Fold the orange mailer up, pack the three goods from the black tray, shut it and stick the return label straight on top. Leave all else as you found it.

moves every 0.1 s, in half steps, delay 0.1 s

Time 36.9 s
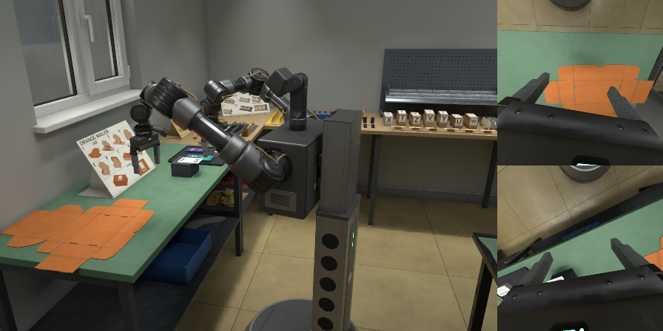C520 R451641693500600500457500410110e504565724 L398629610500600500457500410110e433553558

hold
R500496500 L500496500
R500484500e500484500 L500484500e500484500
R500468500e500468500 L500468500e500468500
R500454500e500456500 L502454501e500456500
R503446499e501450498 L503446499e504452502
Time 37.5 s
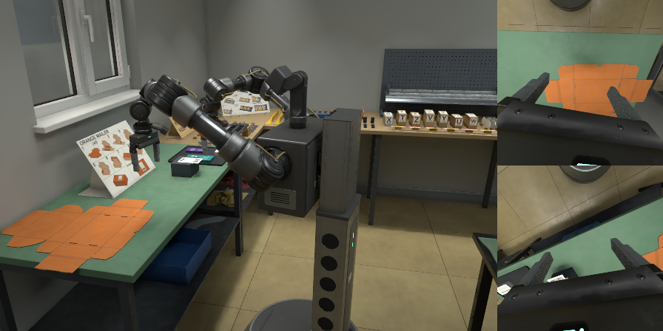C520 R451637694500600500457500410110e504560724 L397624610500600500457500410110e433547558

R501444498e503450499 L500444500e504450502
R500452500e500452500 L500452500e502452501
R500454500e500454500 L500454500e500454500
R500456500e500456500 L500456500e500456500
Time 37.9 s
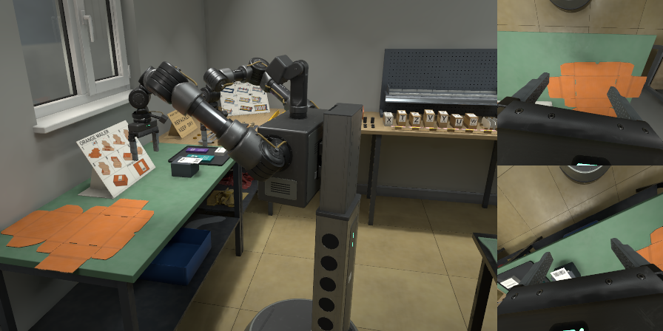C520 R451626694500600500457500410110e504550724 L398614610500600500457500410110e434537558

R500456500e500456500 L500456500e500456500
R500456500e500456500 L501456498e500456500
R500456500e500456500 L501456498e500456500
R500458500e500458500 L500458500e498458499
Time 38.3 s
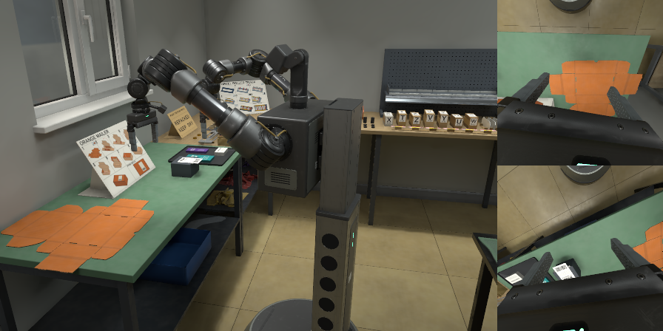C520 R451617694500600500457500410110e504541724 L398605610500600500457500410110e434529558

R500464500e499460502 L500464500e496460498
R500478500e498472504 L500476500e495470497
hold
hold
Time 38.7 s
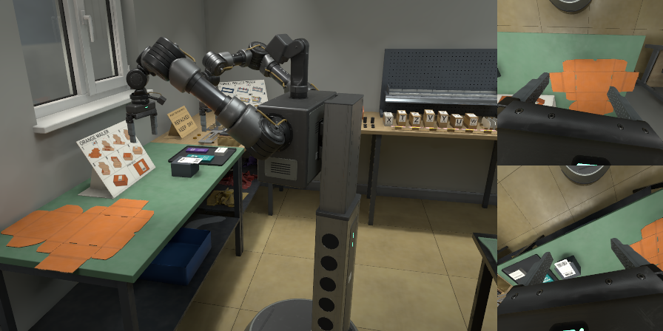C520 R451611693500600500457500410110e504535724 L398598610500600500457500410110e433523558

hold
hold
hold
hold
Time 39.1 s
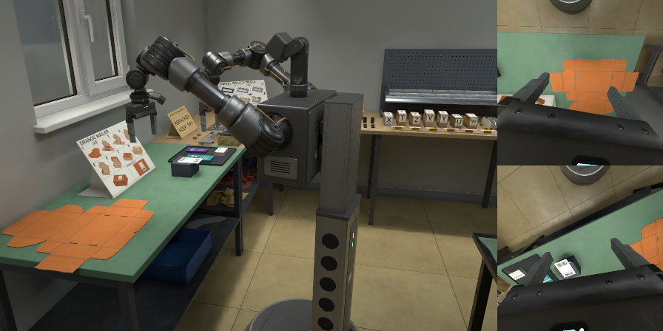C520 R451612694500600500457500410110e504535724 L398599610500600500457500410110e433523558

B496500504
R500498500 B487500512
B476500522
B466499532
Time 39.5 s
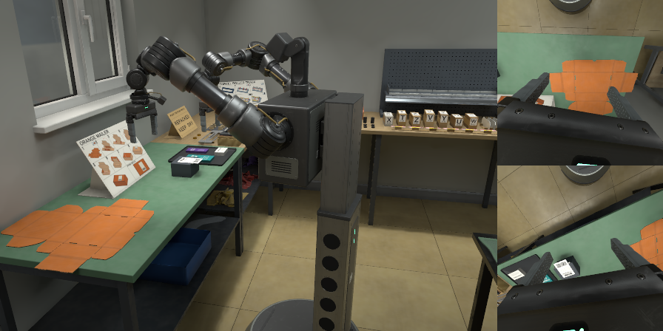C520 R451612692500600499458499409110e504535723 L398599608500600500458500409110e435523556

L509494491 B457498541
R505496494 B448498548
B441497552
R503500499 L503498499 B436497557
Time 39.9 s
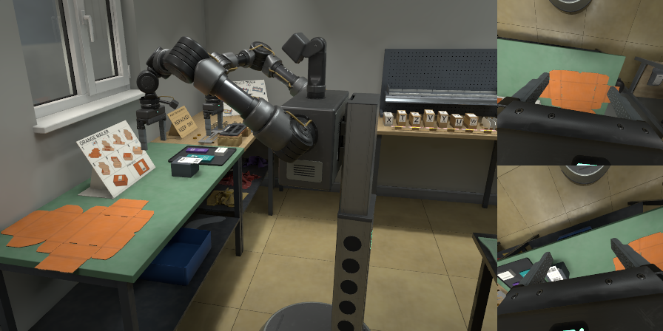C520 R458611673500600500468500405110e507535711 L415599584500600500468500405110e457523537

R503498499 B432496562
B430496563
B429496565
B429496563
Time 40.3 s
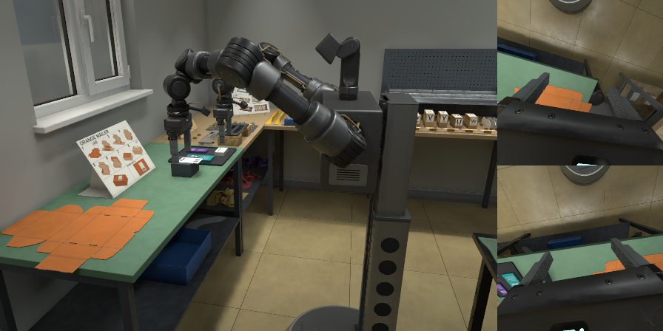C520 R475611642500600500488500401110e517535686 L451599546500600500488500401110e507523505

B432496561
B434496559
B440497554
R499500502 L499500502 B447497547
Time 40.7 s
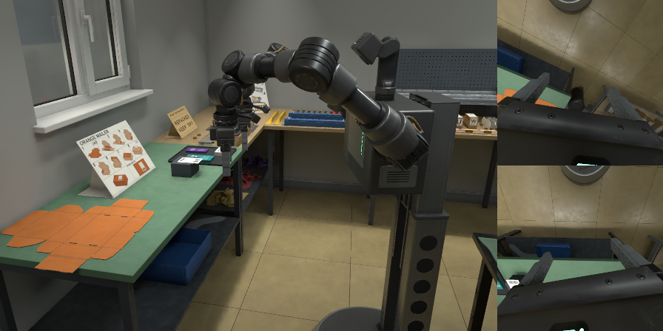C520 R495611618500600500505500400110e528535669 L489598520500600500505500400110e550523490

B456498540
L494502504 B464498532
R494504504 B474499522
L494502504 B485499513
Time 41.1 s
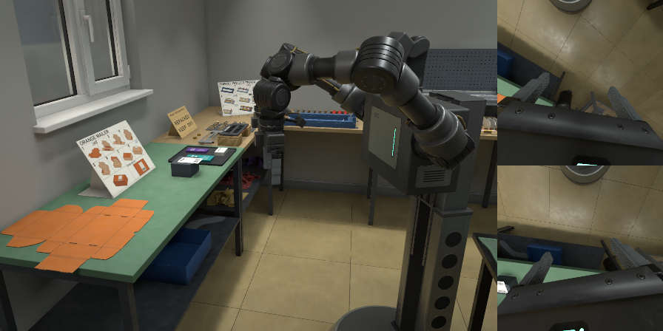C520 R510611605500600500517500401110e536535661 L515598506500600500517500401110e575523484

R496502505 L494502504
B504499502
B514499503
B522499505
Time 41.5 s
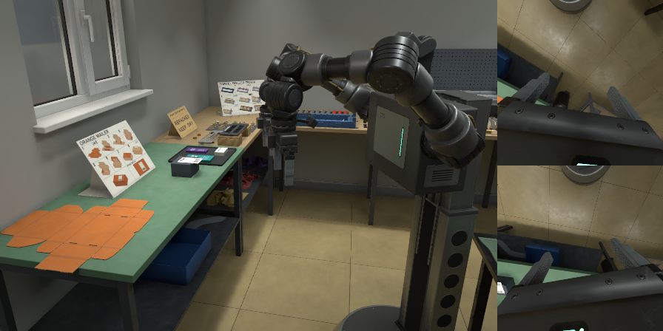C520 R512611605500600500518500402110e536535661 L517598506500600500517500402110e576523484

B530500508
B537500509
B545500509
B551500508
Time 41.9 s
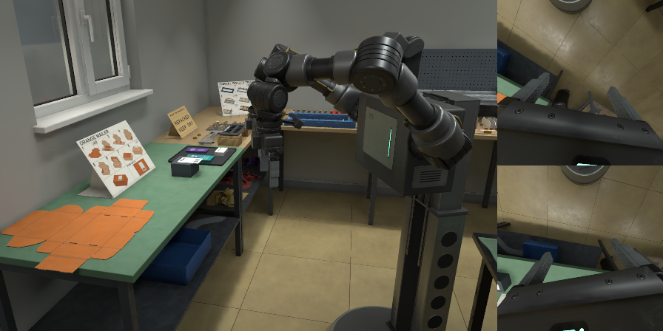C520 R498611601500600500519500402110e519535657 L504598502500600500518500402110e561523481

B558500509
B562500509
B566501510
B570501511
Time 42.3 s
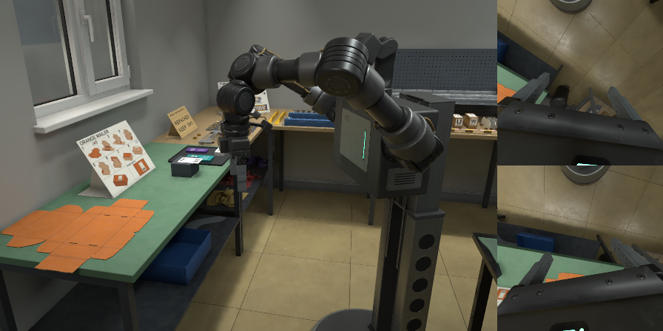C520 R474611595500600500520500402110e493535650 L481598496500600500520500402110e538523474

B572501510
B573501509
B574501509
B574501508
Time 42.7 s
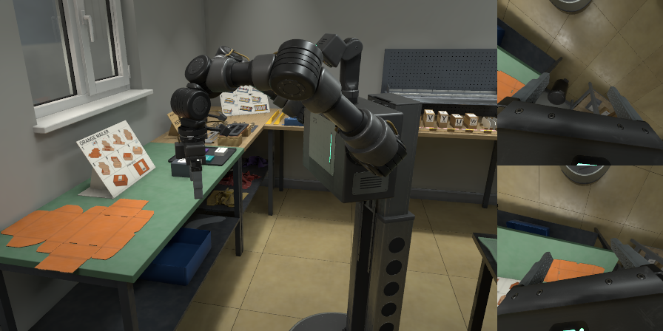C520 R448611585500600500523500403110e470535643 L458599487500600500522500403110e518523468

B571501508
B569501508
B565501506
B560501505
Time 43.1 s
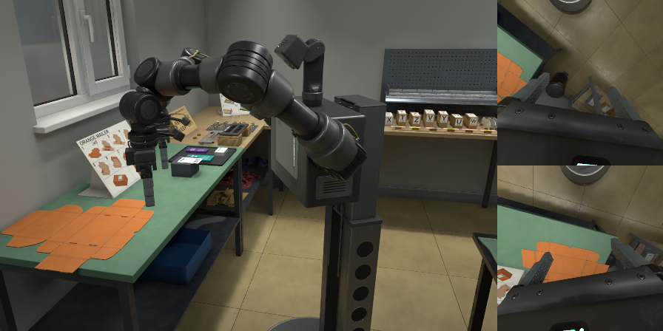C520 R415611574500600500525500403110e432535631 L428599476500600500525500403110e486523458

B555501505
B549501504
B542501503
B534501502
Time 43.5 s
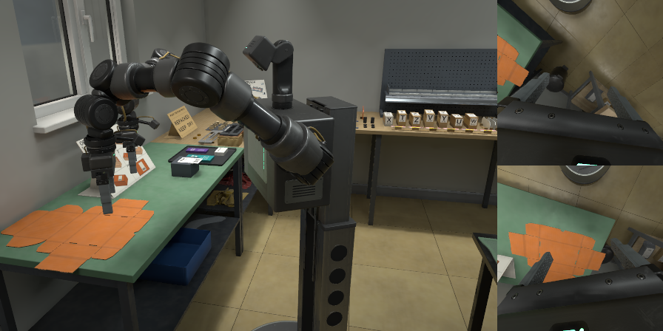C520 R393611566500600500527500404110e411535623 L408599468500600500527500404110e467523451

B527500501
B518500500
B510500500
B503500498
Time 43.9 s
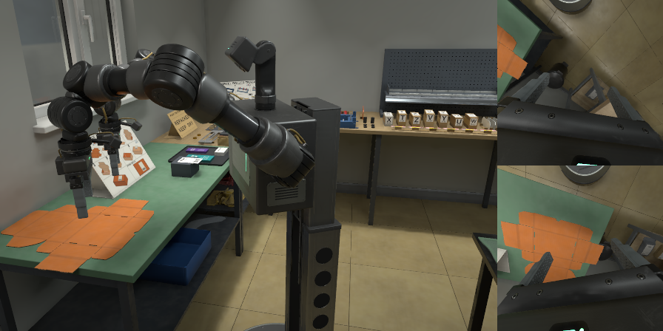C520 R383612563500600500527500404110e403535621 L398599465500600500527500404110e460523449

B501500489
B501500476
L498500504 B501500462
R496502505 B502500451
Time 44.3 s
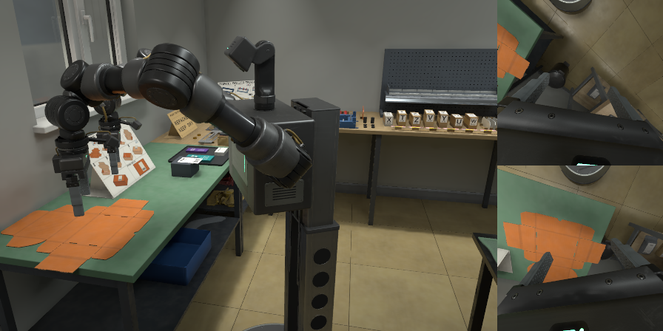C520 R384611568500600500523500403110e406535627 L395598469500600500523500403110e453523452

R499502506 L497500507 B503500440
R502500505 B503500433
L501498503 B503500426
R502498501 B503500421
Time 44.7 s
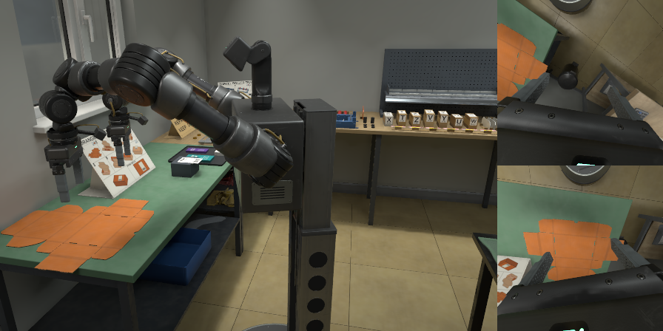C520 R386611589500600500508500400110e416535642 L381599490500600500508500400110e438523462

B504500420
L499500502 B504500421
B504500423
B503500427
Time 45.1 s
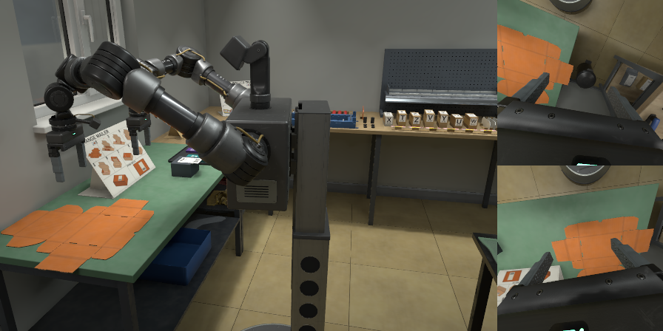C520 R396611622500600500482500402110e442535668 L366599527500600500482500402110e413523489

B503500434
B502500444
B502500453
L500500496 B502500465
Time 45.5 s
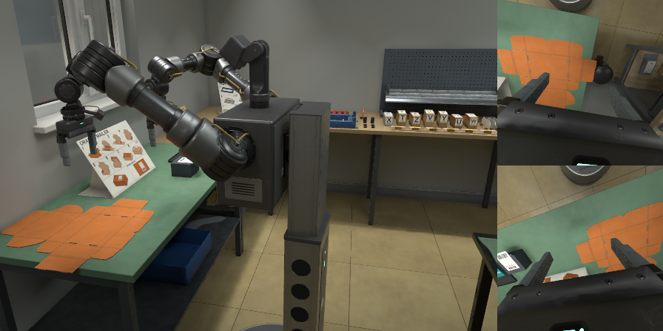C520 R408611641500600499466499406110e457535677 L363598553500600500466500406110e403523505

R497500496 B501500478
R497500496 L500500496 B500500491
R498500495 L501500494
hold
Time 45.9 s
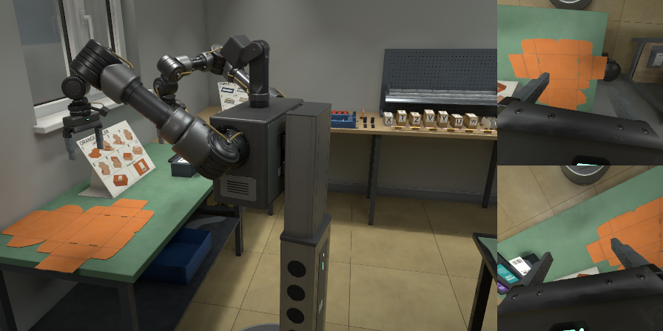C520 R413611649500600500459499409110e465535681 L362599564500600500459500409110e399523513

L499500497
hold
hold
hold
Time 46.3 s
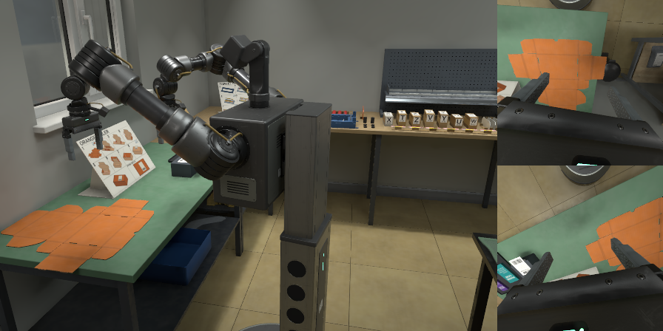C520 R413611648500600500460500409110e465535681 L362599563500600500459500409110e399523512

hold
R481524498500466500460e492486479 L493530490500528500460
R461548497500432500460e480484462 L489558481500558500460
R454556498500410500460e469496461 L484572477500578500460
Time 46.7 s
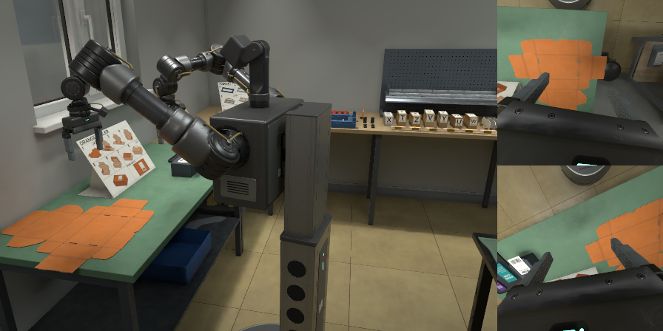C520 R411615648500600500474500404106e463533677 L362602562500600500448500414108e397525511

R457552498500406500460e467518476 L485566480500584500460e478528481
R461550499500402500460 L489562481500586500460e475534482
R464548501500400500460 L492558485500588500460e472544480
R462546500500400500460 L490558484500588500460
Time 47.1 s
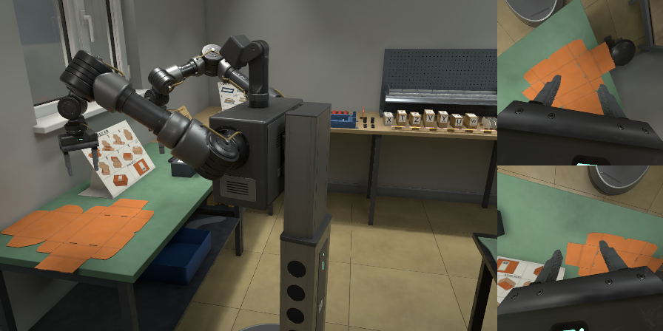C520 R402625648501600500538500408063e456537671 L359615558500600500410500457062e393532507

R461546497499400502460 L487562481500588500460e475542482
R461548497499400502460e468530478 L488562479500588500460e475544482
R463550498499400502500e466540482 L489560481500588500500e475548482
R462548500500400500500e466550484 L488558483500588500500e480544486
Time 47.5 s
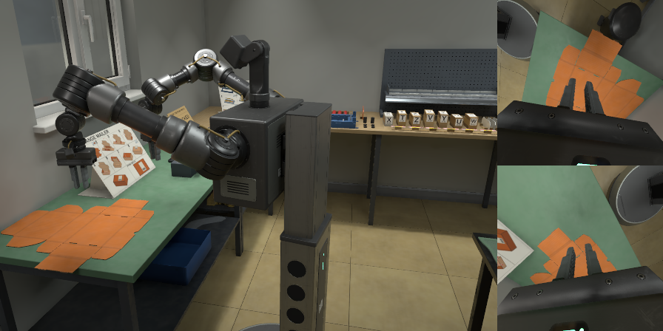C520 R396633648500600500584499446013e451541667 L357626555500600500400500509012e389538505

R462548500500400500500e466552482 L488560483500588500500e480544486
R461548497500400500500e467552480 L489560481500588500500e481548484
R461548497499400502500e471550477 L489560481502588501500e483546485
R461548497499400502500e472552476 L487560481502588501500e484548486
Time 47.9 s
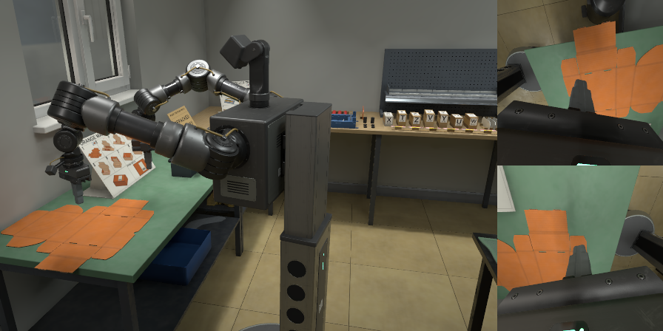C520 R387645647501600500598499521000e443553662 L354640551500600500429500570000e384550501

R462546500499402502500e472554474 L489560481500588500500e485546489
R462548500500400500500e472558469 L489560481500588500500e485550489
R461550499502402501500e471560462 L489562481500586500500e488548488
R457556498502410501500e470570451 L487570481500578500500e488554488
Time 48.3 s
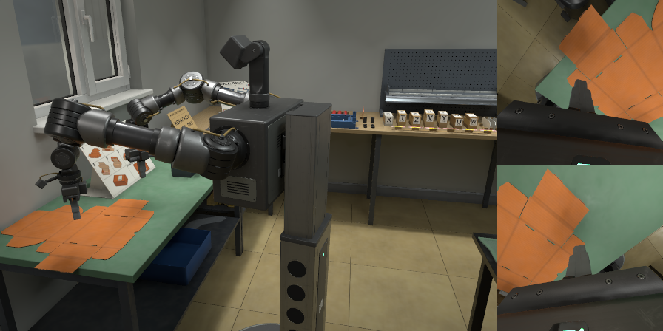C520 R380653647501600500568500573000e438562657 L352651548500600500475500597000e381557499

R455558497499422502500e473578439 L486572478502568501500
R468540498499452502500e484556455 L490548484502542501500
R487516500499480502500 L496518494
R499500502 L504500502499502502500
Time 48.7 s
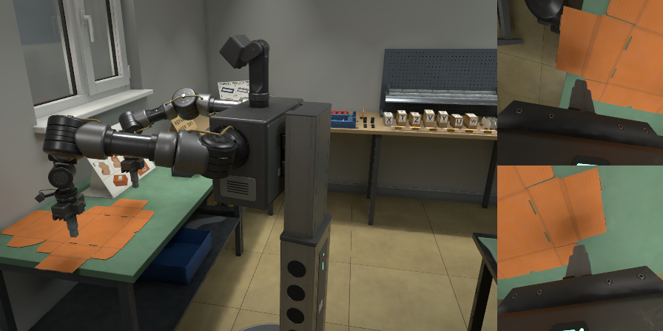C520 R372664647501600500523500597000e433576647 L349664544501600500520499598000e380566498

hold
hold
hold
hold
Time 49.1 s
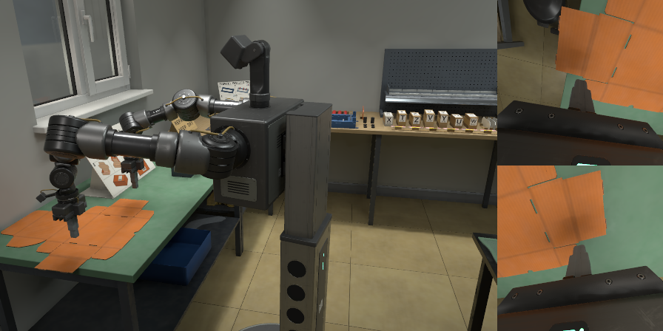C520 R372664647500600500521500598000e433576647 L350664544500600500521500598000e380566498

R498500499 L498500499
hold
hold
hold
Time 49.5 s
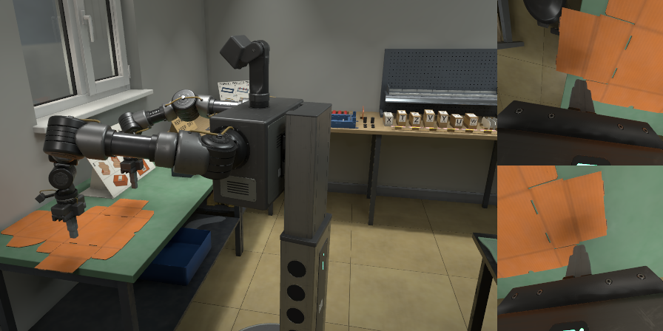C520 R371664647500600500521500598000e433576647 L349664544500600500521500598000e380566498

R520538494 L519538498
R541574488501502498500 L539576496
R553598485 L551598495500502500500
R548592487 L545590499
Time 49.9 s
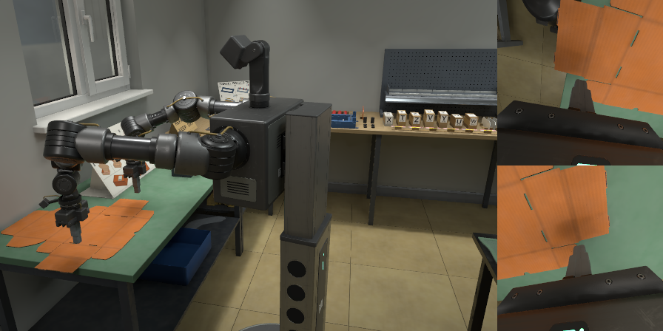C520 R377673645501600500522500598000e434581653 L354674543500600500521500598000e379574497

R532568493 L528568498
R514540498 L512542497
R503518499 L503518499
hold
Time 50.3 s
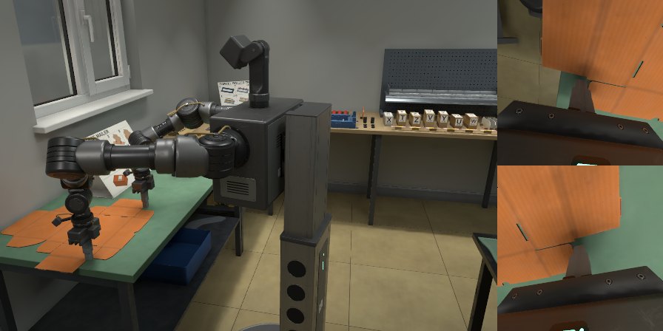C520 R382686644501600500522500598000e435587656 L359686543500600500522500598000e378581497

hold
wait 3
R502498501 L502498501
L502496501
hold
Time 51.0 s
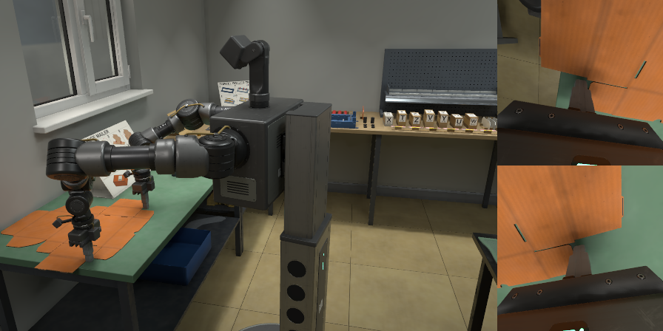C520 R382686644501600500522500598000e435587656 L359686543500600500522500598000e378581497

hold
L500500500
hold
R503500499 L504500502
R506500496 L511500505
R506498492 L514500509
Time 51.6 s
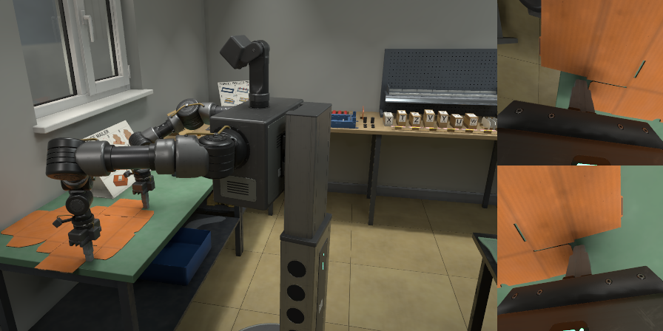C520 R382686644501600500522500598000e436587656 L360686543500600500522500598000e378580497

R501498487 L510500511500498500500
R504500491 L512500512
R519500498 L521500512500500500500
R538500509 L536500513
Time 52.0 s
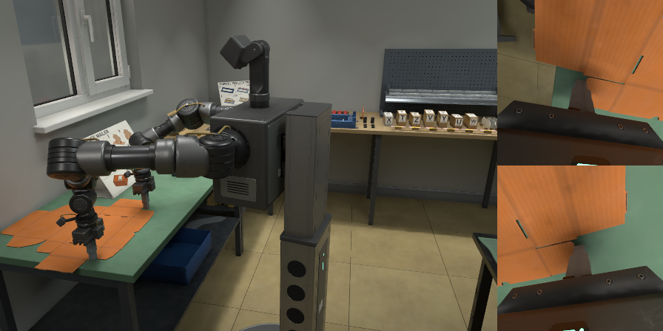C520 R383686642501600500522500598000e436586657 L362686545500600500521500598000e378581498

R553498514 L550498515
R565498517 L560498517500502500500
R568498516500502500500 L562498518e500496513
R568500516 L563500516e499494517
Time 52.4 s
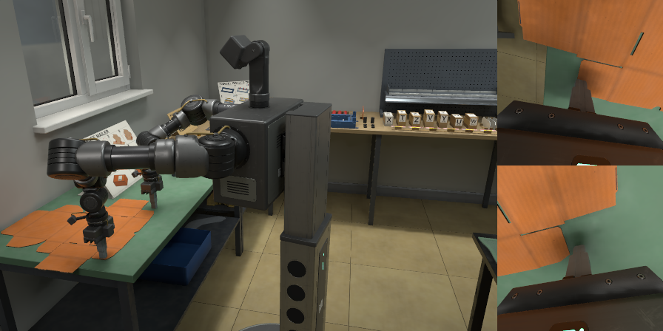C520 R393686644500600500522500598000e440584667 L371686548500600500522500598000e378581498

R566502515 L563500516
R568500516 L562500518501502498500
R568502516500502500500 L563502516
R567498518 L562500518500502500500
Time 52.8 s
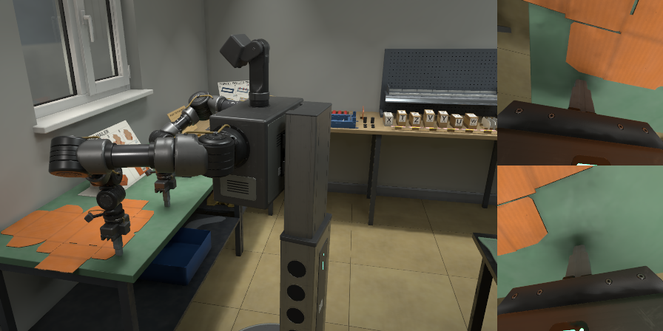C520 R408686648500600500523500597000e448582681 L385686552500600501523499597000e378581503

R566498515 L563498516
R559500515 L557498516
R548500511e523494526 L543500511
R532500508e515494516 L527500508
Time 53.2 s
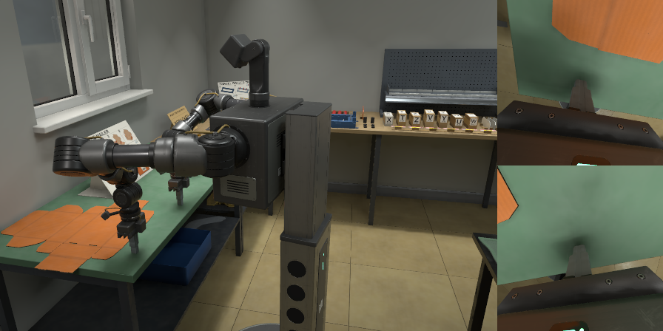C520 R420686651500600500524500597000e454581688 L397686555500600501524500597000e378582509

Re506494507 L512500503
hold
hold
hold
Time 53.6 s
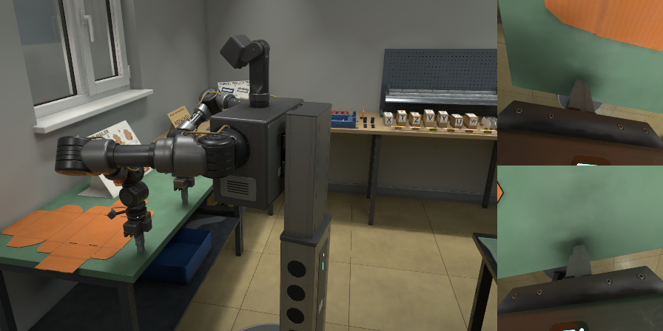C520 R423686652500600500524500597000e455581689 L399686556500600500524500597000e378583510

R425502485 L429502478
R351502470500498500500 L359502456500498500500e501482432
R323500459 L332504443500496500500
R342500461500496500500e423514371 L349504449
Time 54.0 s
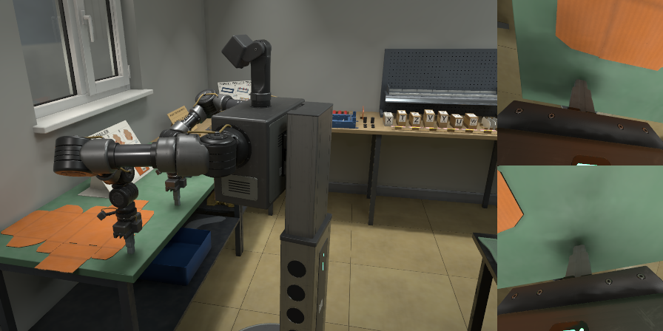C520 R405686648500600500523500597000e444583674 L382686551500600500523500597000e378580500

R370500470e438520374 L381500462500498500500
R422498479e463512410 L431498487
R472500485e487508463 L480498504
R508498497 L514500513
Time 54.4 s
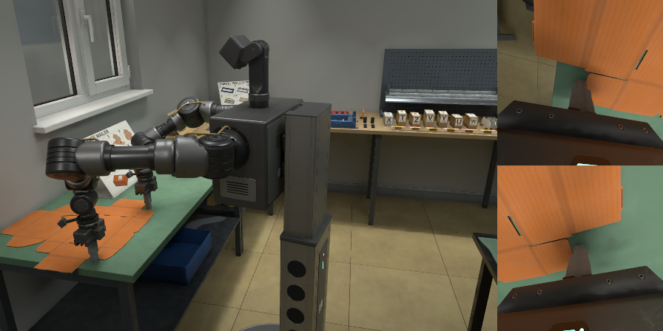C520 R384686642501600500522500598000e436586656 L362686545501600500522500598000e378580498

R529500505 L530500512
R545498512 L544500514
R559500515 L557498516
R566500515500502500500 L562498518500502500500
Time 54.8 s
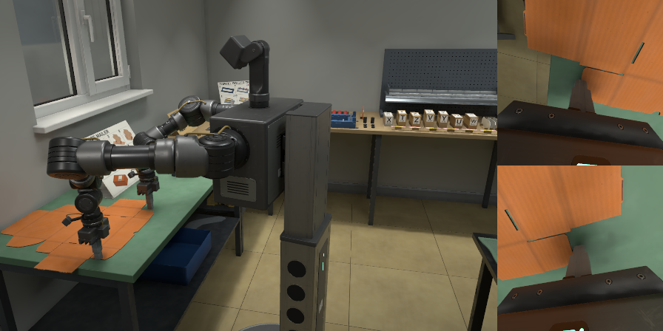C520 R390686644500600500522500598000e439584665 L368686547500600500522500598000e378580499

R568500516 L564498519
R568498516 L562500518
R566498515 L561502515
R566500515500502500500 L561500515500502500500
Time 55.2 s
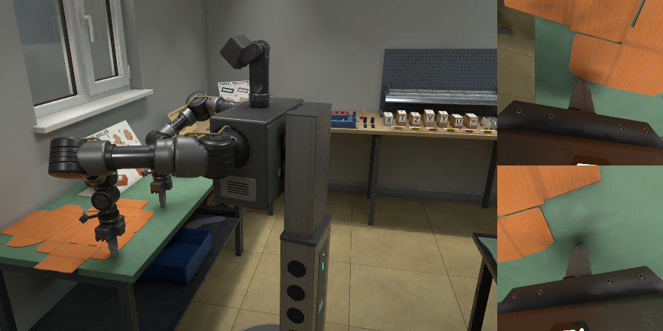C520 R403686647500600500523500597000e446582677 L381686551500600500522500597000e378581502

R566500515 L560500517
R566500515 L560500517
R563500516499502497500 L559500516e498502532
R553500514 L549500514500502500500e499500530
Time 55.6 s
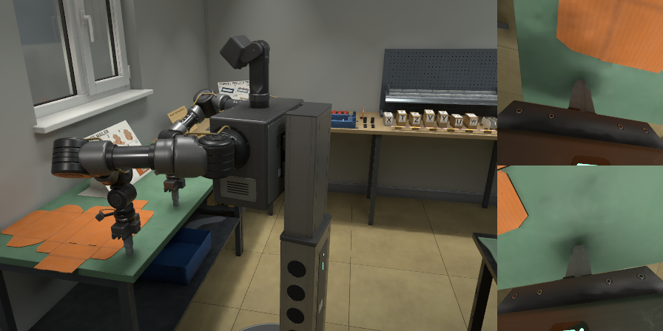C520 R417686650499600500524500597000e452581686 L393686554500600500523500597000e378583507

R538500509 L533500509e500500524
R521502503 L518502504
hold
L500498500
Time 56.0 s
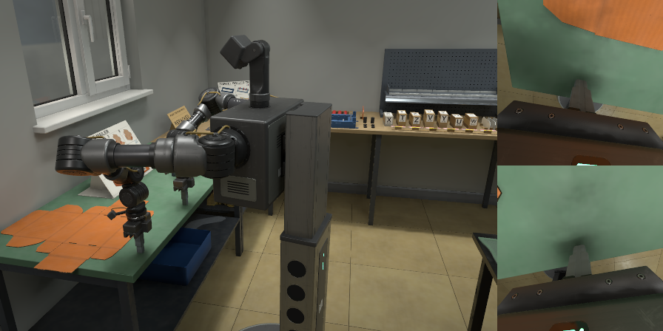C520 R423686652500600500524500597000e455581689 L399686556500600500524500597000e378583510

hold
hold
R475490497 L475490493
R434476489e468480461 L437476479
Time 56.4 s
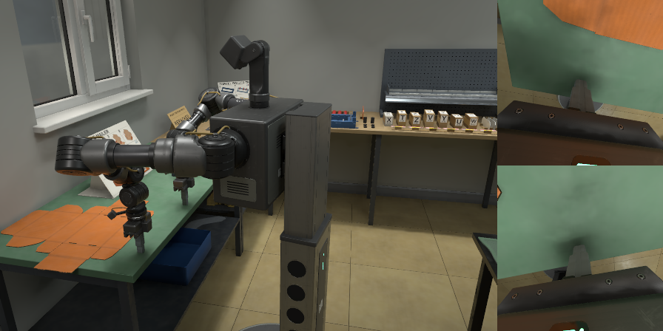C520 R423686652501600500524500597000e454580688 L399686556500600500524500597000e378582509

R393474479500498500500 L397476465501498498500
R368486471502496501500 L374490454
R360500470 L364502452500496500500
R361504472500498500500 L365502454
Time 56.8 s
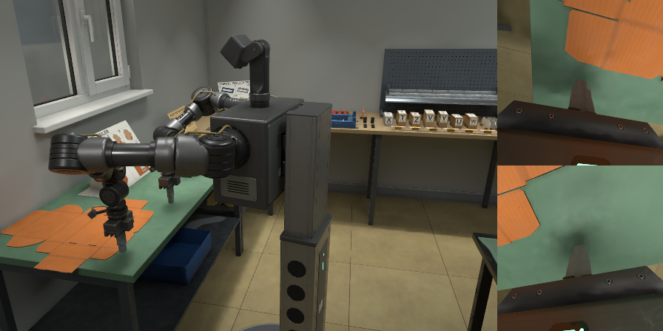C520 R401682647501600500523500597000e442580672 L378683549501600500523499597000e378579497

R394510481 L398506468
R443518489 L449516483
R486522498501498503500 L489524495
R502524501 L504522502e498510508
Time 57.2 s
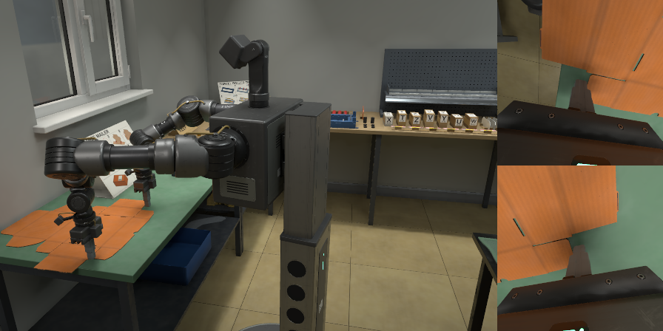C520 R383685644501600500522500597000e436586657 L361685543501600500522500598000e378581496

R503518504 L503516504
hold
L498504499
R500504500
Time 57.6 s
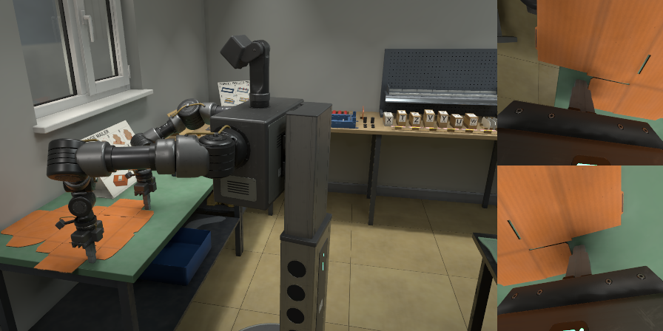C520 R384687644500600500522500598000e436587657 L361687543500600500522500598000e378581497

hold
hold
R499502497 L501502503
R499500493 L502500505500498500500
R497500488 L504500511
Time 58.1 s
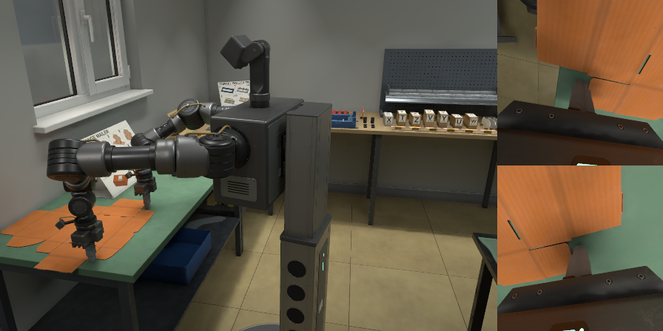C520 R384687644500600500522500598000e436587657 L361687543500600500522500598000e378581497

R500500487 L507500514
R511500494 L516500514
R527500504 L527500513
R546500510 L545500517
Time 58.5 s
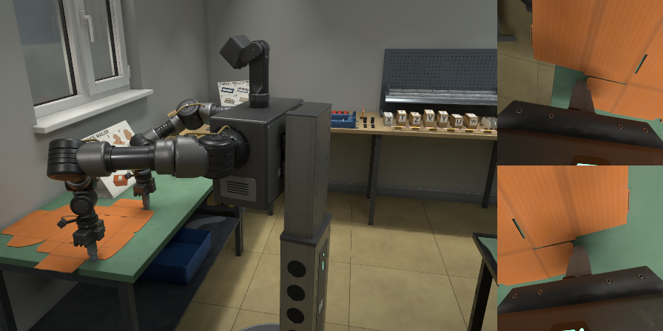C520 R384687642500600501522499598000e436587659 L363687545500600500521500598000e378581498

R559500515 L560500522501502498500
R568500516498502499500 L568500525
R568500516e528482557 L566500524
R568500516 L566500524
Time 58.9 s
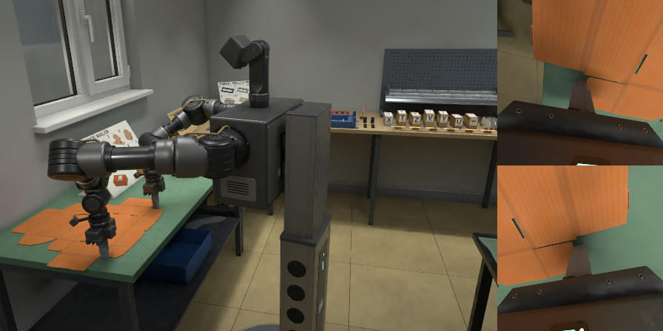C520 R396687645500600501522499597000e442584671 L374687548500600500522500598000e378582500

R566500515 L565500522503502499500
R568500516500502500500 L567500522e498502523
R568500516 L569500523501502498500
R569500517 L568500525
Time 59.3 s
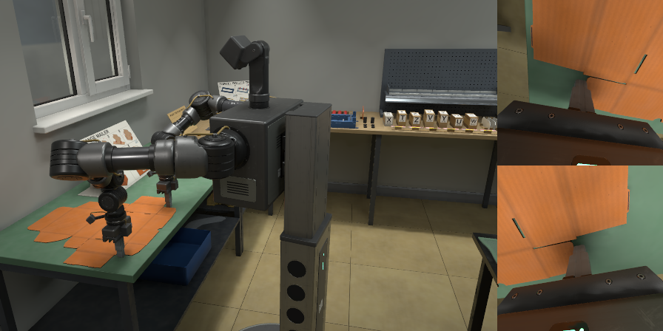C520 R409687649500600501523499597000e449581681 L386687552500600500523500597000e378582504

R566500515 L564500523501502498500
R554500512 L553500518
R538500509498502499500 L540500514
R521500503 L523500508
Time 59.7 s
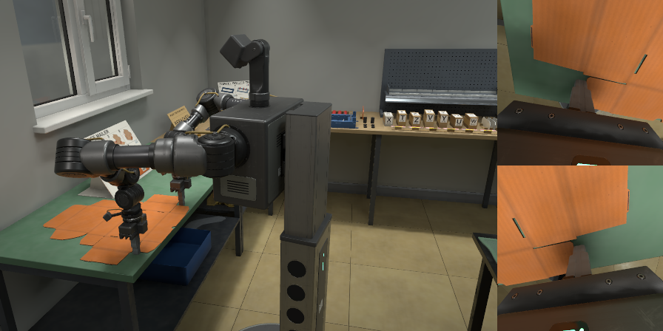C520 R421687652500600501523499597000e454581688 L397687556500600499524501597000e378584510

L511500505
hold
hold
L502498505
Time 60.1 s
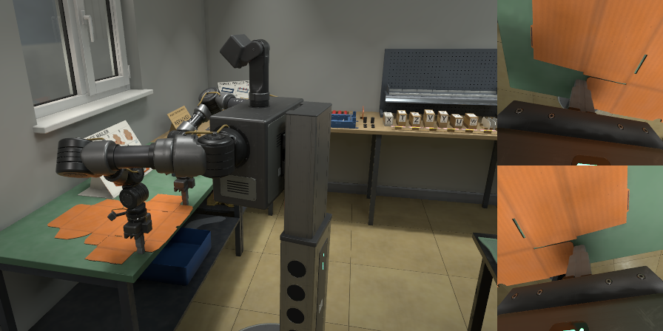C520 R423687653500600501524499597000e455581689 L399687556500600500523500597000e378584510

R497498496
R497494496 L501494507
R498490495 L501488507
R497482492 L501480507
R497476492 L503474508
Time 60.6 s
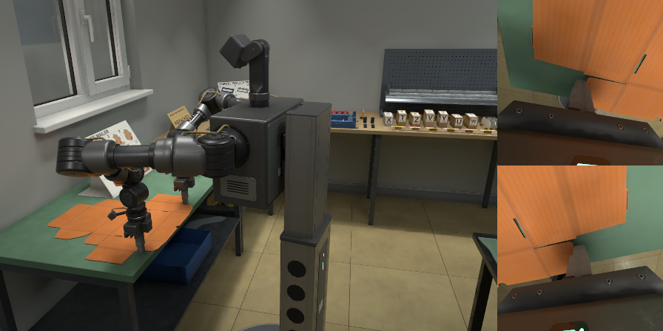C520 R423686653500600501524499597000e455580689 L399686556500600499524501597000e378583511

R494466489 L505468513
R494462484 L505462518
R492458474 L505456527
R491462472 L507460528504500500500e505468518
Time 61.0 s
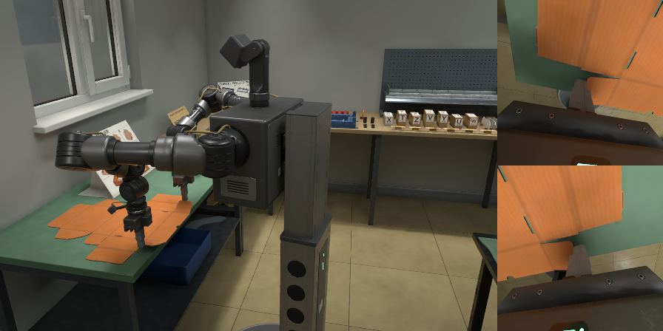C520 R423679651500600501524499597000e455574688 L400680558500600499523501597000e378577512

R498492499490500502500 L501492503510500498500e499494473
R504528529483500503500 L492528470517502497500e497530421
R507556537476500504500 L490554464523500493500e496556395
R502558519472500507500 L495556482528500493500e505562399
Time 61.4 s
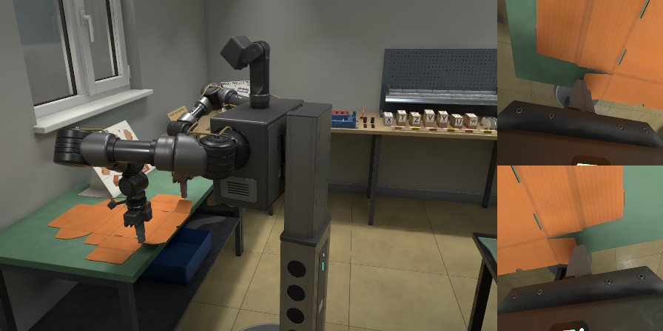C520 R423680653499600494524506597000e461578695 L399680557502600506524493597000e378581501

R499538497470500508500 L501538503530500492500e509550414
R496512485472500509500 L506512516529500494500
R496490480472500509500 L505492518529500494500
R497484483470500508500 L506484516530500492500
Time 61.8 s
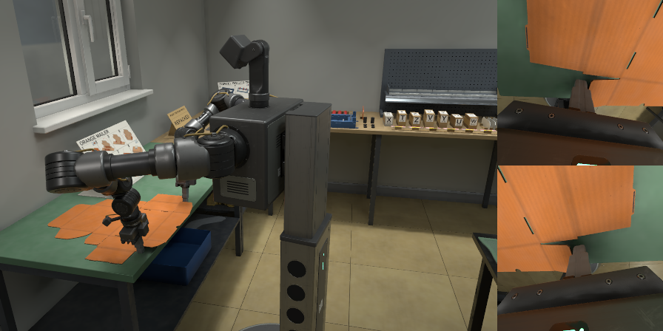C520 R423686652495597476523524594000e467584700 L399686557506597524523476594000e379588489

R495474478470500508500 L506474520530500492500
R492468470472500507500 L506466529529500494500
R490466460478500505500 L510464540522500495500
R489468457485500504500 L511466543515500496500
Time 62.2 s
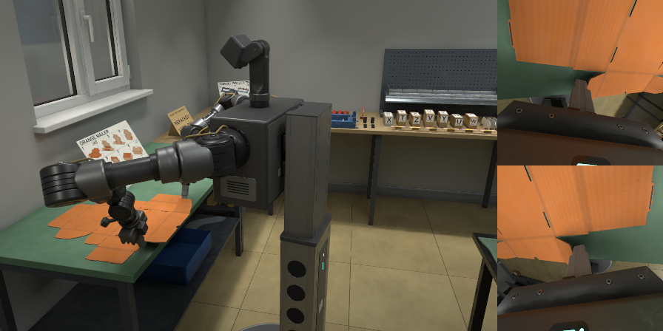C520 R422681648490590458521544587000e475587706 L400681561511590543522456587000e383591477

R488472455e488490492 L512470545
R488478455e474486485 L512478545
R488488455503500499500 L512488545497500501500
R489496453508500497500 L511496547493500501500
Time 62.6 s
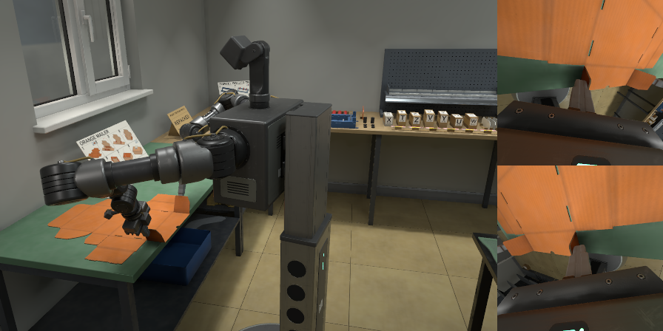C520 R419675638488587452521549584000e471585703 L403675571512587549521450584000e381590483

R490506456511500496500 L510506544488500503500e483488583
R489512457514500498500 L510512544485500504500e485484593
R491518463518500495500 L510518540482500505500
R492524465522500495500 L508524535478500505500
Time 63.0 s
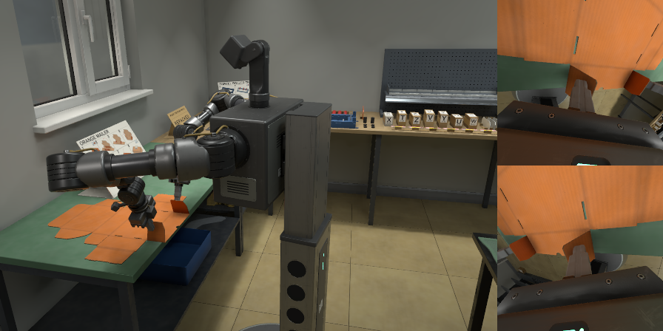C520 R417677629490591460522542588000e461584695 L405677580510591541522458588000e378587501

R493528472525500494500 L507528528475500506500
R493530477527500495500 L505530522474500508500
R496530485520500494500 L504532515480500506500
R497528488511500496500 L504530511
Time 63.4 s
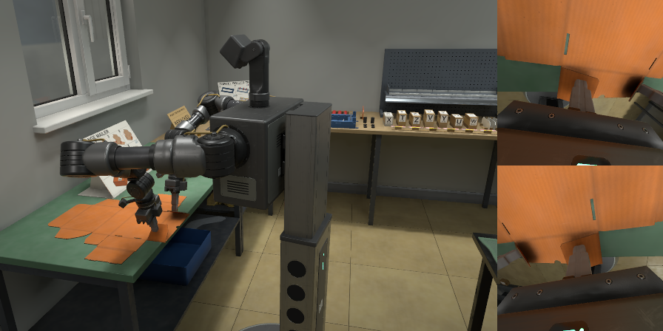C520 R416682625493596474523527593000e452584686 L406681585507596527523472593000e378586516

R499520493 L502520505
R499504497502500501500 L501504503497500501500
R500478500507500499500 L501478498492500503500
R502452505515500496500 L500450496485500504500
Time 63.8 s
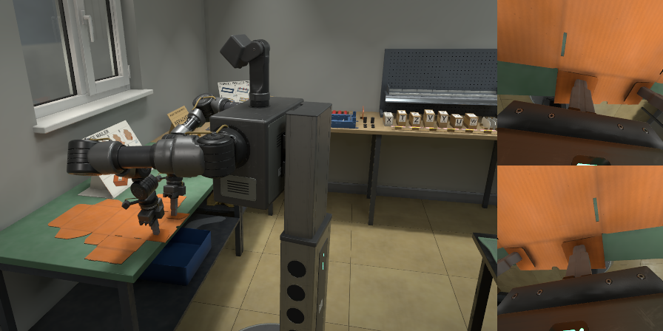C520 R416685623495598479524521595000e448584681 L406685586505598521524478595000e379586524

R505428518522500495500 L495426482480500506500e508418535
R505420536525500494500 L487420465475500506500
R488430563520500494500 L460430448478500505500
R465450585515500496500 L431450441485500504500
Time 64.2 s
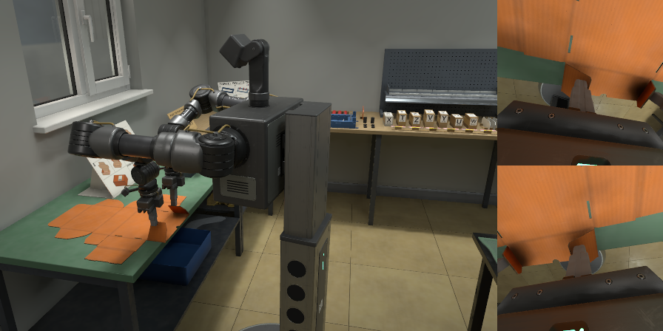C520 R416671628498600494524506597000e446570677 L405671581501600507524493597000e381571528

R442470596508500497500 L404470442490500502500
R431484591505500498500e504484500 L395486451
R423496585e494496489 L391498460496500500500
R419502579 L389504468
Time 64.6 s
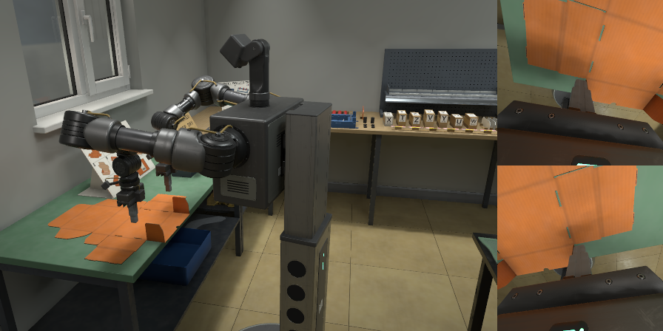C520 R404666646500600500524500597000e448566678 L386665571500600501524499597000e379567516

R414508579 L387506473e498502481
R418512572 L392510476e498504490
R444508544 L430508485
R477504516 L472504494
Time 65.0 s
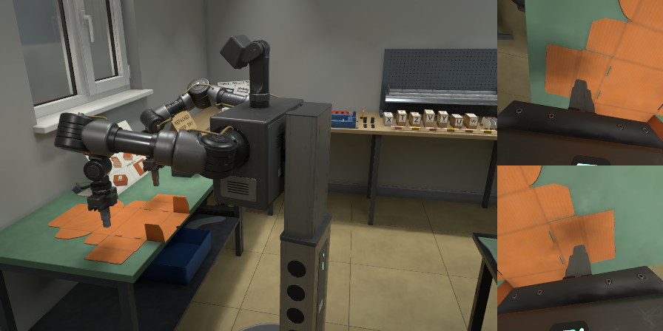C520 R388667661500600499524501597000e443571671 L364667565500600500524500597000e379568513

R499500502
R504498500502500501500
hold
hold
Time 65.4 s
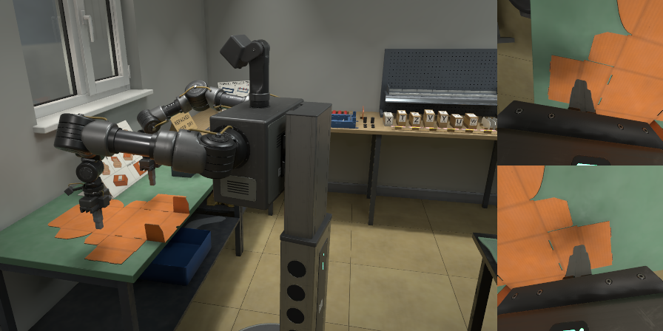C520 R387667662500600500524500597000e443571671 L363667565500600500524500597000e379568513

R498502499
R498502499 L500502500
hold
R500502500
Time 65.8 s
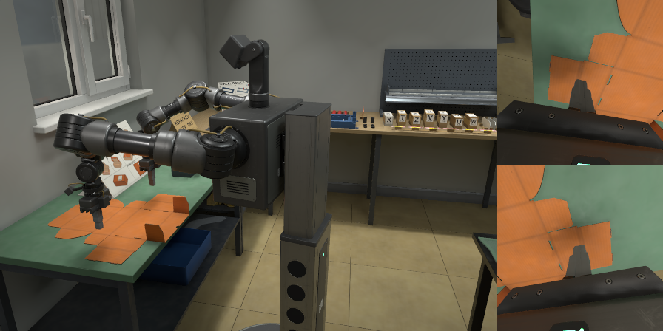C520 R387667662500600500524500597000e443571670 L362667565500600500524500597000e379568513

hold
hold
hold
R479530508e485540480 L477532502
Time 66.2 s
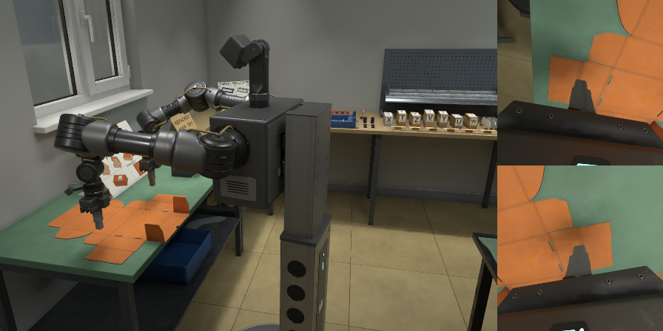C520 R386668662500600500524500597000e442571670 L362667565500600500524500597000e379568513

R457562517e469580452 L453564507
R448582522e462606429 L442580506
R449576525500502500500e466604411 L441572508
R465562514 L460560505
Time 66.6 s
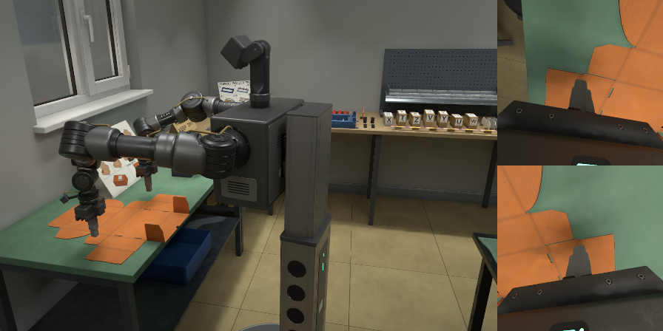C520 R379679666501600500524500597000e436589658 L354679566501600500524500597000e379579520

R481542502 L484544506e503550517
R493526492501498503500 L500528509
R494514484 L506514516
R494504484 L504502520
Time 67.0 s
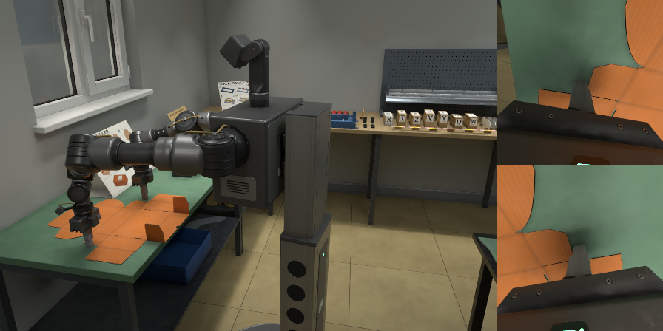C520 R375687666500600500524500597000e435598649 L350687567500600500524500597000e379586524

R496494489 L503494512
R497486492 L501486507
R498478490 L503478508
R499470488 L505470513
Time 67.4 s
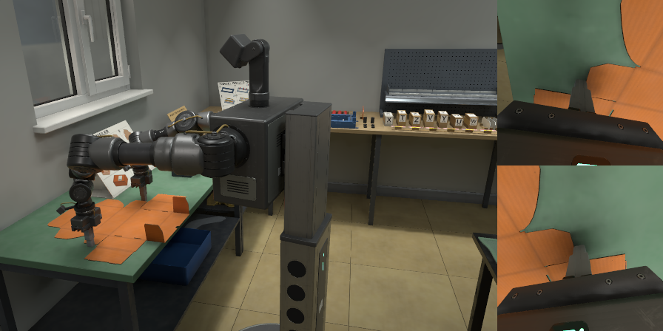C520 R375686665500600501525499597000e434596649 L350686568500600499524501597000e379585524

R497464483 L505462518
R493458477 L506456525
R493458468 L509454533
R495476482493500501500 L507474519507502499500
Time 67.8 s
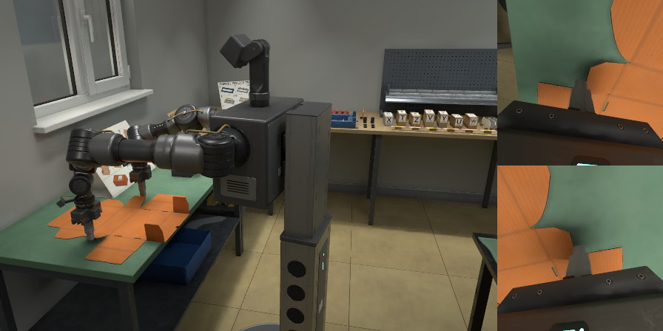C520 R374678663500600501525499597000e434589650 L351679571500600499524501597000e380579526

R505514513486500502500 L497512488515502496500
R508548535479500503500 L491546467520500494500
R505560527475500506500 L491560472526500492500
R501548507472500507500 L497548492530500492500
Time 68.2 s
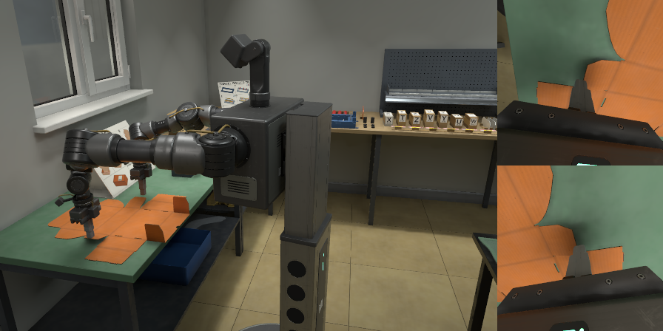C520 R375682665498600491525509597000e436594656 L350682568502600509524491597000e378584515

R498522490472500509500 L503524508530500492500
R496500485472500509500 L507500519529500494500
R497486483470500508500 L507488519529500494500
R495480482470500508500 L505478518529500494500
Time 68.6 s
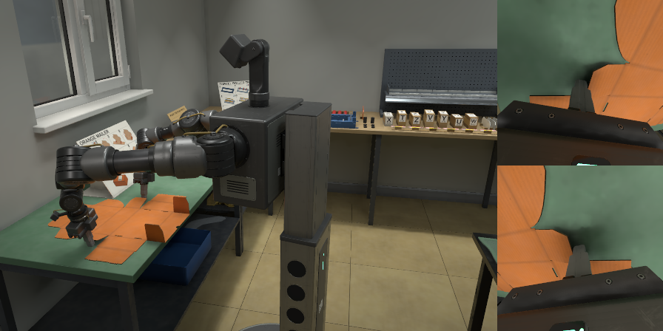C520 R374686664493596472523529593000e439598661 L351686570507596529523471593000e378590504

R492470474470500508500 L506468525530500492500
R492466465475500506500 L509464533526500492500
R490466456482500505500 L511466543518500495500
R489470457489500504500 L510470544510500498500
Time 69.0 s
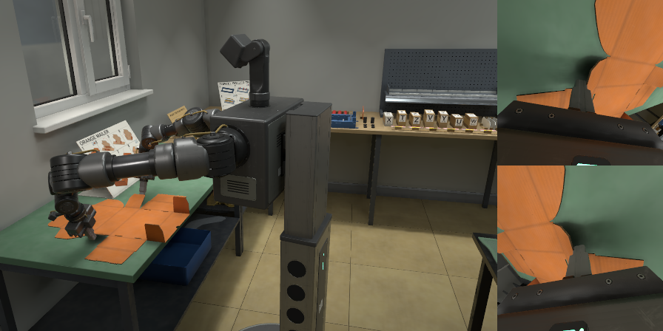C520 R373680658489588454522547586000e441596666 L352680575512588546521452585000e378591498

R490474456 L512474545
R490484456501500498500 L514482546500500500500
R489492453505500498500 L514492546496500500500
R487502452510500498500 L512502545490500502500
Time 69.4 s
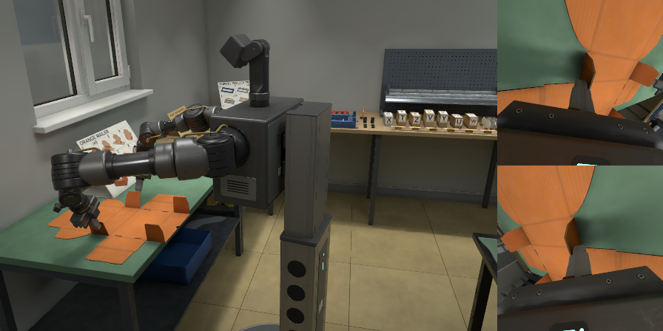C520 R371676649488587453522549585000e440593665 L354675584512587548521451584000e378590503

R488508455512500497500 L512508545488500503500
R490516460515500496500 L511516543485500504500
R490520464520500494500 L509522537480500506500
R493526468525500494500 L508526530475500506500
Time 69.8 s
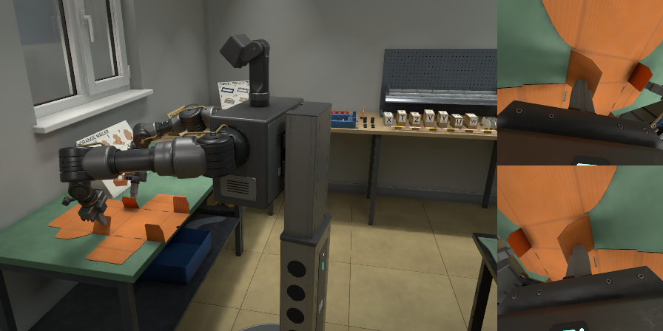C520 R369678641490591461522540589000e436593656 L357678593510591540522459589000e379589517

R493530472528500493500 L506528525472500507500
R496532480523500493500 L505530518477500507500
R495532487515500496500 L504530515487500505500
R497524492 L503526508493500501500
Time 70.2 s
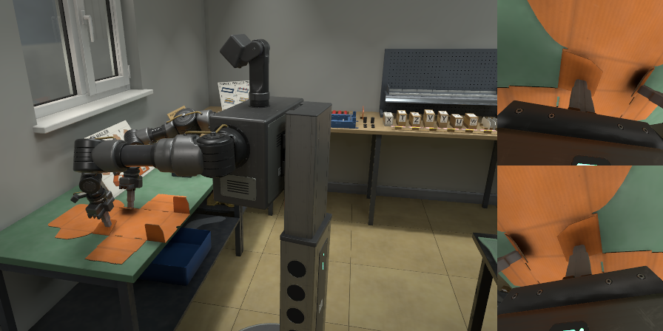C520 R368683636494597475524525594000e433596644 L358682597507597525524474594000e381589530

R498512495 L502514505497500501500
R501492498504498500500 L500492500495500502500
R500468500510498498500 L501466498489500504500
R501440512518500495500 L496440489482500505500e506444525
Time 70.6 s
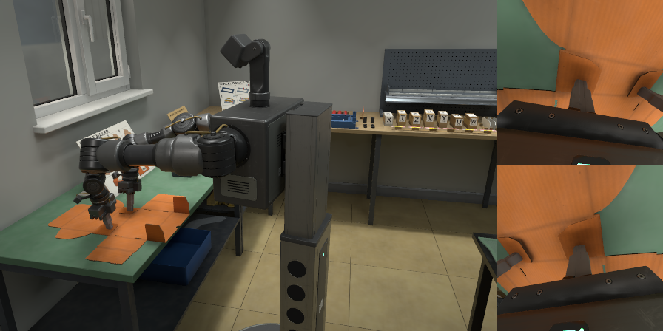C520 R367684635495598481524520595000e432595640 L358684598505598520524480595000e383588536

R508420526525500494500 L494422475477500507500e510428527
R526424548525500494500 L500422449476500504500
R550438568518500495500 L510436418480500504500
R567458584511500496500 L518458396488500503500
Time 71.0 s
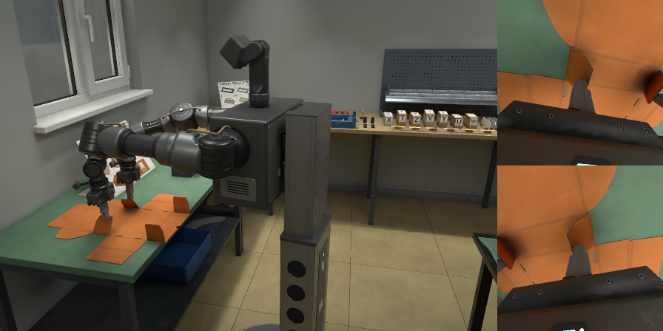C520 R370670642499600496524504597000e433582647 L358670591501600505524495597000e382575535

R573470589505500498500 L520474386493500501500
R576486588503500499500 L524488383
R577496591 L522498382498500499500
R577504591501500498500 L522506382e495492387
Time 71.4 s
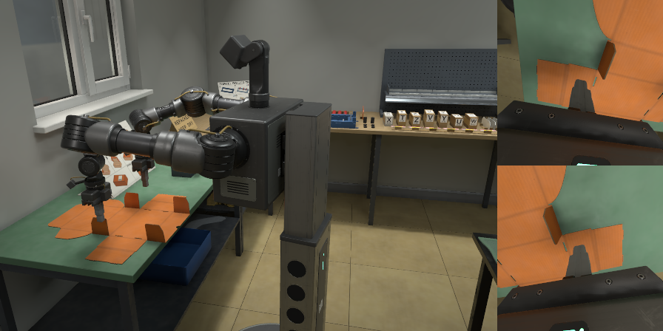C520 R385665660499600500524500597000e444574673 L362665568500600501524499597000e379570512

R574508592 L521508384e503492391
R561506573 L519506407
R533502538 L510502451
L501500487
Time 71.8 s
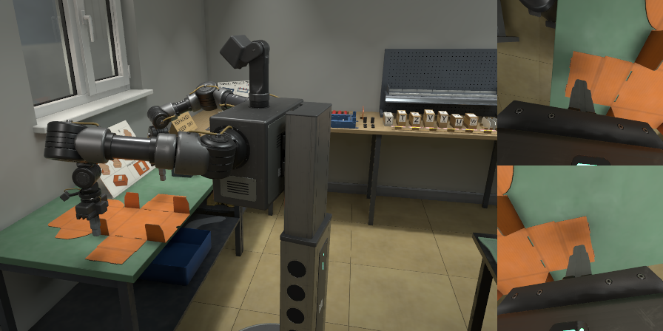C520 R398666676500600500524500597000e454573687 L366666548500600501524500597000e379569494

hold
R497502501
R501506503 L501504498
R514532513 L508532482
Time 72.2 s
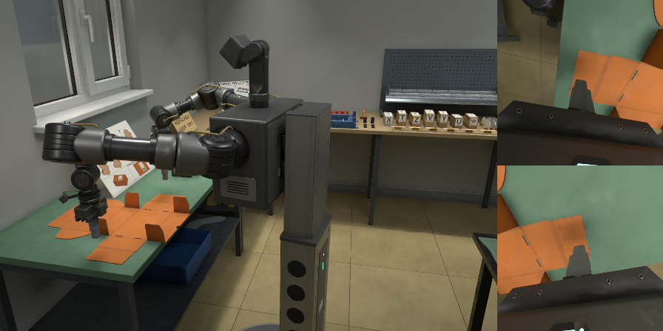C520 R398666676500600500524500597000e454574687 L366666547500600500524500597000e379569495

R527564523 L513564467
R534586531 L516584457
R532584531 L514584460
R522568519 L512568475
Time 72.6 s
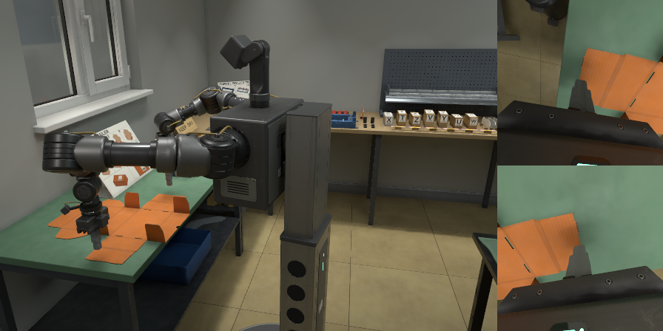C520 R403679681500600500524500597000e457583691 L368679541500600500524500597000e379579489

R508546502 L507546494
R497524488 L504524511
R495508482 L503510517
R496496485 L503496517
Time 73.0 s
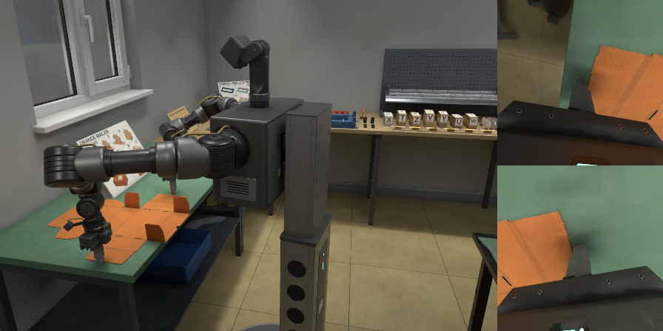C520 R405687681500600500525500597000e456587691 L370687540500600500524500597000e379583491

R497490492 L502490510
R497480492 L502480510
R498472490 L501472512e499474502
R496464485 L504462515
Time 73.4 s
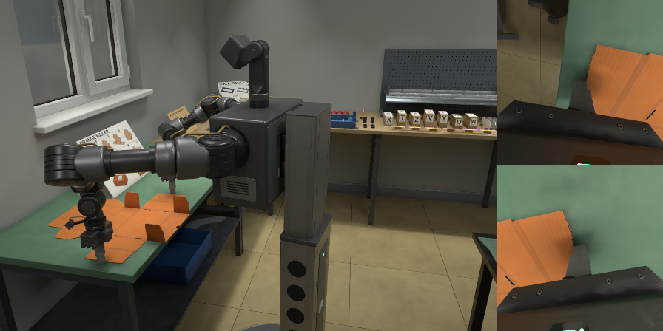C520 R405685680500600501525499597000e457585691 L370685541500600499524501597000e379581492

R494458480 L505456522
R491454472 L508452530
R490456464 L507456537
R488460455 L510460544
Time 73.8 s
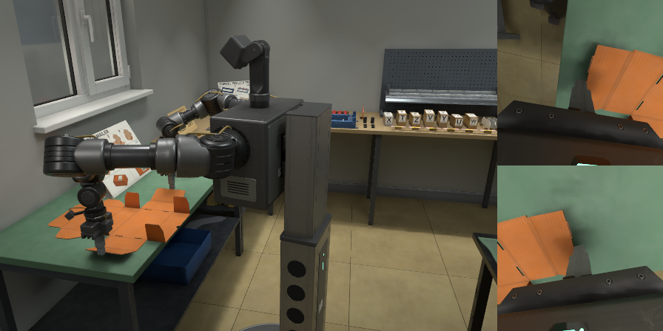C520 R404677678501600502525498597000e456579690 L371677544500600499524501597000e379575494

R488474459 L510472540
R499506502 L498504499
R512542550 L487540452
R513572557e514536518 L486570445
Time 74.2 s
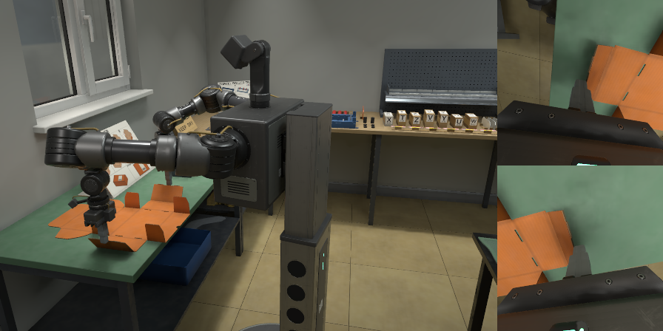C520 R403674675500600501525499597000e457580691 L371674546500600499524501597000e379575492

R507576532e501540503 L491576467
R501550503e494534495 L500550496
R497512488e495512496 L503512512
R496478485 L505478518
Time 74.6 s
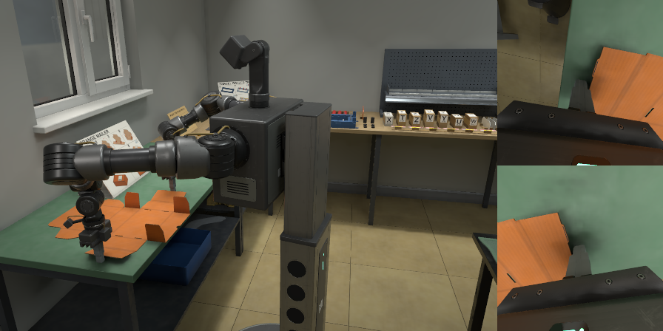C520 R404686680500600500524500597000e456585691 L369686541500600500524500597000e379582491

R500460487 L505458513
R495440478 L506440520
R491428467 L507428532
R486418449 L512420550e501444536
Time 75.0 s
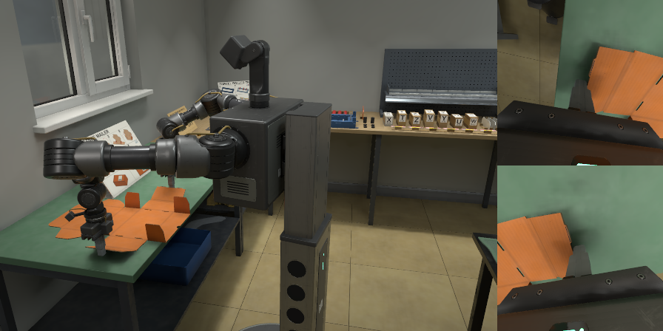C520 R404677677500600501524499597000e456579690 L370677544500600500524500597000e379575493

R486420436 L518420566
R481430423 L521428578
R478442415 L524440586
R476460409496500500500 L522460590503500499500
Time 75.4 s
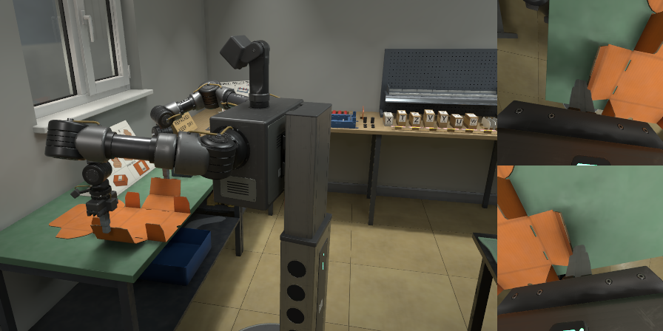C520 R401663666500600501524499597000e454572686 L373663555500600500524500597000e379567501

R477480412490500502500 L523478588508500497500
R482504425488500503500 L518504575512500497500
R485524442486500502500 L514522560515500496500
R492540465486500502500 L508540535515500496500
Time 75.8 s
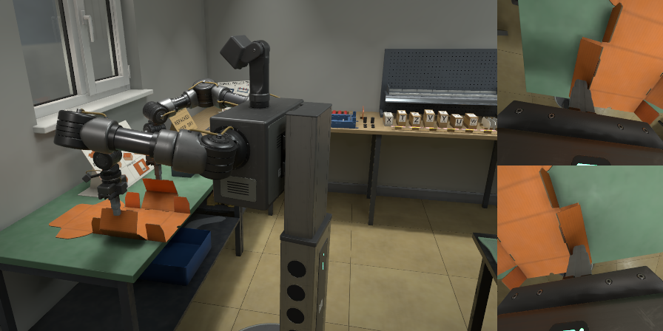C520 R396658647498600495524506597000e448571679 L378659574501600506524494597000e379567514

R495550482485500504500 L503550517515500496500e493538486
R500556500 L500556500
R503556508 L499554493
R503554512 L499554488
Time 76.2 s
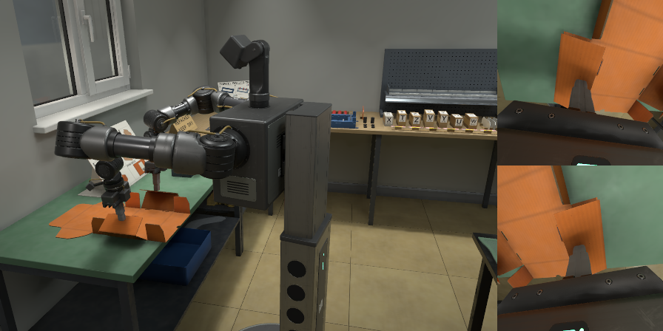C520 R396668644497599487524513596000e448580681 L379668577504599513524486596000e378575512

R504548511 L497550488
R503532508 L498532490
R500510504 L498508495
R500474504505500498500e494474493 L500474496495500502500
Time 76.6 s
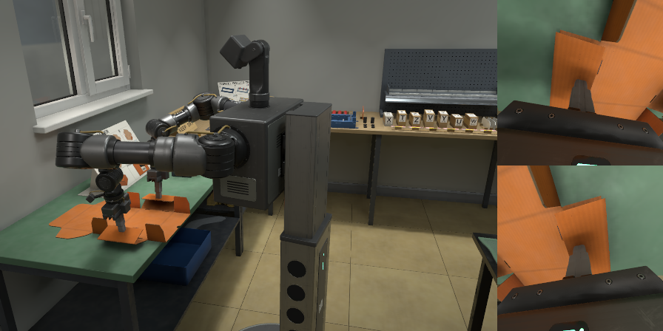C520 R396676646497599487524513596000e449584681 L378676575504599513524486596000e378579511

R502448510510500498500e495452491 L498448490489500504500
R506430520514500498500 L494430480487500505500
R511426534515500496500 L491426467485500504500
R510420536513500495500 L492420465486500502500
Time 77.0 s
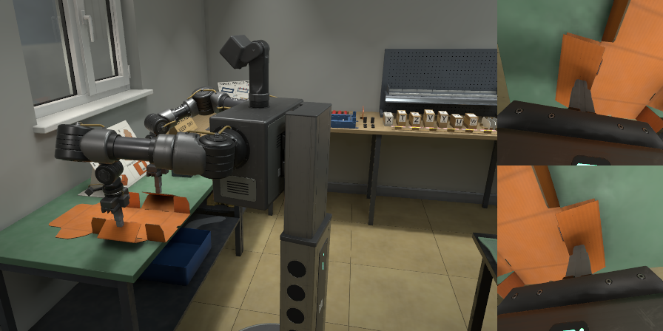C520 R396668648498600493524508597000e448576680 L378668573502600508524492597000e378573512

R506422529511500496500e508428493 L495422469488500501500
R505450518e506444492 L496450480
R502478505
L498500499
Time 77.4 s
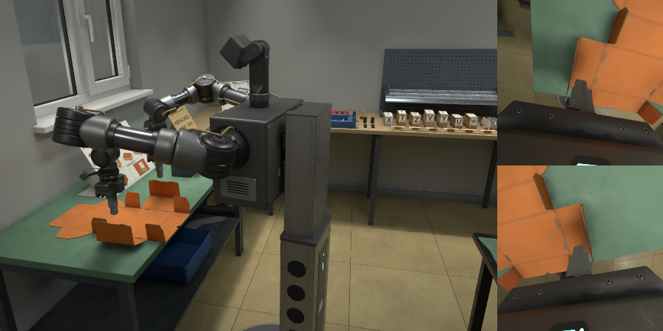C520 R398654654500600500524500597000e450563679 L376654567500600501524499597000e380562510

R497502501
hold
L503498499
R503498499
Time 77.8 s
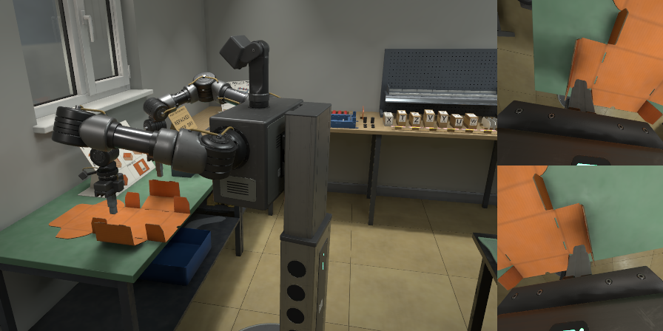C520 R398654654500600500524500597000e450563679 L376654567500600500524500597000e380562510

R503498499
R502498501
hold
hold
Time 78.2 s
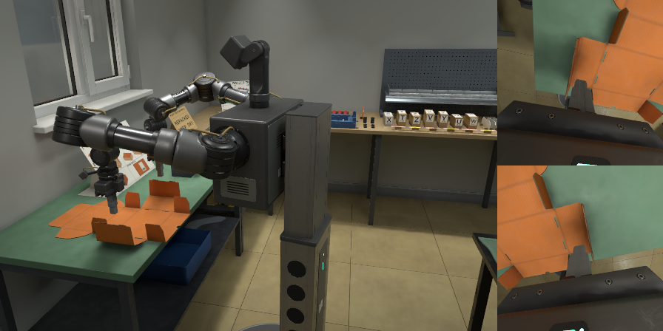C520 R398654655500600500524500597000e450563680 L376654567500600500524500597000e380562510

hold
R517502464499536506540 L500504524500464500540e501504527
R530506430498572514540e507506512 L499506548500430500540e501506549
R541508413496590518540e503502504 L502508563500412500540e507500565
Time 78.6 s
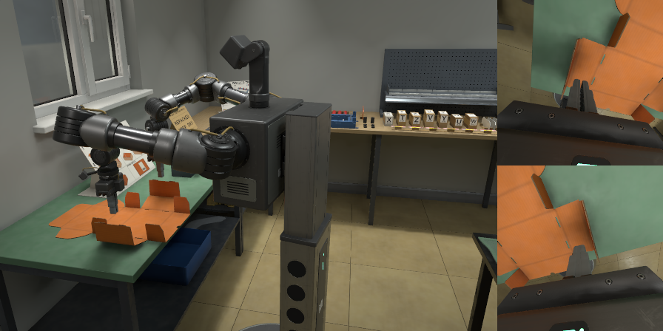C520 R400654650498600500539501592000e450563680 L376654570500600500509500600011e380562511

R540510415496592518540e493506492 L502508563500412500540e508504563
R540516415493592519540e483520483 L499516559500412500540e506520558
R537526416492590523540e476528476 L497524554500412500533
R536542422488588530540e469524459 L497540549500410500500e504540553
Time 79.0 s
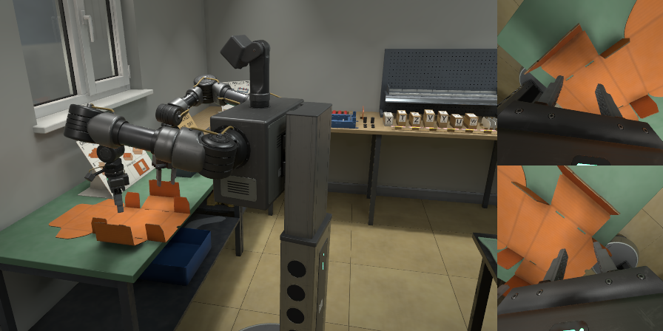C520 R408656633484599502585513551057e449565680 L376657582501600500450500586068e381564524

R537552427486586535540e457526440 L499552550500410500500e509536555
R536558437485578537532e451538422 L499560544499418502500
R533560445485570537500e444542394 L500564538499426502500
R524548458488554530500e453522394 L501552527502442501500
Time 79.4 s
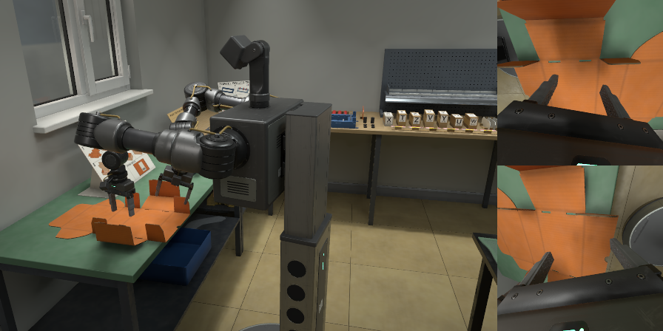C520 R416669618461592509591540491110e439574663 L376669592500600499407500538080e383575537

R511524476e474502433 L499528513
R503504495498508504500e494496480 L499506502502492501500
hold
hold
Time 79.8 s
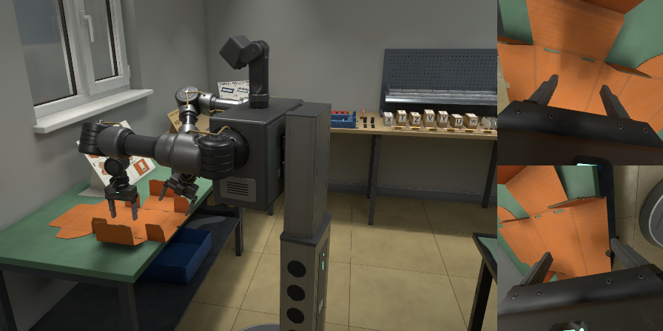C520 R418672615456589511586545478110e435574654 L376673594500600501403500525080e383579538

hold
hold
R497500496 L499498497
hold
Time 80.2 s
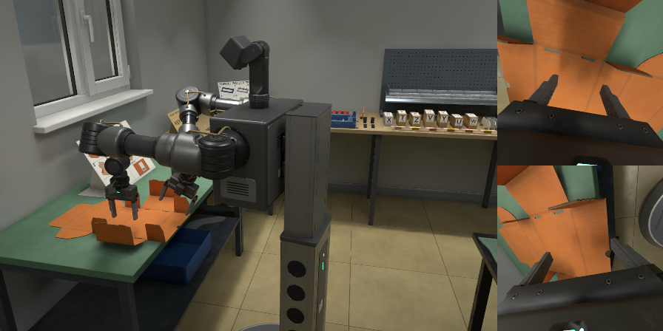C520 R418672615456589511587545478110e435574654 L375672594500600501403500525080e383579538

L500498500
hold
hold
R497538501 L501542498
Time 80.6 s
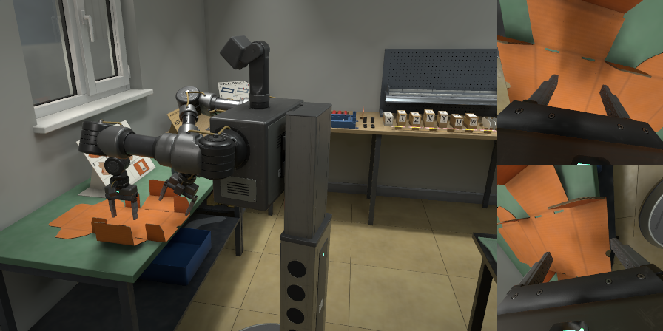C520 R418672615456589511587545478110e435574654 L375672594500600501403500525080e383579538

R496570503 L500582500
R491572505 L500590500498500499500
R484542506 L497560501
R485518504 L502528501
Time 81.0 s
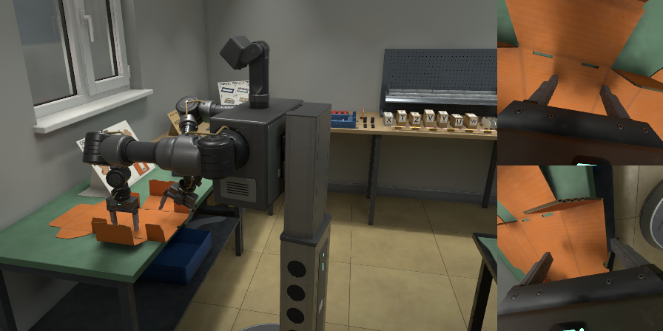C520 R416684615456589511587545478110e435585656 L375687594500600500403500525079e384589541

R486502502
R488484503498500499500
R489468504498500495500
R487456505498500490500
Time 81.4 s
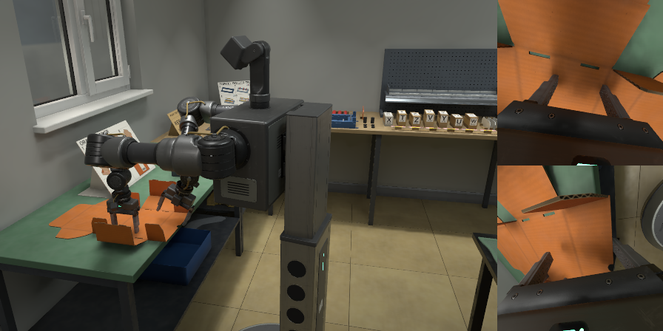C520 R414683616457590511587544478110e436585657 L375687594500600500403500524079e384589541

R480454506496500485500e509448519
R468456507494502480500
R458460509492502474500
R451470510491502467500 L504510497
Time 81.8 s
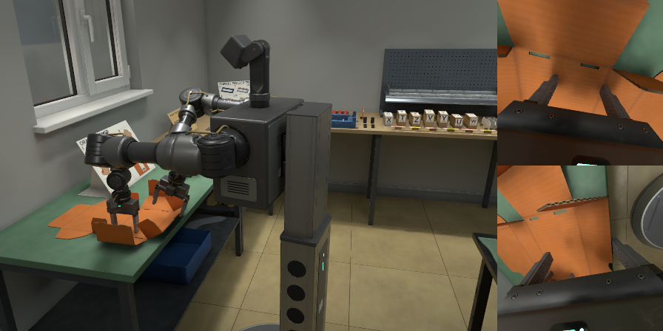C520 R409674617471595508593530477110e438575662 L375687594500600500403500524079e384589541

R443478513490500464500
R439492513488500464500
R440508514489502466500
R457534511492502479500
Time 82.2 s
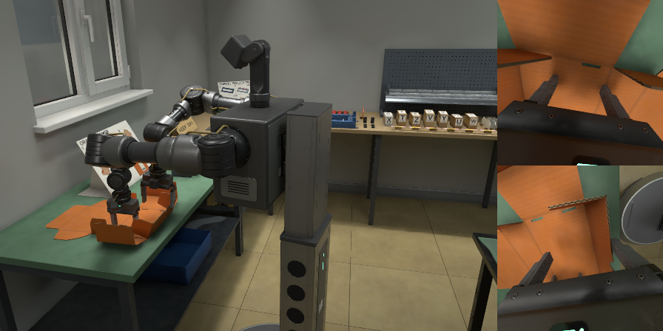C520 R399671620497600501597503476110e437574659 L375687594500600500403500524079e384589541

R477556507497504492500
R494568508500518500500
R504566511501540503500
R517548517501572503500e507544523
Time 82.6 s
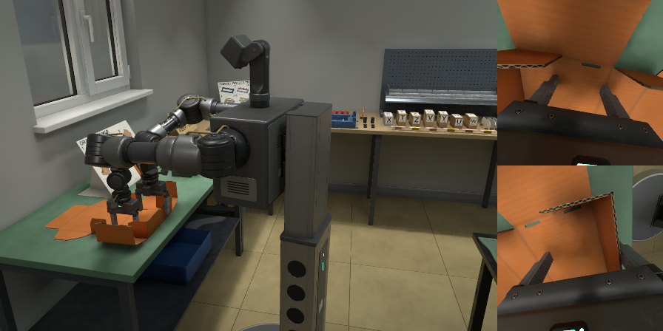C520 R397683622501600500593499464110e436584658 L375687594500600500403500524079e384589541

R525526518501594503500
R518520513501576503500
R509526504502538501500
R502522501501512498500
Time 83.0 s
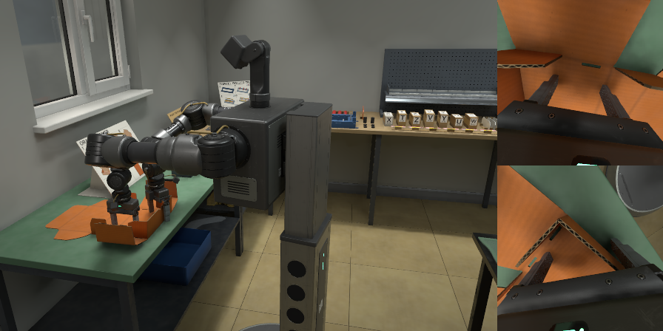C520 R400687624498600500567501426110e438590663 L375687594500600500403500524079e384589541

hold
hold
L502494496
L494478499500500500531
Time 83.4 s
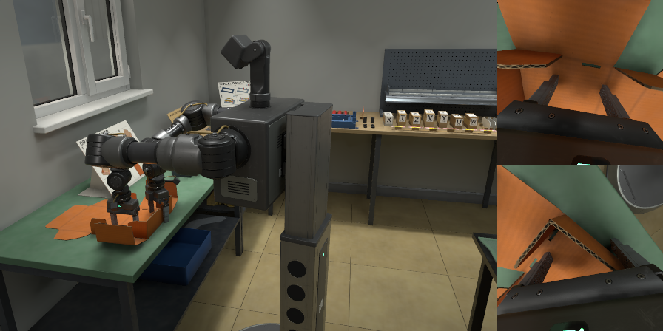C520 R400687624498600501566502425110e438590662 L376687594500600500403500525080e384589541

L452456508500494500500
L413446517500492500500
L398460510500494500500
L413484492
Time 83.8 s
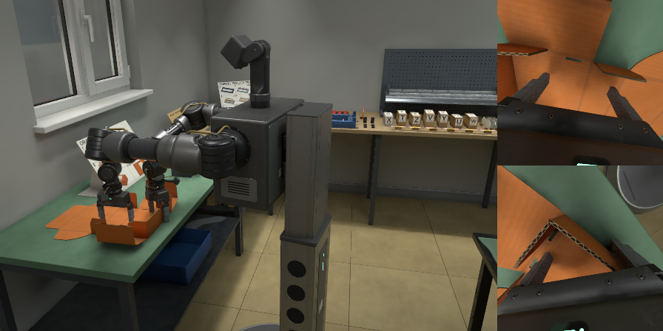C520 R400687624498600501566502425110e438590662 L365678595500600501402500521110e385585542

L444502465
L474506446e481490451
L500510453
L516508476
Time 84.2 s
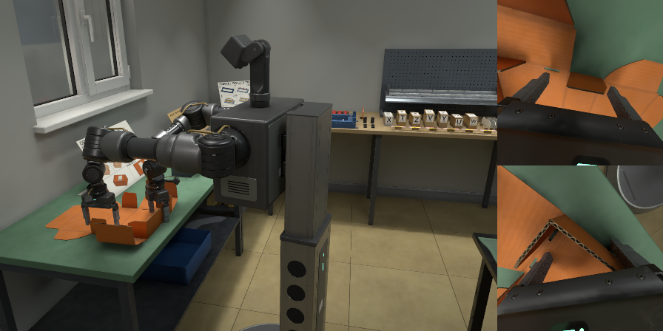C520 R400687624498600501566502425110e438590662 L356678586500600501402500521110e383583538

L520506494
L517496497
L520484496
L524474496
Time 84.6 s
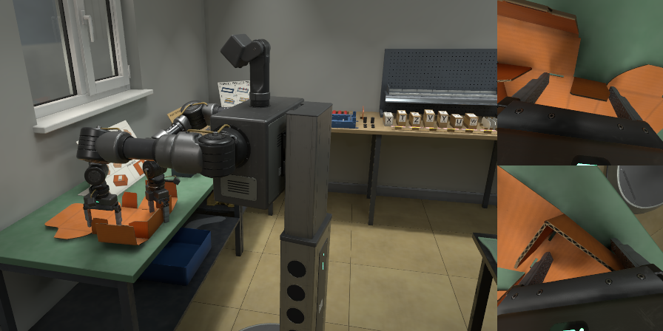C520 R400687624498600501566502425110e438590662 L359677585499600501402499521110e382582534

L532468497
L538468494
L545472493
L553478492499500497490
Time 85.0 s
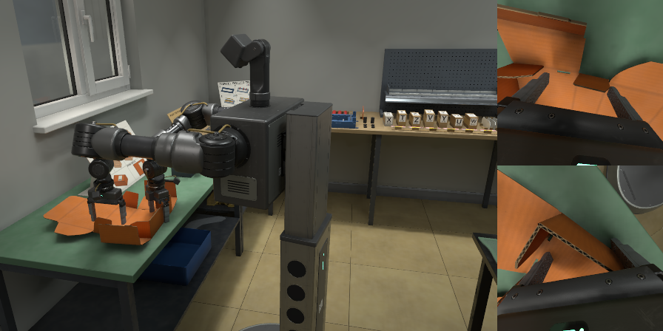C520 R400687624498600501566502425110e438590662 L365670584498600501402498520110e381577529

L555490491498500495500
L555500491497500492472e499490488
L549512490497500492500e499500493
L542524491497500492478
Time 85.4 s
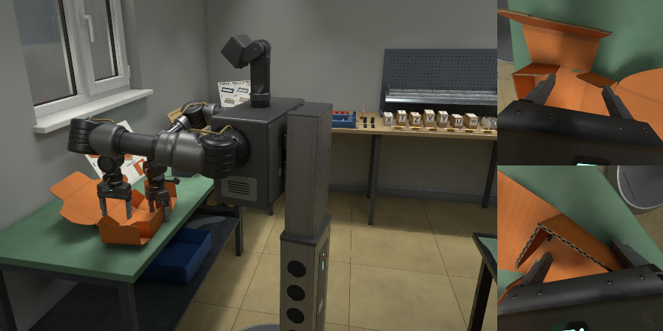C520 R400687624498600501566502425110e438590662 L374665583496600501402496520083e380574526

R503518499 L529528494
L522532495498500490484
L515532496
L508528497497500492491
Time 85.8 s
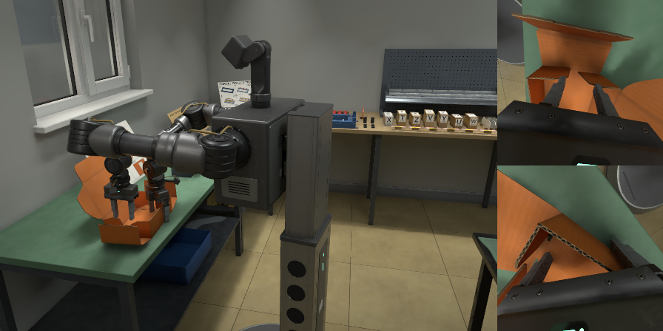C520 R400687624498600501566502425110e438590662 L379667581497600501402497520052e380574525

L502526496
hold
hold
L496520500
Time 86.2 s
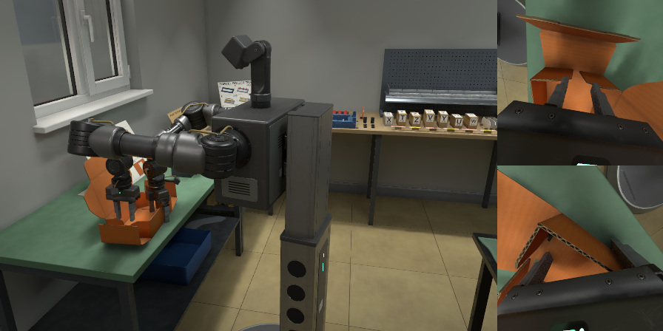C520 R400687624498600501566502425110e438590662 L381668581498600501402498521043e380575525

hold
hold
L505518498500492496500
L516516494500486496500
L520516494498488495500
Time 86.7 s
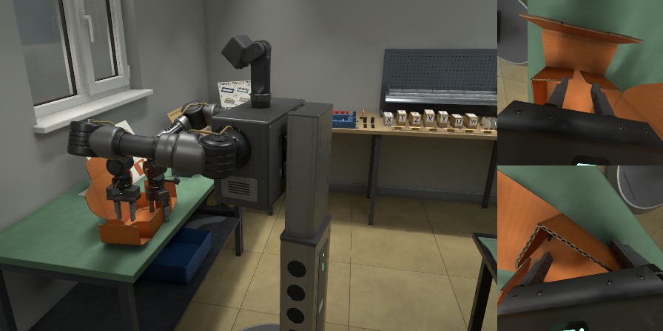C520 R400687624498600501566502425110e438590662 L382668581498600501402498517043e380575525

L518516495
L512512499
hold
hold
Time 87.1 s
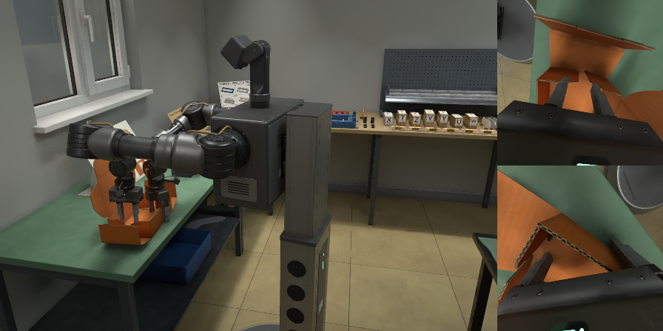C520 R400687624498600501566502425110e438590663 L384669580499600500401499514043e380576525

hold
R507504499
R510484498
R512438499
R507394499499500497500e504412515
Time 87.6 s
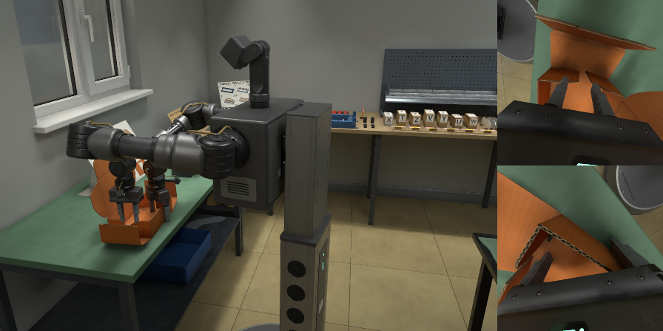C520 R401685624499600501566501425110e439587664 L384669580500600500401500514043e380576525

R505386503502486501500e506392507
R502404505504468502500e508404502
R496436514505444503500e510432502
R491462520506422505500e510452502
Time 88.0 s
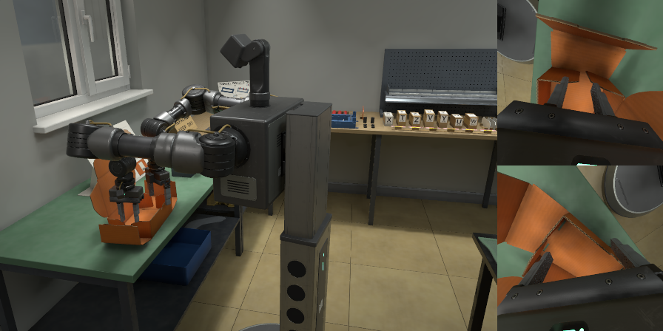C520 R402664625498600502576503435110e440569665 L385669580500600500401500514043e380576525

R489478524509404509500e513462510
R488490525511396510460e511480514 L503510499
R486496525511394510460e512484517
R486498525514392509460e514480518
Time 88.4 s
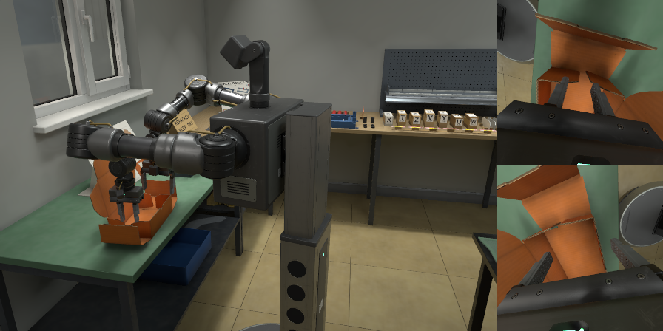C520 R400660629490599505599510496110e443563668 L385669580500600500401500514043e380576525

R488500525517392510500e515478516
R490506526521392512500e515478516
R490510526524394511460
R491514524527398513460
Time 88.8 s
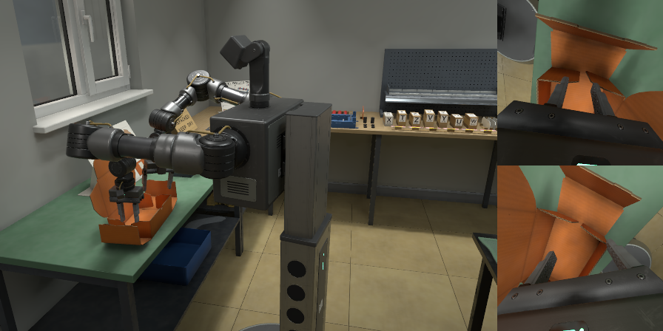C520 R398660634480598505580513559087e445560670 L385669580500600500401500514043e380576525

R488524521525410512463e510522527
R486536520522424510500e507536528
R482556516514446507500
R477570511509468504500e493564510
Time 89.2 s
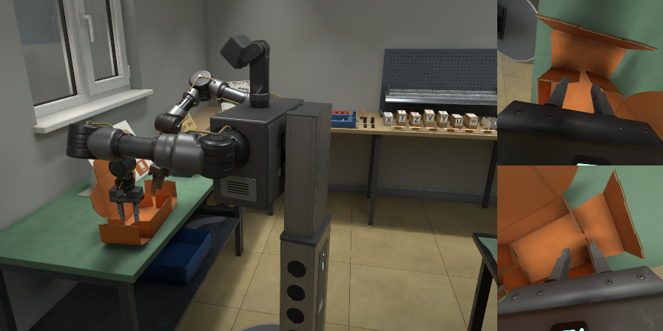C520 R395666639468595505523502597036e446564675 L385669580500600500401500514043e380576525

R473582505504486502500e490584507
R473582505502496501464e486584496
R481556502
R493526501
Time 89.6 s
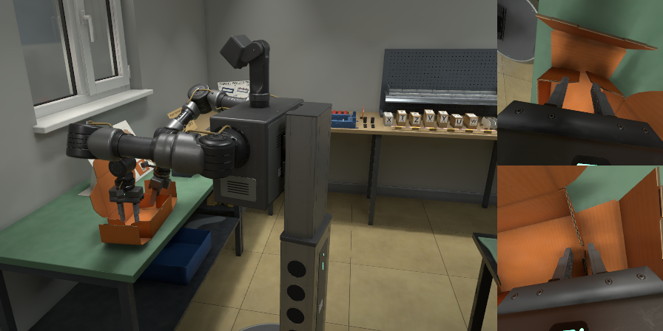C520 R390680640466594505513500599022e445577675 L385669580500600500401500514043e380576525

R498508499
R500512500
R500514500
hold
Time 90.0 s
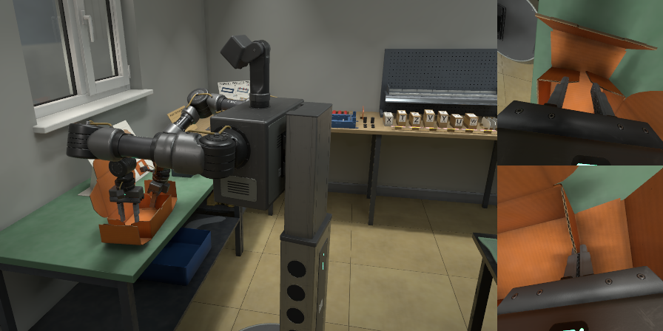C520 R390683640466594505513500599002e444580675 L385669580500600500401500514043e380577525

hold
R502510501 L500496500e501484503
R504506502 L500482500500500500535e505464504
R504504500 L497478501500500500500e505466504
R504504500 L496486500e503480499
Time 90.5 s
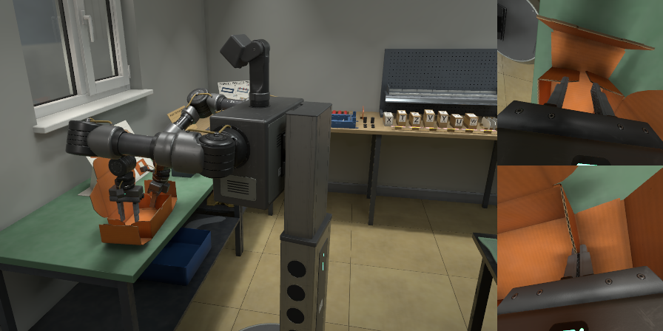C520 R390683640466594505514500599002e444579675 L385667580500600500401500514050e380572525

L495498502e500496500
L496512500
L499518502
R500504500500500500512 L500520500
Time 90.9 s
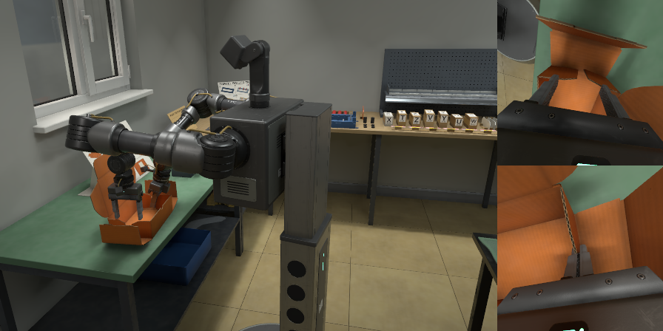C520 R390683640466594505514500599002e444579675 L384666580500600500401500514078e380572525

R500502500 L500514500
R500500500 L500514500500500500490
L500514500
L500516500499500497500
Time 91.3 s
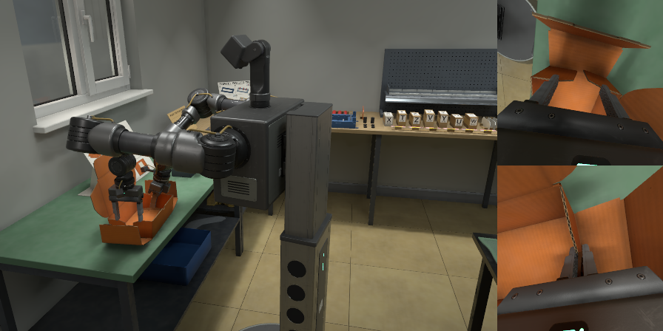C520 R390683640466594505514500599014e444579675 L384668580499600500401499514069e380573526

hold
L498514499499500497488
hold
L498510499500500500500
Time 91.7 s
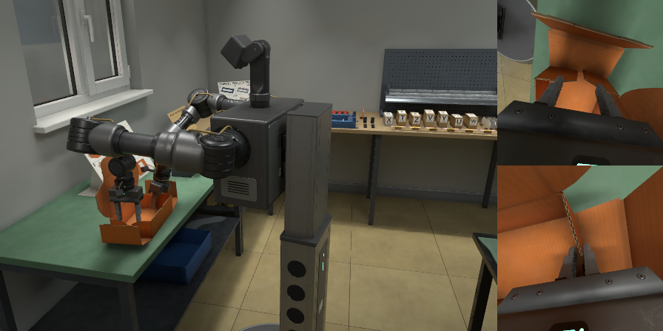C520 R390683640466594505514500599014e444579675 L384669581500600500401500514056e380574526

hold
L499510497500500500493
hold
L501508498
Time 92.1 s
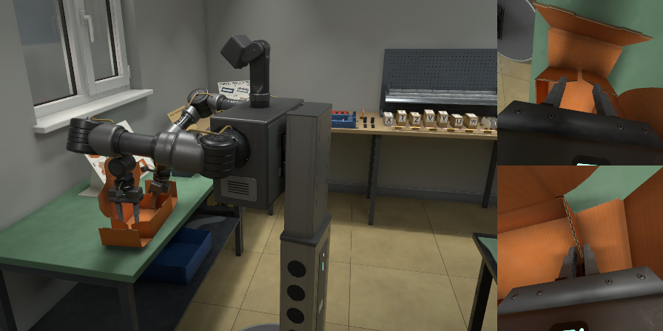C520 R390683640466594505514500599014e444579675 L384669581499600500401499514049e380574526

hold
hold
hold
R500502500500500500486
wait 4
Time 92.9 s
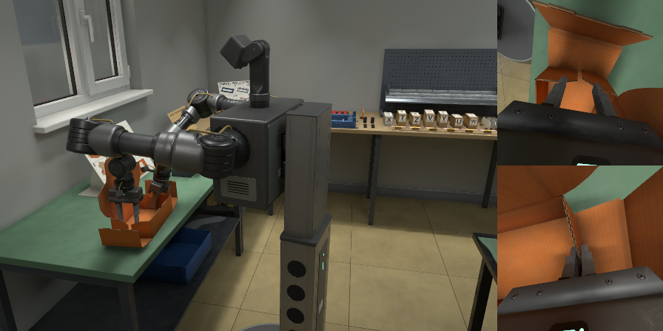C520 R390683640466594505514500599003e444579675 L384669581499600500401499514049e380574526

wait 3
R499502502
R499508502
R499512502
hold
hold
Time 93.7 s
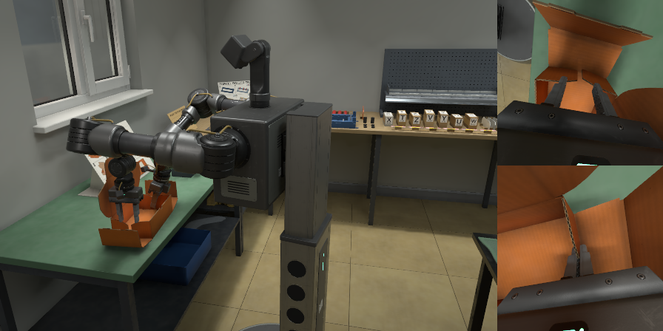C520 R390683640466594505514500599002e444580675 L384669581499600501401499514049e380574526

L501480498
L504450497500508500500
L513416491507542508500
L524402476514580518540e505418434
R500512500 L517414440522602528540e502430373
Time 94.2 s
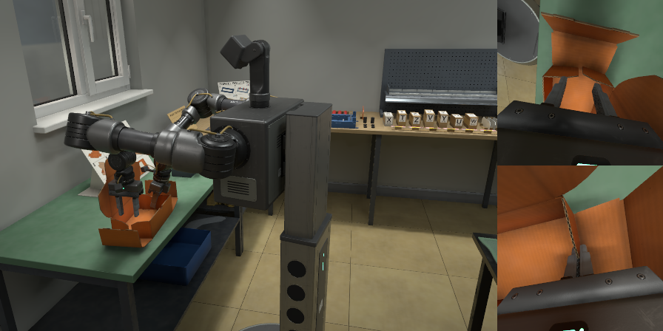C520 R390683640466594505514500599002e444580675 L386658579496600504405495532049e381563519

L507438406530608536540e505468315
L496474395530600540540e512516291
L494500400529590542530e529556288
L489530429526578543500e540592311
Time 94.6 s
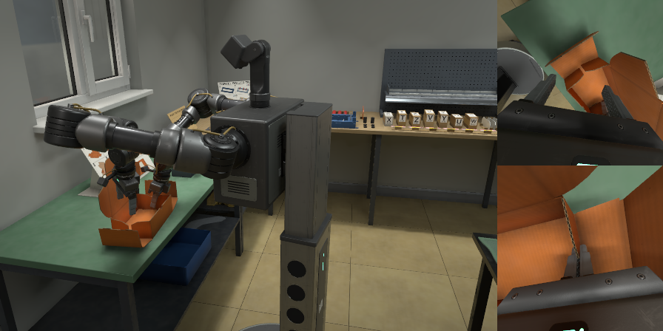C520 R390683640466594505514500599002e444580675 L387647564483595527446468578095e382560491

L481554460525566541500
L475572488523554535500
L468586520526540521500
R499512502 L470590546525528507500
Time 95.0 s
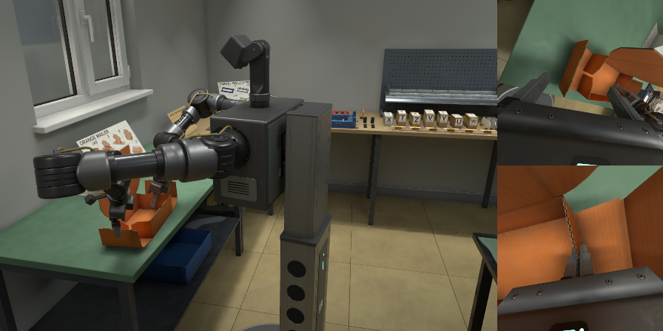C520 R390683640466594505514500599002e445580675 L384658554478580555502444583110e392585456

L479564541520516500500
L490528522509506500500
hold
hold
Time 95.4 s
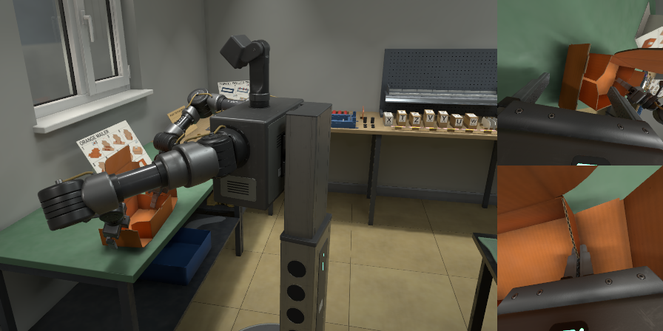C520 R390683640466594505514500599002e445580675 L381668560482574565511436576110e393593456

hold
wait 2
L499502506
L499504506
hold
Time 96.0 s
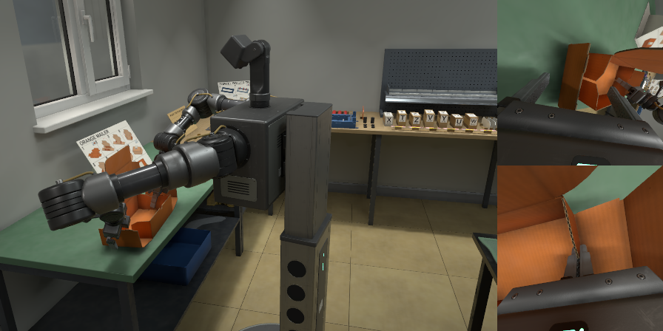C520 R390683640465594505514500599002e445580675 L381668561483574565511436576110e392594457

hold
hold
L491532542e476516546
L485558579
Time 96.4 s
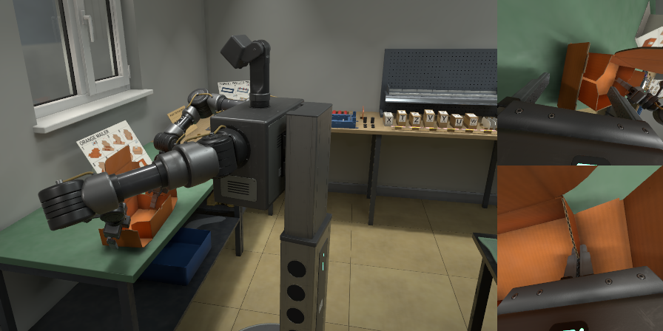C520 R390683640465594505514500599002e445580675 L380670563482574565510436576110e391595460

L488548578503500499500
L491512547504500500500
L498474523506498501500
L501450527510498502500
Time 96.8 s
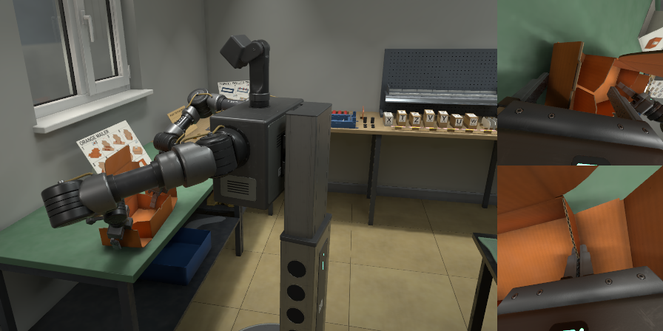C520 R390683641465594505514500599002e445580675 L379676573483573566510435575110e387599469

L503442537513498501500
L504446544515500501500
L505458542518498500500
L503468532520494500493
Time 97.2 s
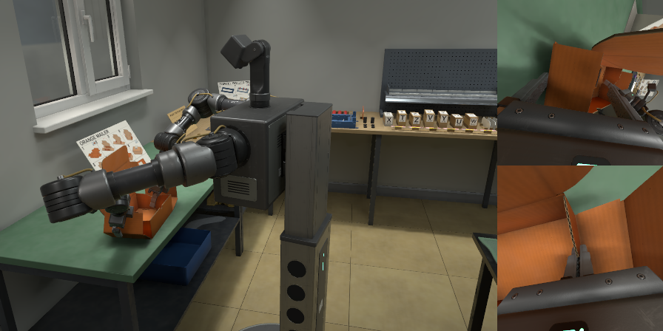C520 R390682641464593505514500599002e445580675 L379664580481567572510429569110e386597470

L502476528523492502500
L502482528522494504483e507526494
L504494524519496502500
L501500521516498499487
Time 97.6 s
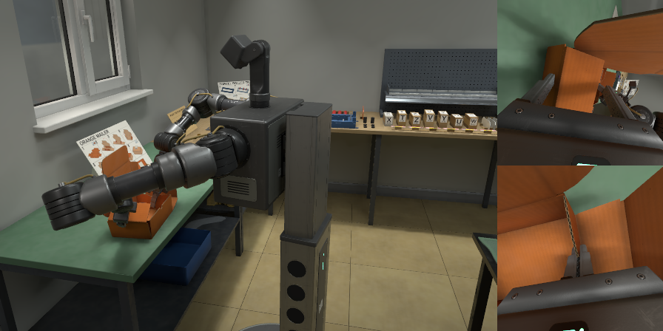C520 R390682641464593505514500599002e445580676 L380661585476556579508420559093e387602470

R503514499500500496500 L501508512
L498512504504500500486
L497514496
L499514497503500499486
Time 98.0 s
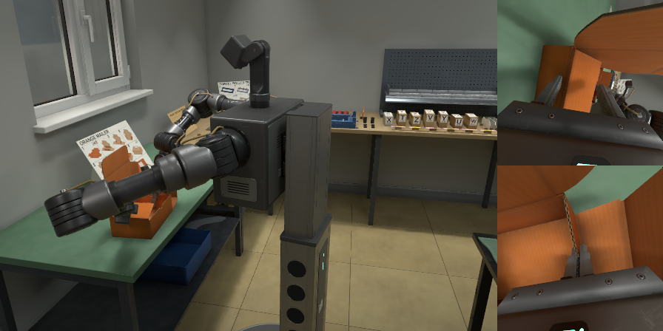C520 R390683641464593505514500599002e445580675 L380662586476553582508417556066e388605469

L498516495
L499514497501502498488
L497516496496500500500
L498512499493500501495
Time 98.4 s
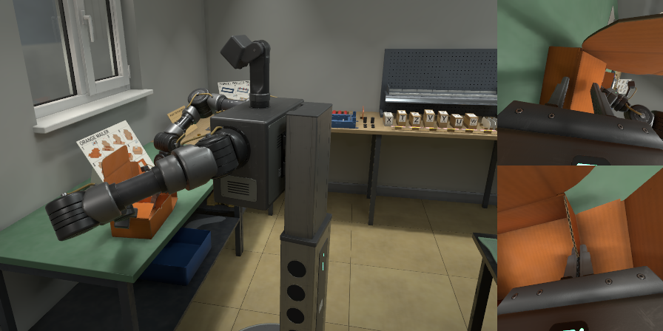C520 R390683641465593505514500599002e445580675 L380665584477553581508418556042e389606468

L498510499
L499506502493500501500
L502512505473498505500
L502516510448496511497
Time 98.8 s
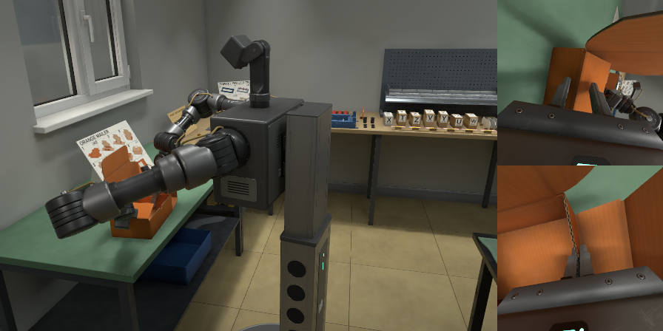C520 R390683641465593505514500599002e445580676 L380667584475560576509423563037e387604471

L499520513433494515500e441410658
L494526513428494517500e451400703
L489534510426496521500e477410728
L486542507426496521496
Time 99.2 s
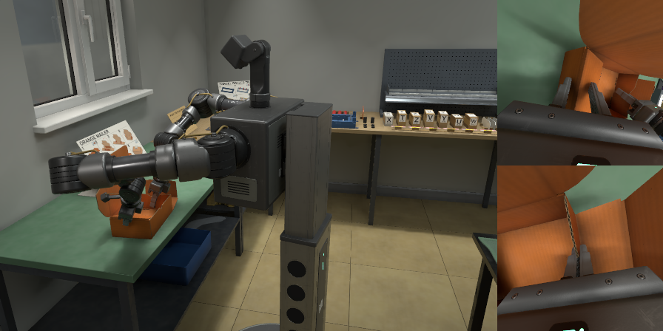C520 R390683641465593505514500599002e445580675 L380671586465584541513462591034e378586507

L485544504433496520500
L487544500445496518483e539492666
L485536489459498516500e535502614
L484532482473500511500e524502571
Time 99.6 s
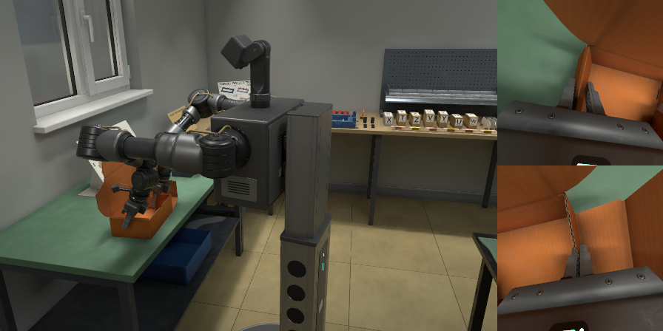C520 R390683641465594505514500599002e444580675 L379677585453588505514502599017e384581540

L485530484485500504500e511506534
hold
hold
L492510494497498501500
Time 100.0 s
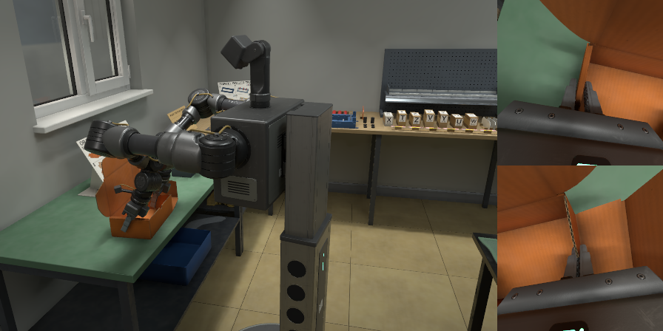C520 R390683641465594505514500599002e445580675 L378679584451587501515507599015e385581544

hold
hold
L494508495
hold
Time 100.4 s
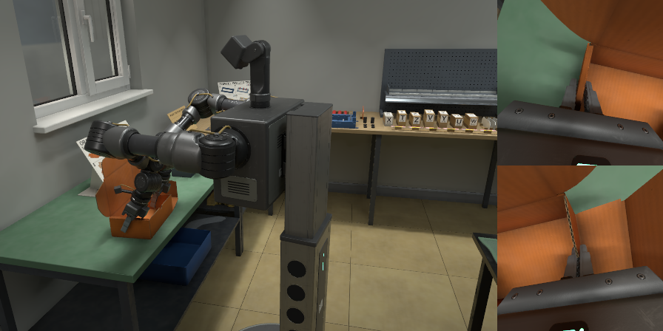C520 R390683641465594505514500599002e445580675 L377680583451587501514507599015e385581544

hold
hold
hold
L494508495
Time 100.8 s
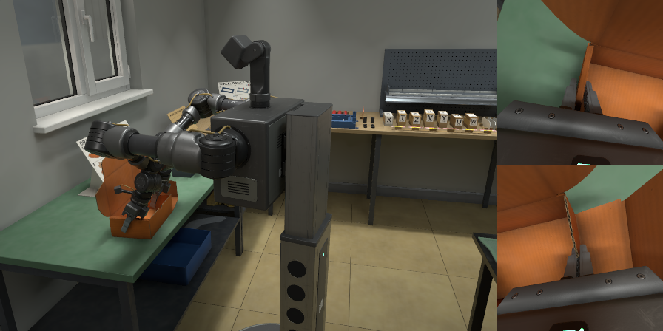C520 R390683641465594505514500599002e445580675 L377680583451587500514508599015e385581544

L494520495
L494530495
L494534493493498501500
L495534491490498502503
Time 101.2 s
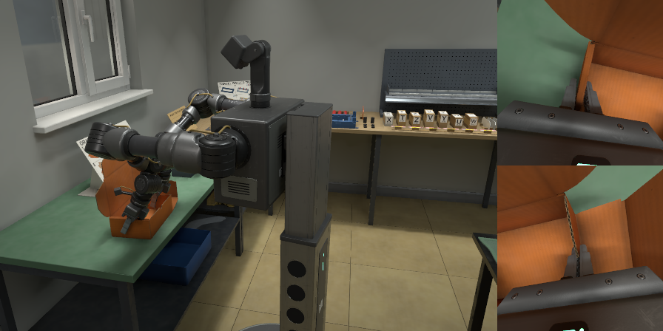C520 R390683641465594505514500599002e444580675 L377681583452588499514509599016e386583544

L493534490487500505500
L493534488484500506506
L492530489486500507500e522518539
L492528489489500510503e518514537
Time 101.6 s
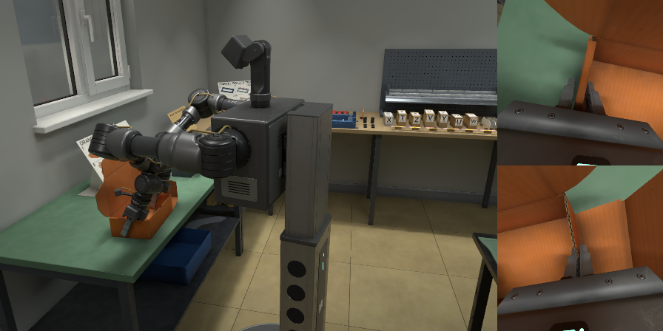C520 R390683641465594505514500599002e444580675 L378683582454588492515517597023e387584548

L491528491e516516532
L490530493
hold
hold
hold
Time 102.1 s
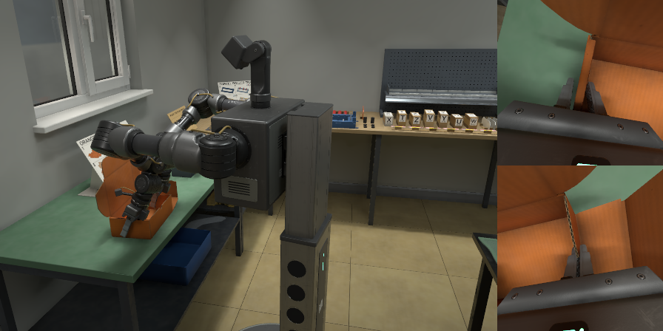C520 R390683641465594505514500599002e444580675 L378683582454588490515519597025e388583549

L488530492
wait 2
L488530492
L488528492500498513500
L490518498507498512500
L490506502517498510493
L491496505522498510500
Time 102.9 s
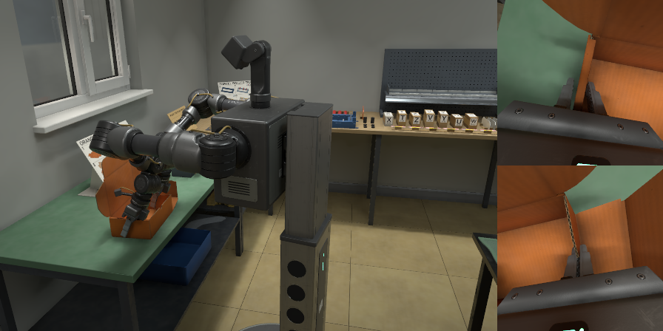C520 R390683641465594505514500599002e444580675 L378683582455589493515516598025e387582548

L491490505522498510500
L492492503514500507500
hold
hold
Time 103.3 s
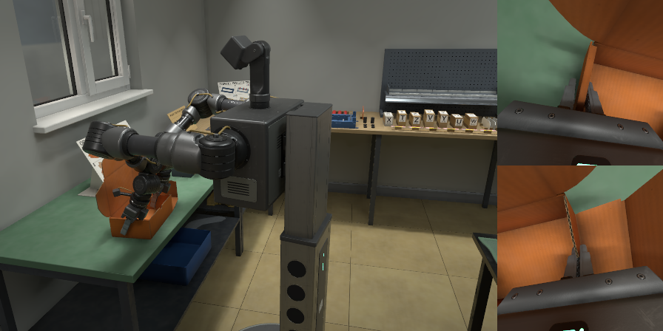C520 R390683641465594505514500599002e445580675 L377681583452588503514504599018e385581542

hold
hold
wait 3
L498504499
hold
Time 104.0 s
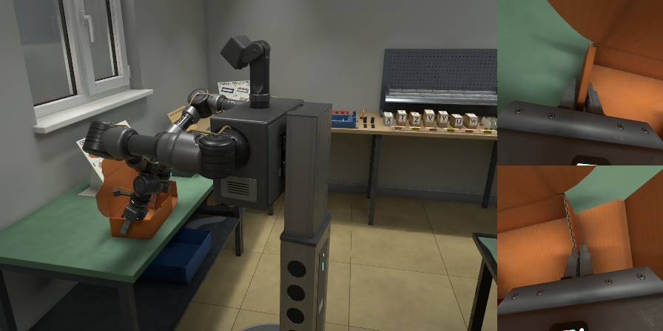C520 R390683641465594505514500599002e445580675 L377681583452587503514504599018e385581543

hold
L498502499
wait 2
R501502498501500498532 L494502504500502500490
R504480497 L490502507
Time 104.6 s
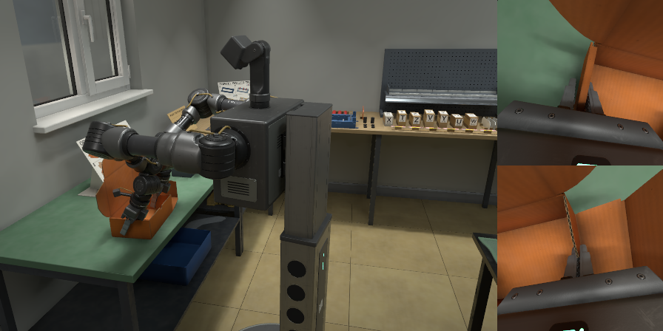C520 R390683640466594505514500599006e444580675 L377682583452588503514504599013e385581542

R516424499 L491502505500502500500
R530368501498502499529e529394523
R534350512492502498500e548386538 L501502498
R528366529483502494540e568408558 L501502498497500501497
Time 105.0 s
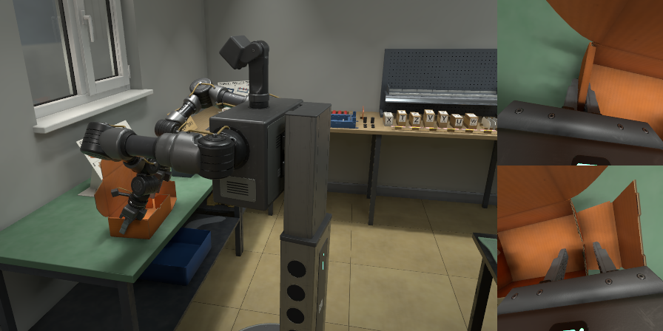C520 R395662641466594504515502599050e450563679 L376681584452588505516503599010e384581541

R526404563470500497540e600454598
R528438595460500501540e627494621
R531476612454500505532 L500504500
R525504607450500508500 L500506500
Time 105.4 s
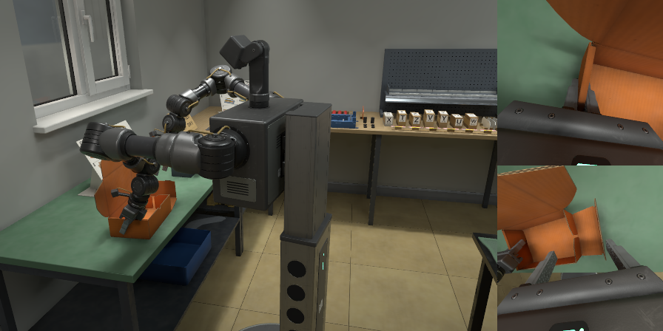C520 R400647657466592481515526596107e472560701 L376682584452588506516502599010e384581540

R505546575450500508500 L500506500495498502500
R482578538451500506500
R465598495455496501500
R460598468463494498500
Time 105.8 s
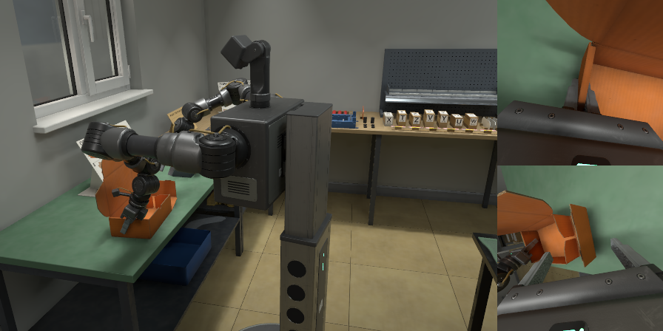C520 R400657667463581454513553584110e483573710 L376682584452588506515502599010e384581541

R470566464477496498500
hold
L497506496
R499500497
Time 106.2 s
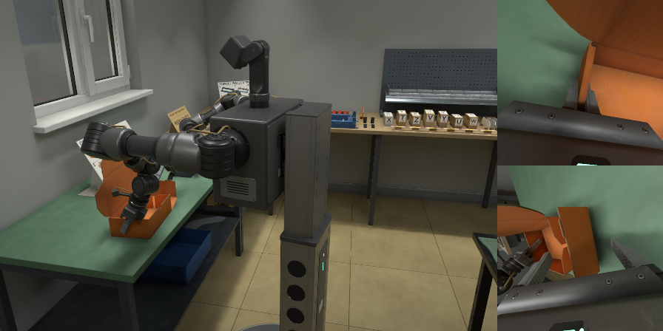C520 R395668662465574442512564576110e477587707 L376682584452588506516502599010e384581541

R498502499
hold
hold
R497502501
hold
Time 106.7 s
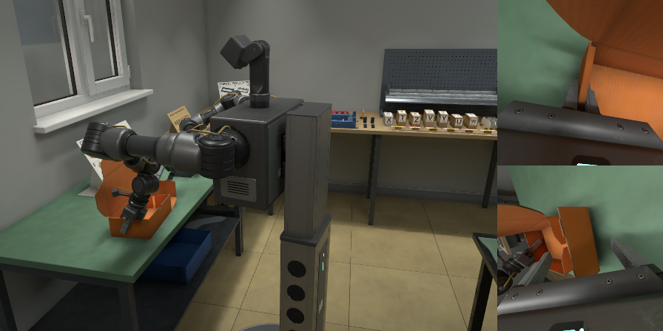C520 R395668662465574443512564576110e477587707 L376682584452588506516502599010e384581541

hold
hold
R474530457
R451552420e437534455
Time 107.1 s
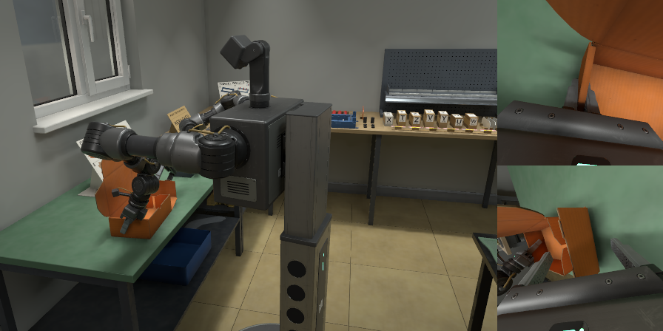C520 R395669662465574443512564576110e475589706 L376682584452588506516502599010e384581541

R458536425498498499500
R479496466497500501500
R494472489494502504500
R499468488491504505500
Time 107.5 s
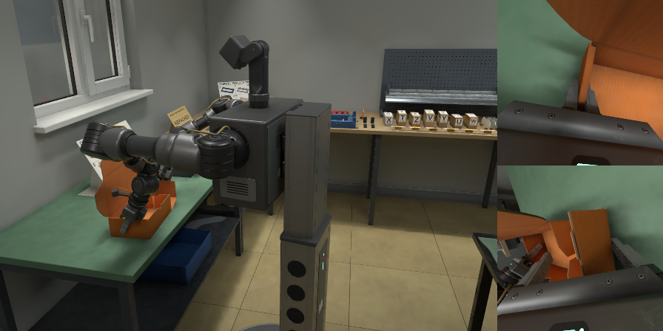C520 R388674650465574442512565575110e468591701 L376682584452588506515502599010e384581541

R497462479489502504500
R495460469490500502500
R494460466487502505500
R494468471483506508493
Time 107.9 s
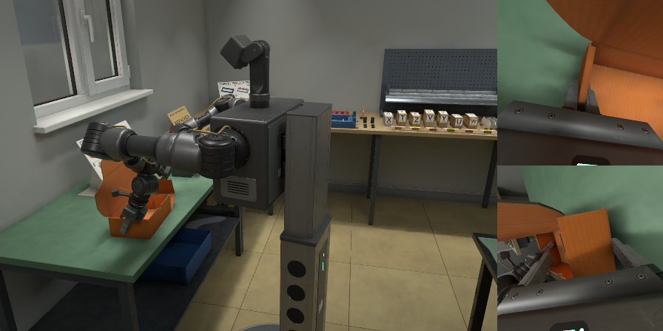C520 R387666647463569438511570571110e470590702 L376682584452588506515502599010e384581541

R495478473480508510500
R495486473481508509482
R496494476481504507500
R496500480485502504487
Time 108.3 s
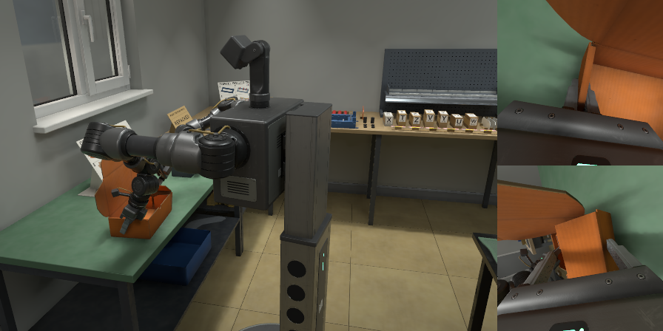C520 R386661640455558432510579560092e474595705 L376682584452588506515502599010e384581541

R499508488490500502500
R499510497496500500487
R500514504
R500514504498500499486
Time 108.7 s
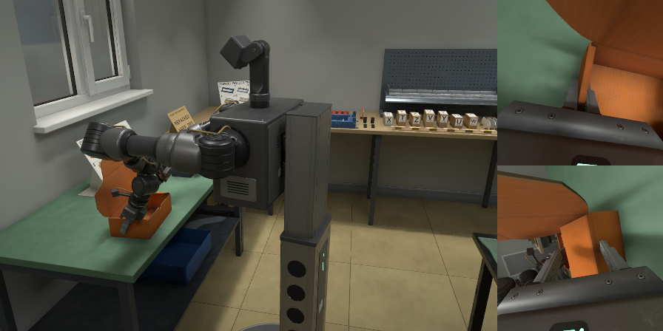C520 R386662639454553429509583556066e475598704 L376682584452588506515502599010e384581541

R499516506500500500500
R500514504500498500488
R499514506504500500500
R500512504506500501495
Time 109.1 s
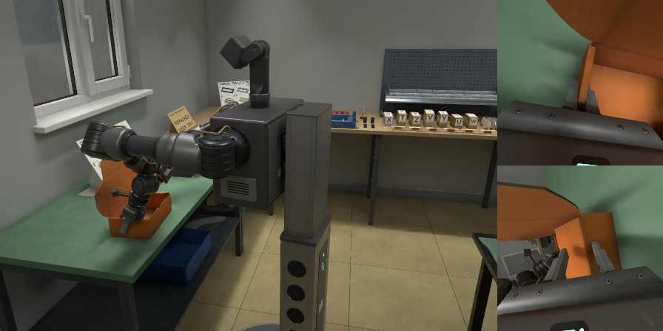C520 R386665641455553428509582556042e475599704 L376682584452588505515502599010e384581541

R500510504504500500500
R500506500505500498500
R497508496528502498500
R497512492553506496497
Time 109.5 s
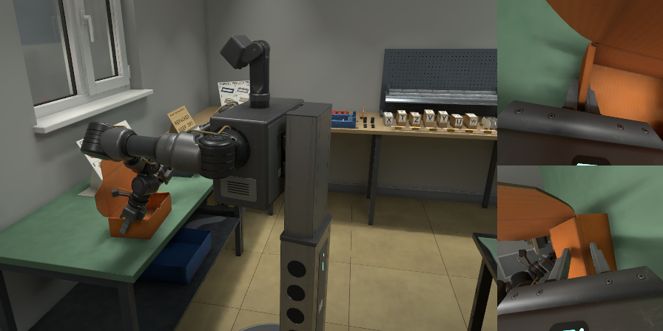C520 R387667641455557432509579560037e473597704 L376682584452588505515502599010e384581541

R495518491570506497500e439424465
R494526493575506495500
R491536496577504496500
R492544498574504497495
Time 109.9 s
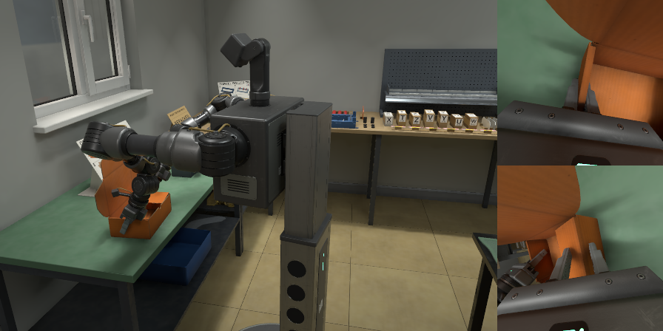C520 R386670640454582467514544589034e460584694 L376682584452588505515502599010e384581541

R489544504569502499497
R489544506557502500490
R492536516544500501490e446502426
R496526527530500501484
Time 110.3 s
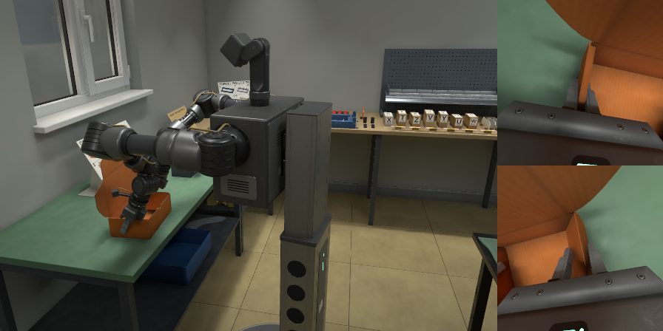C520 R384678640454588506515501599025e445581677 L376682584452588505515502599010e384581541

R496520522517500501500
R495514515
R497512512
hold
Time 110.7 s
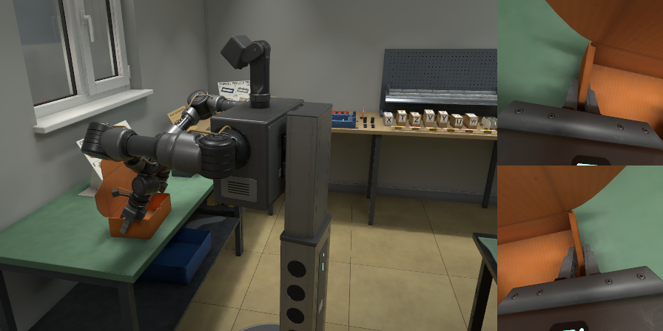C520 R384679642453587514514492599015e444581674 L376682584452588505515502599010e384581541

hold
hold
hold
hold
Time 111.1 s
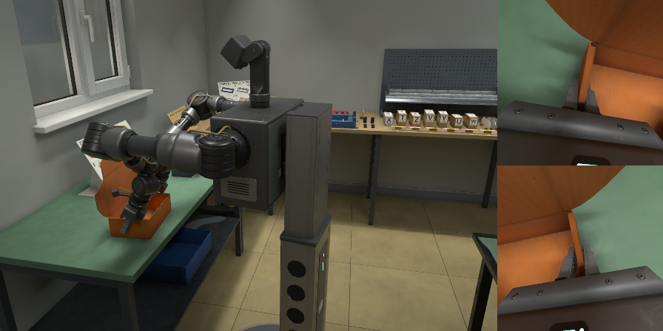C520 R384680642453587514514492599015e444582674 L376682584452588505515502599010e384581541

hold
hold
hold
hold
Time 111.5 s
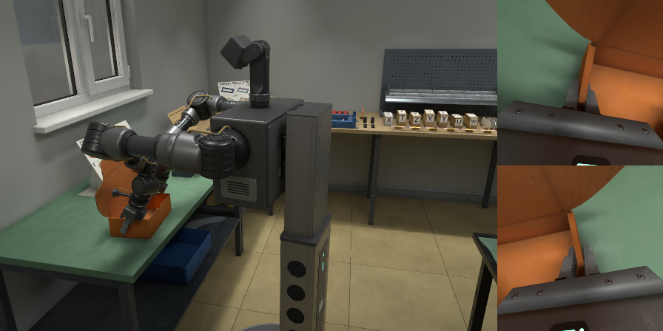C520 R384680642453587514515492599014e444582674 L376682584452588505515502599010e384581541

R499518506
R499530506
R500532509505502498500
R501534512510500498503
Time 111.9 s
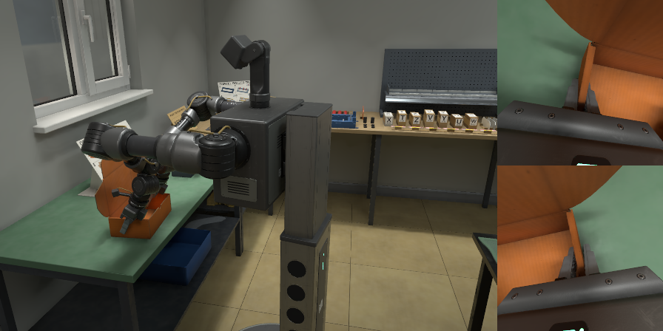C520 R384681643453587515515491599015e443583673 L376682584452587505515502599010e384581541

R500536513513500500500
R500536513513500500505
R499532515514500502500
R497530512514500504500
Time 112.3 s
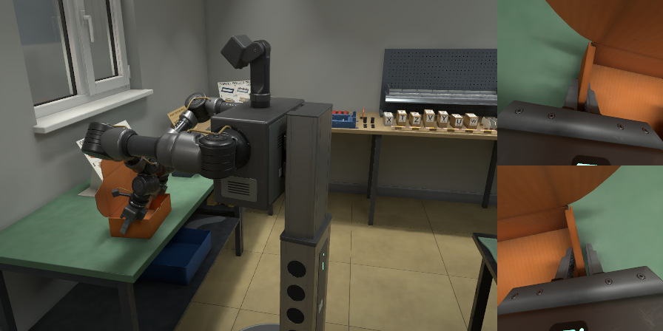C520 R384683644457588521514484598023e441584669 L376682584452587505515502599010e384582541

R497530512
R497532512
hold
hold
R496532514
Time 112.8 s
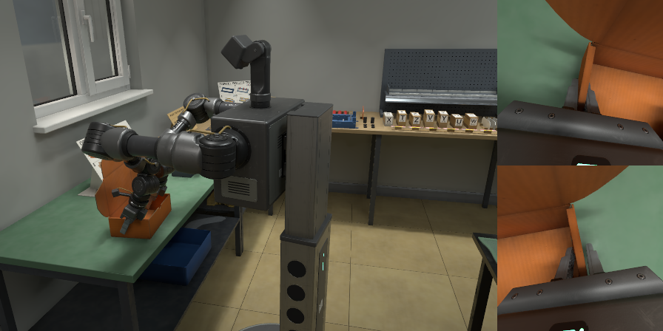C520 R384683644458588523513481597023e440584668 L376682584452587505515502599010e384582541

hold
R496534514
L498506499496502500519
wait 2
L497506501
R497530512503502508505
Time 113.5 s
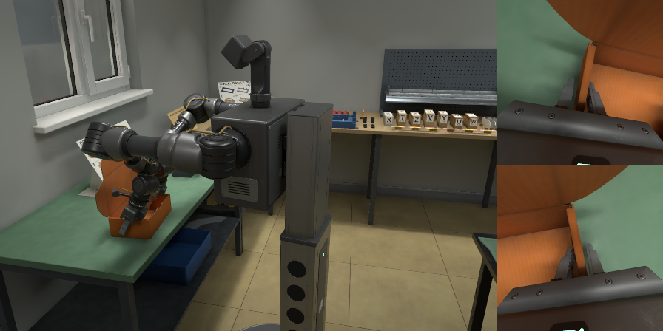C520 R384683644458588523513481597023e440584668 L376682583452588504515503599029e384582541

R495516506493502510500
R494500499485504513500 L495506502499500502500
R492496498487502514500
L496504503
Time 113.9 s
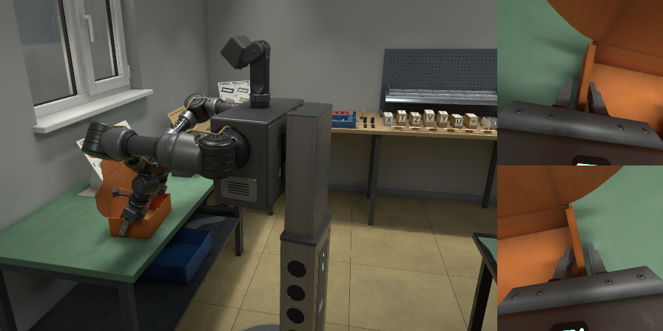C520 R384682643457588518515488598028e443583672 L376682583453588504515504599029e384581542

hold
hold
hold
R499506502
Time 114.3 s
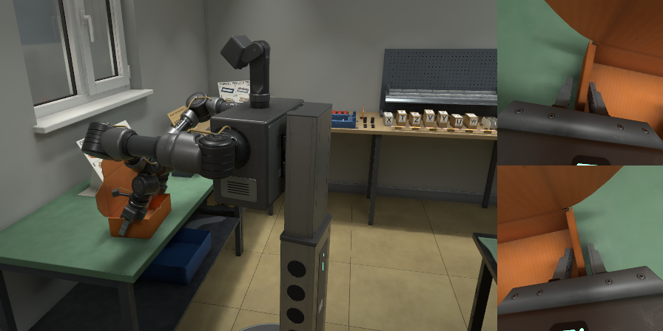C520 R384682643454587517515489598028e443583673 L376682583453588504515504599029e385581542

hold
hold
R511460496492500494500 L504474500501500498500
R525416494485500489500e521430530 L513442500502498492500
R543394498483506485500e531408537 L520422494501500487500
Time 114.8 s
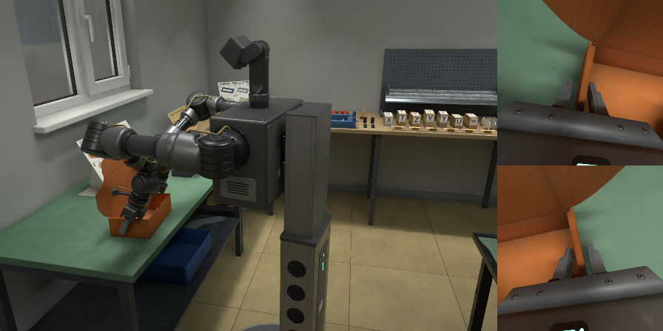C520 R385674643458590513515493599028e445577675 L377677584455589504515503599029e384577540

R564410501482514483500 L527424489501502483500
R583430506483524481500 L530432479500506482500
R597446515484530477500 L531440472497508479500
R611462521487536476500 L536450462496512476500e496448443
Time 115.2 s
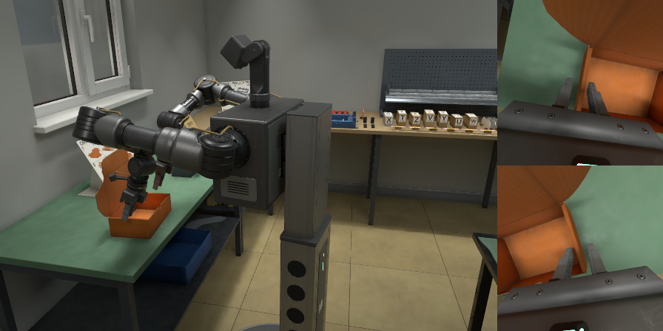C520 R401659644470595507528502596028e452564683 L383663580466594505519501598029e383565531

R621468524488540474500 L541454455495514473500e495456436
R626472524488542474500 L548460445491518472500
R626472524488544474500 L550464440490522469500
R626474524488544474500e562474547 L550468435491524467500
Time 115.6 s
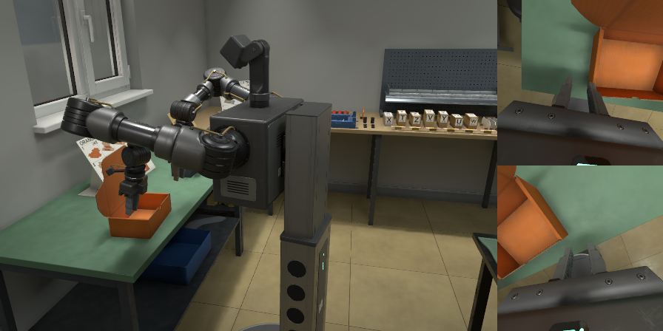C520 R425653649488599504554503584028e462559692 L392654569485599503531501595029e382558518

R618474522490540475500 L546470440492522470500
R578484512492526483500 L532480460494514480500
hold
R506500501
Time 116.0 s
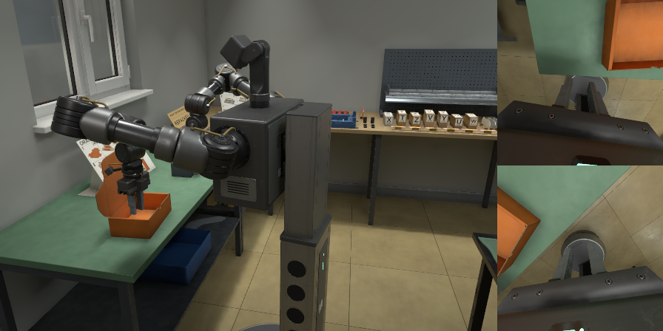C520 R441650651499600500569500572028e471556698 L399650561500600501541500591029e382556508

hold
hold
hold
hold
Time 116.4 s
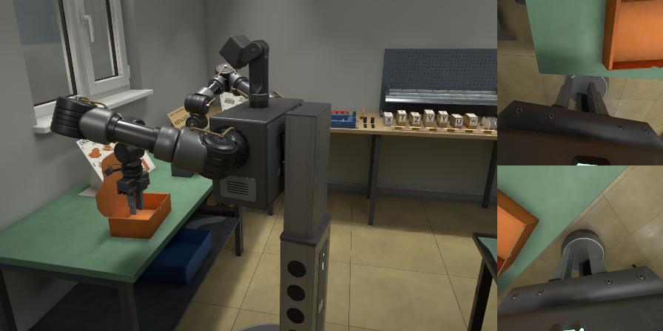C520 R441650651500600500569500572028e471556698 L398650561500600500541500591029e382556508

R503498499 L504498497
hold
hold
hold
B499500499
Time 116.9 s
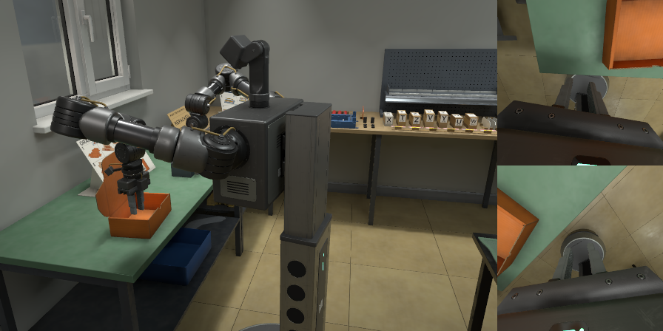C520 R442650651500600500569500572028e471555698 L399650561500600500541500591029e382555508

B493500493
B483500484
R504498500 L504498500 B473501474
R509496500 B464501465
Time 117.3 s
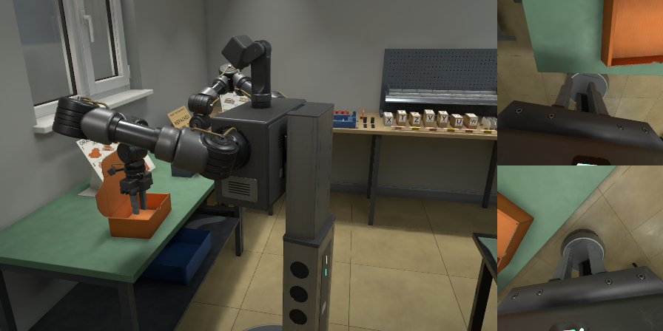C520 R450650652501600500572500570028e482556697 L404650563501600500544500590029e385555511

L508496502 B455502457
R504500500500502500500 B447502451
R503500499 B440503445
B435503440
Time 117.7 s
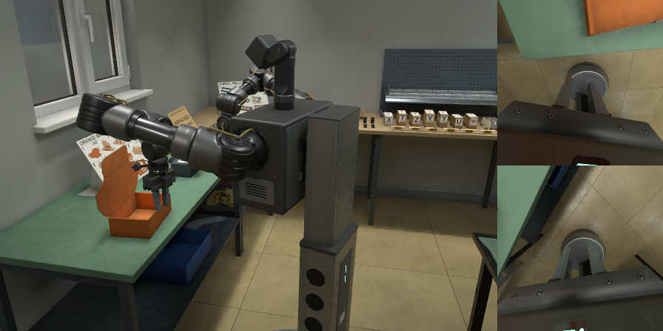C520 R483650650501600500581500558028e520556691 L424650569500600500556500583029e399555519

B431504435
B430504434
L500500500 B428505433
B428504434
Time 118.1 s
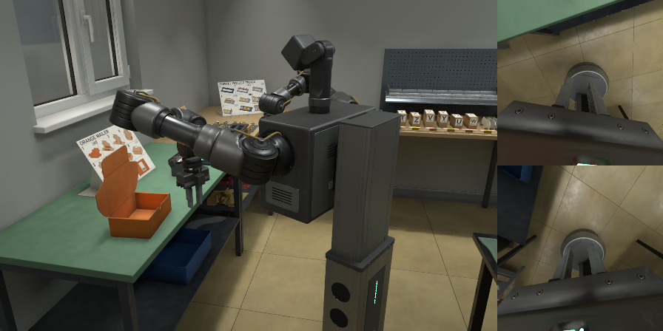C520 R521650642500600500590500544028e558556679 L450650572500600500569500572029e413555526

R501498498 B431504437
B434504440
B439504442
B445503450
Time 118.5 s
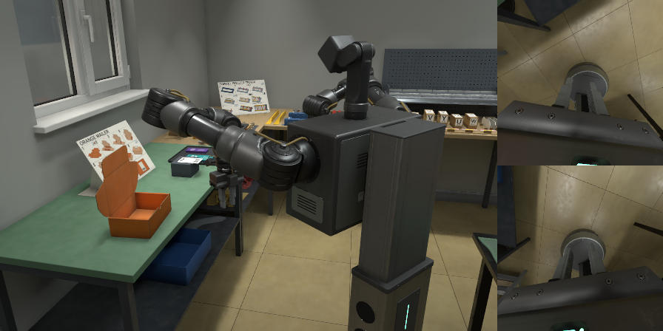C520 R561649625500600500596500527028e605556655 L479650569500600500581500558029e434555532

B453502458
L496502500 B462502466
R493502501 B471501473
R494502504 B480501483
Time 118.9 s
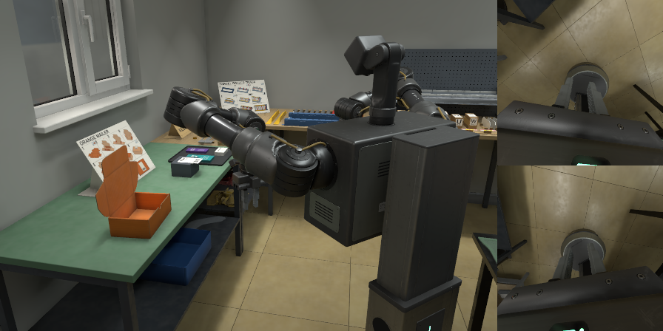C520 R587649610500600500599500514028e639556629 L498649564500600500588500547029e451555534

R495502502 L496502503 B491501493
B500501497
L495502502 B508501497
B514501494
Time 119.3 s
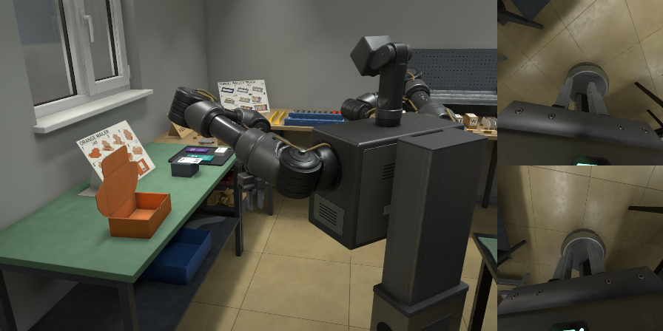C520 R588649608500600500599500513028e640556628 L499650564500600500588500547029e452555533

B519500491
B525500489
B531500488
B537500487
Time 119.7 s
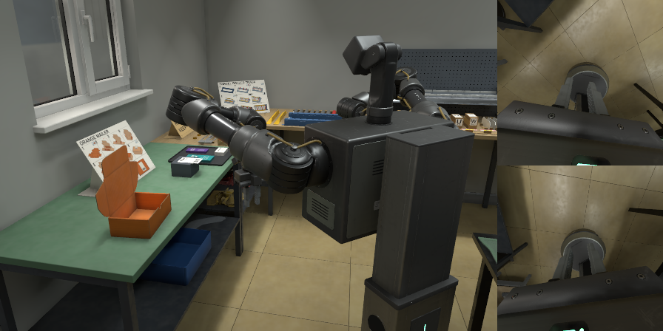C520 R586649617500600500599500511028e638556635 L496649574500600500589500545029e448555545

B541500485
B546500485
B552499483
B557499481
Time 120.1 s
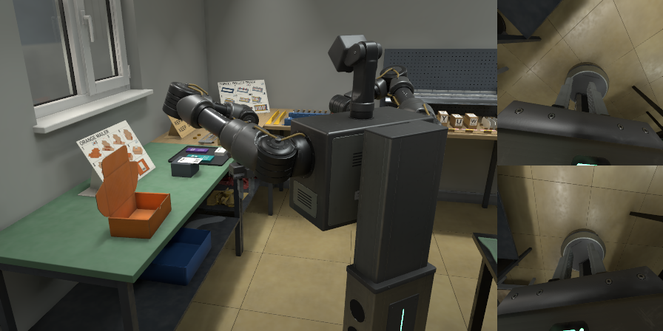C520 R582649634500600500600500508028e635556650 L490650594500600500591500542029e442555566

B561499481
B563499481
B566498479
R503498499 B570498479
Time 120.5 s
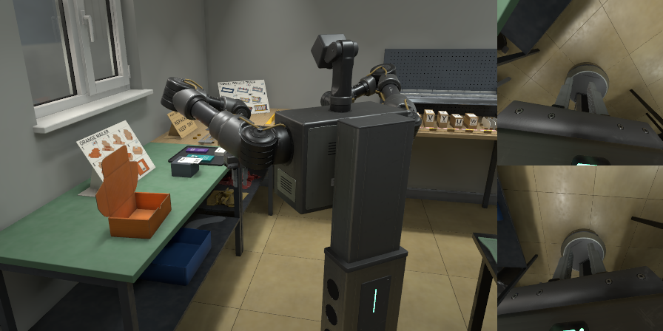C520 R577650658500600500600500503028e631556671 L484650623500600500593500537029e434555597

B573498480
B575498480
B576498480
B577498480
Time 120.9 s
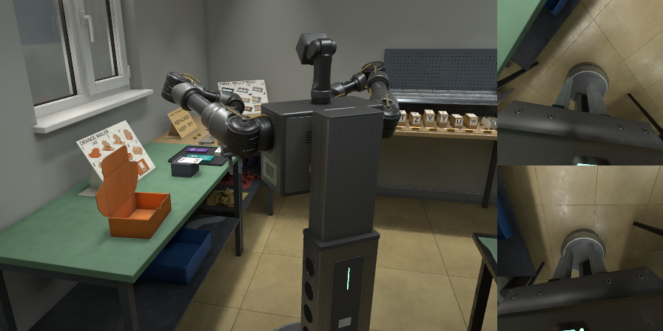C520 R574650686500600500600500497028e629556696 L478650657500600500595500531029e427555634

L502500501 B576498481
B578498480
B577498481
B576498481
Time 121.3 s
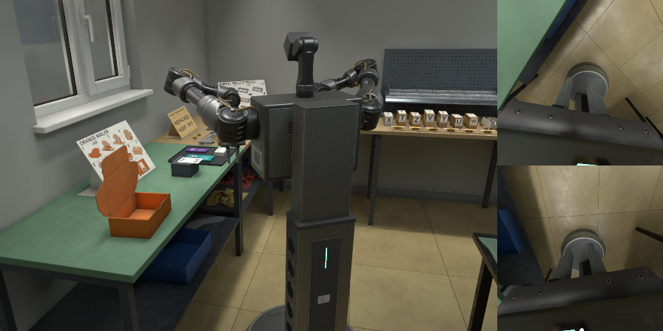C520 R572649712500600500600500491028e627556715 L475650688500600500597500526029e424555663

B574498482
R499500497 L499498497 B572498482
B570498483
B567499484
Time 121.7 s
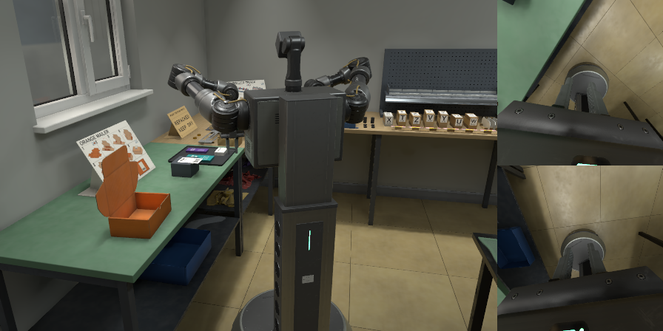C520 R571650743500600500599500485028e627556747 L473650726500600500598500520029e420555709

L501500498 B564499485
B561499484
B557499484
B552499487
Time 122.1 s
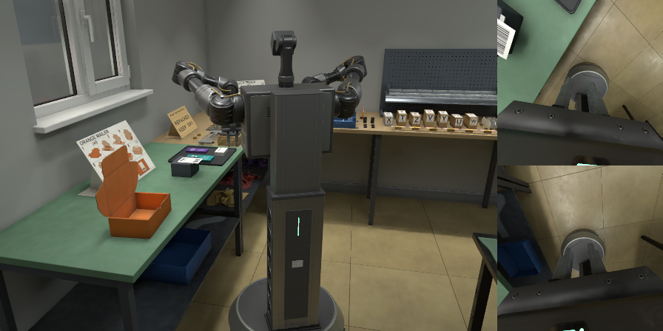C520 R572650767500600500598500480028e627556768 L473650754500600500599500515029e419555740

B548499488
R501498498 B543499489
B538499491
B532499493
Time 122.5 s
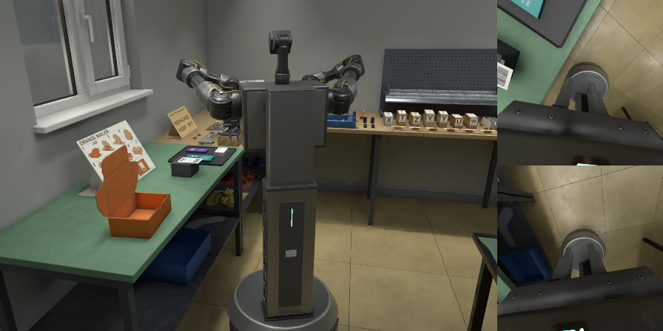C520 R573650784500600500597500477028e629556782 L474650774500600500599500512029e419555762

B526500495
B520500496
B514500496
B508500496
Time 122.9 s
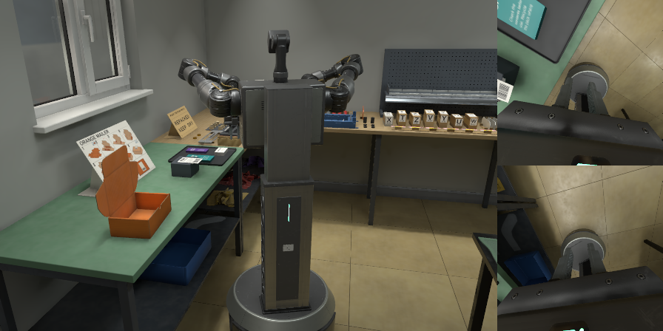C520 R574650792500600500597500476028e629556789 L474650783500600500599500511029e419555770

hold
hold
hold
hold
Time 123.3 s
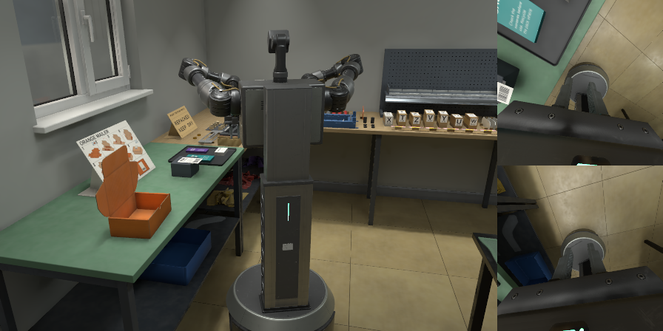C520 R574650793500600500597500476028e629556791 L474650784500600500599500510029e419555773

hold
L461514537506482501540
L421528574510462502540
L394536594515444505540
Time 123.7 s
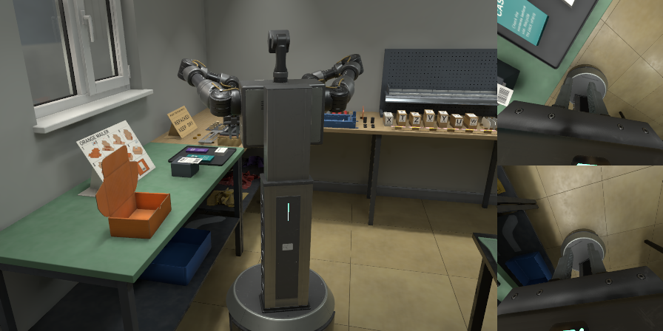C520 R574650792500600500597500475028e629556791 L467652791499600503598500522043e415558771

L393538596516438508537
L396536595517436510500e479526492
L399534594517434510500e491526500
L399534594516434512500e506530511
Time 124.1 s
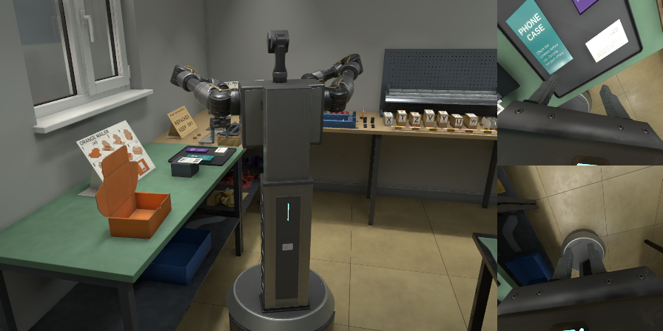C520 R574650793500600500597500475028e629556790 L446660810490599512579500561080e410564769

L394536594515434516500
R497500501 L396538595512436517500
L396536595510438516500
L401534593508446515500
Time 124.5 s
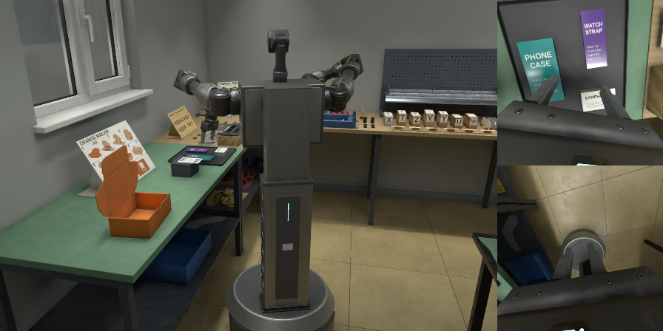C520 R574650793500600500597500475028e629555791 L425667829475596511544501590080e415572775

L410530584507456514500e574548541
L440520558505474509500e564534532
L473506529e533514515
L496498509504498502500e505504503
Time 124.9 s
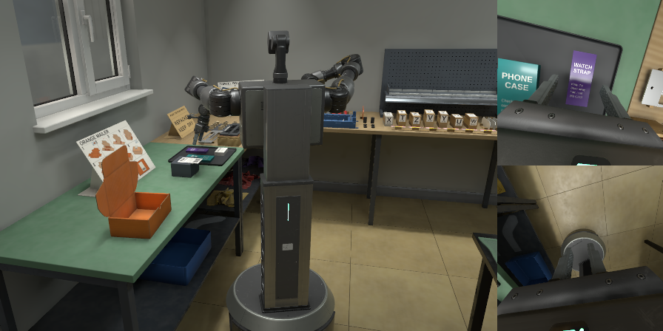C520 R574649793500600500597500475028e629555791 L412671841468594508525501597080e427579781

Le498502499
hold
hold
hold
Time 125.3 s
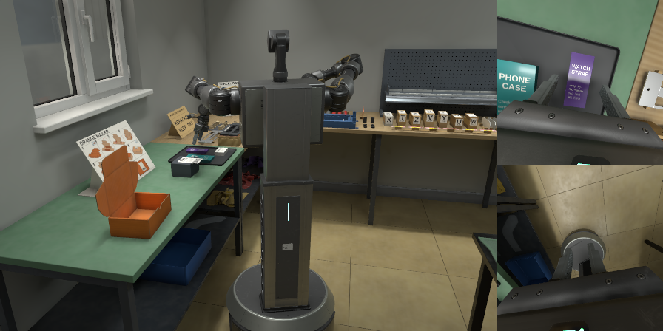C520 R574650793500600500597500475028e629555791 L412671841467594509525500597080e426580781

hold
hold
hold
L504540502500496500500
L505576503500494500500
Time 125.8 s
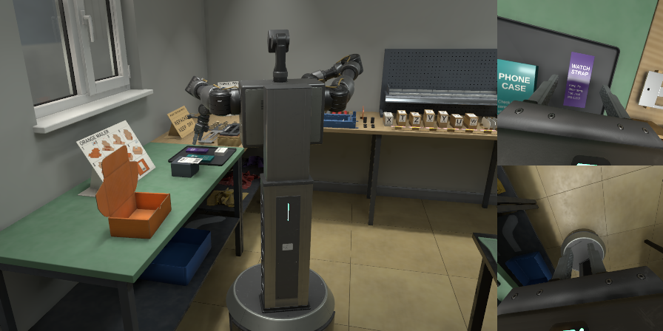C520 R574649793500600500597500475028e629555791 L413673841467594509524499597080e427581781

L504580502497494501500
L501548503e519548502
L502520501e505524498
Le497508496
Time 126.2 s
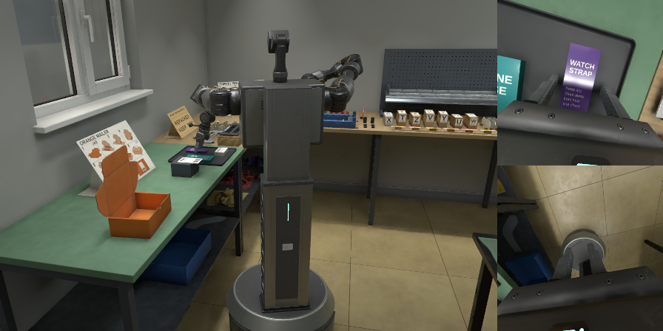C520 R574650793500600500597500475028e629556790 L413685841466594506521501598080e432592783

hold
L500500500500500500474
hold
L500502500
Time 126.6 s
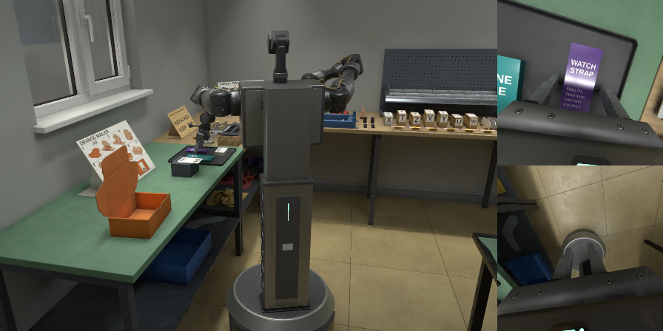C520 R574650793500600500597500475028e629556790 L413685841466594507521501598071e432592783

hold
L500500500502500501497
L500500500
hold
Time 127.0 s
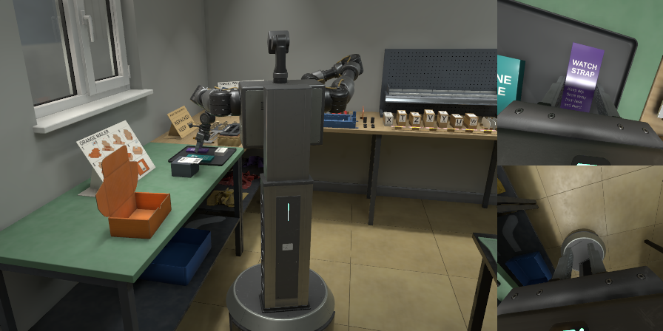C520 R574650793500600500597500475028e629556790 L413685841466594507521500598054e432592782

L500502500500500500496
L500502500500500500509
hold
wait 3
L501468489500500500507
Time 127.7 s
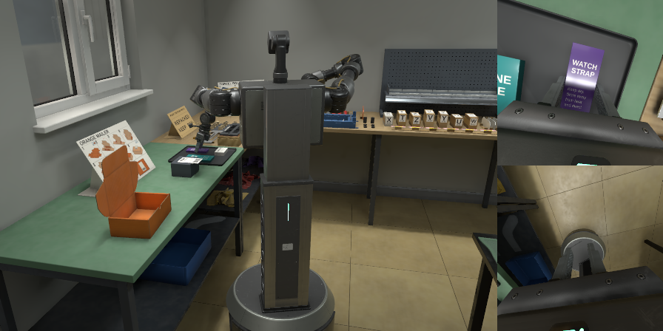C520 R574650793500600500597500475028e629556790 L413685841466594507521500598055e432592783

L504440473
L509436449
L515460421
L516480404498502499500
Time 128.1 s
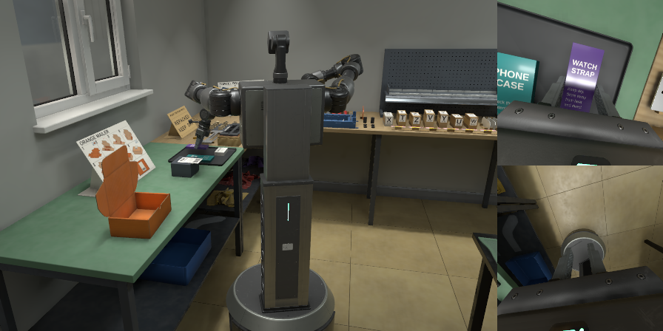C520 R574650793500600500597500475028e629556790 L415676834466594508521500598054e419581777

L518490396
L518496396e438480458
L519502398e459474470
L516522415500500500500e477488483
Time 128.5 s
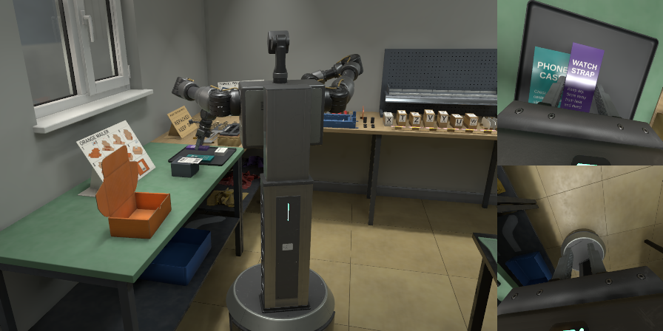C520 R574650793500600500597500475028e629556790 L418674814466594508523500597054e407577769

L512540437
L505544465498500499500
L501532487498500499517
hold
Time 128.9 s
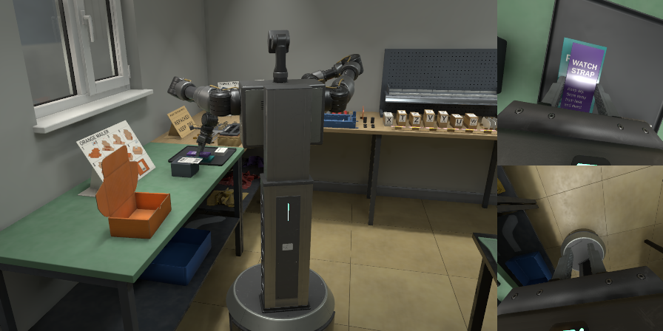C520 R574650793500600500597500475028e629556791 L420680803467594508523500597054e405580768

L500504500
hold
hold
hold
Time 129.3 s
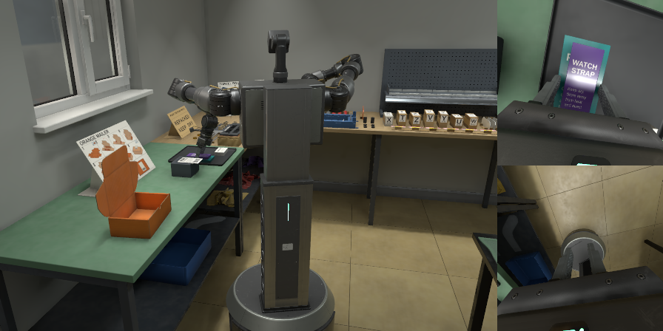C520 R574650793500600500597500475028e629556791 L420681803467594508523500597071e405580768

hold
hold
L513472510500514500511
L528448524500530500500
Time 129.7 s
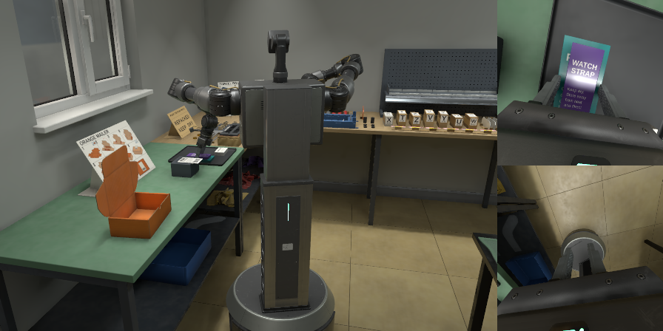C520 R574650793500600500597500475028e629556791 L421680804467594508526500597071e405579768

L544450538500552500500
L552472544500568500500
L556488550500580500500e507482503
L556494550500584500500e505486503
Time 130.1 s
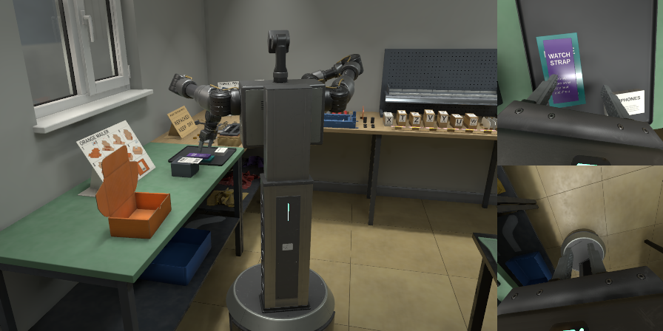C520 R574650793500600500597500475028e629556791 L431673812474594522564500577082e407574769

L558496551500586500500e502494501
L556496550501586498500e498498499
L558494551501586498500
L558494551501584498500
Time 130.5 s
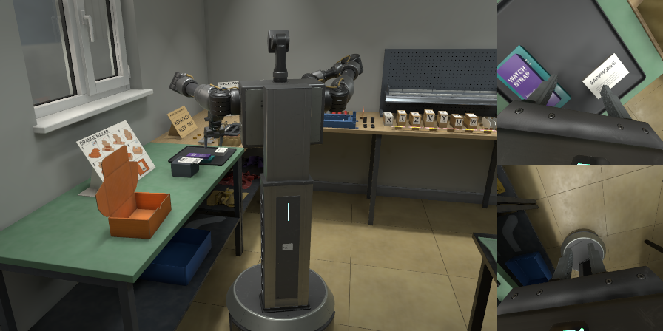C520 R574650793500600500597500475028e629555791 L442672823491594533596500527082e408572770

L563496554500580500500e511514510
L560494555500572500500e515516511
L541496535501546498500e513514510
L517498515e505508504
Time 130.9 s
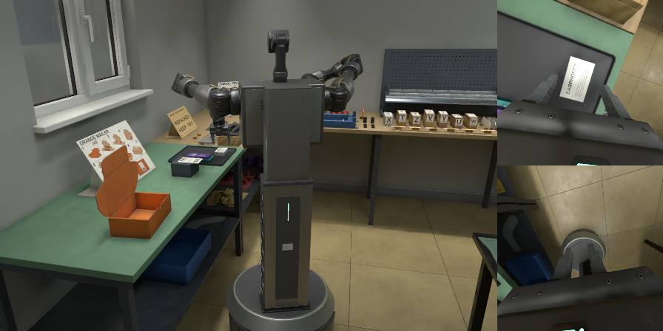C520 R574650793500600500597500475028e629556791 L453671833507594533598500480082e411575772

hold
hold
L498500499500500500500
hold
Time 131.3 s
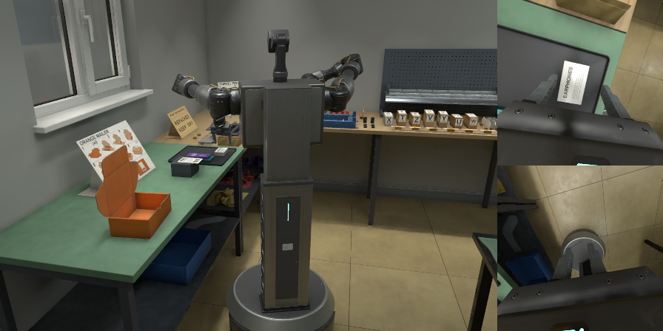C520 R574650793500600500597500475028e629555791 L453671833508594533598500479082e411575772

hold
L487542494500502500500
L477578492500504500500
L480580491
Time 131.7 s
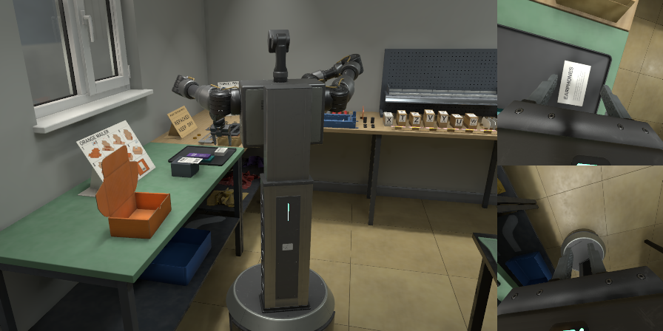C520 R574650793500600500597500475028e629555791 L452676832508594533598500478082e410576772

L492548498500500500474
L500522500
L503506499502500501500
hold
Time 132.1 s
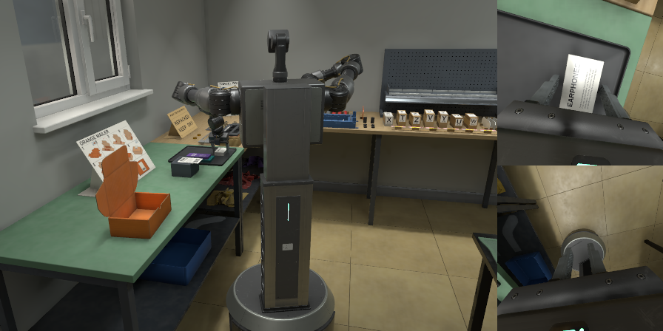C520 R574650793500600500597500475028e629555791 L451685832508594533597500477062e410585772

hold
hold
hold
L500500500
hold
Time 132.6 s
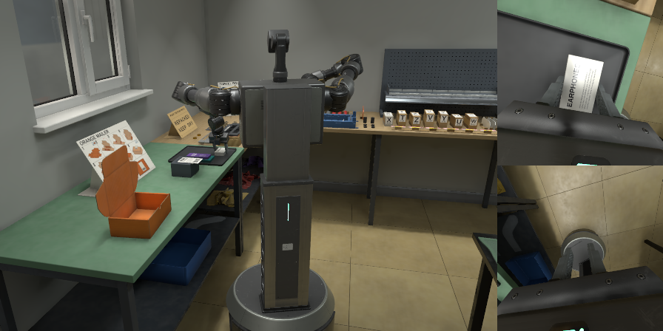C520 R574650793500600500597500475028e629555791 L450685832508594533597500477058e410585772

hold
L497462496500496500497
L492428494500490500500
L481422484500472500500e483444485
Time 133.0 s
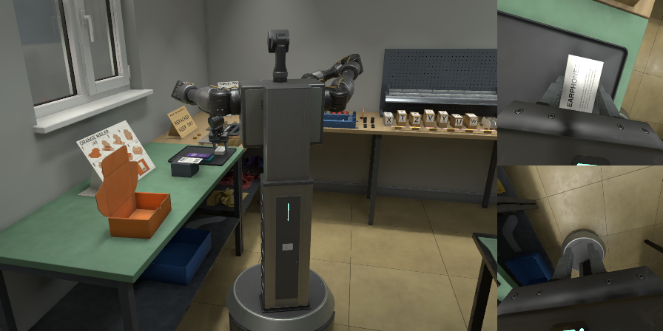C520 R574650793500600500597500475028e629555791 L450681832507594534598500479058e409583771

L470446470500454500500e486458487
L455470459500436500500
L446486455498424499500
L442494449498416499500
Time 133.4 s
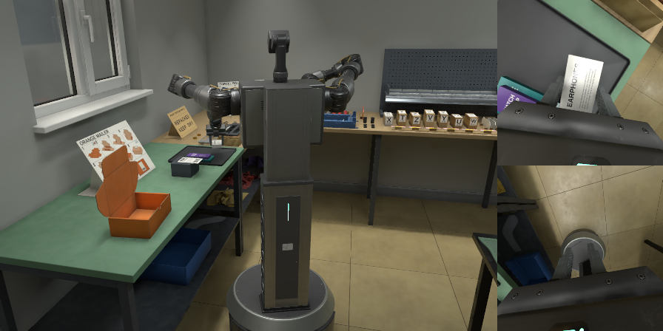C520 R574650793500600500597500475028e629556791 L442671824493594534598500521057e405575768

L443496447499414502500
L444496445499416502500
L445496443499416502500e502494501
L445498443500416500500e504490502
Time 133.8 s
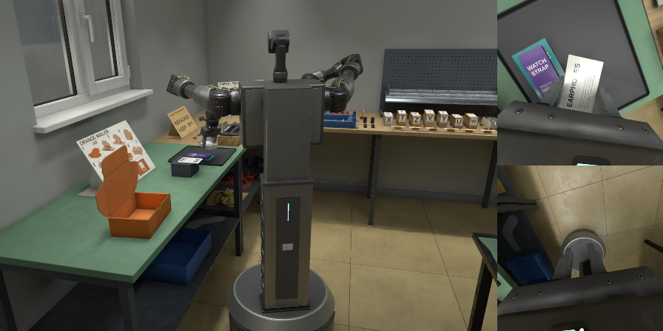C520 R574650793500600500597500475028e629556791 L432670814478594526575500566057e404575767

L449504448500420500500e507482503
L459524456499436502500e506500505
L471540467499454502500e506520507
L485542480497474501500
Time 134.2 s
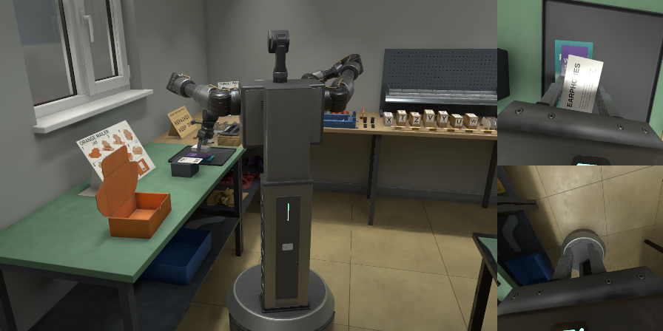C520 R574650793500600500597500475028e629556791 L422674804467594511531500595057e405574768

L494530493500490500540
L500514500500498500540
L500504500500500500540
L500498500500500500540
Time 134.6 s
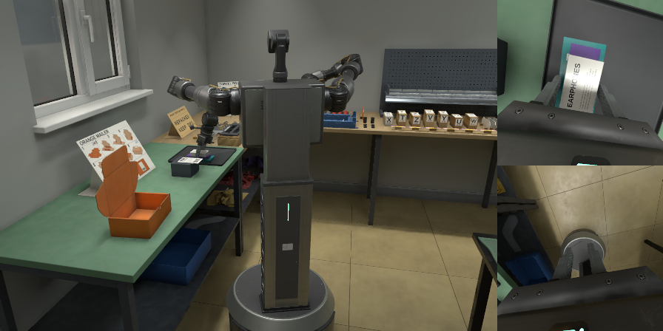C520 R574650793500600500597500475028e629556791 L421678803467594509526500597083e405577768

L500498500500500500526
L500500500
hold
hold
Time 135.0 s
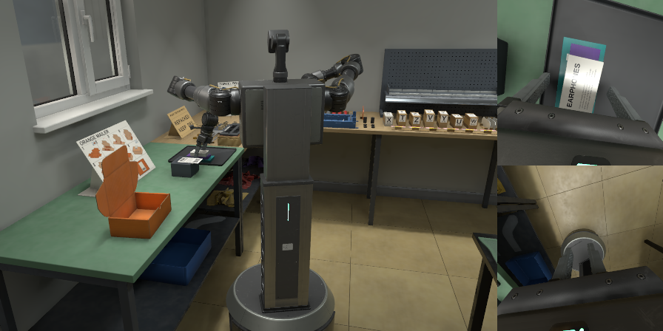C520 R574650793500600500597500475028e629556791 L421678803467594509526500597109e405577768

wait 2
L500514500
L500530500
L500536500
L500530500500500500474
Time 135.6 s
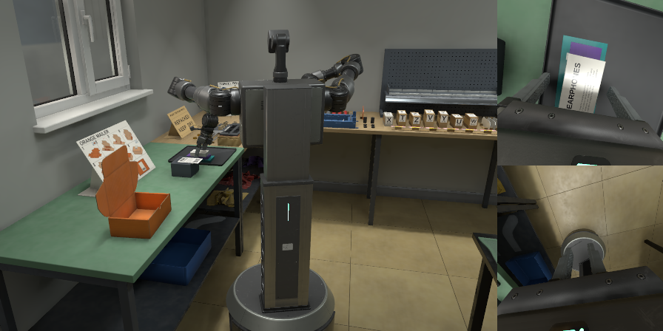C520 R574650793500600500597500475028e629556791 L421682803467594509526500597109e406581769

L500518500
hold
hold
L500500500
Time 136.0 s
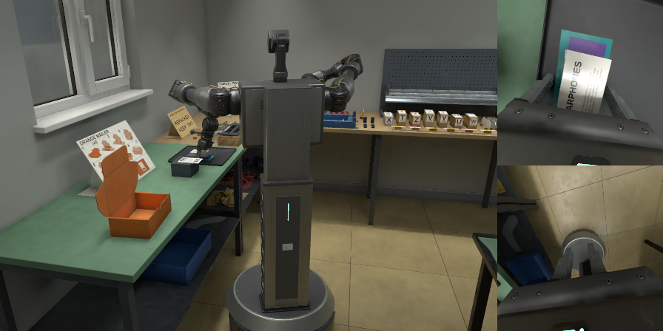C520 R574650793500600500597500475028e629556791 L421685803467594508526501597089e406582769

hold
hold
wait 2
L508466497501504498497
L516436494501510498500
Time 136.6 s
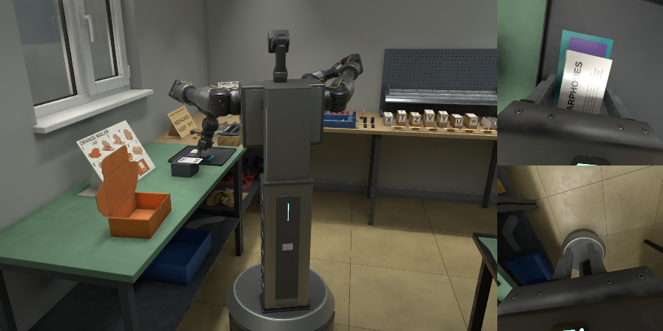C520 R574650793500600500597500475028e629556791 L421684803467594509527501596085e406581769

L531430490500526500500
L547450484499542502500
L557468482500558500500e504472500
L559478483500568500500e496476494
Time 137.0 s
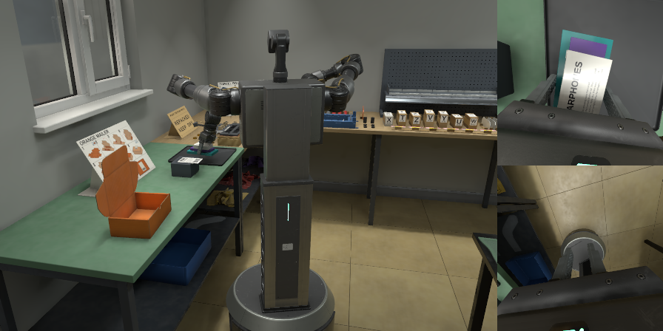C520 R574650793500600500597500475028e629556791 L430672801471594517551500586085e405573768

L558484481500574500500e493484492
L558484481500576500500e491492491
L559482481500576500500e487492490
L560484480500576500500e483498485
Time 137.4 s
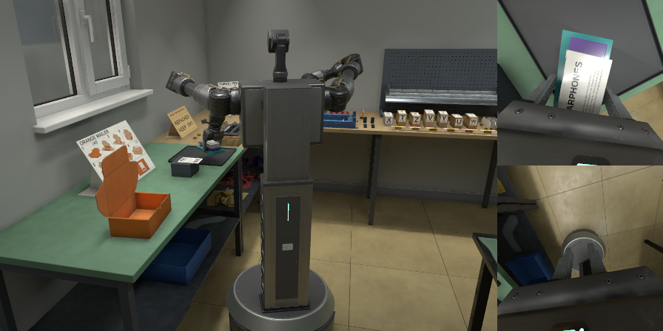C520 R574649793500600500597500475028e629555791 L440670797481594529584500554085e404571767

L559484481501574498500e480498482
L558484481498574499500
L557482482498576499500
L557482482500576500500
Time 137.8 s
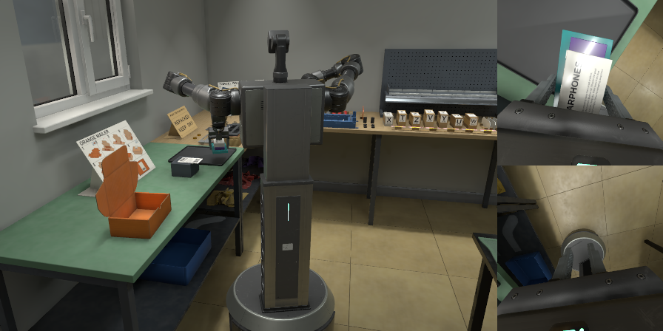C520 R574650793500600500597500475028e629556791 L453666793500594534600500497085e400571763

L559482481501576498500
L559482481501574498500
L559484481500576500500e494496495
L558484481500576500500
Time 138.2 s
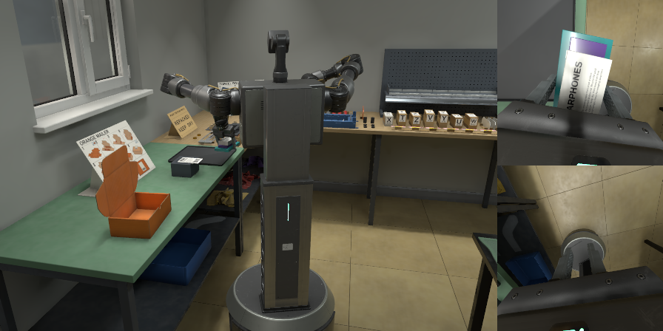C520 R574650793500600500597500475028e629556791 L465663789518594529585500447085e398572761

L559482481500576500500
L559482481500574500500
L559482481500576500500
L560482480498574499500e532488526
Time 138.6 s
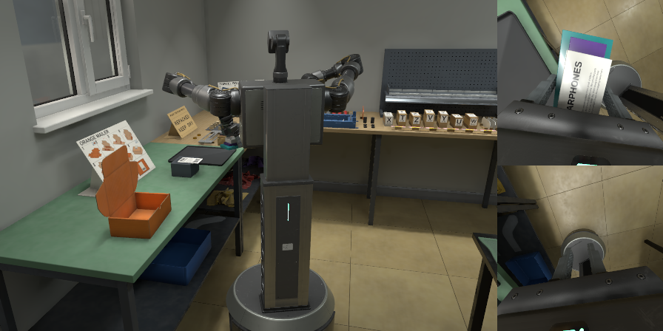C520 R574650793500600500597500475028e629556791 L477659786530594516547500412085e401571764

L567482479498566499500e546482535
L567480479501552498500e552482535
L547486484501532498500
hold
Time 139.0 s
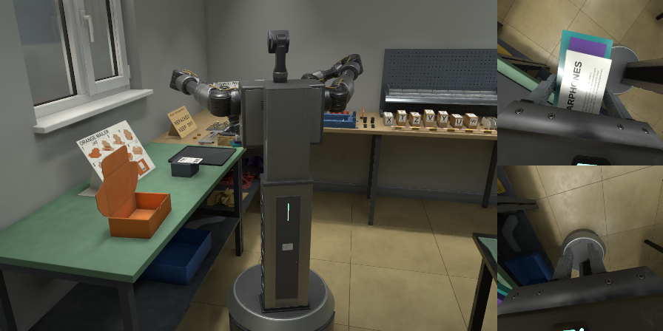C520 R574650793500600500597500475028e629556791 L490656782534594504511500401085e409568770

hold
hold
hold
R503500499 L502498501 B500500501
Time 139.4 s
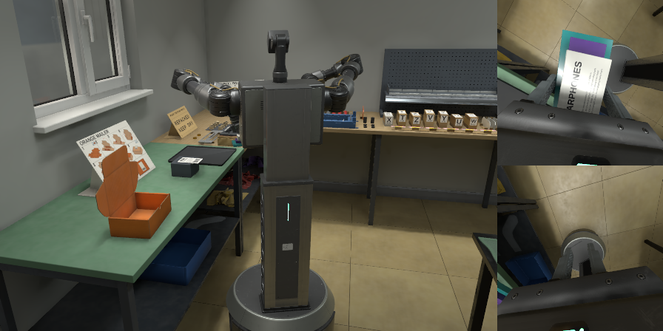C520 R574650793500600500597500475028e629556791 L489656782534594503510500401085e409568770

B496500503
B490500507
B481500513
B473500519
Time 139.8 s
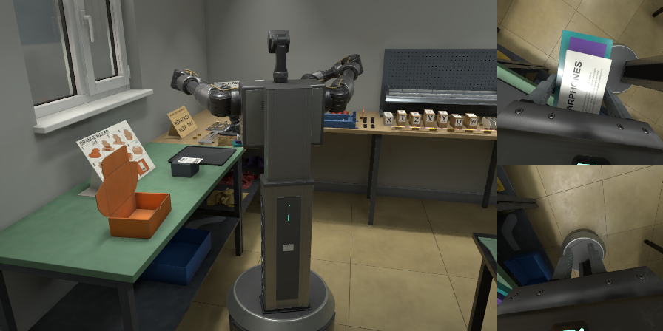C520 R573650790500600499597500477028e628556788 L488656778534594504512499401085e408568764

B466499524
R500498496 B459499528
L499498497 B453499532
B447498534
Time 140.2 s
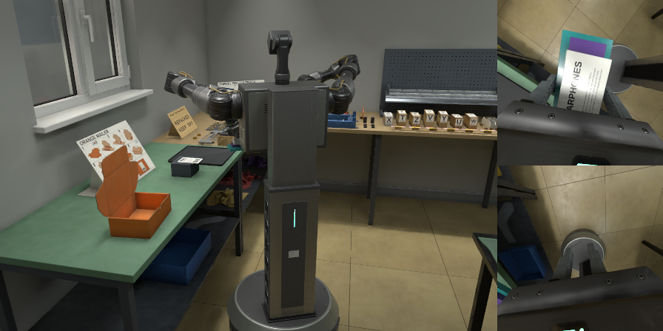C520 R566650777500600500599500485028e622556779 L483656758534594506520500402085e405568739

B441498540
B436498542
R500498496 B433497544
L501498498 B430497547
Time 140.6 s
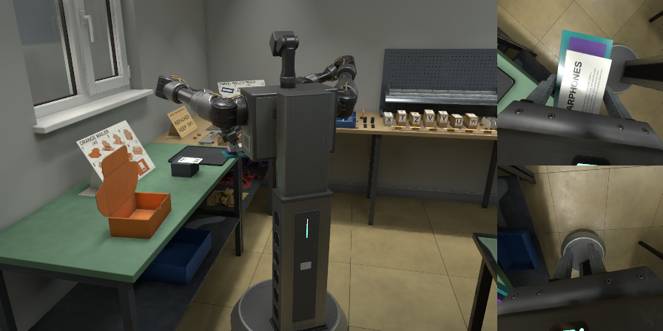C520 R559650754500600500600500497028e613556764 L479656726533594511531500405085e403568697

B428497548
B426497548
B424496551
R501498498 B425496549
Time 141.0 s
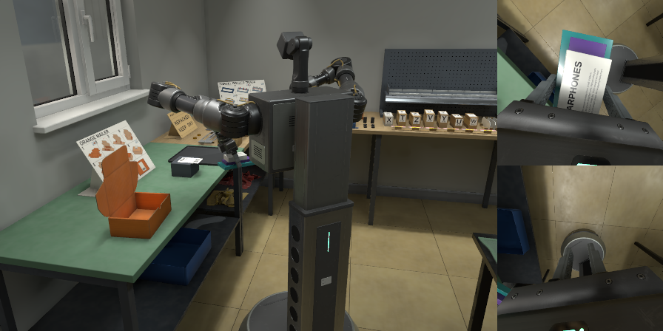C520 R554650731500600500600500509028e608556750 L478656693531594515543500410085e406568661

B425496549
B428497546
R502500501 B431497544
B434497543
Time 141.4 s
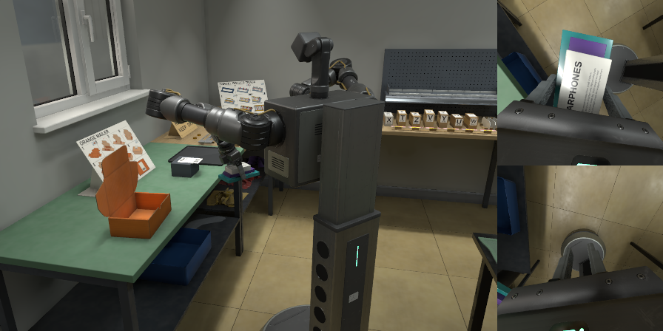C520 R553650701500600500597500525028e602556725 L484656651529594520557500418085e419568602

B438497542
B443498537
B448498532
B455498529
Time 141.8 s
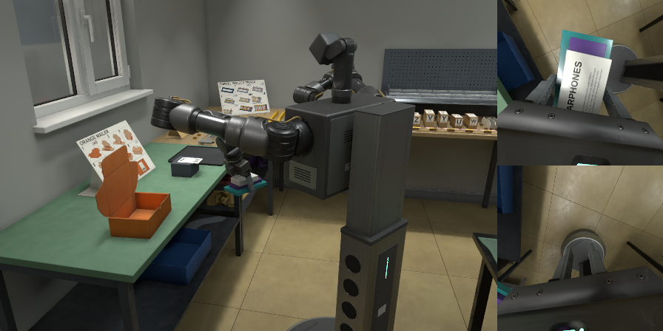C520 R554649679500600500593500536028e601556709 L492656621526594523566500425085e433568566

B462499525
B469499519
R498502504 B475499515
R501500503 L501500503 B484499511
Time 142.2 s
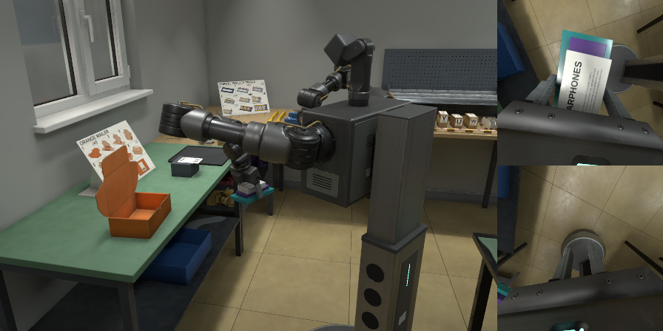C520 R556649668500600500591500541028e601556701 L497656607525594524570500429085e441568550

B492499505
R500502504 B501499505
B511499513
B523500525
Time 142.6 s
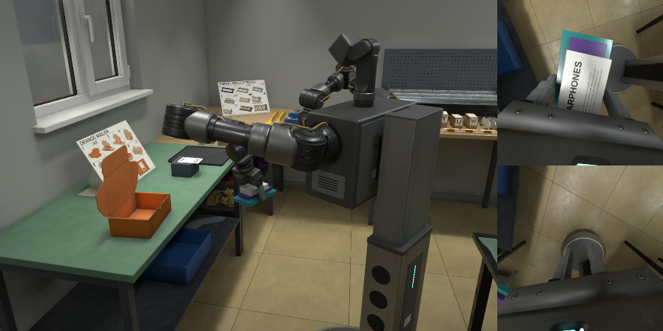C520 R556649666500600500591500542028e600556700 L498656604524594525571500430085e443568545

R496502500 B534501538
R492502498 B543502549
L494502499 B552502556
R496500500 L496500498 B560503562
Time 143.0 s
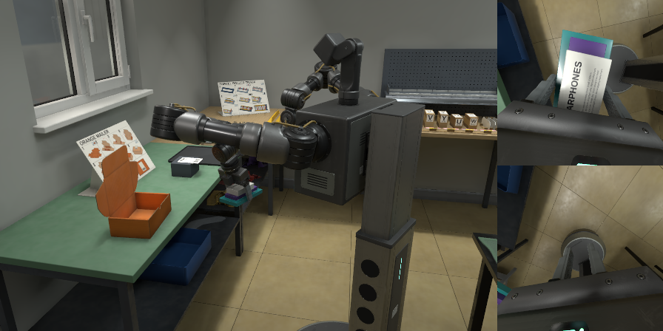C520 R530650672500600500585500553028e569556711 L479656604521594527579500439085e432568538

B565504566
R497500501 B569505571
B570505572
B570505571
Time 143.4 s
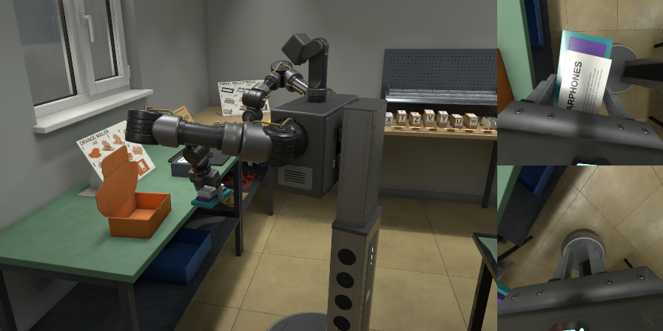C520 R486650676500600500573500568028e518556721 L450656599516594531589500455085e417568525

B568505568
B564505562
B558504557
B550503547
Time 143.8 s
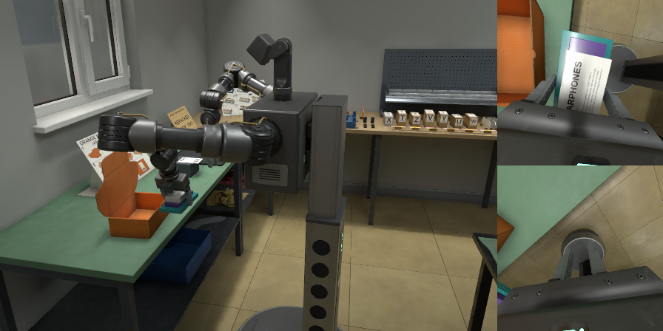C520 R444650671501600500559500581028e467556722 L423656589510594533596500473085e405568510

B541503538
B531502529
R506498501 B519502517
R508498502 L505496503
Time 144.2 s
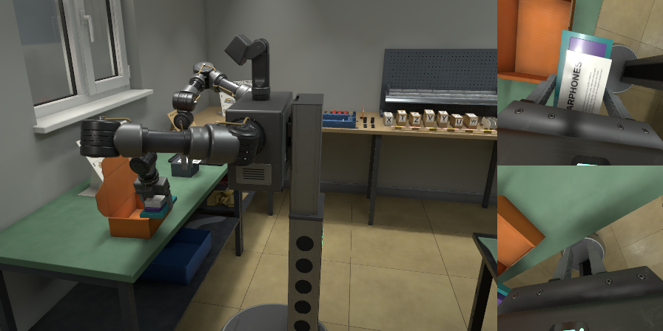C520 R424650666501600500551499586028e442556718 L410656582507594534598499481085e399568502

hold
hold
R502498501
hold
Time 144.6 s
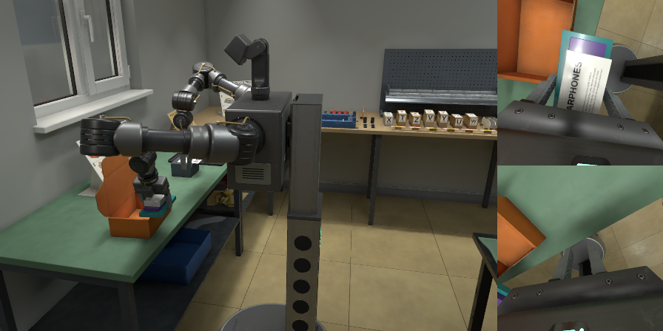C520 R425650667500600500552500586028e443556719 L411656583506594534598500481085e399568503

hold
hold
hold
L480500528 B500500500
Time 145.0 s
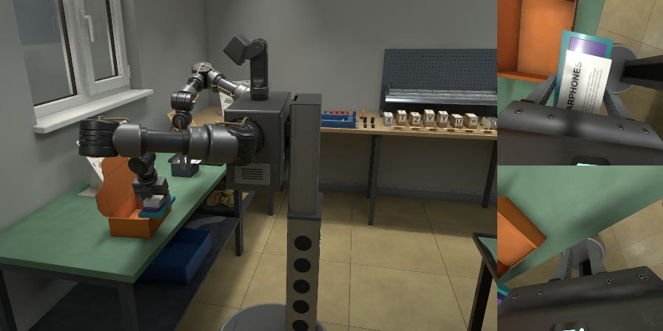C520 R424650666500600500551500586028e442556719 L411656583507594534598500481085e399568502

L454504556500498500500
L439506573
L439506573500496500500
L442504572
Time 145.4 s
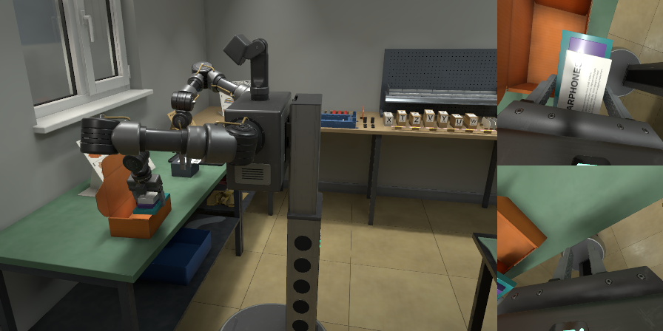C520 R424650667500600500551500586028e442556719 L400657595507594534599499483085e395569514

L442502572501496503500
L442502572
L444504567500498500500
L464502543500498500500
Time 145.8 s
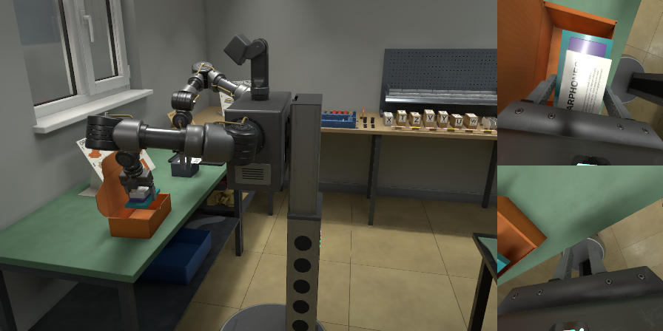C520 R424650666500600500551500586028e442556719 L388658609506594534599500485085e393571529

hold
L500498500
hold
hold
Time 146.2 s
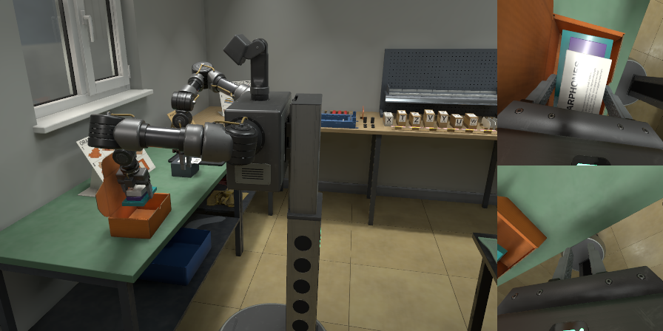C520 R424650666500600500551500586028e442556719 L387658611505594534599500485085e393571531

hold
L503530499e498516504
L504560495500498500500e496536503
L505582494e496554505
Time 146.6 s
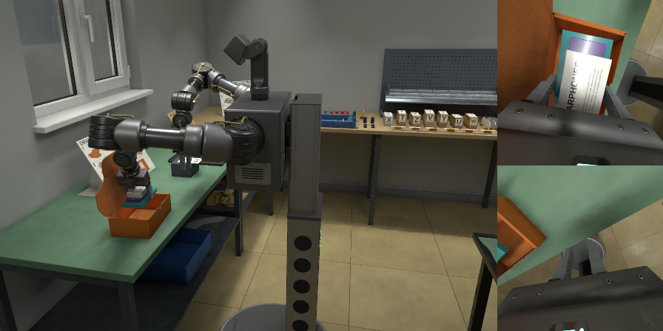C520 R424650667500600500551500586028e442556719 L387662611505594534599500485085e393572531

L502578496e496554505
L503578499e498556510
L502574501e500552513
L502558501
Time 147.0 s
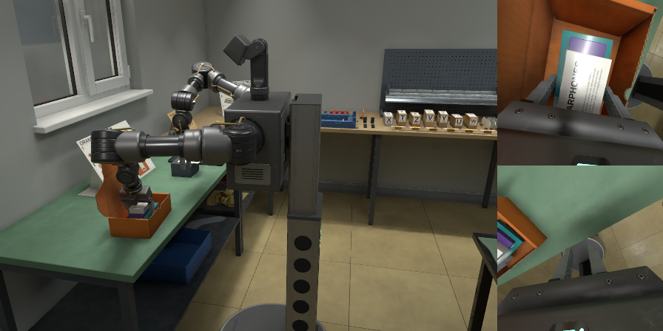C520 R424650667500600500551500586028e442556719 L387681611505594533599500486085e393586533

L500536500502500501515
L501518498
hold
hold
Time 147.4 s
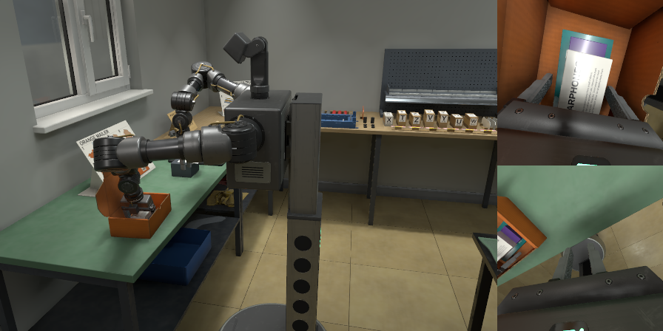C520 R424650666500600500551500586028e442555719 L387685611505594534599500486100e393590534

hold
hold
R467494495492494503472 L500440500
R434486491485486508500 L499382497497500501460
R416482496479482512500 L496346494490500502460
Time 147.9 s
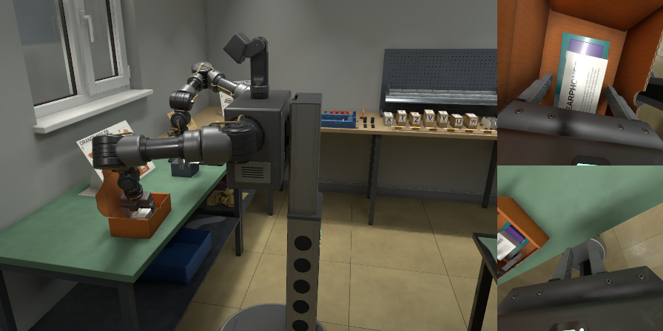C520 R418648666498600495548505588027e443556720 L387674611504594534599500486100e393582532

R417482503474480512500 L500348487479500501460
R418484510473480511500 L496350480470500503460
R417486512473480511500e518518524 L494348475463500505460
R421488514475480510500e510516516 L486352474463500505460
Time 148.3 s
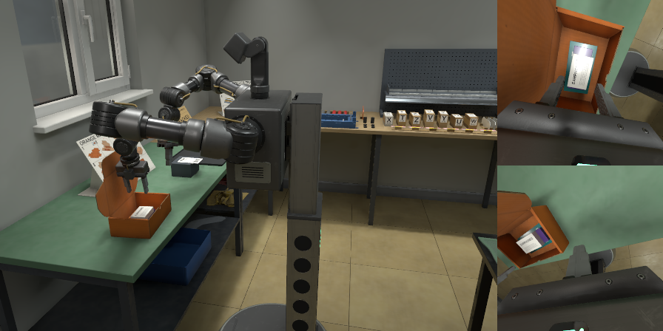C520 R401645667493597477534524591000e447560726 L386645607502599516599500486044e396557538

R421488514475480510500e503516508 L474354475470500503460e552374558
R421490514473480510500 L460362481479500501471e560382550
R422494510474480508500 L443374489488500501500e557406549
R426496494477482507500 L419406498
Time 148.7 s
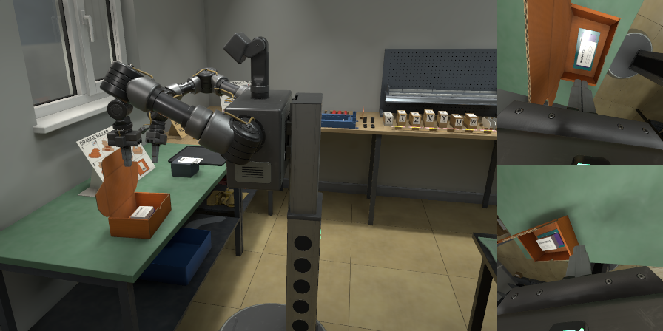C520 R387643669492592461521540589000e446562726 L380620603500600502599500486000e404538545

R434496476482486505500 L407442505
R458498476490492502500 L432474504
L471492502
R501498498
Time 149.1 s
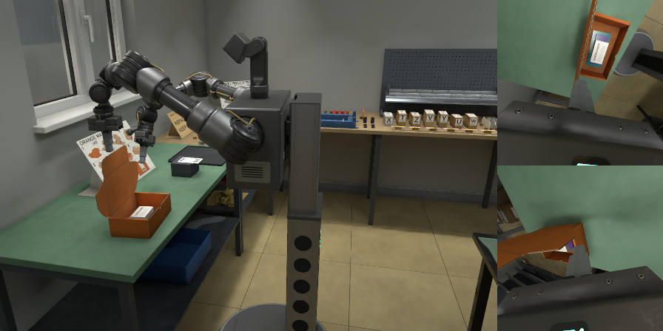C520 R376643666494587451512550586000e440566720 L365609604501600501599499486000e410533558

R504496500499502502500 L504498500499500502500
hold
hold
hold
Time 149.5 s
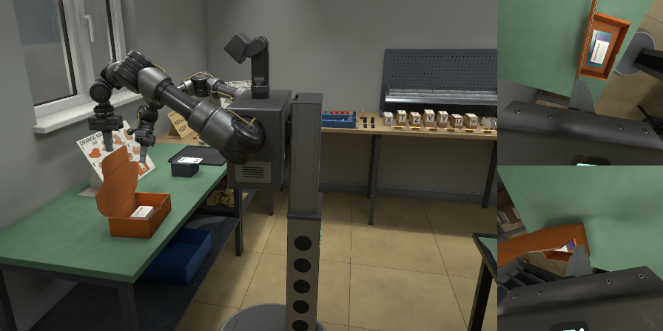C520 R377642666493587450512550586000e441566721 L366609604500600500599500486000e410533558

hold
R500500500 L501500498
R500502500 L501500498
hold
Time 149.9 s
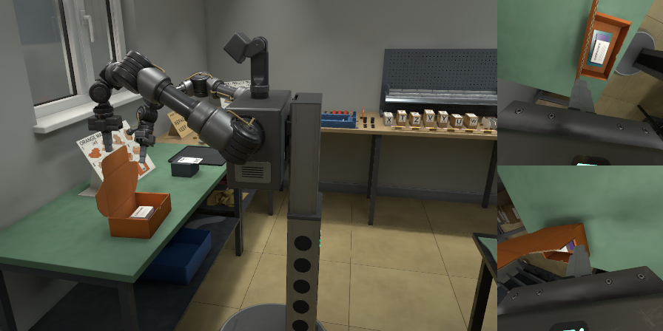C520 R376643666493587451512550586000e440566721 L366609604500600500599500486000e410533558

hold
hold
R500498500
L501508503
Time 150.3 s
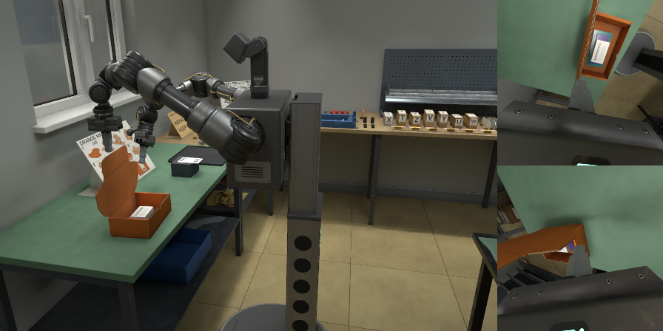C520 R376643666493587451512550586000e440566721 L366609604500600500599500486000e410533558

L498524510500498500500
L504528511
L515518505
L529506498
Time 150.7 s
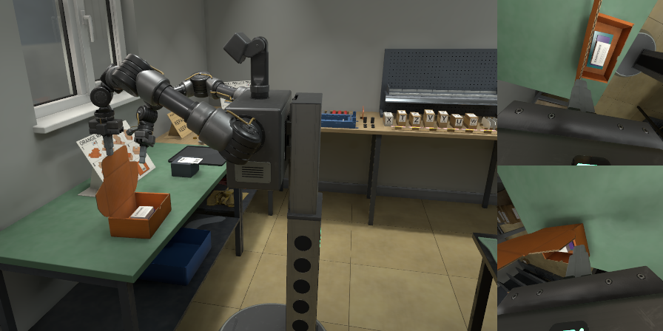C520 R376643666493587451512550586000e440566721 L366613605500600500599500487000e409535558

L539508496
L537510497
L530512497
L529516498
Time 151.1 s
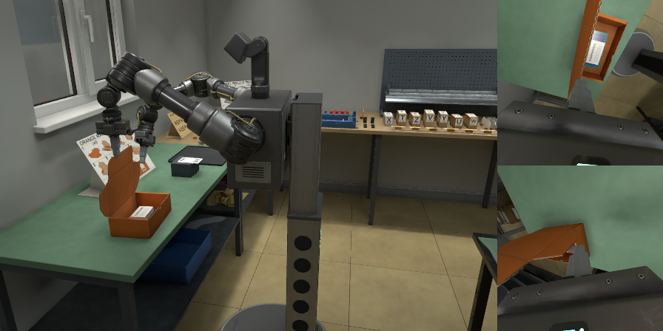C520 R376643666493587451512550586000e440566721 L373613604499600500599501487000e408533552

L532520497
L537528497
L541536497
L544550496
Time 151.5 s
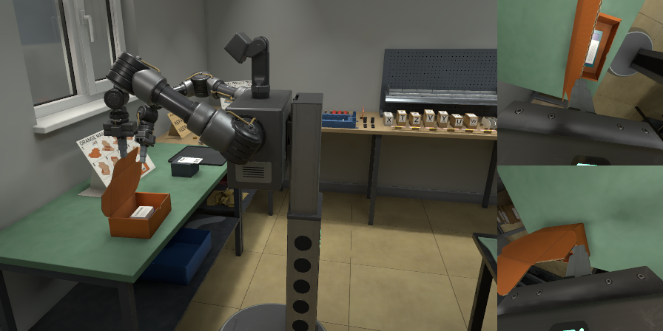C520 R377642666493587451512550586000e440566721 L380615603499600500599501487000e408533549

L541564497
L532568497
L525564498
L517558497
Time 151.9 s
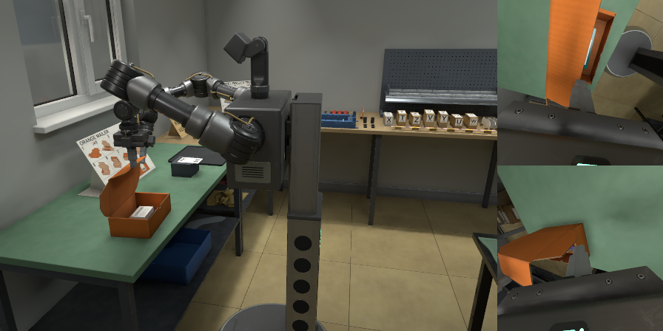C520 R376643666493587451513550586000e440566721 L388627603500600500599500487000e404539545

L510554498
L499550497
L489546499
L487534500
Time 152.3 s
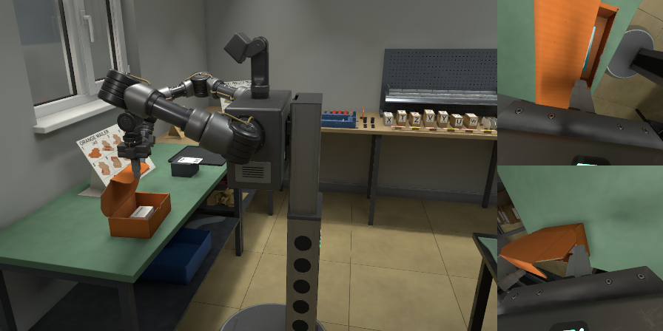C520 R376643666493587451512550586000e440566721 L389637602500600500599500487000e401545545

L493518501
L498490499
L503454499
L494422499
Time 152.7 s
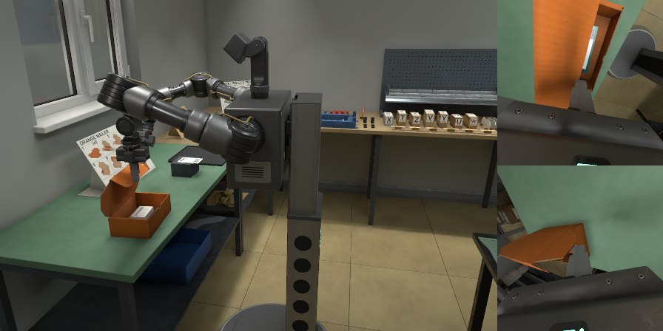C520 R376643666493587451512550586000e440566721 L388637603500600500599500487000e400546546

L475404502
L463414480504480497500
L464444439511446494500
L468478403519420489500
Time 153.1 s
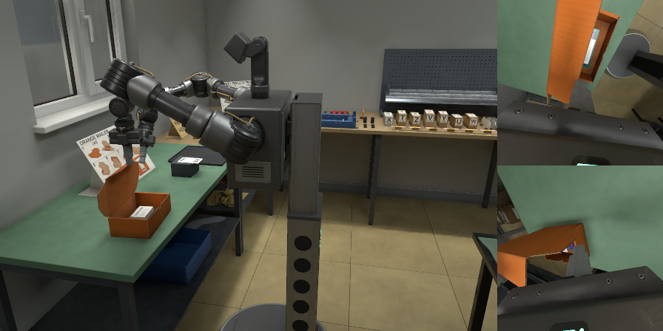C520 R376643667493586450512550586000e440566721 L382619598501600503600499503000e404537539

L467498392522412486500e490530352
L465514400522410482500
L462532416522412477500
L457554436523414473500
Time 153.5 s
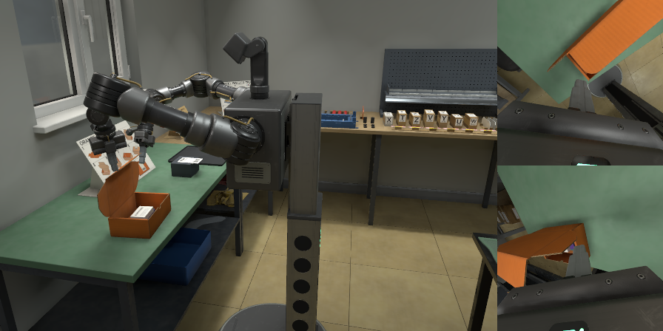C520 R376643666493587451512550586000e440566721 L376620580505598519583485553000e403542516

L448576445525416470500
L445590448527418466500
L441594446530418465500
L453574458523434473500
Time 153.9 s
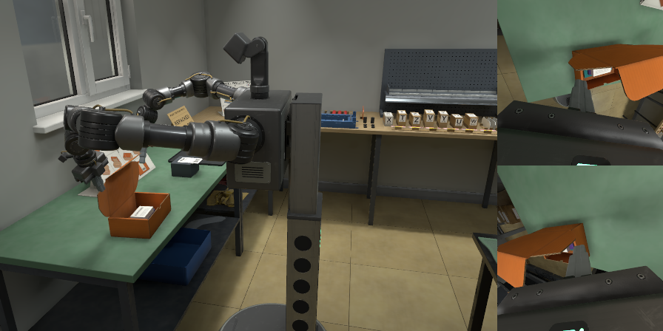C520 R376643666493587451513550586000e440566721 L364638567509590544527456585000e403566493

L477538478512464488500
hold
hold
hold
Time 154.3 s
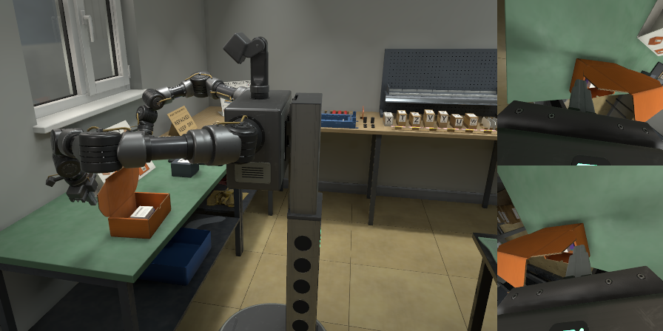C520 R376643666493587451512550586000e440566721 L362643564506587550511450586000e404572489

L498500499
hold
R498500490 L501500507
R497498479500498500500 L507498523500502500500
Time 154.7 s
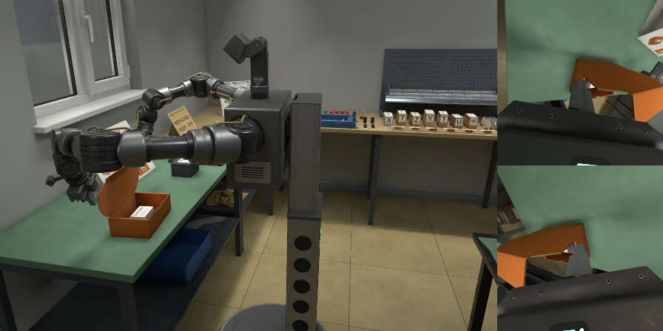C520 R376643666493587451513550586000e440566721 L361643564506587550511450586000e404572489

R494498471 L510498531
R495500473 L507500528
R502502481 L509502518
R516500490 L517502506
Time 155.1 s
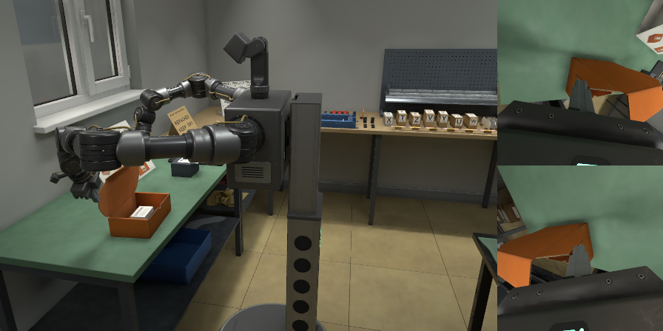C520 R375643661493587451512550586000e438566718 L363643569506587550512450586000e402572491

R527502490 L528504502e508500484
R532504488 L534504503e509500480
R534504485 L540506505e509502486
R536506479 L541508511
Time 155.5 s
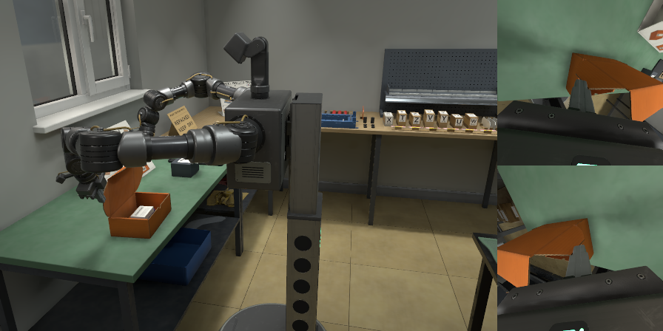C520 R381643660493587451512549586000e441567722 L369643569506587549512450586000e404572488

R538506471 L543508518
R537506464 L544508525
R530508459 L542508533
R527510453 L541510539
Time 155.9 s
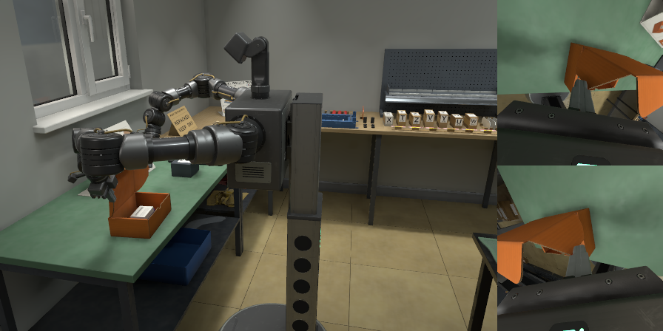C520 R388644654493587451512550586000e442568724 L377644573506587550512450586000e405574486

R517510444 L533510547
R505508438 L520510556
R497504450 L510506549
R496504471 L502504528
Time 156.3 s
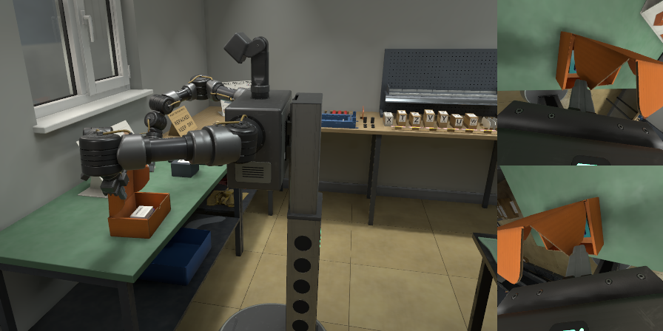C520 R390645643493587451512550586000e439570719 L382646583507587550512450586000e402575492

R498500510e505494504 L495500491
R499496548e523492526 L486496454
R505482575503504499525e536482537 L486482427496496498525
R515460580508510497500e542466537 L492460419492490498500
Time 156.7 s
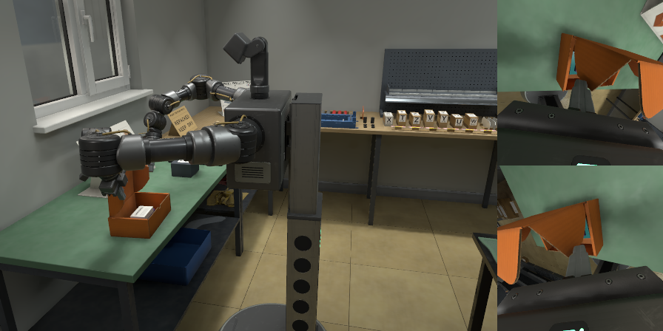C520 R390645650493587451513549586000e442568723 L380644576506587549511451586000e404574487

R503438574516520494540e531446519 L481438427483482499540
R469424571524530491537e504430482 L450424441474472499540
R426436549529536489540e464430435 L415436474468464498540
R392464513533540487540e426444386 L393466516466460497540e460428623
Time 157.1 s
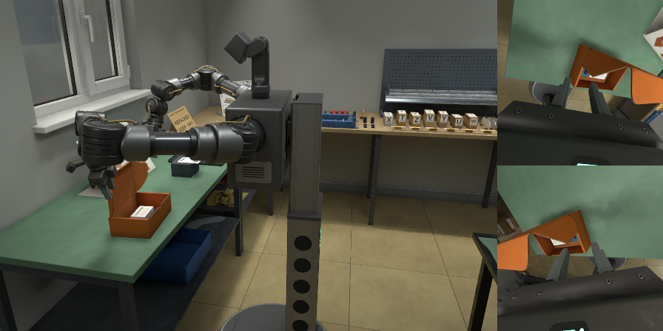C520 R385631664490593465531536588056e444556721 L371631564500593536494464593050e406563489

R391496469532538488530 L404498559467462495537e455438658
R416520430527532490500 L438520590472468498500
R459528412519522493500 L484528596480478500500
R491524416510512498500 L516522585490488502500
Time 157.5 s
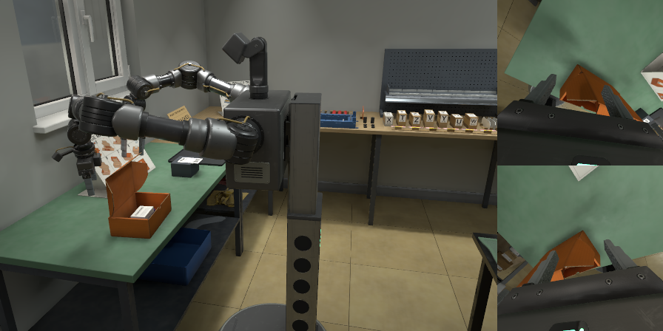C520 R369633655492598483551519584086e431553700 L358633577497598519474481595087e399555512

R506514441 L523514555
R505506471 L512506526499500502500
L503502508
hold
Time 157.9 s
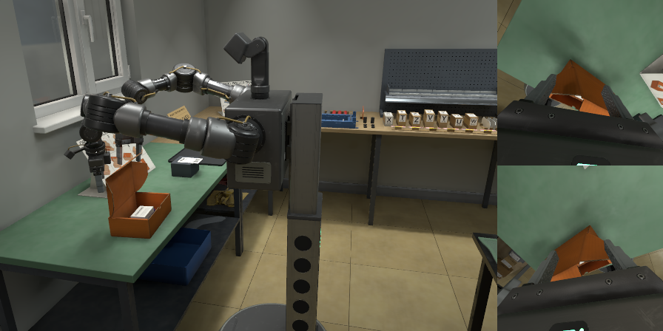C520 R369635645491599486554516583086e425555689 L361635586495599516471483594087e396557524

hold
hold
hold
hold
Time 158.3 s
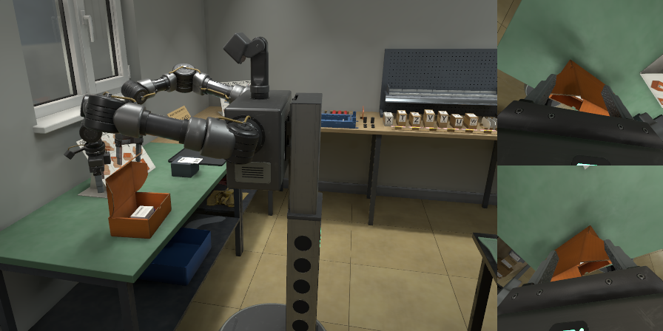C520 R369635645491599486553517583086e425555689 L361635586495599516472483594087e396557524

R502500501 L502498501
hold
R503498499
hold
hold
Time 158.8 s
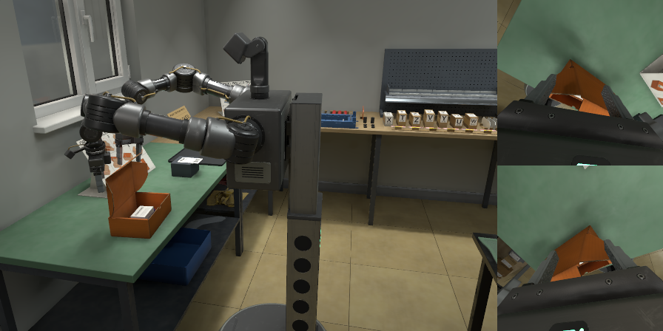C520 R369635646491599486553517583086e426555689 L361635586495599516472483594087e396556524

R519504489496496503500 L520504505504504502500
R536508479493494506492 L540506510510504502491
R539510478491506505500 L541510511510492502500
R526508481493522506485 L529510509508476502485
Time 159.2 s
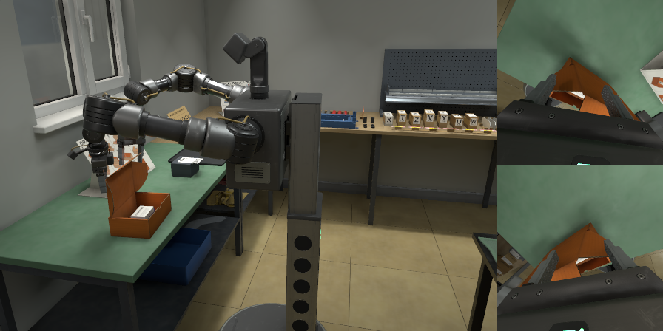C520 R374636643489598483551520583085e427556695 L366636587494598520473479594080e397558519

R514508484496538505500 L517510510505464503500
R505506485496546505491 L509506513505456503491
R503506484493550506500e500506504 L507504514509452504500
R508506484491546509500 L511506514510456507500
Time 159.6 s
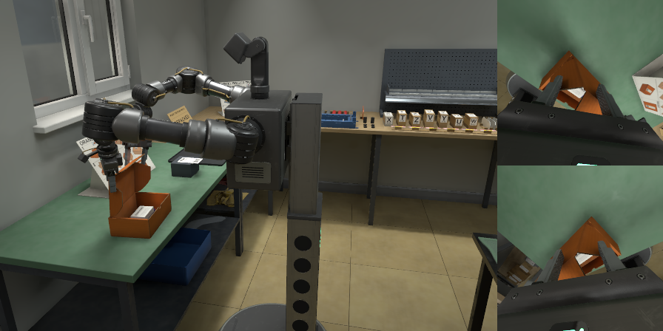C520 R376637640482597483568524569063e428558697 L369637589488597521454476585063e396560518

R517510488490528513500 L519510507513474510500
R524516491488508516500 L526516501518494513500e505518456
R531522495484494521500 L532522497522506515500e508530435
R537524493482486525500 L537524495525512518500
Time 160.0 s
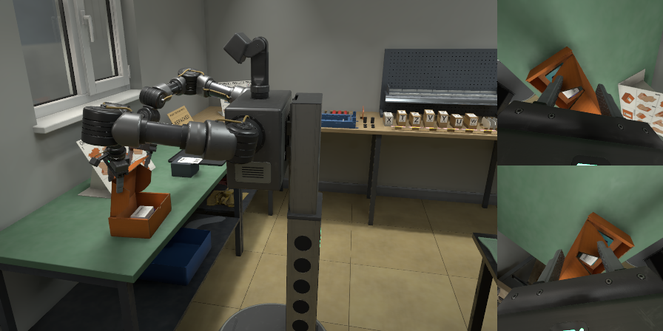C520 R380640638469593480577537552063e430562705 L373640590476593528441463572063e397565510

R539526492479482526500 L537526495526516519500
R537528491480480524500 L537528497527520517500
R535532492479478521500 L535532496526524515500
R530534492480474519500 L530534497525526514500
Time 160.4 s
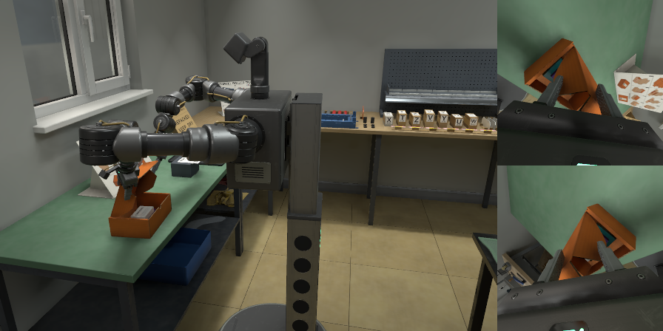C520 R387645636457583464563556554063e438574719 L381645590470583547455444570063e401577495

R527536495480470519500 L528536498524528511500
R522538495481468517500 L522536499522532510500
R520538496482464514500 L520538500521536508500
R515536496485464508500 L515536501519536507500
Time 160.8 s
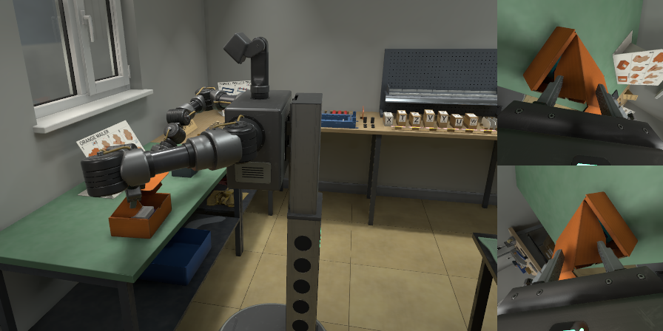C520 R393652635457571445543570557063e448589730 L386652589475572565475431567063e408592481

R508522497491476505500 L507522499512522503500
R501510498
L500500500502502501500
hold
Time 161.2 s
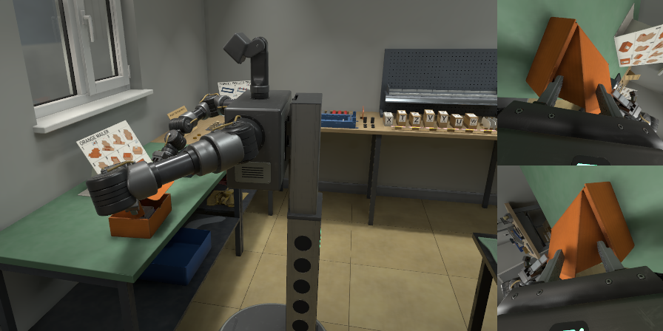C520 R394655635463567435533574558063e451593732 L387656589483567572485426565063e411596478

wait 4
L499500502
hold
hold
L499502502
L501496498500500500520
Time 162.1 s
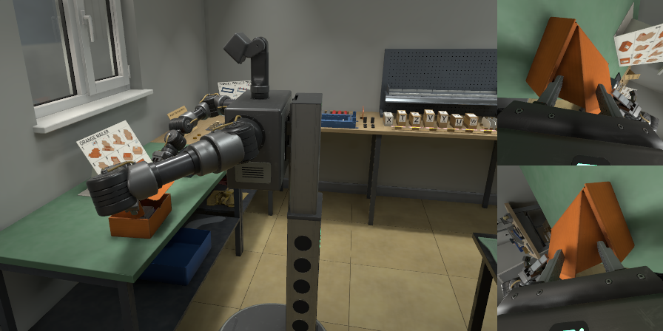C520 R394655635463567436533574558063e450593732 L387656589483567573485425565063e411596478

L502490490
L507470477497496496540
L509444462492486489532e508442479
L512432459483472481500
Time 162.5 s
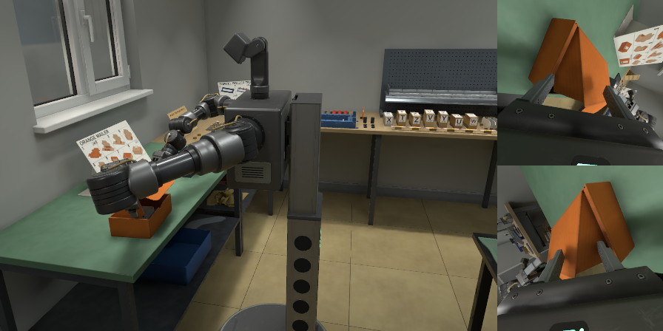C520 R394655635464567435533574558063e450593732 L388650585482569570481427566107e412590476

L513444468472456471500
L512460484463442461500
L511470496459434456500
L515480511455430455500e444390648
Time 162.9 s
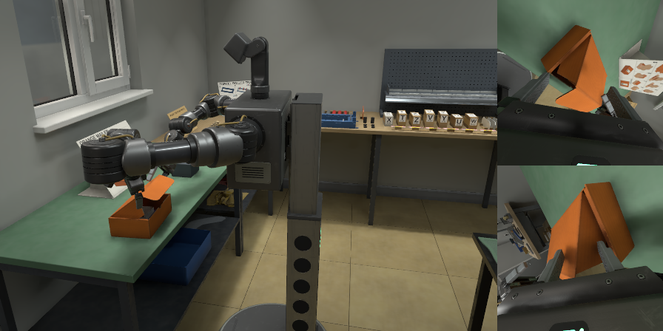C520 R394655635463567436533574558063e450593732 L391641580480584551447447566110e407576482

L519488531453430454500e452398672
L522500557454430456500e466414694
L526510581456432457500e483434706
L528526597464444463500e497466695
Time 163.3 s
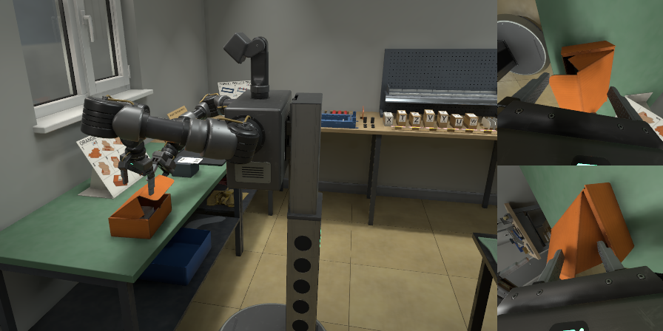C520 R394656635463567436533574558063e450593732 L395640591496599511407492536110e397554524

L526538600472458474500e503506667
R503496504500500500516 L521546578485476484482e504530619
R507490508 L513548539494490493500
R486484520504492500487 L505534509
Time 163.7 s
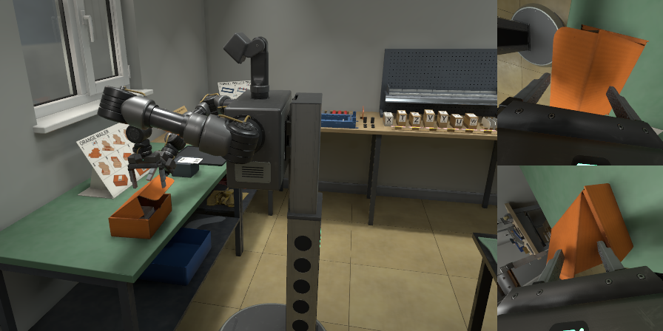C520 R395655636463567435533574558073e451592732 L399648606509600498402509516093e398557550

R443484533512482497500e472458480 L502518496
R403498532519468493500e433446444
R386524517525458490500 L499504497500500500500
R390550495525458490500
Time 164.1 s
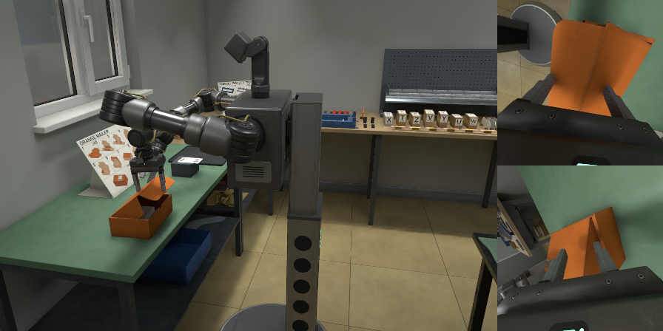C520 R379655642479575438523566572050e440584723 L400650606508600499402508516092e397559550

R405570471521468492500
R436582457512482497500
R469584448507492499500
R497568454
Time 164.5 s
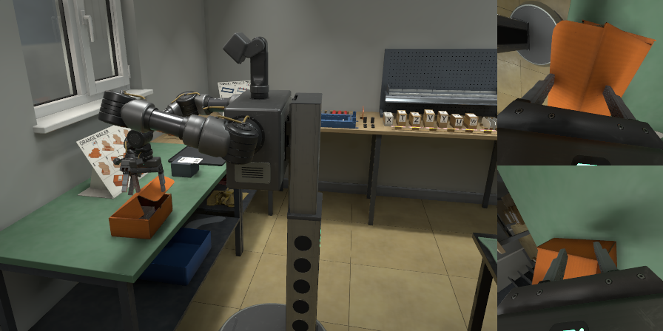C520 R365670634492582443513558581050e425588699 L399651606508600499402508516092e397559550

R517546468
R521522483
R512506493499502502500
hold
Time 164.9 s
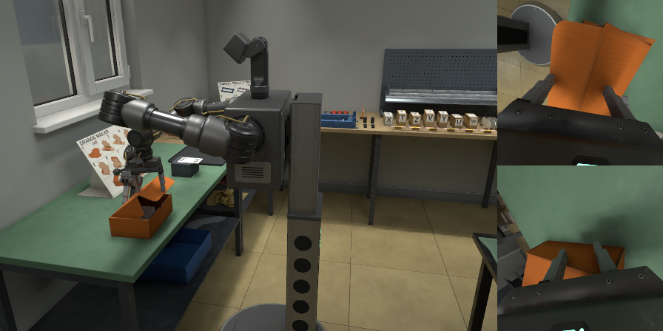C520 R368676629491582443513557581050e425593697 L400651606508600499402508516092e397559550

hold
hold
hold
R503502499 L493508497502500523488
R504502495 L486516496507500545472
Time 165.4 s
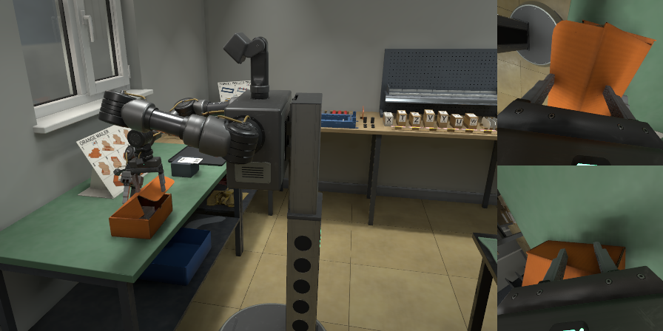C520 R368676629491582443513557581050e425593697 L399651606503600499401504516092e397559550

L482518496509502557500
R502498496 L482516500510500553473
L483512503509500546500e512494541
L485510504507500541492e517488552
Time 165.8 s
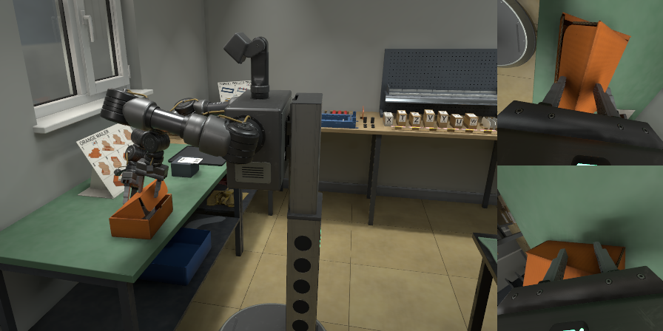C520 R368676629491582443513557581050e425593697 L396654606467594506407467515052e398558554

L489506504506500545495e529484580
L495506502507500547497e545486607
L497504501506500534500
L497504501503500517500
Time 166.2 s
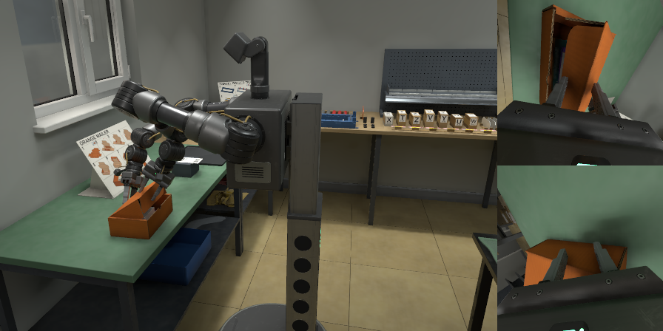C520 R368676629490582443513557581050e425593697 L395655606442581510420442514043e405555571

L499508497502498510500
L502516496502500510500
L508522497499500506500
L510522498498500499504
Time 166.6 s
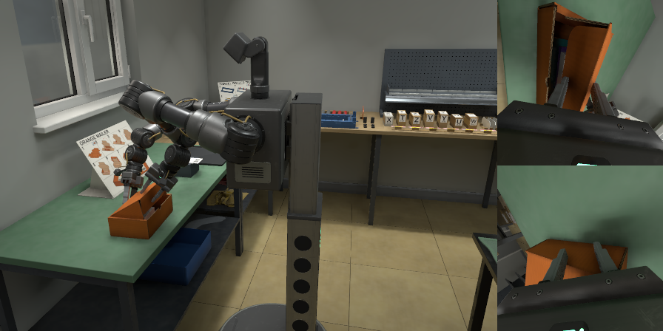C520 R368676629490582443513557581050e425593697 L396657606438577511424437513044e407557576

L512526497498498490500e496512498
L512526497497498483508
L516522494492498461500
R500494504 L520512494489500439506
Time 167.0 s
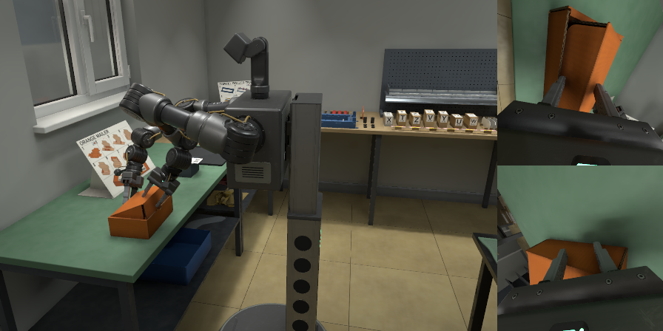C520 R368676629491582443513557581050e425593697 L399661605448585508416447514054e404559572

R498460528 L520508496488500431500
R499422555 L519510498491500434500
R513404572504500500500 L516514499493500444500
R534412578508500497500 L513518501494500455500
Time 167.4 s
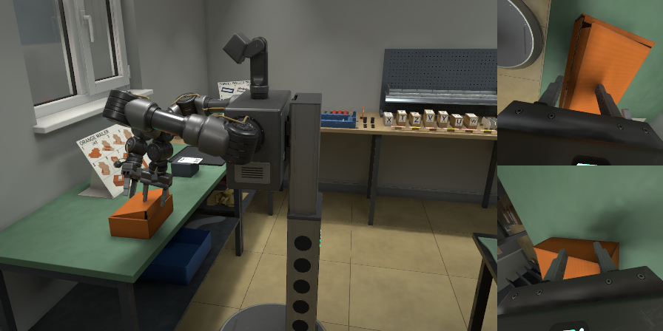C520 R369664638491582444513557581050e428584705 L402663604488599502402488516061e398561554

R554432578517500497500e540424561 L508524502496502471500e493522492
R571450580525502494500 L506528501
R589470584535502492500 L504522500
R600484589542502491500
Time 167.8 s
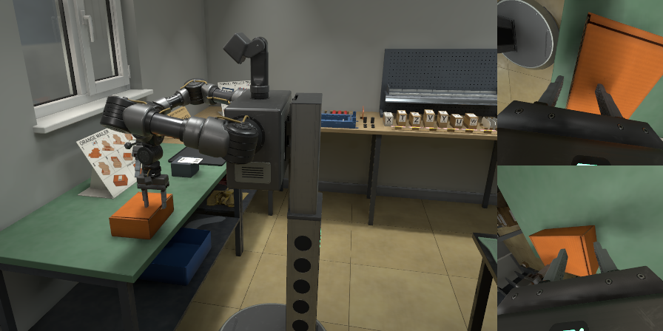C520 R379653652492589455515546588050e434573715 L403667605500600500401500517061e397564554

R605490591545500493500 L502490501
R605490591546500491500 L502466501
R605490591546500491500e528448515 L500436500
R599490586544502492500e524450509 L498422499
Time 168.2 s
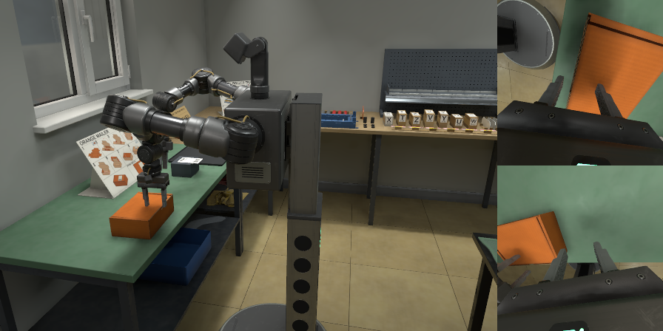C520 R403651672497599488518513598050e444560723 L403662605500600500401500517061e397561553

R564492557529502494500 L500444500
R528496524 L500476500
hold
hold
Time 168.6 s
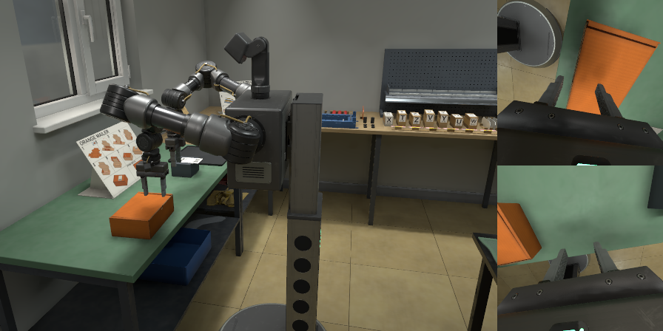C520 R411649679500600500519500598050e446555723 L403654605500600500401500517061e398555551

hold
hold
L503500499
L503500499
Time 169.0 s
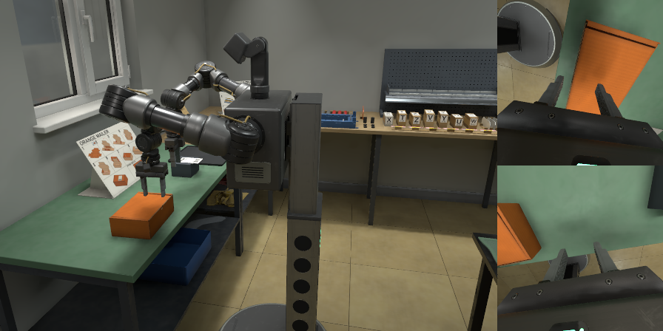C520 R411649679500600500519500598050e445555723 L403655605500600500401500517061e398555551

L501500498
hold
hold
hold
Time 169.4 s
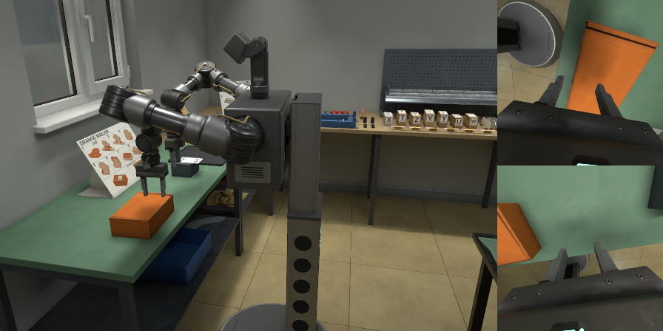C520 R411650679500600500519500598050e445555723 L403655604500600500401500517061e398555551

B497500496
B488500485
B475501468
R508498502 L508496502 B462502451
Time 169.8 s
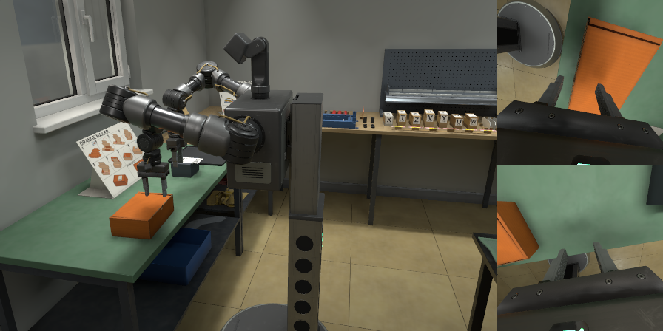C520 R415650681501600500521499598050e449555723 L405655607501600500402501519061e400555552

R514496504 L514494504 B452503438
B445503432
L504498500 B443504429
B445504430
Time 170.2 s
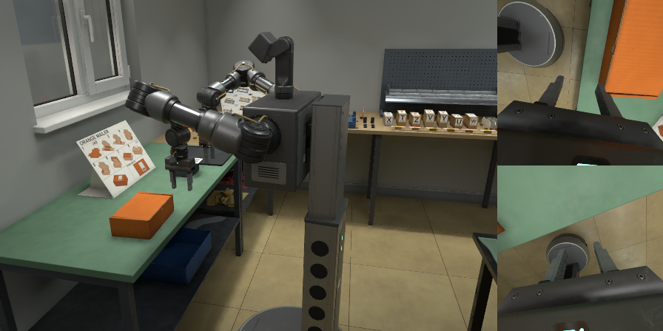C520 R459650694500600500541500591050e503556728 L435654623500600500408500539061e417555572

B451503437
B459502450
B470501464
L492502498 B482501479
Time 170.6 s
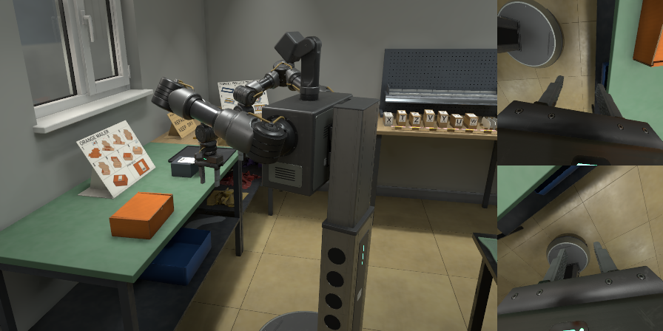C520 R493649697500600500555500584050e541556724 L458654631500600500415500553061e432555583

R492502498
L492504498
hold
hold
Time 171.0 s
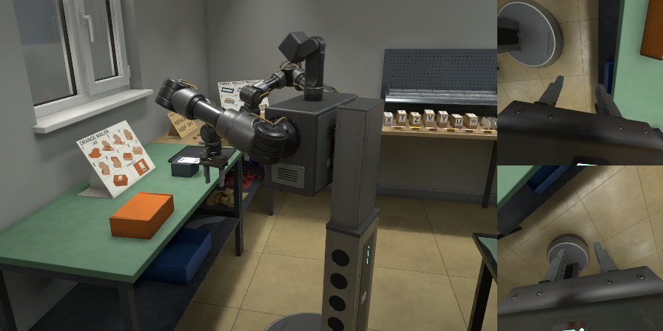C520 R494650697500600500556500583050e543556723 L458655631500600500416500554061e433555583

hold
hold
hold
hold
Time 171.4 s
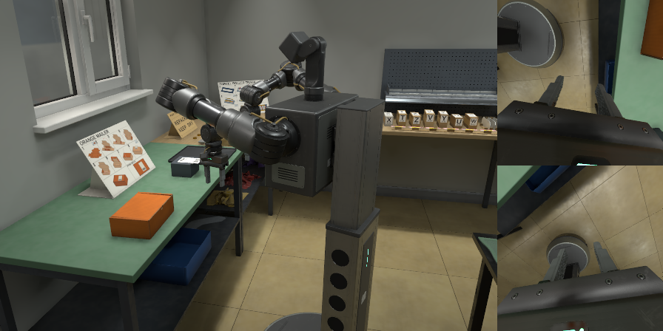C520 R495650697500600500556500583050e544556723 L459655631500600500416500554061e433555584

hold
hold
R461496531488518512480 L479492455500524500470
R419494564473538525500 L455488408500550500500
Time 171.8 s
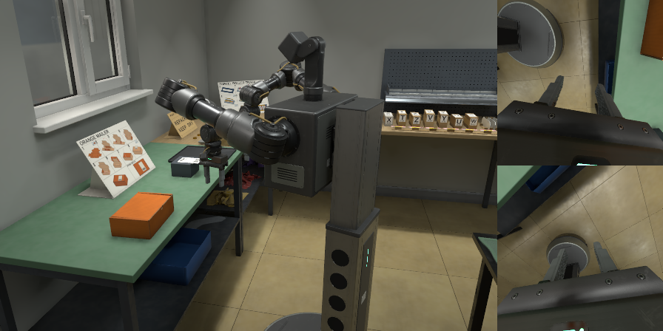C520 R493649698498600498558503581050e545557724 L458654628500600500419500558061e432555582

R396494586463554536500 L439486381500568500500
R394494585464560543500 L441486382500574500500e458468383
R396492586468564549500 L442484382500578500500
R399490588473564553500e555562524 L443482385500580500500
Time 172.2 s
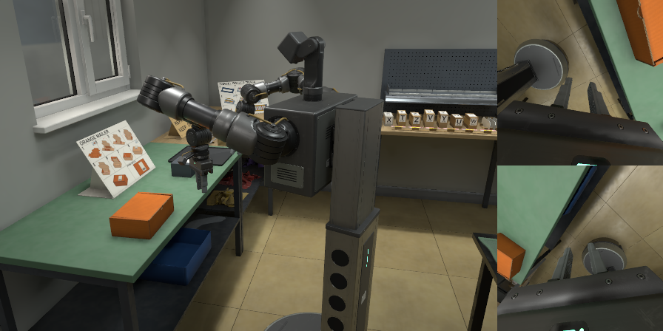C520 R474649713471594482577534553030e553565729 L447652607500600500451500587031e424551564

R398490589477564558500 L444484383498578499500
R394490589483566560500 L442486382498576499500
R395492588489566561500 L442486384500570500500e489514358
R394490589496564560500 L445486390500560500500
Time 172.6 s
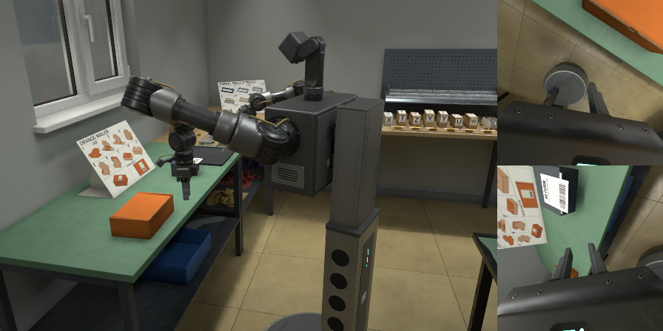C520 R451647732428569494569572508030e561582733 L434648581500600500508500600031e419548530

R396490590501558554500 L466492427500536500500
R404490583503548546500e447562482 L485496471
R438496557502530528500 L496500498497502501500
R477500527
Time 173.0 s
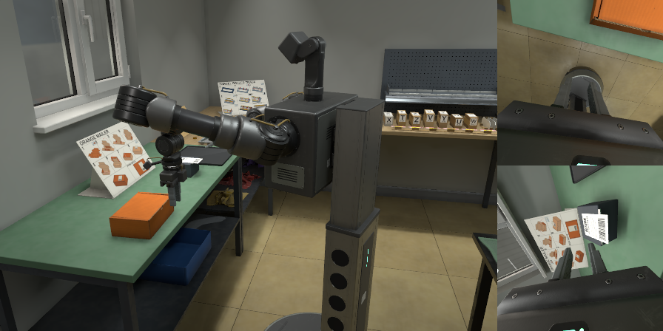C520 R434645747413546519545589490030e555593731 L429647571500600501524499597031e420550517

hold
hold
hold
hold
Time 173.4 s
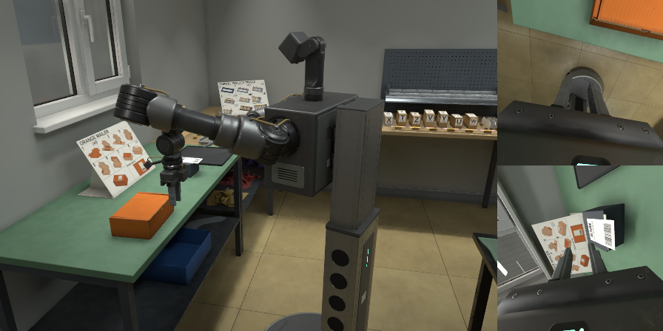C520 R433645748413544521543590490030e553594730 L430647571500600500524500597031e420550518

hold
R496502503 L498500504
hold
hold
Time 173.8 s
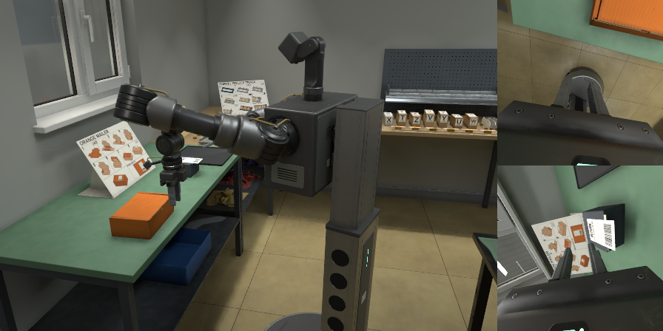C520 R432645749413544521543590490030e553595730 L429647572500600500524500597031e420550519

hold
R503530495504500515500 L500500500
R505562489508500530500
R510584487508500535500
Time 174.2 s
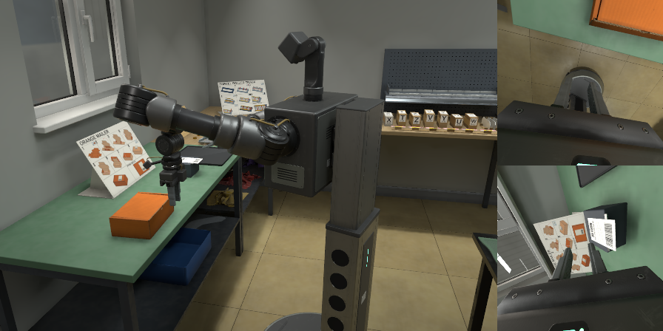C520 R432649748410539522538592491030e553597730 L429647572500600500524500597031e420550519

R504576491508500535500
R493574492506500529500
R481568498505500522500
R471542502505500513500
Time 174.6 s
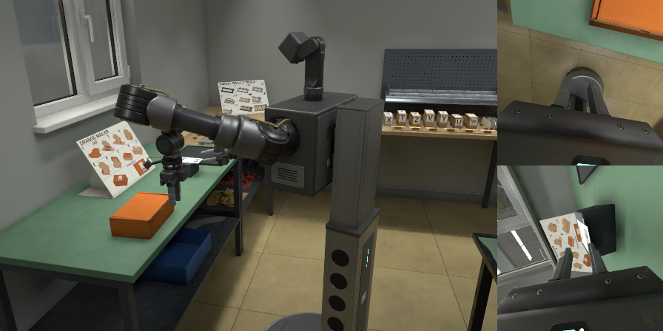C520 R431666746404516523515599496030e550621721 L429647572500600500524500597031e420550519

R469520505
R471504506
R480502506498502499470
R488502503 L500500500
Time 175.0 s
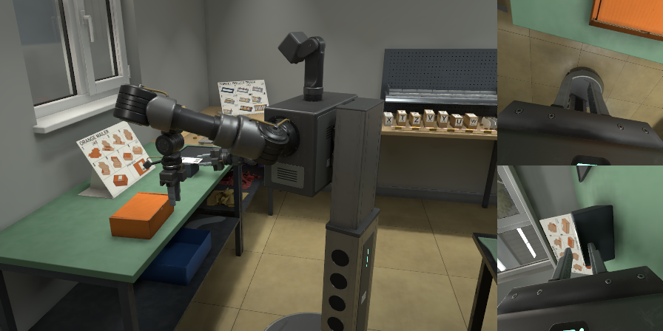C520 R426668747404513523513599497030e543625716 L429647572500600500524500597031e420550519

R495500502500500500500
hold
R500500500
hold
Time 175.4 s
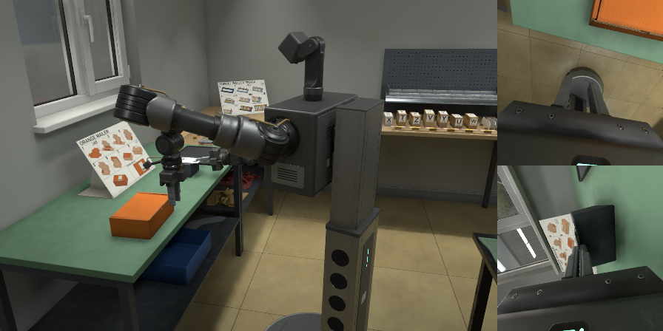C520 R425668748404513523513599497000e542625715 L429647572500600500524500597031e420550519

R500502500
R500494500
R500478500
R500454500e512462526
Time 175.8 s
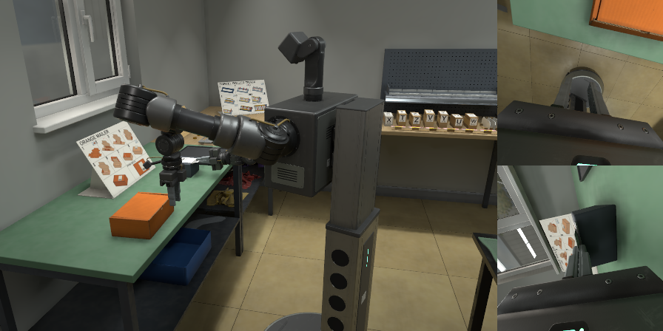C520 R425667748404513523513599497000e543624716 L429647572500600500524500597031e420550519

R501436498
R503424499
R502424501
R499446502
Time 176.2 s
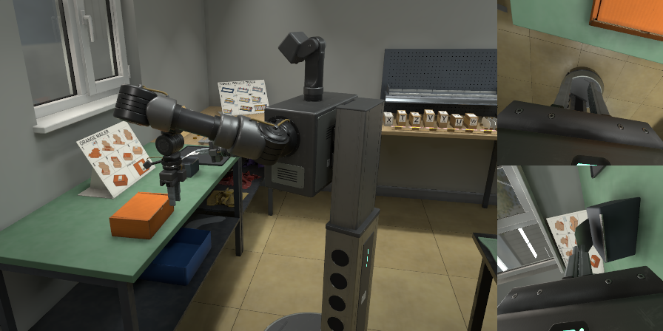C520 R425652748404513524513599497000e547614723 L429647572500600500524500597031e420550519

R498478499
hold
hold
hold
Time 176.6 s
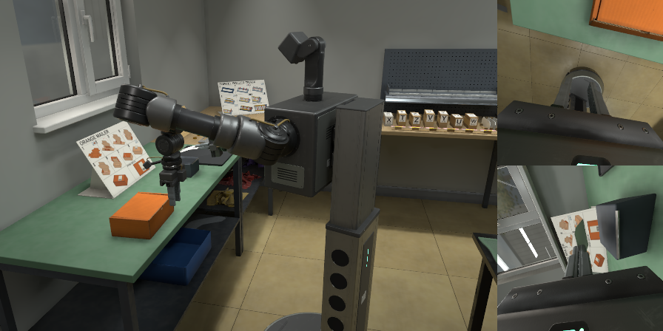C520 R425650748404514523513599497000e548613724 L429647572500600500524500597031e420550519

hold
hold
R503498499
hold
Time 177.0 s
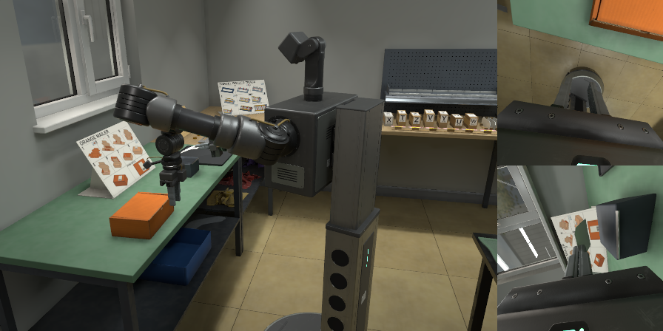C520 R425650747404513523513599497000e548613724 L429647572500600500524500597031e420550519

R503498499
hold
hold
hold
B500500504
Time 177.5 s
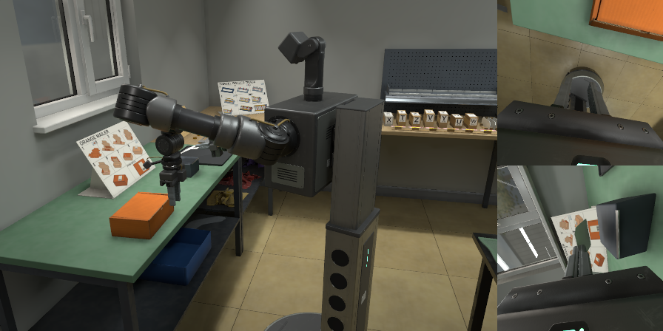C520 R425649747404513523513599497000e548613724 L429647572500600500524500597031e420550519

B500500516
B500500534
R495498496 L500500496 B500500551
R494498493 B500500562
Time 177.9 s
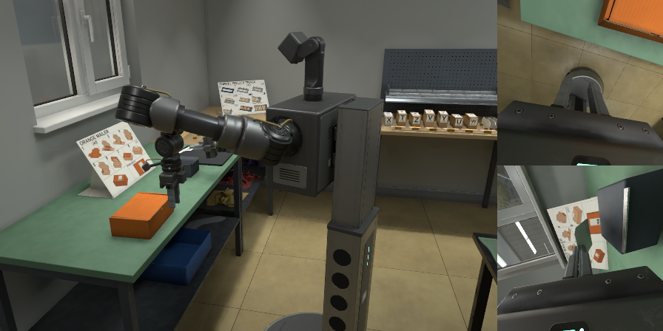C520 R415650739402513517513599497000e542613723 L430647564500600499517501598031e422550513

R494498493 B500500568
L501500498 B499500569
B499500565
B499500557
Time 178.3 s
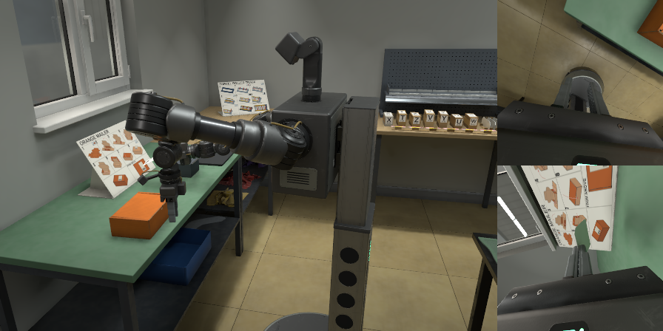C520 R382650703401514496513599501000e507613715 L435647536500600500496500600031e441550482

B499500543
R501500503 B499500526
R504500506
R505500509 L499498506
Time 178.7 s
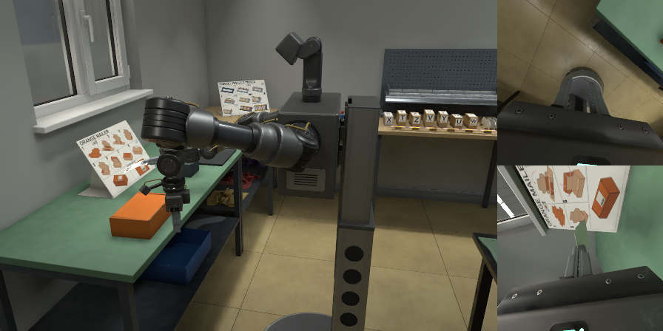C520 R372649687402514487513599502000e495613710 L439647525500600500487500599031e450550472

hold
hold
hold
R511490448501504498500
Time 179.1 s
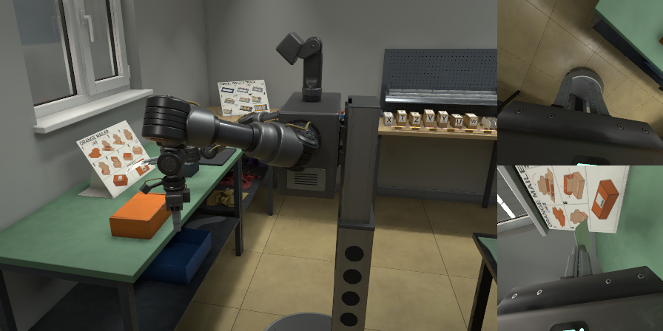C520 R373649689402513487513599502000e496613710 L439647526500600500487500599031e449550473

R523484400501510494500
R529482372502514492500
R530484370502516492500e472504471
R530492370500516491500e462510458
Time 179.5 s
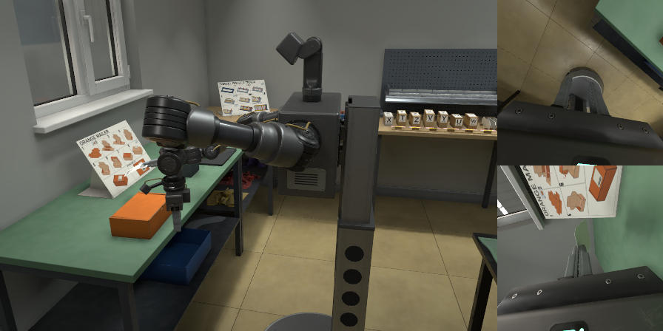C520 R377647670402517495517598501000e495612710 L439647526500600500487500599031e449550473

R531494373500516491500e456512448
R534498375500516491500e451518435
R536498376500516491500e449516425
R542500374498516490500e442514411
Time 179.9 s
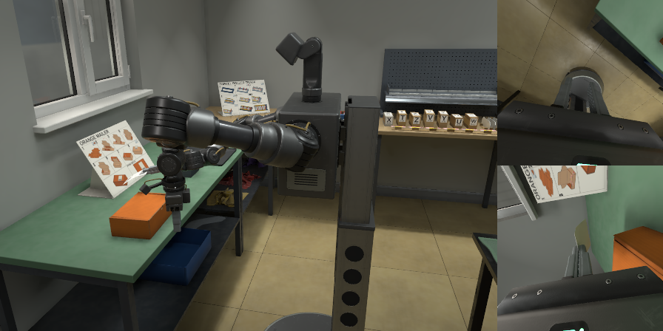C520 R385646641403524507524597498000e484616696 L439647526500600500487500599031e449550473

R543502375500518491500e440502401
R544508377500516491500e436492391
R543510385499512493500
R528506427
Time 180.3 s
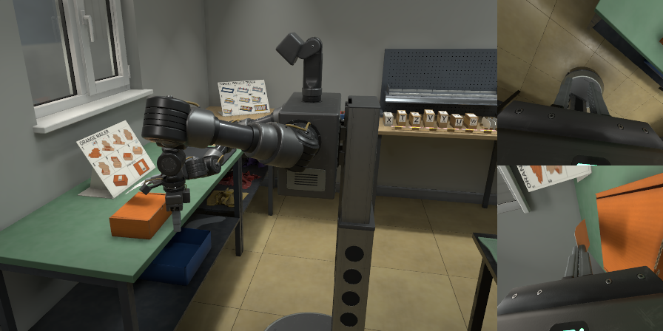C520 R394647616406530516530595495000e473615675 L439647526500600500487500599031e449550473

R511502472
R500500500500502500500
hold
hold
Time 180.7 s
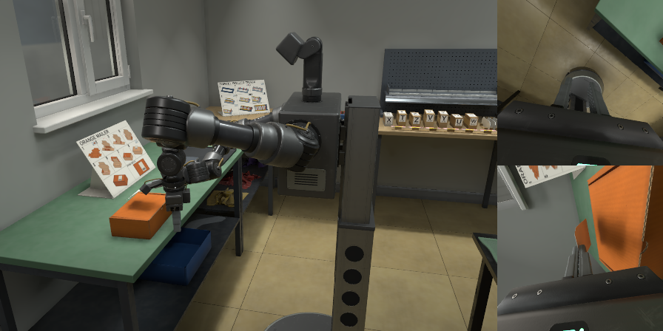C520 R395647612406531518530595494000e471614671 L439647526500600500487500599031e449550473

R500518500
R500536500
R502540501
R502532501
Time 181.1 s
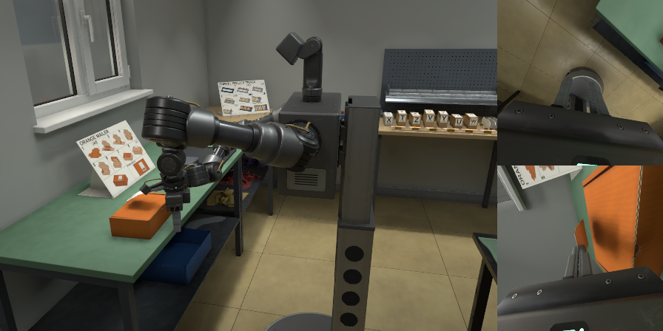C520 R395653612406531518530595494000e471616670 L439647526500600500487500599031e449550473

R510534498
R518542495
R518548495
R512548499
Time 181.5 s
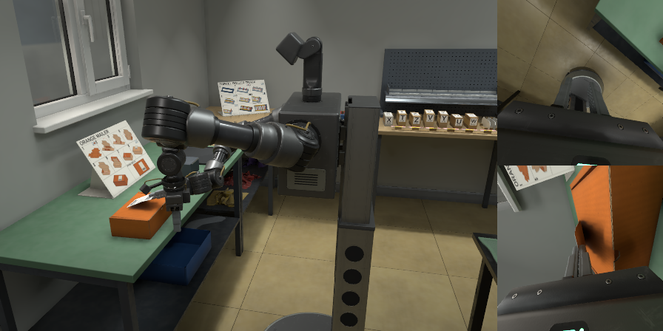C520 R398661612406530518530595494000e471617667 L439647526500600500487500599031e449550473

R507532499
R504512500500500500513
R502494501
R502488501
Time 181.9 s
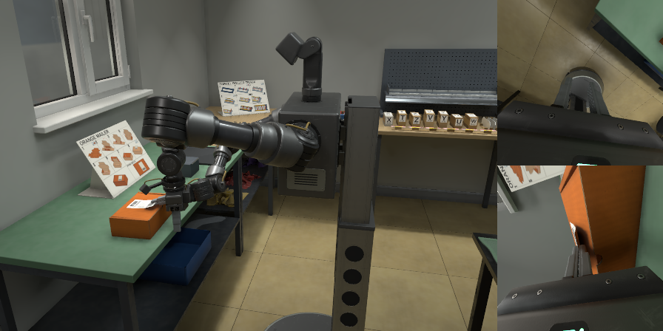C520 R398665612406530517530595494002e471618666 L439647526500600500487500599031e449550473

hold
R502496501
R512496499
R527490495
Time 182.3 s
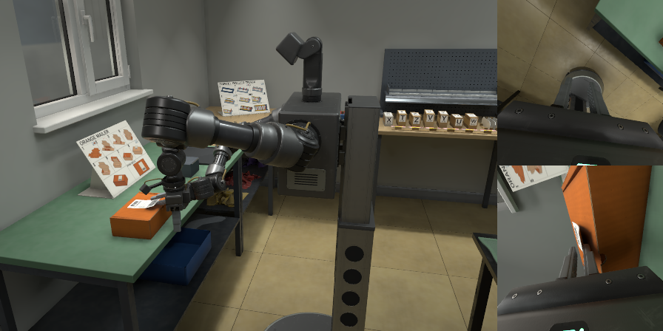C520 R399663612406530518530595494013e471617667 L439647526500600500487500599031e449550473

R540486490
R542480491499500497487
R523460493499500488500
R497440496496500480500
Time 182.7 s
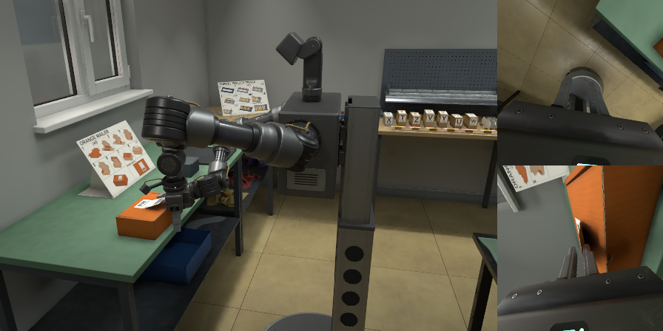C520 R406659610407533517533594494001e469611667 L439647526500600500487500599031e449550473

R477448502496500476500
R465472508496500476500
R459492512496500476500
R457498511496500476500
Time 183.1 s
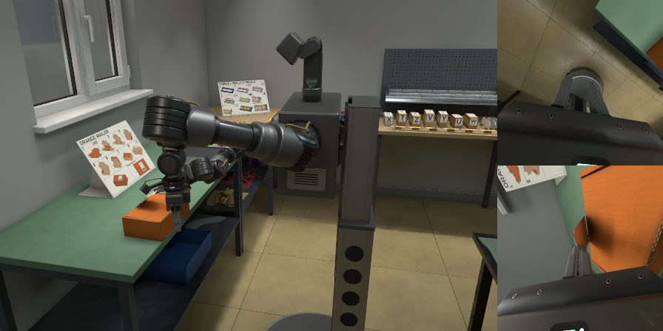C520 R400652611415550516549587491000e480633669 L439647526500600500487500599031e449550473

R457500511497500474500
R450502512495500469500
R438506515492500461500
R429510515491502454500
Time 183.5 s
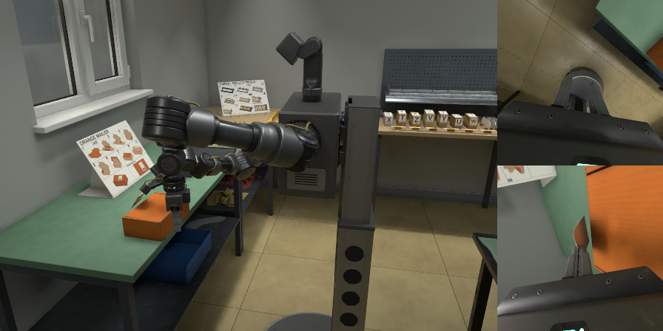C520 R390652614428568514567573488000e485644651 L439647526500600500487500599031e449550473

R438512511492500456500
R463508503495498473500
hold
hold
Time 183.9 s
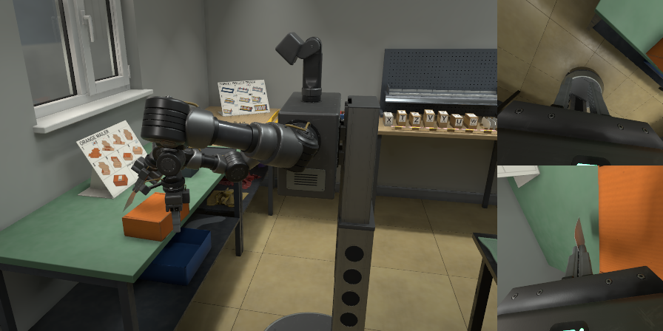C520 R382654615443582510580558486000e479638638 L439648526500600500487500599031e449550473

R502498501500502500500
hold
hold
hold
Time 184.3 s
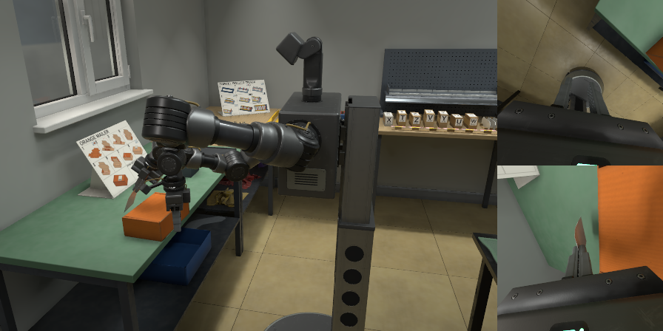C520 R382654615443582511580558485000e479637638 L439647526500600500487500599031e449550473

hold
R514474498504500524500 L461494537504514500470
R530452492507500547500 L420492573509526500500
R545454488507500556500 L398490596512534499500
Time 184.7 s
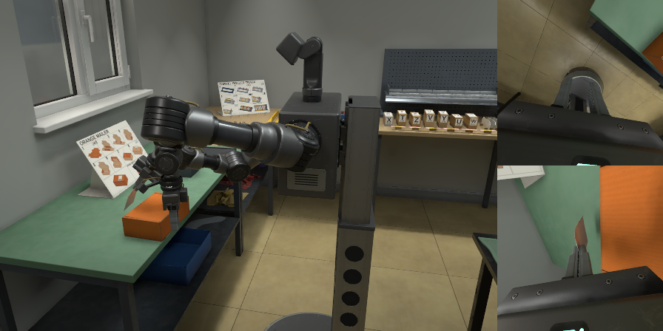C520 R385649614432572513570570487000e482641645 L432647532500600503496497600025e447550478

R552466489505500551500e502484618 L402490596512532499500e469500580
R557484487505500542500e484452610 L412490585511530501500
R559498483504500533500e468422591 L422494572508526502500
R558508485503500526500e452392570 L429496566508522502500
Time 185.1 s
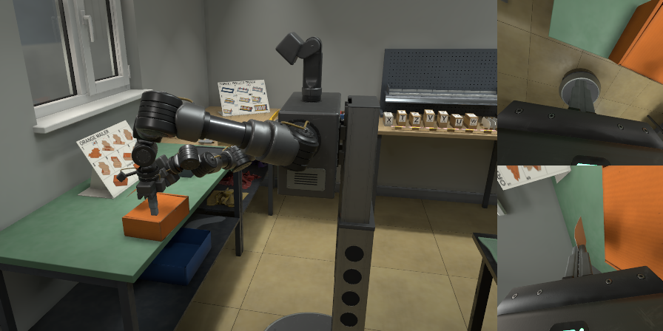C520 R395644611413547515546588489000e479633667 L414645549503600509517491598000e441551494

R559512488502500523500e442364544 L435500569506518501500
R561518493503500521500e439350507 L438506570506514501500
R554516497504502520500e447366475 L440510576504510500500
R535508501e469422472 L437518587504506502500
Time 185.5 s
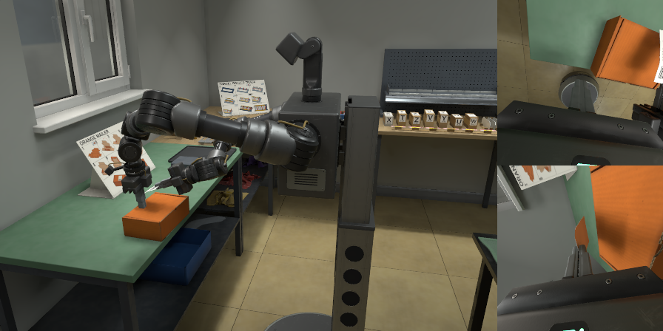C520 R407647609407532516531595491000e467604669 L401646564504599513527487595000e437554510

Re490478489 L432526603502504501500
L430534611
R500502504500500500500 L435534606
L459520569
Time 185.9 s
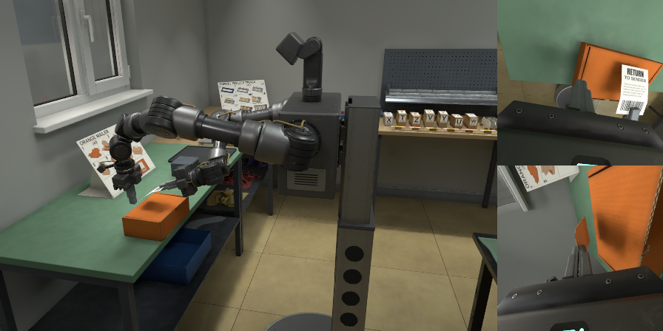C520 R409648610406531517530595491000e466601668 L387652584505599513529486595000e437566541

L485506528
hold
hold
hold
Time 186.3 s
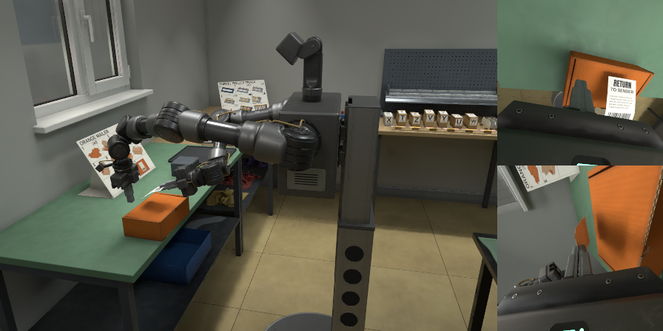C520 R409648609406530517529595492000e466601668 L385652588505599513528486595000e438569547

R499520493 L508504526
R500538482500502500500 L518510551
R501540483 L524514562
R502530492 L522516561
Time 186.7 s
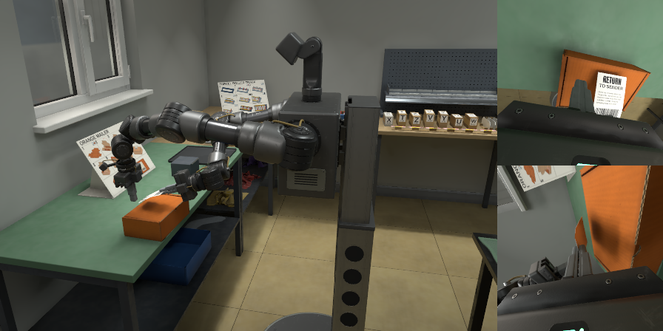C520 R409652607406530518529595491000e466603665 L387654594504599513528486595000e439570550

R510534498 L522518561
R518542495 L524524562500502500500
R518548495 L521528559
R511548494 L518534551
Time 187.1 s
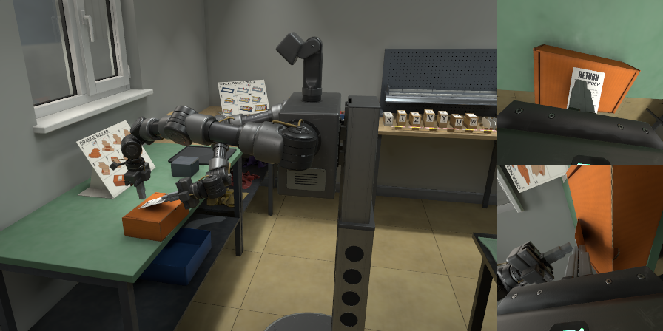C520 R411661606406530518529595491000e466606660 L392659608505599513529486595000e445577563

R506532496 L512538532
L505540513
L499536502
L499528497
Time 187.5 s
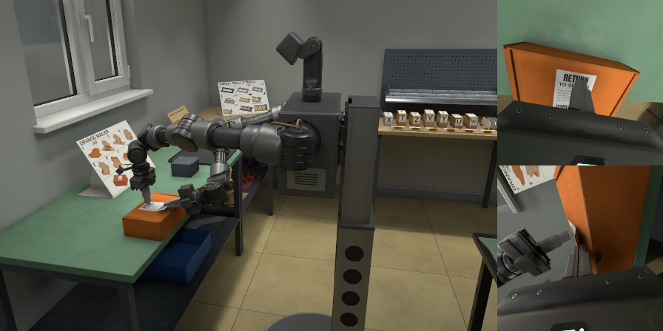C520 R412665605406530518529595491000e466608658 L394667612505599513529486595000e448585568

hold
R502498501500500500513 L501508498
R502494501
R502490501
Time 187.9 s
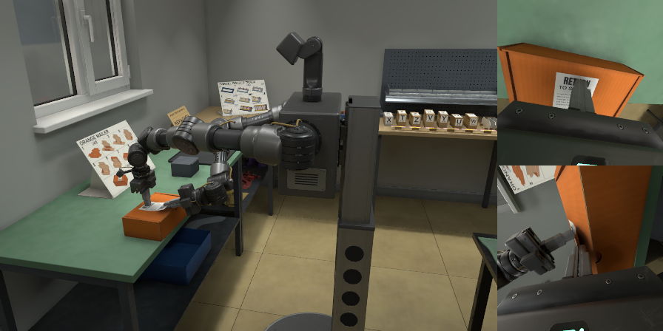C520 R412665606406530518529595491011e466607658 L394667612504599513529486595000e448585568

hold
R498496499
hold
hold
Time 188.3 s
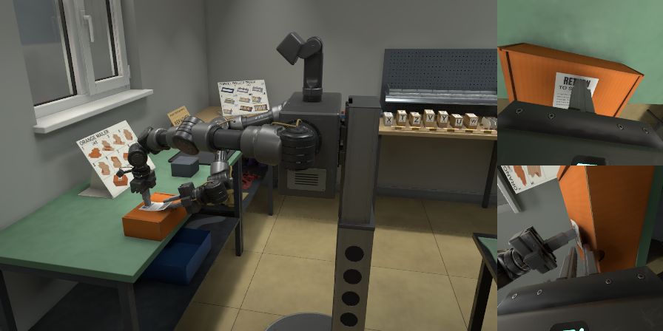C520 R412664605406530518529595491013e466607658 L394667612504599513529486595000e448585568

hold
hold
hold
R497502501
hold
R497502501
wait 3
R508496497
R521492492
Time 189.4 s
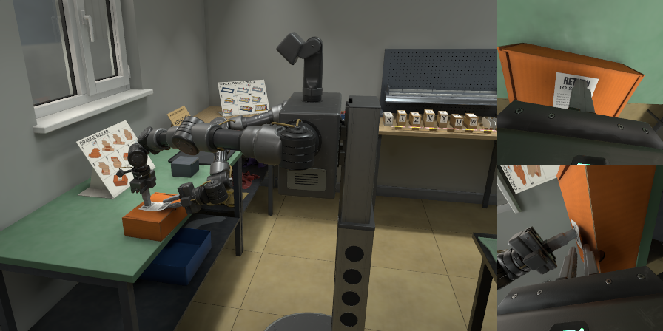C520 R412664606406530518529595491013e466607658 L394667612504599513529486595000e448585568

R535488487
R544484492500500500517e493474492
R556476517e495464515
R564468548e496452542
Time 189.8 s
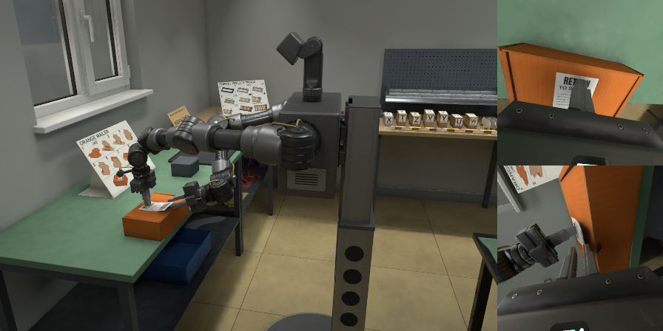C520 R420661604406530518529595491016e464601657 L394667612504599514529486595000e448586568

R557470575e503452563
R546476590e515464582
R540480598e522470594
R536482603e530472600
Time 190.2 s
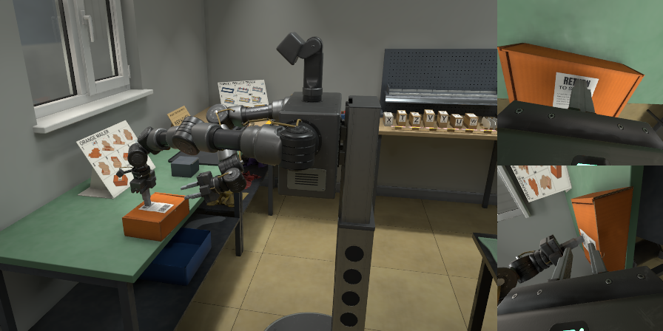C520 R430656616406530517529595491030e465594667 L394667612504599514529486595000e448586568

R534482607e538474602
R531484599e545480598
R520490565
R507496528
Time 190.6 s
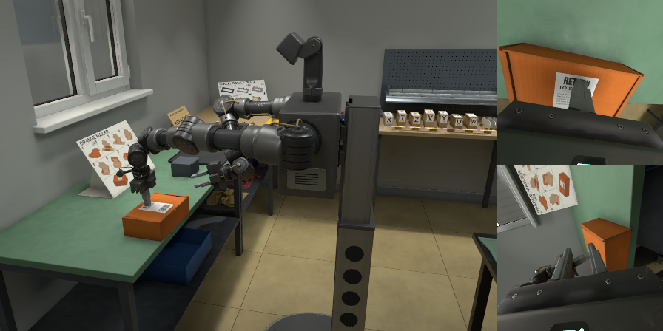C520 R437652637406530517529595491030e472588686 L394667612504599513529486595000e448586568

hold
hold
hold
L504492497
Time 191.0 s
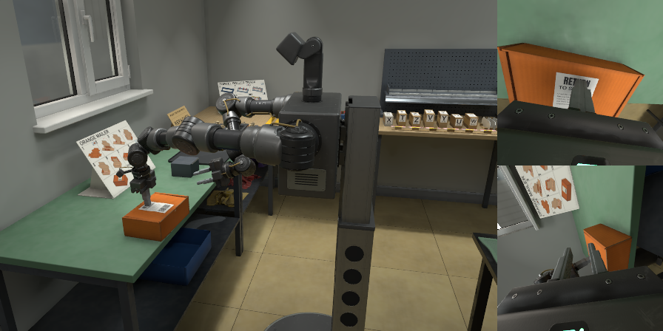C520 R438651640406530518529595491030e473587690 L394667612504599513529486595000e448585568

L510482493
L534482485
L557490478
L550506484
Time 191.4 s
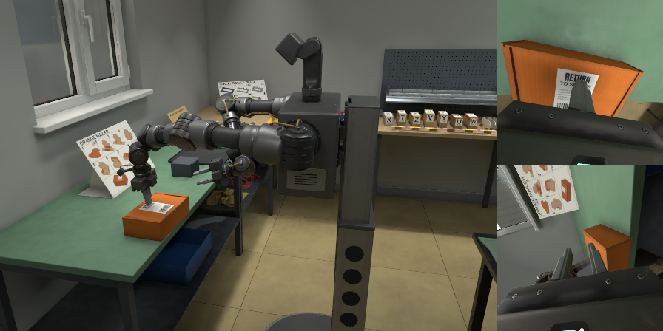C520 R438652640406530518529595491030e473587690 L398665610504599513529486595000e442577558

L526524492
L507526499
L502510501
L504492500500500500500
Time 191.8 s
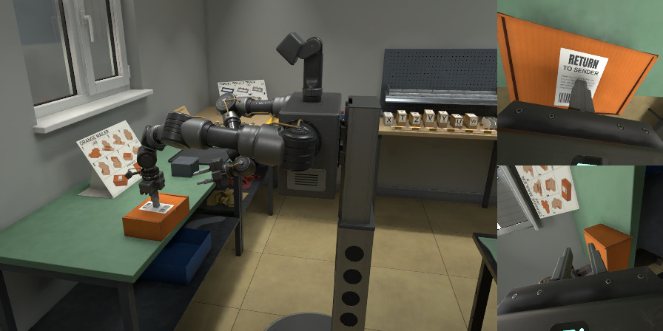C520 R438651640406530518529595491030e473587689 L403668608504599513529486595000e441578555

L512482497
L534480489
L554490483
L544510485
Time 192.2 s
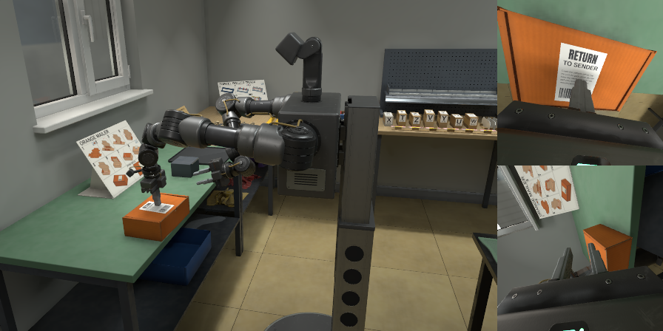C520 R438652640406530518529595491030e473587690 L407665607504599513529486595000e438574548

L524528491
L507526499
hold
hold
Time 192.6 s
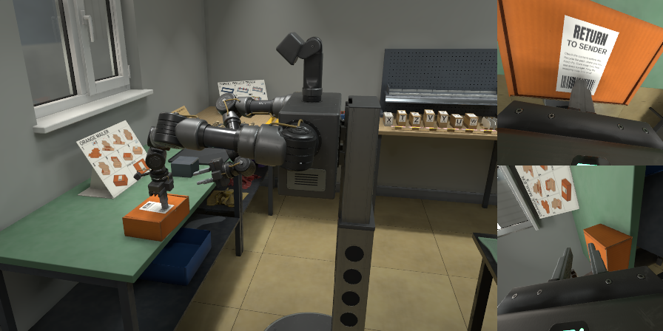C520 R438651640406530518529595491030e473587689 L412668605504599513529486595000e437575546

hold
hold
L504492500
L512480499
L536476495
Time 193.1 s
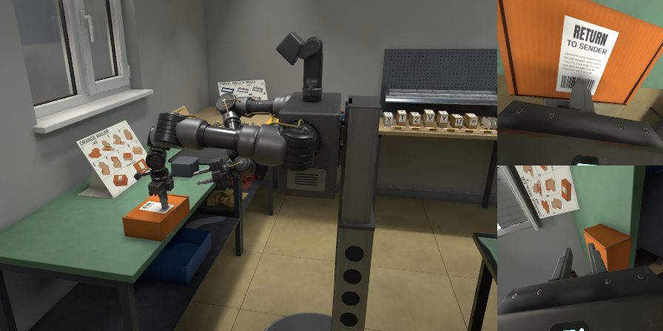C520 R438652640406530518529595491030e473588689 L413667605504599513529486595000e437574545

L561484489
L569502484
L561520482e492506474
L538544489e494522489
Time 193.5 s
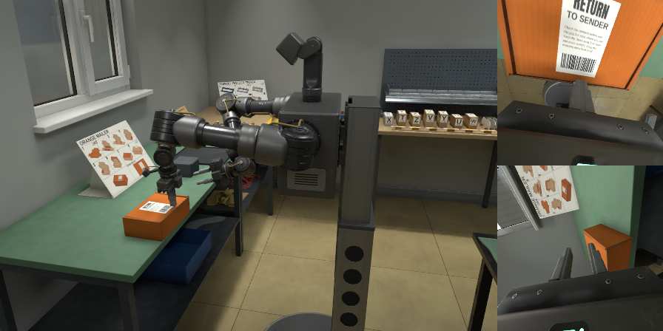C520 R438651640406530518529595491030e473587689 L424665603504599513529486595000e435573539

L512558497e498536504
L492546503e501530512
L477520507
L461502513
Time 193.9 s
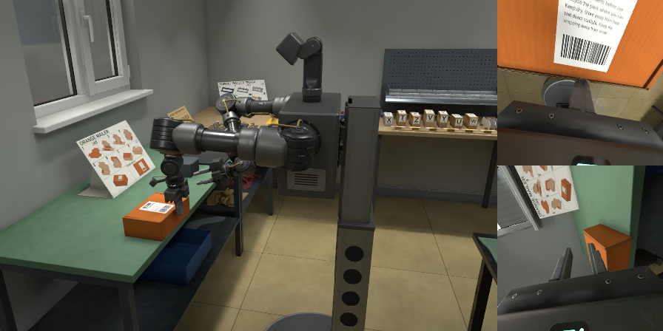C520 R438652640406530518529595491030e473588690 L426674602504599513529486595000e435578539

L453500516
L446500517
L449500516
L461498513
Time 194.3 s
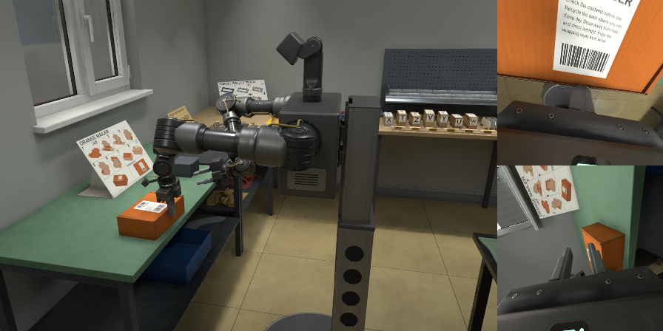C520 R438651640406530518529595491030e473587689 L416675606504599513529486595000e437579546

L474498508
L488498503
hold
hold
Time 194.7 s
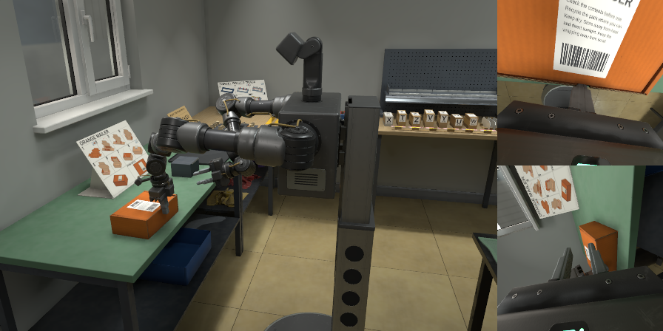C520 R438651640406530518529595491030e473587690 L411674607504599513529486595000e438580549

L516462481
L531426457500500500540
L528408431500500500540
L517420411500500500540
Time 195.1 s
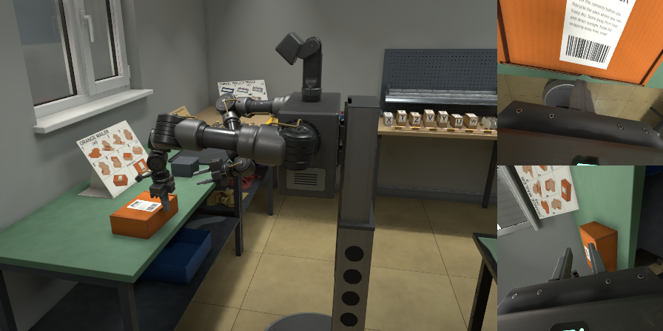C520 R438652641406530518529595491030e473587689 L414668604504599513529486595000e436574542

L507436395500500500540
L503454384501500498540
L502464377499500497539e504462378
L502468373e511466382
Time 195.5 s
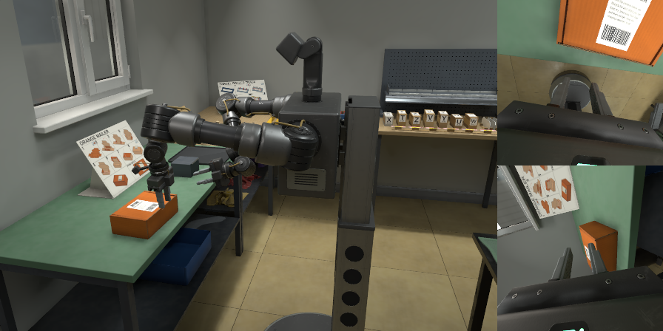C520 R438652640406530518529595491030e473587689 L417653581504599514529486595053e435562514

L505470372e518470381
L505472372e526478379
L502472373e533478387
L502474384
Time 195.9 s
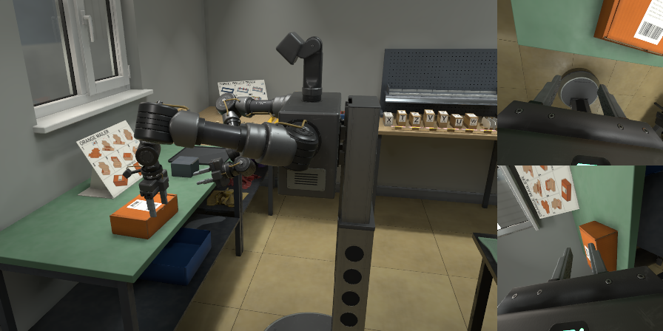C520 R438651640406530518529595491030e473587689 L417647555504599513529486595070e440557490

L503482424
hold
L501498498
hold
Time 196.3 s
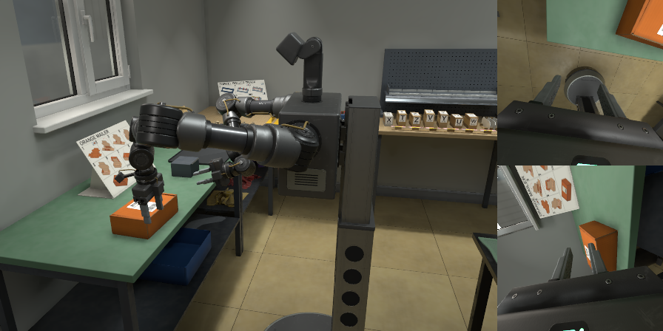C520 R438651640406530518529595491030e473587690 L418644542504599513529486595070e443555482

L499500502500500500500
hold
hold
hold
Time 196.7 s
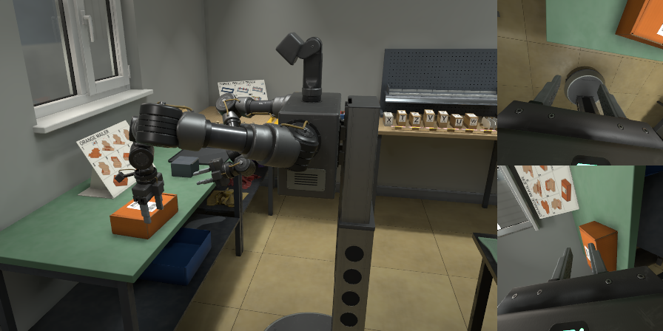C520 R438651640406530518529595491030e473588690 L418644542504599513529486595070e443555482

hold
hold
hold
hold
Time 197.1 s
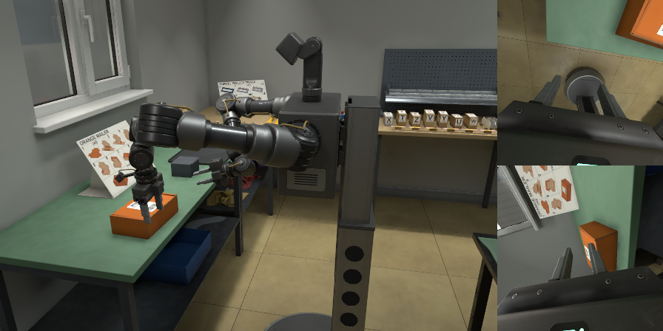C520 R438651640406530518529595491030e473588690 L418644542504599513529486595070e443555482

hold
hold
hold
hold
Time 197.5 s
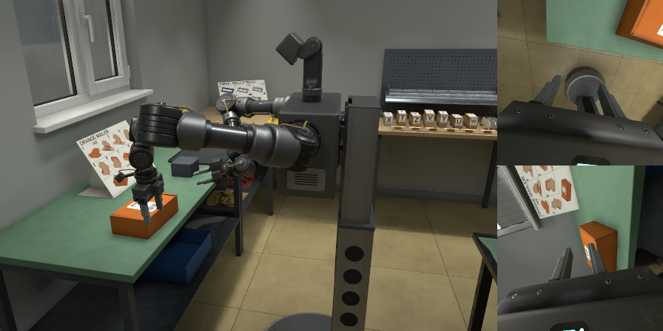C520 R438651640406530518529595491030e473588690 L418644542504599513529486595070e443555482

hold
hold
hold
hold
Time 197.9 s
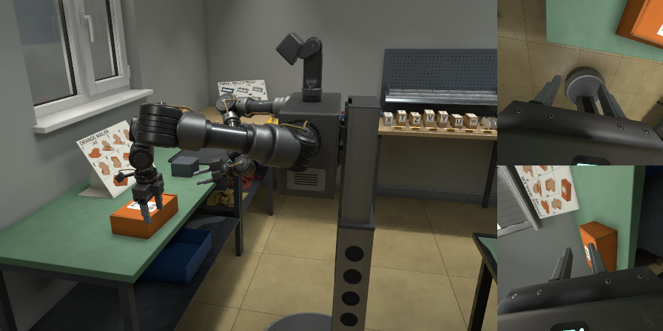C520 R438651640406530518529595491030e473588690 L418644542504599513529486595070e443555482

done
